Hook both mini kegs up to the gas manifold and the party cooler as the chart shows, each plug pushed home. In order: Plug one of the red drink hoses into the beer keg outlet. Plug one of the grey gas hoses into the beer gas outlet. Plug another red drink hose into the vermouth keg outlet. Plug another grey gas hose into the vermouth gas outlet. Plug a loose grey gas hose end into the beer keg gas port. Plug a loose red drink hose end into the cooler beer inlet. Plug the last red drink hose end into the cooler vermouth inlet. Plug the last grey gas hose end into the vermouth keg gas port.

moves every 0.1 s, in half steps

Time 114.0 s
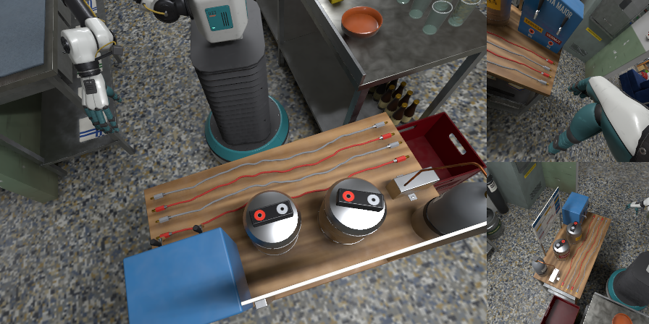C563 R378678385500600500506500400096t515488623i521606624m504606625r487607622l472604602e346618485

R503496500
hold
Ri501500500r500489501l500498501
R502496503i502500500m501500500r500458494l502476507
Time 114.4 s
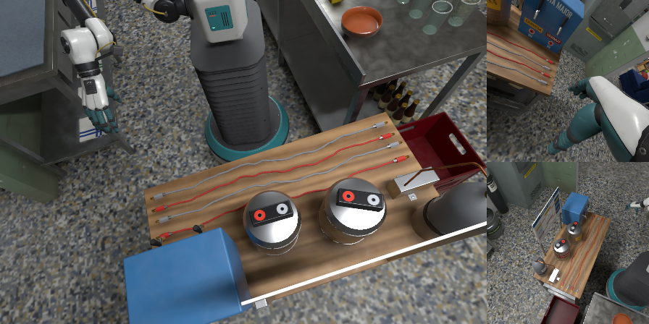C563 R378678385500600500506500400096t515488623i521606624m504606625r487605622l472604602e346617485

Rm502500500r502436467l506446496
Rm502500500r503447447l507438468
Ri501500500r502475452l504461454
Rl501488464
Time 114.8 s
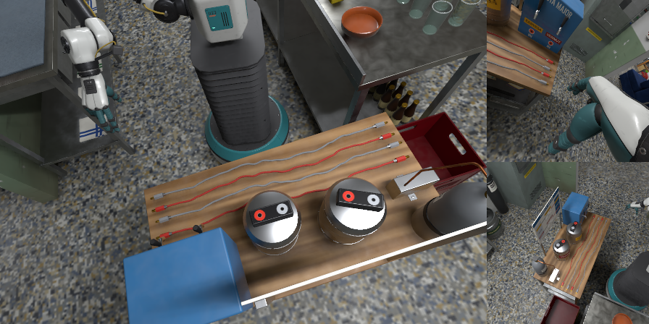C563 R378678386500600500506500400096t515488623i523605624m506606625r490540570l478538570e346618485

Rl501500483
Rl501500495
Rr500500499l501499497 B500500502
Rl500500498 B500501508
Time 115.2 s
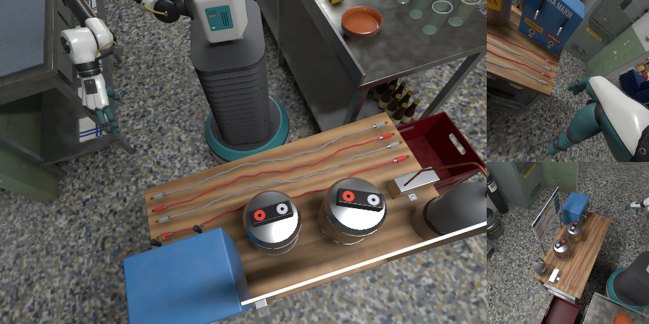C563 R378678385500600500506500400096t515488623i524605624m506606625r490540567l479539561e346618485

B501502516
B502502524
B502503532
B502504540
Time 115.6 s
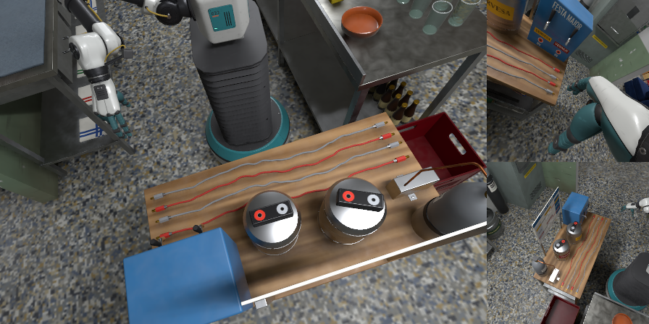C563 R390678378500600500515500401096t515488623i524605624m506606625r490540566l478539560e349618477

B502505547
B503506553
B503506560
B503507565
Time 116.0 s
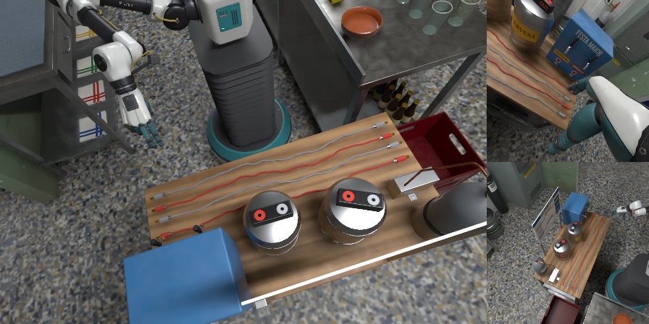C563 R415678368500600500531500405096t515488623i524605624m506606625r490540566l478539560e358618459

B503507569
B504508574
B504508577
B504508580
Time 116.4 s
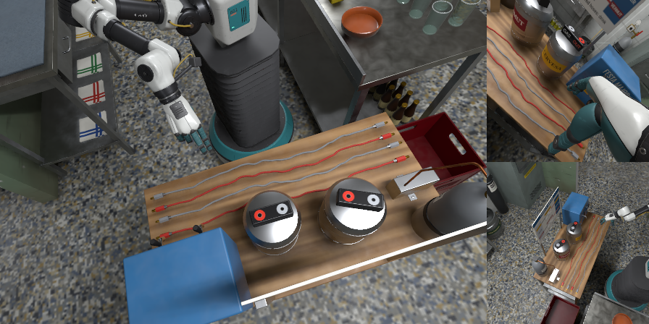C563 R451678360500600500552500414096t515488623i524605624m506606625r490540566l478539560e374618437

B504509582
B504509581
B504509582
B503508582
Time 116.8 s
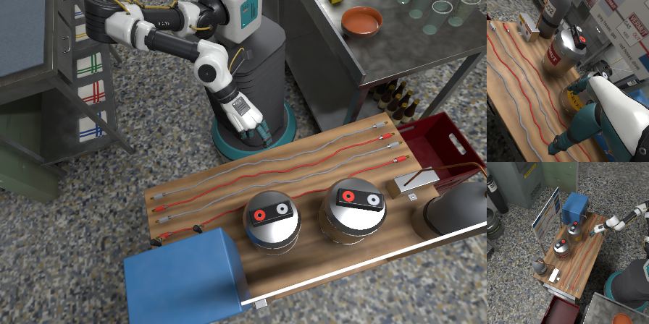C563 R492678362500600500571500430096t515488623i524605624m506606625r490540566l478539560e398618417

B503508582
B504508578
B504508576
B504508570
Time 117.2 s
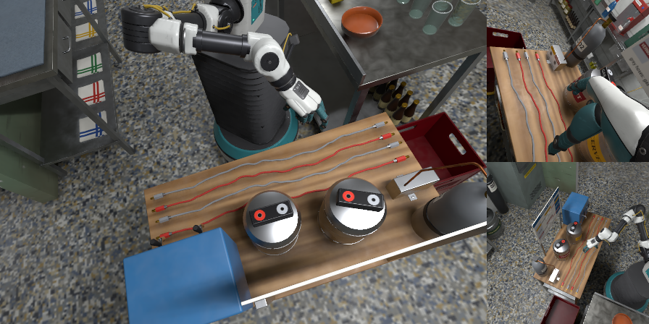C563 R529678372500600500586501449096t515488623i524605624m506606625r490540566l478539560e425618404

B503507567
B503506561
B503506556
B502505549
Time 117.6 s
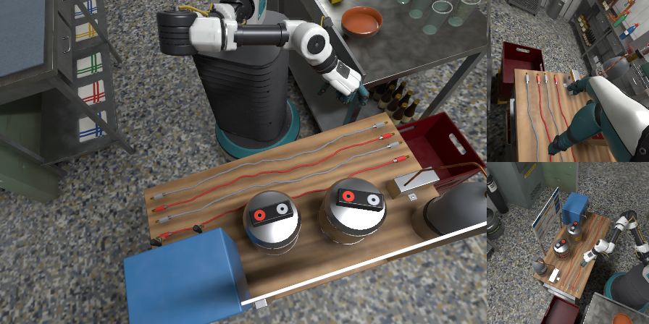C563 R555678386500600500594500465096t515488623i524605624m506606625r490540566l478539560e448618398

B502504543
B502504535
B502503528
B501502520
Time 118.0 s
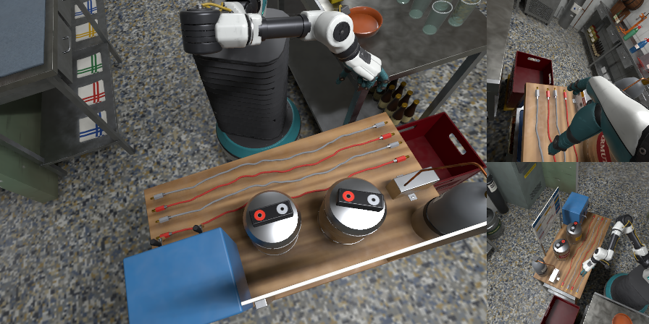C563 R568678396500600500597500474096t515488623i524605624m506606625r490540566l478539560e462618397

B500501512
hold
hold
hold
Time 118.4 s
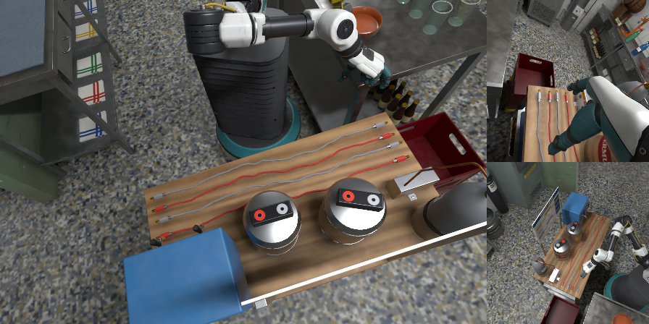C563 R569678397500600500597500476096t515488623i524605624m506606625r490540566l478539560e465618397

hold
hold
hold
R499490496499500498500
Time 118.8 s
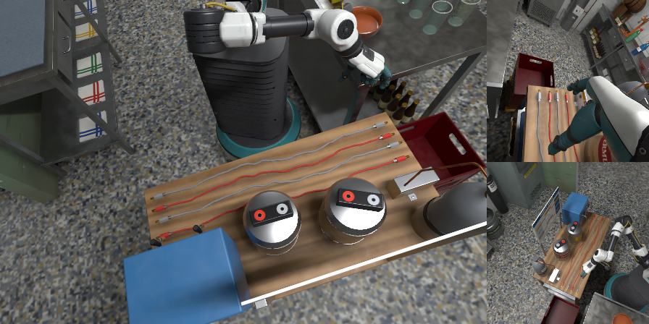C563 R569678397500600500597500476096t515488623i524605624m506606625r490540566l478539560e465618397

R500476480494498495500
R502458459486498491500
R500442437479498488500
R496426415474498485500
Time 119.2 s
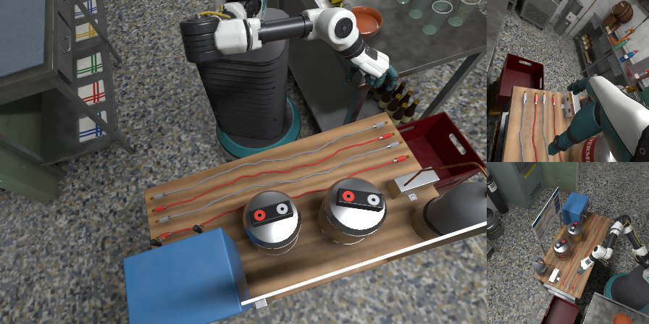C563 R570670387506599490597492477096t515488623i524605624m506606625r490540566l478539560e462622395

R489414396469500486500
R476406378466504485500
R458404364463506488500
R441410354463510490500
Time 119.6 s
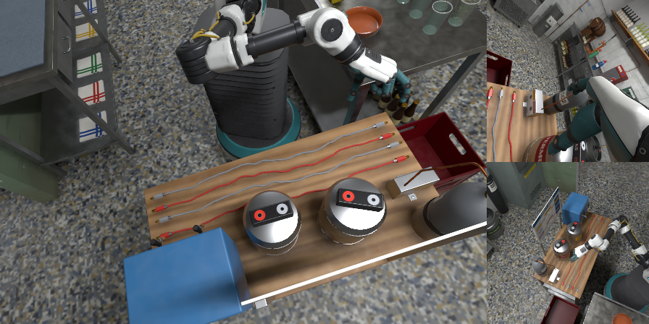C563 R565652361515593468595477479096t515488623i524605624m506606625r490540566l478539560e457633390

R424424349465514496500
R413442350470516500500
R405466356476516508500
R405492366482516513500
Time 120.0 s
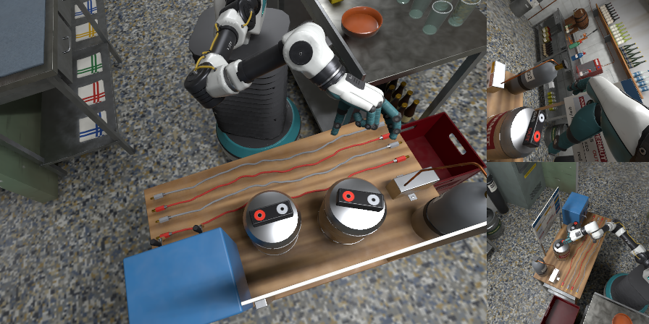C563 R547642330510586450593474474096t515488623i524605624m506606625r490540566l478539560e458651384

R408518381490514517500
R420540403498508521500e564580485
R436556425504502525500e568560491
R455564446508498527500e569548496
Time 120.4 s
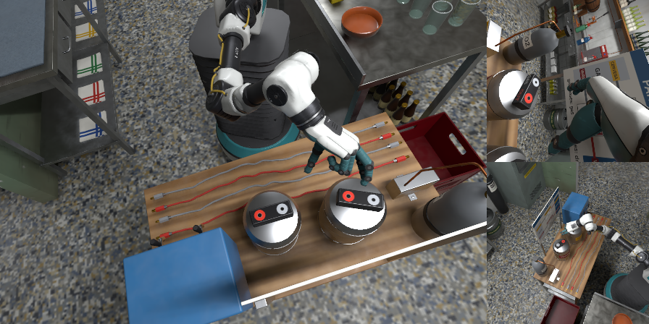C563 R532651311496586450594487470096t515488623i524605624m506606625r490540566l478539560e469666381

R472566466510492527500e573540498
R485564484512488526500
R496556495512486523500
R504546505513484520500
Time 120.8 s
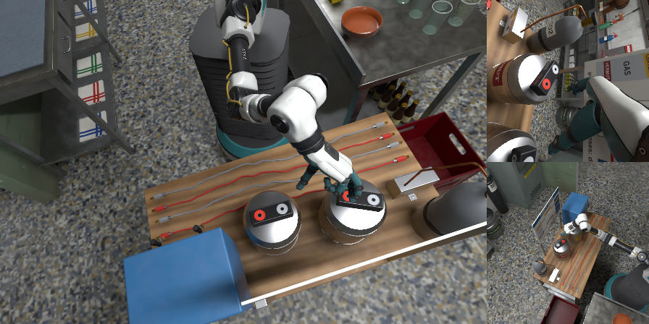C563 R529664307486589457597505478096t515488623i524605624m506606625r490540566l478539560e482672381

R507536510510486517500
R507524512507488512500
R503514510504492509500
R500504507
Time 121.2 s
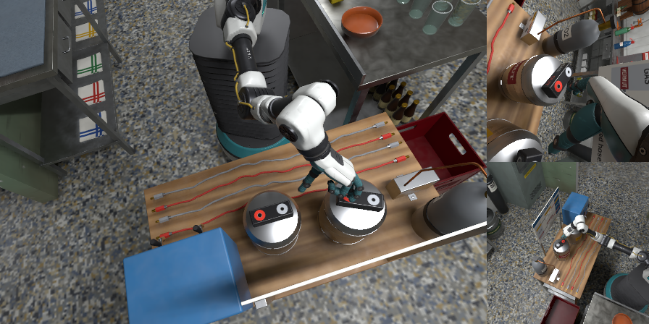C563 R531669309482590460598514486096t515488623i524605624m506606625r490540566l478539560e490673382

hold
hold
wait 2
R498496507
R498494507
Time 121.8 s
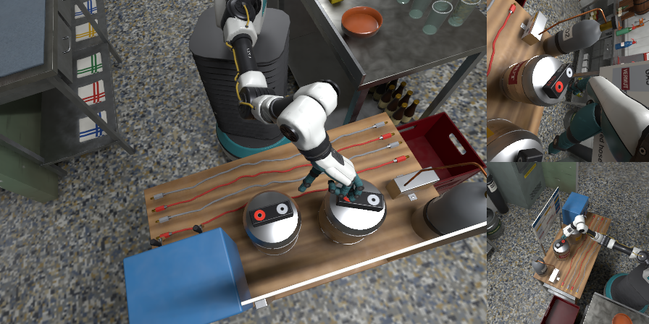C563 R531669309481590460598514485096t515488623i524605624m506606625r490540566l478539560e490673382

hold
R496494505
hold
hold
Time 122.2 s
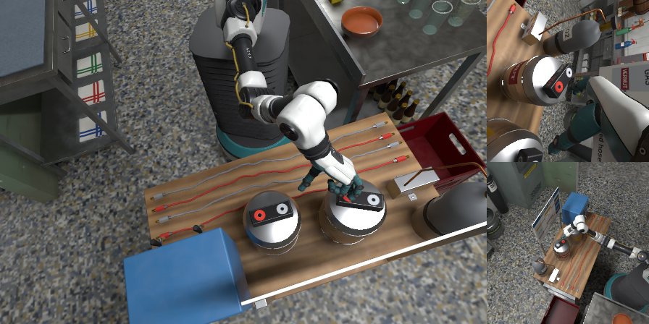C563 R530669309481590460598514485096t515488623i524605624m506606625r490540566l478539560e490673382

R486496488500498503500t500502501i500497501m500498500
R474494472499496506500t500512501i500485501m500488500
R465492466499496508500t500511501
R462492469497496510500t500514501i500489500m500488500
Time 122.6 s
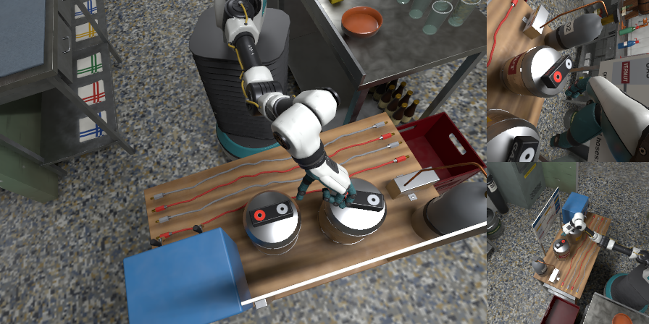C563 R525668303479589460598518487080t515498624i524591626m506596625r490540566l478539560e496669383

R463492478496494511500t500512500i500490500m500488500
R472492486497494510500t500512500i500489500m500488500
R482492496498496507500t500512500i500489500m500488500
Rt500511500i500489500m500488500
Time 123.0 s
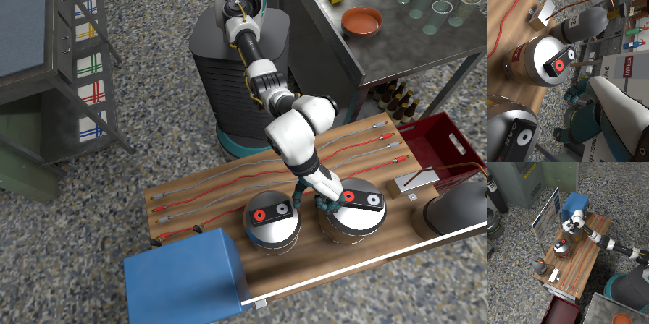C563 R521667300475587458597523490053t515512625i524579626m506581625r490540566l478539560e500662384

Rt500510500i500488500m500488500
Rt500509500i500494500m500489500
Rt500508500i500494500m500495500
Rt500503500m500496500
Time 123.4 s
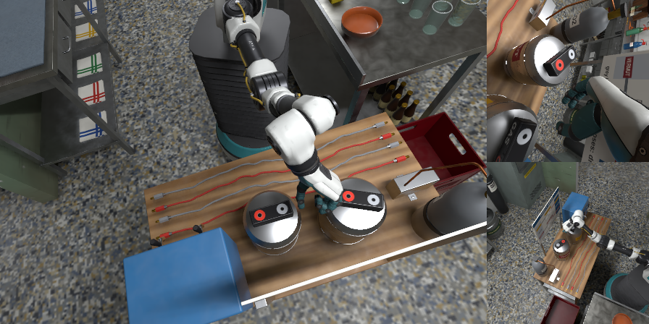C563 R521667300475587457597523490032t515523625i524570626m506570625r490540566l478539560e500662384

Rt500499500i500498500m500499500
R509498508502504499500t500501500
R530498517503510498500
R560498530502518493500
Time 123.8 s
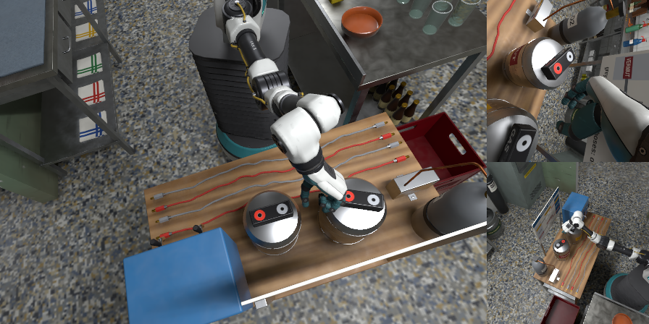C563 R524667301474588460597522486030t515524625i524569626m506569625r490540566l478539560e502662385

R588500544504526489500
R605506556506530485500
R614510565505534484500
R612520569505534484500
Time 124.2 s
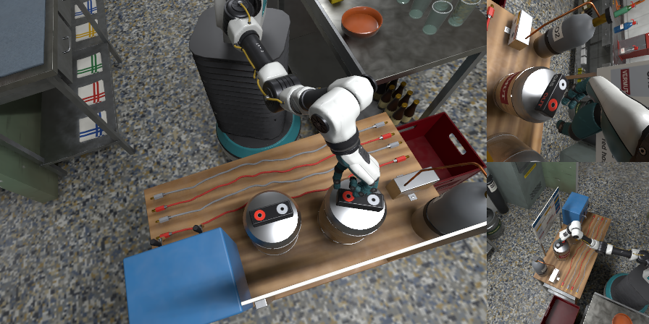C563 R546669312475591468593513467029t515524625i524569626m506569625r490540566l478539560e510670388

R606530571508534484500
R598542571511534484500
R594556569512534486500
R588568567510534487500
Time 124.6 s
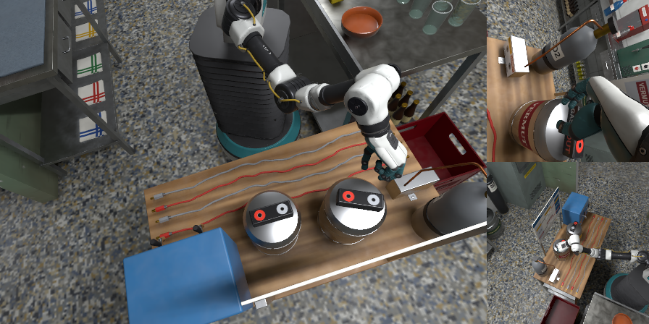C563 R566680326479596479584507447029t515524625i524569626m506569625r490540566l478539560e519681394

R581578564512534489500
R577584562513536488500
R573586560512536486500
R570588560512534486500
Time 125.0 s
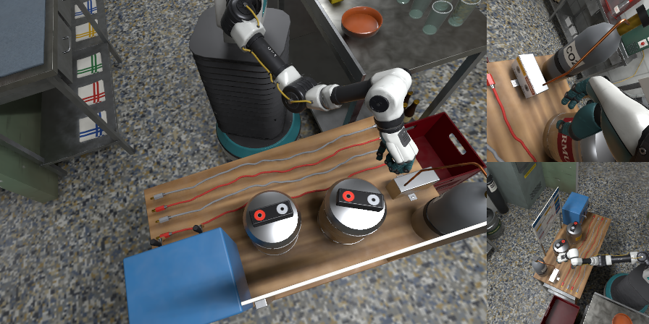C563 R581697338484598492569505428029t515524625i524569626m506569625r490540566l478539560e525693402

R568592561512532486500
R567592560512532486500
R564594559509532486500
R556590555509530486500
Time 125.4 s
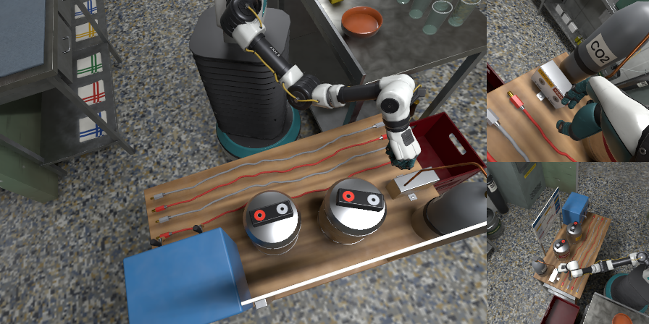C563 R595716350493600502553506415029t515524625i524569626m506569625r490540566l478539560e530703412

R546586548508524487500
R531574534504518489500
R517564520
R504546509
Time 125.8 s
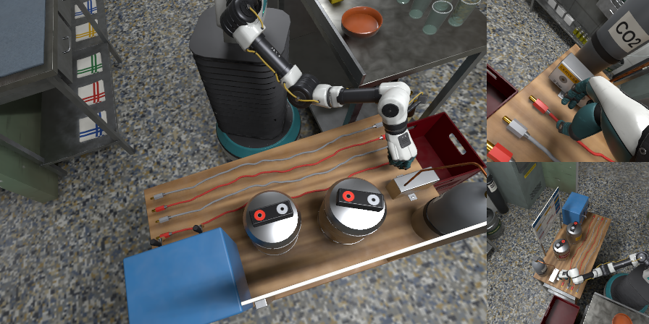C563 R602731356499600506544505410029t515524625i524569626m506569625r490540566l478539560e530710419

R500522503
hold
hold
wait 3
R497494500
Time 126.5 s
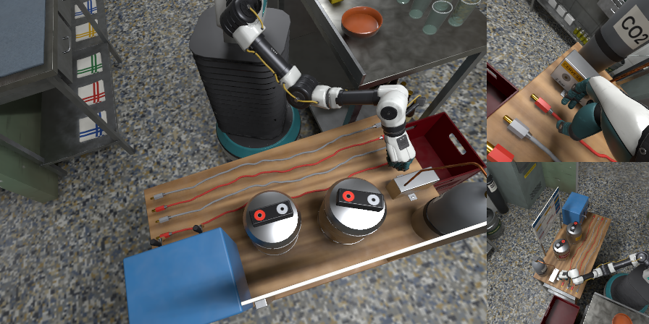C563 R602733356499600506544505410029t515524625i524569626m506569625r490540566l478539560e530712419

hold
hold
hold
R510502507500496500500
R522510513500492500500
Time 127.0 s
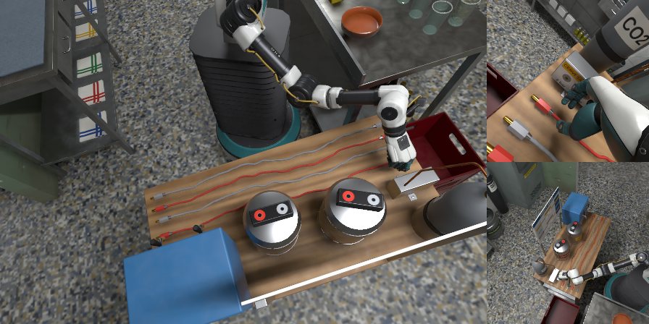C563 R603734356499600506546505411029t515524625i524569626m506569625r490540566l478539560e530711419

R529516518500488500500
R529520518500488500500
R520522513500492500500
R510524510499496498500
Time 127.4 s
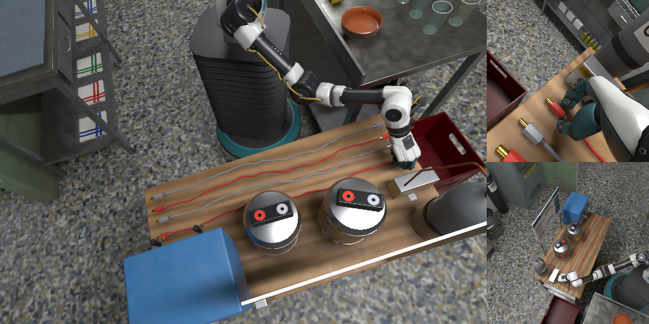C563 R608739358498600506551506414029t515524625i524569626m506569625r490540566l478539560e533710422

R502522506499498498500
R500516503
R498508501
Ri500501500
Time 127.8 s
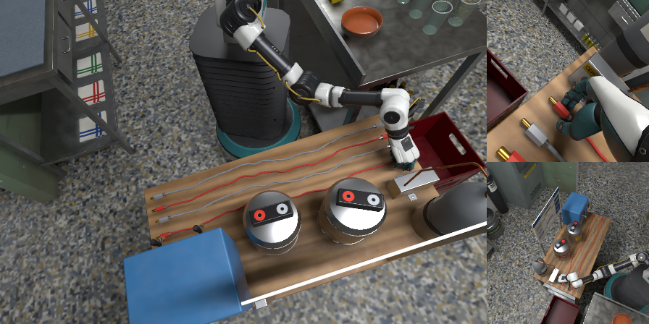C563 R608741358499600505552505415028t515524625i523568625m506568625r490540566l478539560e532711422

hold
Ri500502500m501501500
hold
Rt500506499i500496500m500496500
R498500504t500506500
hold
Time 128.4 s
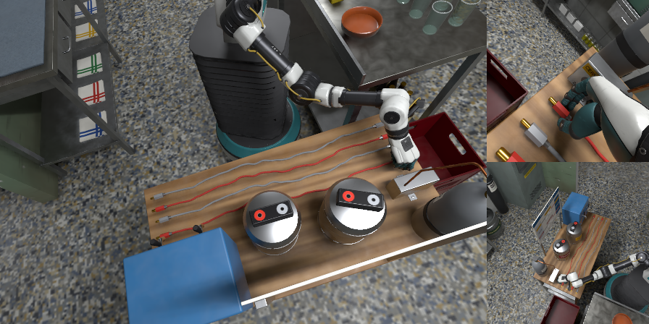C563 R608741358499600505552505415021t515529624i523566625m506565625r490540566l478539560e532711422

Rt500504500i500495500m500496500
Rt500499500i500495500m500496500
Rt500499500i501500500m500496501
Ri500501500m500496501
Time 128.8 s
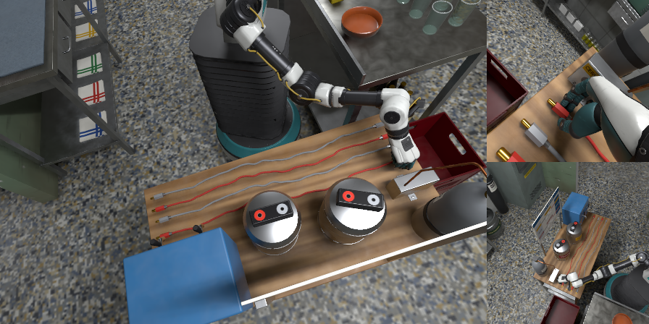C563 R608741358499600505552505415018t515529625i524564626m506561625r490540566l478539560e532711422

Rm500495500
Rm500495500
Rt500508498i499496499m500498499
Rt501521493i499490497m500494496r500501498l501501498
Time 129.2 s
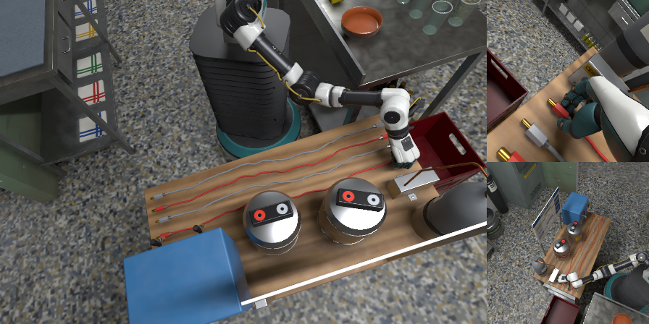C563 R608741359499600505552505415016t515529625i523563625m506558625r490540566l478539560e532711422

Rt503531488i498485495m499489494r500500497
Rt503532487i498486495m499486493l501500497
Rt503527488i498487495m499486493r500500497l501500497
Rt503528488i498486495r500500497
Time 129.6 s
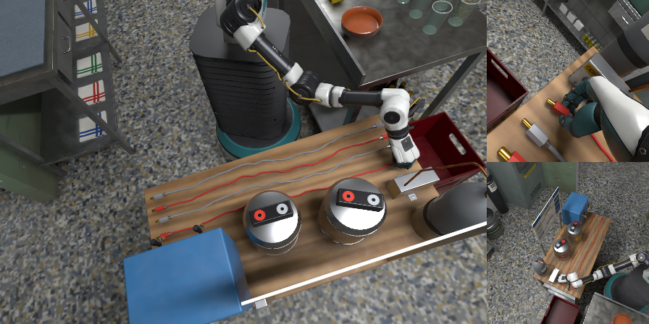C563 R608742359499600505552505415009t515534623i523561625m506557624r490540563l479540556e532711423

R497488502r500500497l500500498
R497468502r500500497l500500498
R486440498496500505500
R468416494488500511500t504529487i498486495m499486493r500501497l500501498
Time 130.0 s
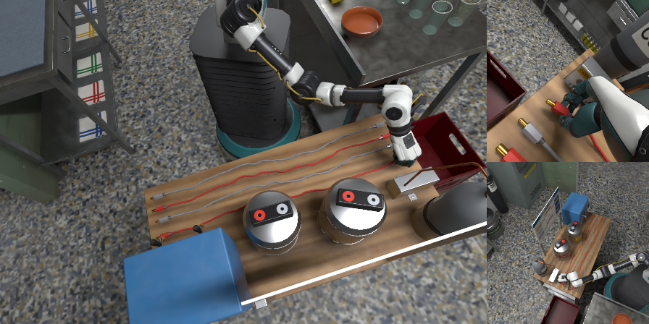C563 R607735358497600504552505415009t515534624i523560625m506557624r490540559l479540554e533710422

R446404485480500520500
R430402477475500526500
R421404472471502532500r500501498l500501498
R414406469470502533500
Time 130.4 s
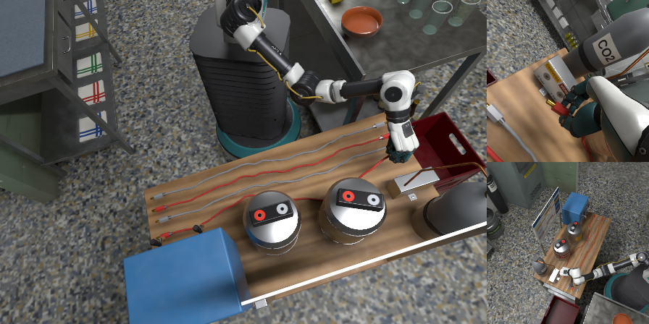C563 R593716353479597487551499414009t515534624i524560625m504556624r490541557l478541552e533708420

R413412468471502532500
R410412467471502532500r500502499
R409414466471504532500
R410418467471504532500
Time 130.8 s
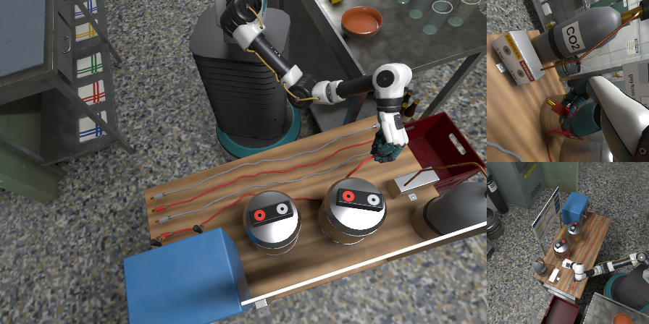C563 R575699345460586469550493414009t515534624i524560625m504556624r490543556l478541551e530707415

R408420464472506533500
R408422464475506534500
R406426461477508532500
R402430459480508533500
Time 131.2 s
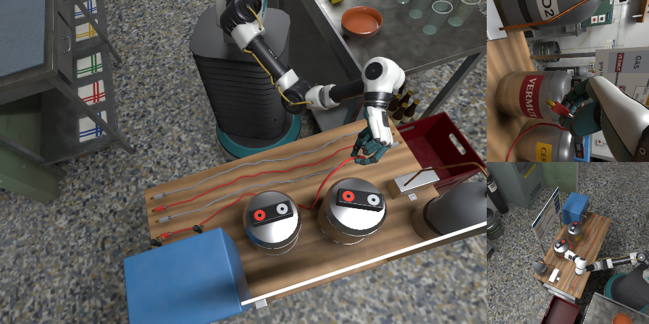C563 R555684337441569458548489413009t515534624i524560625m504556624r490543556l478541551e525705409

R401436454482510533500
R400442450485512534500
R396448445488514534500
R395454444491514534500
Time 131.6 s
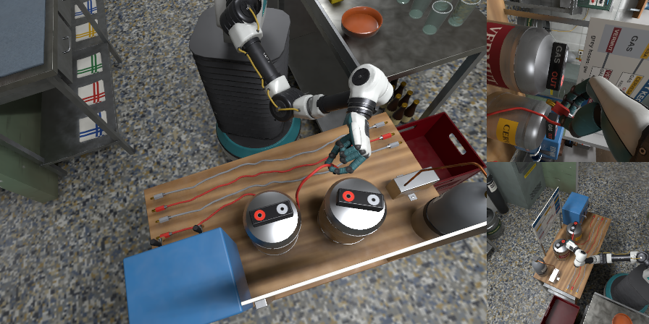C563 R535673326424549458543492410009t515534624i524560625m504556624r490543556l478541551e515702400

R396458441494514535500
R393462438494516535500
R392464436494516535500
R393470438495516536500
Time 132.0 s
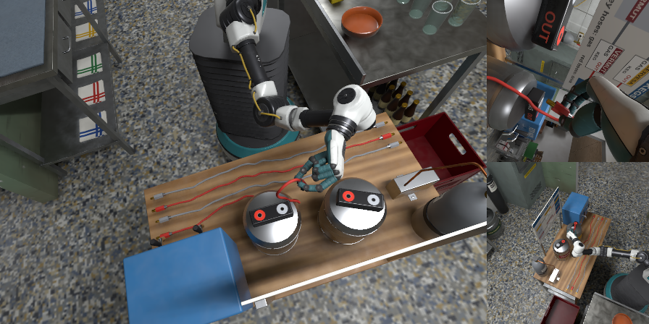C563 R514665313410528466535498406009t515534624i524560625m504556624r490543556l478541551e501697391

R393474438496516535500
R396482441498514534500
R406494448497512530500
R424508459498510524500
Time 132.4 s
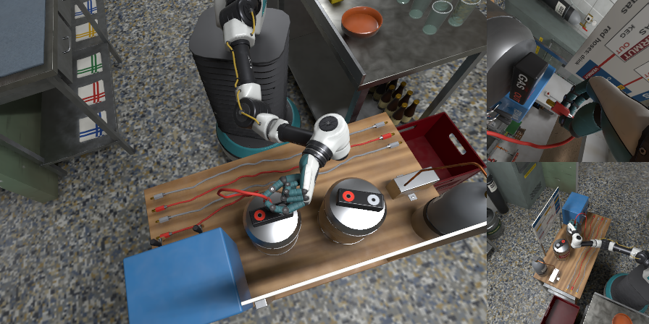C563 R494663302403506475525503403009t515534624i524560625m504556624r490543556l478541551e486691386

R450522473499506516500
R477530490
R493526500
R499512506500500500500
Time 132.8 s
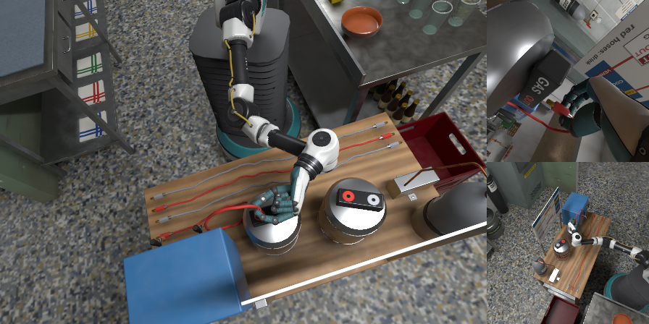C563 R490668299403501476524504403009t515534624i524560625m504556624r490543556l478541551e478690385

hold
hold
hold
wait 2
R496502505500500503500
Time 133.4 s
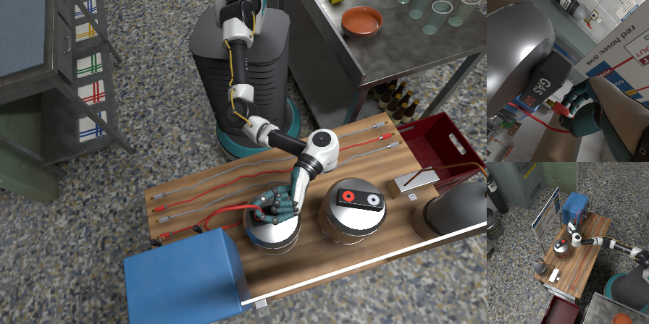C563 R490668299403501477523504403009t515534624i524560625m504556624r490543556l478541551e478691385

R496506505
R495508504500502503500
R495506504
R498506504
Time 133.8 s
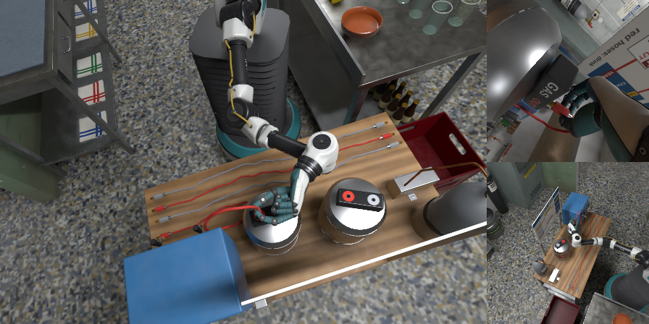C563 R490670300403499477522505403009t515534624i524560625m504556624r490543556l478541551e478691385

R498506504
R498508504
R497496502
hold
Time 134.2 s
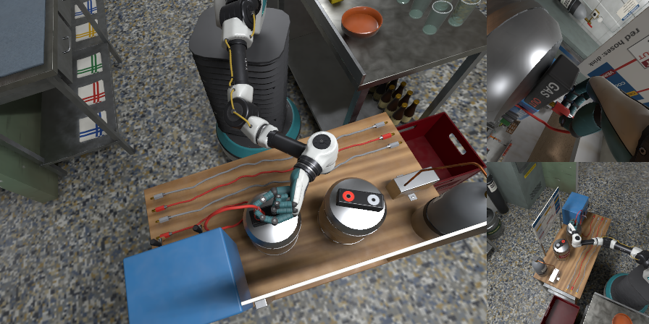C563 R489670300403499477522505403009t514534624i523560625m504556624r490543556l478541551e478691385

hold
hold
hold
R498496504
R498494504
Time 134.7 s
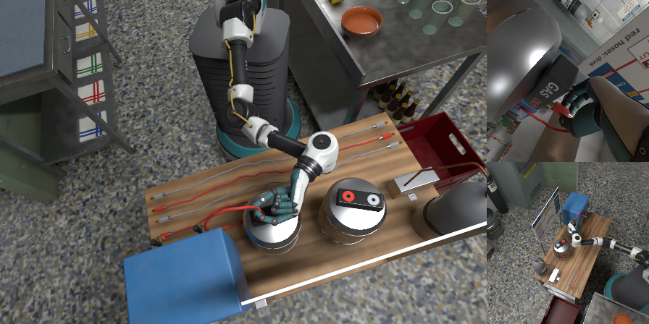C563 R490670300403500477522505403009t514534624i524560625m504556624r490543556l478541551e478691385

R498488504
R498484504
R498486504
hold
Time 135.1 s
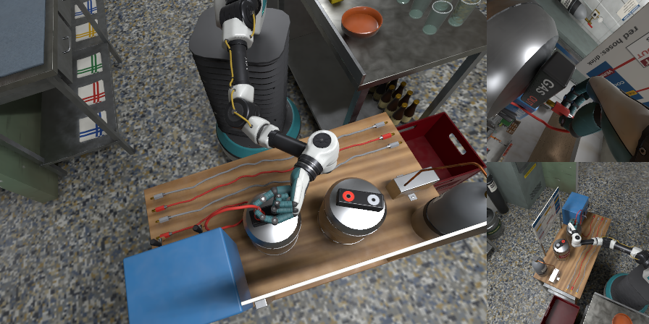C563 R490669300403500477522505403009t514534624i524560625m504556624r490543556l478541551e478691385

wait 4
R496496505
hold
hold
hold
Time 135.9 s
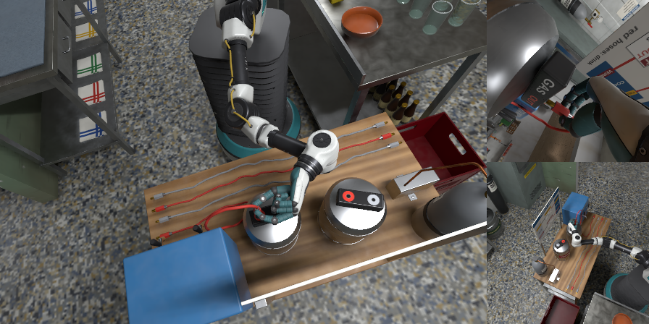C563 R490669300403500477522505403009t514534624i524560625m504556624r490543556l478541551e478691385

R498496504498498501500
R500498503497498502500
R500500503494498502500
R500504503
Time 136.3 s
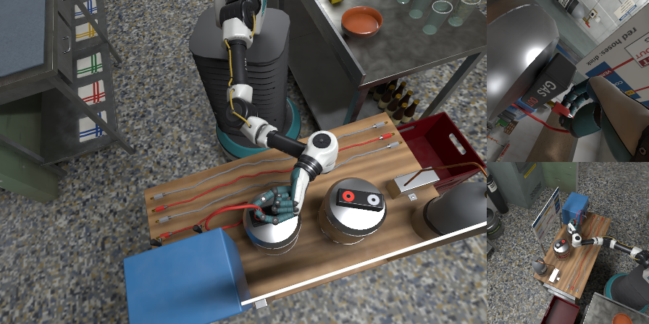C563 R490669299403498476524503403009t514534624i524560625m504556624r490543556l478541551e477691385

R498506504
R496506505
R496506505
R497508502
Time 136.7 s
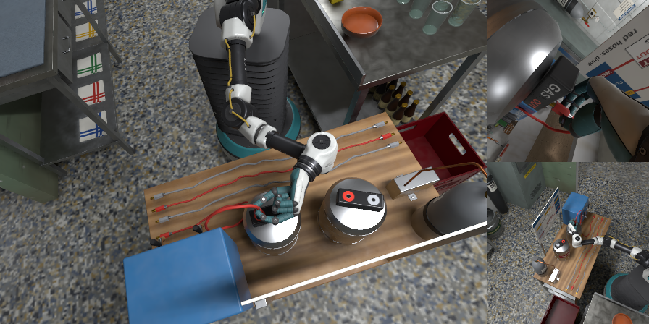C563 R490670300403497476524502403009t514534624i523560625m504556624r490543556l478541551e476691385

R497496502
hold
hold
hold
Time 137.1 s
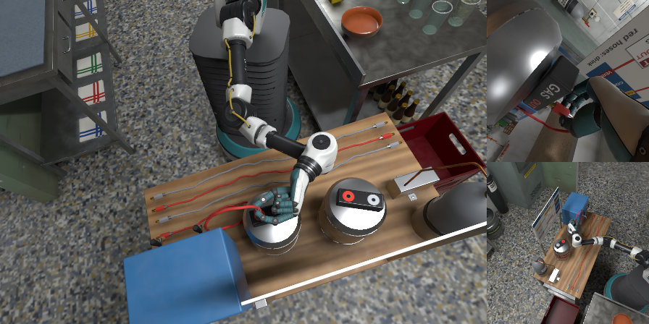C563 R490670299403498476524502403009t514534624i524560625m504556624r490543556l478541551e476691385

hold
hold
R498490504
R498484504
R498484504
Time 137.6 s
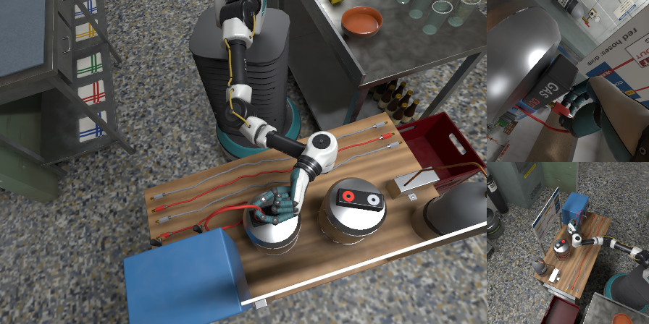C563 R490669300403498476524503403009t514534624i524560625m504556624r490543556l478541551e476691385

hold
hold
hold
R496498501
R493500500500502503500
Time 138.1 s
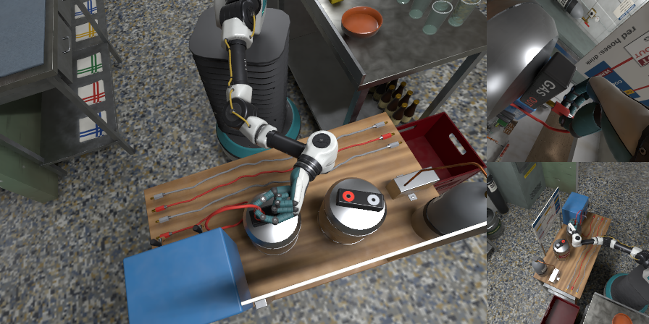C563 R490669299403498476524502403009t514534624i524560625m504556624r490543556l478541551e477691385

R492502499
R494504502
R497504502
R498504504
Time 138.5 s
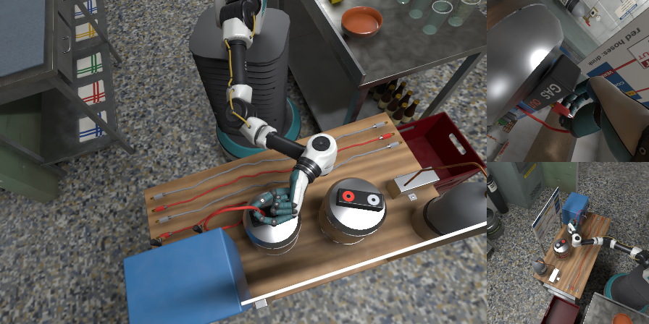C563 R489670299403497477523503403009t514534624i524560625m504556624r490543556l478541551e477691385

R498506504
R497508502
R497496502
hold
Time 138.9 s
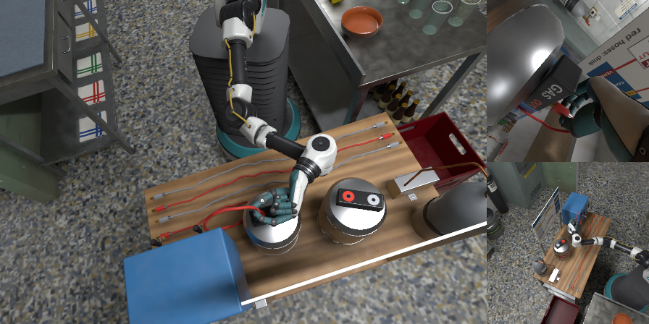C563 R489670299403496477523502403009t514534624i523560625m504556624r490543556l478541551e477691385

hold
R498496504
hold
hold
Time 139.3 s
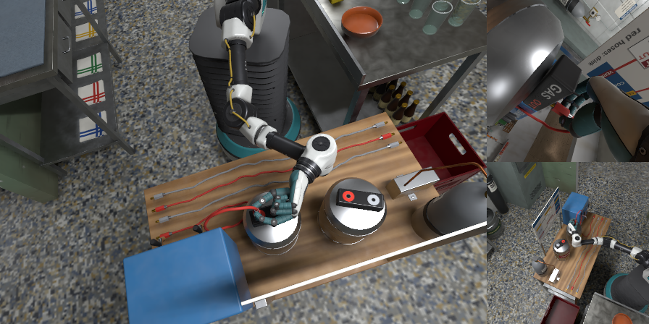C563 R489670299403497477523503403009t514534624i523560625m504556624r490543556l478541551e477691385

R498490504
R498484504
R496484505
hold
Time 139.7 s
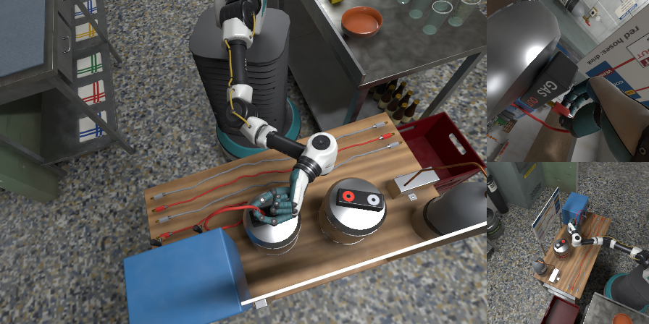C563 R489669299403497477523503403009t514534624i524560625m504556624r490543556l478541551e477691385

hold
R497496502
hold
hold
R499496506499500498500
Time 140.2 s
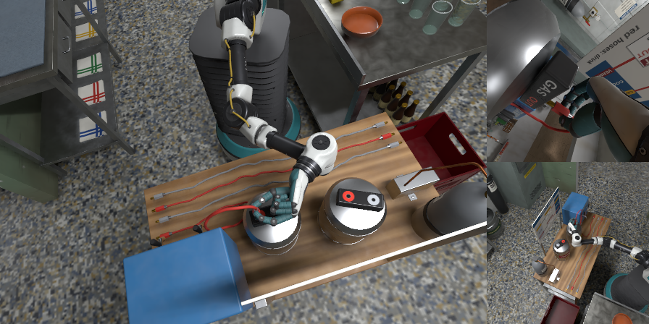C563 R489669299403497477523503403009t514534624i524560625m504556624r490543556l478541551e477691385

R503498508
R504502509498500497500
R503504508
R499504506
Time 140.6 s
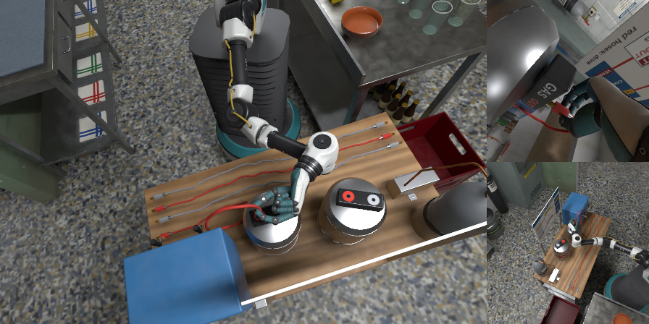C563 R490670300403498477523501403009t514534624i524560625m504556624r490543556l478541551e477692386

R498506504
R496506505
R498508504
R497506502
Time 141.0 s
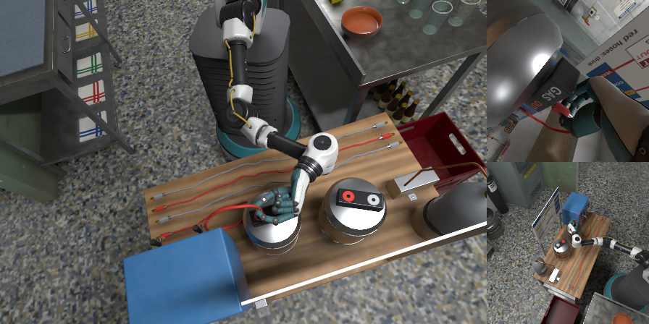C563 R490671300403498477523501403009t515534624i524560625m504556624r490543556l478541551e477692386

R497508502
R497494502
hold
hold
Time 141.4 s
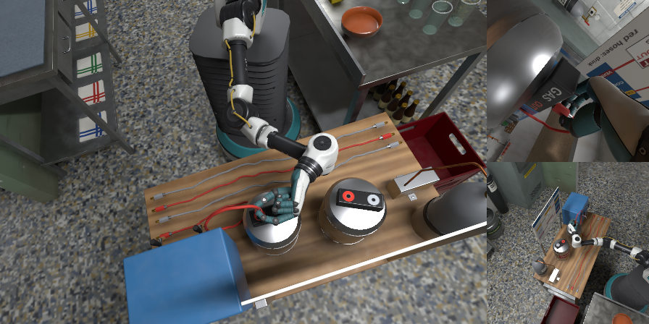C563 R490671300403498477523501403009t514534624i524560625m504556624r490543556l478541551e477692386

hold
R496496505
hold
R496498505
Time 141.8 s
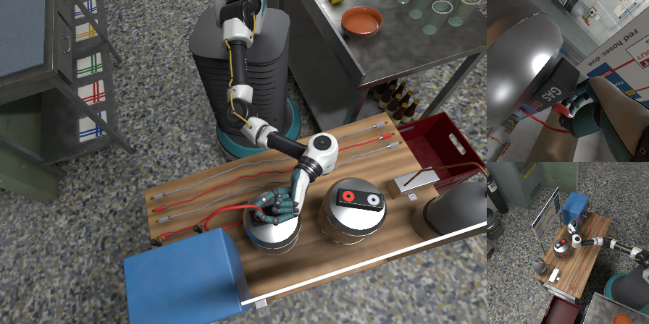C563 R490671300403498477523501403009t515534624i524560625m504556624r490543556l478541551e477692386

R497502502
R497504502
R497506502
R497506502
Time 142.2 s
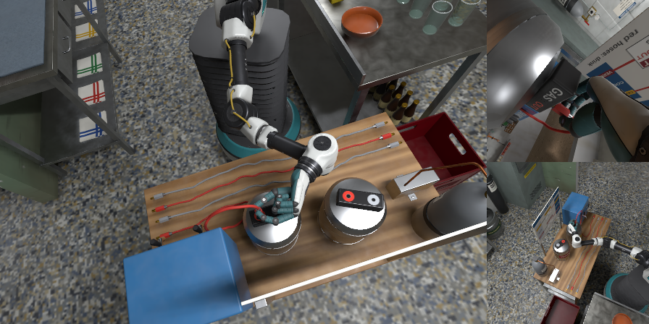C563 R490672300403498477523501403009t514534624i523560625m504556624r490543556l478541551e477692386

R497506502
hold
hold
hold
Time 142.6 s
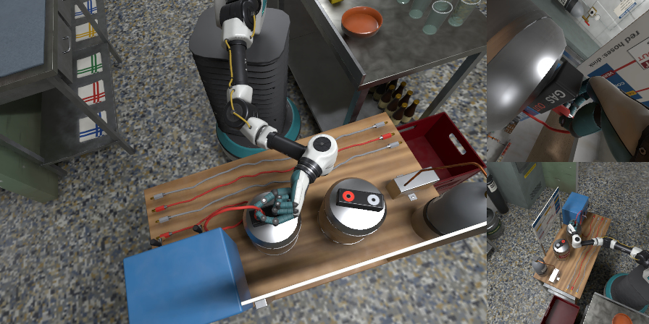C563 R490673300403498477523501403009t514534624i523560625m504556624r490543556l478541551e477693386

hold
R498500504
R497504502
R495506504
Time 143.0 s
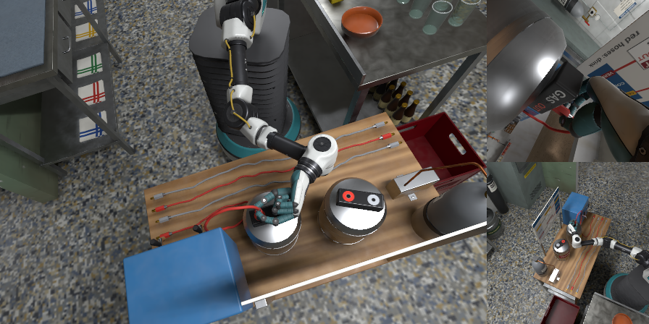C563 R490673300403498477523501403009t514534624i523560625m504556624r490543556l478541551e477693386

R495512504500500497500
R497516502
R497520502500500497500
R498524501
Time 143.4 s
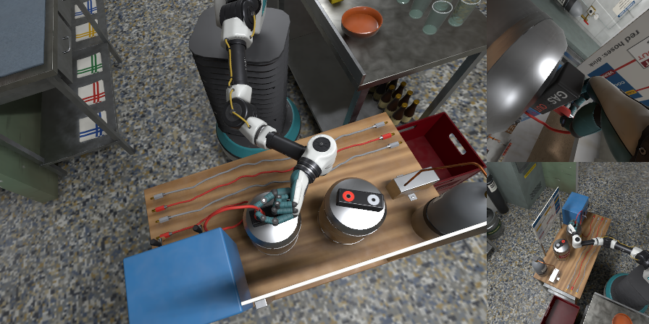C563 R490673300403498477523499403009t513534623i523560625m503557625r490543556l478541551e476693386

R498528501503500498500
R498532501
R498532501504500495500
R500532500
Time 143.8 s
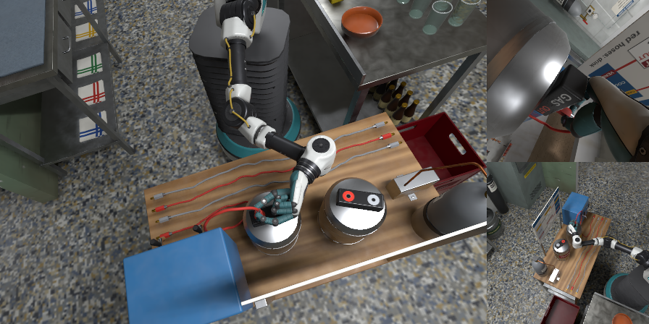C563 R490675300403499477523498403009t511536623i523561625m503558625r490543556l478541551e475693386

hold
hold
R498514501504500499500
R498504501503500500500
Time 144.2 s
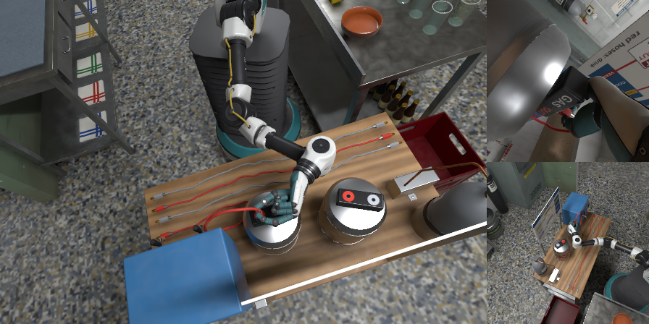C563 R490675300403499476524498403009t511535623i524561625m503558625r490543556l478541551e476693386

R498498501500500500500
R498490501
R498488501
R497486502498500501500
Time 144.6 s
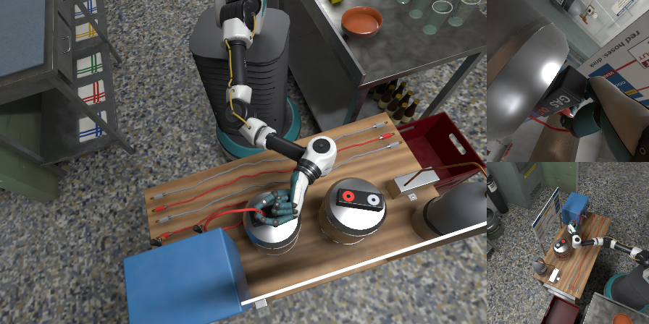C563 R490675299403499477523498403009t513535623i524560625m504558625r490543556l478541551e476693386

hold
hold
R496494505500500500500
hold
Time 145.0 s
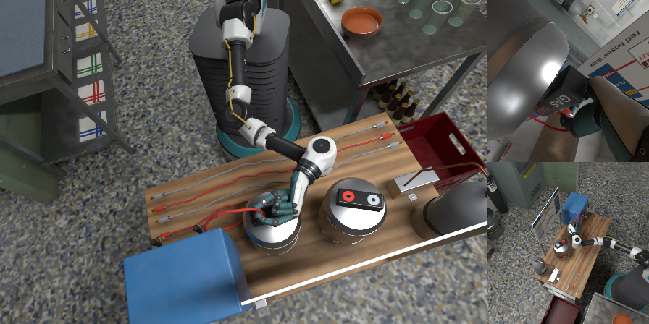C563 R490675299403499477523498403009t513535623i524560625m504558625r490543556l478541551e476693386

R498494504
hold
R498496504
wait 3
Ri497485495m501484493
Rt505524490i497488496m501487494r499500501l500500501
Rt503510496i499496498m502496497r500499502l500500503
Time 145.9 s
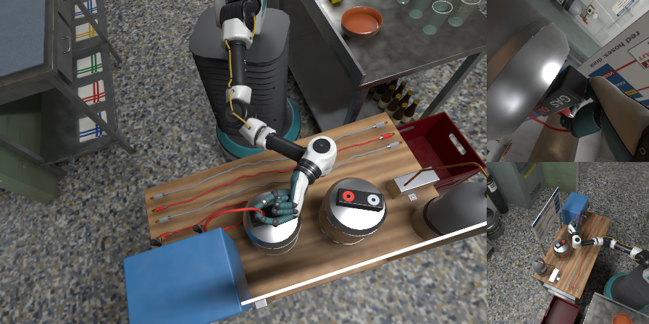C563 R490675300403499477523498403009t513535623i524560625m503558625r490543556l478541551e476693386

Rt503495501i500505500m503507500r500498506l501498507
Rt502491501i500508500m502511500r500498509
Rt502490501i500508500m501511500
Ri500505500m501507500l500499502
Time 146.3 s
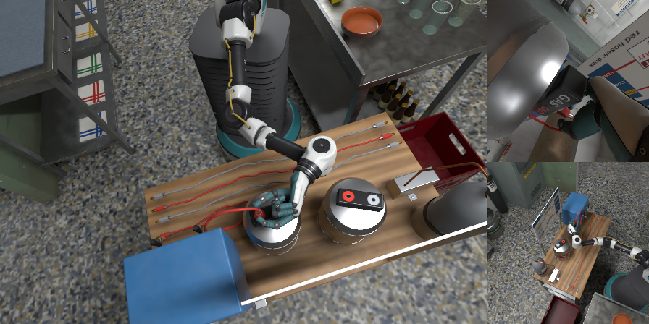C563 R490674300403499477523498403027t515526624i524568625m506568625r490540565l479539558e476693386

Rt500497500m500502500l500500502
Rt499500500
R505486506t500501500i500499500m500499500
R518470507497500500500
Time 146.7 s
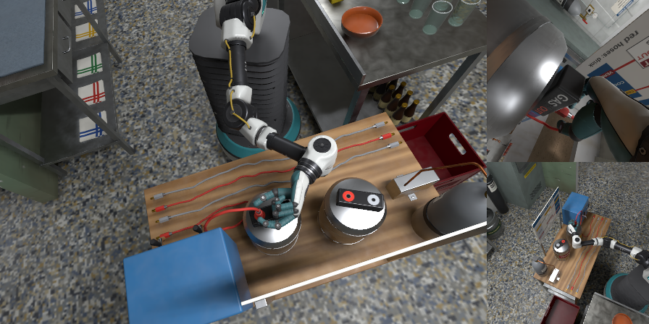C563 R491673300403499477523498403029t515525624i524569625m506569625r490541566l478539560e476693386

R540454517499498496500
R564448532503494490500
R584458552504490482500
R596478568502488473500
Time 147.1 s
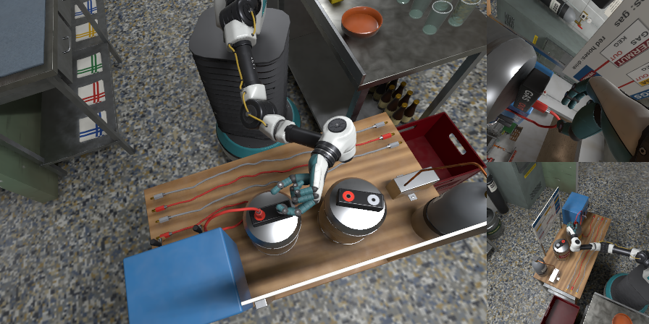C563 R504666306404508473527497404028t515525624i524568625m506569625r490541566l478539560e490696388

R599500576500488467500
R598514577500486463500
R596522578500486460500
R596526578500486460500
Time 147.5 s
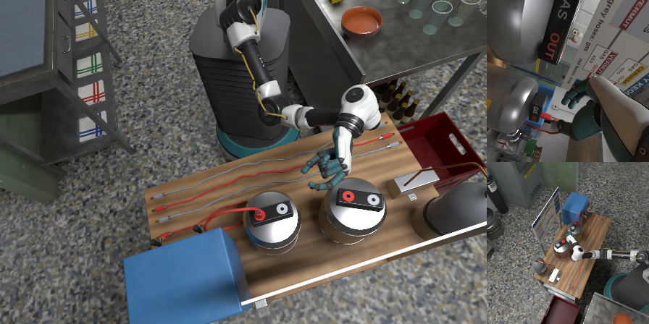C563 R524670321412532464535489407028t515525624i524568625m506569625r490541566l478539560e505701395

R595530576500488460500
R594534575500488460500
R592540573504488459500
R591544572506486458500
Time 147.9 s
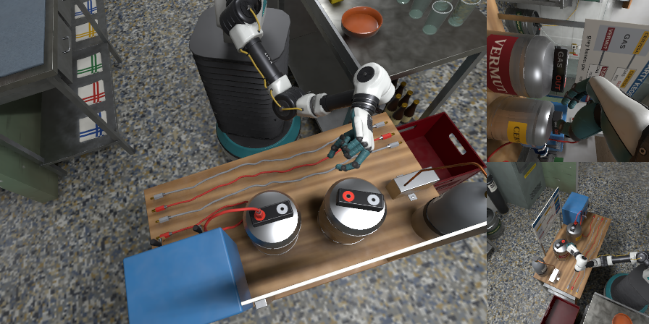C563 R544679335428554457539480410028t515525624i524568625m506569625r490541566l478539560e517707404

R589550566507488460500
R588556561510490460500
R586562558514492459500
R585564556519492458500
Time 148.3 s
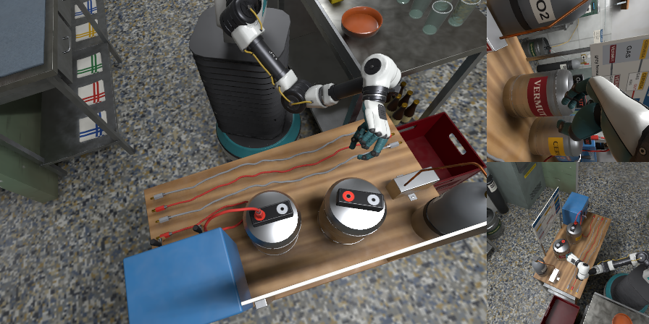C563 R562692346449575458539476411028t515525624i524568625m506569625r490541566l478539560e525712415

R584566555523494460500
R584566555527496460500
R581568554530500460500
R576568555533502460500
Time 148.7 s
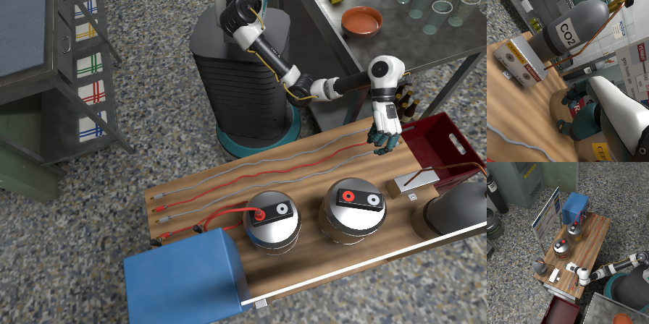C563 R580707357473592473534483408028t515525624i524568625m506569625r490541566l478539560e530714422

R575570556537502462500
R570570557538502464500
R563570550536504468500
R550566543531504474500
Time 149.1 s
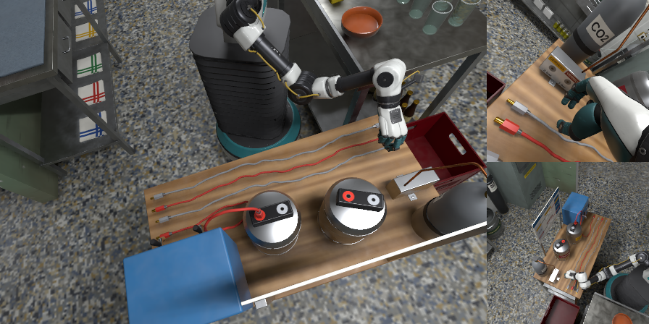C563 R595722368495600497530499405028t515525624i524568625m506569625r490541566l478539560e531716427

R533560530522504483500
R516554515
R504536505502500496500
R498516501
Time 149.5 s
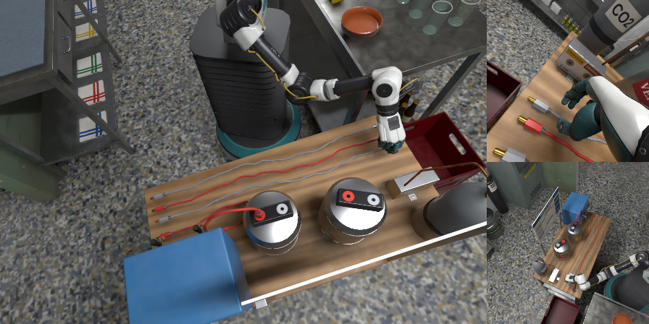C563 R598732371500600505529504404028t515525624i524568625m506569625r490541566l478539560e529719428

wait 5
R498496501
hold
hold
R501496502
R511502504501502502500
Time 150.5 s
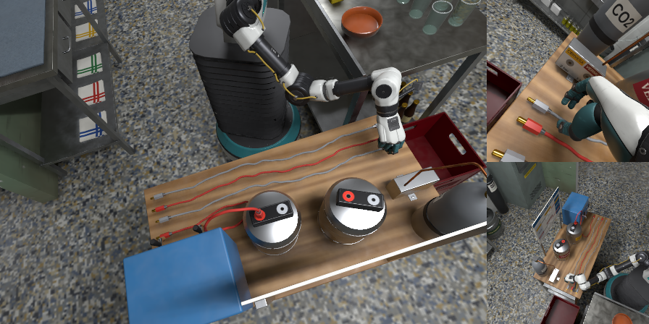C563 R598732371500600504529504404028t515525624i524568625m506569625r490541566l478539560e529720428

R523510510
R530518513502502499500
R530522513502502499500
R520524510500504500500
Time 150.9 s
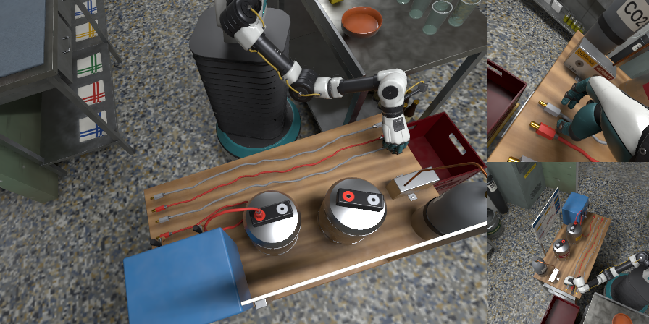C563 R604737373500600506527506404028t515525624i524568625m506569625r490541566l478539560e532718431

R512524506
R504524505
R500518503
R498508501
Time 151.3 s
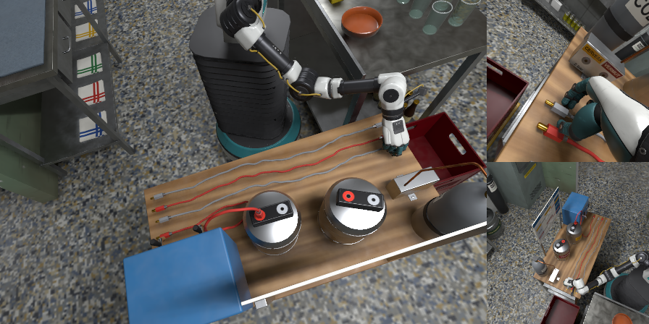C563 R605741373500600505526505404028t515525624i524568625m506568625r490541566l478539560e533718433

hold
Rm500500501
Ri500501501
Rm500501501
R498500504t500504500i500496500m500496500
Ri500495500m500495500
Rt500504500
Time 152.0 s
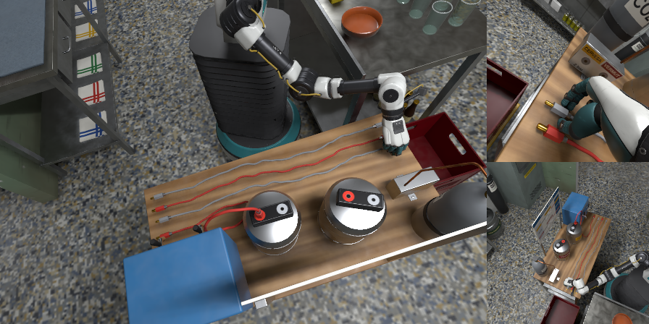C563 R605741373500600505526505404021t515528624i524564625m506564625r490541566l478539560e533718433

Rt500504500i500495500m500495500
Rt500504500i500495500m500495500
Ri500494500m500495500
Rt500499500i500499500m500495500
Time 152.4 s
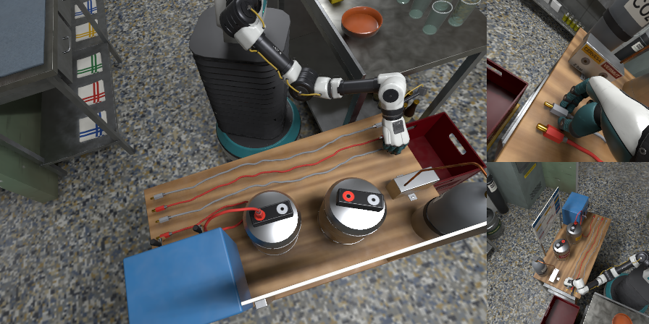C563 R605741373501600505526505404015t515531624i524561626m506559625r490541566l478539560e533718433

Rm500495500
Rt500506498i499495498m500498499
Rt501517495i499491497m500496497r500500498l501500498
Rt502525491i498487496m499493495r500500497
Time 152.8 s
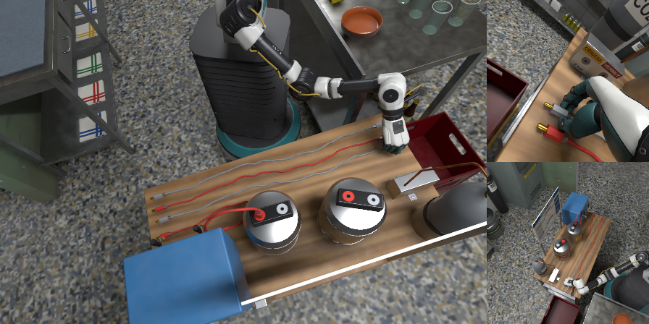C563 R605741373500600505526505404012t515531624i524559625m507557625r490541565l479539559e533718433

Rt503526491m499491495l501500497
Rt503524492i497488496r500500497
Ri497487495m500490495r500500497l501500498
Rt503524491l501500498
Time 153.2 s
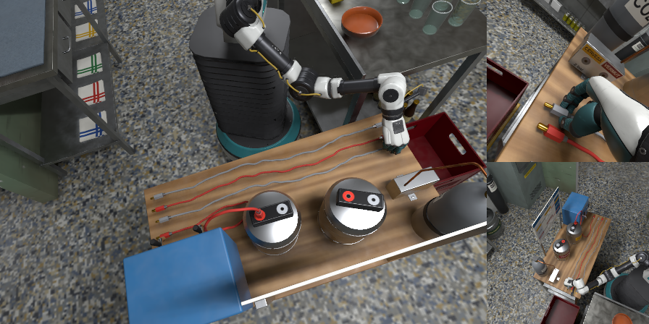C563 R605741373500600505526505404010t514533624i523559625m507557624r490540561l479540556e533718433

Ri498486495m499489495r500500497l500500498
hold
R497498502r500501497l500500498
R497480502
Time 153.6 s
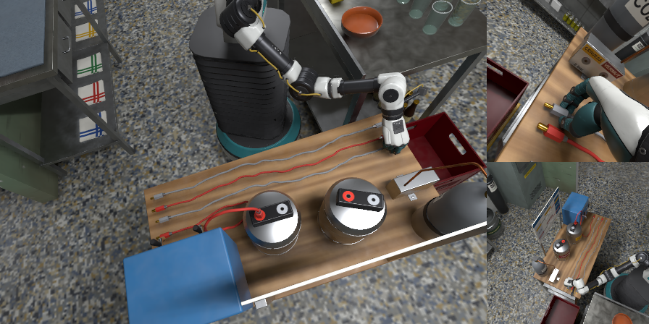C563 R605741373500600506526505404010t514532624i524559625m506557625r490541559l479540554e533718433

R497460500502500499500r500501498l500501498
R493448490509510488500
R484454482518524474500
R476466475525532466500r500501499l500501499
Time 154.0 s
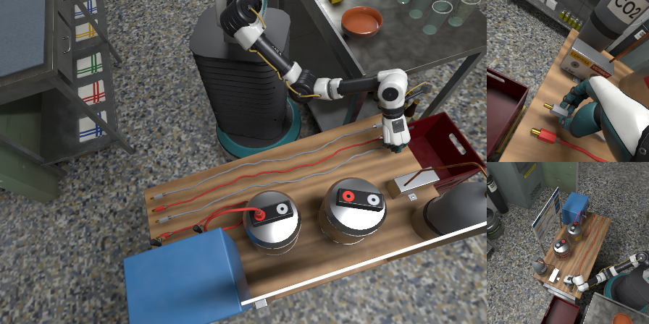C563 R604733371512598513518510402010t514532624i524559625m506556625r490541557l478541552e532717429

R474472472528536461500
R476474471530538460500
R473478470530538460500r499501499l500501499
R473478470530538463500
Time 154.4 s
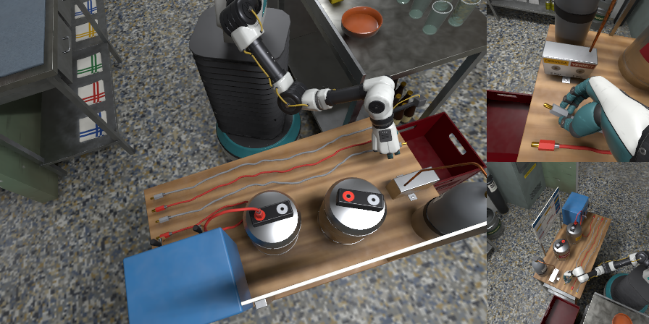C563 R600729365543587524498528404010t514532624i524559625m506556624r490542556l478542551e522718418

R471478472530538463500
R471478472532540463500
R471478472532540463500
R474478472532536466500
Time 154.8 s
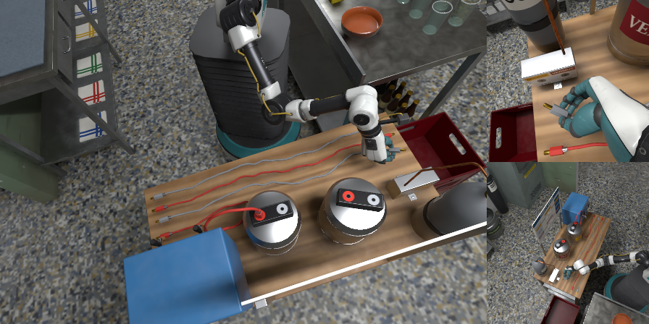C563 R596725359569567526483550415010t514532624i524559625m505556624r489543556l478542551e507718407

R475478474530534470500
R478480481525528476500
R482484486520522480500
R491488494512514489500
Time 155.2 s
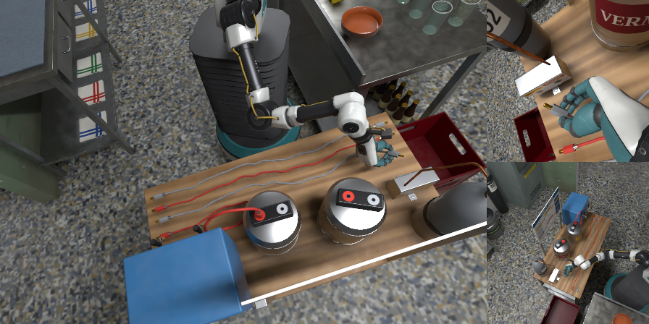C563 R593721355583551522478566428010t514532624i524559625m505556624r489543556l478542551e494714399

hold
hold
hold
R497496502
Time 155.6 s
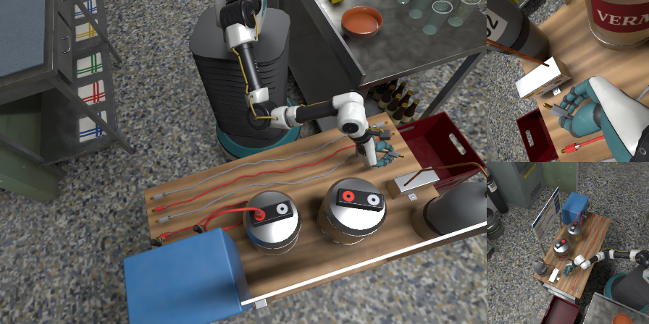C563 R593721355583551521477567429010t514532624i524559625m505556624r489543556l478542551e493714399

B500500505
B500500518
B500501536
B500501550
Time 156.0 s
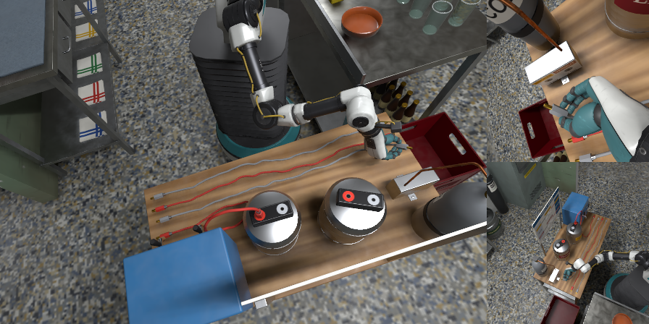C563 R604721364582551527483567427010t514532624i524559625m505556624r489543556l478542551e499714400

B500501559
B500501559
B500501552
B500501539
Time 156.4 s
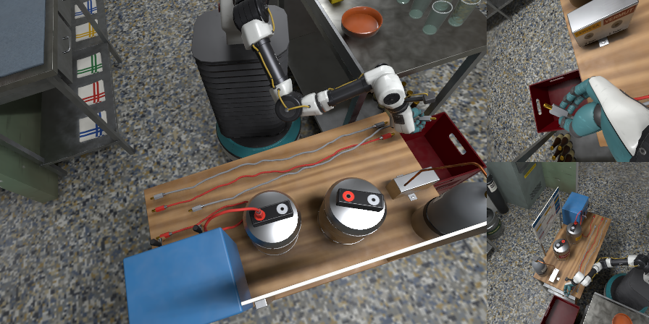C563 R627721388576551540495567426010t514532624i524559625m505556624r489543556l478542551e518714406

B500501520
hold
hold
hold
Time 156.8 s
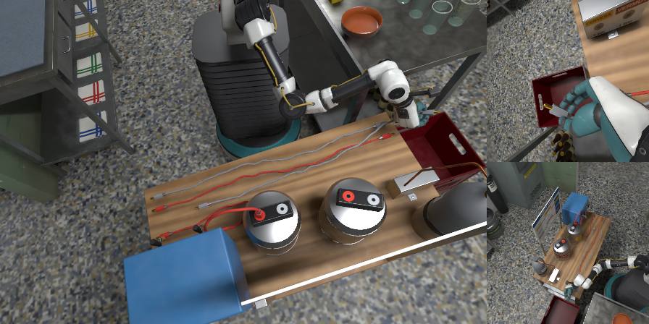C563 R629721391575551542496567425010t514532624i524559625m505556624r489543556l478542551e521714407

hold
hold
R486500488510508503500
R474504472520518507500
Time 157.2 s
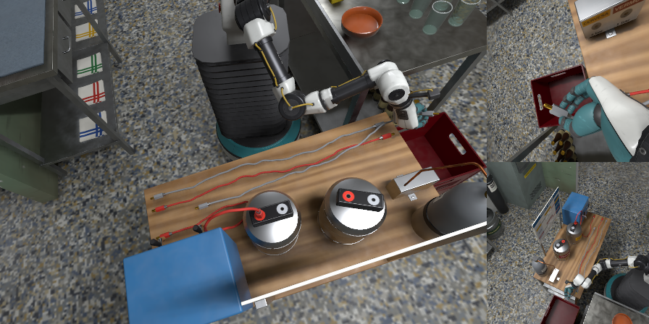C563 R628722389576550541493569428010t514532624i524559625m505556624r489543556l478542551e521713406

R461508454530528513500
R456510448535534514500
R452516443539538516500
R452518443539538516500
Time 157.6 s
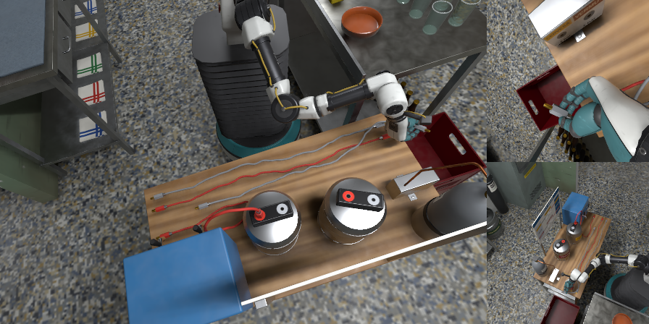C563 R620725378580548535471583451010t514532624i524559625m505556624r489543556l478542551e514705398

R451522442539540516500
R453526440540540513500
R456534438538538511500
R463536438534534509500
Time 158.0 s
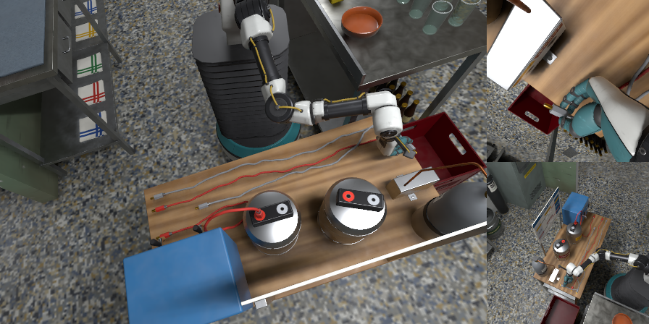C563 R612731365584547525455588484010t514532624i524559625m505556624r489543556l478542551e509697393

R477530442524524505500
R493516450514514502500
R502504463
R503498478
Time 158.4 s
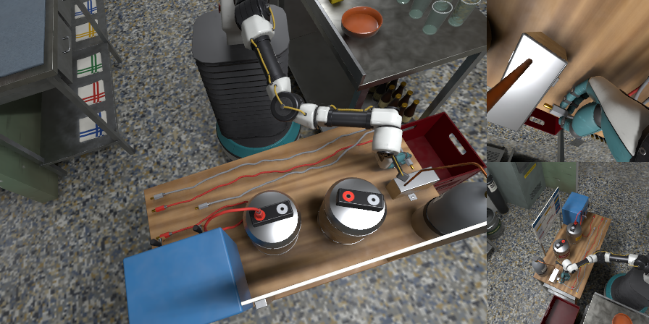C563 R611735355586546522453588497010t514532624i524559625m505556624r489543556l478542551e515698394

R502496489
hold
hold
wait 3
R496496505
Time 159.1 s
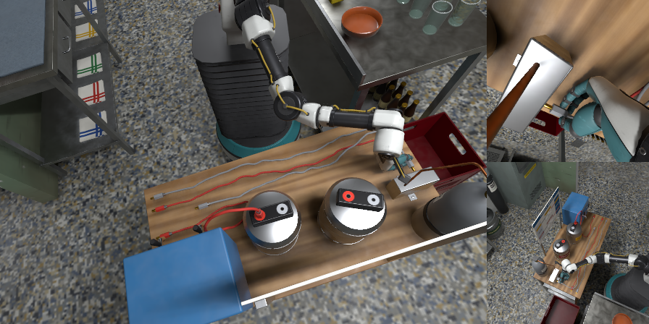C563 R611735354586546522453588496010t514532624i524559625m505556624r489543556l478542551e517698395

hold
hold
hold
R497494500
R498494497496502498500
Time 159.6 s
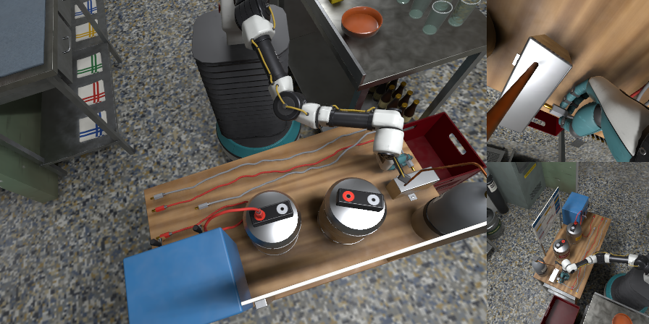C563 R611735354586546522453588496010t514532624i524559625m505556624r489543556l478542551e517698395

R498494494496504498500
R498494494
R500494493
R500496493
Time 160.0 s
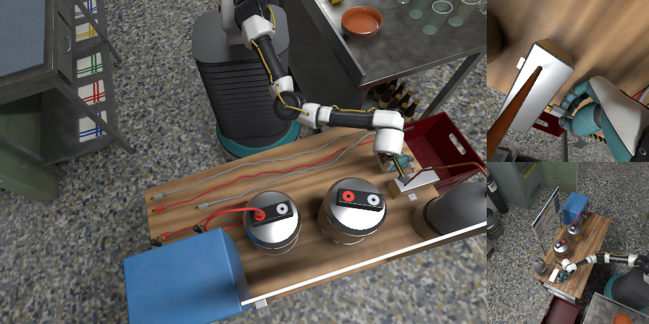C563 R611735353587546520454589496010t514532624i524559625m505556624r489543556l478542551e517698395

R500496493
R501496494
R501496494
R500496493
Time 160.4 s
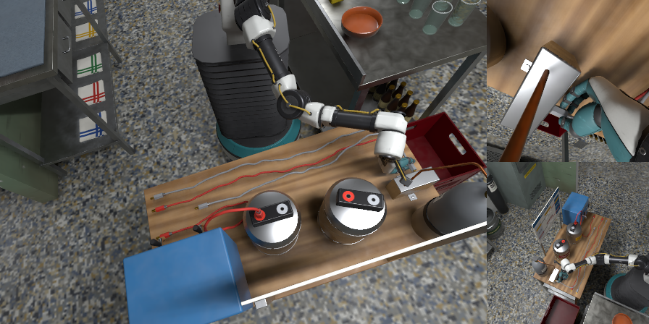C563 R612735351586546520454589496010t514532624i524558625m505557625r489543556l478542551e520698397

R498494494
R496496505
R496496505
hold
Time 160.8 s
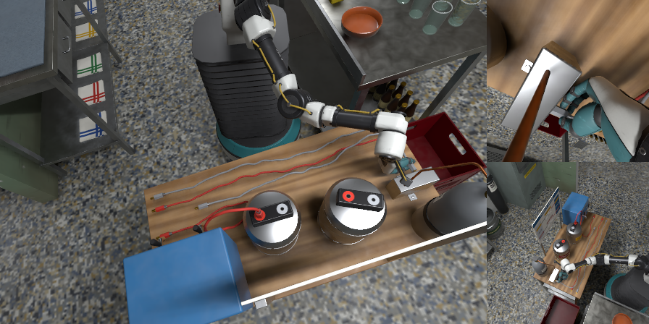C563 R612735351586546520454588496010t513532624i524558625m505557625r489543556l478542551e521698397

R497494502
hold
hold
R497494500
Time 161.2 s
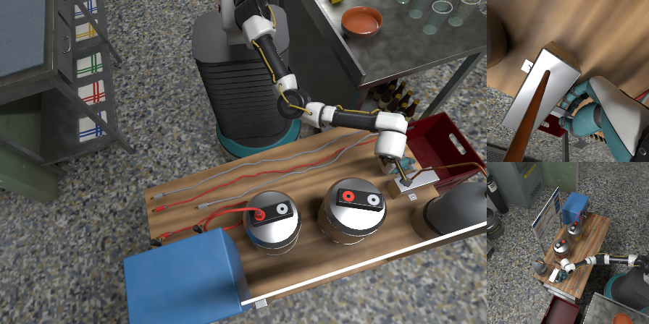C563 R612735351586546520454589496010t513532624i524558625m505557625r489543556l478542551e520698397

R496494498502502499500
R497492492503502500500
R497492490504504502500
R498492487504504502500
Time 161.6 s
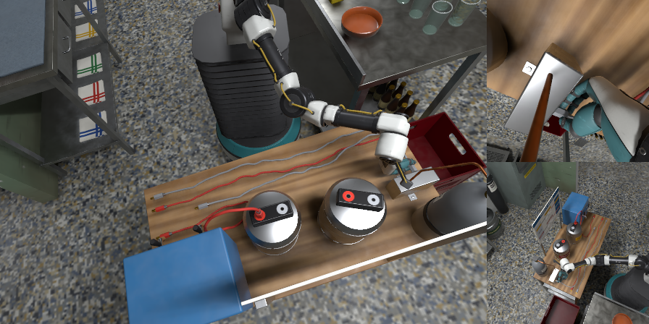C563 R612734349586546520453588499010t513532624i524558625m505557625r489543556l478542551e523697397

R499492486507504502500
R498492484507506502500
R498490484506506501500
R497490480504506502500
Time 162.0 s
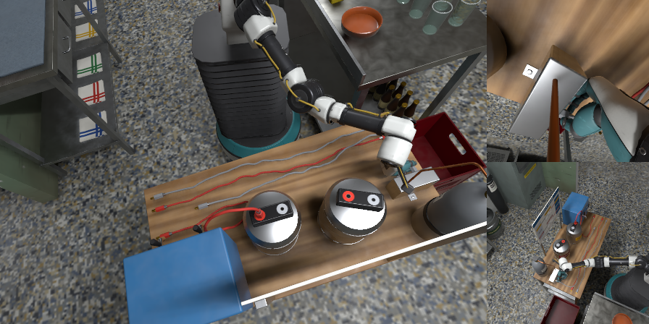C563 R612734348586547520452587504010t511533624i524558625m505557625r489543556l478542551e529694399

R497490480504506502500
hold
hold
hold
hold
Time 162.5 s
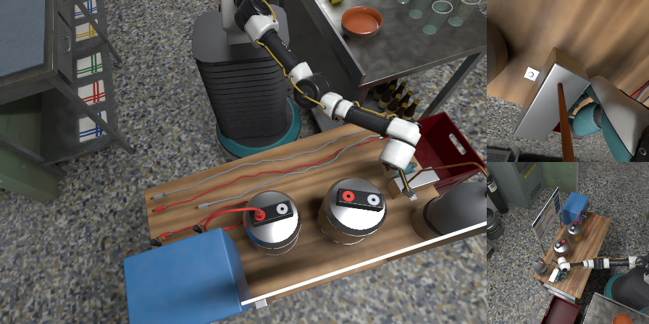C563 R613734347586547521451587508009t510534623i524558625m505559625r489543556l478542551e534690401

R495492494
R496494498
R495494504499500498500
R495496506
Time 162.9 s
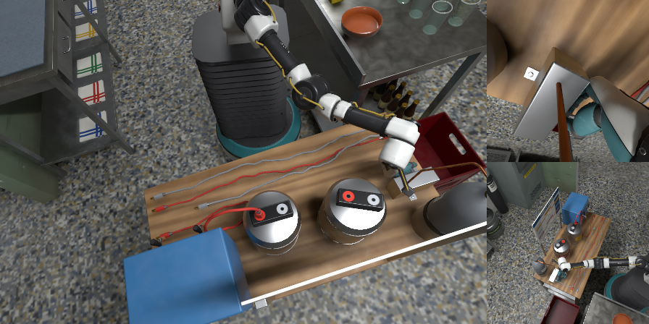C563 R613734347586547520451587507010t510534624i524558625m505558625r489543556l478542551e533691401

R496496508500500500500
hold
hold
hold
hold
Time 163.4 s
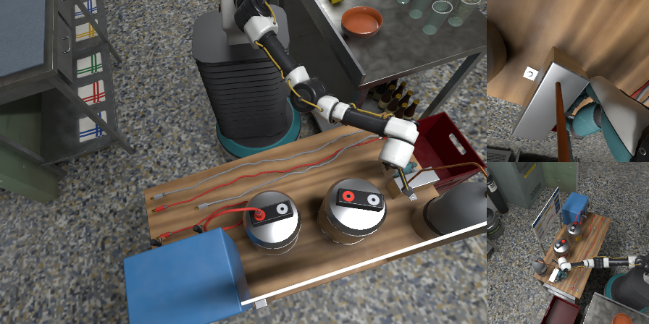C563 R613735347586547520451587507010t511533624i524558625m505558625r489543556l478542551e531692400

R496496508
R494496509
R494496509
hold
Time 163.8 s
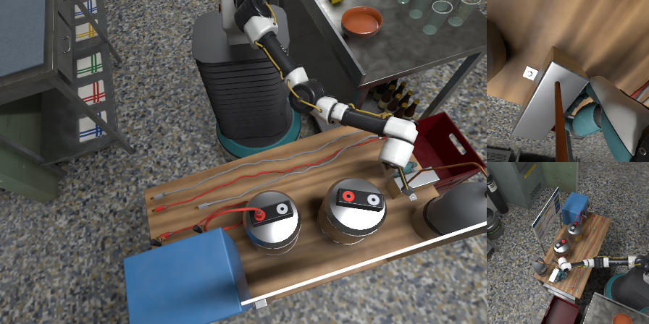C563 R613735347586547520451587507010t512533624i524558625m506558625r489543556l478542551e530693400

hold
R495494506500500500500
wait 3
Rt505523492m500489495
Rt504513496i499496498m500496497r500499503l501498502
Rt503498500i500506500m500507500r500499504l502497504
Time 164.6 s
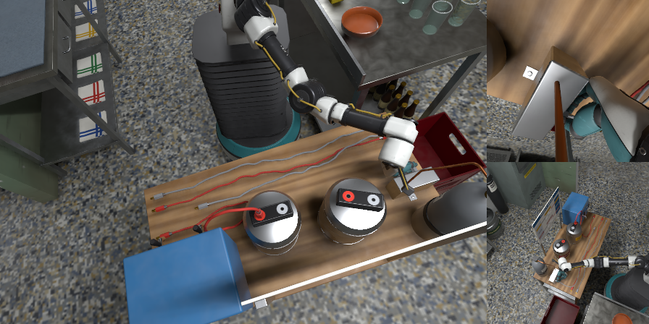C563 R613734347586547520451587507010t512533624i524558625m506558625r490542556l478542551e530693400

Rt503491500i501511500m500512500r501498508l501497507
Rt503490500i500512500m500512500r500499505
Rt502491500i499508500m500507500l500500504
R497496502t500497500i499503500r500500502l500500502
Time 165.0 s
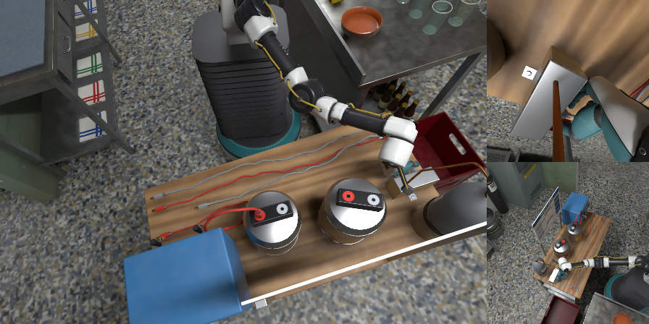C563 R613734348586547520451587507031t515524624i524570625m506570625r490541563l479539558e530693400

Rr500500502
R492494503i500499500r500500502
R482488506r500500502
R465480504500498500500
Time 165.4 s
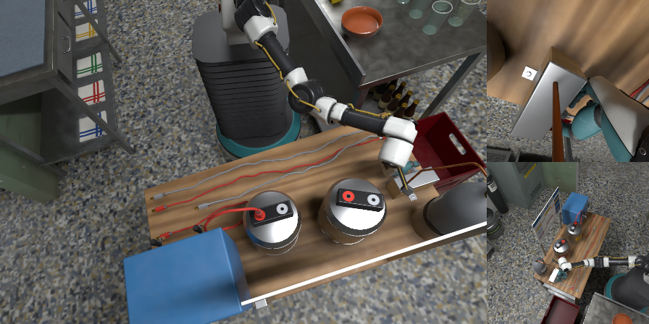C563 R612734348586547520451587507032t515523624i524570625m506570625r490541565l478539559e529694399

R445470504497496500500
R438464507491488502500
R446462518479474506500
R462464526470460510500
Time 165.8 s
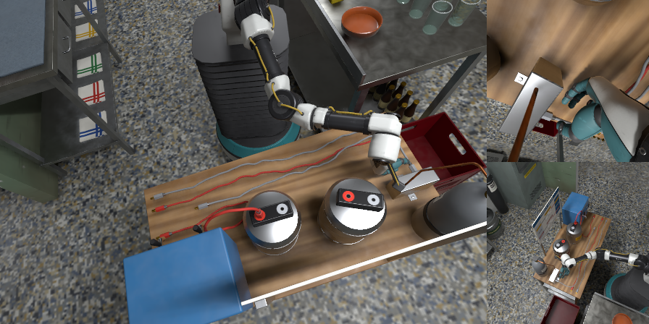C563 R602728349583550524449586497032t515523624i524570625m506570625r490541566l478539559e511691391

R474470532466454511500
R481474532466452511500
R484478529466452511500
R489482528467450510500
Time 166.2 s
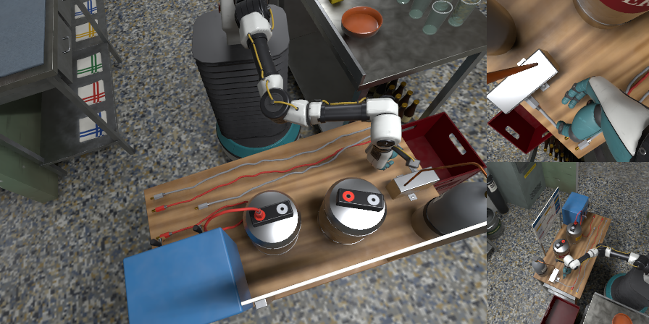C563 R598724355569563535449577461032t515523624i524570625m506570625r490541566l478539559e506687388

R490486530467450510500
R493488530469452508500
R494490532469450508500
R496490531469450508500
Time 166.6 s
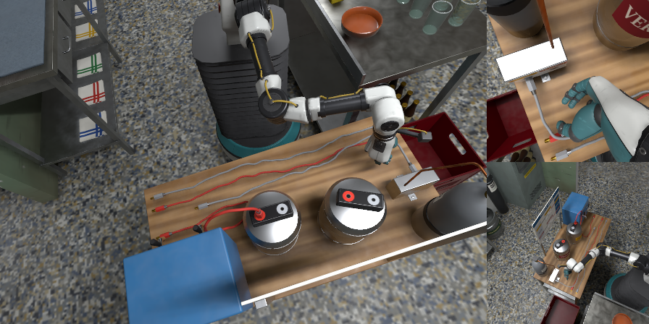C563 R596723361552575540464562431032t515523624i524570625m506570625r490541566l478539559e504686388

R497492532470450510500
R498494531470452510500
R500496533470450510500
R500498533470450510500
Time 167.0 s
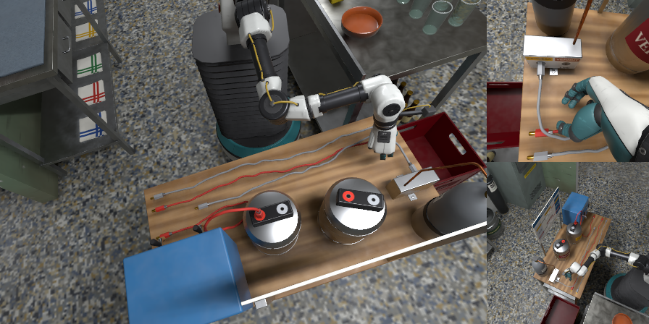C563 R595723367532587538488543411032t515523624i524570625m506570625r490541566l478539559e505690389

R498498534470450510500
R499498536470450510500
R499500536470448510500
R499504536470450510500
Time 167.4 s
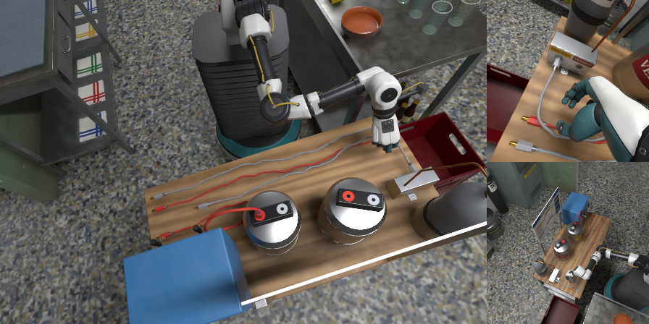C563 R595724372516594529513527405032t515523624i524570625m506570625r490541566l478539559e505695391

R500506533472452509500
R498508531473454510500
R499512528474458509500
R498520524480468507500
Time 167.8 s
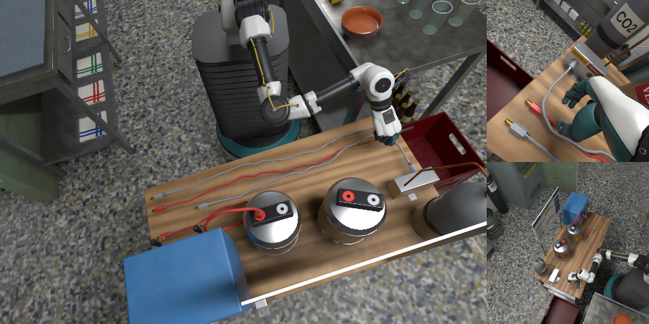C563 R594726378501599511546509412032t515523624i524570625m506570625r490541566l478539559e505702394

R498532514490482503500
R498536507
R498522501
R500506503500500500500
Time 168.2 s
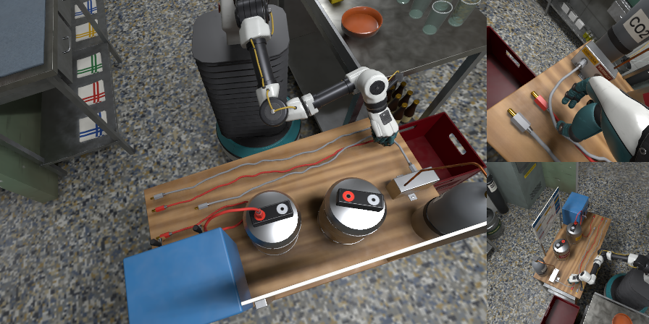C563 R594733379499600506553506415032t515523624i524570625m506570625r490541566l478539559e503706396

hold
hold
hold
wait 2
R500496497
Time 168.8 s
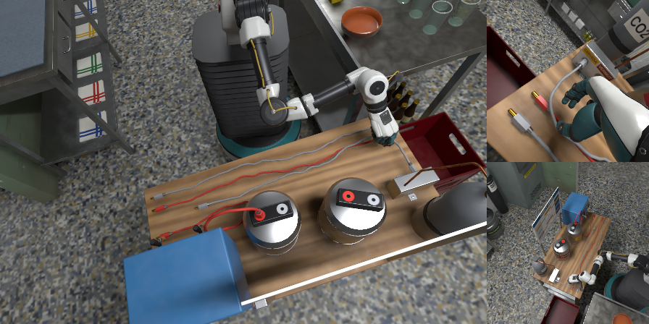C563 R594733379499600506553506415032t515523624i524570625m506570625r490541566l478539559e503707396

hold
R500496497
hold
hold
hold
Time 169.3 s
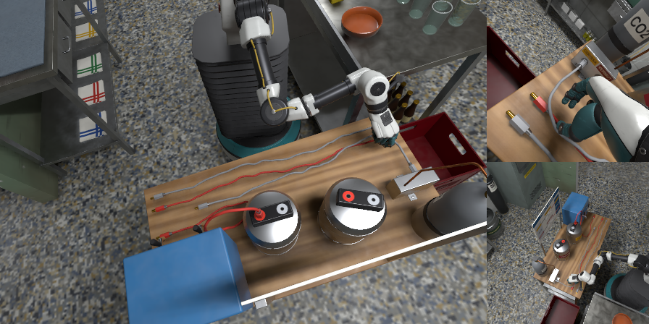C563 R595733378499600506553506415032t515523624i524570625m506570625r490541566l478539559e504707396

R510502510
R520510517
R531518524500502500500
R528520521497502500500
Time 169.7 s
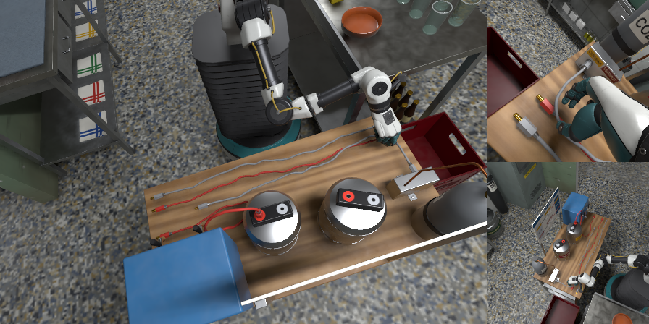C563 R598735381499600506552506415032t515523624i524570625m506570625r490541566l478539559e510715403

R520524517
R510526510
R502522506
R499520506
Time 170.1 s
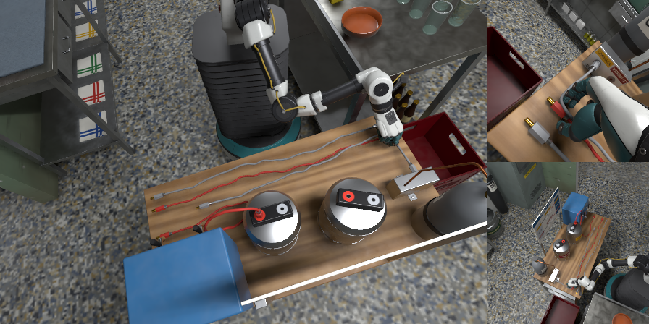C563 R601740382499600505552505415032t515523624i524571625m506570625r490541566l478539559e514721410

R498512504i500498500
Ri500498500
hold
hold
R498502504t500504500i500495500m500496500
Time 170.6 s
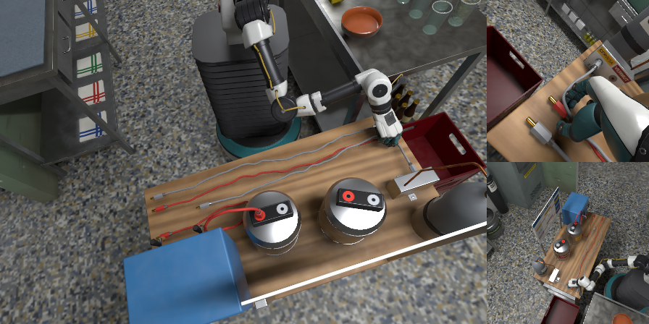C563 R601741382500600504552504415032t515523624i523570625m506570625r490541566l478539559e514721411

R498500504
Rm500496500
Rt500503500i500494499m500496500
Rt500503500i500494499m500496500
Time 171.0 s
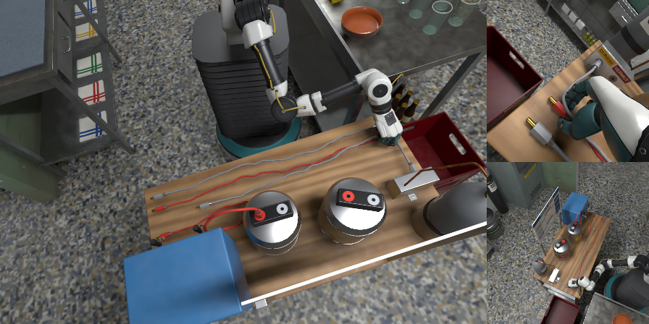C563 R601741382499600504552504415023t515528624i523568626m506565625r490541566l478539559e514721411

Rm500496500
Rt500503500i500495500m500496500
Rt500503500i500495500m500496500
Rt500503500i500495500m500496500
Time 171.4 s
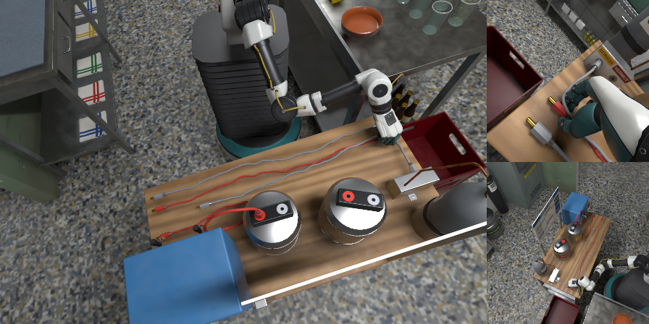C563 R601741382499600505552504415018t515530624i523566626m506560625r490541566l478539559e514721411

Rt500498500i500493499m500496500
Rt500498500i500493499m500501500
Ri500492499
Rt500509498i499494498m500496498r500500499
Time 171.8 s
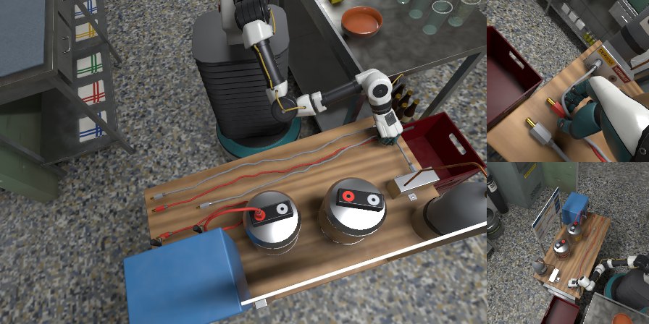C563 R601741382499600504552504414018t515528624i524563626m506560625r490541566l478539559e514721411

Rt502521494i498489496m500490496r500500497l501501498
Rt503531488i497484494m499485493
Rt504530488i498484494m499487494r500500497l501501497
R498496501500500500500r500500497
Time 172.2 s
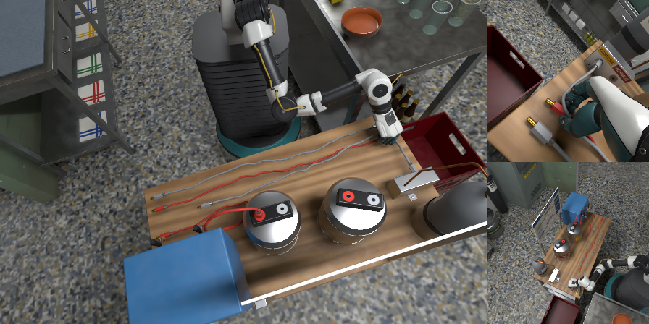C563 R601741383499600505552505415010t515534624i523562625m505556624r490541563l479540556e514721411

Rt504528488m500487494l500500498
Rt504529487i498483494r500500497l500500498
Ri497483494m500486493l500500498
R498496501
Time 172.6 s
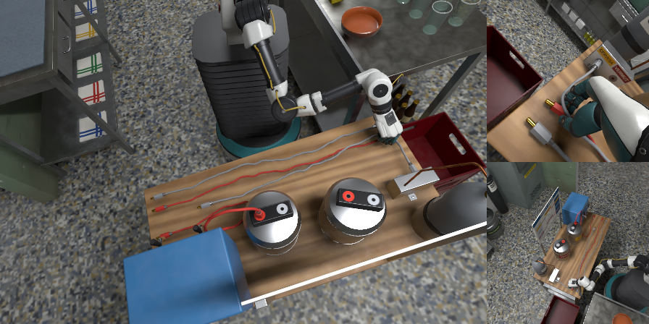C563 R601741382499600505552505414010t515534624i524561625m505556624r490540560l479540554e514721411

Rt504530487r500501497l500501498
hold
hold
Ri498482494m501486493r500501498l500501498
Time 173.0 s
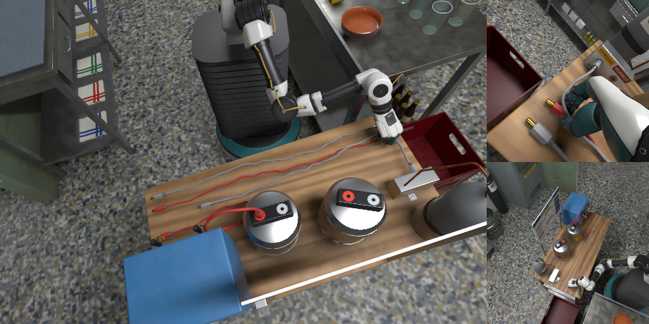C563 R601741382499600505552505414010t515534624i523561625m505555624r490541557l478541552e514721410

Rt504528488i498484494m501487494r500501499l500500499
Rt502516494i499492497m500497497r500499502l500500502
Rt500499499i499503499m499507500r500499504l500499504
Rt500492501i500507500m500512501r500499508l500498505
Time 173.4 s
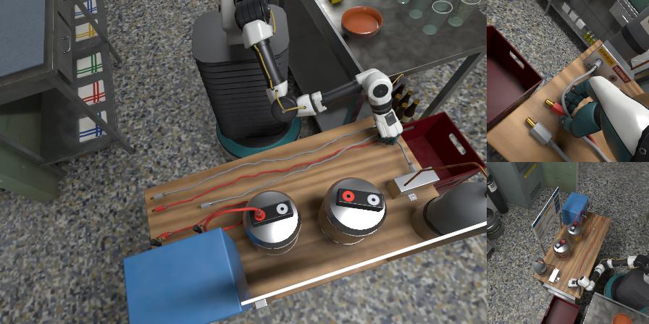C563 R601741382499600505552505414013t515533623i524563625m506559624r490541560l478540554e514721410

Rt500491501i500507500m500513501r500499506l500499503
Rt500491501i500506500m500509501
Rt500497500i500503500m500503500r500500502l501500502
Ri500501500
Rt500501500i500499500m500499500
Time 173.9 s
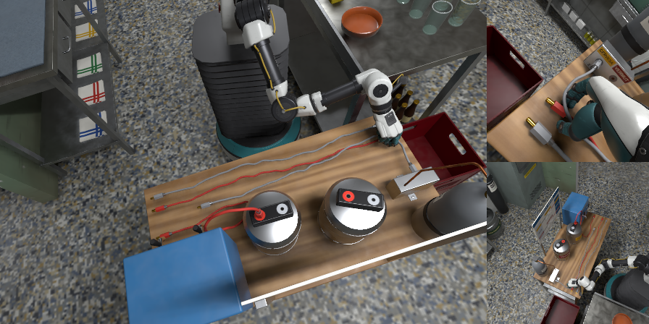C563 R601741382499600505552505415029t515525624i524569625m507569625r490540566l479539558e514721410

Rl500500502
R497490502
R497480502
R488468497501500502500
R466458481
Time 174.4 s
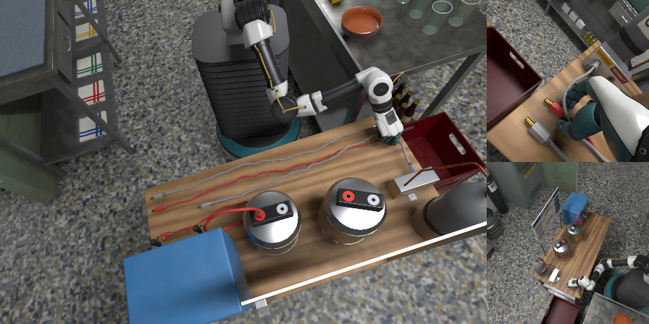C563 R601738382499600505552505415028t515525625i524568625m506569625r490540566l479539559e513720409

R454460475501500502500
R465472484
hold
hold
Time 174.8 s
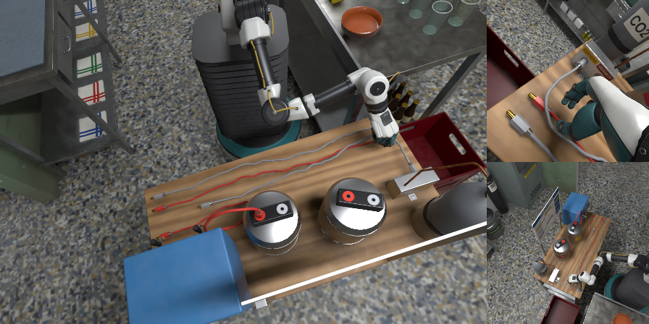C563 R594733379498600506552506415028t515525625i524568625m506569625r490540566l479539559e505709398

hold
hold
hold
R509502508500502500500
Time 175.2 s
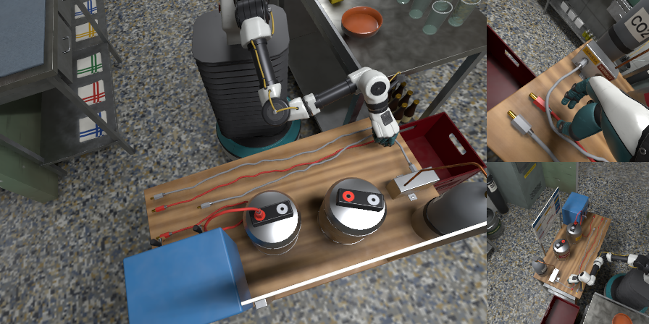C563 R595733379498600506552506415028t515525625i524568625m506569625r490540566l479539559e505709398

R522510516500504500500
R530516523499506498500
R528518521499506498500
R519520516
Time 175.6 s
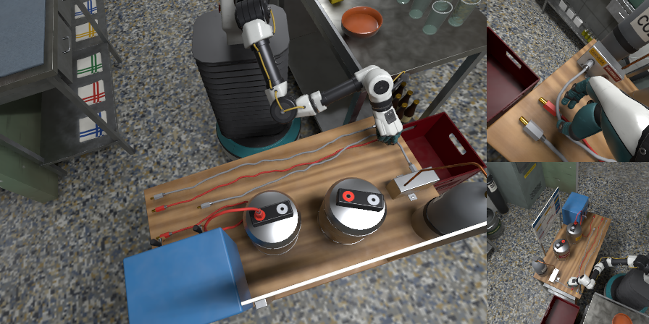C563 R600737382499600506549506413028t515525625i524568625m506569625r490540566l479539559e514719408

R510522510500502500500
R504522505
R500518503
hold
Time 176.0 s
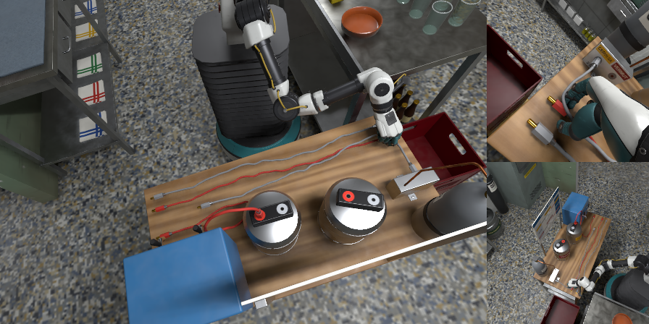C563 R601741383499600506548506412028t515525625i524568625m506568625r490540566l479539559e515722412

hold
hold
Rt500505500i500496500m500496500
hold
R498502504t500505500i500495500m500496500
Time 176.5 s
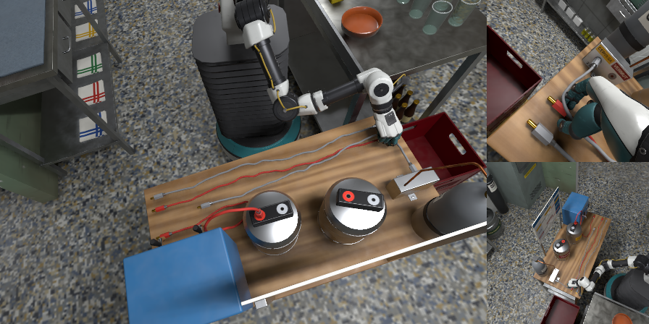C563 R602741383499600505548505412023t515528625i524567625m506566625r490540566l479539559e515722412

Rt500505500i500495500m500496500
Rt500504500i500494500m500496500
Rt500505500i500499500m500496501
Rt499500500m500495500
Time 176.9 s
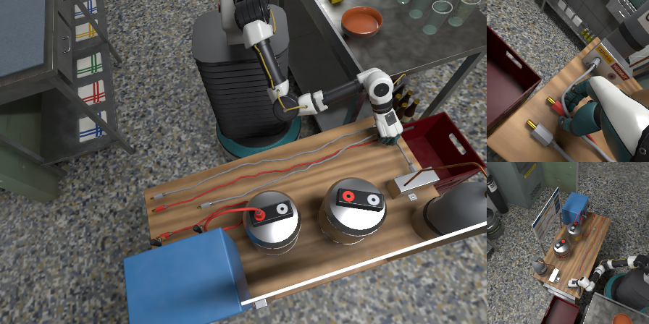C563 R602741382500600505548505412017t515532625i524566626m506562625r490540566l479539559e515722412

R496504505501500502500t500506498i499494498m500497499
Rt501515495i499489497m499493497r500500498l500500498
Rt502524491i498485496m499490495r500500497l501500497
Rt502525491i498485496m499489495
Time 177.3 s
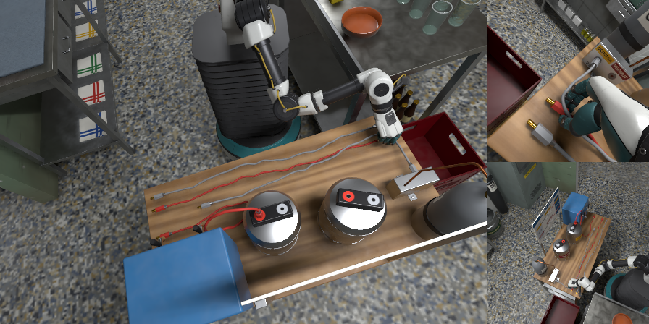C563 R602741383499600505548505412012t515535624i524564625m506559625r490540564l479539558e515722412

Rt503523491r500500497l501501497
Rr500500497
Ri498485495l500500498
Rr500500497l500500498
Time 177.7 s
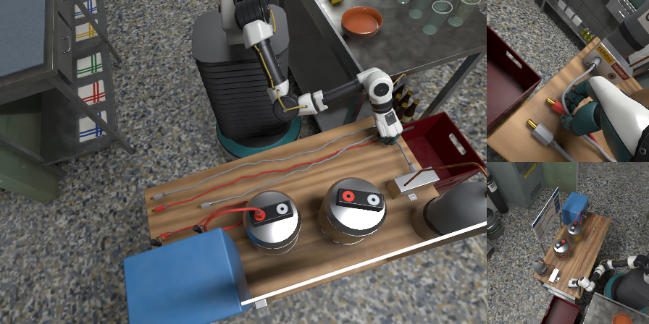C563 R602741383500600505548505412011t515536624i524564626m506559625r491540560l479540555e515722412

hold
R498492504r499501497l500501498
R498472504
R494444492495498504500
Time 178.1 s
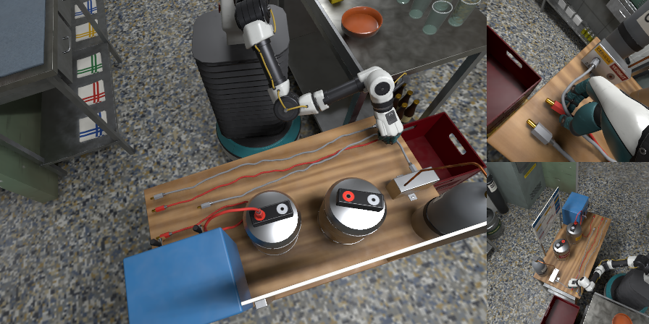C563 R601738383499600506548505412011t515535624i524564626m506559625r490541558l478541552e516722412

R484420469483494508500t503523491r500501499l500501498
R472408443471488514500
R465408426463486520500
R459414418459486526500r500501499
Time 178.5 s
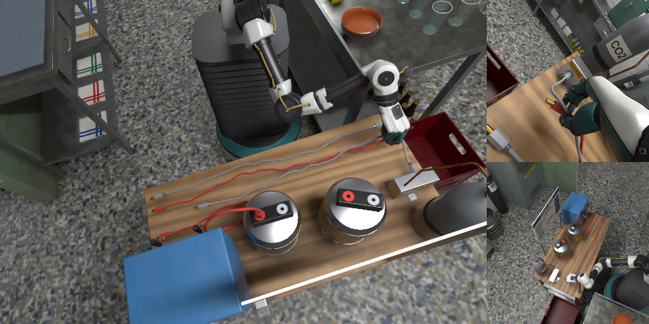C563 R596722370489598485554494416011t514535624i524564626m506559625r490542557l478542551e517715406

R456416415457488530500
R453416418457490532500
R450416420459492536500
R447414422463496538500
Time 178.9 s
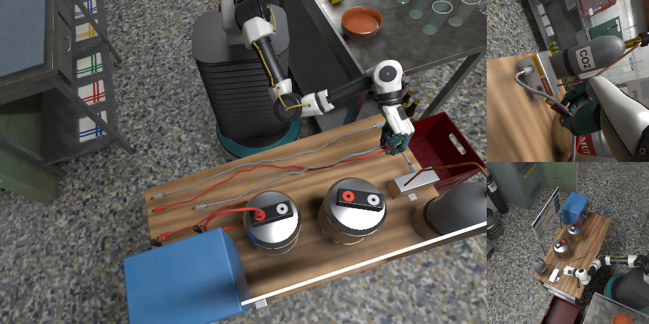C563 R586705352469585458562485423011t514535624i524564626m506559625r490542556l478542551e517707401

R444414425467500540500
R440414427471502542500
R437414430472506543500
R434412432474508545500
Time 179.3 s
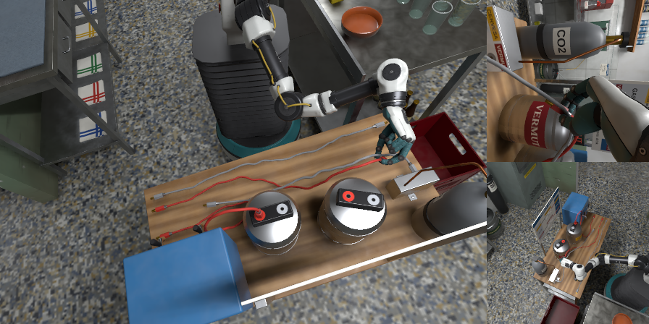C563 R574688337446564445564488424011t515536624i524563626m506559625r490542556l478542551e518701397

R432414433476510545500
R431418432478510547500
R428422431479512548500
R426428431480514550500
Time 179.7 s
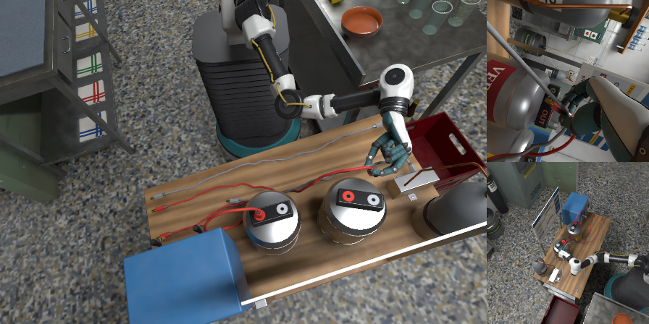C563 R560672323426534443560497420011t515536624i524563626m506559625r490542556l478542551e518695394

R426436431480514550500
R433458438482514546500
R446486448486512538500
R464510465492508526500
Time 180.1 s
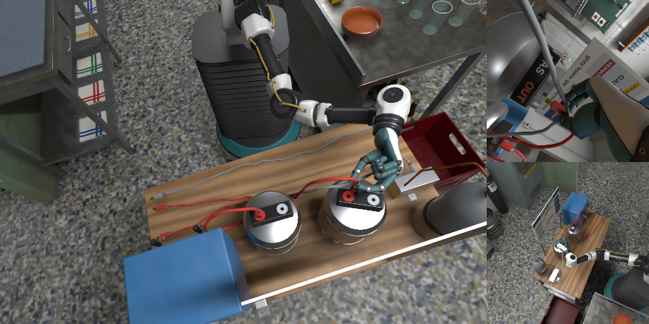C563 R548665311415505448552505415011t515536624i524563626m506559625r490542556l478542551e515691391

R481526484495504514500
R492524499
R495512504500500500500
hold
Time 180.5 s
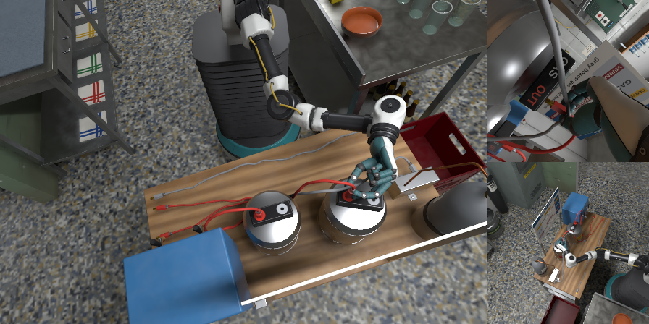C563 R547669310414501449551506414011t515536624i524563626m506559625r490542556l478542551e511691391

hold
hold
hold
hold
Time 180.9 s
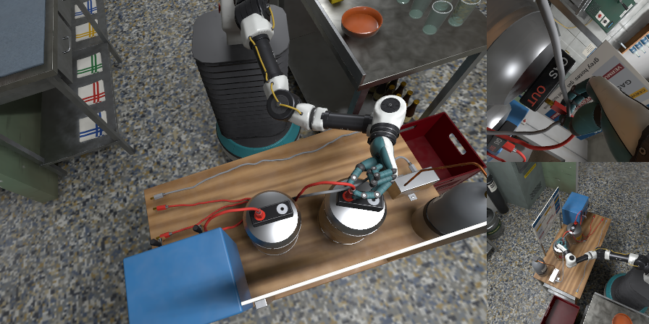C563 R547669310414502449551506414011t515536624i524563626m506559625r490542556l478542551e512691391

R495498504
hold
hold
hold
R495494504496500498500
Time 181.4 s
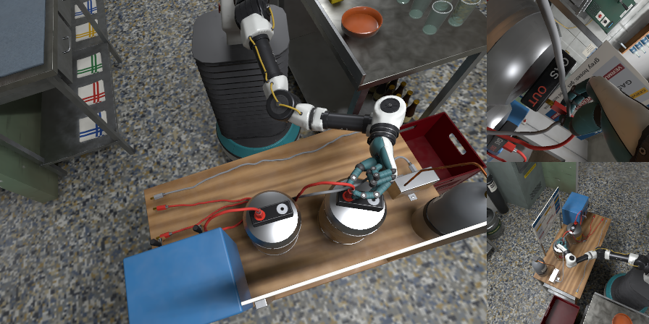C563 R547669310414502449551506414011t515536624i524563626m506559625r490542556l478542551e511691391

R496492505489500496500
R496492505488500497500
R495496504
R494500502497500500500
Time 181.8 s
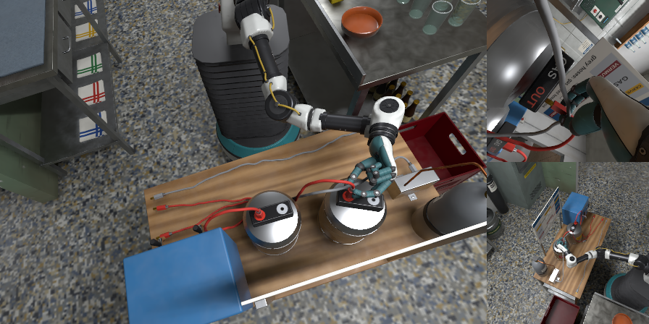C563 R547669310414500449551500414011t515536624i524563626m506559625r490542556l478542551e510691390

R494504502
R497506502
R497506502
R497496502500500500500
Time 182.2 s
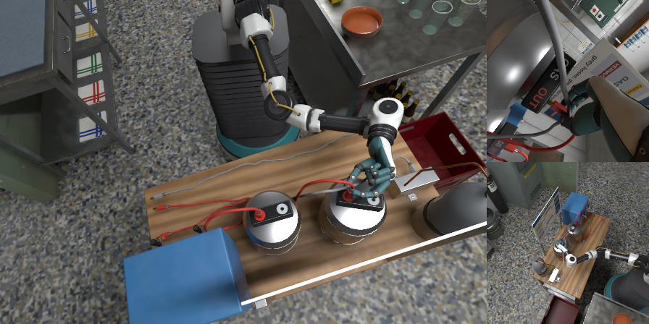C563 R546670310414500449551499414011t514536624i524563626m506559625r490542556l478542551e509692390

hold
hold
hold
hold
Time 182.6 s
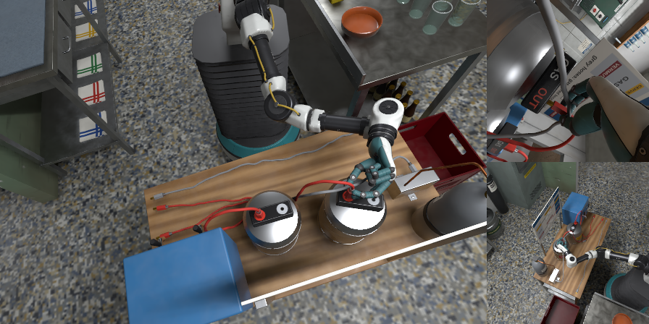C563 R546670310414500449551500414011t514536624i524563626m506560625r490542556l478542551e509691390

hold
R497494502
R497488502
R497484502
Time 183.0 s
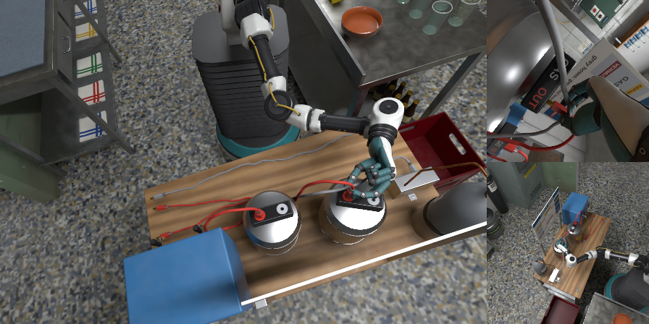C563 R546670310414500449551500414011t514536624i524563626m506560625r490542556l478542551e509691390

R495484504
hold
hold
hold
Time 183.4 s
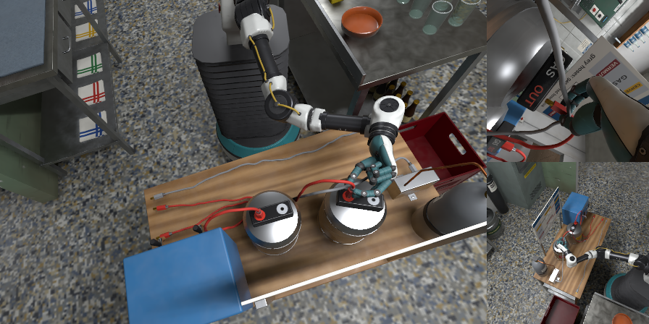C563 R546668310414500449551500414011t515536624i524563626m506559625r490542556l478542551e510691390

hold
hold
hold
hold
hold
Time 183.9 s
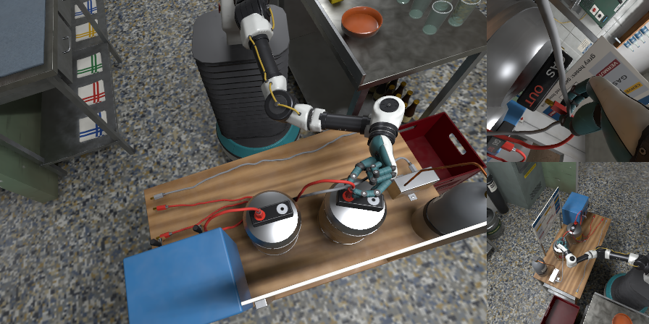C563 R546668310414500449551500414011t515536624i524563626m506559625r490542556l478542551e510691390

hold
R494496499
R493498498497500500500
R493502498
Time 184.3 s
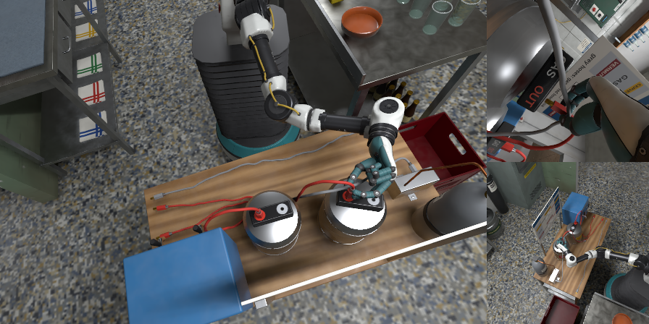C563 R546668310414499449551499414011t515536624i524563626m506559625r490542556l478542551e509691390

R494504502498500501500
R495504504
R495504504
R497506502
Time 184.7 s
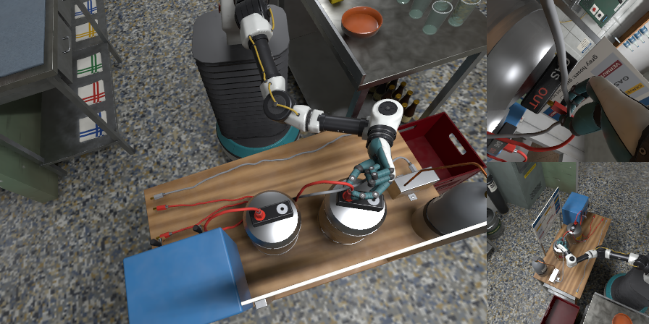C563 R546670310414498449551499414011t514536624i524563626m506560625r490542556l478542551e508691390

R497508502
R497496502
hold
hold
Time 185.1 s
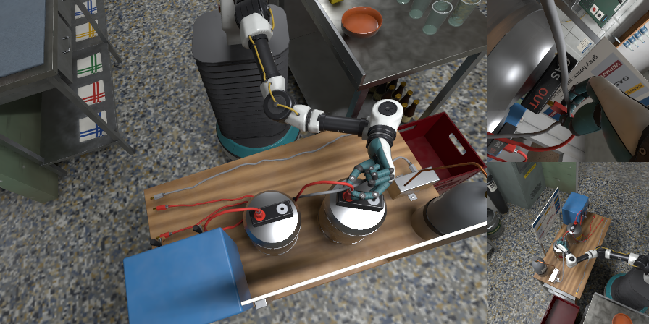C563 R546670310414499449551499414011t514536624i524563626m506560625r490542556l478542551e509691390

hold
hold
hold
hold
R496490501
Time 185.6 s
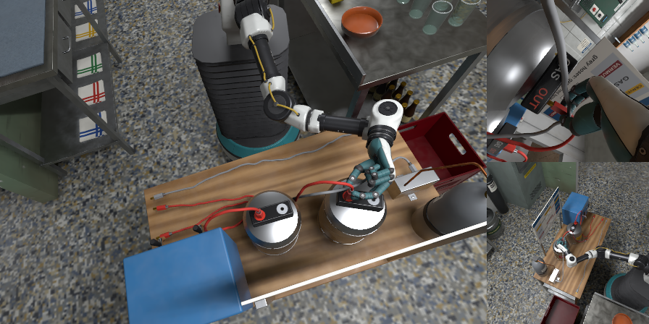C563 R546670310414499449551499414011t514536624i524563626m506560625r490542556l478542551e509691390

R496484501
R497482502
R495488504
R495494504
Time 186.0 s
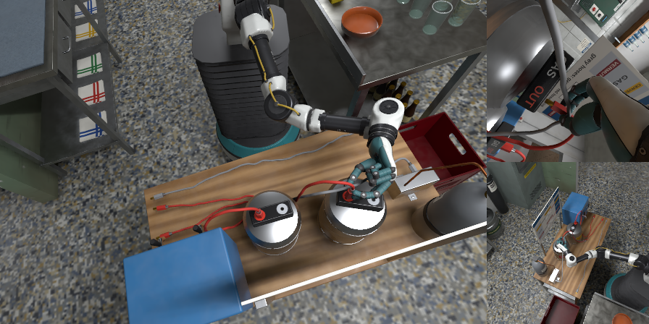C563 R546668310414499449551499414011t514536624i524563626m506560625r490542556l478542551e509691390

hold
hold
R496496505497500500500
R499498508494500502500
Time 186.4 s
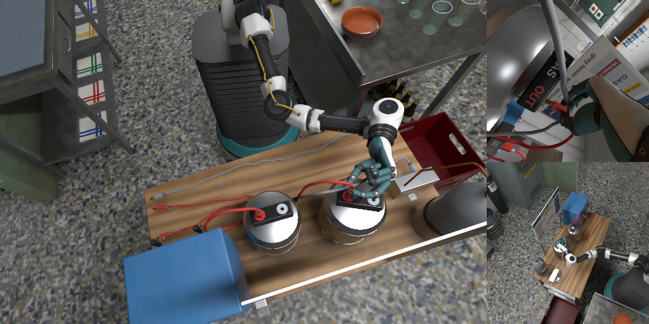C563 R546668310414498449551498414011t514536624i524563626m506560625r490542556l478542551e509691390

R500500510492500503500
R500502507494500502500
R498504504
R497504502
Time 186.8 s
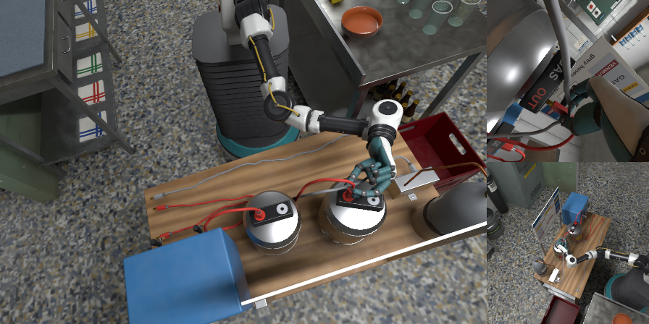C563 R547670311414495449551496414011t514536624i524563626m506560625r490542556l478542551e509692390

R497504502
R497506502
R497508502
R497496502
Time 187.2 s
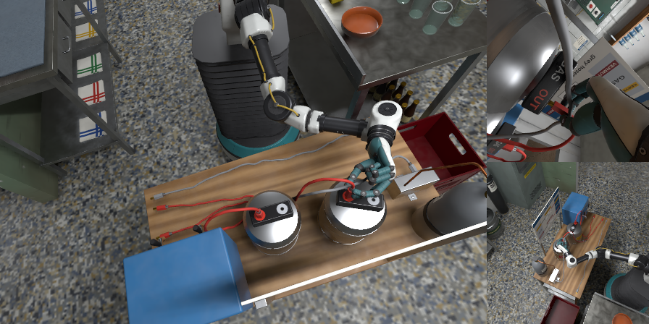C563 R547670311414495449551495414011t514536624i524563626m505560625r490542556l478542551e509693391

hold
hold
hold
hold
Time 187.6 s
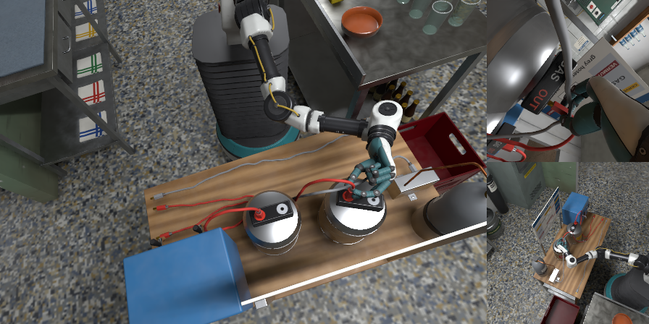C563 R547670311414495449551496414011t514536624i524563626m506560625r490542556l478542551e509693391

hold
R495488504
R495482504
R495482504
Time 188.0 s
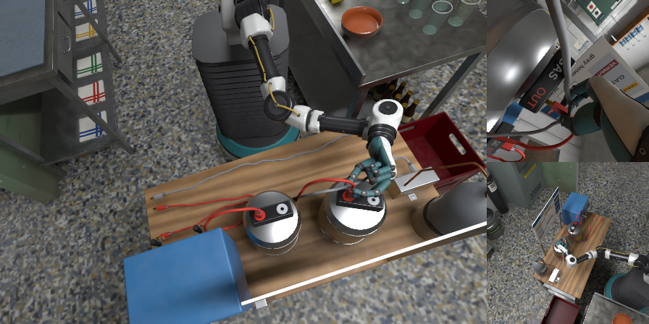C563 R547669311414495449551496414011t514536624i524563626m506560625r490542556l478542551e509692390

hold
hold
hold
R496494501
R496496498
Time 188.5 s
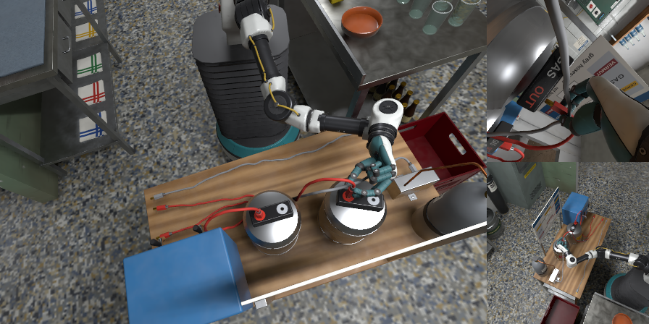C563 R547668311414495449551496414011t514536624i524563626m506560625r490542556l478542551e509692390

R494500495497500500500
R495502496
R494502499
R497504502
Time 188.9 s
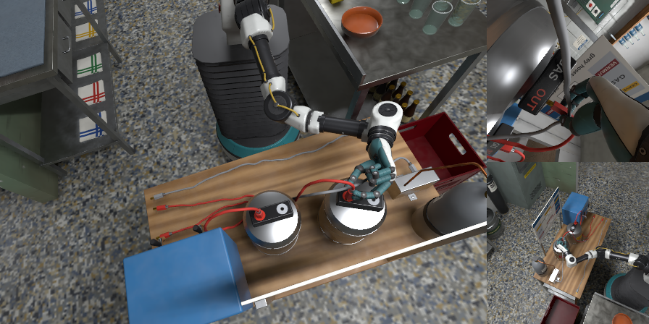C563 R546669310414495449551495414011t514536624i524563626m506560625r490542556l478542551e509692390

R497506502
R497506502
R497506502
R497496502
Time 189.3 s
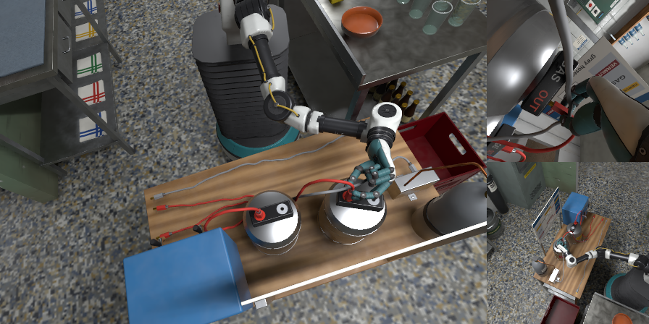C563 R546670310414494449551495414011t514536624i524563626m506560625r490542556l478542551e509693390

hold
hold
hold
hold
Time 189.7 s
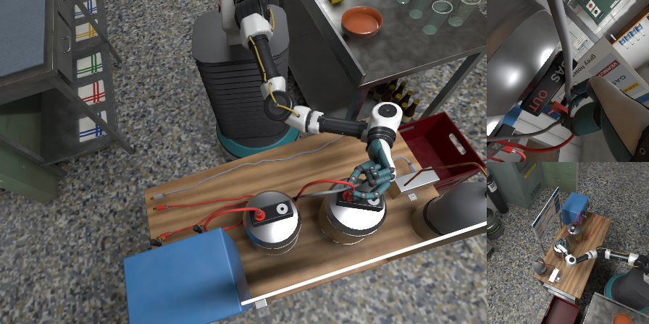C563 R546670310414495449551495414011t514536624i524563626m506560625r490542556l478542551e509693391

hold
R497488502
R494482502
hold
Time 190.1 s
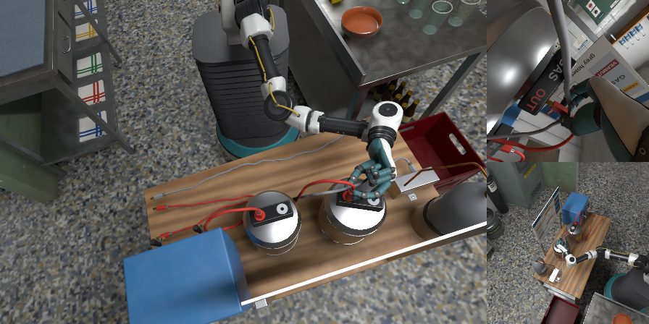C563 R546669309414495449551495414011t514536624i524563626m506560625r490542556l478542551e509692390

R495488504
hold
hold
hold
R496496505
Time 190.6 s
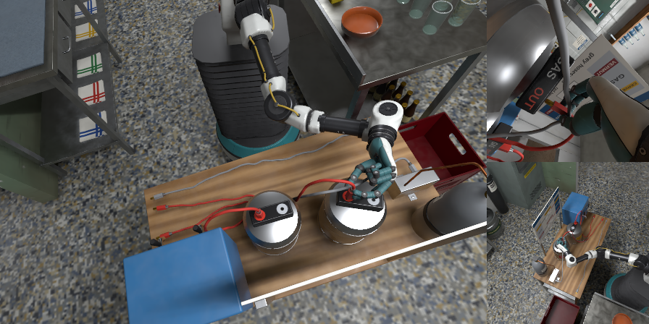C563 R546668310414495449551495414011t514536624i524563626m506560625r490542556l478542551e509692390

R497498510
R498500511
R497502510
R496504505
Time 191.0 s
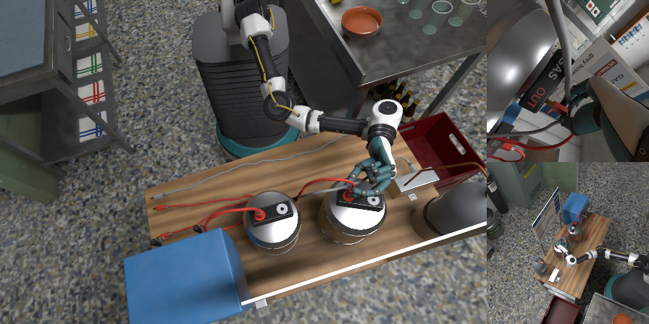C563 R547669311414495449551495414011t514536624i524563626m506560625r490542556l478542551e509692390

R497504502
R497504502
R497506502
R495508504
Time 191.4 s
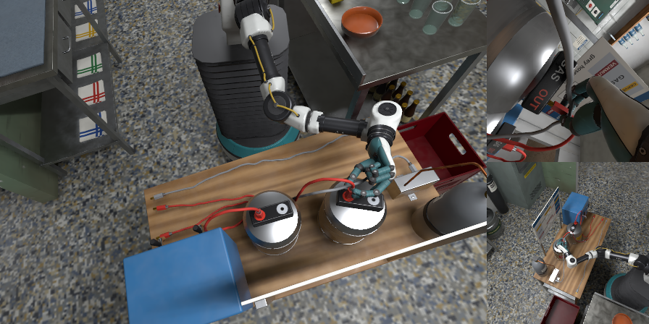C563 R547670311414494449551495414011t514536624i524563626m506560625r490542556l478542551e508693390

R497494502
hold
hold
hold
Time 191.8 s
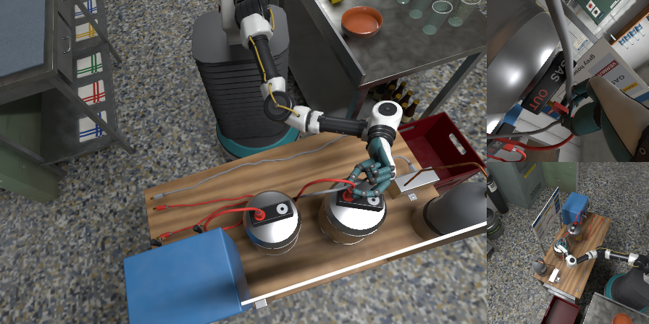C563 R547670311414495449551495414011t514536624i524563626m506560625r490542556l478542551e509693391

R495496504
hold
R495492504
R497486502
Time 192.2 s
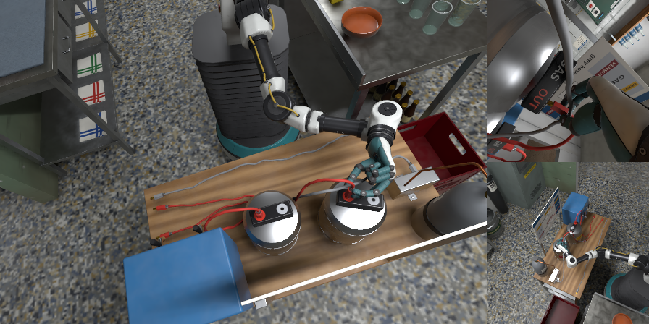C563 R547670311414495449551495414011t514536624i524563626m506560625r490542556l478542551e508692390

R497484502
R495488504
hold
hold
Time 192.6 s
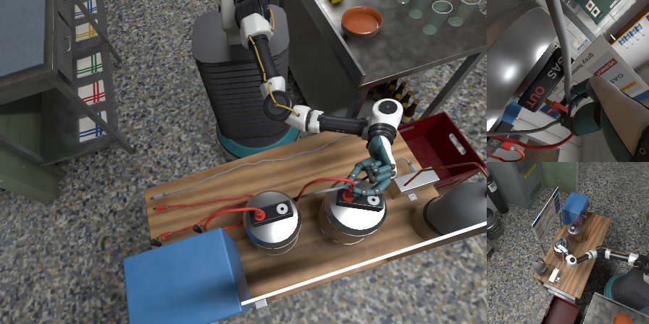C563 R547669311414495449551495414011t514536624i524563626m506560625r490542556l478542551e508692390

hold
R494496499
R494496495502500499500
R492496493
R492498493502500496500
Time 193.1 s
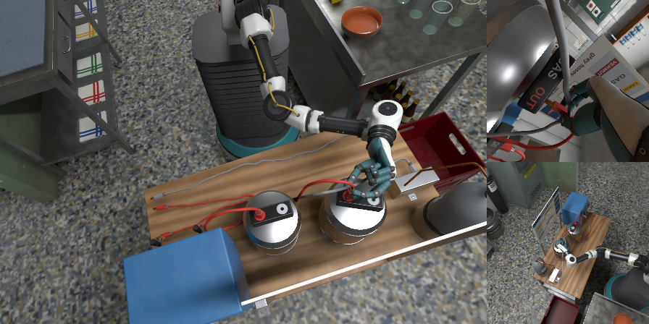C563 R546669310414496449551495414011t514536624i524563626m506560625r490542556l478542551e508691390

R494500495
R494502499
R496504501
R495504504
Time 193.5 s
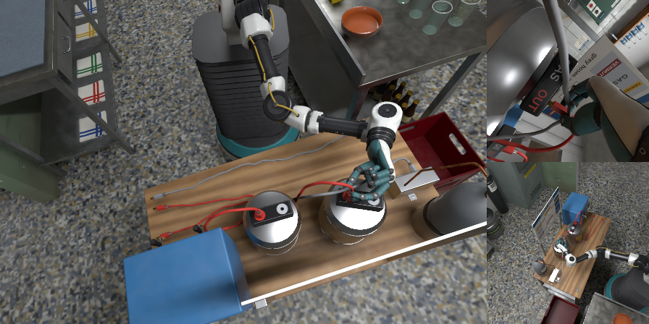C563 R546670309414497449551495414011t514536624i524563626m506560625r490542556l478542551e508691390

R497506502
R497508502
R497496502
hold
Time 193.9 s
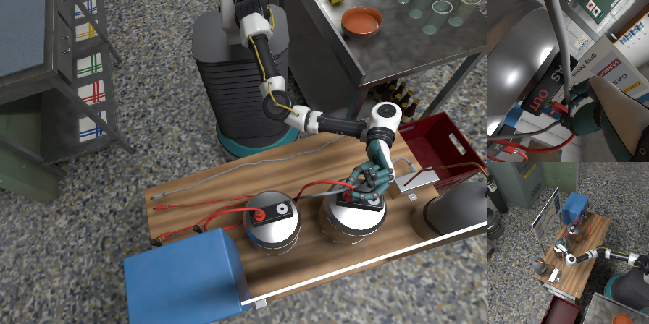C563 R546670309414497449551495414011t514536624i524563626m506560625r490542556l478542551e508692390

hold
hold
hold
hold
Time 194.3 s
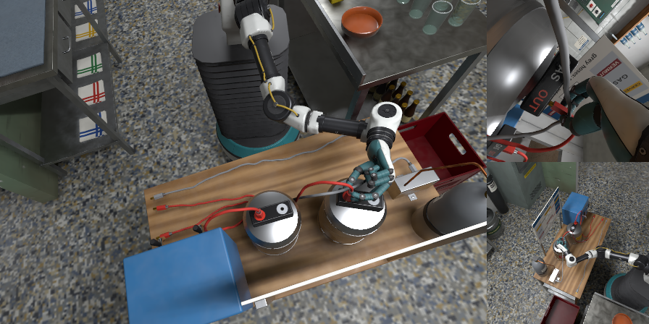C563 R546670309414497449551495414011t514536624i524563626m506560625r490542556l478542551e508692390

R496488501
R496482501
hold
hold
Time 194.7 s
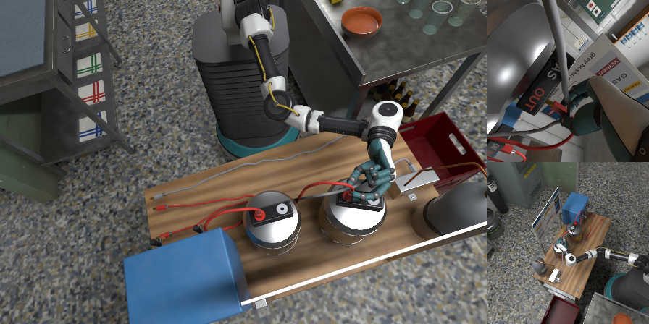C563 R546669309414497449551495414011t514536624i524563626m506560625r490542556l478542551e509691390

R495492504
hold
hold
hold
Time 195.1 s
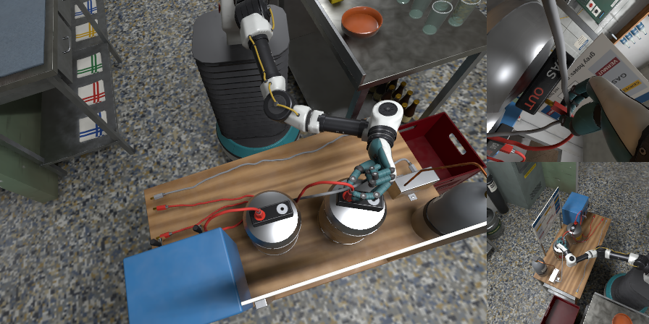C563 R546668309414497449551495414011t514536624i524563626m506560625r490542556l478542551e509691390

R495496504
R498496507498500501500
R501498512
R504500512498500501500
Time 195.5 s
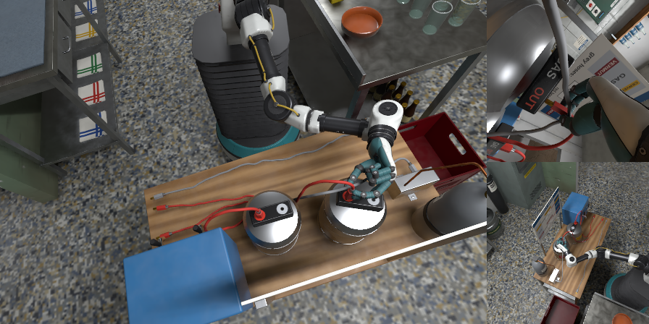C563 R546669310414496449551495414011t514536624i524563626m506560625r490542556l478542551e509691390

R503500510498500501500
R500500507
R496502505
R495504504
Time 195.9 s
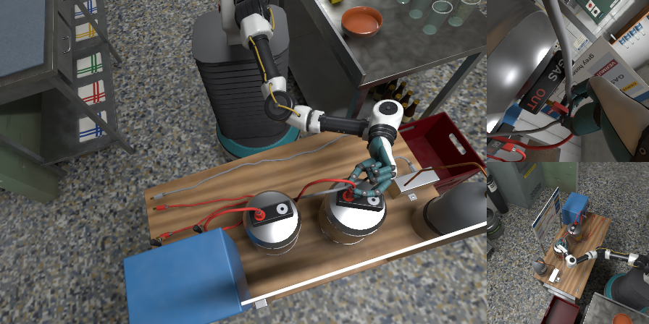C563 R547670311414496449551495414011t514536624i524563626m506560625r490542556l478542551e509693391

R497506502
R497506502
R497508502
R497496502
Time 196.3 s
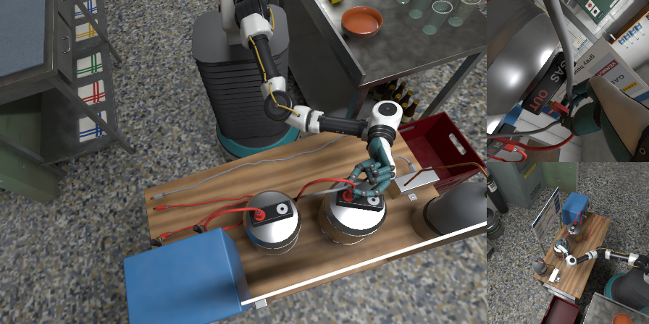C563 R547670311414495449551494414011t514536624i524563626m505560625r490542556l478542551e509693391

hold
hold
R497496502
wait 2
R494488502
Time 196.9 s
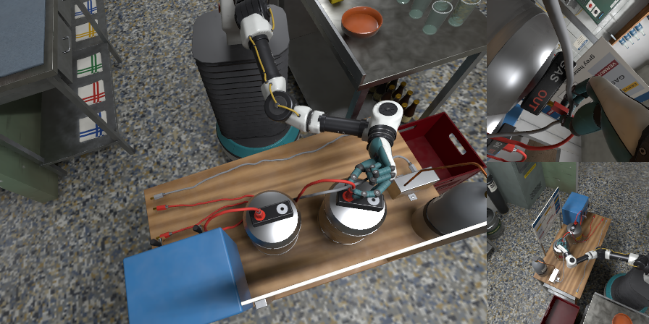C563 R547670311414496449551495414011t514536624i524563626m506560625r490542556l478542551e509693391

R494482502
hold
R497488502
R497492502
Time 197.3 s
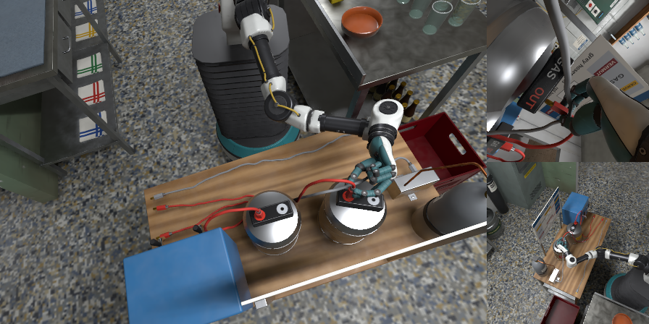C563 R547668310414496449551495414011t514536624i524563626m506560625r490542556l478542551e509692391

hold
hold
hold
R498498504
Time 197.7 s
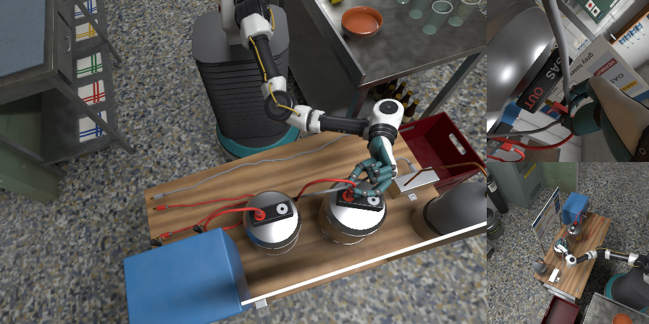C563 R547668310414496449551495414011t514536624i524563626m506560625r490542556l478542551e509692391

R500500507503500500500
R500502507
R499504506
R497506502
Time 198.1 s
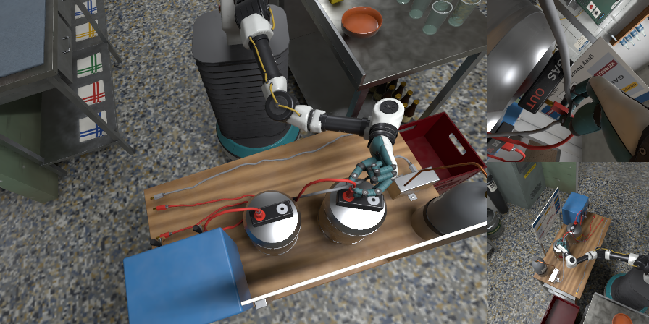C563 R547669311414496449551496414011t514536624i524563626m506560625r490542556l478542551e510693391

R497506502
R497506502
R497508502
R497494502
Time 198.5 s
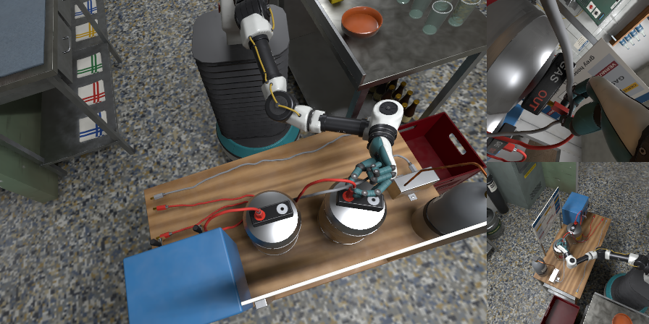C563 R547670311414496449551496414011t514536624i524563626m505560625r490542556l478542551e510693391

R496494501
hold
hold
hold
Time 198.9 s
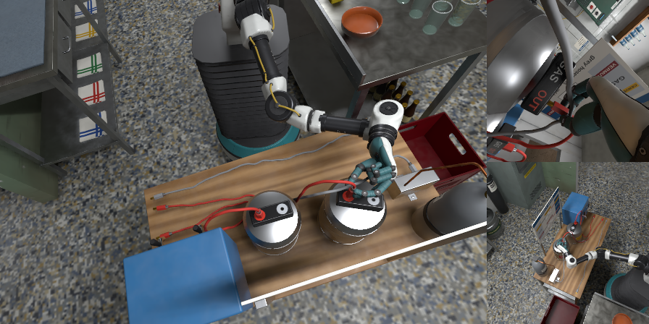C563 R547670311414496449551496414011t514536624i524563626m506560625r490542556l478542551e510693391

hold
R497490502
R497484502
R497484502
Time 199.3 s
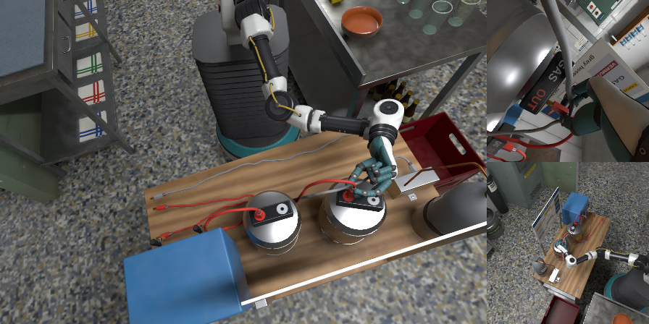C563 R547669311414496449551496414011t514536624i524563626m506560625r490542556l478542551e510693391

hold
hold
hold
hold
R495494504505498496500
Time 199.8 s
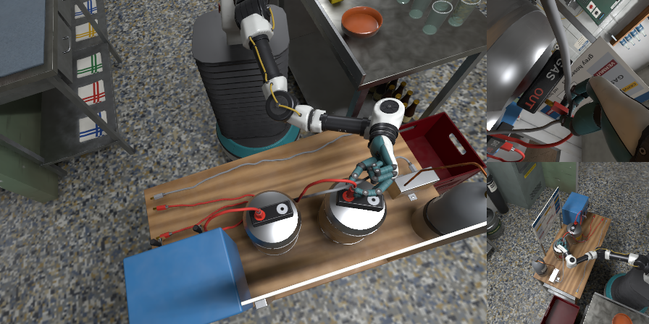C563 R547669311414496449551496414011t514536624i524563626m506560625r490542556l478542551e510693391

R494494502510498493500
R494494502513500490500
R496496501513500490500
R496500501508500491500
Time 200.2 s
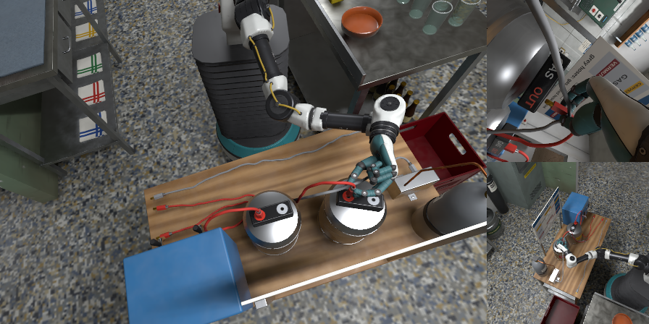C563 R547669311414505448552500414011t514536624i524563626m506560625r490542556l478542551e511691391

R496504501
R496506501502500499500
R497506502
R497506502
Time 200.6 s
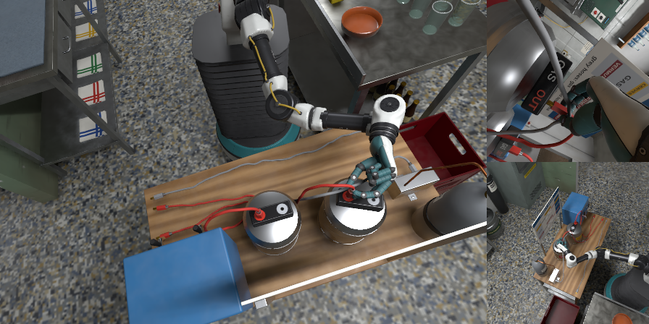C563 R547671310415507448552501414011t514536624i524563626m506560625r490542556l478542551e511691390

R496506505
R497496502
R497494502
hold
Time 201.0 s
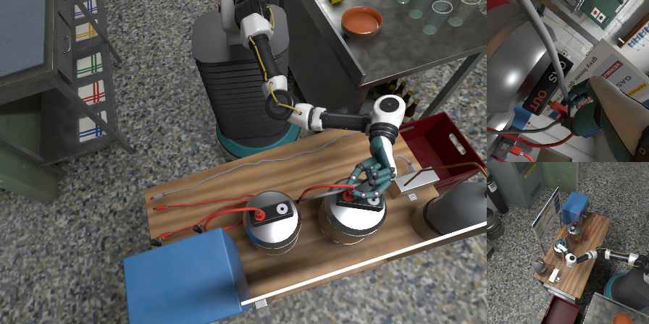C563 R547671310415507448552500414011t514536624i524563626m506560625r490542556l478542551e511691391

hold
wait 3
R497498502
R497502502
R495506504
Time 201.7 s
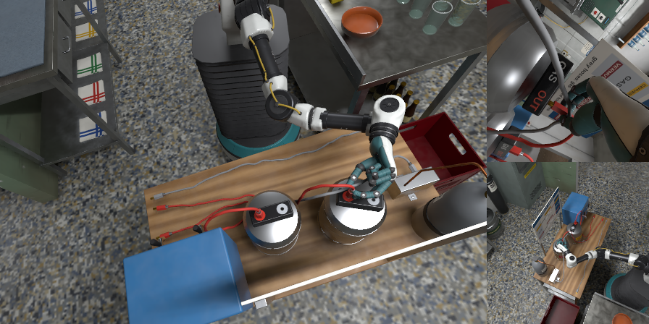C563 R547671310415507448552500414011t514536624i524563626m506560625r490542556l478542551e510691390

R495508504
hold
hold
hold
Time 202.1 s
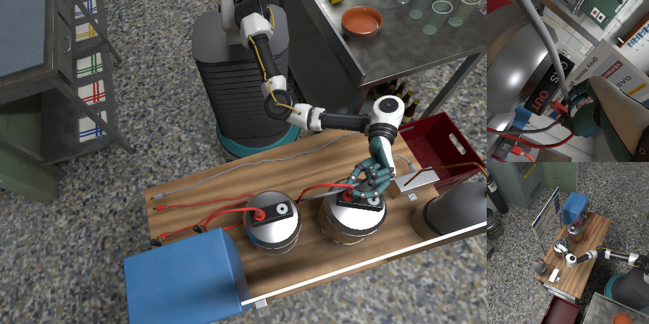C563 R547671311415507448552500414011t514536624i524563626m505560625r490542556l478542551e510691390

R498506501
R498506501500500500500
R500506503499500498500
R500510503497500500500
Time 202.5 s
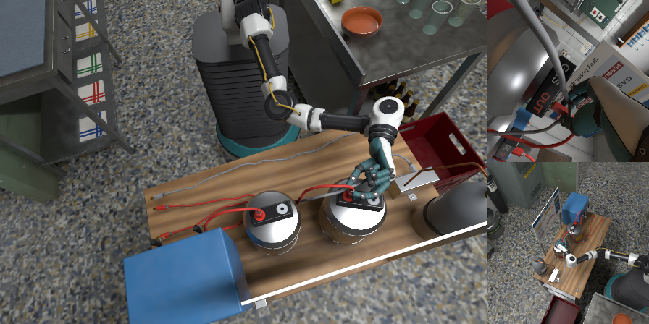C563 R547673311415507448552499414011t513536624i524563626m505560625r490542556l478542551e510692390

R498514501497502500500
R498518501497502500500
R498522501
R498526501499500498500
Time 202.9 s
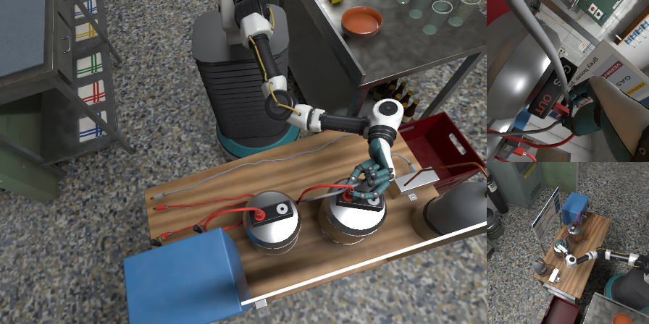C563 R547674311414505449551496414010t512536624i523563626m505560625r490542556l478542551e510693391

R498528501500500500500
R500528500500500500500
R498522501
hold
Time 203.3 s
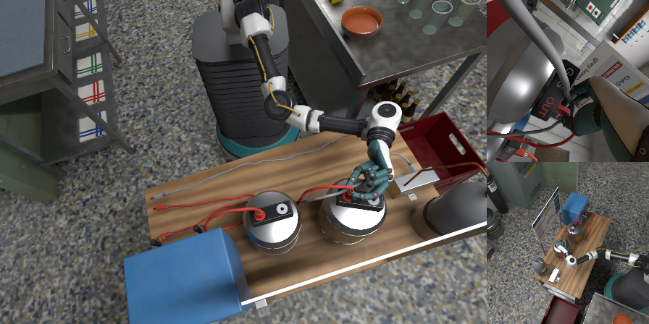C563 R547675311415503448552493415010t510537623i523563625m505561626r490542556l478542551e509694391

hold
hold
R497512500504502499500
R499504498502502499500
R499498498
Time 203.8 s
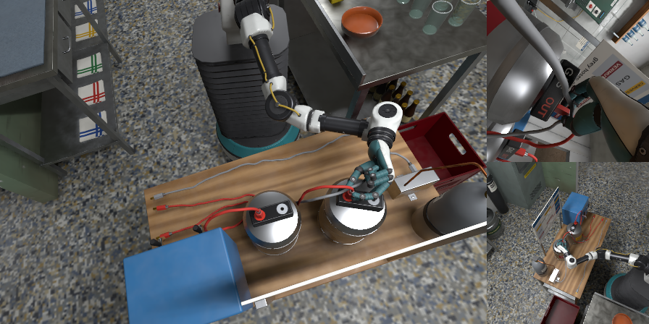C563 R547675311414504449551493414010t511536624i524562625m505561625r490542556l478542551e510694391

R497492500500500500500
R498490501
R497488502
hold
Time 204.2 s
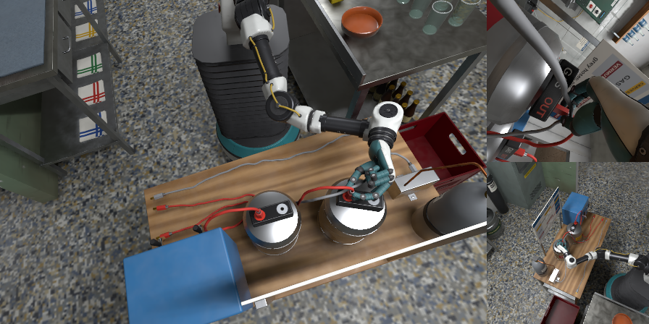C563 R547674310414504449551494414010t512536624i524562625m506560625r490542556l478542551e510694391

hold
hold
R496494505
hold
R497494502500500500500
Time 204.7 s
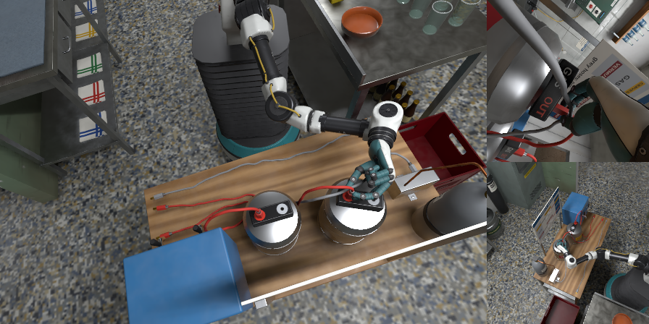C563 R547674310414504449551493414010t513536624i524562625m506560625r490542556l478542551e510694391

R497494502
R496496505
hold
hold
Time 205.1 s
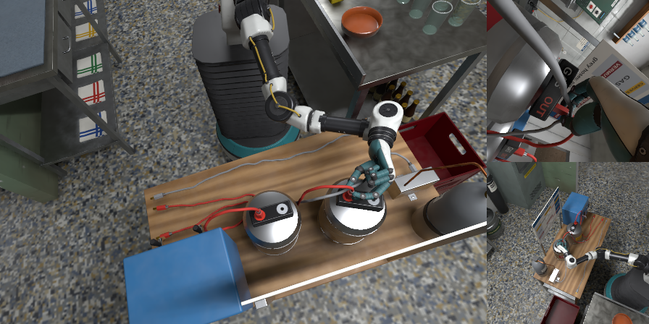C563 R547674311414504449551494414010t513536624i524562625m506560625r490542556l478542551e510694391

hold
R497496502r500501500
Rt504514495i499493498m500494497r500499502l500499501
Rt503498499i499502499m500504499r500498506l501499503
Rt502489500i500508500m500510500r500497507l501498508
Rt502487501i500509500m500510500r500499507l500498505
Rt501488501l500499503
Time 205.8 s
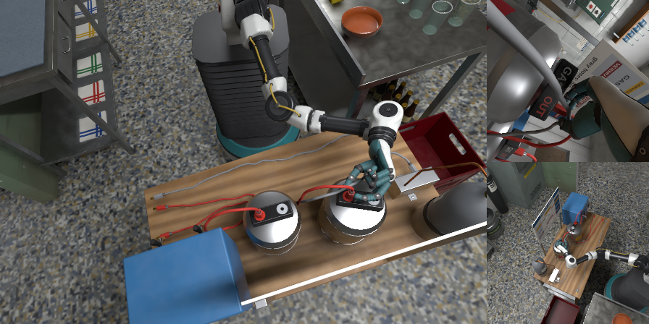C563 R547674311414504449551494414026t515528624i524568625m506568625r490540563l479540557e510694391

Rt500495500i500503500r500500502l500500502
Rt500499500i499500500r500500502
R501494504t500501500i500499500
R514488512497500500500i500499500l500500501
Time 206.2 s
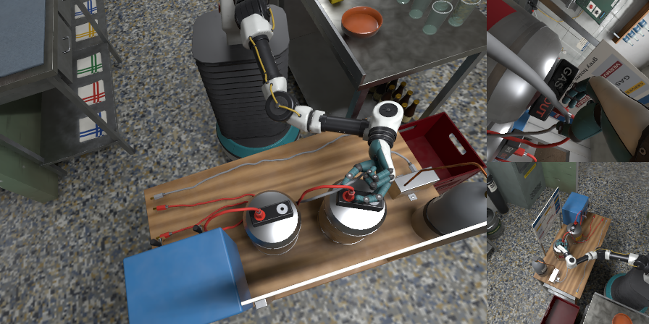C563 R548674311414504449551494414033t515523624i523571625m506571625r490540566l479539559e510694391

R534484525498498497500
R562484549502494489500
R577488570507488480500
R577508582515482466500
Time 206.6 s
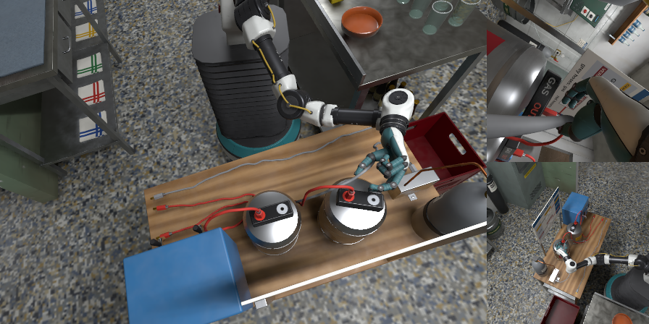C563 R558672318417511446553491416033t515523624i524570625m506571625r490540566l478539559e522698398

R565530584520476457500
R553548580524474452500m500499500
R545556576527474452500
R543562578531474454500
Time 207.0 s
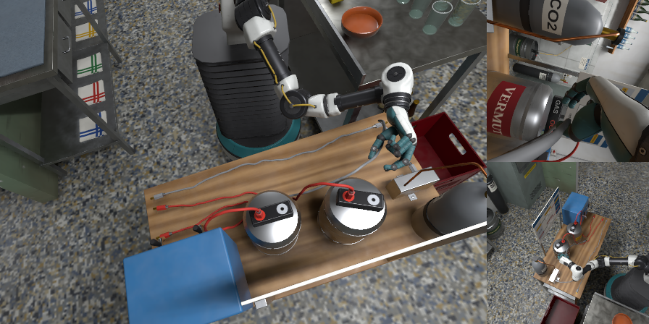C563 R571682334435542437564485424032t515523624i524570625m506570625r490540566l478539559e522703400

R542566579534474455500
R541568584536478455500
R539566586542482456500
R537566592547488460500
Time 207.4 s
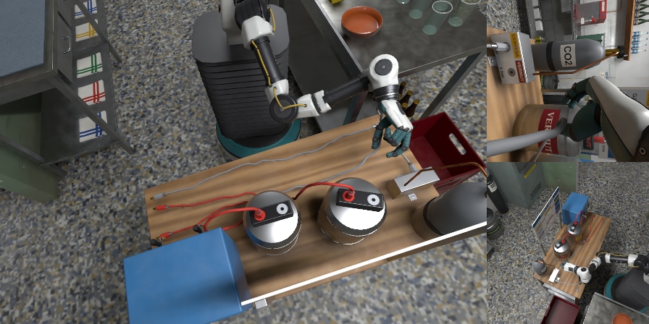C563 R580696348459569440570482431032t515523624i524570625m506570625r490540566l478539559e512703396

R535566596551492464500
R530566600554498469500
R526564601557504472500
R523562600558508477500
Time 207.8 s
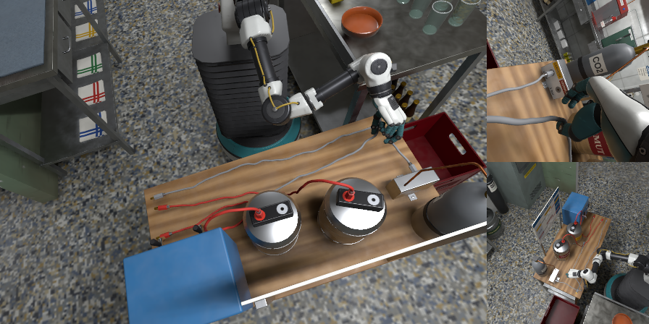C563 R588712370482594472569492428032t515523624i524570625m506570625r490540566l478539559e505700393

R520562597556510481500
R516560585550510483500
R513558568539508488500
R507554540524506495500
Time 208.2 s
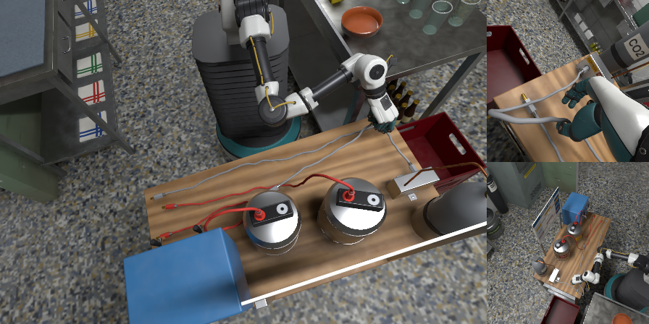C563 R591725388492600505565508424032t515523624i524570625m506570625r490540566l478539559e502700392

R504550519510502497500
R501528504
hold
hold
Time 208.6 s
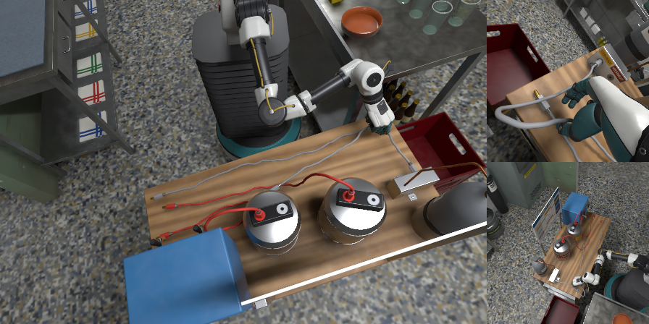C563 R592732390494599509564511424032t515523624i524570625m506570625r490540566l478539559e501705395

hold
hold
hold
R501496502
R503496500
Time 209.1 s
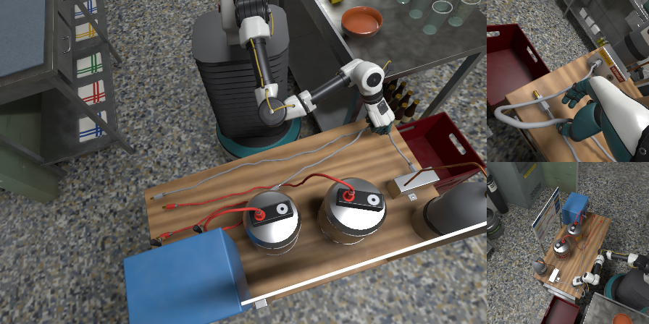C563 R592732390494599509564511424032t515523624i524570625m506570625r490540566l478539559e502705395

hold
hold
Rt500502500i500499500m500499500
R500494503t500512500i500488500m500488500
R500490503
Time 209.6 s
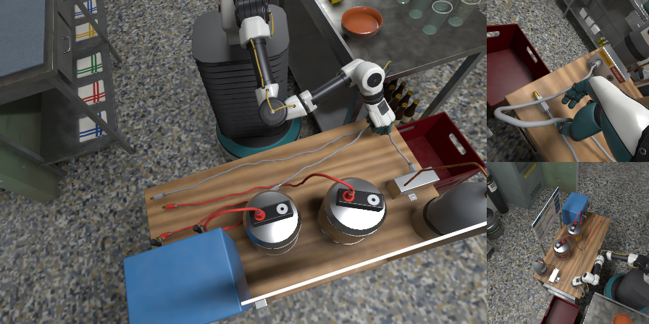C563 R593732390494599509564511424027t515526624i524568625m506568625r490540566l478539559e502706396

R498484504t500512500i500488500m500489500
R496476505t501505499i499498499m500498499r500500499
R496462508t500503500i500497500m500498500
R496448508t500503499i500498499m500498499
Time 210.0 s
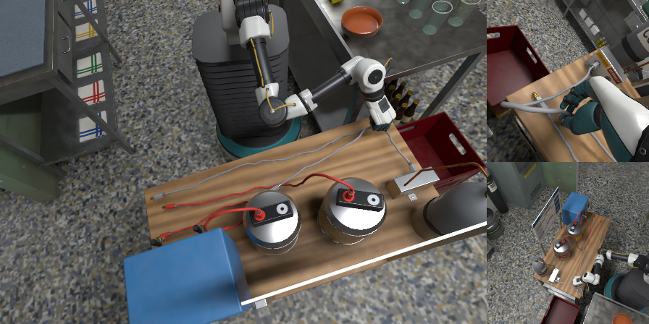C563 R592728391494599509564511424007t515536624i523558625m506558625r490540566l478539559e502703394

R496434511t500501500i500498500m500498500
R494428512t501504499m500498499
R494430512t500499500i500501500m500501500r500500501
R493436510t501504499i500499500m500499500r500500499
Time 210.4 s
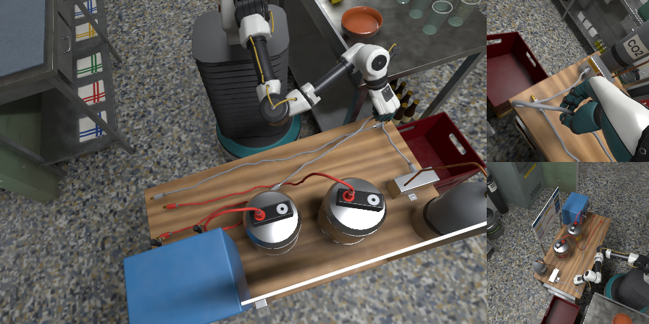C563 R591716392494599509564511424002t515539624i524556625m506556624r490540566l478539559e504696391

R494448509t501508498i499496499m500497499r500500497l501500497
R498464507t501511496i499495498m500495498
R498480504t500496502i500501501m500501501r500500501l500500501
Rt499493502l500500502
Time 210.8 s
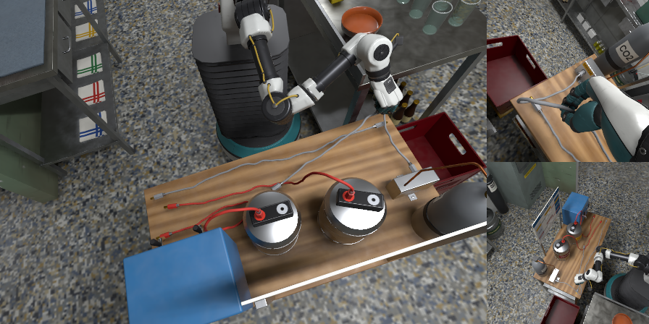C563 R591709393494599509564511424000t515544622i523554624m506554624r490540563l479539557e507694390

hold
Rl500500501
hold
hold
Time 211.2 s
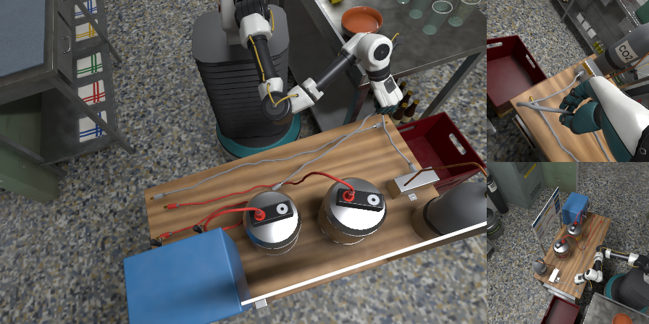C563 R591709393494599509564511424004t515537624i523556626m506556625r490540566l478539559e506693390

B500500493
B500500478
R500496503 B500500461
B500500447
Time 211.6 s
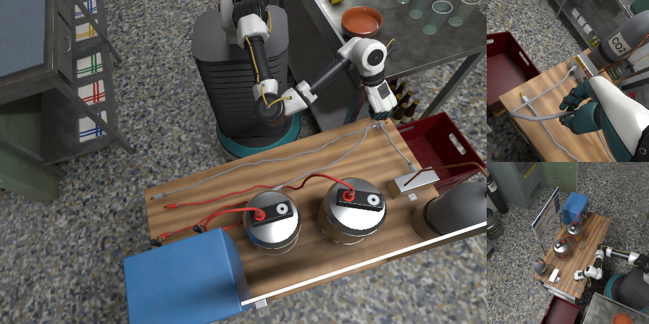C563 R583709387494599510559511420004t515537624i523556626m506556625r490540566l478539560e499693389

B500500438
B500500435
B500500439
B500500447
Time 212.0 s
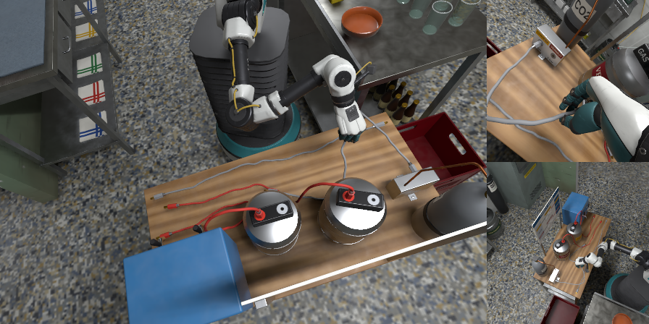C563 R558709369496599511543511411004t515537624i523556626m506556625r490540566l478539560e476694387

B500500460
Rt501501500 B500500476
Rm501500500
hold
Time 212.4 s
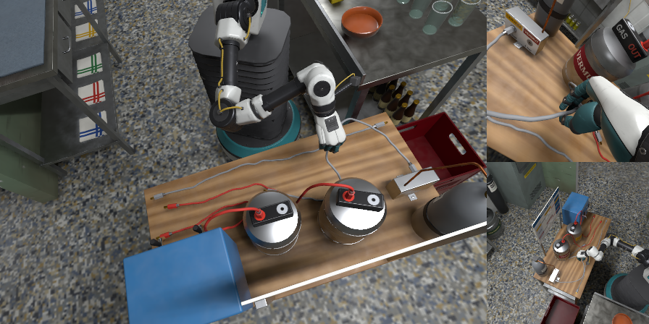C563 R546709363497599511536511407004t515537624i523556626m506556625r490540566l478539560e466694388

hold
hold
hold
R500500503t500496500i500504500m499505500
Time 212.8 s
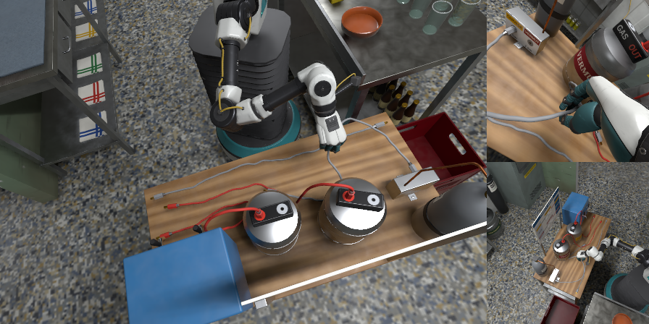C563 R546709363497599511536511407004t515537625i523556626m507556625r490540566l478539560e466694388

R500508503t500482500i500516500m499519499
R500514503t501467498i500523500m499533498
R500520503t501456497i500531500m498542496
R501524502t500470499i500529499m499533497
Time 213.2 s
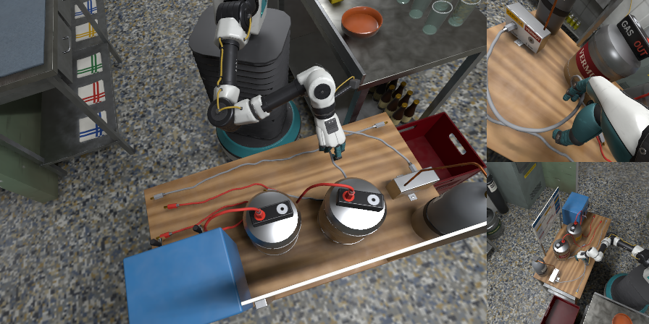C563 R546712363497599511536511407074t516500624i524584626m505594623r490540566l478539560e464693388

R501528502t499487500i500520499m500514500
R502530503m501500502
R501530504m501495503
R500526503
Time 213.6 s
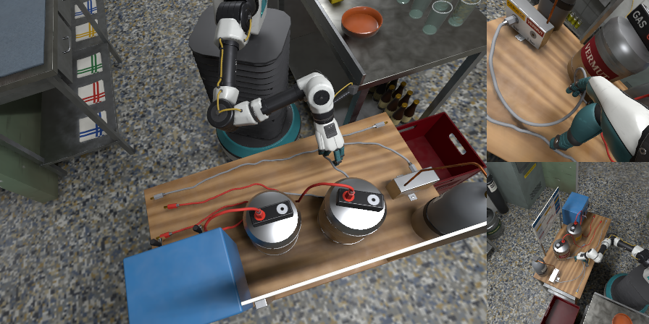C563 R546719363497599511536511407089t515495624i524599625m506599625r490540566l478539560e462696389

R500526503
R501522502
R501518502
R500512503
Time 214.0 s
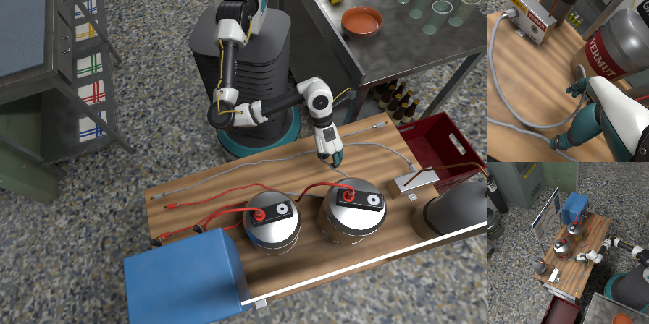C563 R546724363497599511536511407089t515495624i524599625m506599625r490540566l478539560e462699390

R500508503
hold
hold
hold
Rt500507500i500493500m500494500
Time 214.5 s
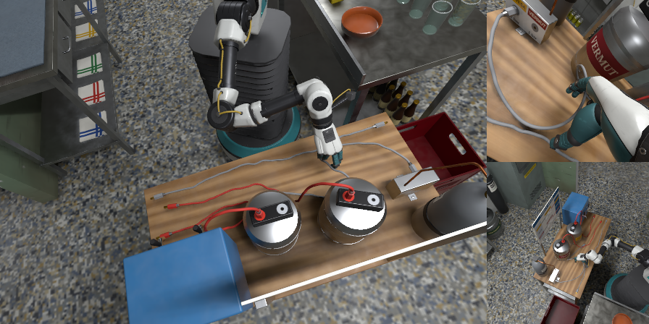C563 R546725363497599511536511407088t515495624i524598625m506599625r490540566l478539560e462700391

Rt500513500i500487500m500488500
Rt500512500i500488500m500488500
Rt500512500i500488500m500488500
Rt500512500i500488500m500488500
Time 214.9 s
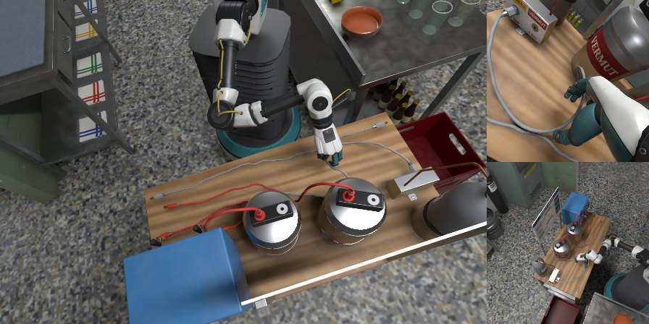C563 R546725363497599511536511407059t515510624i524583625m506584626r490540566l478539560e462700391

Rt500511500i500488500m500488500
Rt500510500i500489500m500489500
Rt500508500i500495500m500495500
Rt500502500i500497500m500496500
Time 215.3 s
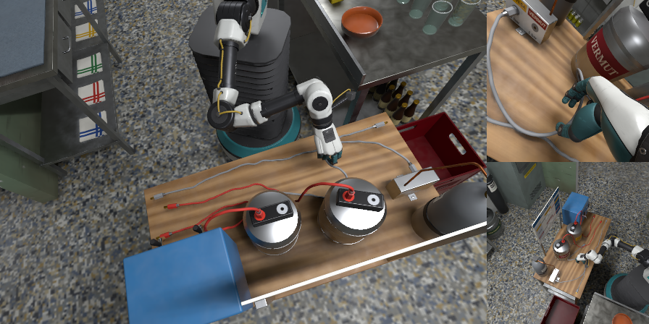C563 R546725363497599511536511407035t515522624i524571625m506572626r490540566l478539560e462700391

Rt500503500
Rt500502499i500497499m500497499
Rt500499500i501500500m500499500
R501492504t500501500i500500501
R506474505i500501500
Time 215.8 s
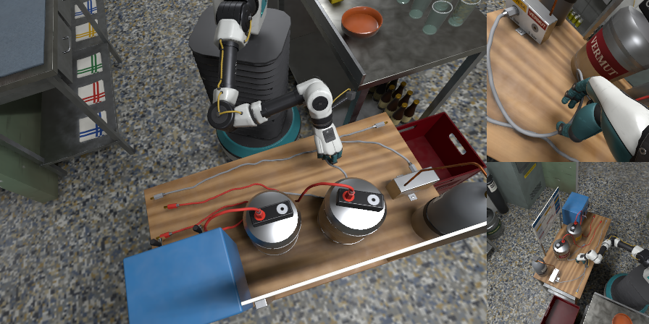C563 R546724363497599511536511407033t515523624i524571626m506570625r490540566l478539560e462700391

R513450508t500501500
R524424509499498498500
R534414515498494497500
R558450531494484489500
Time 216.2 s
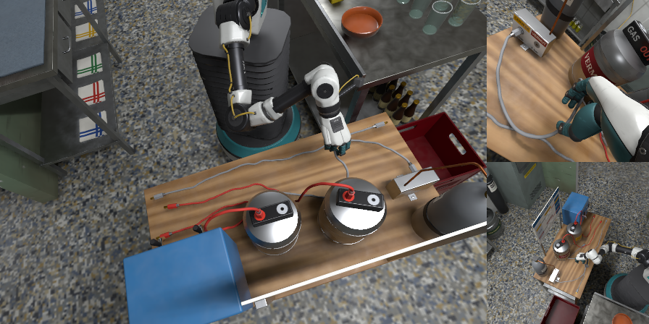C563 R552711365499599510538510408032t515523624i524570625m506570625r490540566l478539560e476707394

R582498549491476482500
R585540556491476482500
R574552555492482486500
R558550547496486491500
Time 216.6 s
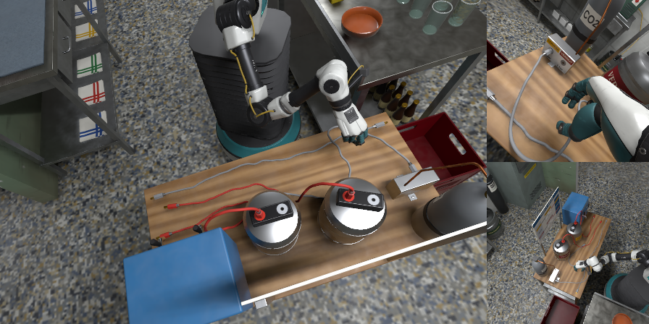C563 R568718375508599506552500415032t515523624i524570625m506570625r490540566l478539560e493723408

R544542539498490494500
R525524524498494497500
hold
hold
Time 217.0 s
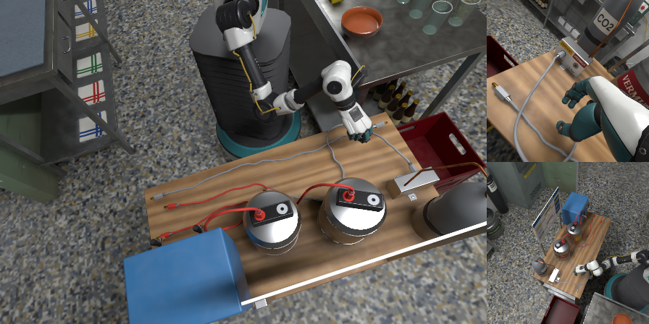C563 R572723378510599505555498417032t515523624i524570625m506570625r490540566l478539560e498729417

hold
hold
hold
R500490503
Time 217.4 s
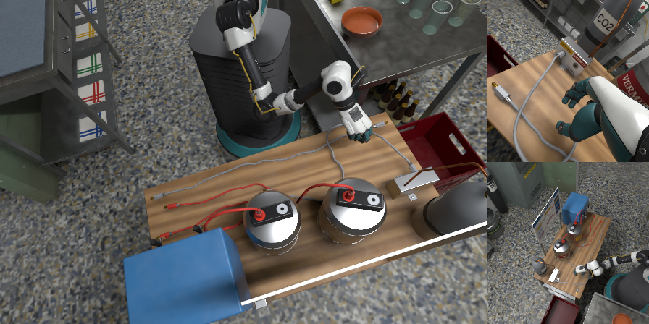C563 R572723378510599505555498417032t515523624i524570625m506570625r490540566l478539560e498729417

R500476503e499480498
R498456501499500498500e497460502
R498442501e496446505
R498444504e500446507
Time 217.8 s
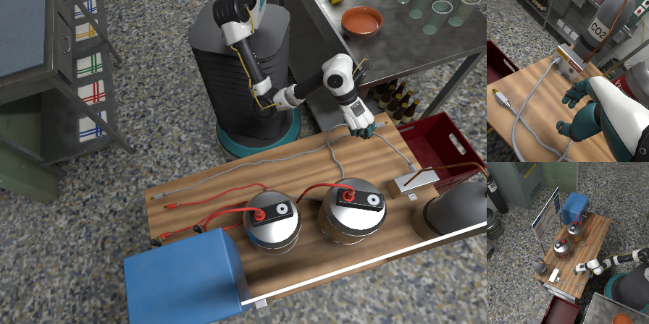C563 R572714378511599504555498417032t515523624i524570625m506570625r490540566l478539560e498722418

R498450504e500450507
R500462503e496454508
R501482502501500502500e493470508
hold
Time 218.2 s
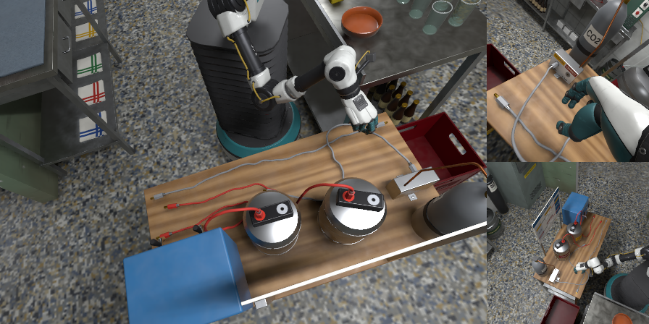C563 R572709378510599505555499417032t515523624i524570625m506570625r490540566l478539560e498714420

hold
hold
hold
hold
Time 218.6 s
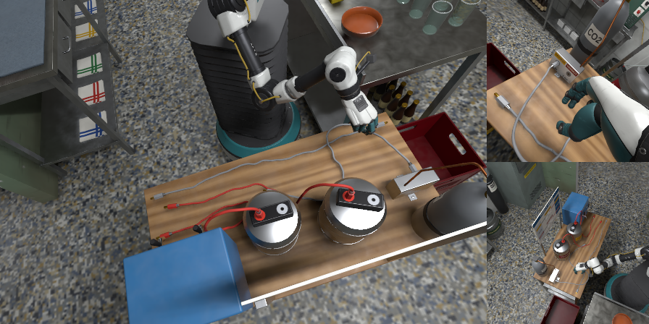C563 R573709378510599505555499417032t515523624i524570625m506570625r490540566l478539560e498714420

B500498501
B501490507
B502477515
B503468521
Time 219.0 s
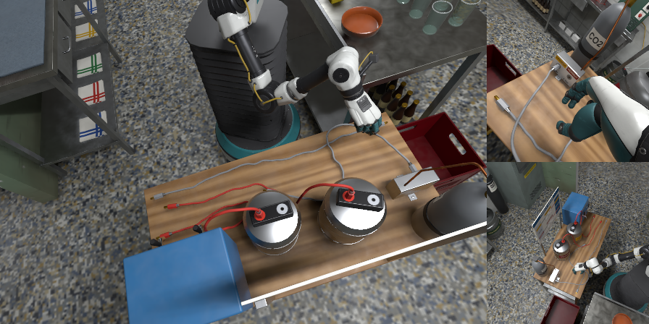C563 R575708376510599505558498418032t515523624i524570625m506570625r490540566l478539560e499713416

B503468522
B502476516
B501489508
hold
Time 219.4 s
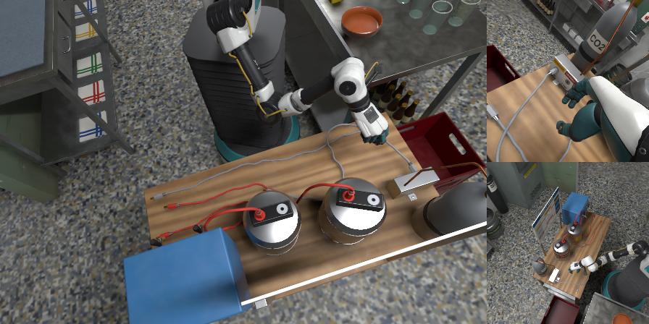C563 R578710370510599506561499421032t515523624i524570625m506570625r490540566l478539560e502714408

hold
hold
hold
hold
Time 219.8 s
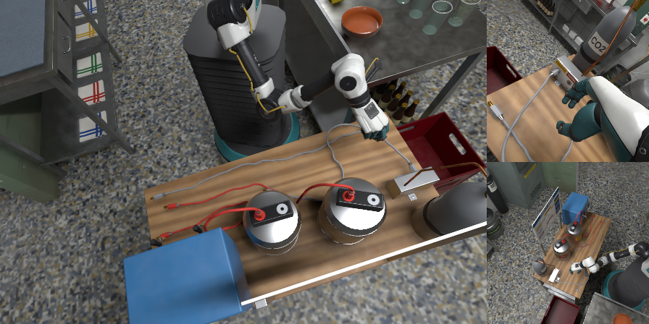C563 R579709371510599506561499421032t515523624i524570625m506570625r490540566l478539560e502714408

hold
hold
hold
hold
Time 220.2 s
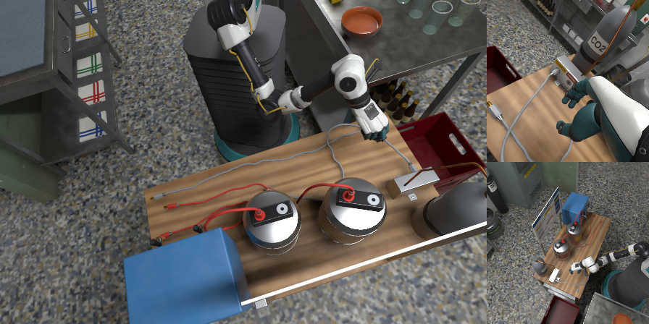C563 R579709371510599506561499421032t515523624i524570625m506570625r490540566l478539560e502714408

hold
R514514522502498503500
R532534546504498509500
R550554570505496514500
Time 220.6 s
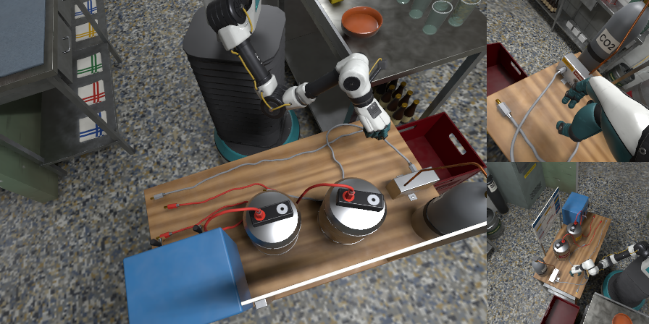C563 R582714376506599508562503421032t515523624i524570625m506570625r490540566l478539560e506715413

R557560580505496516500
R555564576503496518500
R544560565502496516500
R523556538
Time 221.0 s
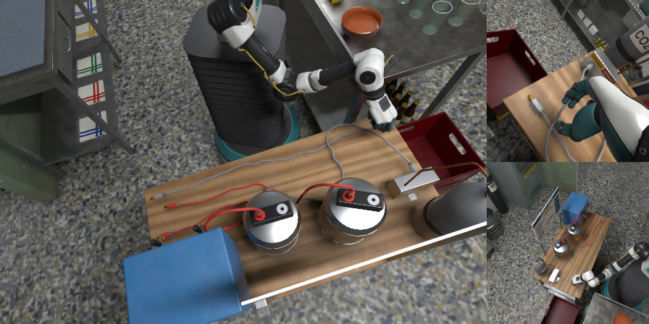C563 R592727390495599511563512423032t515523624i524570625m506570625r490540566l478539560e517716432

R508550517
R500532503500500500500
R498510501500500500500
R500498503
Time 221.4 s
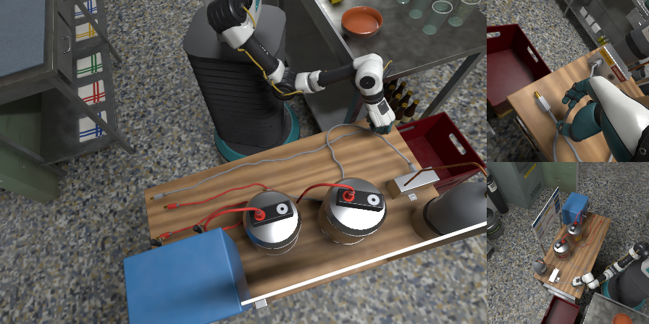C563 R592732390494599511563512423032t515523624i524570625m506570625r490540566l478539560e516718434

hold
hold
hold
R507502510
R518510517
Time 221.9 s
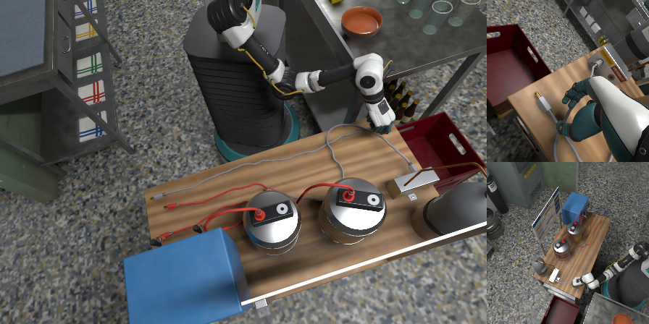C563 R593733391494599511563512423032t515523624i524570625m506570625r490540566l478539560e516718435

R525516524
R524520522
R516524518
R507524510
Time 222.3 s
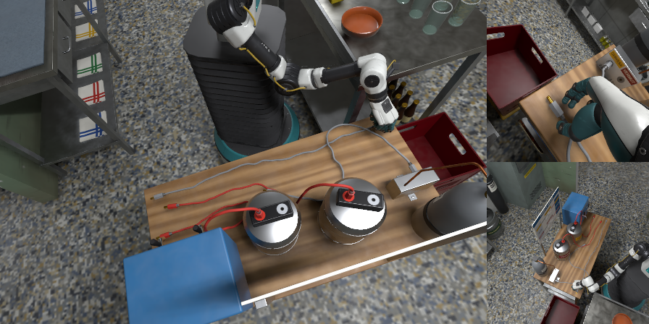C563 R598737395494599511563512423032t515523624i524570625m506570625r490540566l478539560e518717439

R501522504
R500516503
R500510503
hold
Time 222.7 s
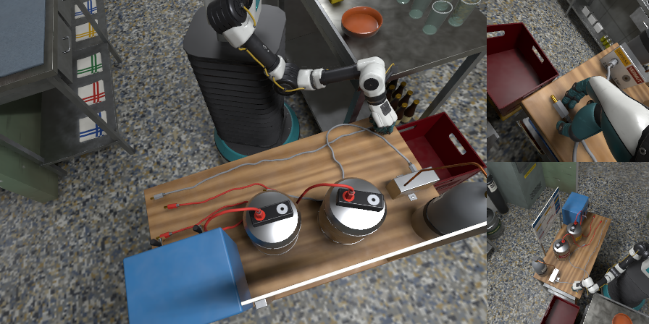C563 R598741395494599510563512423032t515523624i524570625m506569625r490540566l478539560e517718440

Rm500501500
Ri500500501
Rm501502501
Rt500505500i500497500m500496500
Ri500495500
Rm500495500
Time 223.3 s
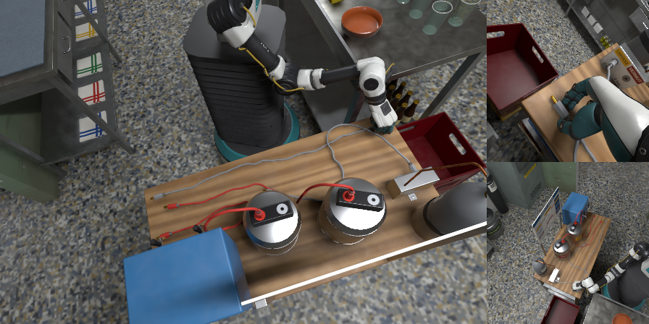C563 R598741395494599510563511423024t515527624i524567625m506566625r490540566l478539560e517718440

Rt500504500i500496500m500496500
Rt500504500i500495500m500496500
Rt500504500i500495500m500495500
Rt500499500i500501500m500496500
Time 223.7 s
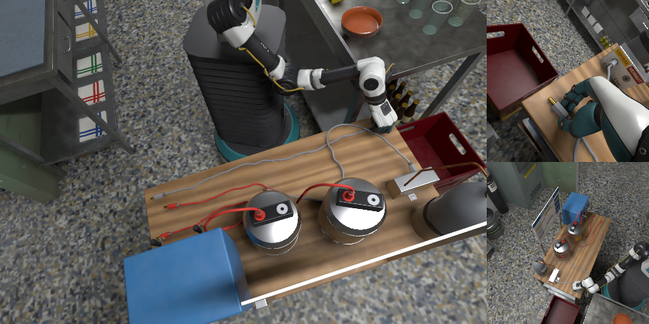C563 R598741395494599510563512423018t515530625i524564626m506561625r490540566l478539560e517718440

Ri500501500m500496500
Rm500495500
hold
Rm500495500
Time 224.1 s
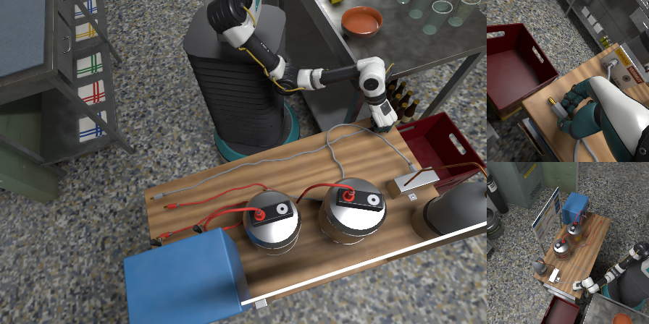C563 R598741395494599510563512423018t515528625i524565625m506557626r490540566l478539560e517718440

Rt501512497i499495499m500497498r500500499l501500499
Rt502524492i499489497m499492495r500500497l501500497
Rt503533487i498485494m499488492
Rt503529488i498486495m499486492r500500497
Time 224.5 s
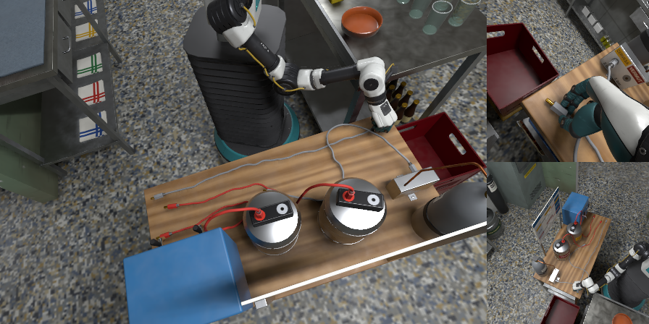C563 R598741395494599511563512423009t515534623i524562625m506555624r490540563l479539557e517718440

Rt503527489m499488494r500500497l500500498
Rl501500498
Ri498486496m500487494r500500497l501501498
Rt503527488i498485495r500500497l500501498
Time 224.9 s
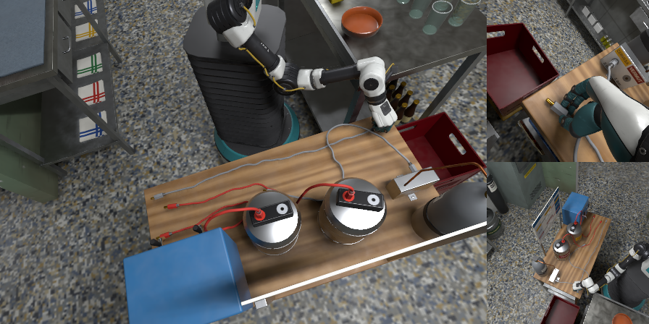C563 R598741395494599510563512423009t515534623i523562625m506555624r491540560l479540555e517718440

R498496501
R498480504t503529488i498485495m497486494r500501498l500500498
R498462501500502500500
R497446492506514495500t502523491i498489496m498488494r499501498l500501498
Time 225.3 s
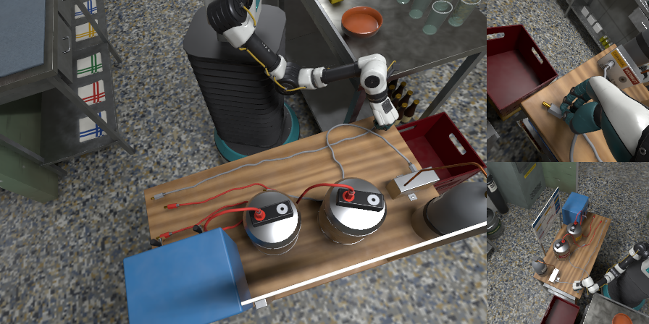C563 R598737395494599511562512423000t516549619i523555624m504546621r491541558l479540553e518717440

R494446479516528491500t501507498i499496499m501496499r499501499
R492450466523540488500t501506498i499494498m501498500r499502500
R490462463528544487500t498492505i501500501m501503504r500499509l500498508
R494478475518532491500i500499501m501505503
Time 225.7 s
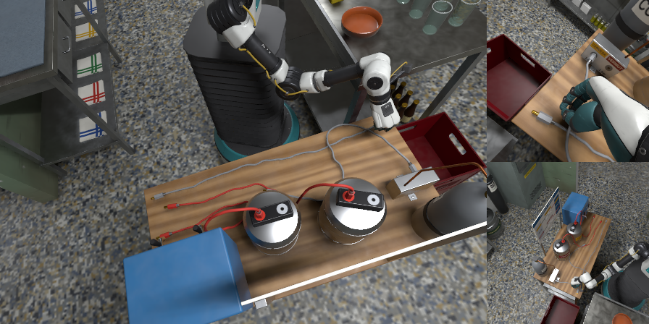C563 R597729389507596526542521412000t517546622i524556625m505546623r490541561l478540555e520714432

Rt498495504i500498501m501505503
R500494503502502499500t498498502i500496500
Ri500495500
Rt498498500i499498499m500501500
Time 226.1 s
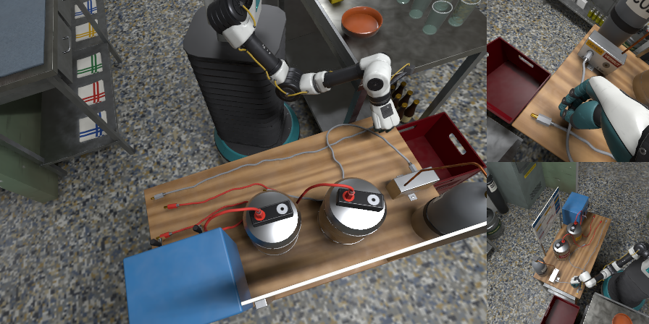C563 R598728389509596528539522411000t517546624i525555626m506548624r490540566l478539560e520714430

Rt498500500i499497499m501500500r500501498l501500498
R498496501498498501500m500501500r500500498
R496492505496490501500t498493501i500503500m500508502r500500499
R495488506490480500500t498483501i500511500m500517502r500500501l500500501
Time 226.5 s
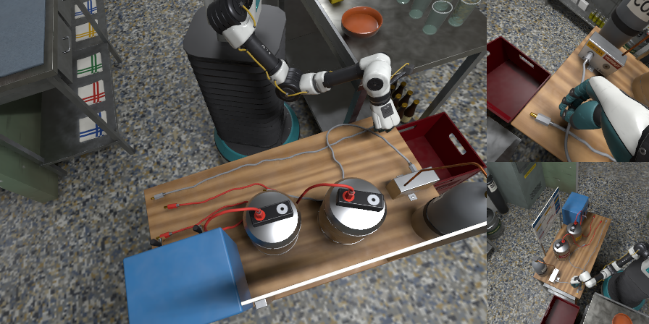C563 R597728389508596526543521412000t517544623i524556626m506551624r490540564l479539558e520714430

R492486509483470500500t498477501i501514500m500517501r500500502
R490486510480462503500i500512500m500516500
R488488511478458504500l500500501
R490494510478458504500t500497500m500505500
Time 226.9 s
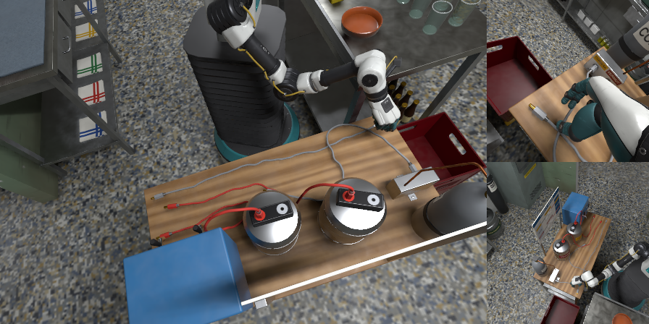C563 R595726390500599514564510424031t515524624i524570626m506570625r490540566l479539559e518716431

R490506510480462503500
R492516509484470502500
R495528506491484502500
R498534504
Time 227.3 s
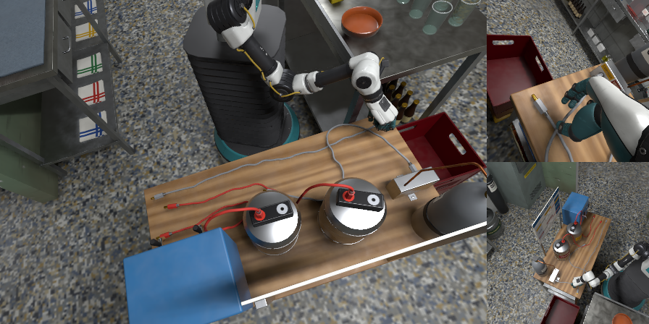C563 R594731390497600504576505435032t515523624i524570626m506570625r490540566l478539560e514719433

R498522501
R498506501
hold
hold
R507502512
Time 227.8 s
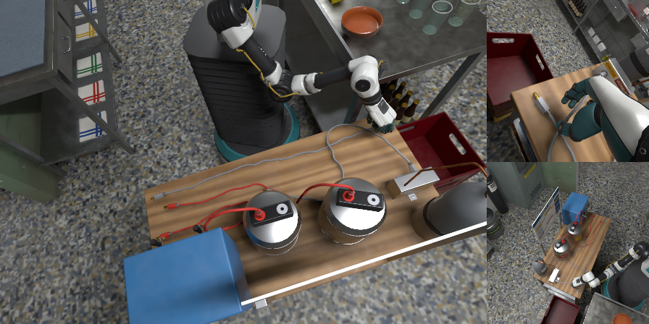C563 R594733390497600504576505435032t515523624i524570626m506570625r490540566l478539560e513720434

R515510524
R523516530502502499500
R522518529
R514522522
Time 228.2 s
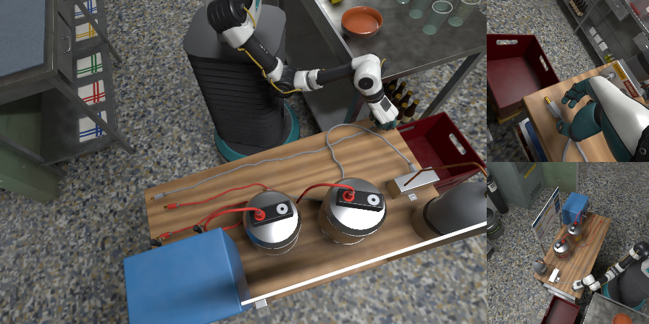C563 R598737395497600505575505435032t515523624i524570626m506570625r490540566l478539560e515719439

R507526512
R500524507
R500518503
R500508503
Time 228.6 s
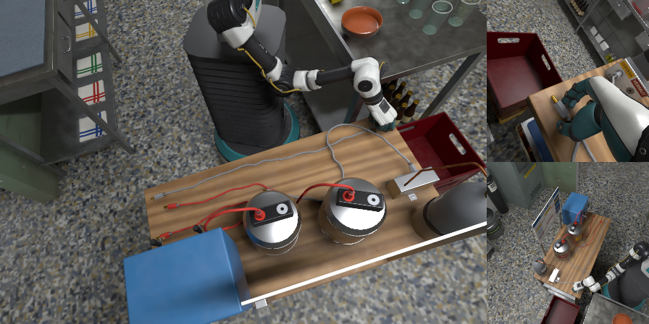C563 R599741396498600505575505435032t515523624i524570626m506570625r490540566l478539560e514720440

hold
hold
Rt500506500i500494500m500495500
hold
R497502502t500506500i500494500
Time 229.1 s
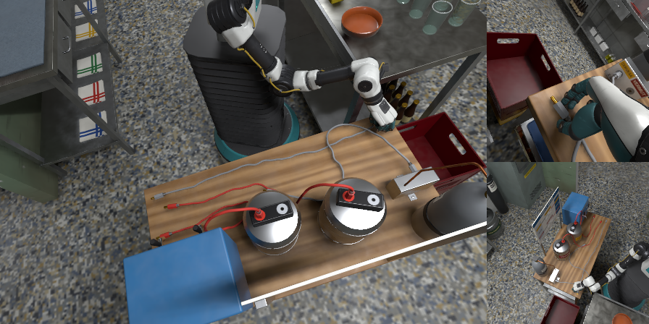C563 R599741396498600505575505435025t515527624i524567626m506567625r490540566l478539560e514720440

Rt500505500i499493499m500495500
Rt500499500i499498499
Rt500499500m500495500
Rm500495500
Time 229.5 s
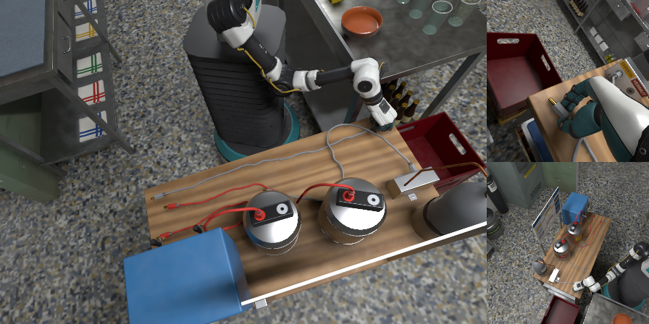C563 R599741396498600505575505435020t515528625i523564625m506562625r490540566l478539560e514721440

Ri500501500
Rm500496501
Rm500496501
Rm500495500
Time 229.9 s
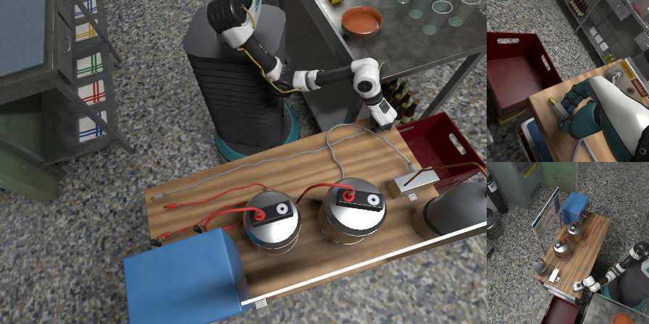C563 R599741396498600505576505435018t515527625i523564625m506557626r490540566l478539560e514720440

Rt500507499i500499500m500498499
Rt501520494i499493498m500494496r500500498l500500498
Rt503531489i498487496m499490494r500500497l501500497
Rt503531487i498486495m499487492
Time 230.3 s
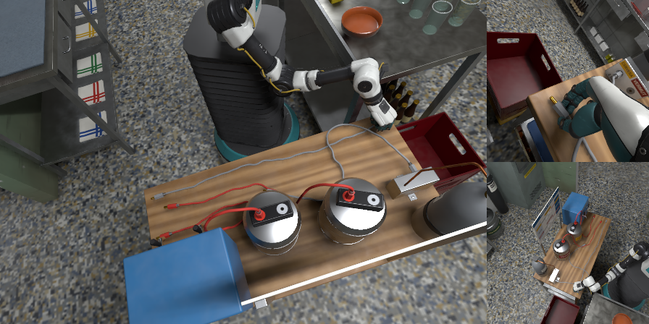C563 R599742396498600505575505435013t516531624i523562625m506556625r490540564l478539558e514721440

Rt502529488m499485493r500500497l501501497
Rt502527488i499487496r500500497
Rl501500498
Rt502528488i498486496r500500497l500500498
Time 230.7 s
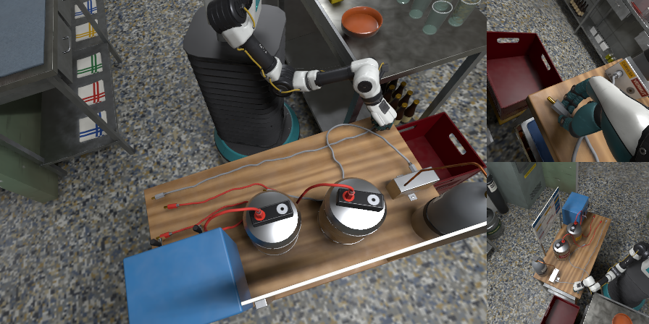C563 R599742396498600505575505435009t517534624i524561625m507555625r490540561l479540555e514721440

R500496503
R500478503t502529487m498484492r500501497l500500498
R498460501500502500500
R498446491509516496500t502530487i498486494r500501498l500501498
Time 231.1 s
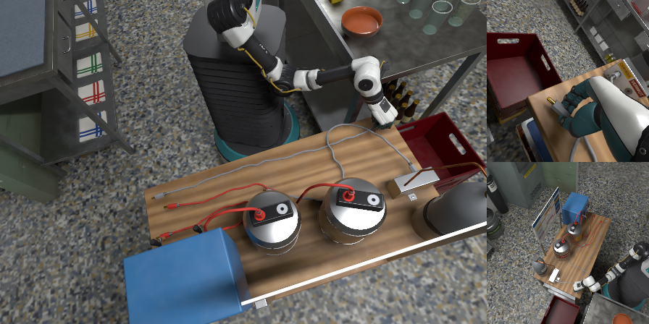C563 R599739396498600505575505434009t516534624i523561625m507555625r490541558l479540553e515720440

R494448479521530492500
R493456468530542490500
R491464462534546489500i498486495r499501499l500501499
R491470462536548488500
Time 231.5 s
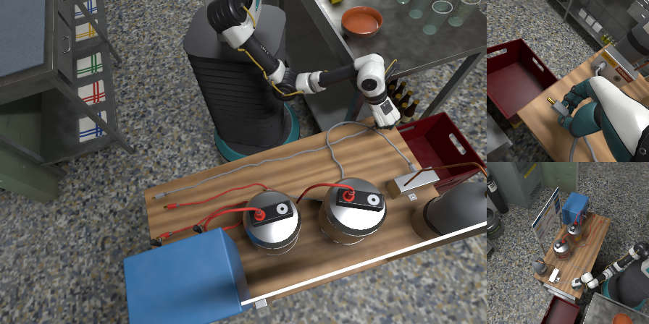C563 R598731391507597522557514419009t516533624i524560625m507555625r490541557l478541551e516717431

R490470463534550489500
R491474464534550489500r500502499
R490478463534550489500
R488484461534550492500
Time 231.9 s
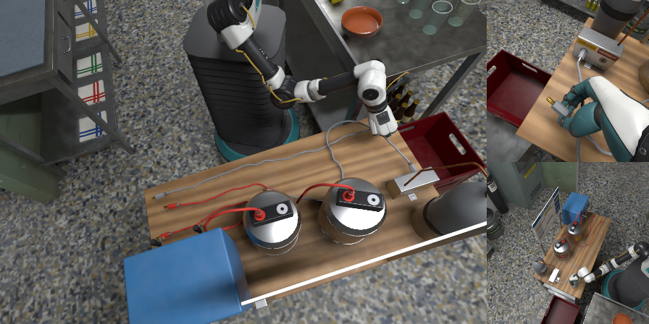C563 R597726384526588539529532410009t516533624i524560625m507555625r490543556l478542551e514714421

R490488463534550492500
R488494464534550492500
R488500464534550492500
R488506461532552493500
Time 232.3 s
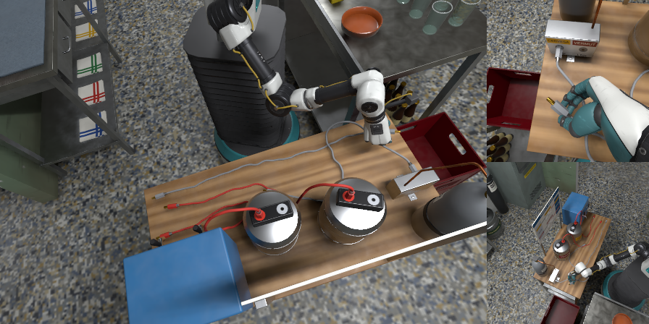C563 R596725377545576547501552414009t516533624i524560625m507555625r490543556l478542551e510711411

R488510461532552493500
R490516463532552493500
R490518463531552492500
R490520463530552493500
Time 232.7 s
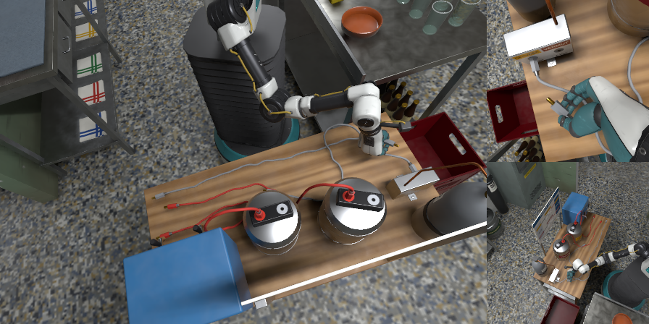C563 R595728369565563542476570432009t516533624i524560625m507555625r490543556l478542551e504710405

R491520462531552494500
R492522463529552496500
R493522460528550494500
R496520458522540496500
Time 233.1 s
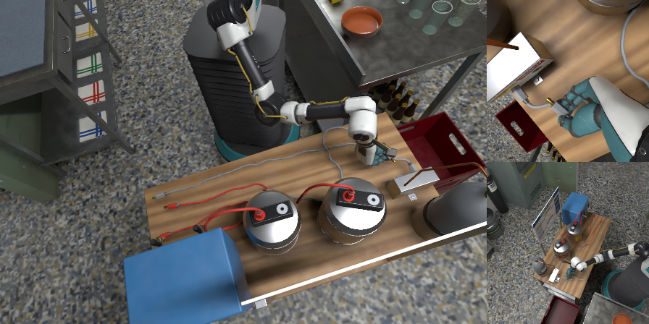C563 R594732360580553528460582459009t516533624i524560625m507555625r490543556l478542551e501709401

R502516456516530498500
R506508461509516498500
R506500468
R504494482
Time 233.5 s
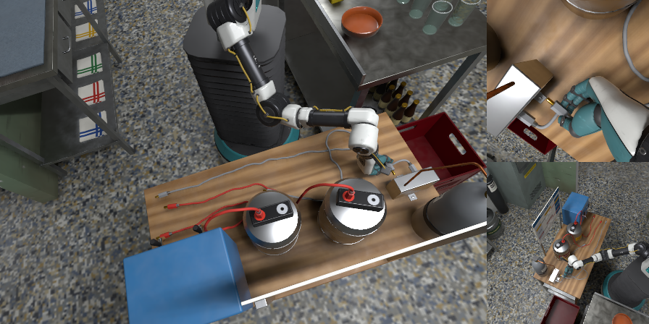C563 R595735352584550521457585472009t516533624i524560625m507555625r490543556l478542551e503705399

hold
hold
hold
hold
R498496501
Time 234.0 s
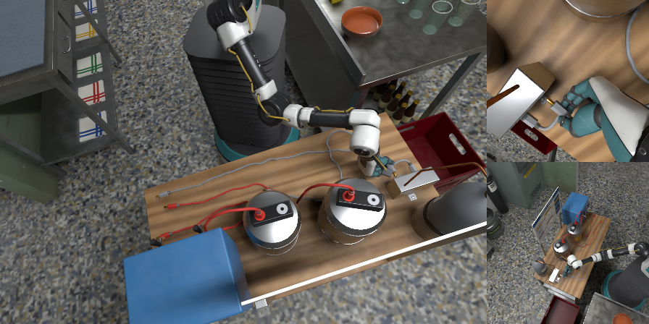C563 R596735351584550521457585471009t516533624i524560625m507555625r490543556l478542551e504705398

R500496497503500500500
R502494493
R503494490503498500500
R501496492
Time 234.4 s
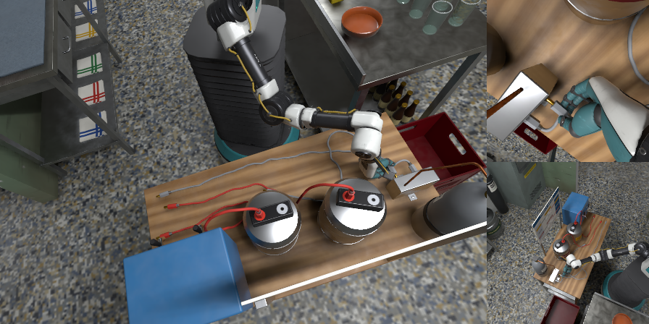C563 R596735349584550523456586473009t516533624i524560625m507555625r490543556l478542551e505703398

R501494492
R502496493
R502496493
R502496493
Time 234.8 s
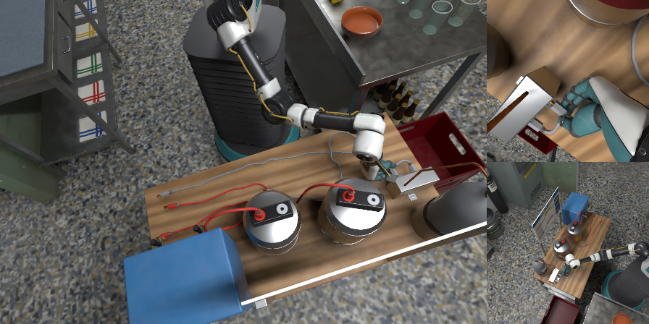C563 R597735347584550523456586473009t516533624i524560625m507555625r490543556l478542551e507702397

R501494492
R501494492
R498496504
R496494505
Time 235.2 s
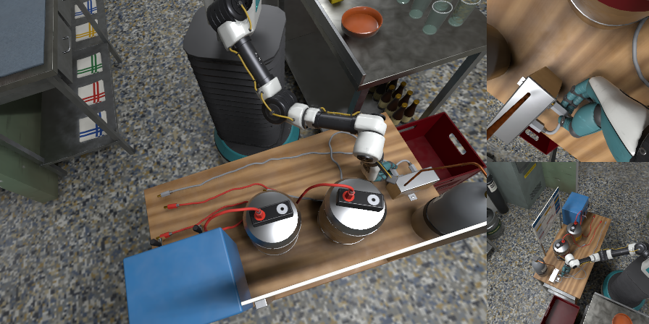C563 R597735347584550523456586473009t516533624i524560625m507555625r490543556l478542551e508701397

hold
hold
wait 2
R497494500500502500500
R498494497
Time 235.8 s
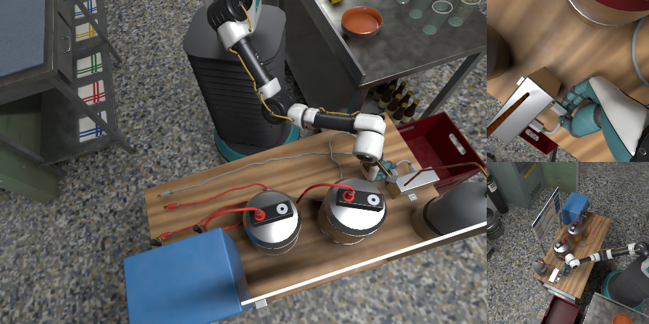C563 R597735347584550523456586473009t516533624i524560625m507555625r490543556l478542551e507701397

R500494493503502500500
R500494490503504500500
R500492487503506500500
R500490483503506500500
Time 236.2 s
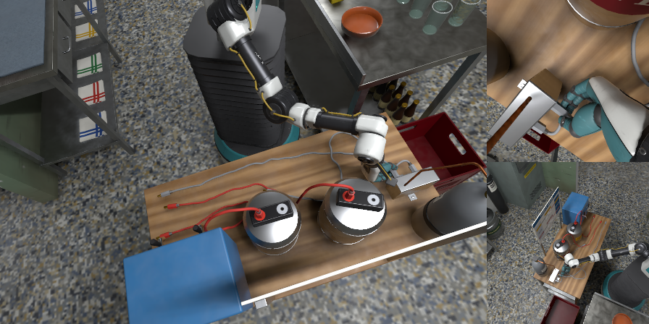C563 R597735345584550522455586477009t515533624i524560625m507555625r490543556l478542551e509700397

R500490483503504500500
R500490483501506502500
R500488480501506502500
R500488477500506500500
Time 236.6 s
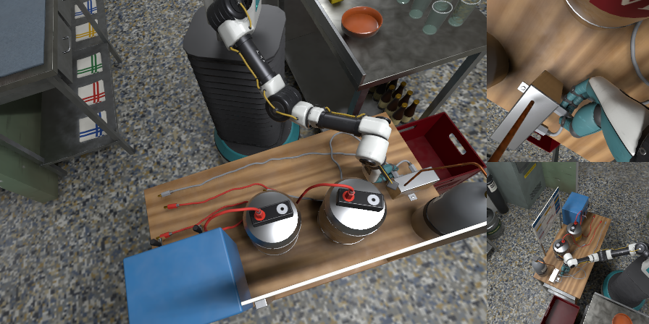C563 R597735344584550522453586481009t514533624i524559625m506555625r490543556l478542551e511697396

hold
hold
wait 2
R497490492497502500500
R498492497499502498500
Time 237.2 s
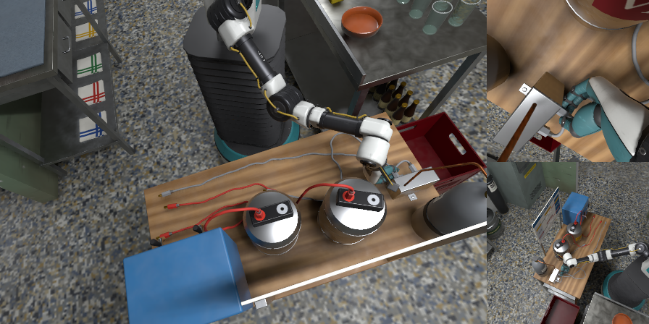C563 R598735344584550522453586481009t514533624i524559625m506555625r490543556l478542551e512696396

R498496501
R498496504500500500500
R499496506
R499496506
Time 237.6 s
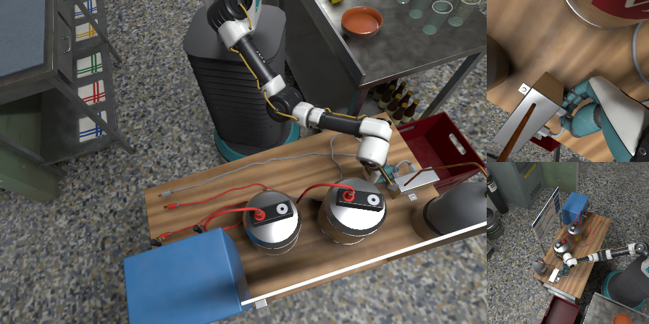C563 R598735344584550522453586482009t514533624i524559625m507555625r490543556l478542551e512697396

hold
hold
hold
R498498507
R497498510
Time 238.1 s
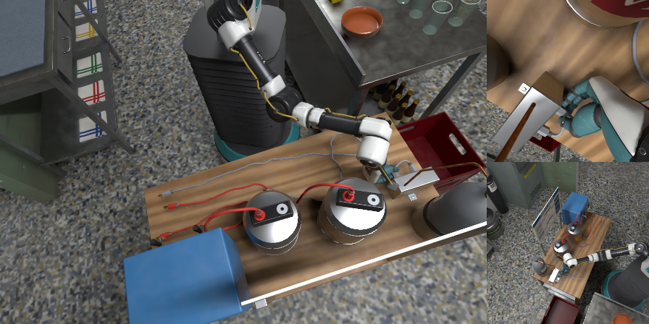C563 R598735344584550521453586481009t515533624i524559625m507555625r490543556l478542551e512697396

hold
hold
R498494504500500500500
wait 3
R497496502
hold
hold
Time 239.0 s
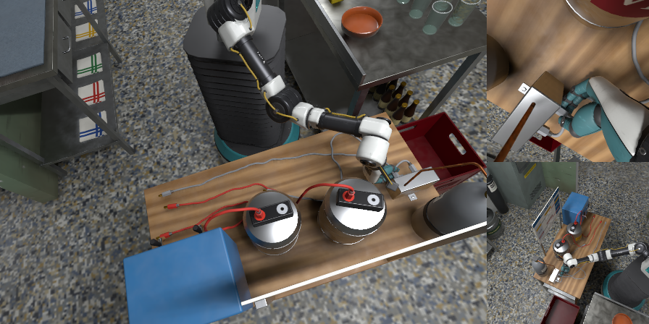C563 R598735344584550521453586481009t515533624i524559625m507555625r490543556l478542551e511697396

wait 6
Rt503530488m498485493
Rt502518494i499495498m499494496r500498503l501499503
Rt501501499i500504500m500507499r500498507
Rt501493500i500509501m501513500r500498506l501498507
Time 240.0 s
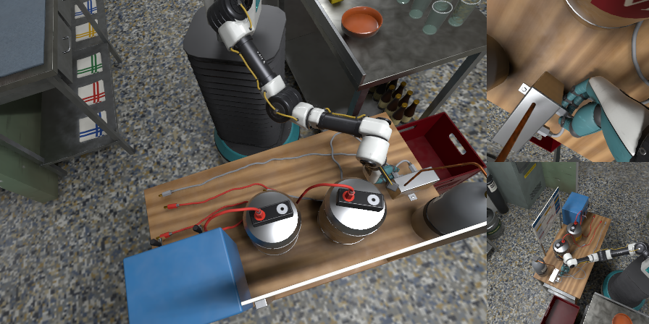C563 R598735344584550521453586481011t515533624i524561625m506557625r490542559l479541553e511697396

Rt500491500i500509500m501513500l500499504
Rt500491501i500506501m500512501r500500502
Rt500496500i500502500m501508500r500500502l500500502
Rm500507501
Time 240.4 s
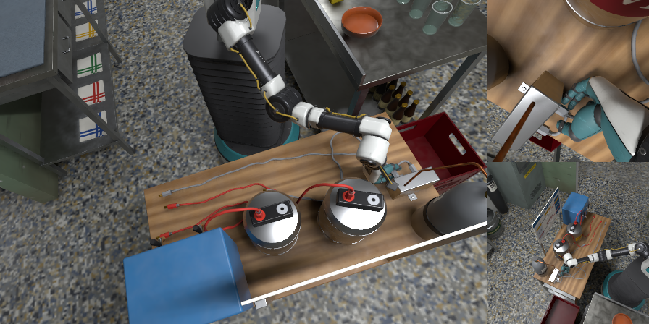C563 R598735344584550521453587482029t515524624i524569626m506567624r490541563l478539557e511697396

R495496506t500501500m501507501r500500502
R486494518l500500501
R471490532498498501500m500506502
R455482546494494502500m500505502r500499501
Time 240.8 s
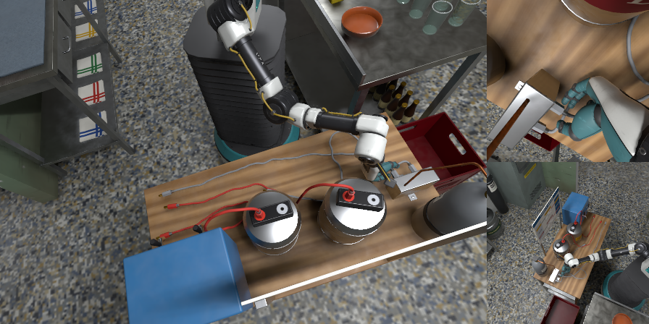C563 R596734347584550521453586481029t515525624i524569625m507570625r490541565l478539559e507700396

R448472551485488504500
R453464548470478507500m500500501
R463460540458468511500m500498500
R471462532451464514500m500495499
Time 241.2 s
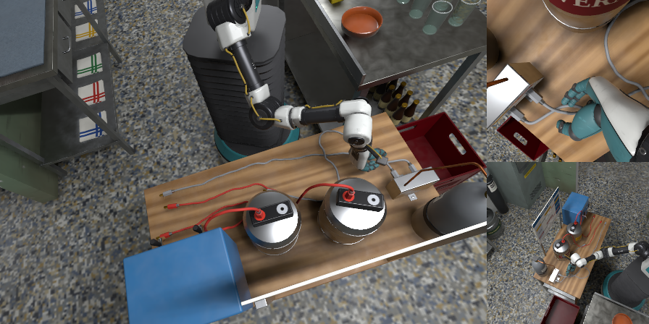C563 R587729356578558522453579460031t515525624i524569625m507573626r490540566l478539559e496707397

R478464527451464514500
R478466524451464514500
R478466521451464514500
R477466522450466517500
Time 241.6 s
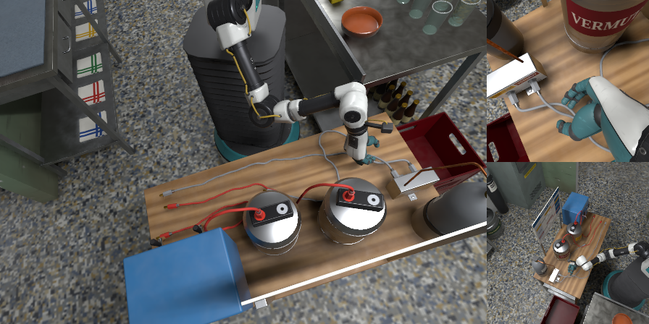C563 R582723360566573518460554426029t515525624i524569625m507569625r490540566l478539559e495712402

R480464523452466519500
R480464523453466520500
R478464524452466523500
R476462525454466525500
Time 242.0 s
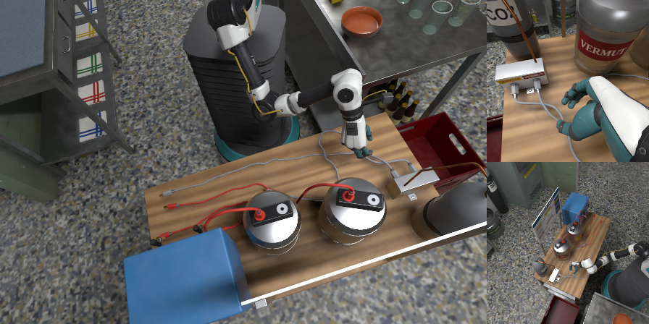C563 R577717363552585506475522406029t515525624i524569625m507569625r490540566l478539559e497717410

R476458528453468528500
R476456528456468531500
R474456529459470536500
R473452530462470539500
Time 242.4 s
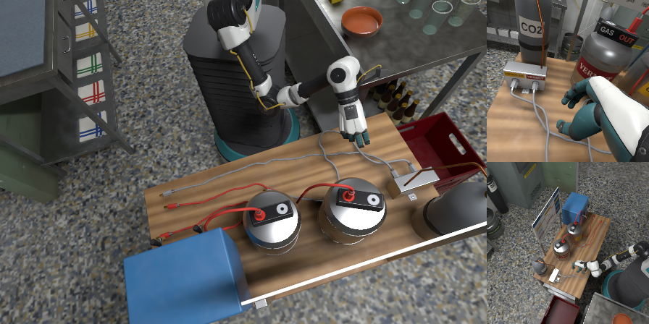C563 R572709368534593488496489401029t515525624i524569625m507569625r490540566l478539559e501721420

R471452532464472539500
R468452531467474542500
R468452531469476546500
R468450531472476546500
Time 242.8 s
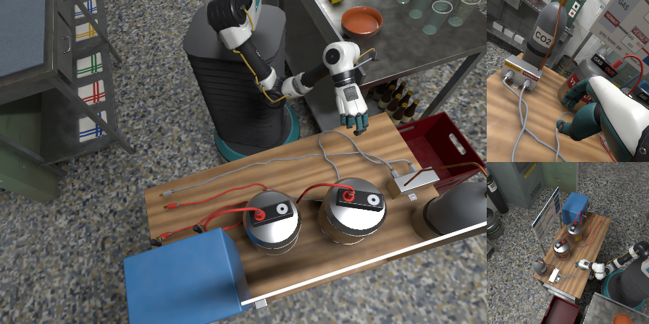C563 R565700373510595470519469407029t515525624i524569625m507569625r490540566l478539559e507722430

R468448531475476546500
R467450532478478547500
R467450532479480548500
R465450534483480550500
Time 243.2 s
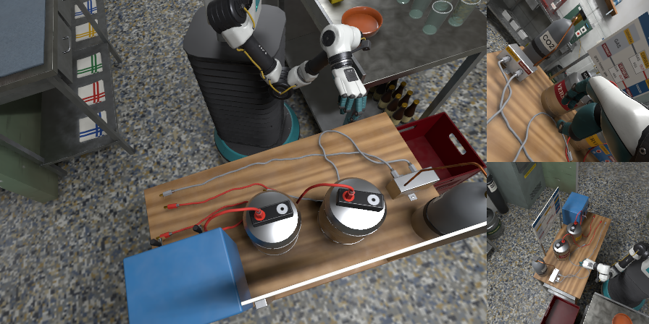C563 R558691378486588455544465417029t515525624i524569625m507569625r490540566l478539559e514720439

R464448532486480551500
R464448532488482551500
R464450532490482550500
R466452531496484548500
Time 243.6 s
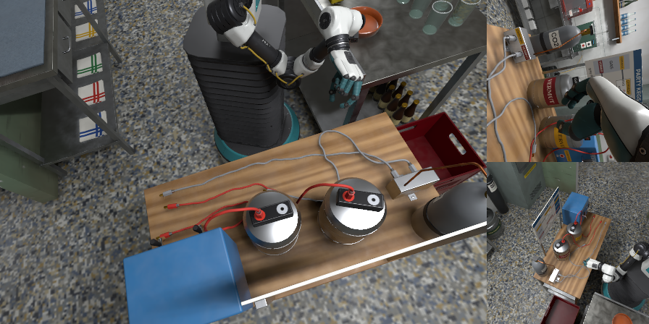C563 R550680384464575445564477427029t515525624i524569625m507569625r490540566l478539559e521716447

R468456527498486544500
R472464523500490537500
R479474518500492527500
R488484511501496514500
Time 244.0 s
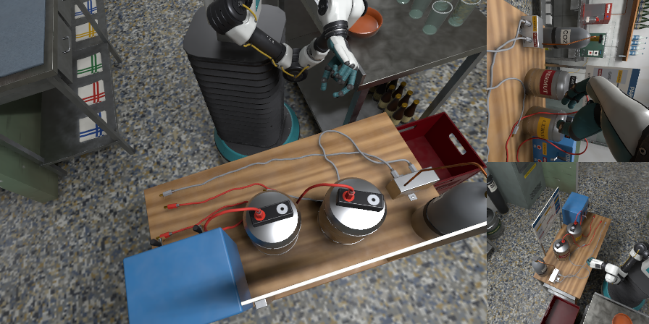C563 R544673388450564441573494432029t515525624i524569625m507569625r490540566l478539559e527712450

hold
hold
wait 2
R498496501
R497496500
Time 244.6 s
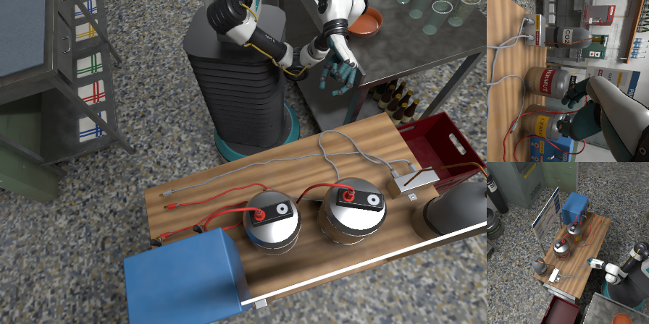C563 R544673388449563441574496432029t515525624i524569625m507569625r490540566l478539559e527711450

hold
hold
hold
B500500498
B501501489
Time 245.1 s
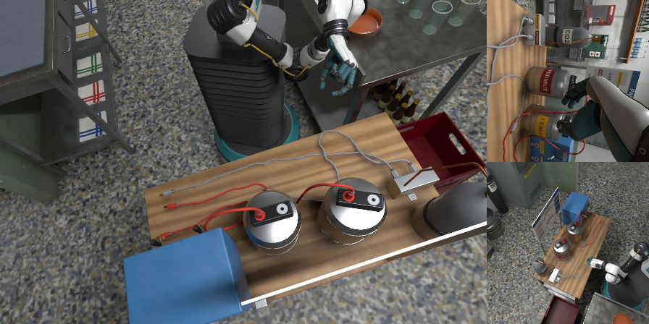C563 R543673388449563441573496432029t515525624i524569625m507569625r490540566l478539559e527711450

B502502475
B503502461
B504503448
B505504439
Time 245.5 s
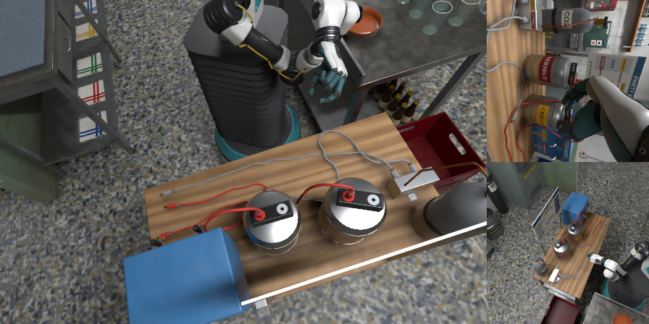C563 R533673381443563447566496425029t515525624i524569625m507569625r490540566l478539559e523711445

B505504431
B505504427
B505504427
B505504430
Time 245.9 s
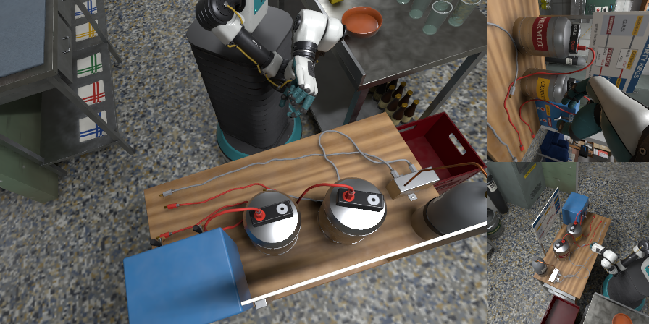C563 R509673373433563460548496412029t515525624i524569625m507569625r490540566l478539559e514711437

B505504436
B505503445
B504502456
B502502470
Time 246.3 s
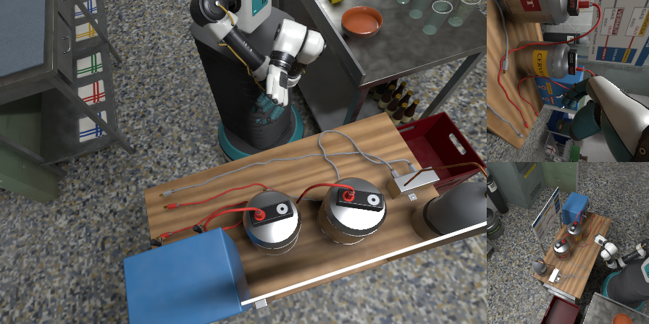C563 R490673370427563472533496406029t515525624i524569625m507569625r490540566l478539559e505711432

B501501485
hold
hold
B500500500
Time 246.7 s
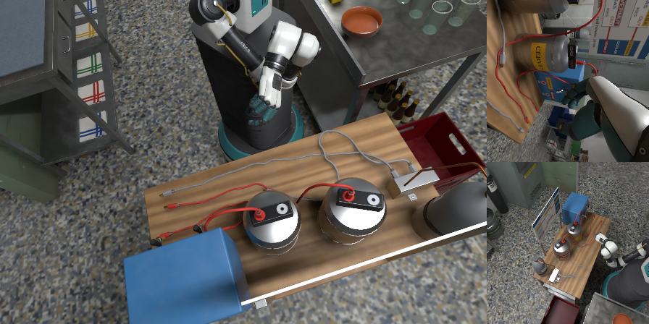C563 R487673369426563474530496405029t515525624i524569625m507569625r490540566l478539559e504711431

Rt500499500i500502501m500499499
Rt499490502i498512503m499489492
Rt499477502i496525502m498476475
Rt500468499i495531498m499477461
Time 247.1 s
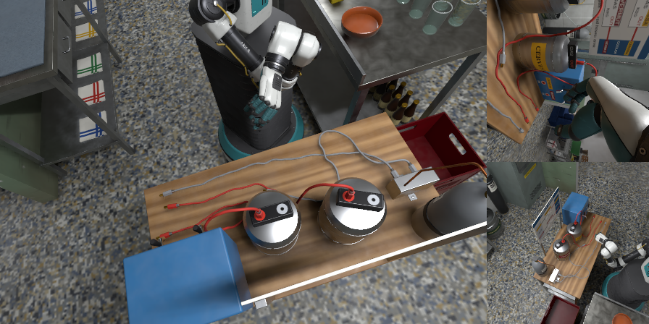C563 R486673369426563475530496405044t514510627i521587628m505551609r490540566l478539559e504711431

Rt501472497i495525496m500487460
Ri495514496m501497477
Rm501500489
Rm501500495
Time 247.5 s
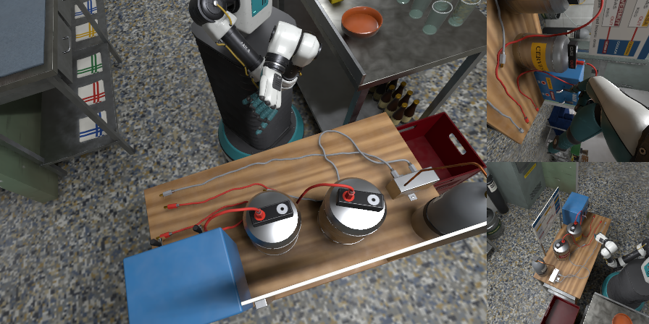C563 R487673369426563474530496405071t515488623i516606624m506543577r490540566l478539559e504711431

Rt500502500i499499500
R502508496500502500500t499516501i499489501
R508528484498504501500t500517501
R513556468498508501500t500515501i500485501
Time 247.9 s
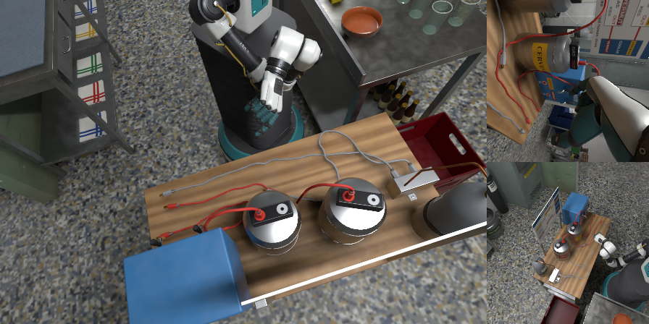C563 R487676367426562476528496404052t515503624i515595625m507544574r490540566l478539559e502713432

R518580451498510501500t500513500i500486500
R521596442501512502500t500514500i500486500
R522604436503514500500t500514500i500488500
R521608434505516496500t500511500i500487500
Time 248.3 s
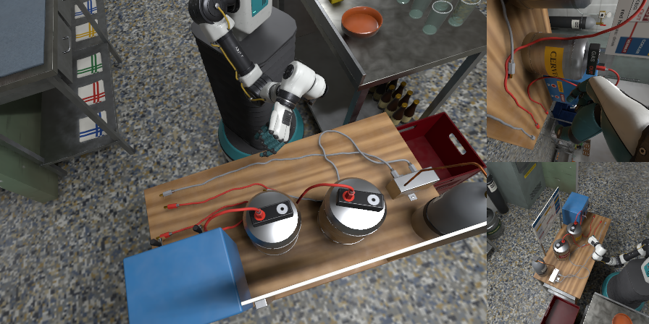C563 R491696355423562483519498402028t515518624i515579625m507544574r490540566l478539559e491719431

R519608436508518494500t500502500i500496500l501500500
R516606438513522490500t501511498i502487498m500500498r500500498l501500499
R516606441514524489500t500502500i500497500m499500500r500500501l501500500
R513600448516524488500t500499500i500499500r500500501
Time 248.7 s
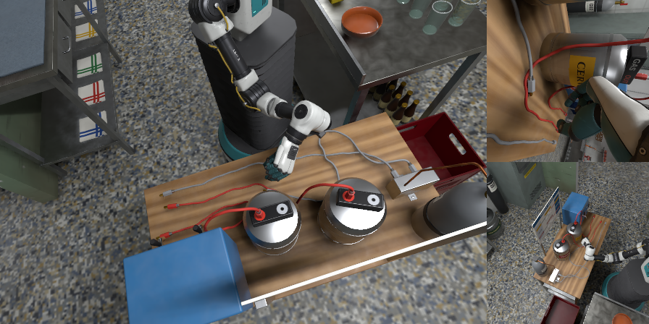C563 R495718343426567501504506400016t516525624i516569625m506543573r490540565l479539559e486717423

R510590457519522488500t500509498i500491498m500500499r500500499l500500499
R505574474513516490500t499500500i499500500m500500501r500500501l500500501
R503560490505508494500t501510498i501492498m500500499r500500499l500500499
R500540500t499495501i499506501m500500502r500500501l500500501
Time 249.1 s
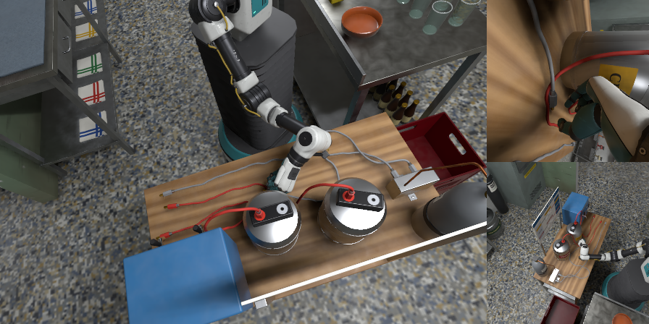C563 R496734339430570514494514401010t515529623i516565624m506543573r490540566l479539559e487714418

R500514503t500496501m500500501
Ri499505502
hold
hold
R505502496t500499500
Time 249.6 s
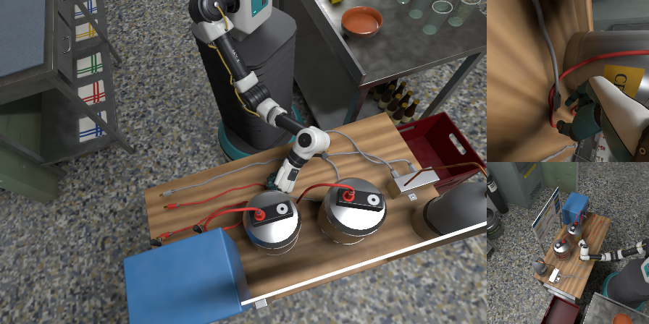C563 R496735339430570513495514401018t515524624i515570626m506543574r490540566l479539559e486715419

R507506490
R509512486500498500500
R509514486
R507516490
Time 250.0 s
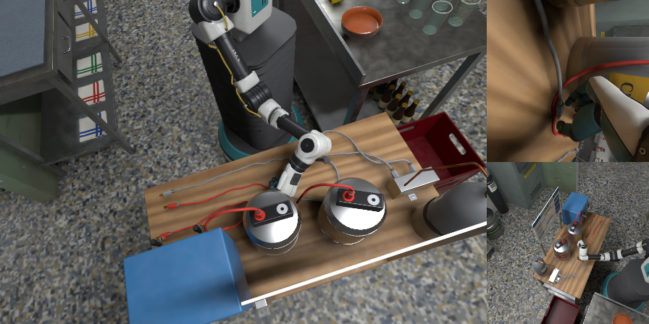C563 R497738335430570513496514401018t515524624i515570626m506543574r490540566l479539559e487713417

R504514495500500500500
R502516499
R501512502
R501506504
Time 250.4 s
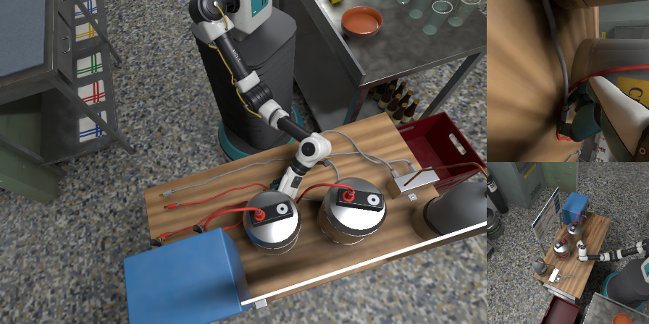C563 R498741335430570513496514401018t515524624i515570626m506543574r490540566l479539559e488712417

hold
hold
hold
Rt500505500i500493500
hold
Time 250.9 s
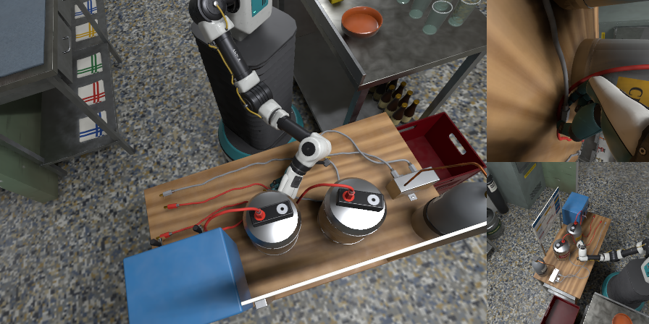C563 R498741335430570513496513401015t515525624i514569626m506543574r490540566l479539559e488713417

hold
Rt500504500i501492499
R498500504t500504500i501492499
hold
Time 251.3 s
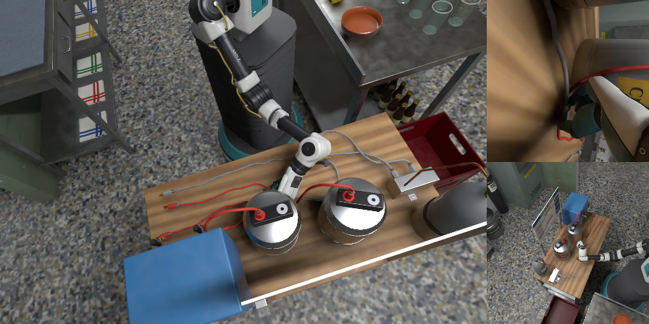C563 R498741335430570513496514401007t515530624i515561626m506543574r490540566l479539559e488713417

Rt500504500i501494500
Rt500504499i501494499
R500500503t501513496i502486495m500500497r500500498l500500498
Rt502522493i504478491r500500497
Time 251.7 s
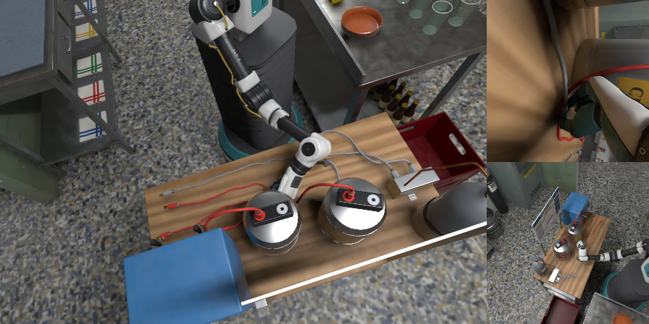C563 R498741335430570513496514401005t515531624i516559626m506543574r490540566l479539559e488713417

Rt502523492i504477491m500500497l501500497
Rm500500497r500500497
Rm500500497r500500497l501501498
Rt503523492m500500497l501500498
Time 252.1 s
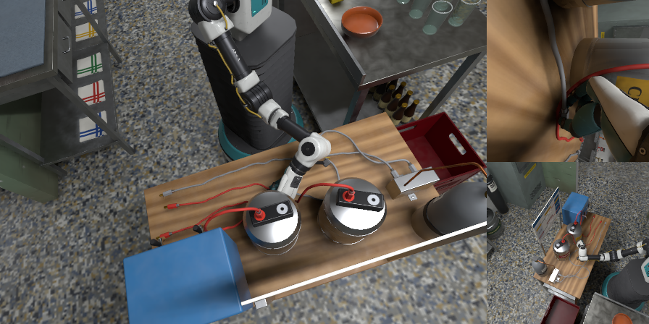C563 R497741334430570513495513401003t513532624i520557626m506544569r490540562l479540556e488712417

Rm500500497r500500497l500500498
hold
R502498506t505529489i501474487m500500497r500501497l500500498
R502480506t505532487i502471485m500500497l500501498
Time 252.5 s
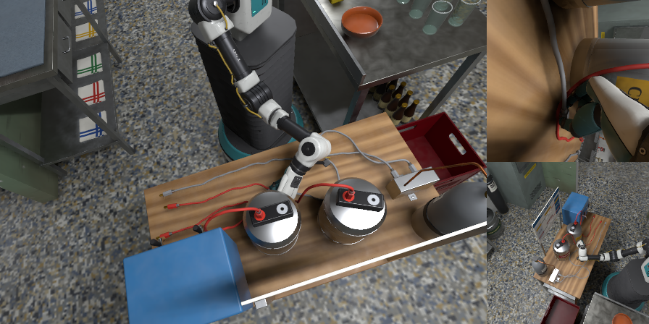C563 R498741335430570513496514401003t512532624i519556626m506544566r490540559l479540553e488712417

R503456508498500497500t506533486i503470484r500501498
R506424515484504489500t506528489i503475488m500501498r499501498l500501498
R508408524472510479500t505520494i502482493m500501498
R506404525463516470500t505518495i503485495l500501499
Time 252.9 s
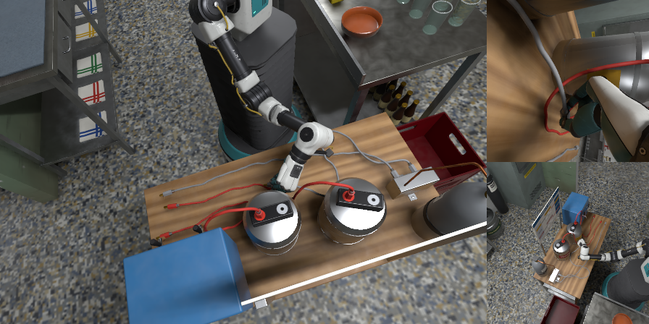C563 R499727337437578506492501400004t512531625i516557626m506545563r490541556l478541551e488714418

R504408519461520464500t505521493i503482492m500501499r500502499
R502414509460520463500t505524492i504478491
R497416502460522463500t504520494i503482493
R494420499461522462500t503517495i503485495
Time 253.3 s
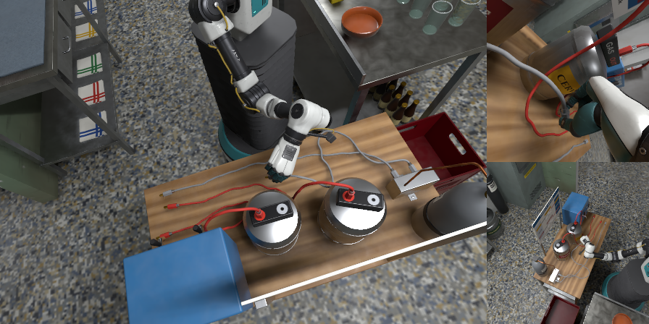C563 R500711338459591490476478405005t513531625i516557626m506545562r490543556l478542551e486715419

R493420498462522459500i502485494
R494422495463522460500
R491422492463522458500i502484494
R490426490465522456500
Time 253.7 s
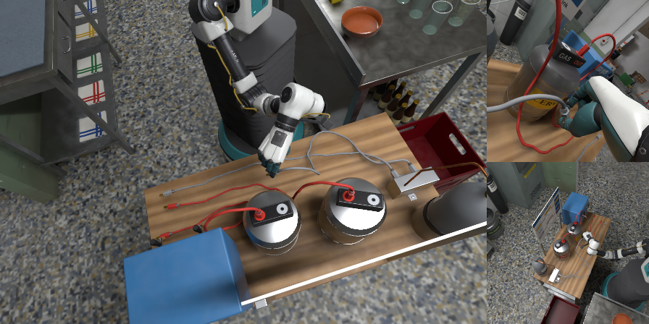C563 R500696335483594470454466418005t513531625i516557626m506545562r490543556l478542551e485714417

R488426487466522458500
R488426481468522457500
R489428478469522456500
R486430475472524453500
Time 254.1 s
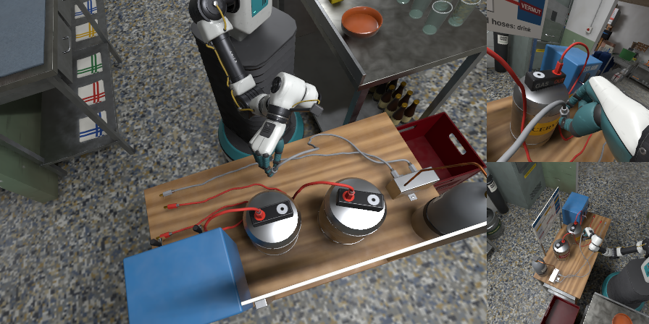C563 R498683330505587451432467434005t513531625i516557626m506545562r490543556l478542551e483711412

R485432474476526451500
R484430472482528449500
R484434472487526450500
R488442474495524454500
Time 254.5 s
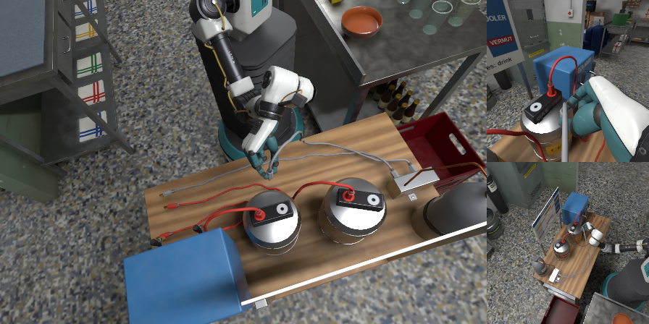C563 R496670323523576439414487451005t513531625i516557626m506545562r490543556l478542551e482704403

R492454473499522458500
R502472469501516472500
R508490467502510483500
hold
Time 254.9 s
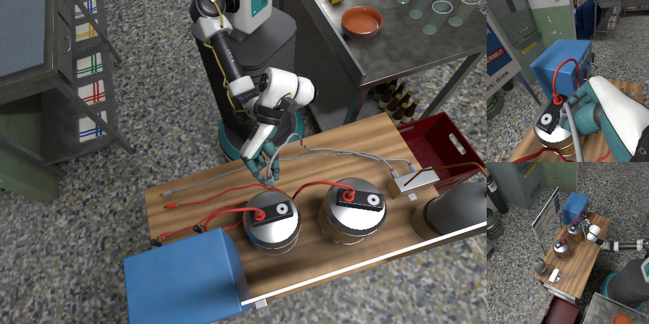C563 R497666317530571437408504460005t513531625i516557626m506545562r490543556l478542551e482696397

R502498493
R500494503
hold
hold
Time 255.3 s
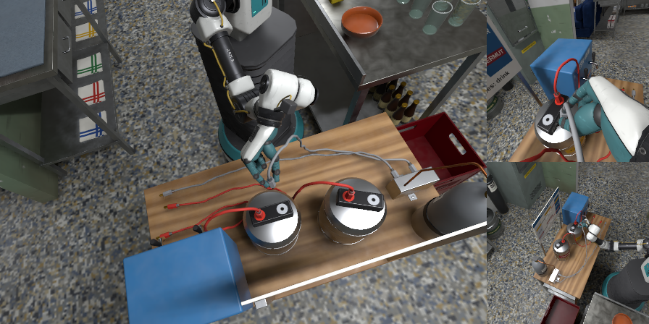C563 R496666316530571437408504460005t513531625i516557626m506545562r490543556l478542551e483696397

hold
hold
hold
hold
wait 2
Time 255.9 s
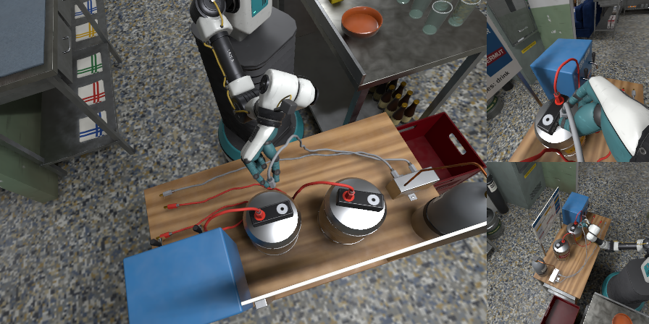C563 R497666316530571437408504460005t513531625i516557626m506545562r490543556l478542551e483696397

R509500486504500502500
R518502464509500506500
R524506449513500508500
R524508449513500508500t504519494i503482493
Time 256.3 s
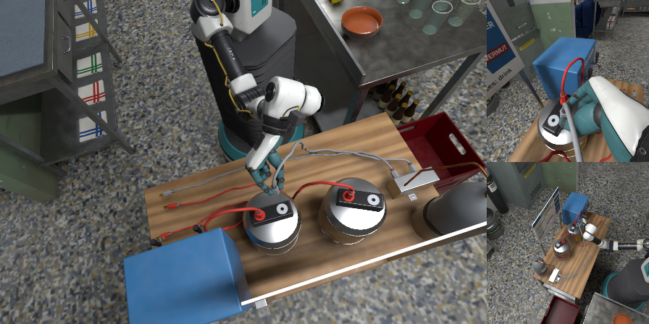C563 R499667310528576441408503461005t513531625i516557626m506545562r490543556l478542551e486691395

R520508457511498504500t504523493i504479492
R514508469508498504500t504526491i504477490
R508506484t505529489i505474488
R504504495501500502500t505527490i505475489
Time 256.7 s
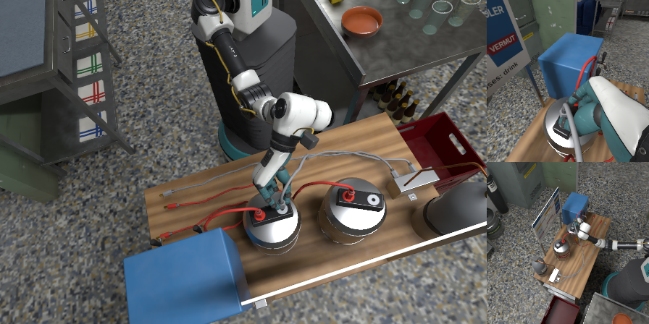C563 R502670303526580446408503460004t512532625i517557626m506545562r490543556l478542551e489685393

R501500502t504518494i502483493
Ri502484494
R501498504
hold
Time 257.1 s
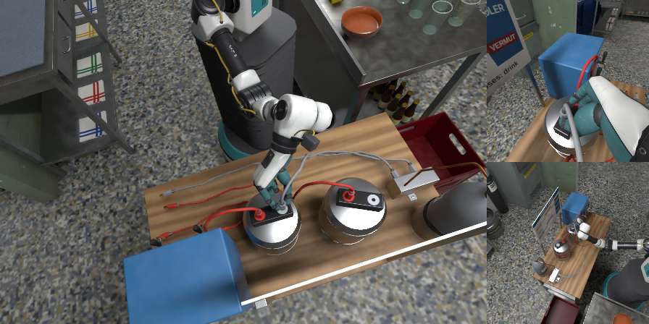C563 R502670303526580446408503460005t512531625i516557626m506545562r490543556l478542551e489685393

hold
hold
R500496503502500499500
R500498503504502499500
R498500504506502498500
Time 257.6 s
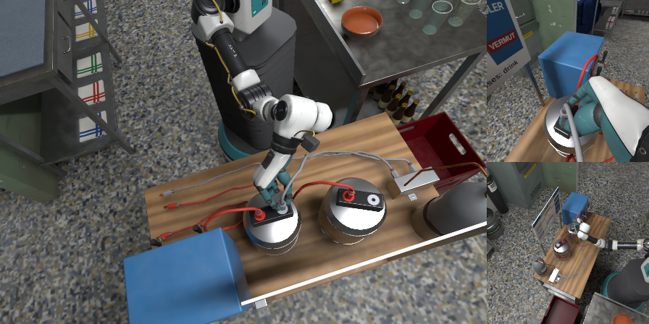C563 R503671303526581447408503461005t512531625i516557626m506545562r490543556l478542551e489684393

R500502503
R500504503
R500504503
R498506504
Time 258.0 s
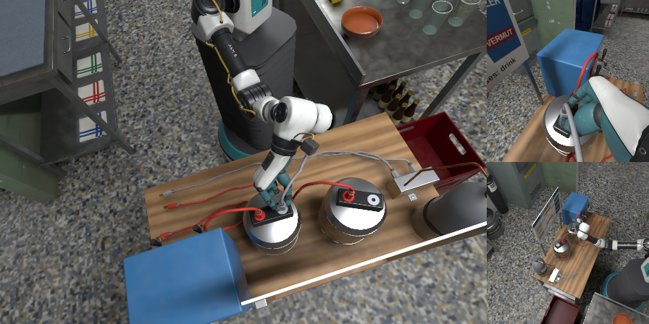C563 R502672303526581448408505461005t513531625i516557626m506545562r490543556l478542551e489684393

R500508503t504522493i504480492
R501496502t504525492i504478491
Rt503526491i503476490
R501494502
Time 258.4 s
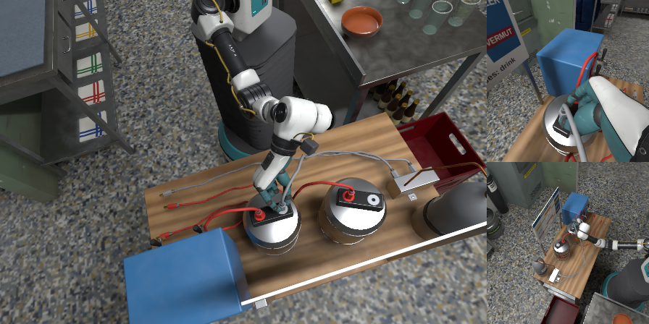C563 R502672303526582448408505461004t512533625i519557626m506545562r490543556l478542551e489684393

Ri502475489
Rt506526491
hold
Rt506522493i504479492
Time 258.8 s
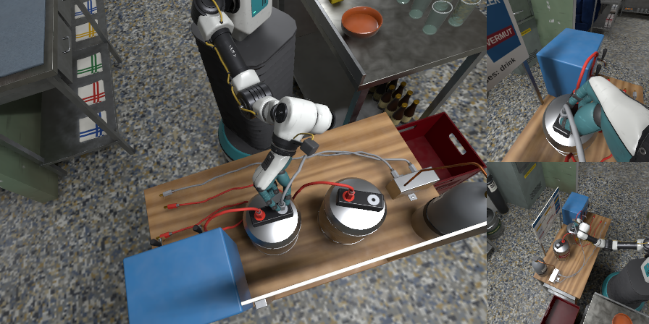C563 R502672303526582448408505461004t511532625i516557626m506545562r490543556l478542551e489685393

Rt506519495i503483494
R501498504
R501502504t505519494i503482493
R500504503t505520494
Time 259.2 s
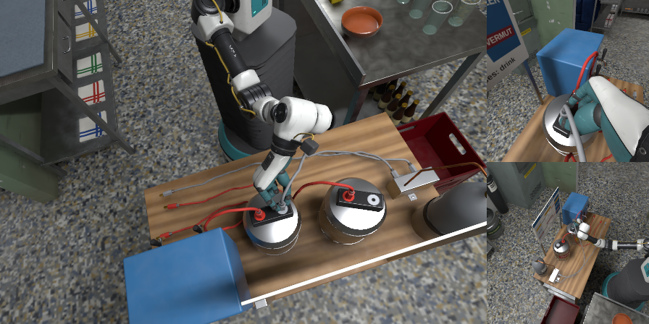C563 R502672303526582448408505461005t511532625i516557626m506545562r490543556l478542551e489685393

R500506503i503481493
Rt505524492i504478491
Rt505527490i504475489
Rt505530488i505472487
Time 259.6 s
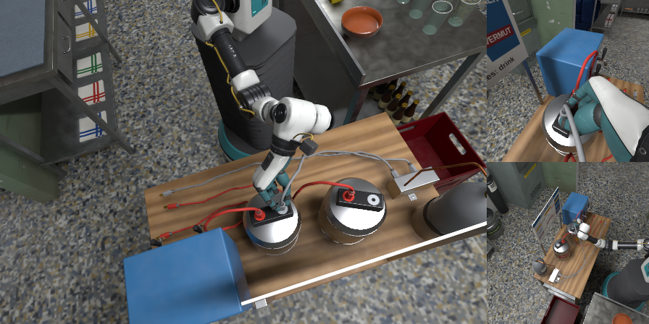C563 R502673303526581448408505461004t512532625i517557626m506545562r490543556l478542551e488685393

Rt506533487i505470485
Rt507536484i505467482
hold
hold
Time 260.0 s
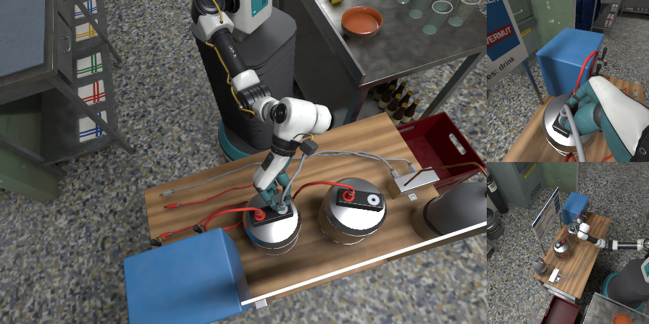C563 R502673303526581448408505461004t511532625i516556626m506545562r490543556l478542551e488685393

hold
hold
hold
R502504503
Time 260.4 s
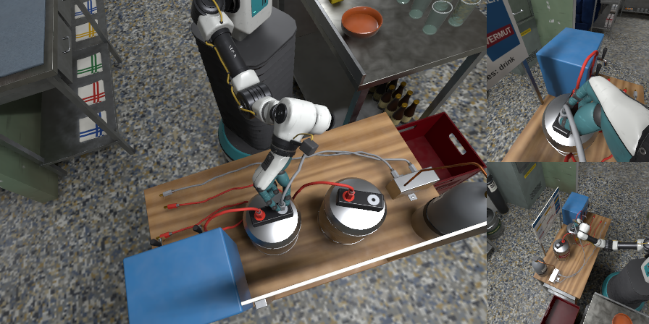C563 R502673303526581448408505461004t511532625i516556626m506545562r490543556l478542551e488685393

R502506503
R505510504
R505516504504500502500
R505520504
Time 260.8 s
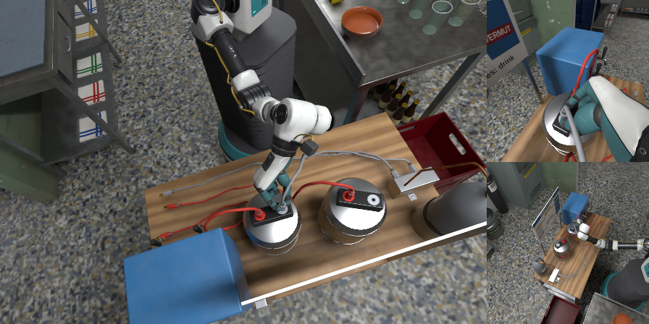C563 R503674303526582448408504461004t511532625i516556626m506545562r490543556l478542551e489686394

R505520504504498502500
R505524504
R507528502
R507532502
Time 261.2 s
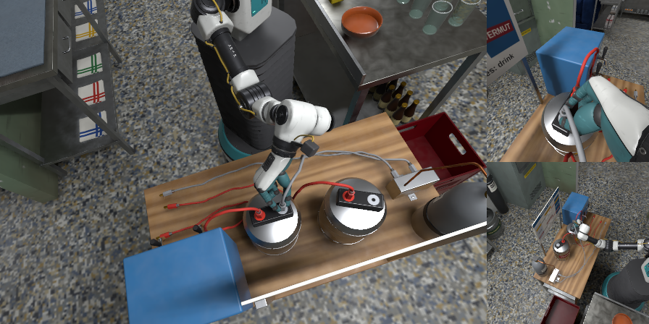C563 R503675303526581448408504461004t512532625i516556626m506545562r490543556l478542551e488687394

R508536501507498502500
hold
hold
hold
R506518501504500502500
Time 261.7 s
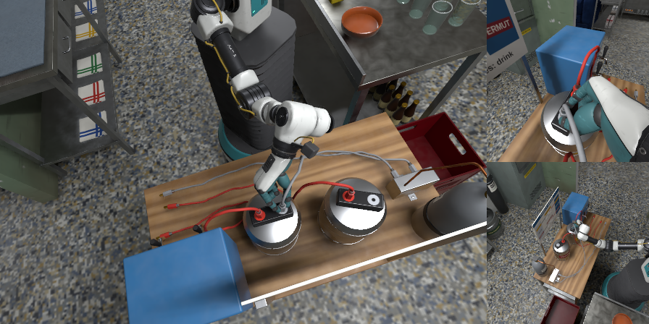C563 R503676303526582449408504460004t513532625i516557626m506545562r490543556l478542551e488687394

R504508502503500500500
R501500502
R500492503500500500500
R500488503
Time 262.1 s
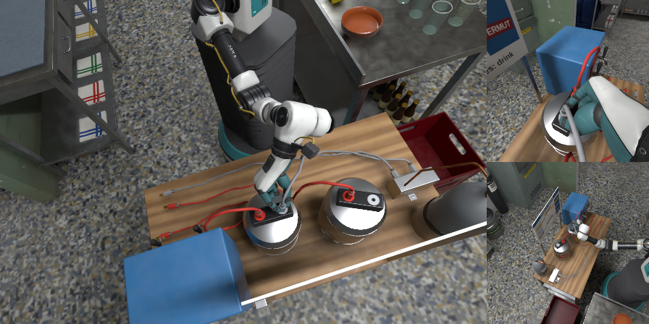C563 R503676303525582449408504461004t512532625i516557626m506545562r490543556l478542551e488687394

R498486504
Rt506529489i505473488
Rt506530488i505472487
Rt507533486i506469485
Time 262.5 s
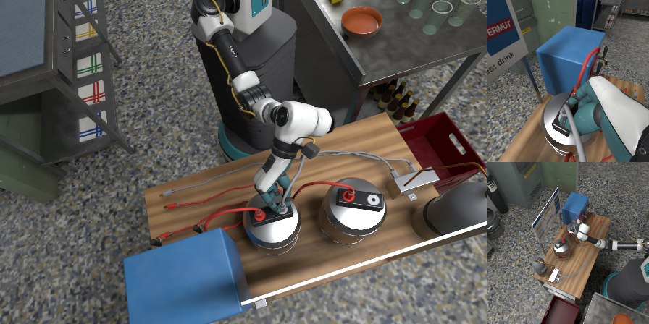C563 R503676303525582449408504460004t511533625i516557626m506545562r490543556l478542551e488687394

Rt507536484i506466482
Ri506466482
R499494506500500500500
hold
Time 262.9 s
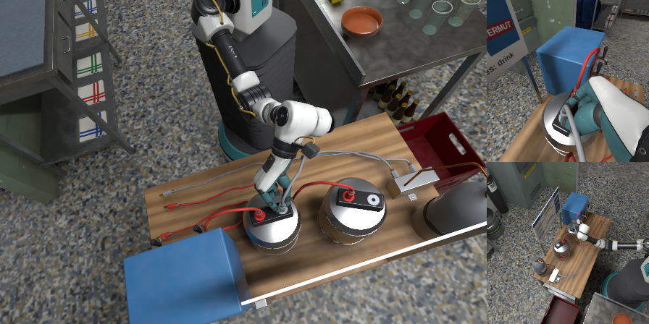C563 R503675303525582449408504461003t510533625i516557626m506545562r490543556l478542551e488687394

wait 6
R500496503t508534485i506467483
Rt507524491i504478490m500499503r500499502l500499501
Rt505505497i500498497m500497506r500498506l501498505
Rt505494500i500510499m500499507r500497507l500499505
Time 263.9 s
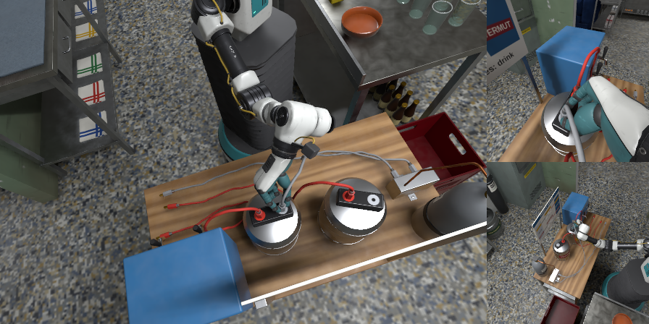C563 R503676303525582449408504461004t511532625i516557626m506544565r490542558l478541552e488686394

Rt505493500i499512499r500498508l500499504
R499494506t505492500i499512500m500500503
Rt502495500i499506500m500500502r500500502l500500502
Rt500499500i500501500m500500502r500501501
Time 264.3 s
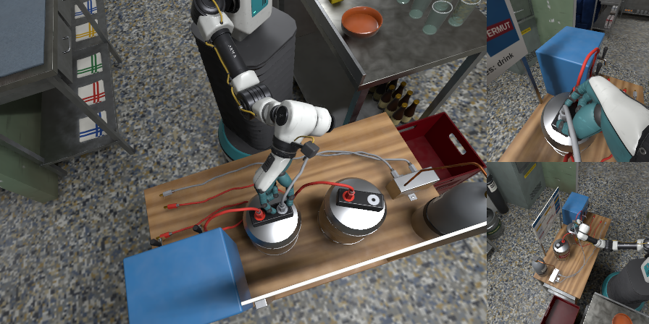C563 R502675303525582449408504461018t516524624i515570625m506543571r490540565l478540557e488686394

R499492506t499501500i500498500m500500502
R494468515499500498500m500500502r500500501l501500501
R486446528497500502500m500500502
R480438543490492513500m500500502
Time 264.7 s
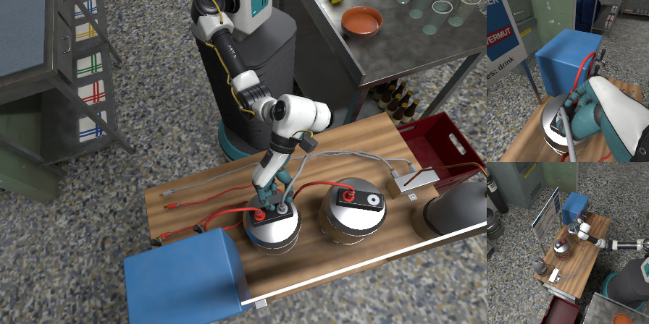C563 R501671305525582448408503461016t515525624i515569625m507543573r490540566l479540558e488685393

R477448550482482526500l500499501
R470478550482472539500
R462506543488468547500
R451528532497466552500
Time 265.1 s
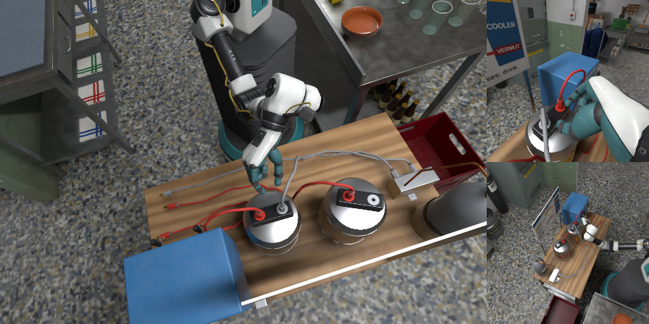C563 R495666314515581443418478447016t515525624i515568625m507543574r490540566l478539559e483695397

R442538523505468554500
R438546517512470553500
R438550514517470552500
R443550510517472550500
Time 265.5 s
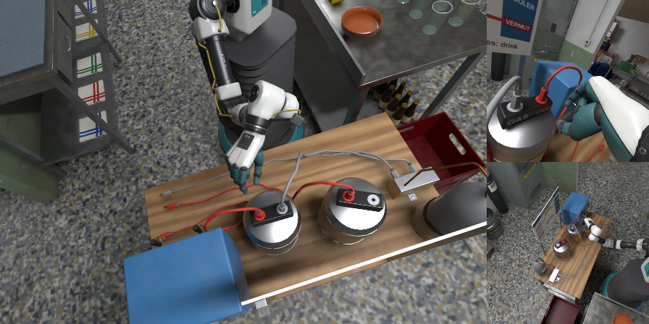C563 R483675317496587450444457429016t515525624i515568625m507543574r490540566l478539559e466705399

R447546510518476547500
R456538508516480538500
R468528507512484529500
R482514503506492515500
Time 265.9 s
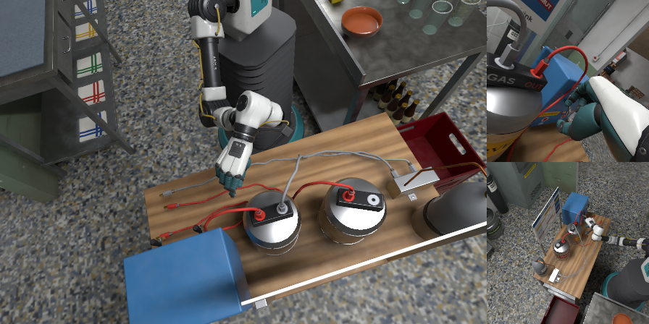C563 R473684319479588458468453418016t515525624i515568625m507543574r490540566l478539559e450707401

hold
R500496503
R501496504500500500500
hold
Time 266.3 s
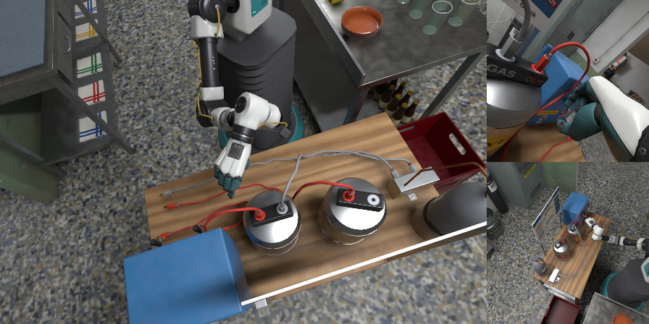C563 R472684319477588459470453417016t515525624i515568625m507543574r490540566l478539559e449707401

hold
B501500494
B503499480
B505498463
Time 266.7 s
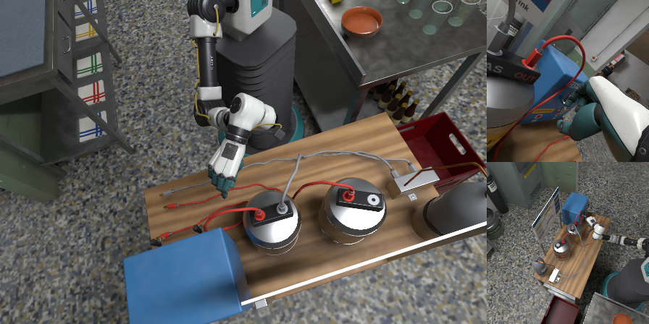C563 R465684319475588460467453418016t515525624i515568625m507543574r490540566l478539559e447707401

B506497449
B507497443
B508497442
B507497450
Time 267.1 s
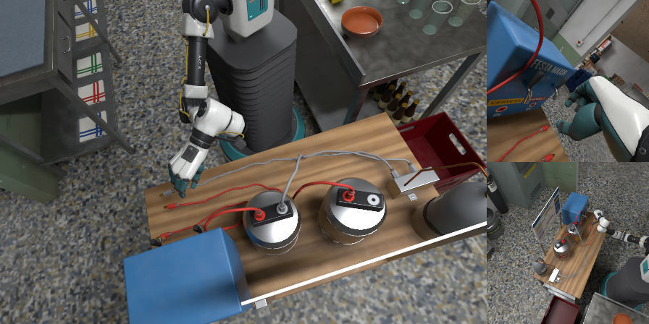C563 R436684321469588464453453425016t515525624i515568625m507543574r490540566l478539559e433707405

B504498464
B502499482
hold
hold
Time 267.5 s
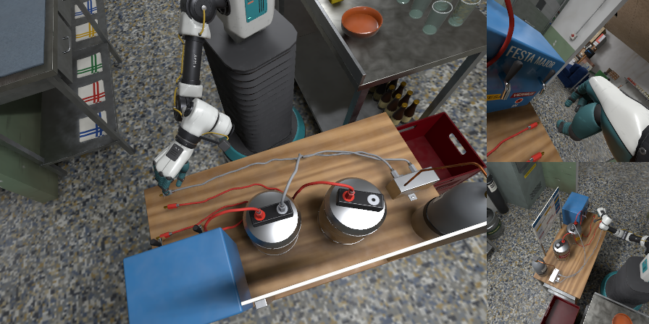C563 R428684323467588466450453427016t515525624i515568625m507543574r490540566l478539559e427707408

hold
hold
hold
hold
R489514496507492510500
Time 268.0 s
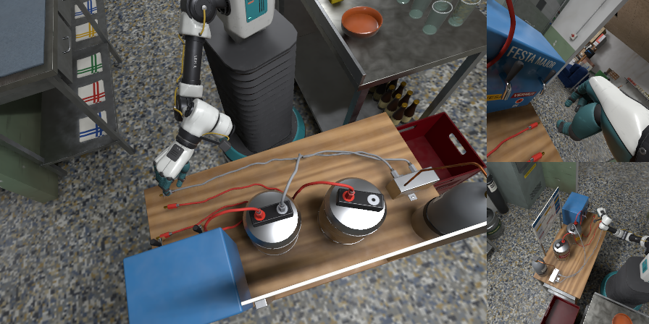C563 R428685322467588466450453427016t515525624i515568625m507543574r490540566l478539559e427707408

R478534487517484520500
R463556480527476530500
R456568475531470534500
R452576473533466538500
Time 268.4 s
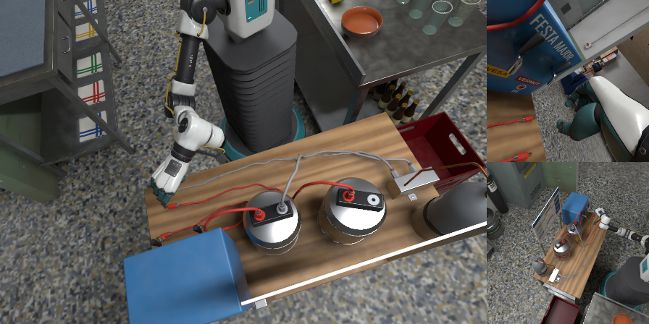C563 R420697318454585476473461412016t515525624i515568625m507543574r490540566l478539559e418706411

R451578474532464536500
R449580476534462535500
R448580474534462535500
R449584468532460533500
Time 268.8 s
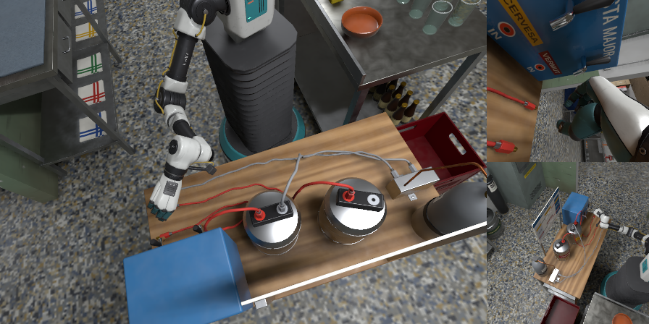C563 R409713312439577482504480402016t515525624i515568625m507543574r490540566l478539559e410705415

R454584462530460530500
R465580456528466524500
R478570457522474516500
R492560469512484509500
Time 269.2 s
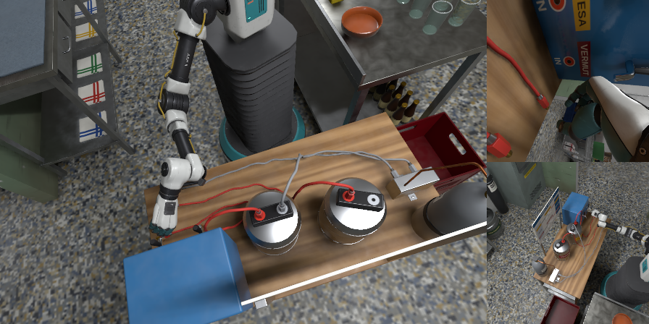C563 R402728304432571482526500404016t515525624i515568625m507543574r490540566l478539559e413705413

R498550487
R503530500
hold
hold
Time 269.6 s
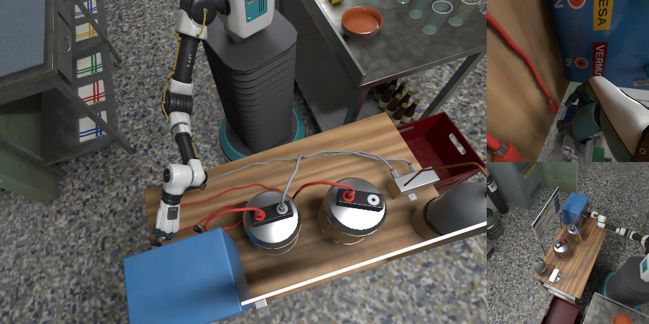C563 R402734303432571481528501404016t515525624i515568625m507543574r490540566l478539559e416707413

hold
R503502498
R505508496
R506514495
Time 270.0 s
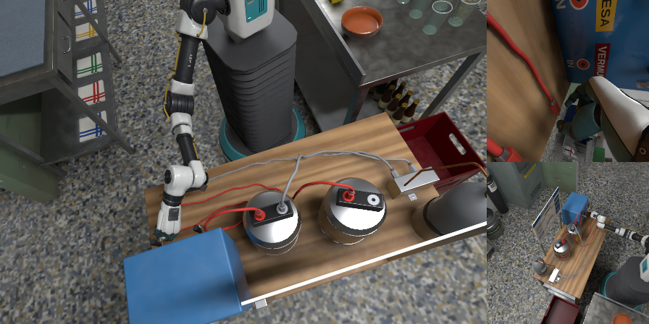C563 R403736302432571481528501404016t515525624i515568625m507543574r490540566l478539559e417707413

R505516494
R505518496
R503520500
R501516502
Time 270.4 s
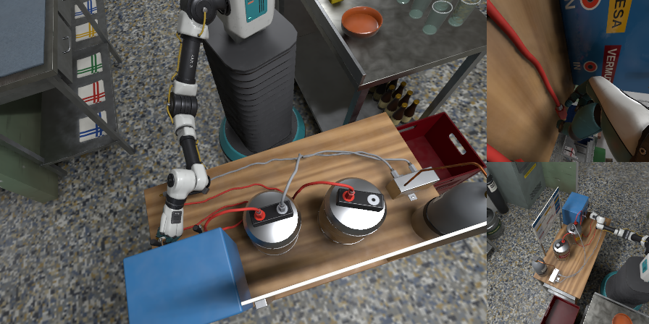C563 R403740301432571481528501404016t515525624i515568625m507543574r490540566l478539559e420708412

R500514503
hold
hold
hold
Rt500505500i500496500
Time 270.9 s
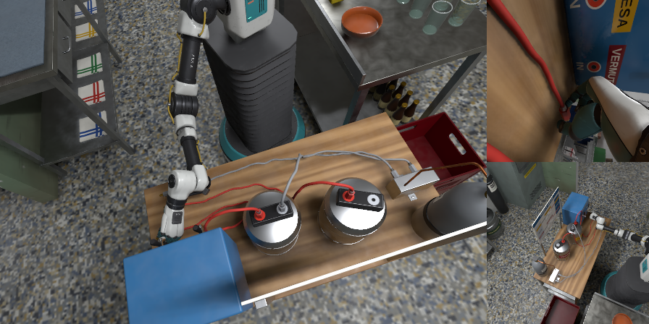C563 R403742301432571481528500404016t515525624i515568625m507543574r490540566l478539559e421709412

hold
Ri500495500
Rt501504500i501494500
Rt501504500i501494500
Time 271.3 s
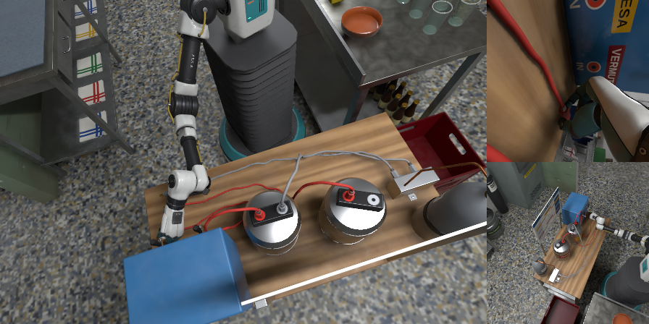C563 R403742301432571480528500404009t515531624i515565626m507543574r490540566l478539559e421709412

R500500503i501493500
Rt500504500i501492499
Rt500503499i501494498
Rt501511496i502487495m500500498r500501498l501500499
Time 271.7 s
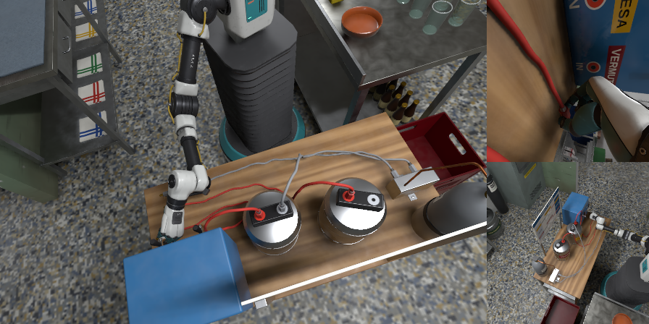C563 R403742301432570480528500404006t515532625i515563626m507543574r490540566l478539559e421709412

Rt502519493i503480492m500500497r500500497l501500497
Rt503521492i504478491
Rt502520493i504479492m500500497r500500497
Rm500500497r500500497l501501498
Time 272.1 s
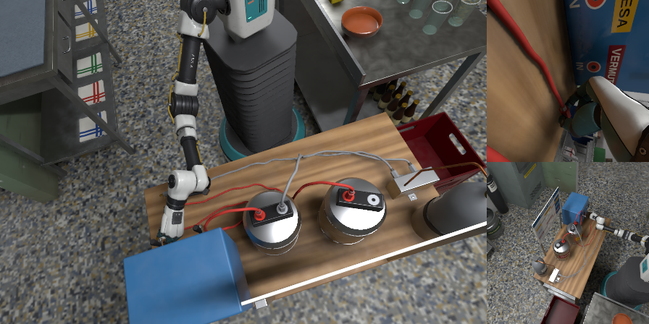C563 R403742301432570480528500404003t515534624i516561625m507544571r490540563l479539556e421709412

Rm500500497r500500497l501501498
Rm500500497r500500497l500501498
R501498504t502523491i503476490m500500497r500500497l500500498
R501482504502502499500t503527488i505472487m500500497l500500498
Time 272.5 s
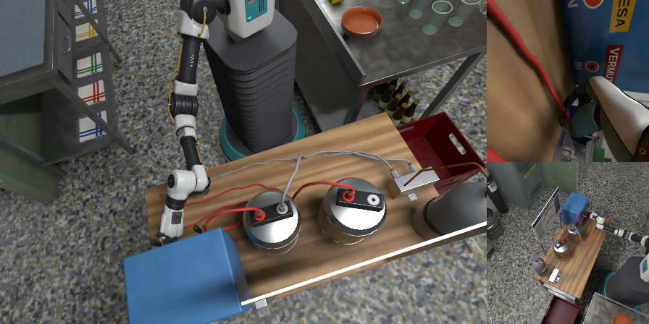C563 R403740301432570480528500404002t514534624i524559625m507544567r490540559l479540553e421709412

R502468509503500498500t503528487i501471486m500500497r500501497l500501498
R492454523505490504500t508528488i495474487m500500497
R487438540506478508500t513520493i500479492l500501499
R498444554514466515500t507513496i500486495m500501498r499501499l500501499
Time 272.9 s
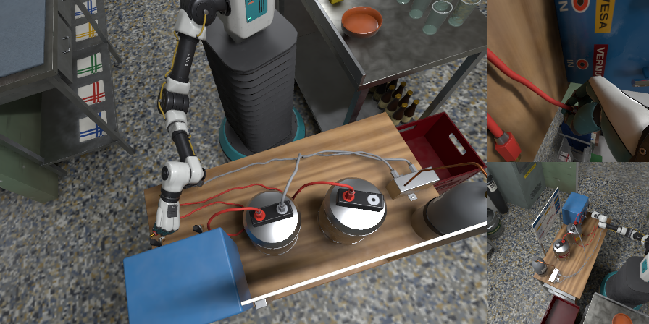C563 R402732305431569476536504407000t511544621i518549622m507544564r491541557l479541552e412706415

R516454558519456518500t506510496i501490496
R535468554523450520500t506515494i502485493r499501499
R548478544524450522500t507519492i503482491r500501499
R556484535522448523500t508521490i504480489r500502499
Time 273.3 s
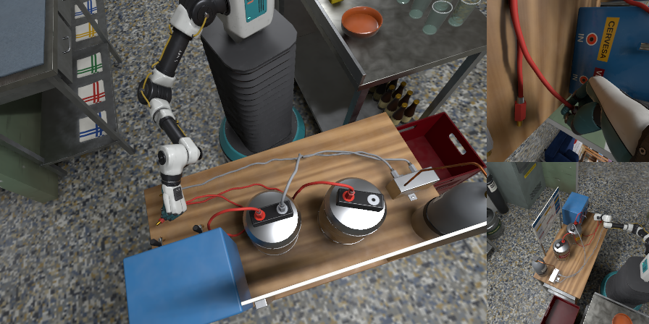C563 R409727314432563463562524425000t510544621i518547622m507545563r490542556l478542551e397699421

R560488527520448523500t508521490
R563490520518448521500
R564494515517448520500t509518492
R563496508515446516500i502490494
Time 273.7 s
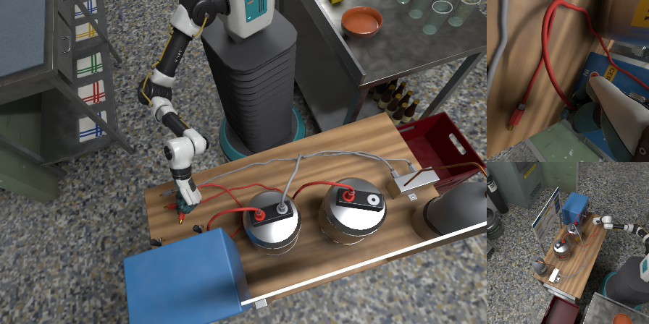C563 R421726317439559447579542455000t509551618i519540618m507545562r490543556l478542551e397699421

R564498502512446516500
R560500493509446516500
R558504487508448514500i502489494
R550508477507450512500
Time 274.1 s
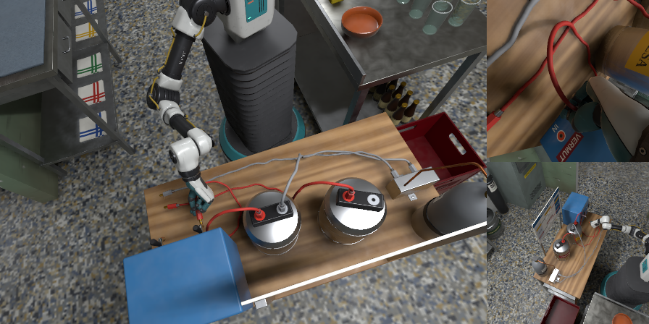C563 R433727315454557432584553488000t509551618i519540619m507545563r490543556l478542551e403703419

R548510471505452514500
R542512469504456512500t509515493i502488493
R538514467503460510500t509512495i502491495
R528514464500468507500t509514494i502489494
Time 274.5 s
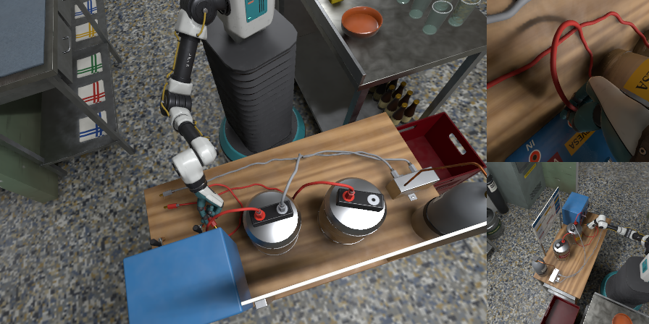C563 R442730307471556422580559514000t509551619i519540619m507545563r490543556l478542551e415706413

R524510462501478504500t508508498i501496498
R519502466500488503500t508508497i501495497
R513496470
R506494485i501494497
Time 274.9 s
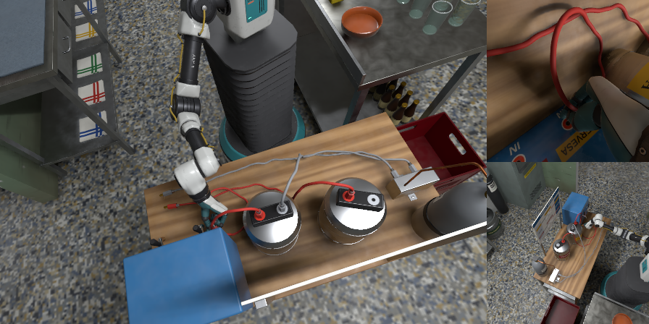C563 R445731300477556421577560520000t509551619i519540620m507545563r490543556l478542551e424706407

Rt508508497
R501496502
Rt507501500i499500500
hold
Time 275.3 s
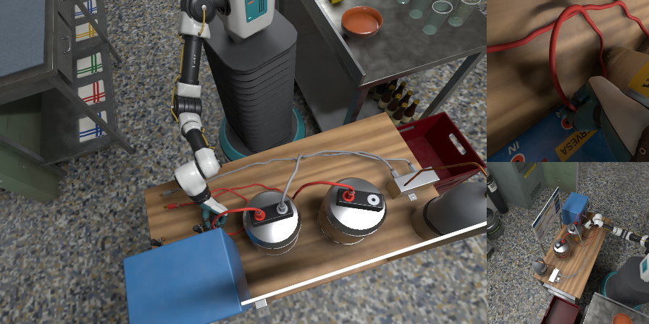C563 R445732300476556421577560519000t508550619i519541620m507545563r490543556l478542551e425705407

R497492512
R491486532t508505499i500497499
R485480546499506498500t508503500i500499500
R482476553496520495500t508502500i500500501
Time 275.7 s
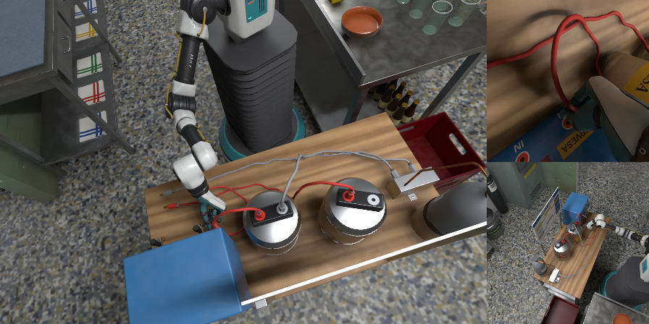C563 R443729306475555421578560517000t508550619i519541621m507545562r490543556l478542551e419706410

R484476552493534490500t508504499i500498499
R484478545490544487500t508502500i500500499
R482482536489550486500t508503500i500499499
R480484527487554482500
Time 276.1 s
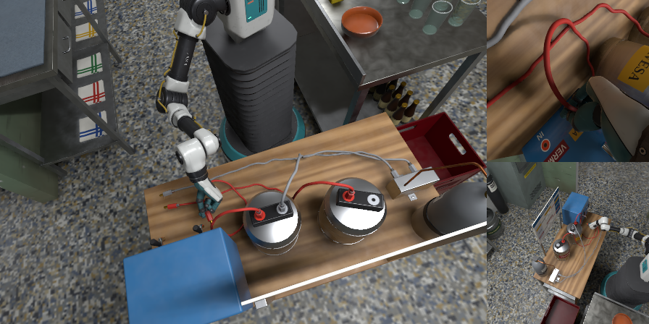C563 R439726314456554428584553488000t508550620i519542620m507545562r490543556l478542551e410707417

R480490520486556481500
R478494517486556478500
R477500512485556476500t508504499i500497499
R475502506483554478500t508503500i500499500
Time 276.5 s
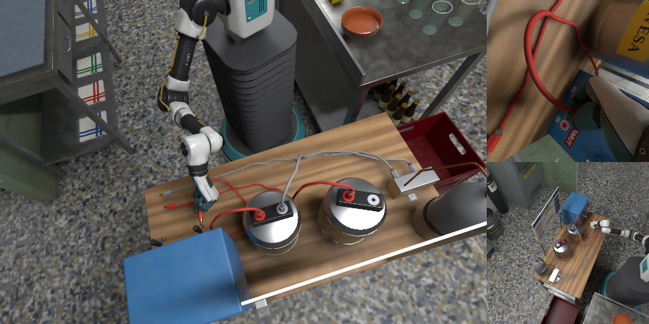C563 R433725317440555442580537452000t508550620i518542621m507545562r490543556l478542551e410710422

R472508503483554478500t508504499i500497499
R473508498485554476500t508507497i501494497
R472512493485554476500t508506498i501496498
R473514488485554476500t508507498i501494497
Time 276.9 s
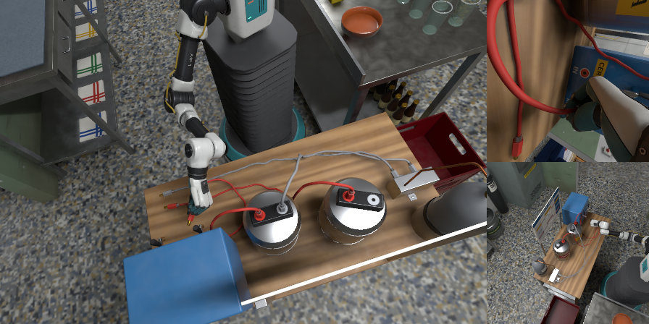C563 R427728317431561461561519423000t509550620i519541621m507545563r490543556l478542551e415714423

R474518485485552476500t508510496i501492495
R474518479486550478500t508513495i501489494
R479524478487544480500t508515493i502487492
R483528480491536484500t509518491i503485491
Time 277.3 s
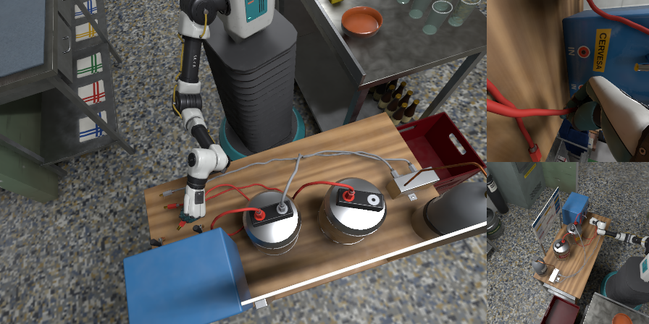C563 R422734313431569478534504406000t509551620i519539620m507545563r490543556l478542551e422715420

R489532486494524489500
R495532494t508510496i501493496
R500528500t508509496i501495497
hold
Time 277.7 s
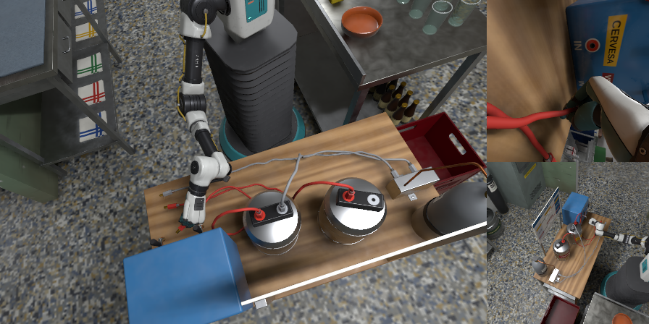C563 R421740311432571482527502404000t509551619i519539620m507545562r490543556l478542551e426716419

Rt508506498i501497498
Rt508508497i501495497
Rt507502500i500501501
hold
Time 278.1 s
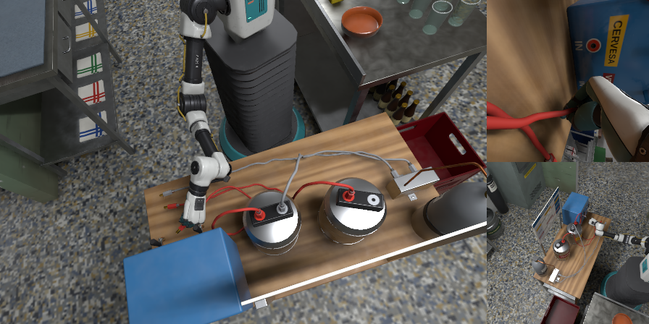C563 R421741311432571482527501404000t509551620i519540620m507545562r490543556l478542551e426716419

Rt507494502i499508503m500500502r500499502l500499501
Rt507480505i497522505m500499504r500499503l501498505
Rt505471505i496532505m500499509r500498508
Rt505471505i496534505m500500506r500499505l501498507
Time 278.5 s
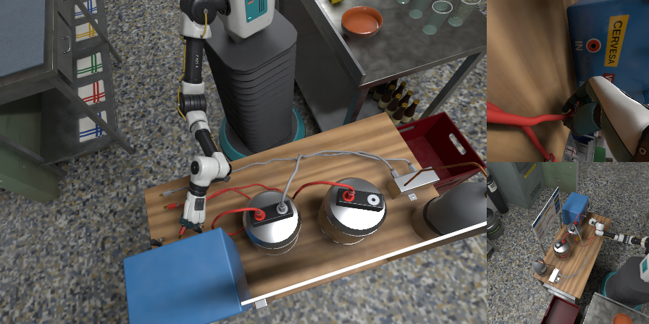C563 R421741311432571482528501404006t512532624i516562625m507544569r490541561l479540555e426716419

Rt505481502m500500503
Ri499507500m499500502r500500502
Ri500501500m499499504r500500502
Ri500499500r500500502
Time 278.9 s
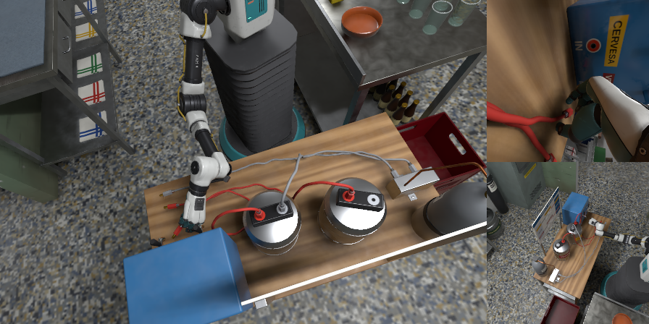C563 R421740311432571481528501404024t515520624i515575626m506543573r490541564l479539559e426716419

Rm500500502
Rr500499501
Ri500499500
Rm500500501r500499501
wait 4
R500488503
R500480503
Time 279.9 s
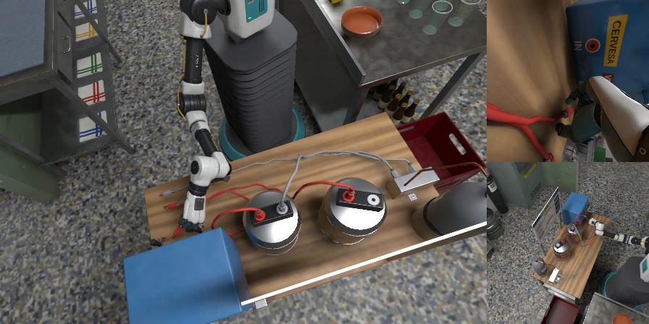C563 R421740311432571481528501404024t515520624i515575626m506543574r490540566l479539559e426716419

R500470503
R500466503
R496470501500488500500
R490480497499476498500
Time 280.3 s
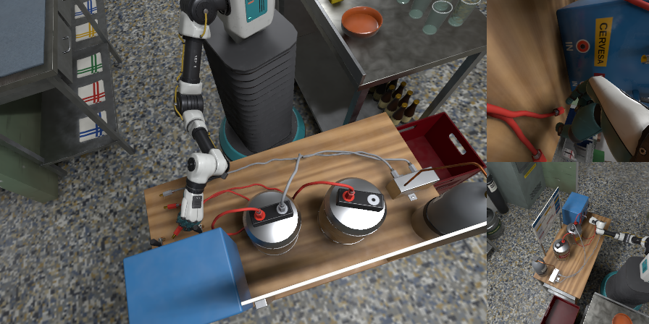C563 R421735311433571478532501405024t515520624i515575626m506543574r490540566l479539559e424715418

R488488497499470498500
R486490495498468501500
R488490497498466501500
R488490497500468500500
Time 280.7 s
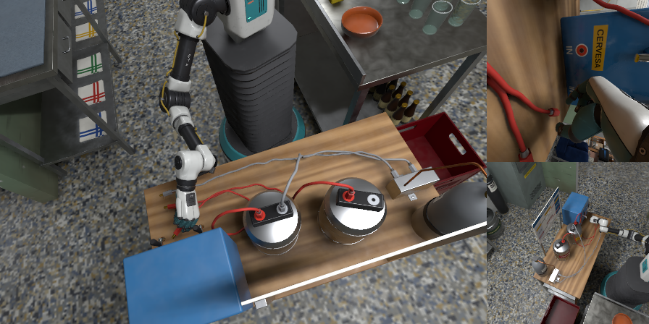C563 R418733309439570463552501415024t515520624i515575626m506543574r490540566l479539559e412710421

R486490495499468498500
R488488494499470498500
R493492498499480498500
R498494501
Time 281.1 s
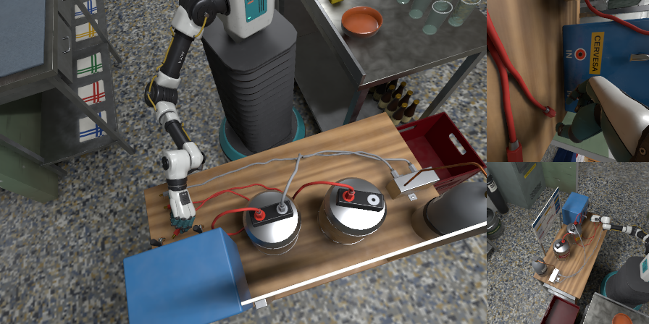C563 R417732307447571454566500425024t515520624i515575626m506543574r490540566l479539559e401704422

R501496502500498500500
hold
hold
hold
R496504501502488503500t500505500i500494500
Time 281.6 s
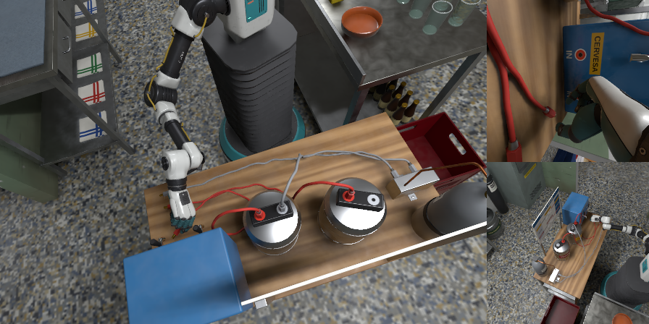C563 R417732307447571453566500425024t515520624i515575626m506543574r490540566l479539559e401703422

R489510498506474505500
R482518496508466507500t500502500i500497500
R484522495508468507500t501508498i501492498m500500499r500500499
R490526497505478506500t500500499i500498500m500501500r500500501
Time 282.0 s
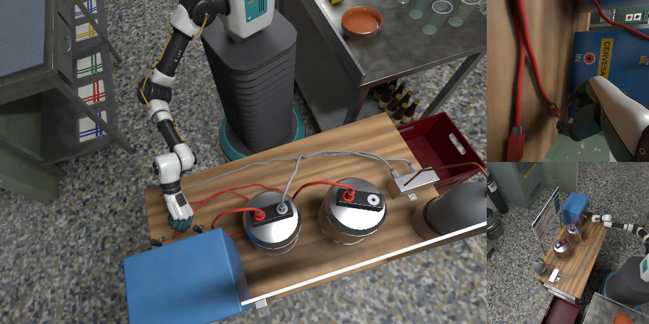C563 R414736306453571447579507439016t515525624i515569625m506543574r490540566l479539559e396699422

R496526501502486503500t500507498i500492498m500500499r500500499l500501499
R500524503t500511498i501488497m500500497r500500497l500500498
R500518503t501514497i502485496r500500497l501500497
Rt499495502i499507502m500500501r500500501l500500501
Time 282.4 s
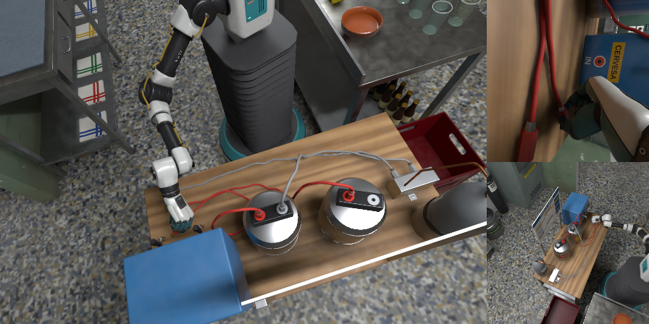C563 R413741306456570445583509444004t515533622i516559623m506543571r490540563l479539558e397700422

Rt500491502i499511502l500500502
Rt501490502i499512502l500500502
Rt500495501r500500501l500500501
Rt501500500
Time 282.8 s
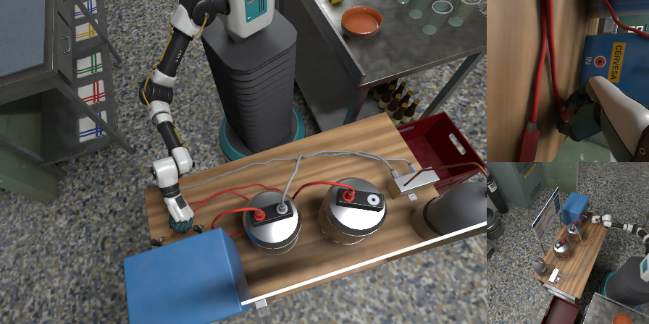C563 R413741306456570445583508444017t515523625i515567625m506543574r490540566l479539559e397700422

Rt500508500i500498501
hold
R501498502i500496501
Rt500505500i501494500
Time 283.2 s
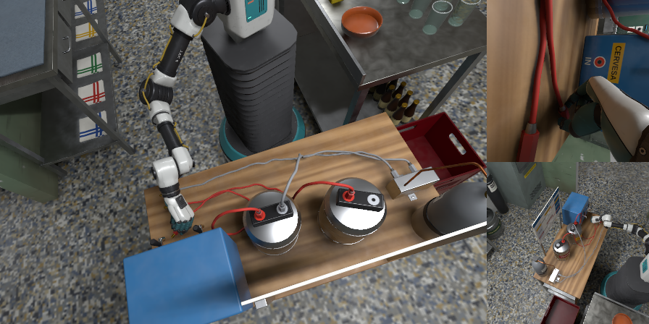C563 R414741306456571445583508444008t515531625i515565626m506543574r490540566l479539560e397700422

Rt500505500i501493500
Rt500505500i501492500
Rt500504498i501494498
Rt501512496i502486495m500500498r500500498l500500498
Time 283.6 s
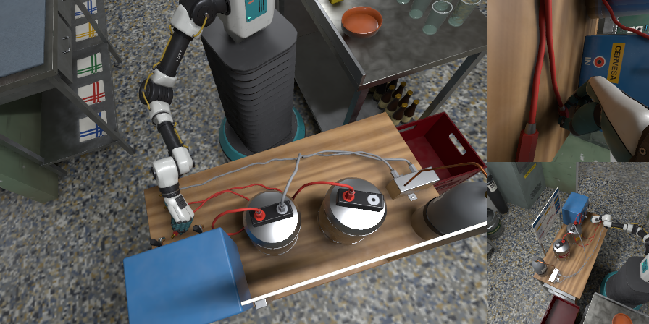C563 R414741305456571445583508444005t515532625i515562626m506543574r490540566l479539560e398700422

Rt503520492i504479491m500500497r500500497l501500497
Rt503523491i504478491
Rt503523491m500500497r500500497l501501497
Rm500500497r500500497
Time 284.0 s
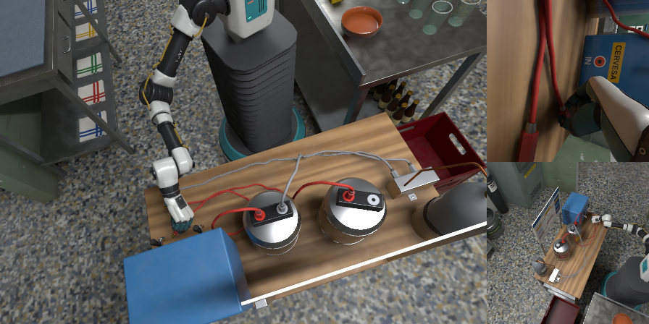C563 R414741305456571445583508444003t515534624i516560625m506543570r490540562l479539556e398700422

Rt502522492m500500497l501500498
Rm500500497r500500497l500500498
hold
R501488504t503528488i505472487m500500497r500501497l500500498
R500466503t503530487i505471486m500500497l500501498
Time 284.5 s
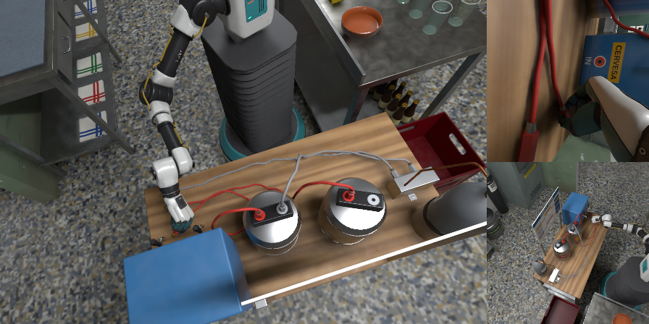C563 R413741306456571445583509444003t515534624i516560625m506544567r490540559l479540553e397700422

R513448510502492506500t503527488i505474488m500500497
R534444529503476518500t502519493i502482493m500500497r499501498
R558454544506462528500t501514495i501487495m500501498l500501499
R574464542507452532500r499501499
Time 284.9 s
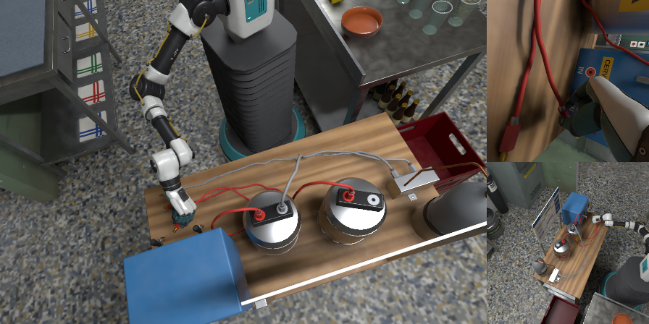C563 R419732310456567440588518456003t516534624i516560625m506544563r490541556l478541552e391693422

R576472528507450532500t501518494i503483494r500502499l500501499
R571476512506448531500t502521493i504480493m500501500
R560484497504452529500t502524491i504477491
R553492488503454528500t502526489i504474489
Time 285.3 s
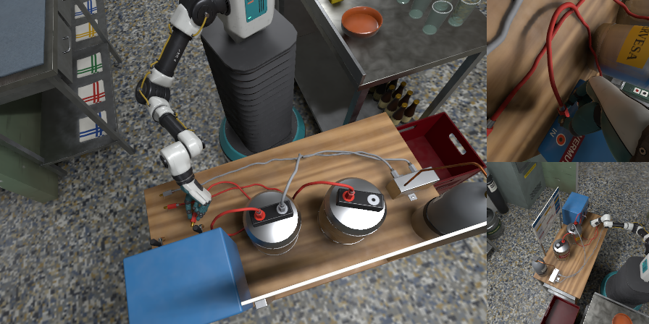C563 R433728312465561429591539488004t516534624i517560626m506545563r490543556l478542551e398698419

R548502481505456526500t503529487i504472486
R542508476504456525500t503530486i506471486
R536512471504462522500t503527489i505473488
R529514466503470518500t503529487i506472487
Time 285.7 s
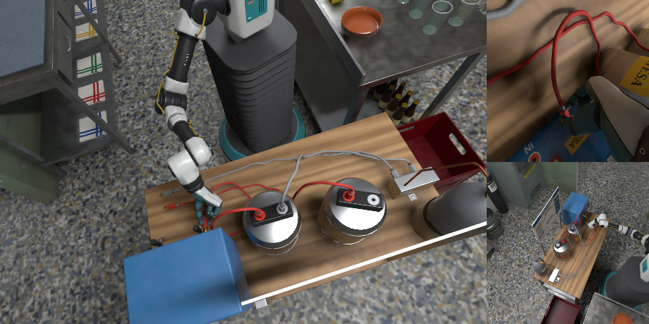C563 R442730307476558422583554515003t516534624i516560625m507545563r490543556l478542551e413704412

R524508465503482510500t502522492i504479492
R518502467501492504500t500514495i502487495m500500499
R512496476t501517494i503484494
Rt500514495i501486495
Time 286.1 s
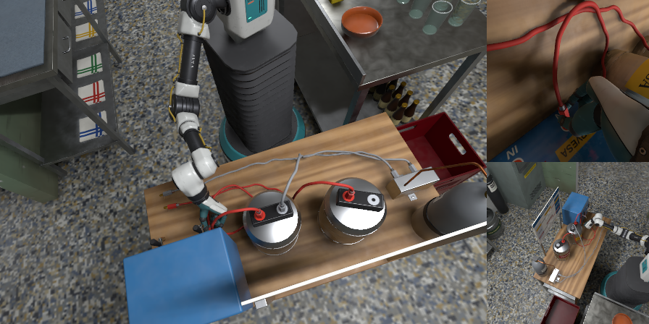C563 R445732300480558421579557522004t516534624i516560625m507545562r490543556l478542551e424704406

R502494499
Rm500500501
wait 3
R500496503
hold
hold
R500494500
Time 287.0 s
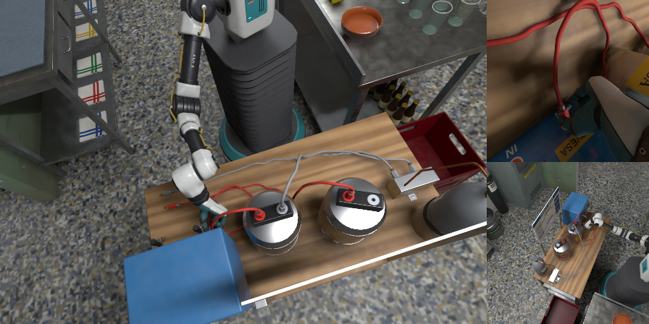C563 R445732299480558421579557522004t516534624i515560625m507545562r490543556l478542551e425704406

R499492496500498500500
R502492493500496500500
R504492492500496500500
R504494492
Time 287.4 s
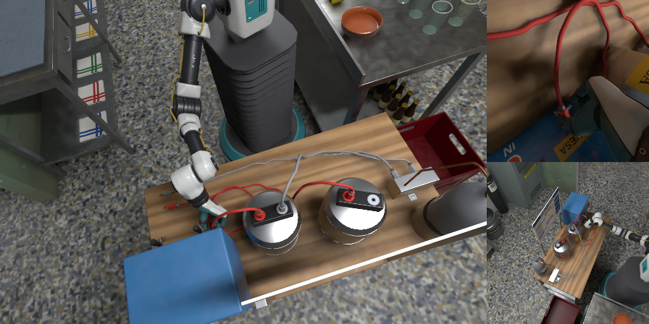C563 R446731298481558421578557524004t516534624i515560625m507545562r490543556l478542551e426703404

R502494493
R502494493
R502494493
R504496492
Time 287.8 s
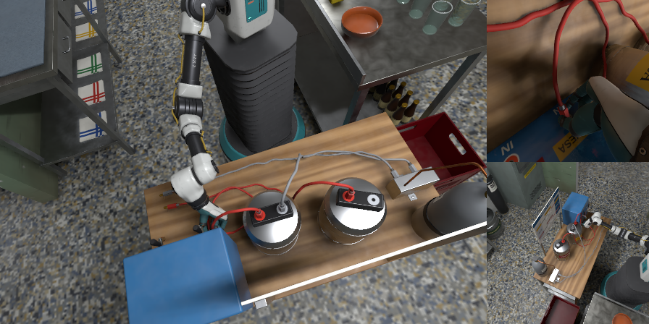C563 R446731296481559421578557524004t517534624i515560625m507545562r490543556l478542551e428702403

R501496504t499519493i503481493
hold
hold
hold
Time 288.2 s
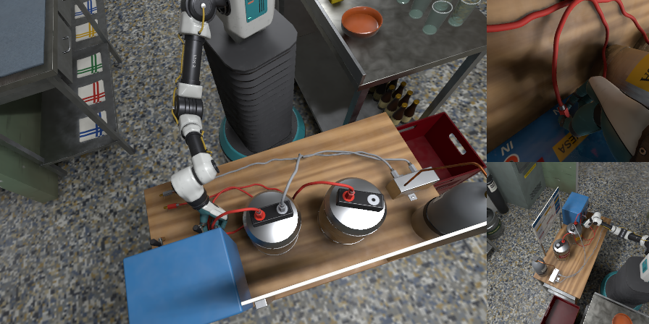C563 R446731296481558421578557524004t516534624i515560625m507545562r490543556l478542551e428702403

hold
hold
R499494508t499514495i503486495
R497494512
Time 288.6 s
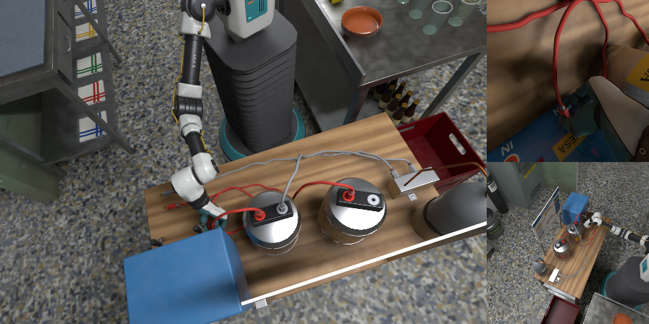C563 R446731297481558421578557524004t516534624i515560625m507545562r490543556l478542551e427703403

R497496512
hold
hold
hold
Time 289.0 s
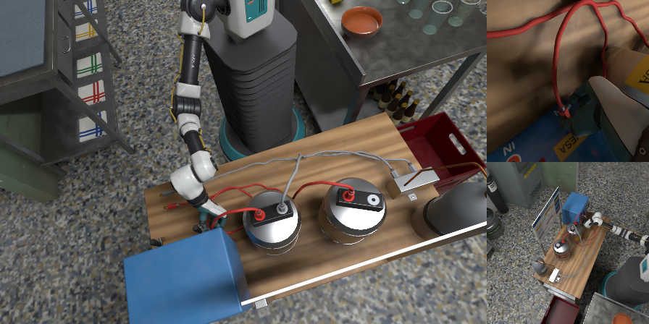C563 R445731298481558421578557524004t515534624i517560625m507545563r490543556l478542551e426703404

hold
R504496502500502500500
R506494501
R506494498
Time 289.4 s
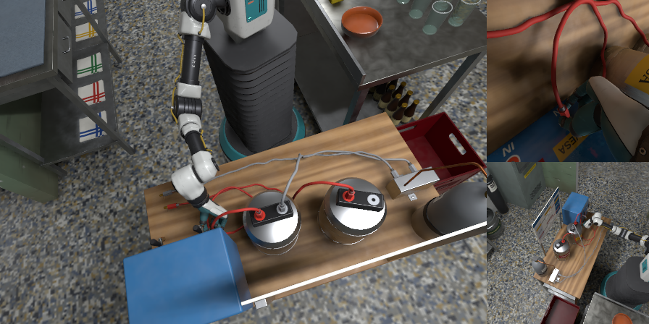C563 R446731298481558421579557523004t514534624i517560625m507545563r490543556l478542551e427703404

R503496498t502514495i501486495
R502496496
R504496495
R505494494
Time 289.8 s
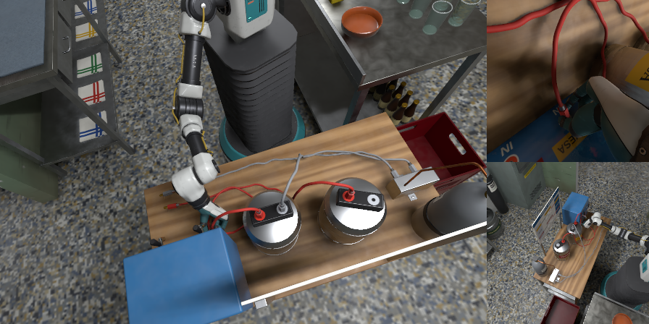C563 R446731296481559421579557523004t516534624i516560625m507545563r490543556l478542551e428703403

R505494494
R500496503t500519494i503482494
hold
hold
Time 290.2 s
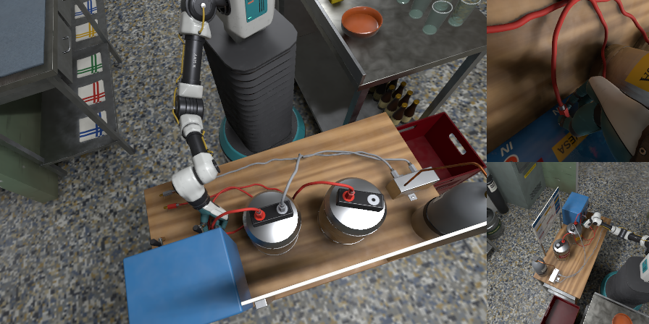C563 R446731296481559421579557523004t516534624i516560626m507545563r490543556l478542551e429703403

Rt500519493
hold
hold
R499494508t500522492i504478491
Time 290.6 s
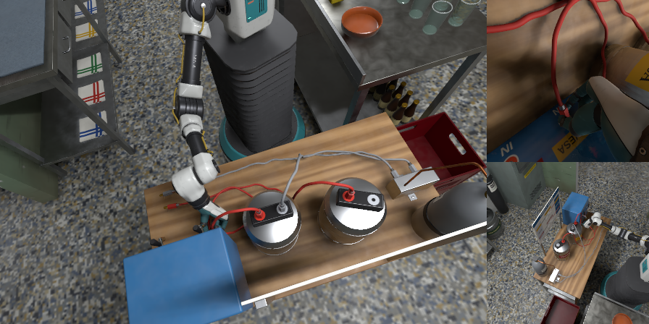C563 R446731296481558421579557523004t516534624i516560626m507545563r490543556l478542551e428703403

R498494514t501524490i505475489
R498496514t501523491i504477490
Rt500514495i503485495
Ri502486495
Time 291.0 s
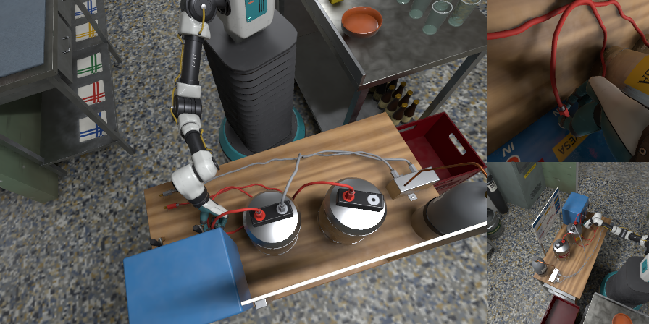C563 R446731298481558421579557523004t515534624i517560626m507545563r490543556l478542551e426703404

hold
hold
hold
R501496502497502500500
R500494500
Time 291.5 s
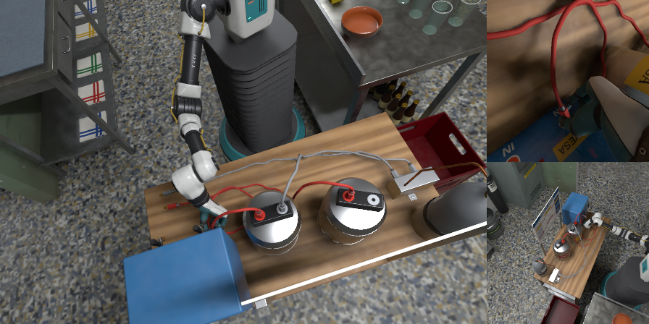C563 R446731298480558421579557523004t515534624i515560625m507545563r490543556l478542551e426703404

R502494499497504500500
R500494497
R502496496
R504496495
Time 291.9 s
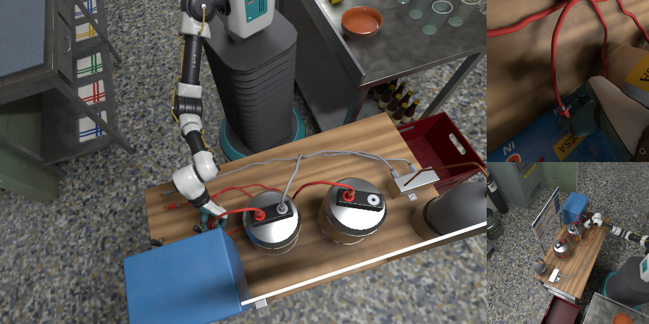C563 R446731297479557421579557521004t515534624i515560625m507545563r490543556l478542551e427704404

R505494494
R505494494
R500496503t501519493i503482493
R501496504t500521492i503481492
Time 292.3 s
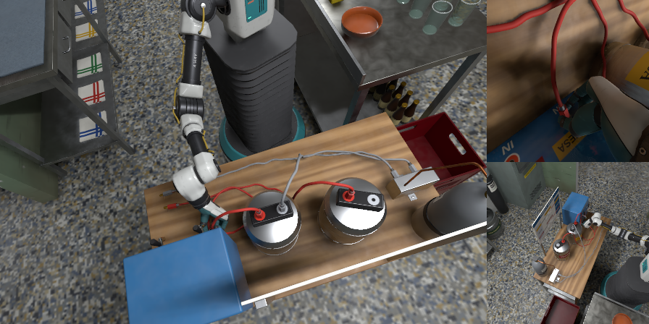C563 R446731296479557421579557521004t516534624i516560625m507545563r490543556l478542551e428703403

Ri503481493
hold
hold
hold
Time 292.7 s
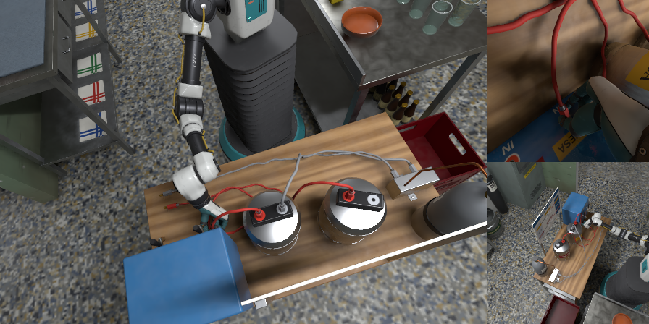C563 R446731296479557421579557521004t516534624i515560625m507545563r490543556l478542551e428703404

R499496508t500517494i503483494
R498496514t500514495i502486495
R497496512
hold
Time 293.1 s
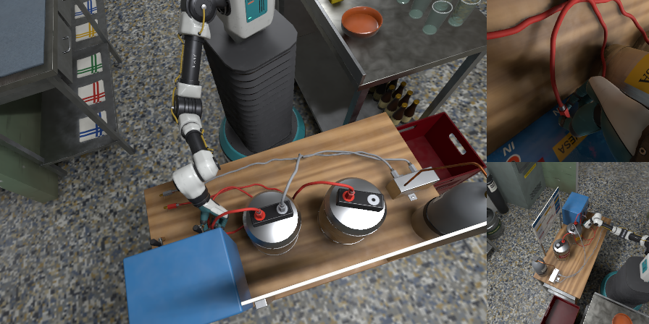C563 R446731298479557421579557521004t515534624i515560625m507545563r490543556l478542551e426704405

hold
hold
R502494503500498500500
R504494502
R504494499501498502500
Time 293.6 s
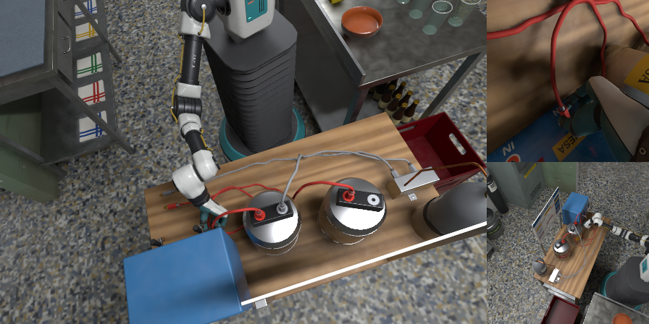C563 R446730298480557421579557521004t515534624i515560625m507545563r490543556l478542551e426704405

R503496498
R502496496
R504496495
R505494494
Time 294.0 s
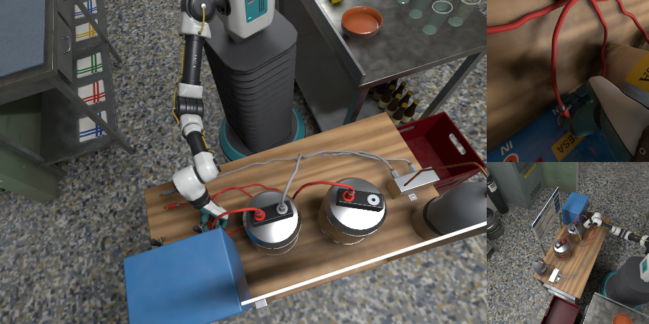C563 R447731296480558421579558522004t516534624i516560625m507545563r490543556l478542551e428703403

R505496494
R501496504t501519493i503482493
hold
hold
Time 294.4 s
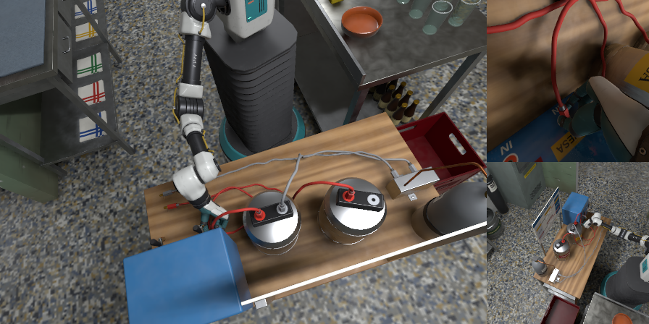C563 R447731297480558421579558522004t516534624i516560625m507545563r490543556l478542551e428703403

hold
hold
hold
R499496508t500515496i502487496
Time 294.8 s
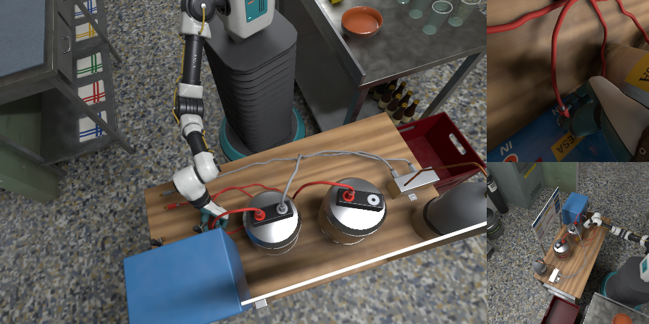C563 R447731297480558421579558522004t516534624i516560625m507545563r490543556l478542551e428703403

R498496514
hold
hold
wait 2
R500498503
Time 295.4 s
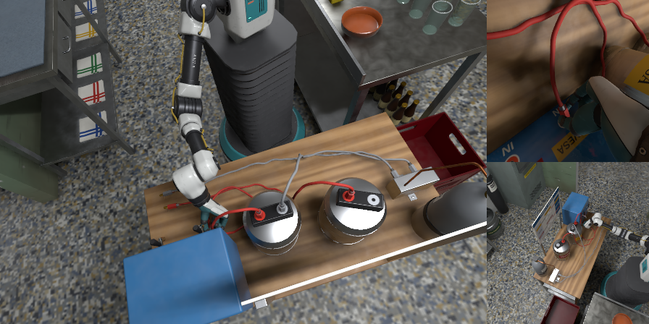C563 R446731298480558421579558522004t515534624i515561626m507545563r490543556l478542551e427704404

R500502500500502497500
R499502498
R500500497
R503496498
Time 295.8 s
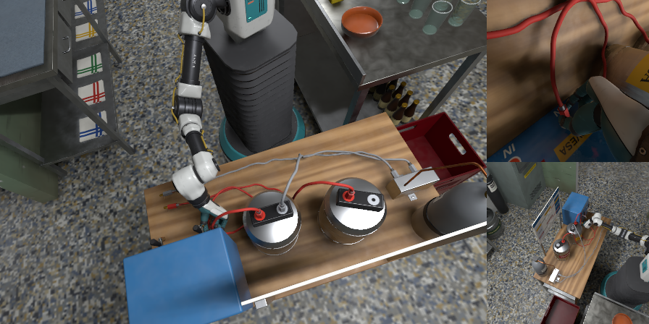C563 R446732297480558421580557522004t515534624i515561626m507545563r490543556l478542551e427704404

R504496495
R505494494
R504496492
R500496503t500518493i503482493
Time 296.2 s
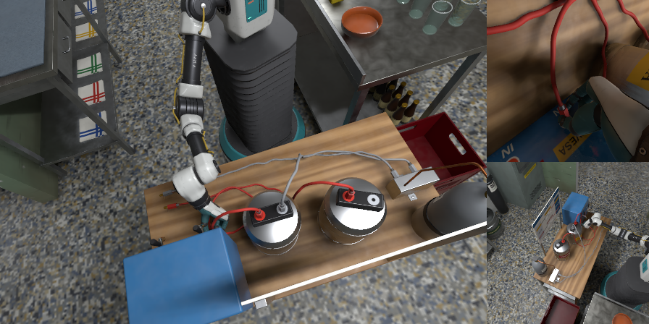C563 R447732296480558421579557522004t516534624i515561626m507545563r490543556l478542551e429703403

Rt499519493i503481493
hold
hold
R502494503
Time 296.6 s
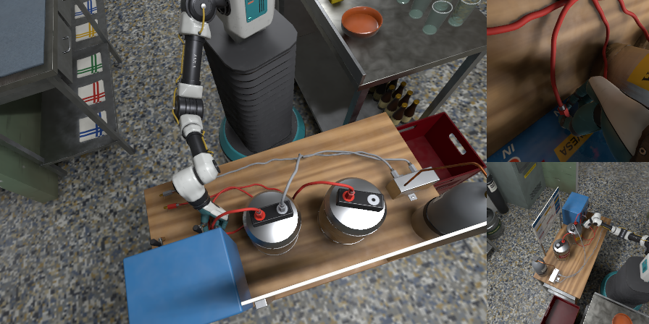C563 R446732296480558421580557522003t515534624i515560626m507545563r490543556l478542551e428703404

R502494503
Rt500514495i503486495
R500494507
R498494511
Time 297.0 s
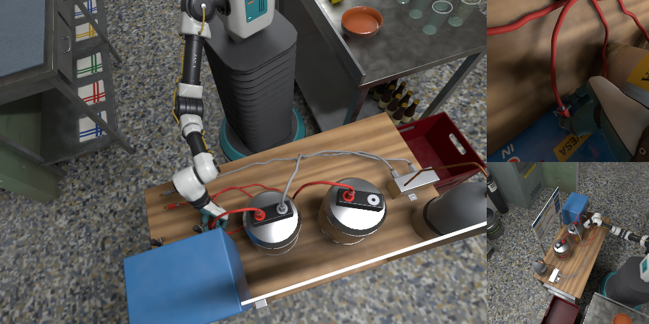C563 R447732297480558421580557521004t515534624i516560626m507545563r490543556l478542551e428703404

R497496512
R497496510
hold
hold
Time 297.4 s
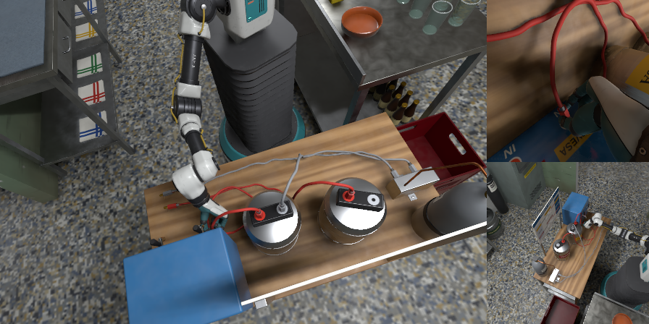C563 R446732298480558421579557522004t515534624i517560626m507545563r490543556l478542551e426704405

hold
R504496502498500501500
R506494501
R506494498
R503494498
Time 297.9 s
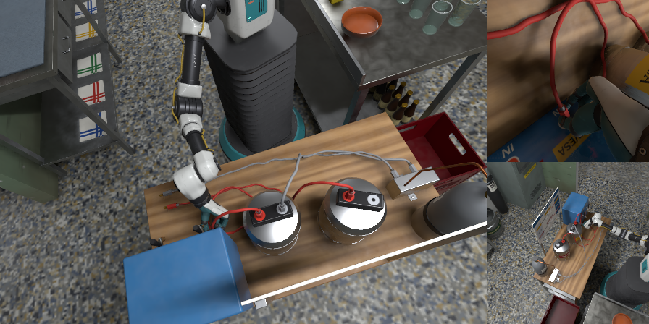C563 R447731297480558421579557521004t515534624i517560626m507545563r490543556l478542551e427704405

R502496496
R504496495t502515495i501486495
R505496494
R505496494
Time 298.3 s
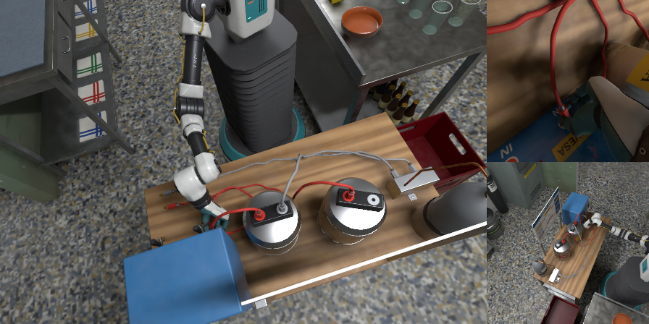C563 R447732296479558421579557521004t517534624i516560625m507545563r490543556l478542551e429703404

R500494503t501519493i503482494
hold
hold
Ri502482493
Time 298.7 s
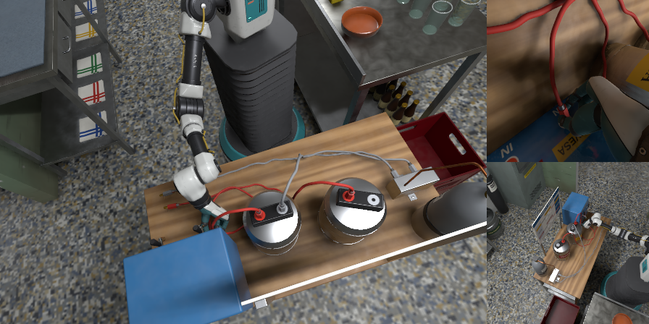C563 R447731296479558421579557521003t517534624i517560626m507545563r490543556l478542551e429703404

hold
hold
R500496510t500518494i503483494
R499496516t500514495i502486495
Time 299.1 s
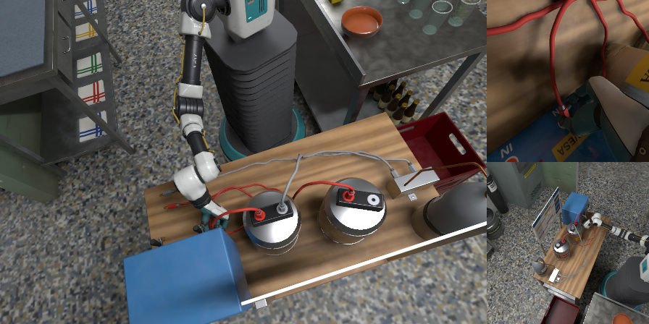C563 R447731297480558421579557521003t516534624i515560626m507545563r490543556l478542551e428704404

R498496514
hold
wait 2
R498496501
R494496499
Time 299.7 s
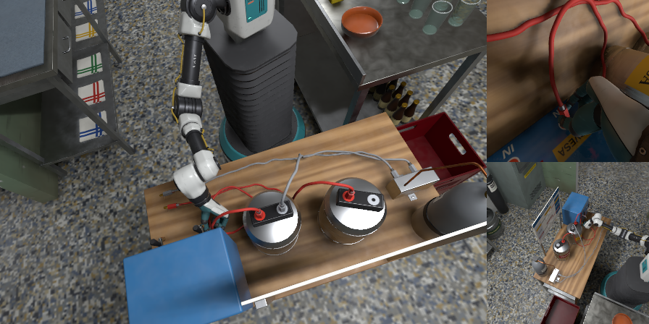C563 R447731298480558421579557521004t516534624i515560625m507545563r490543556l478542551e427704405

R490494497501500502500
R492494496
R496494495
R501496494500498500500
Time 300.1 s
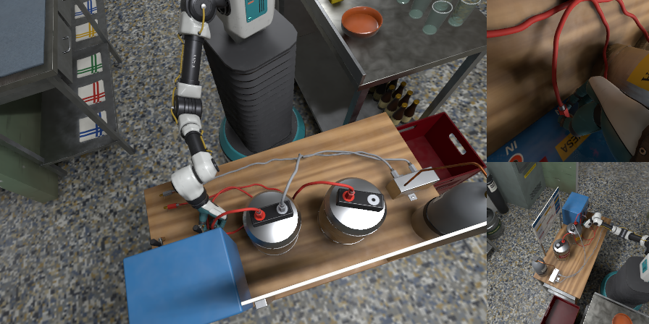C563 R445731297479558421579558522004t516534624i515560625m507545563r490543556l478542551e427703404

R502496493
R504496492
R505496494
R501496504t499519493i503482493
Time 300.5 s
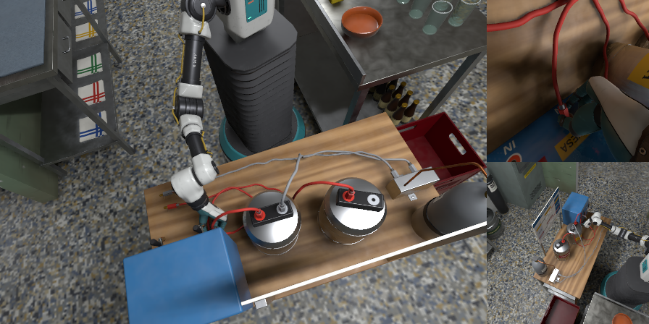C563 R445731296480558421579557522003t517534624i515560625m507545563r490543556l478542551e429702403

hold
hold
hold
hold
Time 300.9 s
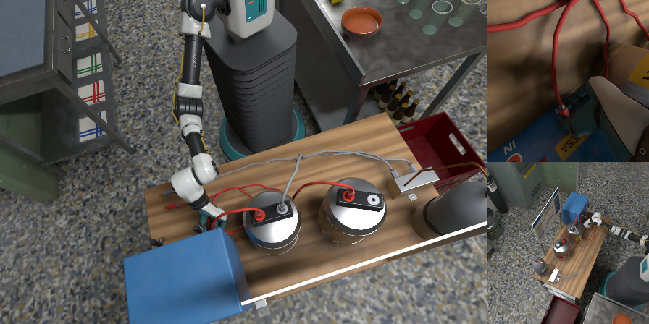C563 R445731296480558421579557522003t516535624i515560625m507545563r490543556l478542551e428703403

hold
R499496508t499514495i503486495
R498496514
hold
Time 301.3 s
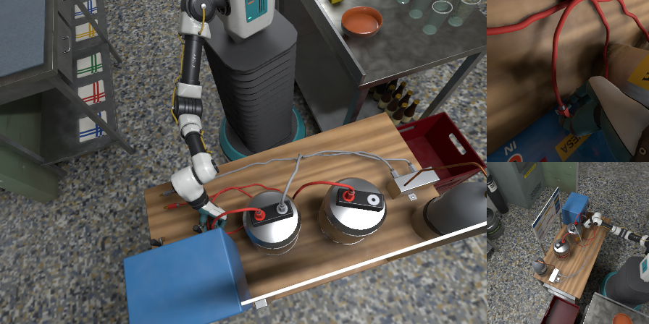C563 R445731297480558421579558522004t515534624i516561626m507545563r490543556l478542551e427703404

R500494507
hold
hold
hold
hold
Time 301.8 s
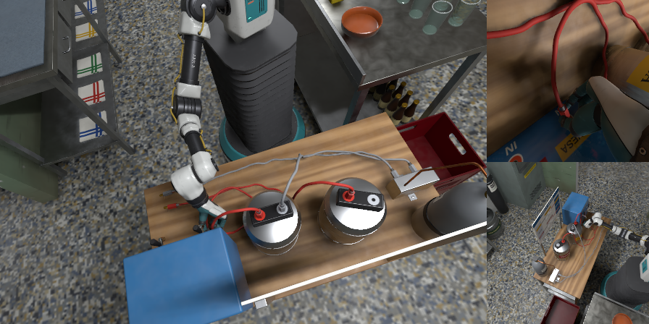C563 R445731297480558421579558522004t515534624i517561626m507545563r490543556l478542551e426703404

R503494500500502500500
R503494498
R503494498
R502496496
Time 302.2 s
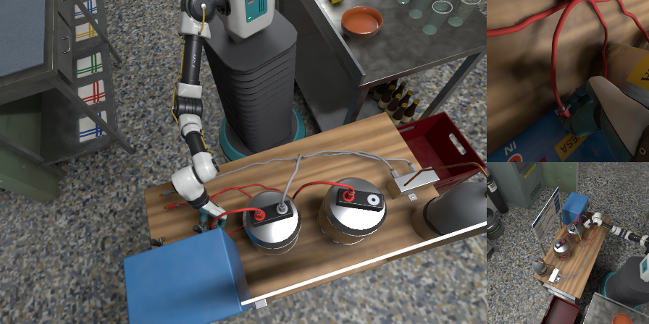C563 R445731297479558421579557522004t515534624i517561626m507545563r490543556l478542551e427703404

R502496496t502514495i501486495
R502494493
R504494495
R504496492
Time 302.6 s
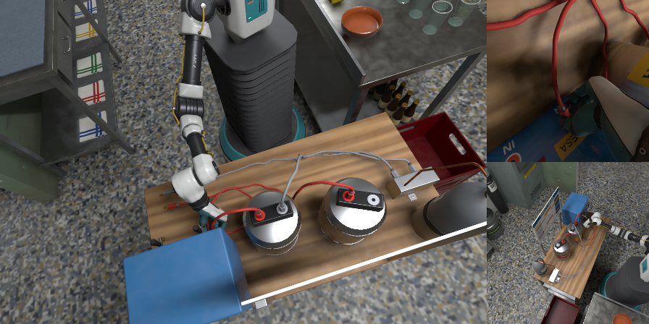C563 R446731295479558421579557522004t515534624i516561625m507545563r490543556l478542551e429702402

R504494492t502515495i502484495
R500496503t502520493i503480493
R499496506t502521492i504478492
hold
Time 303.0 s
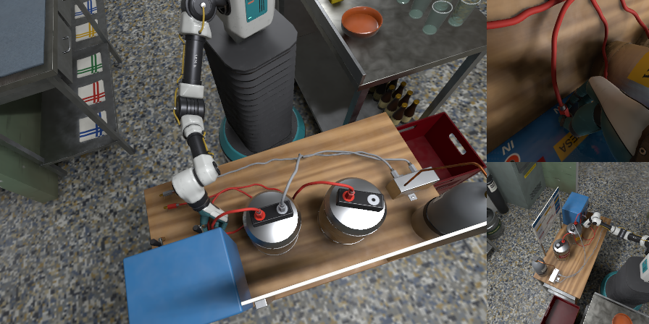C563 R446731295479558421579557522003t516535624i516561626m507545563r490543556l478542551e429702402

Rt502521492
hold
hold
R501494502t501519493i499481492
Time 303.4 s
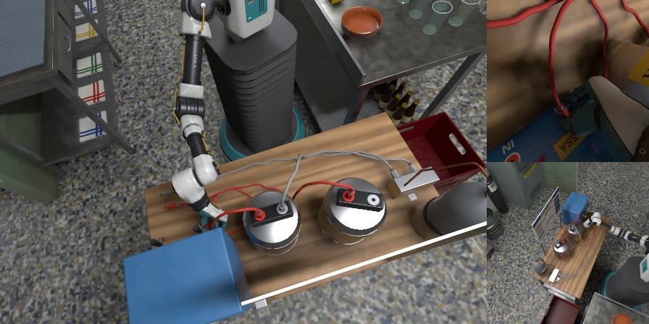C563 R446731295479558421579557522003t516535624i519560626m507545563r490543556l478542551e429702402

R502494499t501514496i498486495
R504492495
R503490490497502500500t502517494i503483494
R503490488t502520492i504480492
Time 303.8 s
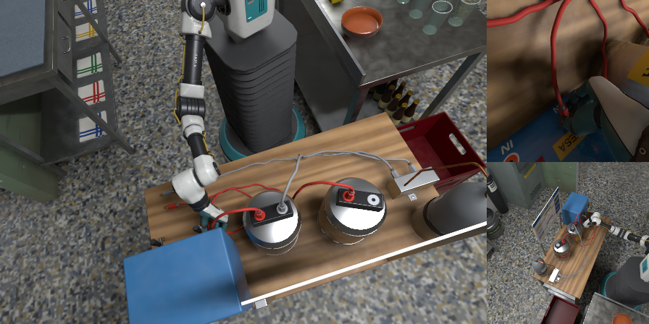C563 R446731295479558422579557522003t517534624i515560626m507545563r490543556l478542551e430702402

R502490483t502523491i504477491
R502490483t502525489i504474489
R502490483497502500500t501528488i504472487
R503488480t501529487i505470486
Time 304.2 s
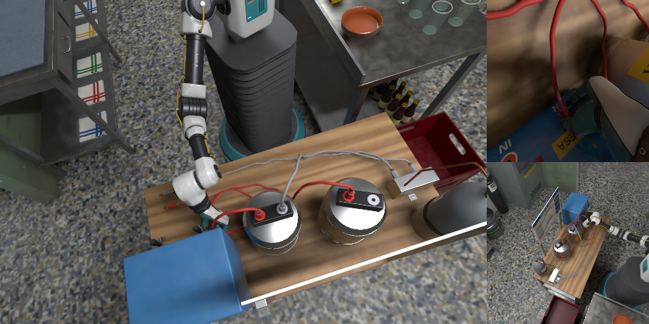C563 R447731293479559422579557521002t518535624i516560626m507545563r490543556l478542551e433701400

R504488479497502500500
Ri505470485
hold
hold
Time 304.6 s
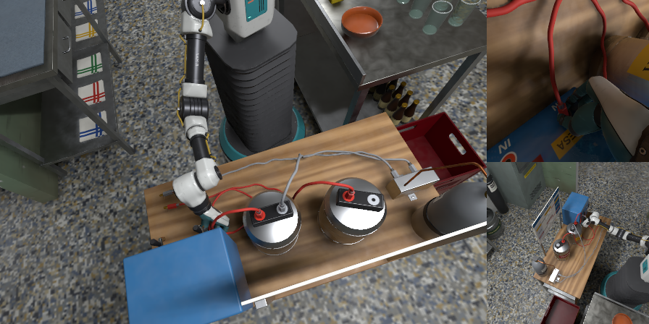C563 R447731292478559423580557521002t519536624i517560626m507545563r490543556l478542551e434700399

R502492489
R500492500
R499492506497502500500
R499494508
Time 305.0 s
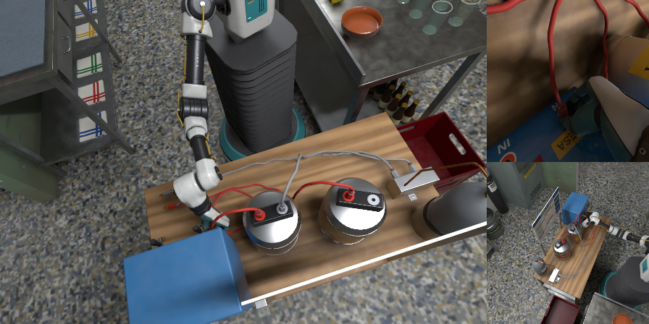C563 R447731292478559422580557521003t518535624i516560625m507545563r490543556l478542551e434700400

R499494508500500500500
R499494508
hold
hold
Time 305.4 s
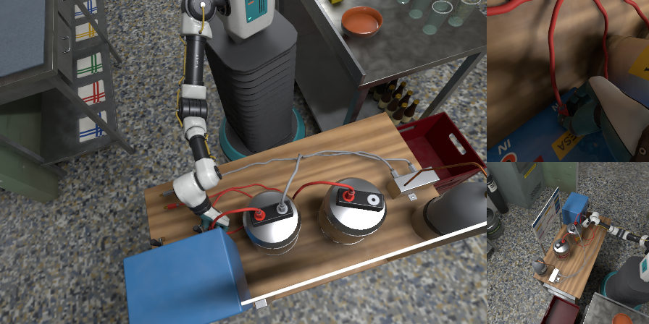C563 R447731292478559422580557521003t517535624i516560625m507545563r490543556l478542551e433701400

R501494504
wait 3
Rt501519493i503482493
Rt500503499i500497499
Rt500498500i500502500
Rt500496500i500503500
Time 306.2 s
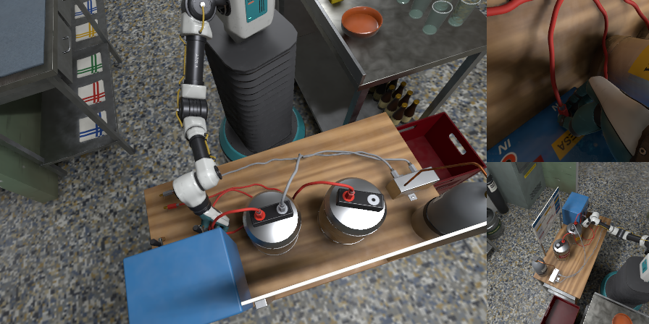C563 R447731292478559422580557521005t517534624i515562626m507545563r490543556l478542551e433701400

Rt500491500i500507500m500500502r500499501l500499501
Rt499491500i500508500m500501504r500499502
Rt498494500i499505500m500499505r500498506l501498505
Rt498498500i499501500m500498508r500499504l501499504
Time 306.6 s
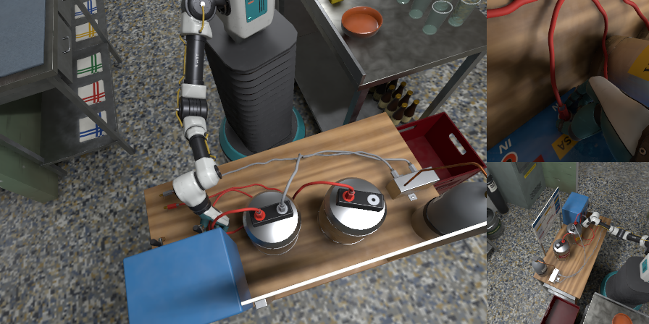C563 R447731293478559422580557521018t516525624i515570626m507546566r490542558l478541552e433701400

R499496506i500499500m500498507r500497505l501499506
R496498511500496500500m500499504r500498503
R492500516501494502500m500500502r500499503l500499504
R489502516500494503500m499500502r500500502l500500502
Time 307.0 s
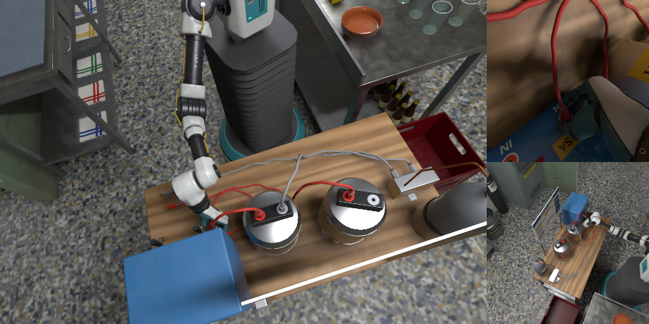C563 R446731294480559422579557522017t515525624i515569626m507543572r490539563l479539558e431701401

R492500513l500500501
R496498508500498500500r500501502
hold
hold
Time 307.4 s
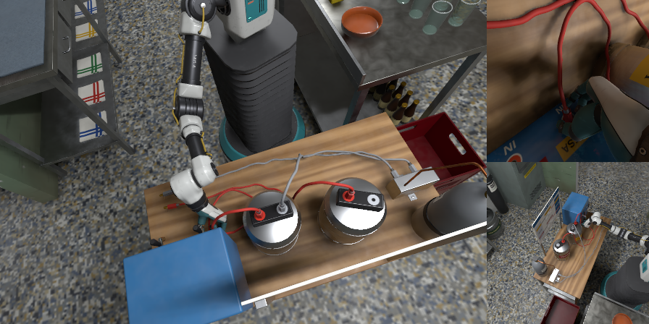C563 R445732295481559422578557524016t515525624i515569626m506543574r490540565l478539559e429702402

hold
hold
R500496500500498500500
R500496497
R502496499500498500500
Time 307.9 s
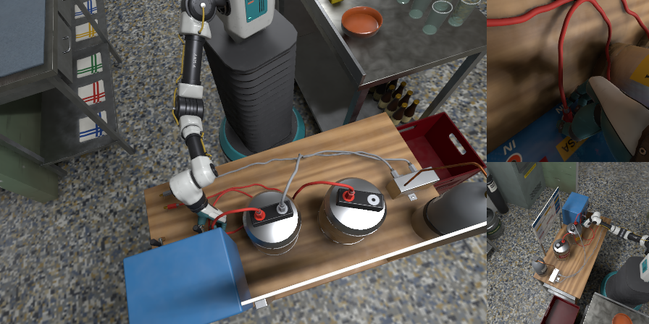C563 R445732295481559422578557525016t515525624i515569626m506543574r490540566l478539559e429701401

R503498500
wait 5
R502494503
hold
hold
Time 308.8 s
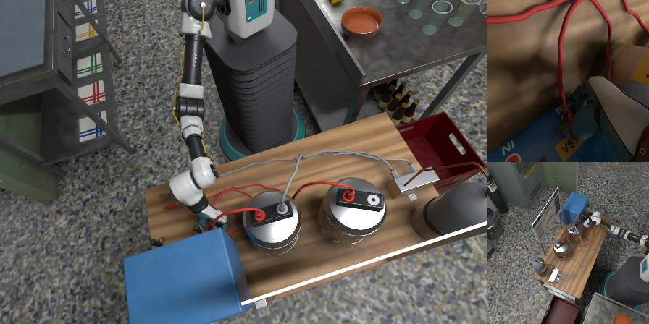C563 R445732294482559422578557525016t515525624i515569626m506543574r490540566l478539559e430701401

hold
Rt500505500i500494500
hold
Rt500505500i500494500
Rt500504500i500494500
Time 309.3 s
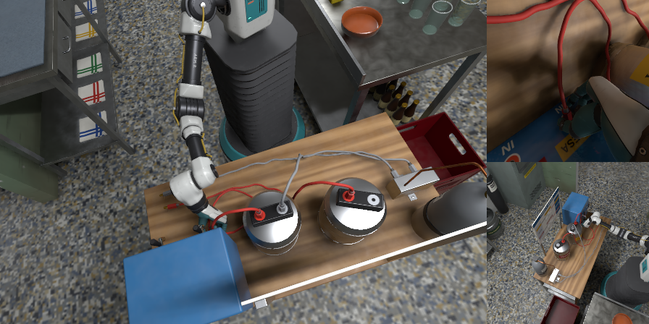C563 R445732294482559422578557525009t515530624i516563626m506543574r490540566l478539559e430701401

Rt500504500i500494500
Rt500504500i500498500
Rt500504500
Rt500501500i501495499
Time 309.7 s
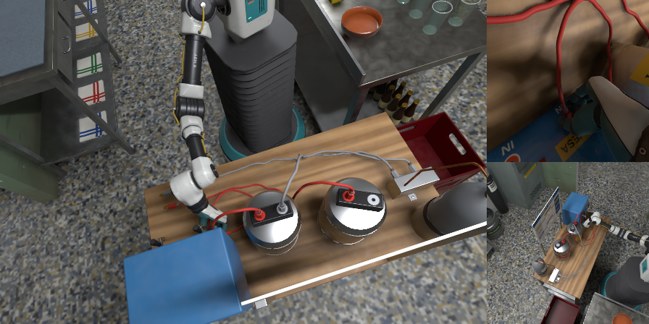C563 R445732294482559422578557525005t515533625i515562626m506543574r490540566l478539559e430701401

Rt501511496i503483495m500500498r500500499l500500499
Rt502522491i505473489m501500497r500500497l501500497
Rt503530487i506467484
Rt503530487i506469484m500500497r500500497
Ri506469484m500500497r500500497l501500498
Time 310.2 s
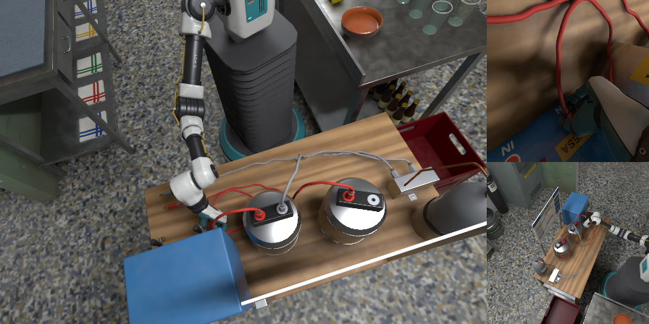C563 R445732294482559422578557525002t515534624i516559626m507543571r490540563l479539557e430701401

Rm500500497l500500498
Rm500500497r500500497l500500498
Rm500500497r500500497l500500498
hold
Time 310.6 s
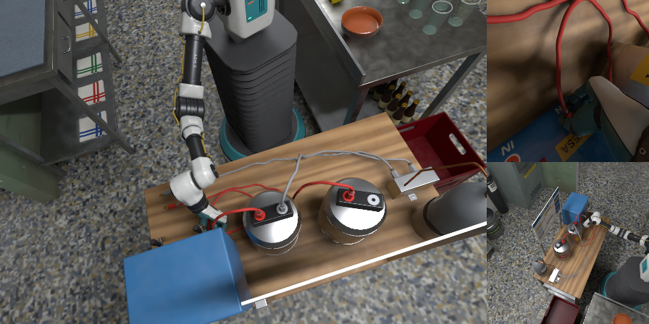C563 R445732294482559422578557525002t515534624i516559626m506544567r491540559l479539554e430701401

Rt504529487m500500497r500501498l500501498
R501494502
R500494500497500500500
R500492497m500501498r499501499l500501499
R500492497497498500500
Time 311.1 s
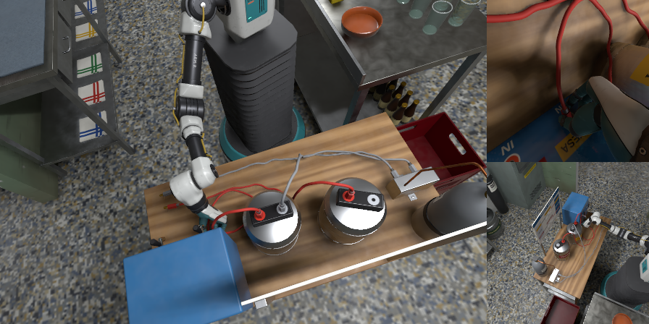C563 R445732294482559421578557525002t516534624i516559626m507544564r490541558l479541552e430701401

R501492494
R502490493r500501499l500501499
R504490492
R503490490497500500500
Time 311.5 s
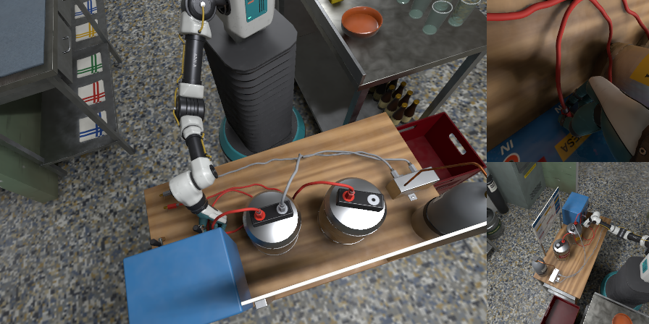C563 R445732294482559421578557526002t517535624i517559626m507545563r490542556l478542551e430701401

R503490490
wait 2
R504490489496498498500
hold
R505492486
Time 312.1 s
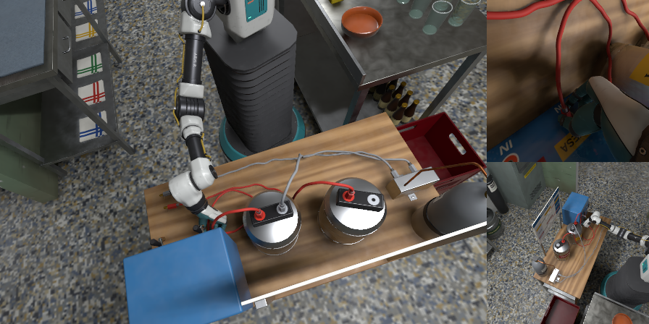C563 R445732294484559421578557526002t517535624i517560626m507545563r490542556l478542551e430700400

hold
hold
R506492485
hold
hold
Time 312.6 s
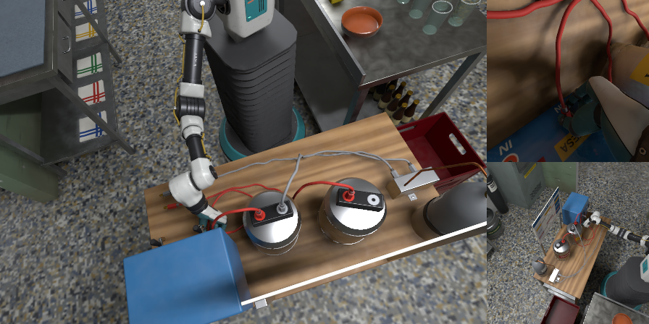C563 R446732294483559421578557526002t518535624i517559626m507545563r490542556l478542551e431700400

R506492491
R503494498497500500500
R501494502
R501496504500500500500
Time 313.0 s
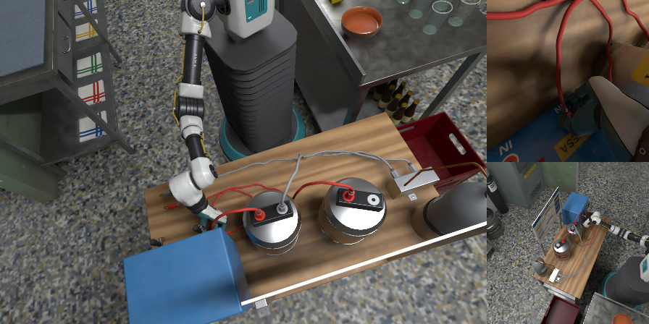C563 R446732294483559421578557526002t517535624i517559626m507545563r490542556l478542551e430701401

R502496506
R502496506
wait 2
Rt502522491i504475489r500501500
Rt501508498i501491498
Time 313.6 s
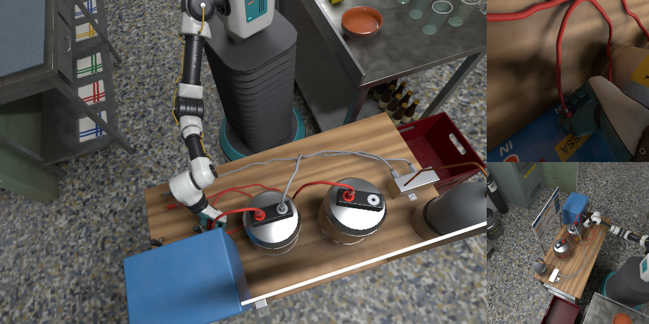C563 R446732294483559421578557526003t516534624i516559626m507545563r490542556l478542551e429701401

Rt500499500i500501500r500499500
R501494504t500497500i500503500r500499500
Rt500496499i500505499
Rt500491500i500509499m500500502r500499504l500498504
Rt499493500i499508499m500499507l500499503
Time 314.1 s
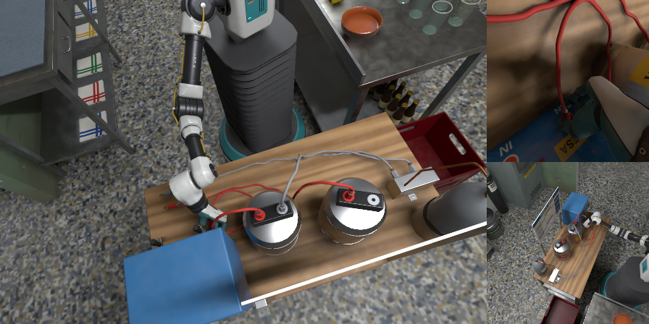C563 R446732294483559421578557526011t516529624i516565625m507545563r490541557l478542551e429701401

Rt499496501i499504500m500500506r500499507l501498506
R499494506m500500506l500500503
R502486519m500500502r500500504l500500503
R505476536500502500500t500501500m500500502r500500502l500500502
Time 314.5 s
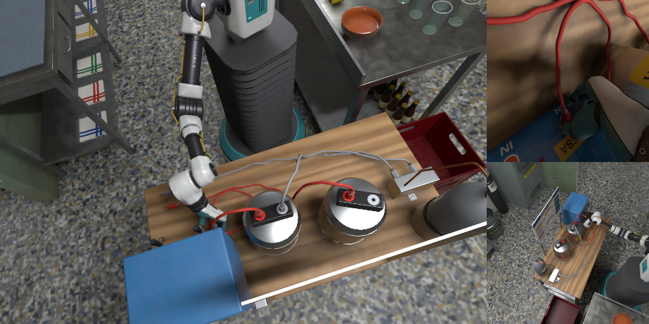C563 R446731295483559421578557526017t515525625i515569625m507544571r490540564l478540557e428702402

R508466557500506500500m500500502r500500502
R510462573499514498500
R508468577498526497500m500500502l501500501
R501476572495540494500m500500502
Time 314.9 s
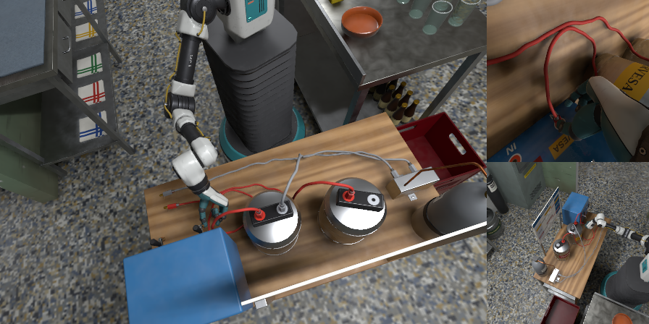C563 R447725308477558422581556518016t515525625i515569625m507544572r490540566l478540558e418705410

R491484562496548491500l500499501
R482490556494552489500l500499501
R474492552493556488500
R466494548490558487500
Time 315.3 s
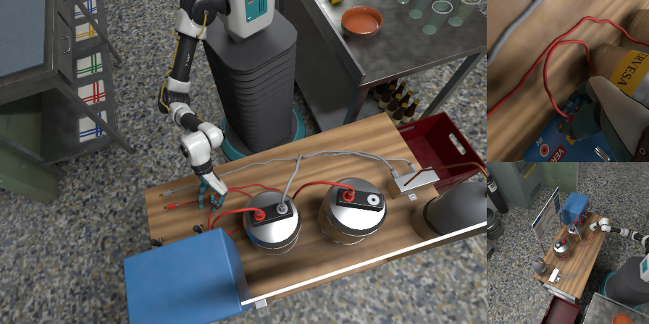C563 R443724320455558432585551487016t515525625i515569625m507544574r490540566l479539560e411709419

R460494543489558486500
R453494538489560486500
R447492532486560485500
R443494528485560486500
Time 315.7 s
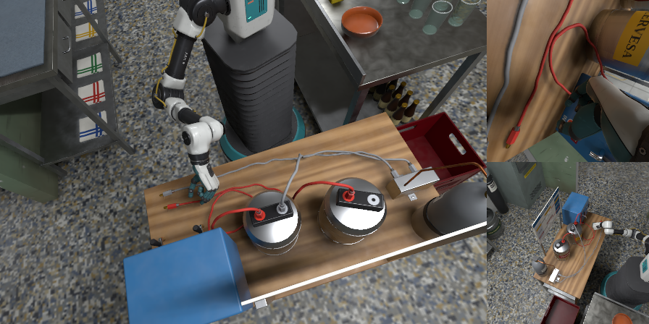C563 R433723328437559449577540450016t515525625i515569625m507544574r490540566l479539560e404708425

R442496523485558486500
R442496519484560485500
R441498512481560484500
R442500506481558484500
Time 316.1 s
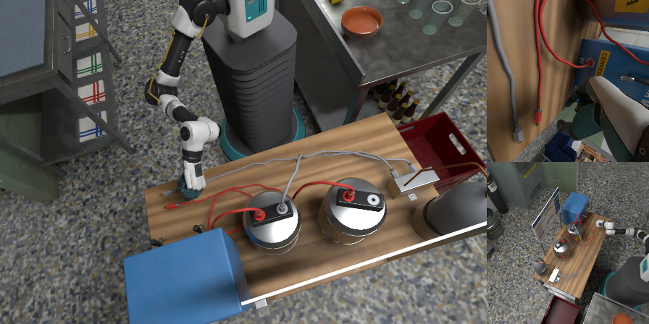C563 R421723332427562470554525420016t515525625i515569625m507544574r490540566l479539560e399706427

R443502498481556484500
R444508489482556483500
R452514479485550484500
R462522473486542485500
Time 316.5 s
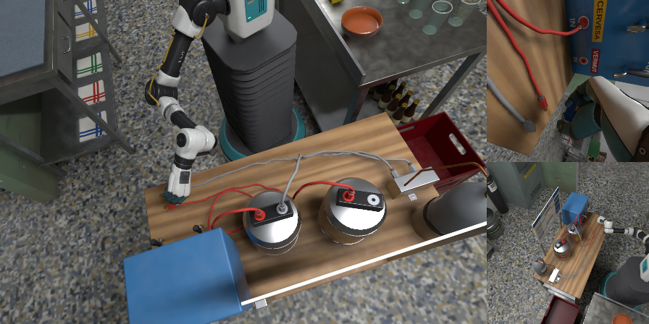C563 R410725331427568490523510403016t515525625i515569625m507544574r490540566l479539560e401706426

R478534481491526492500
R494542492
R500530500500502500500
hold
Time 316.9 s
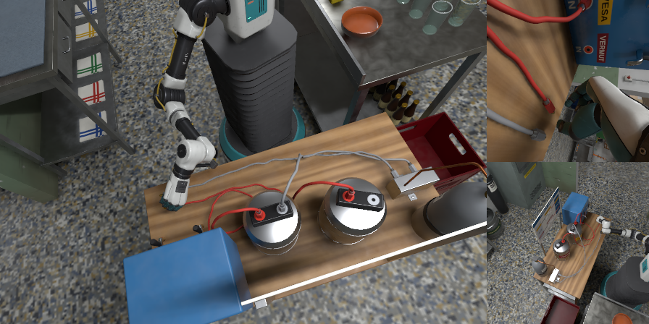C563 R407733328429570496511506401016t515525625i515569625m507544574r490540566l479539560e406710425

hold
hold
R503508500497496500500
R504522499497492500500
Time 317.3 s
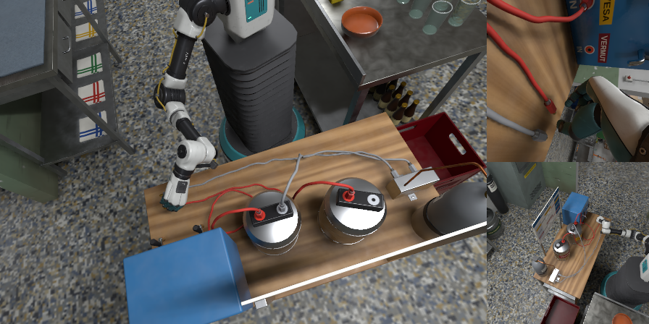C563 R407733328429571495512505401016t515525625i515569625m507544574r490540566l479539560e406710426

R504534499499492498500
R503534500500494500500
R503526500
R501518502
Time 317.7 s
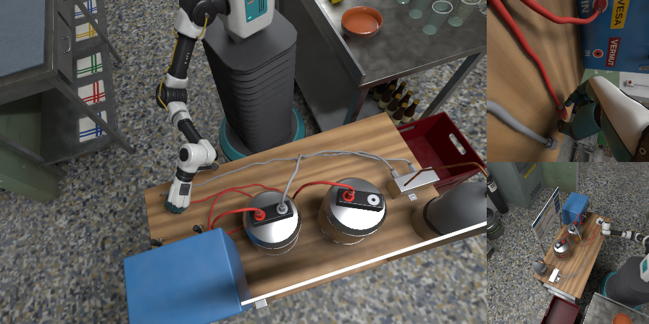C563 R408740327430571492516505401016t515525625i515569625m507544574r490540566l479539560e407712428

R501508502
hold
hold
Rt500505500i501495500
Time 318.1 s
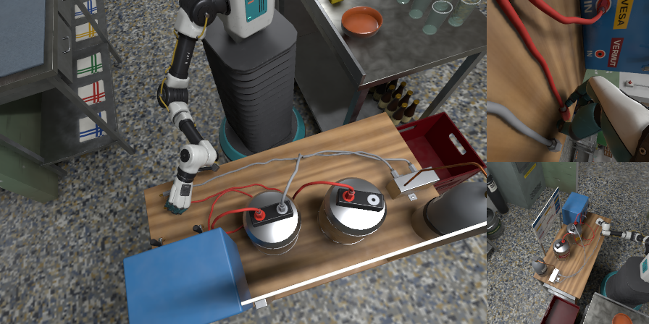C563 R408742327430571492516504401016t515525625i515569625m507544574r490540566l479539560e408713428

hold
Rt500505500i501495500
Rt500505500i501493500
Rt500504500
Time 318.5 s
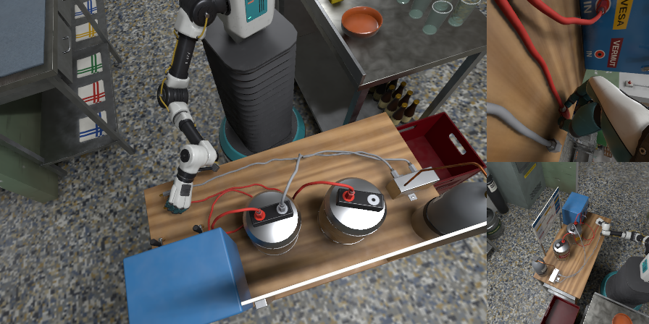C563 R408741327430571491516504401008t515532625i515565626m507544574r490540566l479539560e408713428

Rt500505500i501492500
Rt500505500i501493499
Rt501507498i502489497l500500499
Rt501515494i503482493m500500497r500500497l501500497
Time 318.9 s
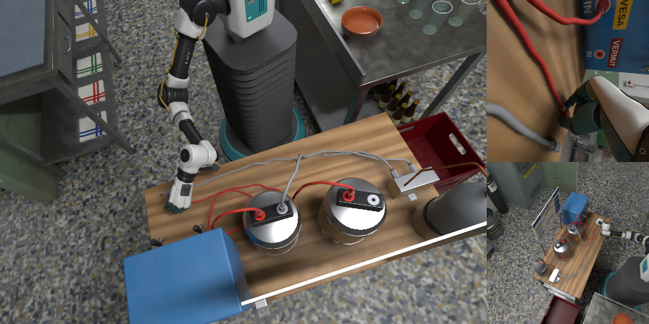C563 R408741327430571491516504401005t515533625i515563626m507544574r490540566l478539559e408713428

Rt502521491i504476490
Ri504478491m500500497r500500497
Rt502522492m500500497r500500497l501501497
Ri504479492m500500497
Rm500500497r500500497
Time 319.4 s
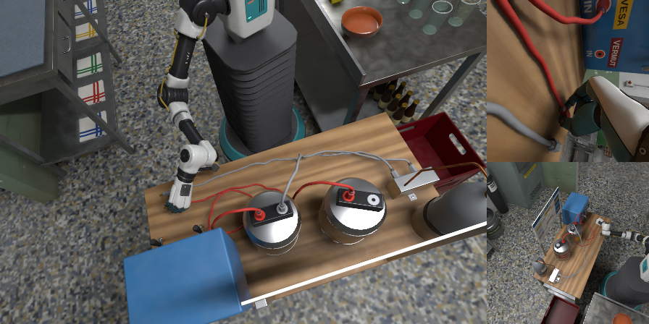C563 R408741327430570492516504401004t515534624i516561625m507544569r490540561l479540555e408713428

Rm500500497r500500497l500500498
hold
R501490504t503528487i505472487m500500497r500501497l500500498
R501468504t503530486i505470486m500500497l500501498
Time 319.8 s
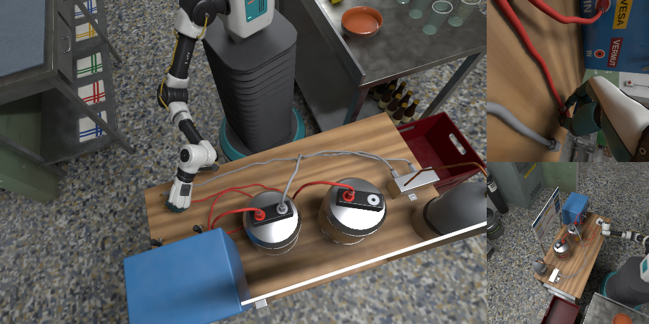C563 R407741327430571492516505401003t516534624i516561626m507544566r491540558l479540553e408713428

R488446494504494505500t503527488i505473488
R464434479512480513500t501518493i503481493m500500497r499501499
R449438466521466522500t500513496i502485496m500501498r499501499l500501499
R448450457526456528500t500515495i503484495
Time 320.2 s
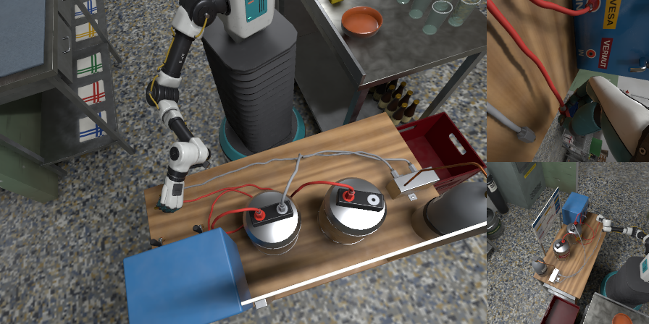C563 R402730323425565488527514405003t517534624i515561626m507545563r490542557l479541551e400704424

R458466454524454529500t500519493i503481493r500501499
R468476454523452530500t501523491i504478491r500502499
R479486456520452530500t501525490i505475489
R488492457519452528500t501528488i505473488
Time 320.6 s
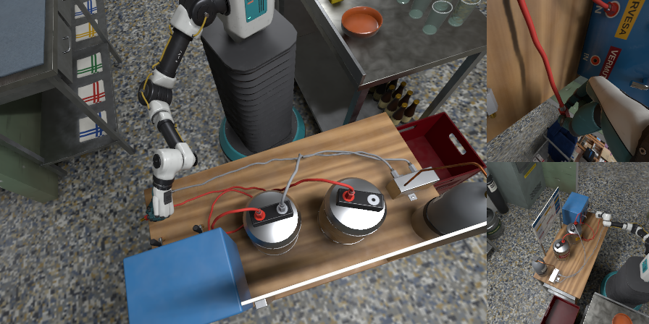C563 R394725313419553473550536421004t517534624i515560626m507545562r490543556l478542551e398698419

R496496461519452528500t502531486i506471486
R501498464516452528500
R506502465516452528500
R512504466516454528500
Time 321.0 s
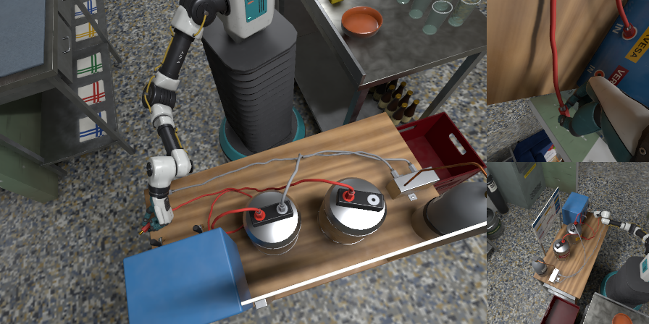C563 R394726304422542453563556445003t517534624i515560626m507545562r490543556l478542551e402699415

R522508469516454528500
R530508470516452528500
R540512473516450528500t500523491i504477491
R549512478518450527500t500525490i504476490
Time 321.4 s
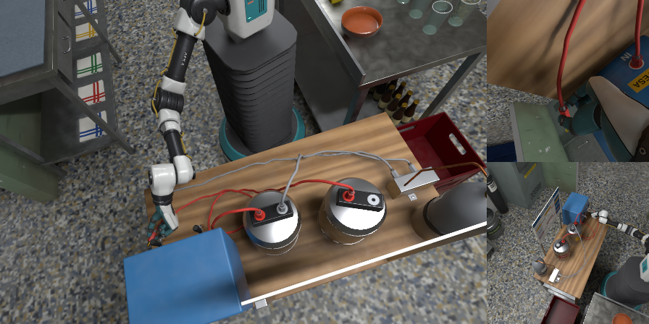C563 R399728297433534434563573473003t517534624i515560626m507545562r490543556l478542551e410701411

R556514491518450527500t500523491i504477491
R559514506518448527500t500520493i502480492
R553512510516454521500t503521492i498478490
R544506502512464516500t506524490i498475488
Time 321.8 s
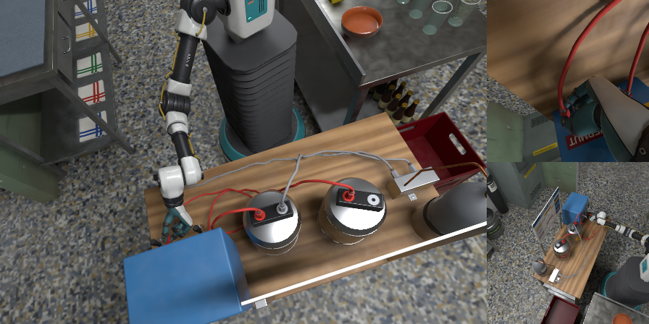C563 R411731296452533419554584503003t513534624i517560626m507545562r490543556l478542551e415703410

R532504489507478510500t506523491i502477490
R522500479504490505500t504515495i500486495
R510496480
R506494491t507514495i491486494
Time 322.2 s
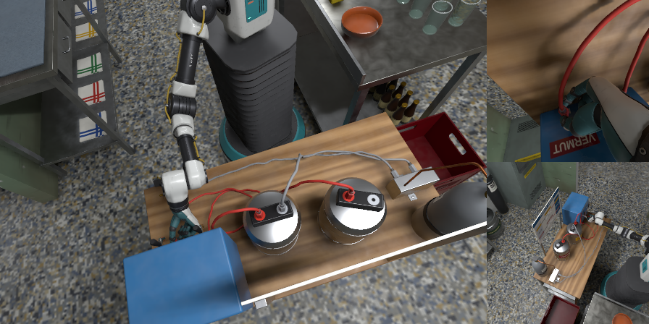C563 R416733292459534415549586511003t514535624i520560626m507545562r490543556l478542551e422703406

Ri498485495
Rt504515495i502486495
R500496503
Rt499514495i502486495
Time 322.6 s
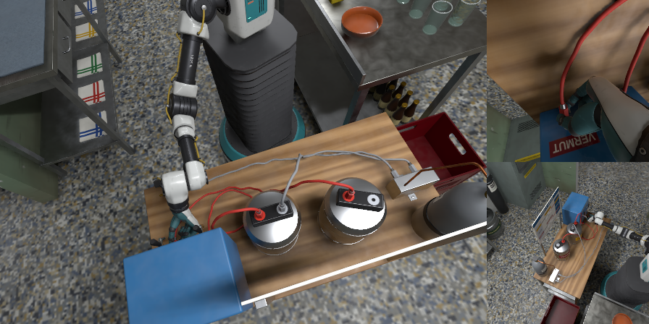C563 R416732292459534415549586511003t520535624i516560626m507545562r490543556l478542551e422703406

hold
R501494502503498500500
R503492500507496502500
R502490499510492503500t498514495
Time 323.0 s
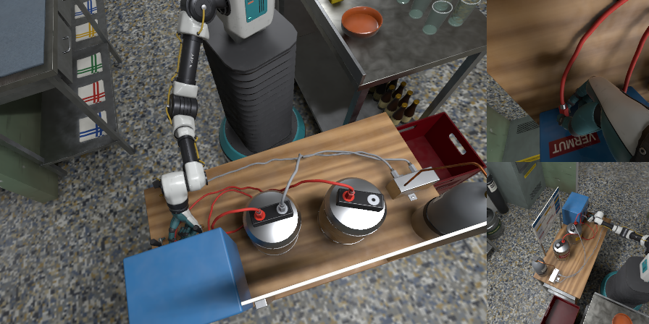C563 R416732291460535416549586513003t519535624i515561626m507545562r490543556l478542551e423702405

R503490498512490503500
R502490496514490505500
R503490498514490505500
R503492498511492504500
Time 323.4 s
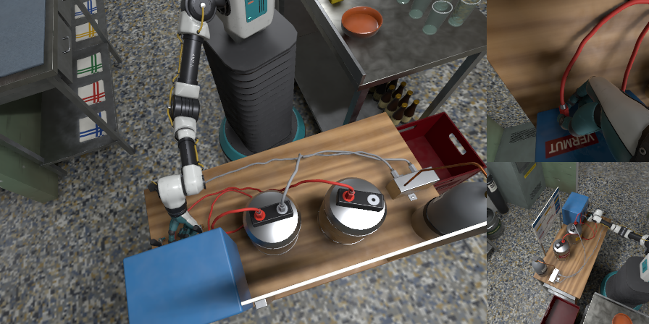C563 R417732290464542416545586524003t519535624i515561626m507545562r490543556l478542551e426699401

R502492496t498513496
R504494495
R505494494500500500500
R505494494
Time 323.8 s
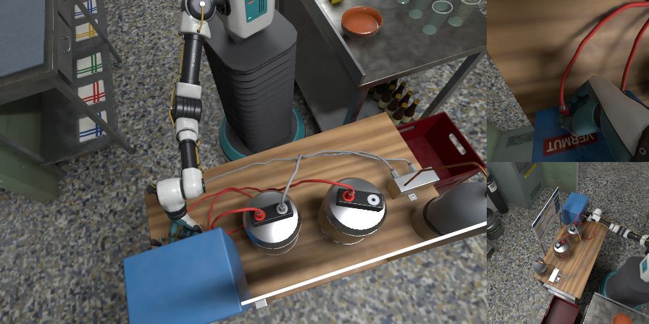C563 R417731288466544417544586527004t517534624i515561626m507545562r490543556l478542551e429697398

R502494493
R502494493
R504496492t498517494i503483494
R501496504500500500500t499520492i504480492
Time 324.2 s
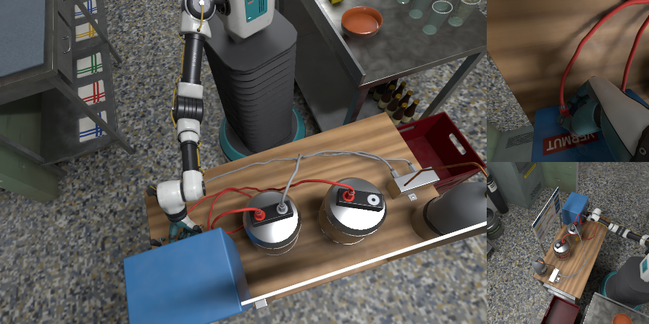C563 R417731287465544417544586527003t518535624i515561626m507545562r490543556l478542551e431695396

Rt499521492i504478491
R499496506
hold
hold
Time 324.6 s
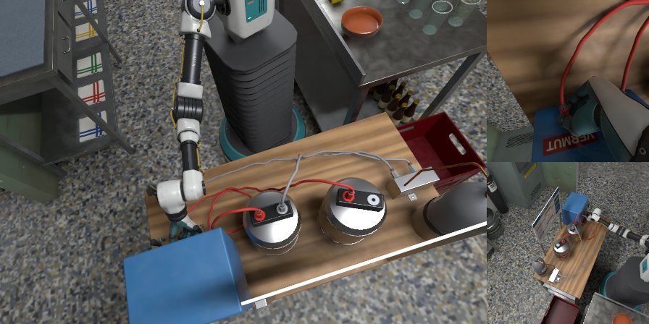C563 R417732288465544417544586528003t518535624i515560626m507545562r490543556l478542551e431696397

hold
R503494500t498522491i504477490
R503492498497498500500t499525489i505474488
R504490495t499528487i504471486
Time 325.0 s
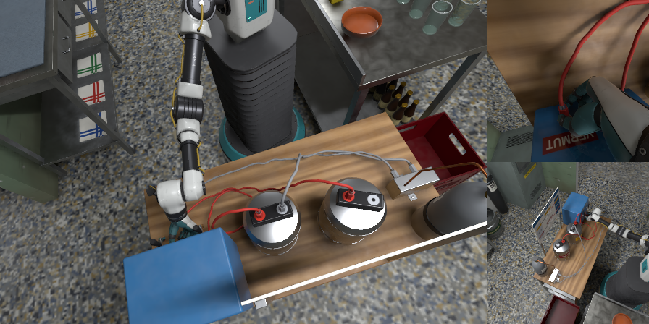C563 R417731287465544417544586527003t518535624i520560626m507545562r490543556l478542551e431696397

R505492494500498500500t500529486i502470485
R507492490500498500500t500529487
R508492487
R508490484
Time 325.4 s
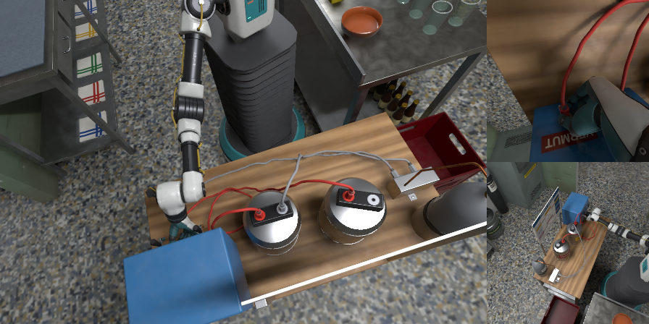C563 R418731286466544417544586528002t517536624i516560625m507545562r490543556l478542551e433694395

R508488484497496500500
R510488480
R509488478t501528487
R510488480
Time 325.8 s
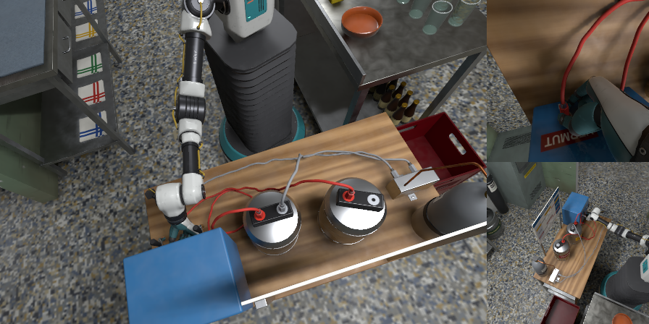C563 R418731285467545417543585529001t519537623i516561626m507545562r490543556l478542551e435692394

hold
hold
hold
R507488492
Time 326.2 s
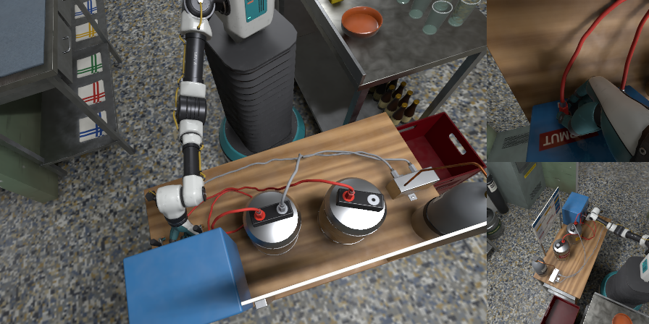C563 R418731284467545417543585529001t522538623i516561626m507545562r490543556l478542551e436691393

hold
R505490496497498500500
R503492500
R501494504500500500500
R499494508
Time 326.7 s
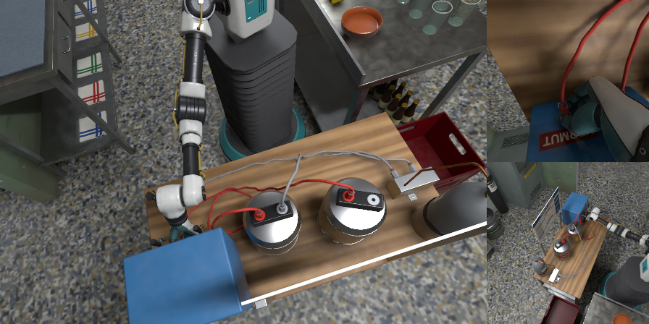C563 R418731284468545417543585530001t521537623i515561626m507545562r490543556l478542551e435692393

R500496510
R498496511
hold
hold
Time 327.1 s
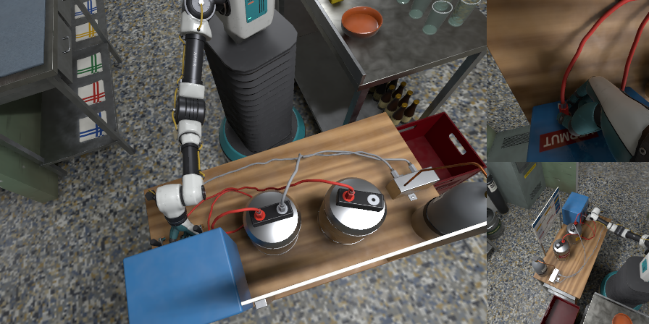C563 R418731284468545417543585529001t520537623i515561626m507545562r490543556l478542551e434693394

R501494504
R501494504500500500500
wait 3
R501494504
hold
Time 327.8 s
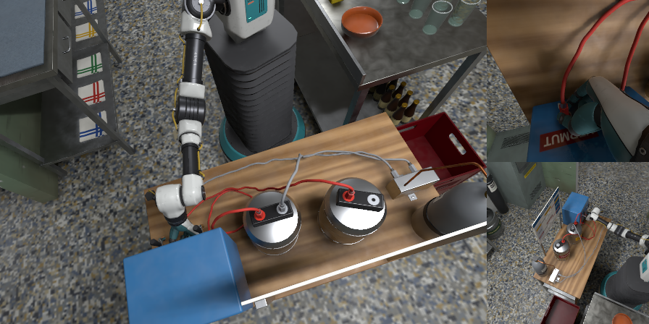C563 R418731284468545417543585529001t520537623i515561626m507545562r490543556l478542551e434692394

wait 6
Rt499520492i504478491
Rt500506498i501493498
Rt500499500i500501500
R501496504t500497500i500503500
Rt500494500i500505500m500500501
Rt497489500i500508499m500500502r500499502l500499501
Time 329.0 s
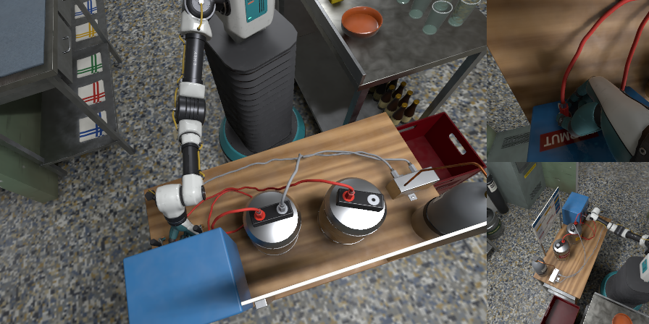C563 R418731284468545417543585529007t521533624i515565626m507545562r490543556l478542551e434692394

Rt496490501i500506500m499498507r500498506l500498505
Rt496494501i500502500m499499506r500498504l500499504
R500494507t497498500m499500506r500498507l501499506
R502490519t498500500m500500503
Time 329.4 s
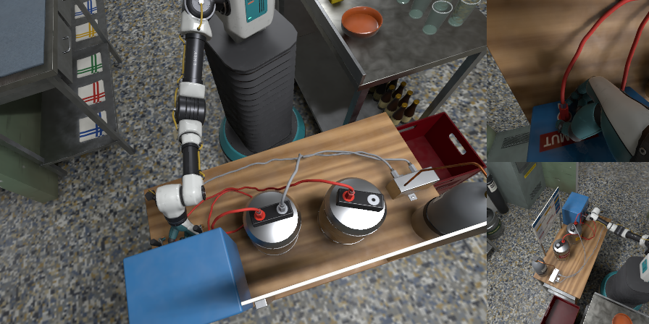C563 R418731284468545417543585529018t516524624i515570626m506544569r490541561l478540555e434692394

R502486533m500500502r500499505l501499504
R508478551500502500500m500500502r500500502l500500502
R508470557499506498500m500500502r500500502
R490466537494524492500m500500502r500500501l500500501
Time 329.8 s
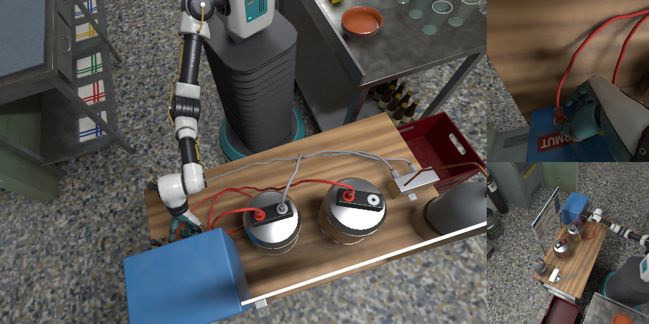C563 R420728292467545417544585528017t515524624i515570626m506544572r490540566l479539559e426699401

R461466514488542487500m500500502
R433466508484552485500m500500502
R416470515482556486500
R420480530480554487500
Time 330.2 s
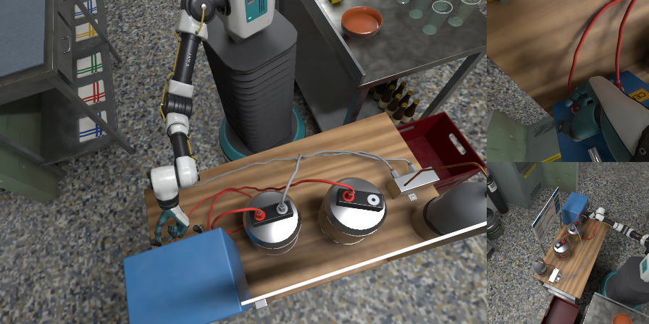C563 R408722295446541427557582504017t515524624i515570626m506543574r490540566l479539560e418698404

R433492540480552487500
R452498546483548488500
R466496545484546485500
R476496545482546483500
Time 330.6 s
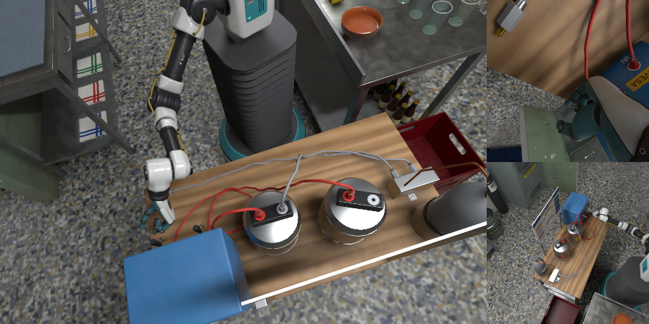C563 R396721304427539444560576474017t515524624i515570626m506543574r490540566l479539560e406697411

R486496545481544482500
R492498546481544482500
R499498546481542482500
R504498545480542480500
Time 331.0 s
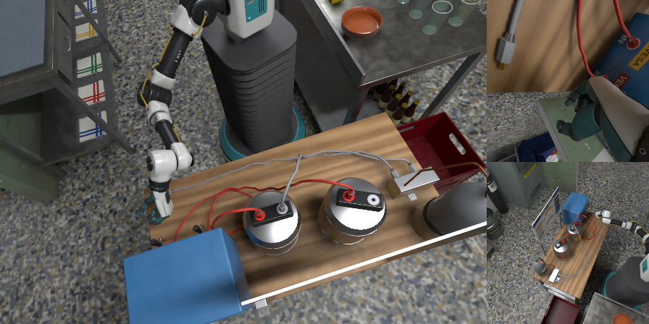C563 R394722313418543462558563448017t515524624i515570626m506543574r490540566l479539560e398696417

R506496545478540481500
R508498547478540481500
R510498547477540480500
R512500546479540478500
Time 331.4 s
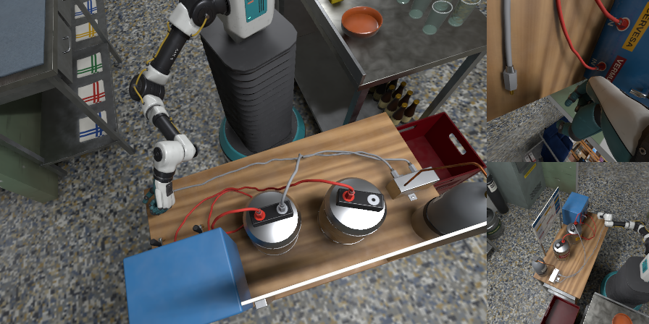C563 R395722322416549477548546425017t515524624i515570626m506543574r490540566l479539560e391693422

R513500548476540478500
R513500548476542478500
R514502549476540478500
R516504548476540478500
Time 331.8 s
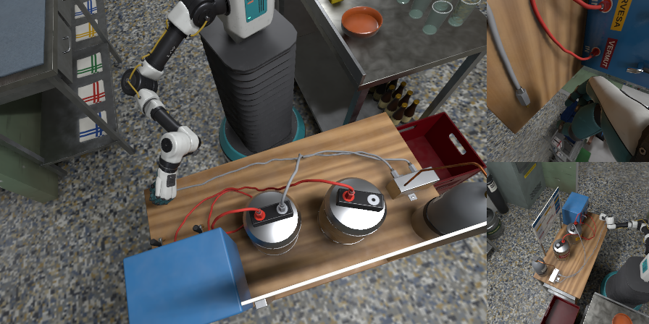C563 R398723332420559490531527409017t515524624i515570626m506543574r490540566l479539560e386688425

R516508548474540479500
R514514545474538479500
R510522537480530483500
R506532521489518488500
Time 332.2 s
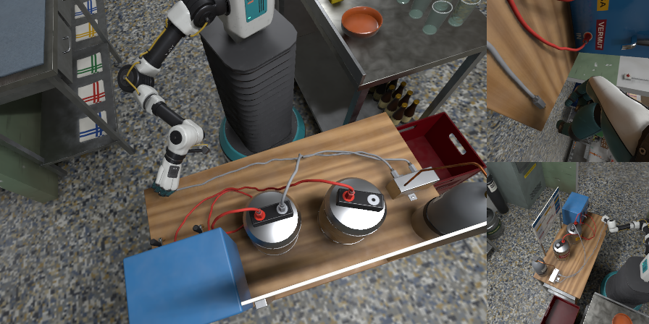C563 R401727340428569498510508401017t515524624i515570626m506543574r490540566l479539560e384688429

R504536509
R502526503
hold
hold
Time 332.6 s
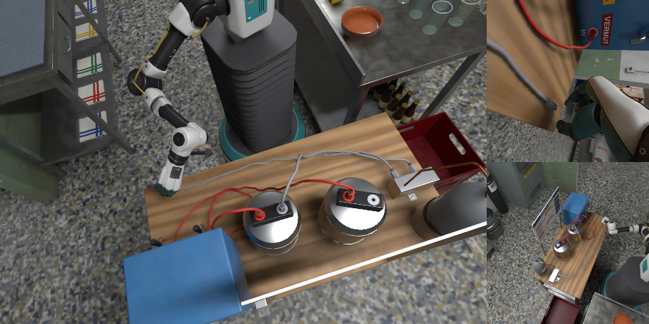C563 R401733342429571500507506400017t515524624i515570626m506543574r490540566l479539560e387696432

R503496500
R503502498498496501500
R505510496498494501500
R504518495498492501500
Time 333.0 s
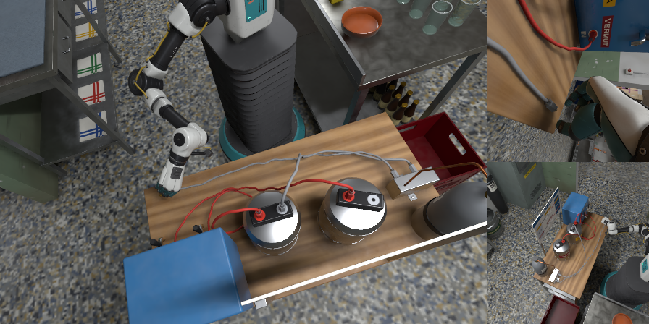C563 R401734341429570498509505401017t515524624i515570626m506543574r490540566l479539560e388697432

R505522496500492500500
R505524496500494500500
R503526498500496500500
R502522499
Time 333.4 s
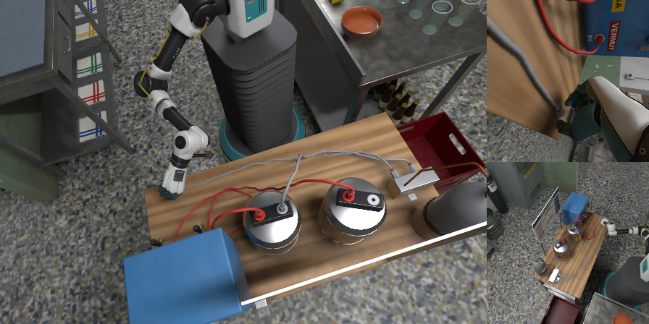C563 R402739340429570495513506401017t515524624i515570626m506543574r490540566l479539560e391702434

R501516502
R501508502
hold
R501500502
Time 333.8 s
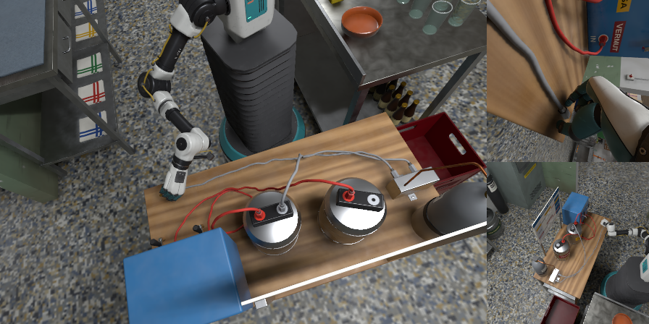C563 R402741340429570494513505401017t515524624i515569625m506543574r490540566l479539560e393704435

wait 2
Rt500505500i500495500
R501498502
R501498502500500500500i501494500
Rt500504500i501493500
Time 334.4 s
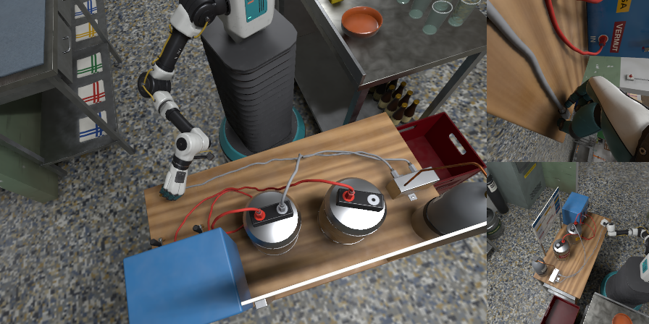C563 R402741340429570494513505401011t515529624i515566626m506543574r490540566l479539560e393704435

Rt500504500i501493500
Ri501493499
Ri501496499
R500498503t500507498i501490497m500500499r500500499l500500499
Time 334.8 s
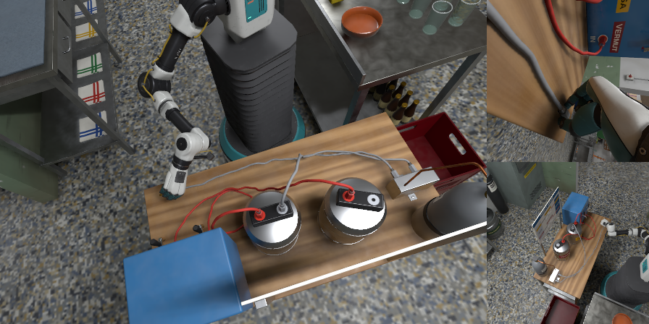C563 R402741340429570494513505401007t515531625i515562626m506544574r490540566l479539560e393704435

Rt501516495i503483494m500500497r500500497l501500497
Rt502522492i504477491
Rt501514495i503484495m500500497r500500497
Rt500508497i501491497m500500497r500500497l501500497
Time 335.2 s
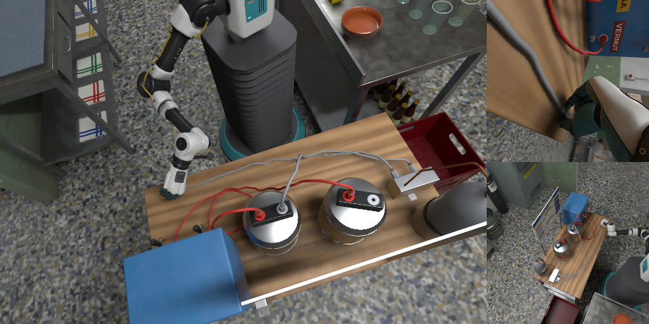C563 R402741340429570494513505401004t516533624i516560625m506544571r490540563l479539557e392704436

Rm500500497
Rt501511497i502489497m500500497r500500497
Rt501510498i502491498m500500497r500500497l500500498
Rt500507498i501493498m500500498r500500498
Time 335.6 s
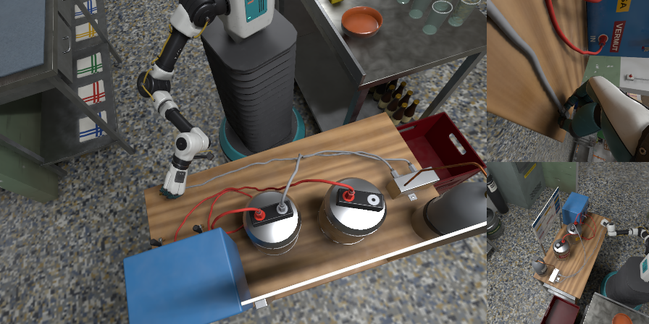C563 R402741340429570494513505401005t516532624i516560626m506544567r491540560l479539554e392704435

Rt500502499i500498499m500500501r500500501l501500500
Rt500499500i500501500l500500501
Rt500497500i500503500
Rt500495500i500506500l500500501
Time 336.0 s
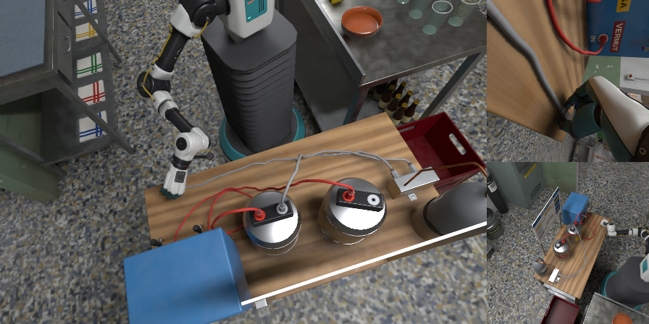C563 R402741340429570494513505401009t516529624i516561625m506544569r491540561l479539555e392704436

Rt499494500i499509500m500500502r500500502l500500502
Rt499497500i499510500m500499503l500500504
Ri499508500m500499504r500500502
Ri500506500r500500502l500500502
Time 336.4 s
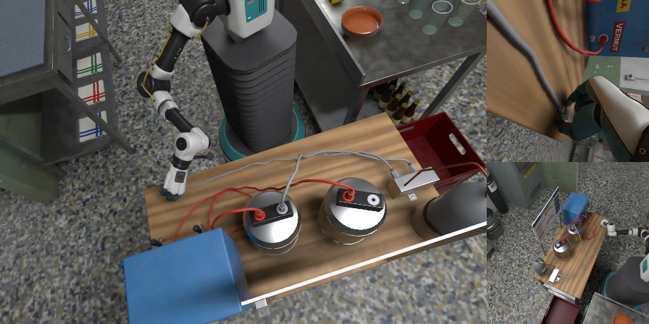C563 R402741340429570494513505401017t515525624i515570625m507543572r491540563l479539558e392704436

Ri500503500m500500502l500500502
R501494502m500501502r499500502
R501484502
R501470502i500498500
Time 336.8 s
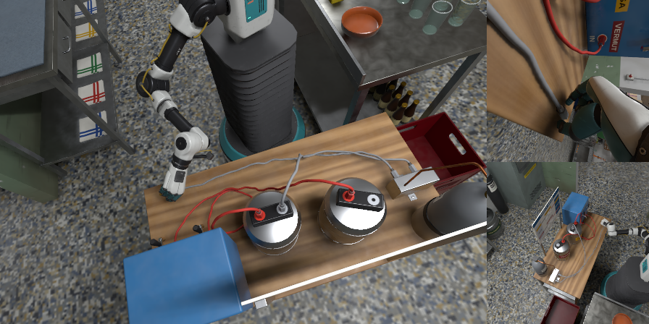C563 R402740340429570494513505401018t515525624i515572625m507544574r490540565l478539560e392703435

R501456502i500496500r500501501
R501452502499500498500
R502464503
hold
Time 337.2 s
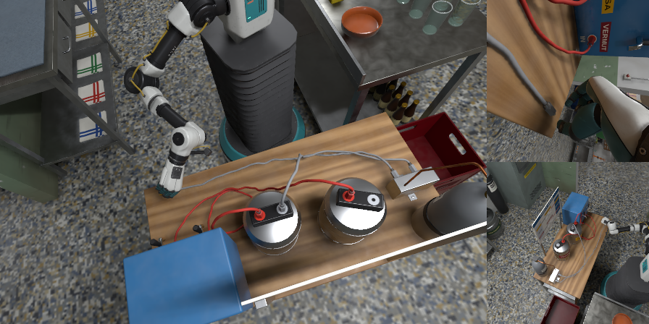C563 R402733340430571494513505401016t515525624i515569625m507544574r490540566l478539560e385693432

hold
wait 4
R500498500
hold
hold
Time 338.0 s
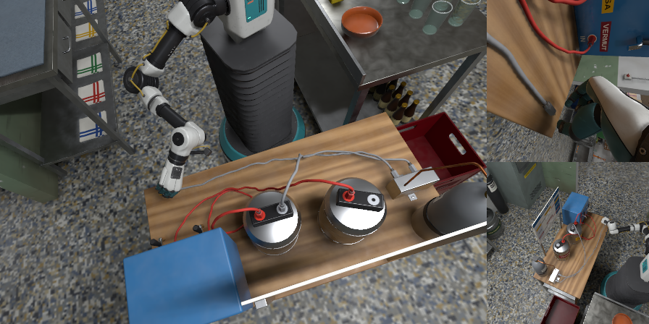C563 R402733340430571494513505401016t515525624i515569625m507544574r490540566l478539560e385693432

hold
R501510502500504500500
R502522503503508500500
R502532503503508500500
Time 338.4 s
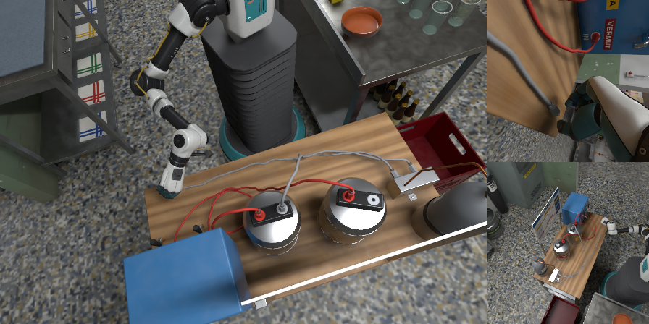C563 R402736340430571497510506401016t515525624i515569625m507544574r490540566l478539560e389698433

R504532502501506502500
R501528502
R501520502
hold
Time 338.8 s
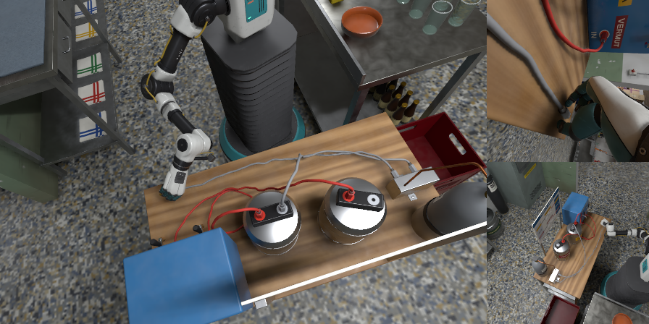C563 R402741340429570498508506400016t515525624i515568625m507544574r490540566l478539560e395706435

hold
hold
Rt500504500i500496500
hold
Rt500504500
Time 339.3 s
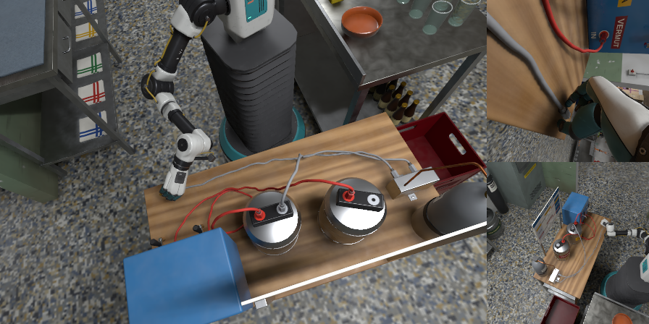C563 R402741340429570498508505400013t515528624i515568625m507544574r490540566l478539560e395706435

Rt500504500i501495500
Rt500504500i501495500
Ri501494500
Rt500504500i501493500
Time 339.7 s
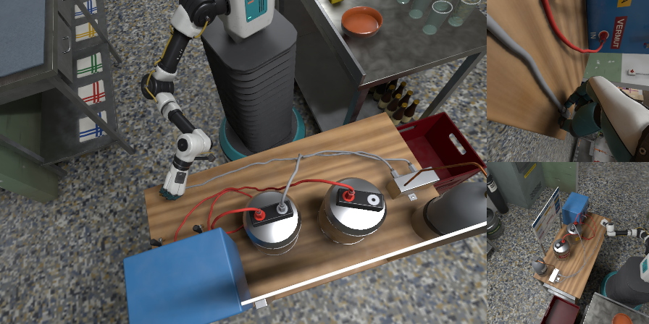C563 R402741340429570498508505400008t515532624i515566626m507544574r490540566l478539560e395706435

Rt500504500i501493499
Rt500501500i501496499
Rt501508497i502489496m500500499r500500499l500500499
Rt502516494i503481493m500500497r500500497l501500497
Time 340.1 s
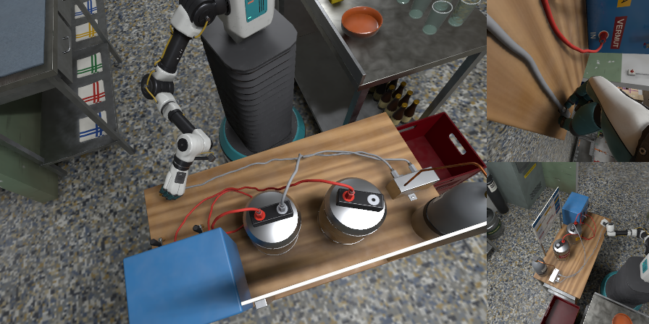C563 R402741340429570498508505400006t515533624i515563626m507544574r490540566l478539560e395706435

Rt502521492i504477491
Ri504479492m500500497r500500497
Rm500500497r500500497l501500497
Rt502519493m500500497
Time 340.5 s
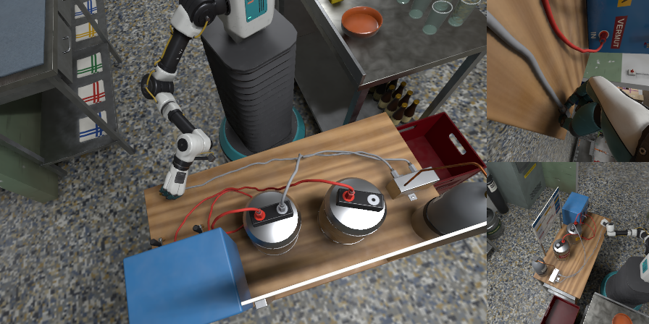C563 R402741340429570498508505400003t515534624i516562625m507544571r490540562l479539556e395706435

Rm500500497r500500497
Rm500500497r500501497l500500498
R501498504t502522491i504476490m500500497l500500498
R500484503t502527488i504472487m500500497r500501497l500501498
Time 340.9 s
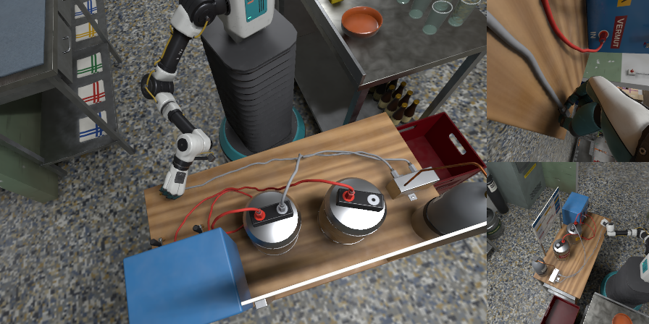C563 R402741340429570498508505400003t516534624i516561625m507544567r490541559l479539554e395706435

R502462503499502498500t502528488i505471487m500500497l500501498
R519442506490508493500t501521492i504478492m500500497r500501498
R540436513480518483500t500512496i501486496l500501499
R556438518471526474500i501487496m500501498r499501499l500501499
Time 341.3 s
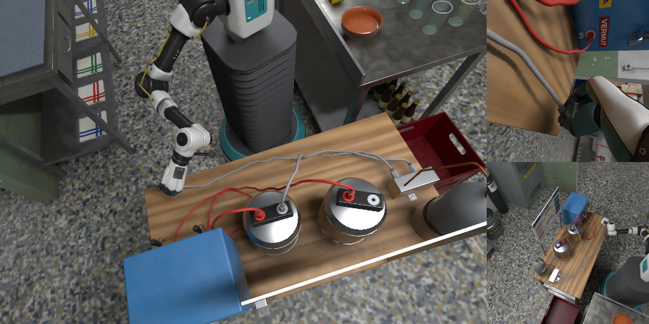C563 R405733341433574497503499400003t516534624i516561626m507544563r490542556l479540552e391701433

R566446521467530472500t500514495i501485495r499501499
R570450523463530470500r499502499
R571448524461530472500t500517494i503482493l500501500
R566444525461530472500t501520493i504479492r500501500
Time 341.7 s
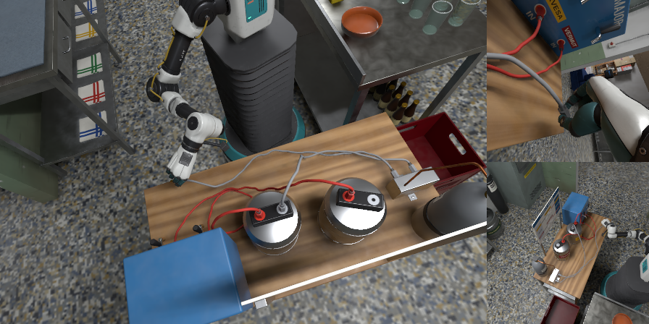C563 R419723345448585489480476405004t516534624i515561626m507545562r490543556l478542551e401711434

R566442528462530469500t501523491i504476490
R564440529462530469500t502526489i505474488
R564440529463528468500t502528487i503471486
R559442526466526468500
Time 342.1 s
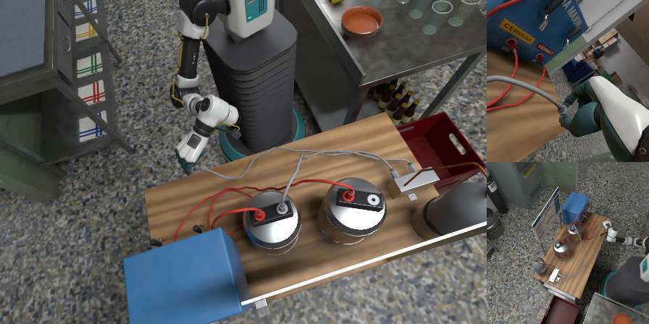C563 R432712350463590475455460420003t515535624i517560625m507545562r490543556l478542551e420722435

R551448524468522471500t505528487
R543456520475518476500i505472487
R533466518481514482500
R520478510489508488500t502521492i504479492
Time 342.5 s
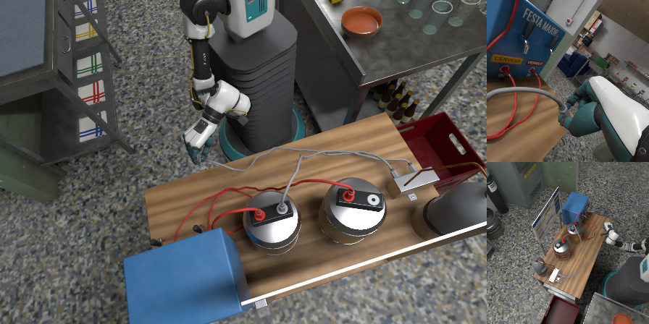C563 R441704353475589463438456435003t517535624i516560625m507545562r490543556l478542551e437727435

Rt500513496i502487496r500500499l500500499
R502496503t499512496i501488496
hold
Rl501500500
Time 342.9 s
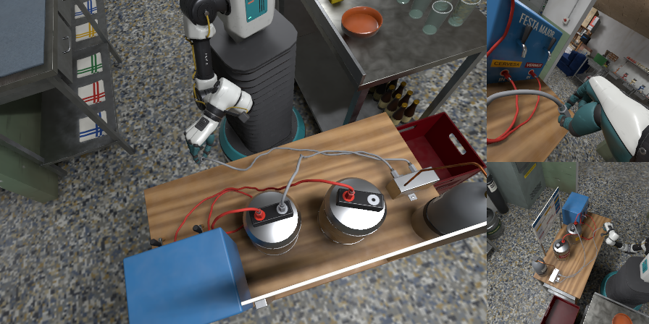C563 R442703354476589461437456437004t516534624i515561625m507545562r490543555l478542550e439727435

hold
B504500509
B510501526
B517502543
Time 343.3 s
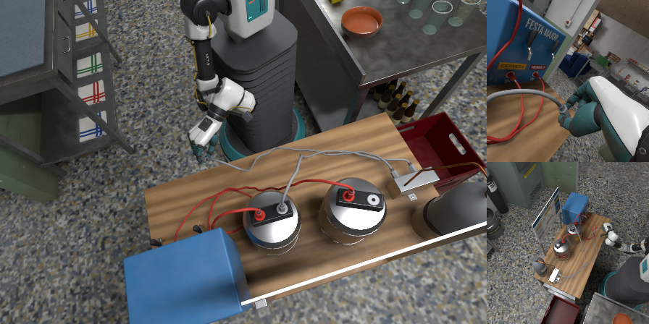C563 R447703352478589460439456434004t516534624i515561625m507545562r490543555l478542550e442727432

B522502554
B525502560
B524502557
B519502546
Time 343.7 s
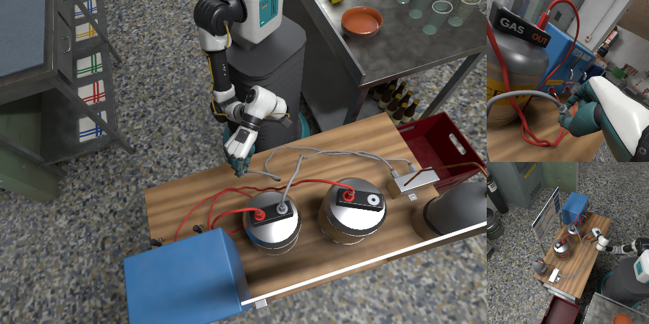C563 R479703339485589458451456425004t516534624i515561625m507545562r490543555l478542550e459727418

B512501531
hold
hold
hold
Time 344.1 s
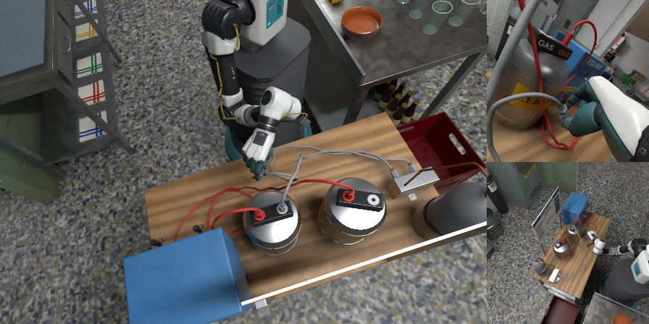C563 R489703337487589457455456423004t516534624i515561625m507545562r490543555l478542550e465727415

hold
hold
hold
R501496502
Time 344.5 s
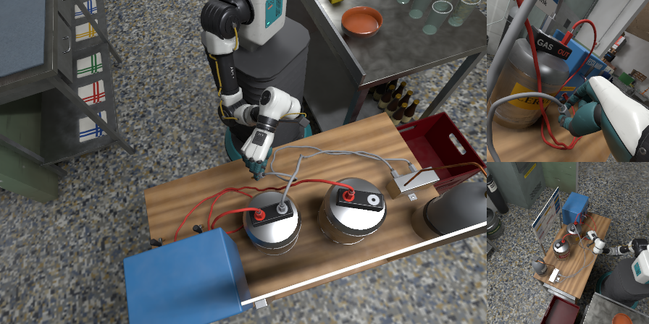C563 R489703337487589457455456423004t516534624i515561625m507545562r490543555l478542550e465727415

hold
hold
hold
R524474502494504489500
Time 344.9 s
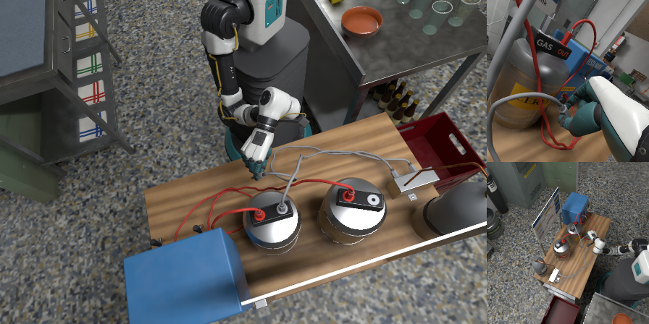C563 R488703337487589457455456423004t516534624i515561625m507545562r490543555l478542550e465727414

R549450498489508478500
R576426495483514468500
R589414496484516462500
R598406497484518459500
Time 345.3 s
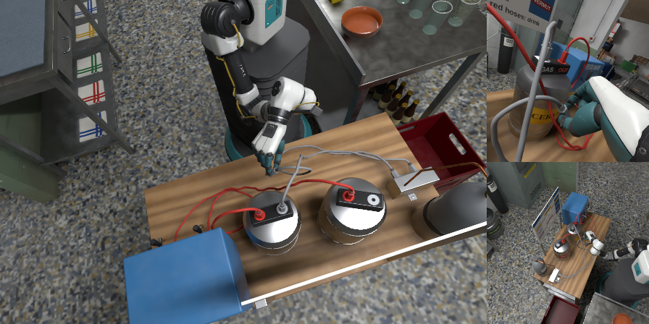C563 R502691335500586449441459431004t516534624i515561625m507545562r490543555l478542550e488724413

R598404497486520458500
R599404496487520460500
R600408493489520458500
R603418488490522460500t501516495i503482494r500500501
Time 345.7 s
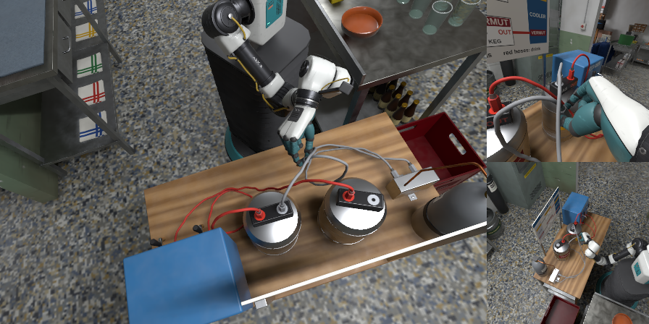C563 R522673333516579441422473443004t516534624i515561625m507545562r490543555l478542550e514710411

R607426482490524460500t501519493i504479492
R608448477494528465500t501522491i504476490
R602470473498530467500t502525489i505474488
R590490477501532472500t503528488i502471486
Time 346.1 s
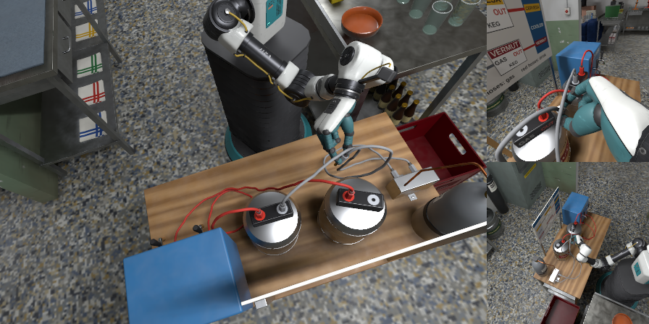C563 R543662328522572434408492461002t513536623i524560626m507545562r490543556l478542550e528693409

R577500482504530475500t505528487i497471485
R558508477502524483500t507528488i504470485
R537510472503514490500
R517508480
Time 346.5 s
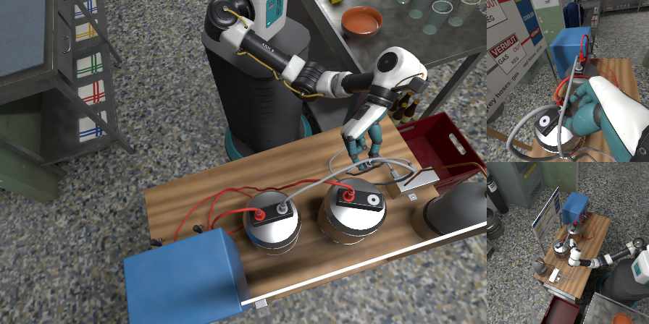C563 R555664322519571432403504477003t512535624i516560625m507545562r490543556l478542550e532683405

R505500494500500497500
R501496502t505523491i504476490r500500499
Rt504515496i503484495
Rt504514496i502485495
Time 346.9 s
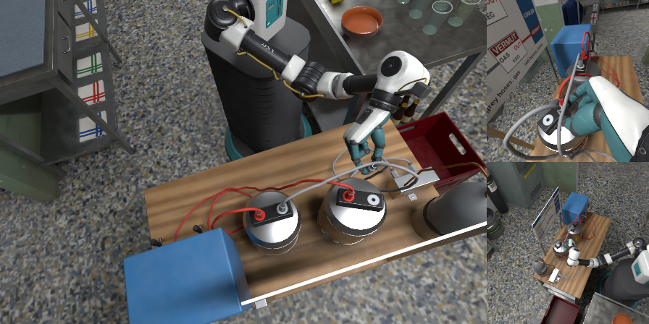C563 R556665321520571432403505477003t513535624i519560626m507545562r490543555l478542550e532682404

hold
Ri501483494
hold
hold
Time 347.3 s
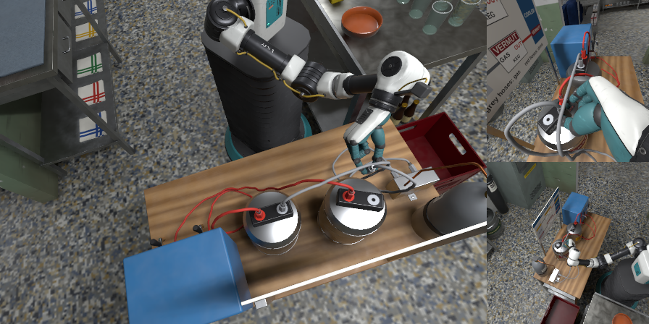C563 R556665321520571432403505477004t514534624i516560626m507545562r490543555l478542550e532682404

hold
R504502485496500495500
R509508466493500490500
R513512450489502488500
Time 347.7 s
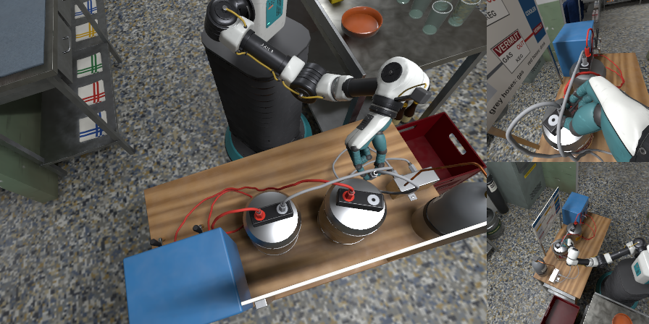C563 R557666316523568430403508477004t514534624i516560626m507545562r490543555l478542550e531682403

R516514448488502487500
R513516458490500490500
R511518472493500490500t502518494i502481493
R505514486t502516495i502482494
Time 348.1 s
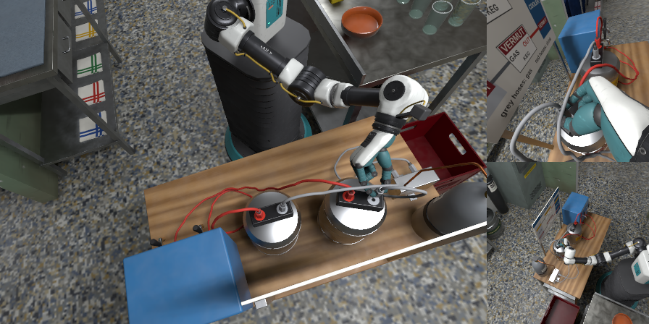C563 R560670308526562426404514477004t514534624i515560626m507545562r490543555l478542550e530681400

R502510496t502515495i502484494
hold
hold
R500496503
hold
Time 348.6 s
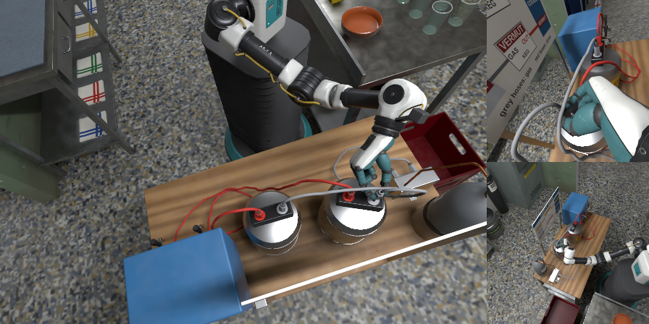C563 R560671307527562426404514477004t514534624i516560626m507545562r490543555l478542550e529682399

hold
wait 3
R499494506
hold
hold
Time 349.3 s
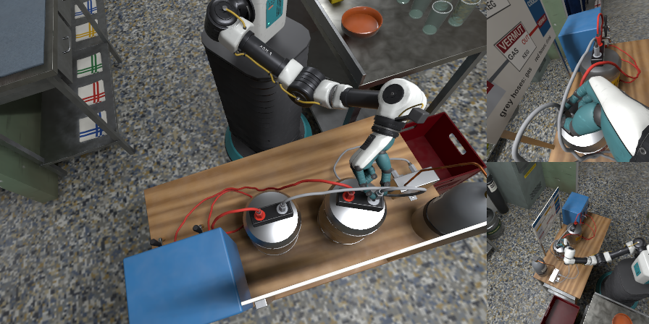C563 R560671307527562426404514477004t514534624i516560626m507545562r490543555l478542550e529682400

hold
R501498502498500501500
R501500502496500508500
R501504502491500514500
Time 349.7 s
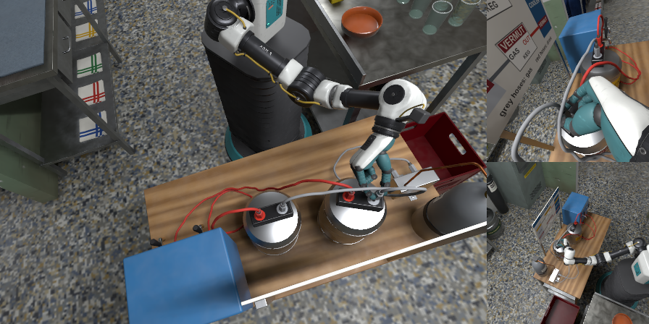C563 R560671307525561425403510477004t514534624i516560626m507545562r490543555l478542550e529682400

R502506503492500513500
R501506504
R500504503
R497506502
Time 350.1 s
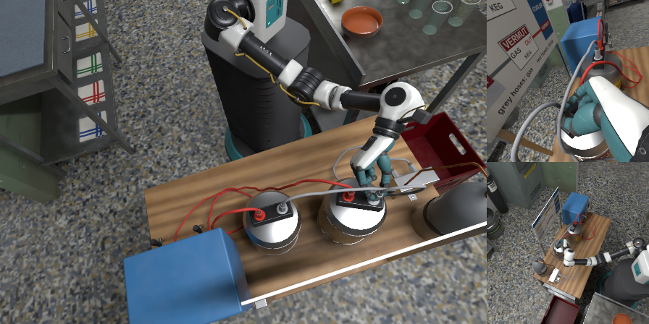C563 R560673307522560423403506476004t514534624i516560626m507545562r490543555l478542550e529684401

R498508501
R500508503
R500508503t501517494i503483494
R500494503t502522492i504479492m500500501
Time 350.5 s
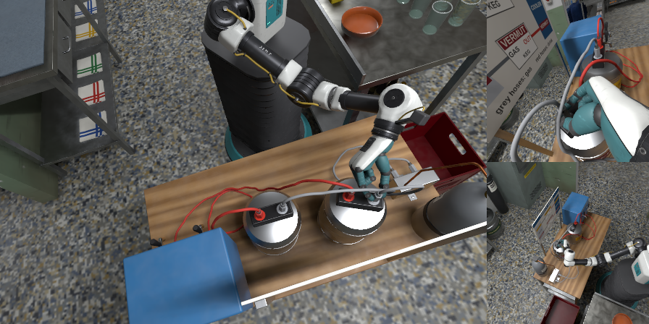C563 R560674307522560423403506476004t516534625i516560625m507545562r490543555l478542550e529685401

hold
R501494502
hold
hold
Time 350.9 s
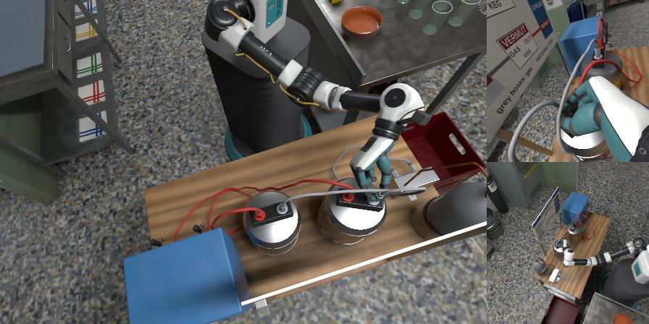C563 R560674307522560423403506476004t516534625i519559626m507545563r490543555l478542550e529684401

hold
R500498503t501516495i500485494m500500499
R500502503t500516495
R500506503
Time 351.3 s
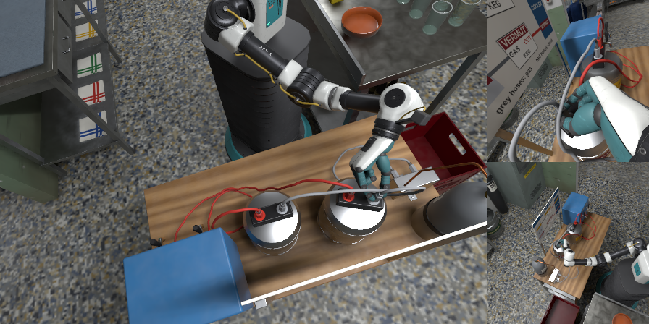C563 R560674307522560423403506476004t516533625i517559626m507545562r490543555l478542550e529684401

R500508503t500518494i501483494
Rt501521492i502480492
Rt501524491i503477491m500500501
Rt502527489i505474489
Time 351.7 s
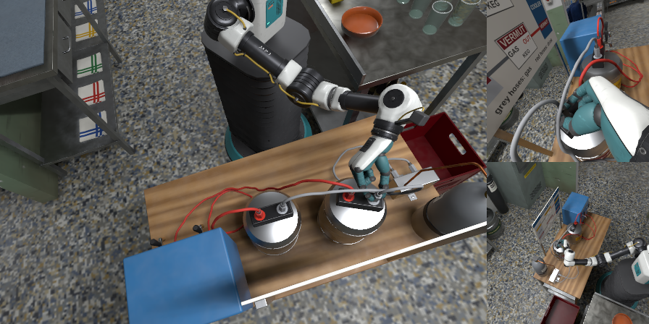C563 R560675307522560423403506476003t517534625i520559626m507545562r490543555l478542550e529685401

Rt502529488i505472487
Rt501532485i500470484
Rt502532486
hold
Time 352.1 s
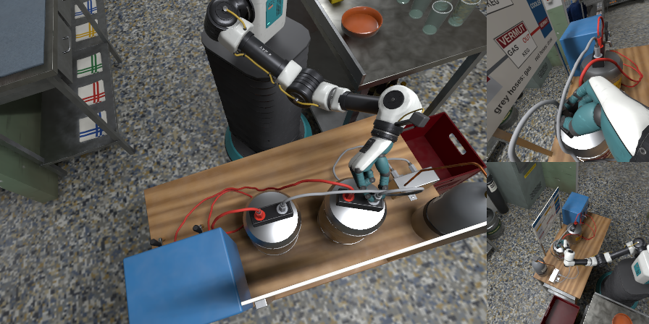C563 R560675307522560423403506476003t516534625i516559626m507545563r490543555l478542550e528685401

hold
hold
hold
hold
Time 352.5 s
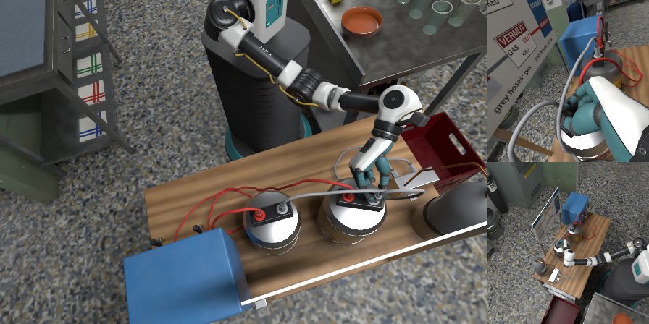C563 R560675307522560423403506476003t516534625i517559626m507545563r490543555l478542550e528685401

R501500504
R501504504499500498500
R502508506
R502512506499498496500
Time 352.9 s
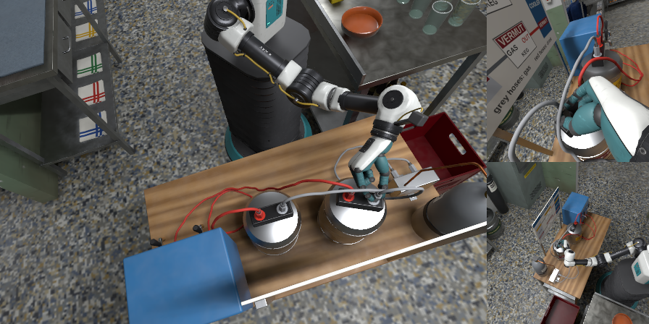C563 R560676307523559423403506476003t516534625i517559626m507545563r490543555l478542550e528686401

R502518506499498496500
R504522505499500496500
R505528504499500496500
R507532502
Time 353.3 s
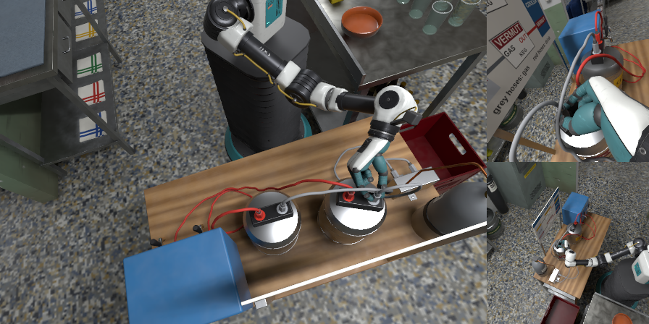C563 R559677308525556421403509476003t518533625i517558625m507545563r490543555l478542550e528688402

R507534502500498497500
R508536501503498498500
R508536501
hold
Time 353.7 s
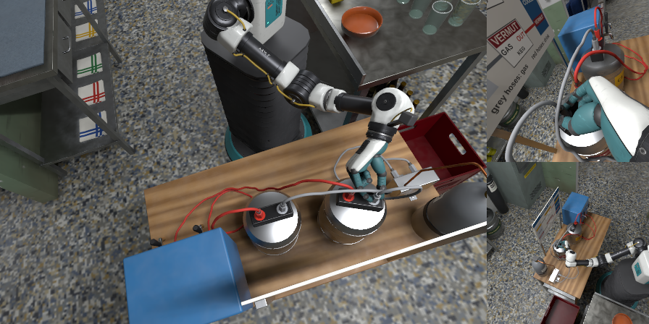C563 R559678308526554420404511476004t520533625i517558625m507545563r490543555l478542550e527690403

hold
R507516502503500500500
R504508502
R504500502500500500500
R501492502
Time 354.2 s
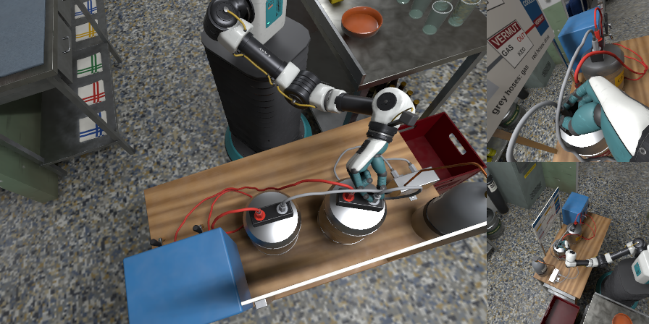C563 R560678307526554420403510476003t518533625i517558625m507545563r490543555l478542550e527690403

R501490502
R500488503
hold
hold
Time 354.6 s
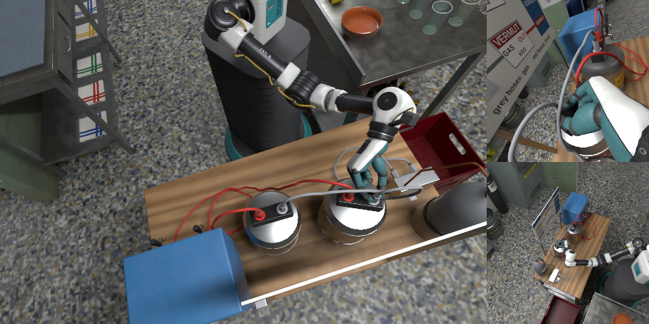C563 R560677307526555420404510476003t516533625i516558625m507545563r490543555l478542550e527689403

hold
Rt502529488i504474488r500500501l500499501
R499492506497500500500t501512495i502490495m499500503r500499502
Rt499492499i499509500m500497507r500498506l501498505
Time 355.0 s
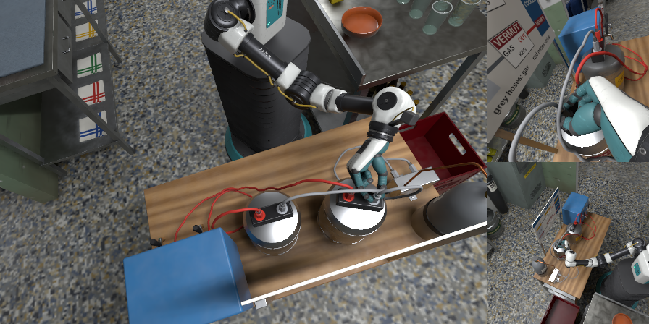C563 R560677307526554420404510476004t516533625i517559625m506545564r490542557l478541551e527689403

Rt499485500i498516500m499498510r500498509l501498506
Rt499483500i498518500
Rt500485500i499511500
Rt500490499m500501502r500500502l500500502
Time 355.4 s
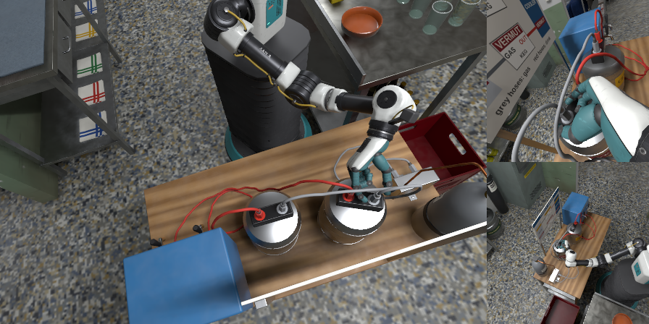C563 R560676308526554420404510476027t515517624i515574625m506543573r490541565l479539557e527689403

hold
R496492511l500500502
R491478524t500499500
R480460547502500499500t500501501i499503501
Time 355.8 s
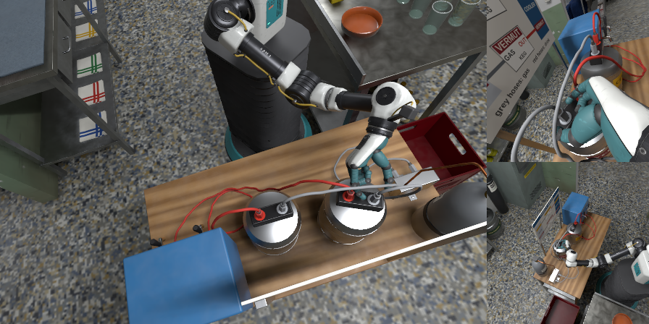C563 R558674310526554420404510476031t515513623i515575625m506544574r490541566l478539559e527690404

R470446570503500498500t500502501
R453444578504500499500t501504501i499500500
R433450568t500504500i500498499
R422460553
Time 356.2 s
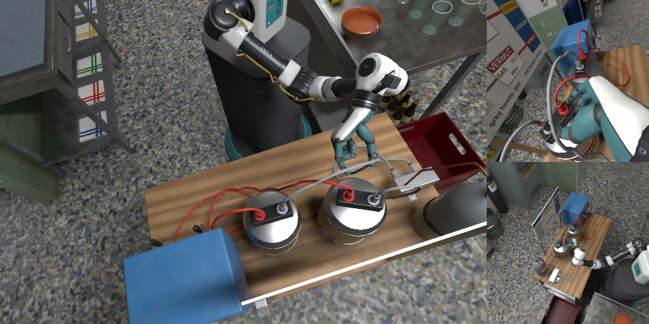C563 R548664324527555421404512476028t515517624i515576625m506544574r490541566l478539559e529693409

R424472542498500501500t500502500
R438480531
R454486525496502501500
R473490518
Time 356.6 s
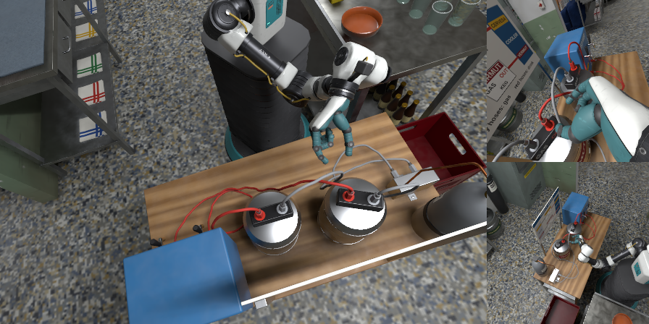C563 R537661329526554420404511476026t515519624i515575625m506544574r490541566l478539559e526698411

R488494511
hold
hold
hold
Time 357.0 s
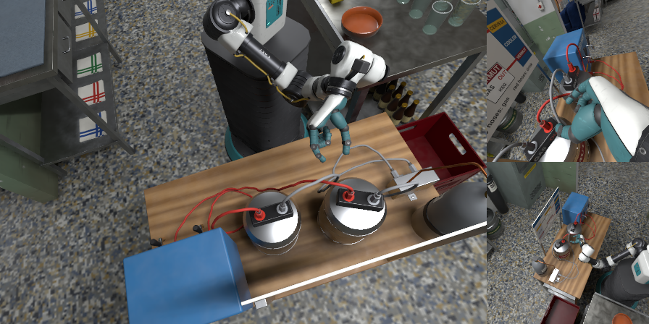C563 R536661330526554420404511476026t515519624i515575625m506544574r490541566l478539559e526698411

hold
R500496503
hold
hold
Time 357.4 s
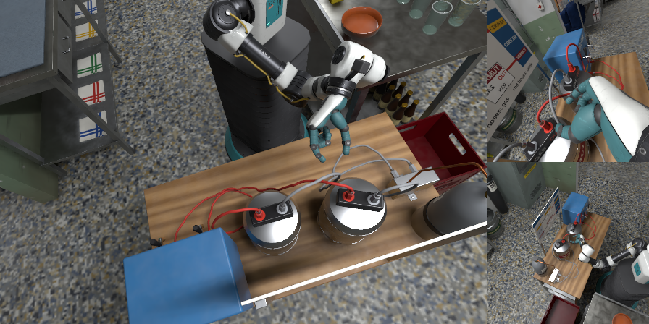C563 R536661330526554420403511476026t515519624i515575625m506544574r490541566l478539559e526698411

hold
hold
hold
hold
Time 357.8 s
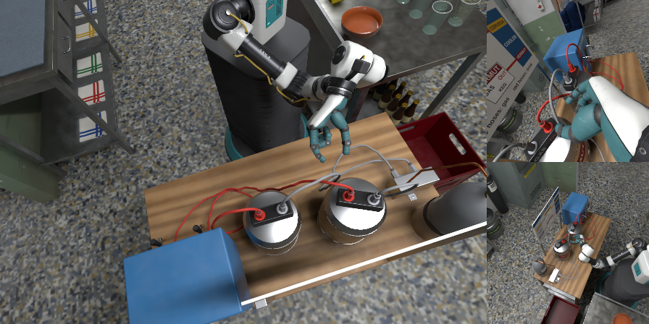C563 R536661330526554420403511476026t515519624i515575625m506544574r490541566l478539559e526698411

done
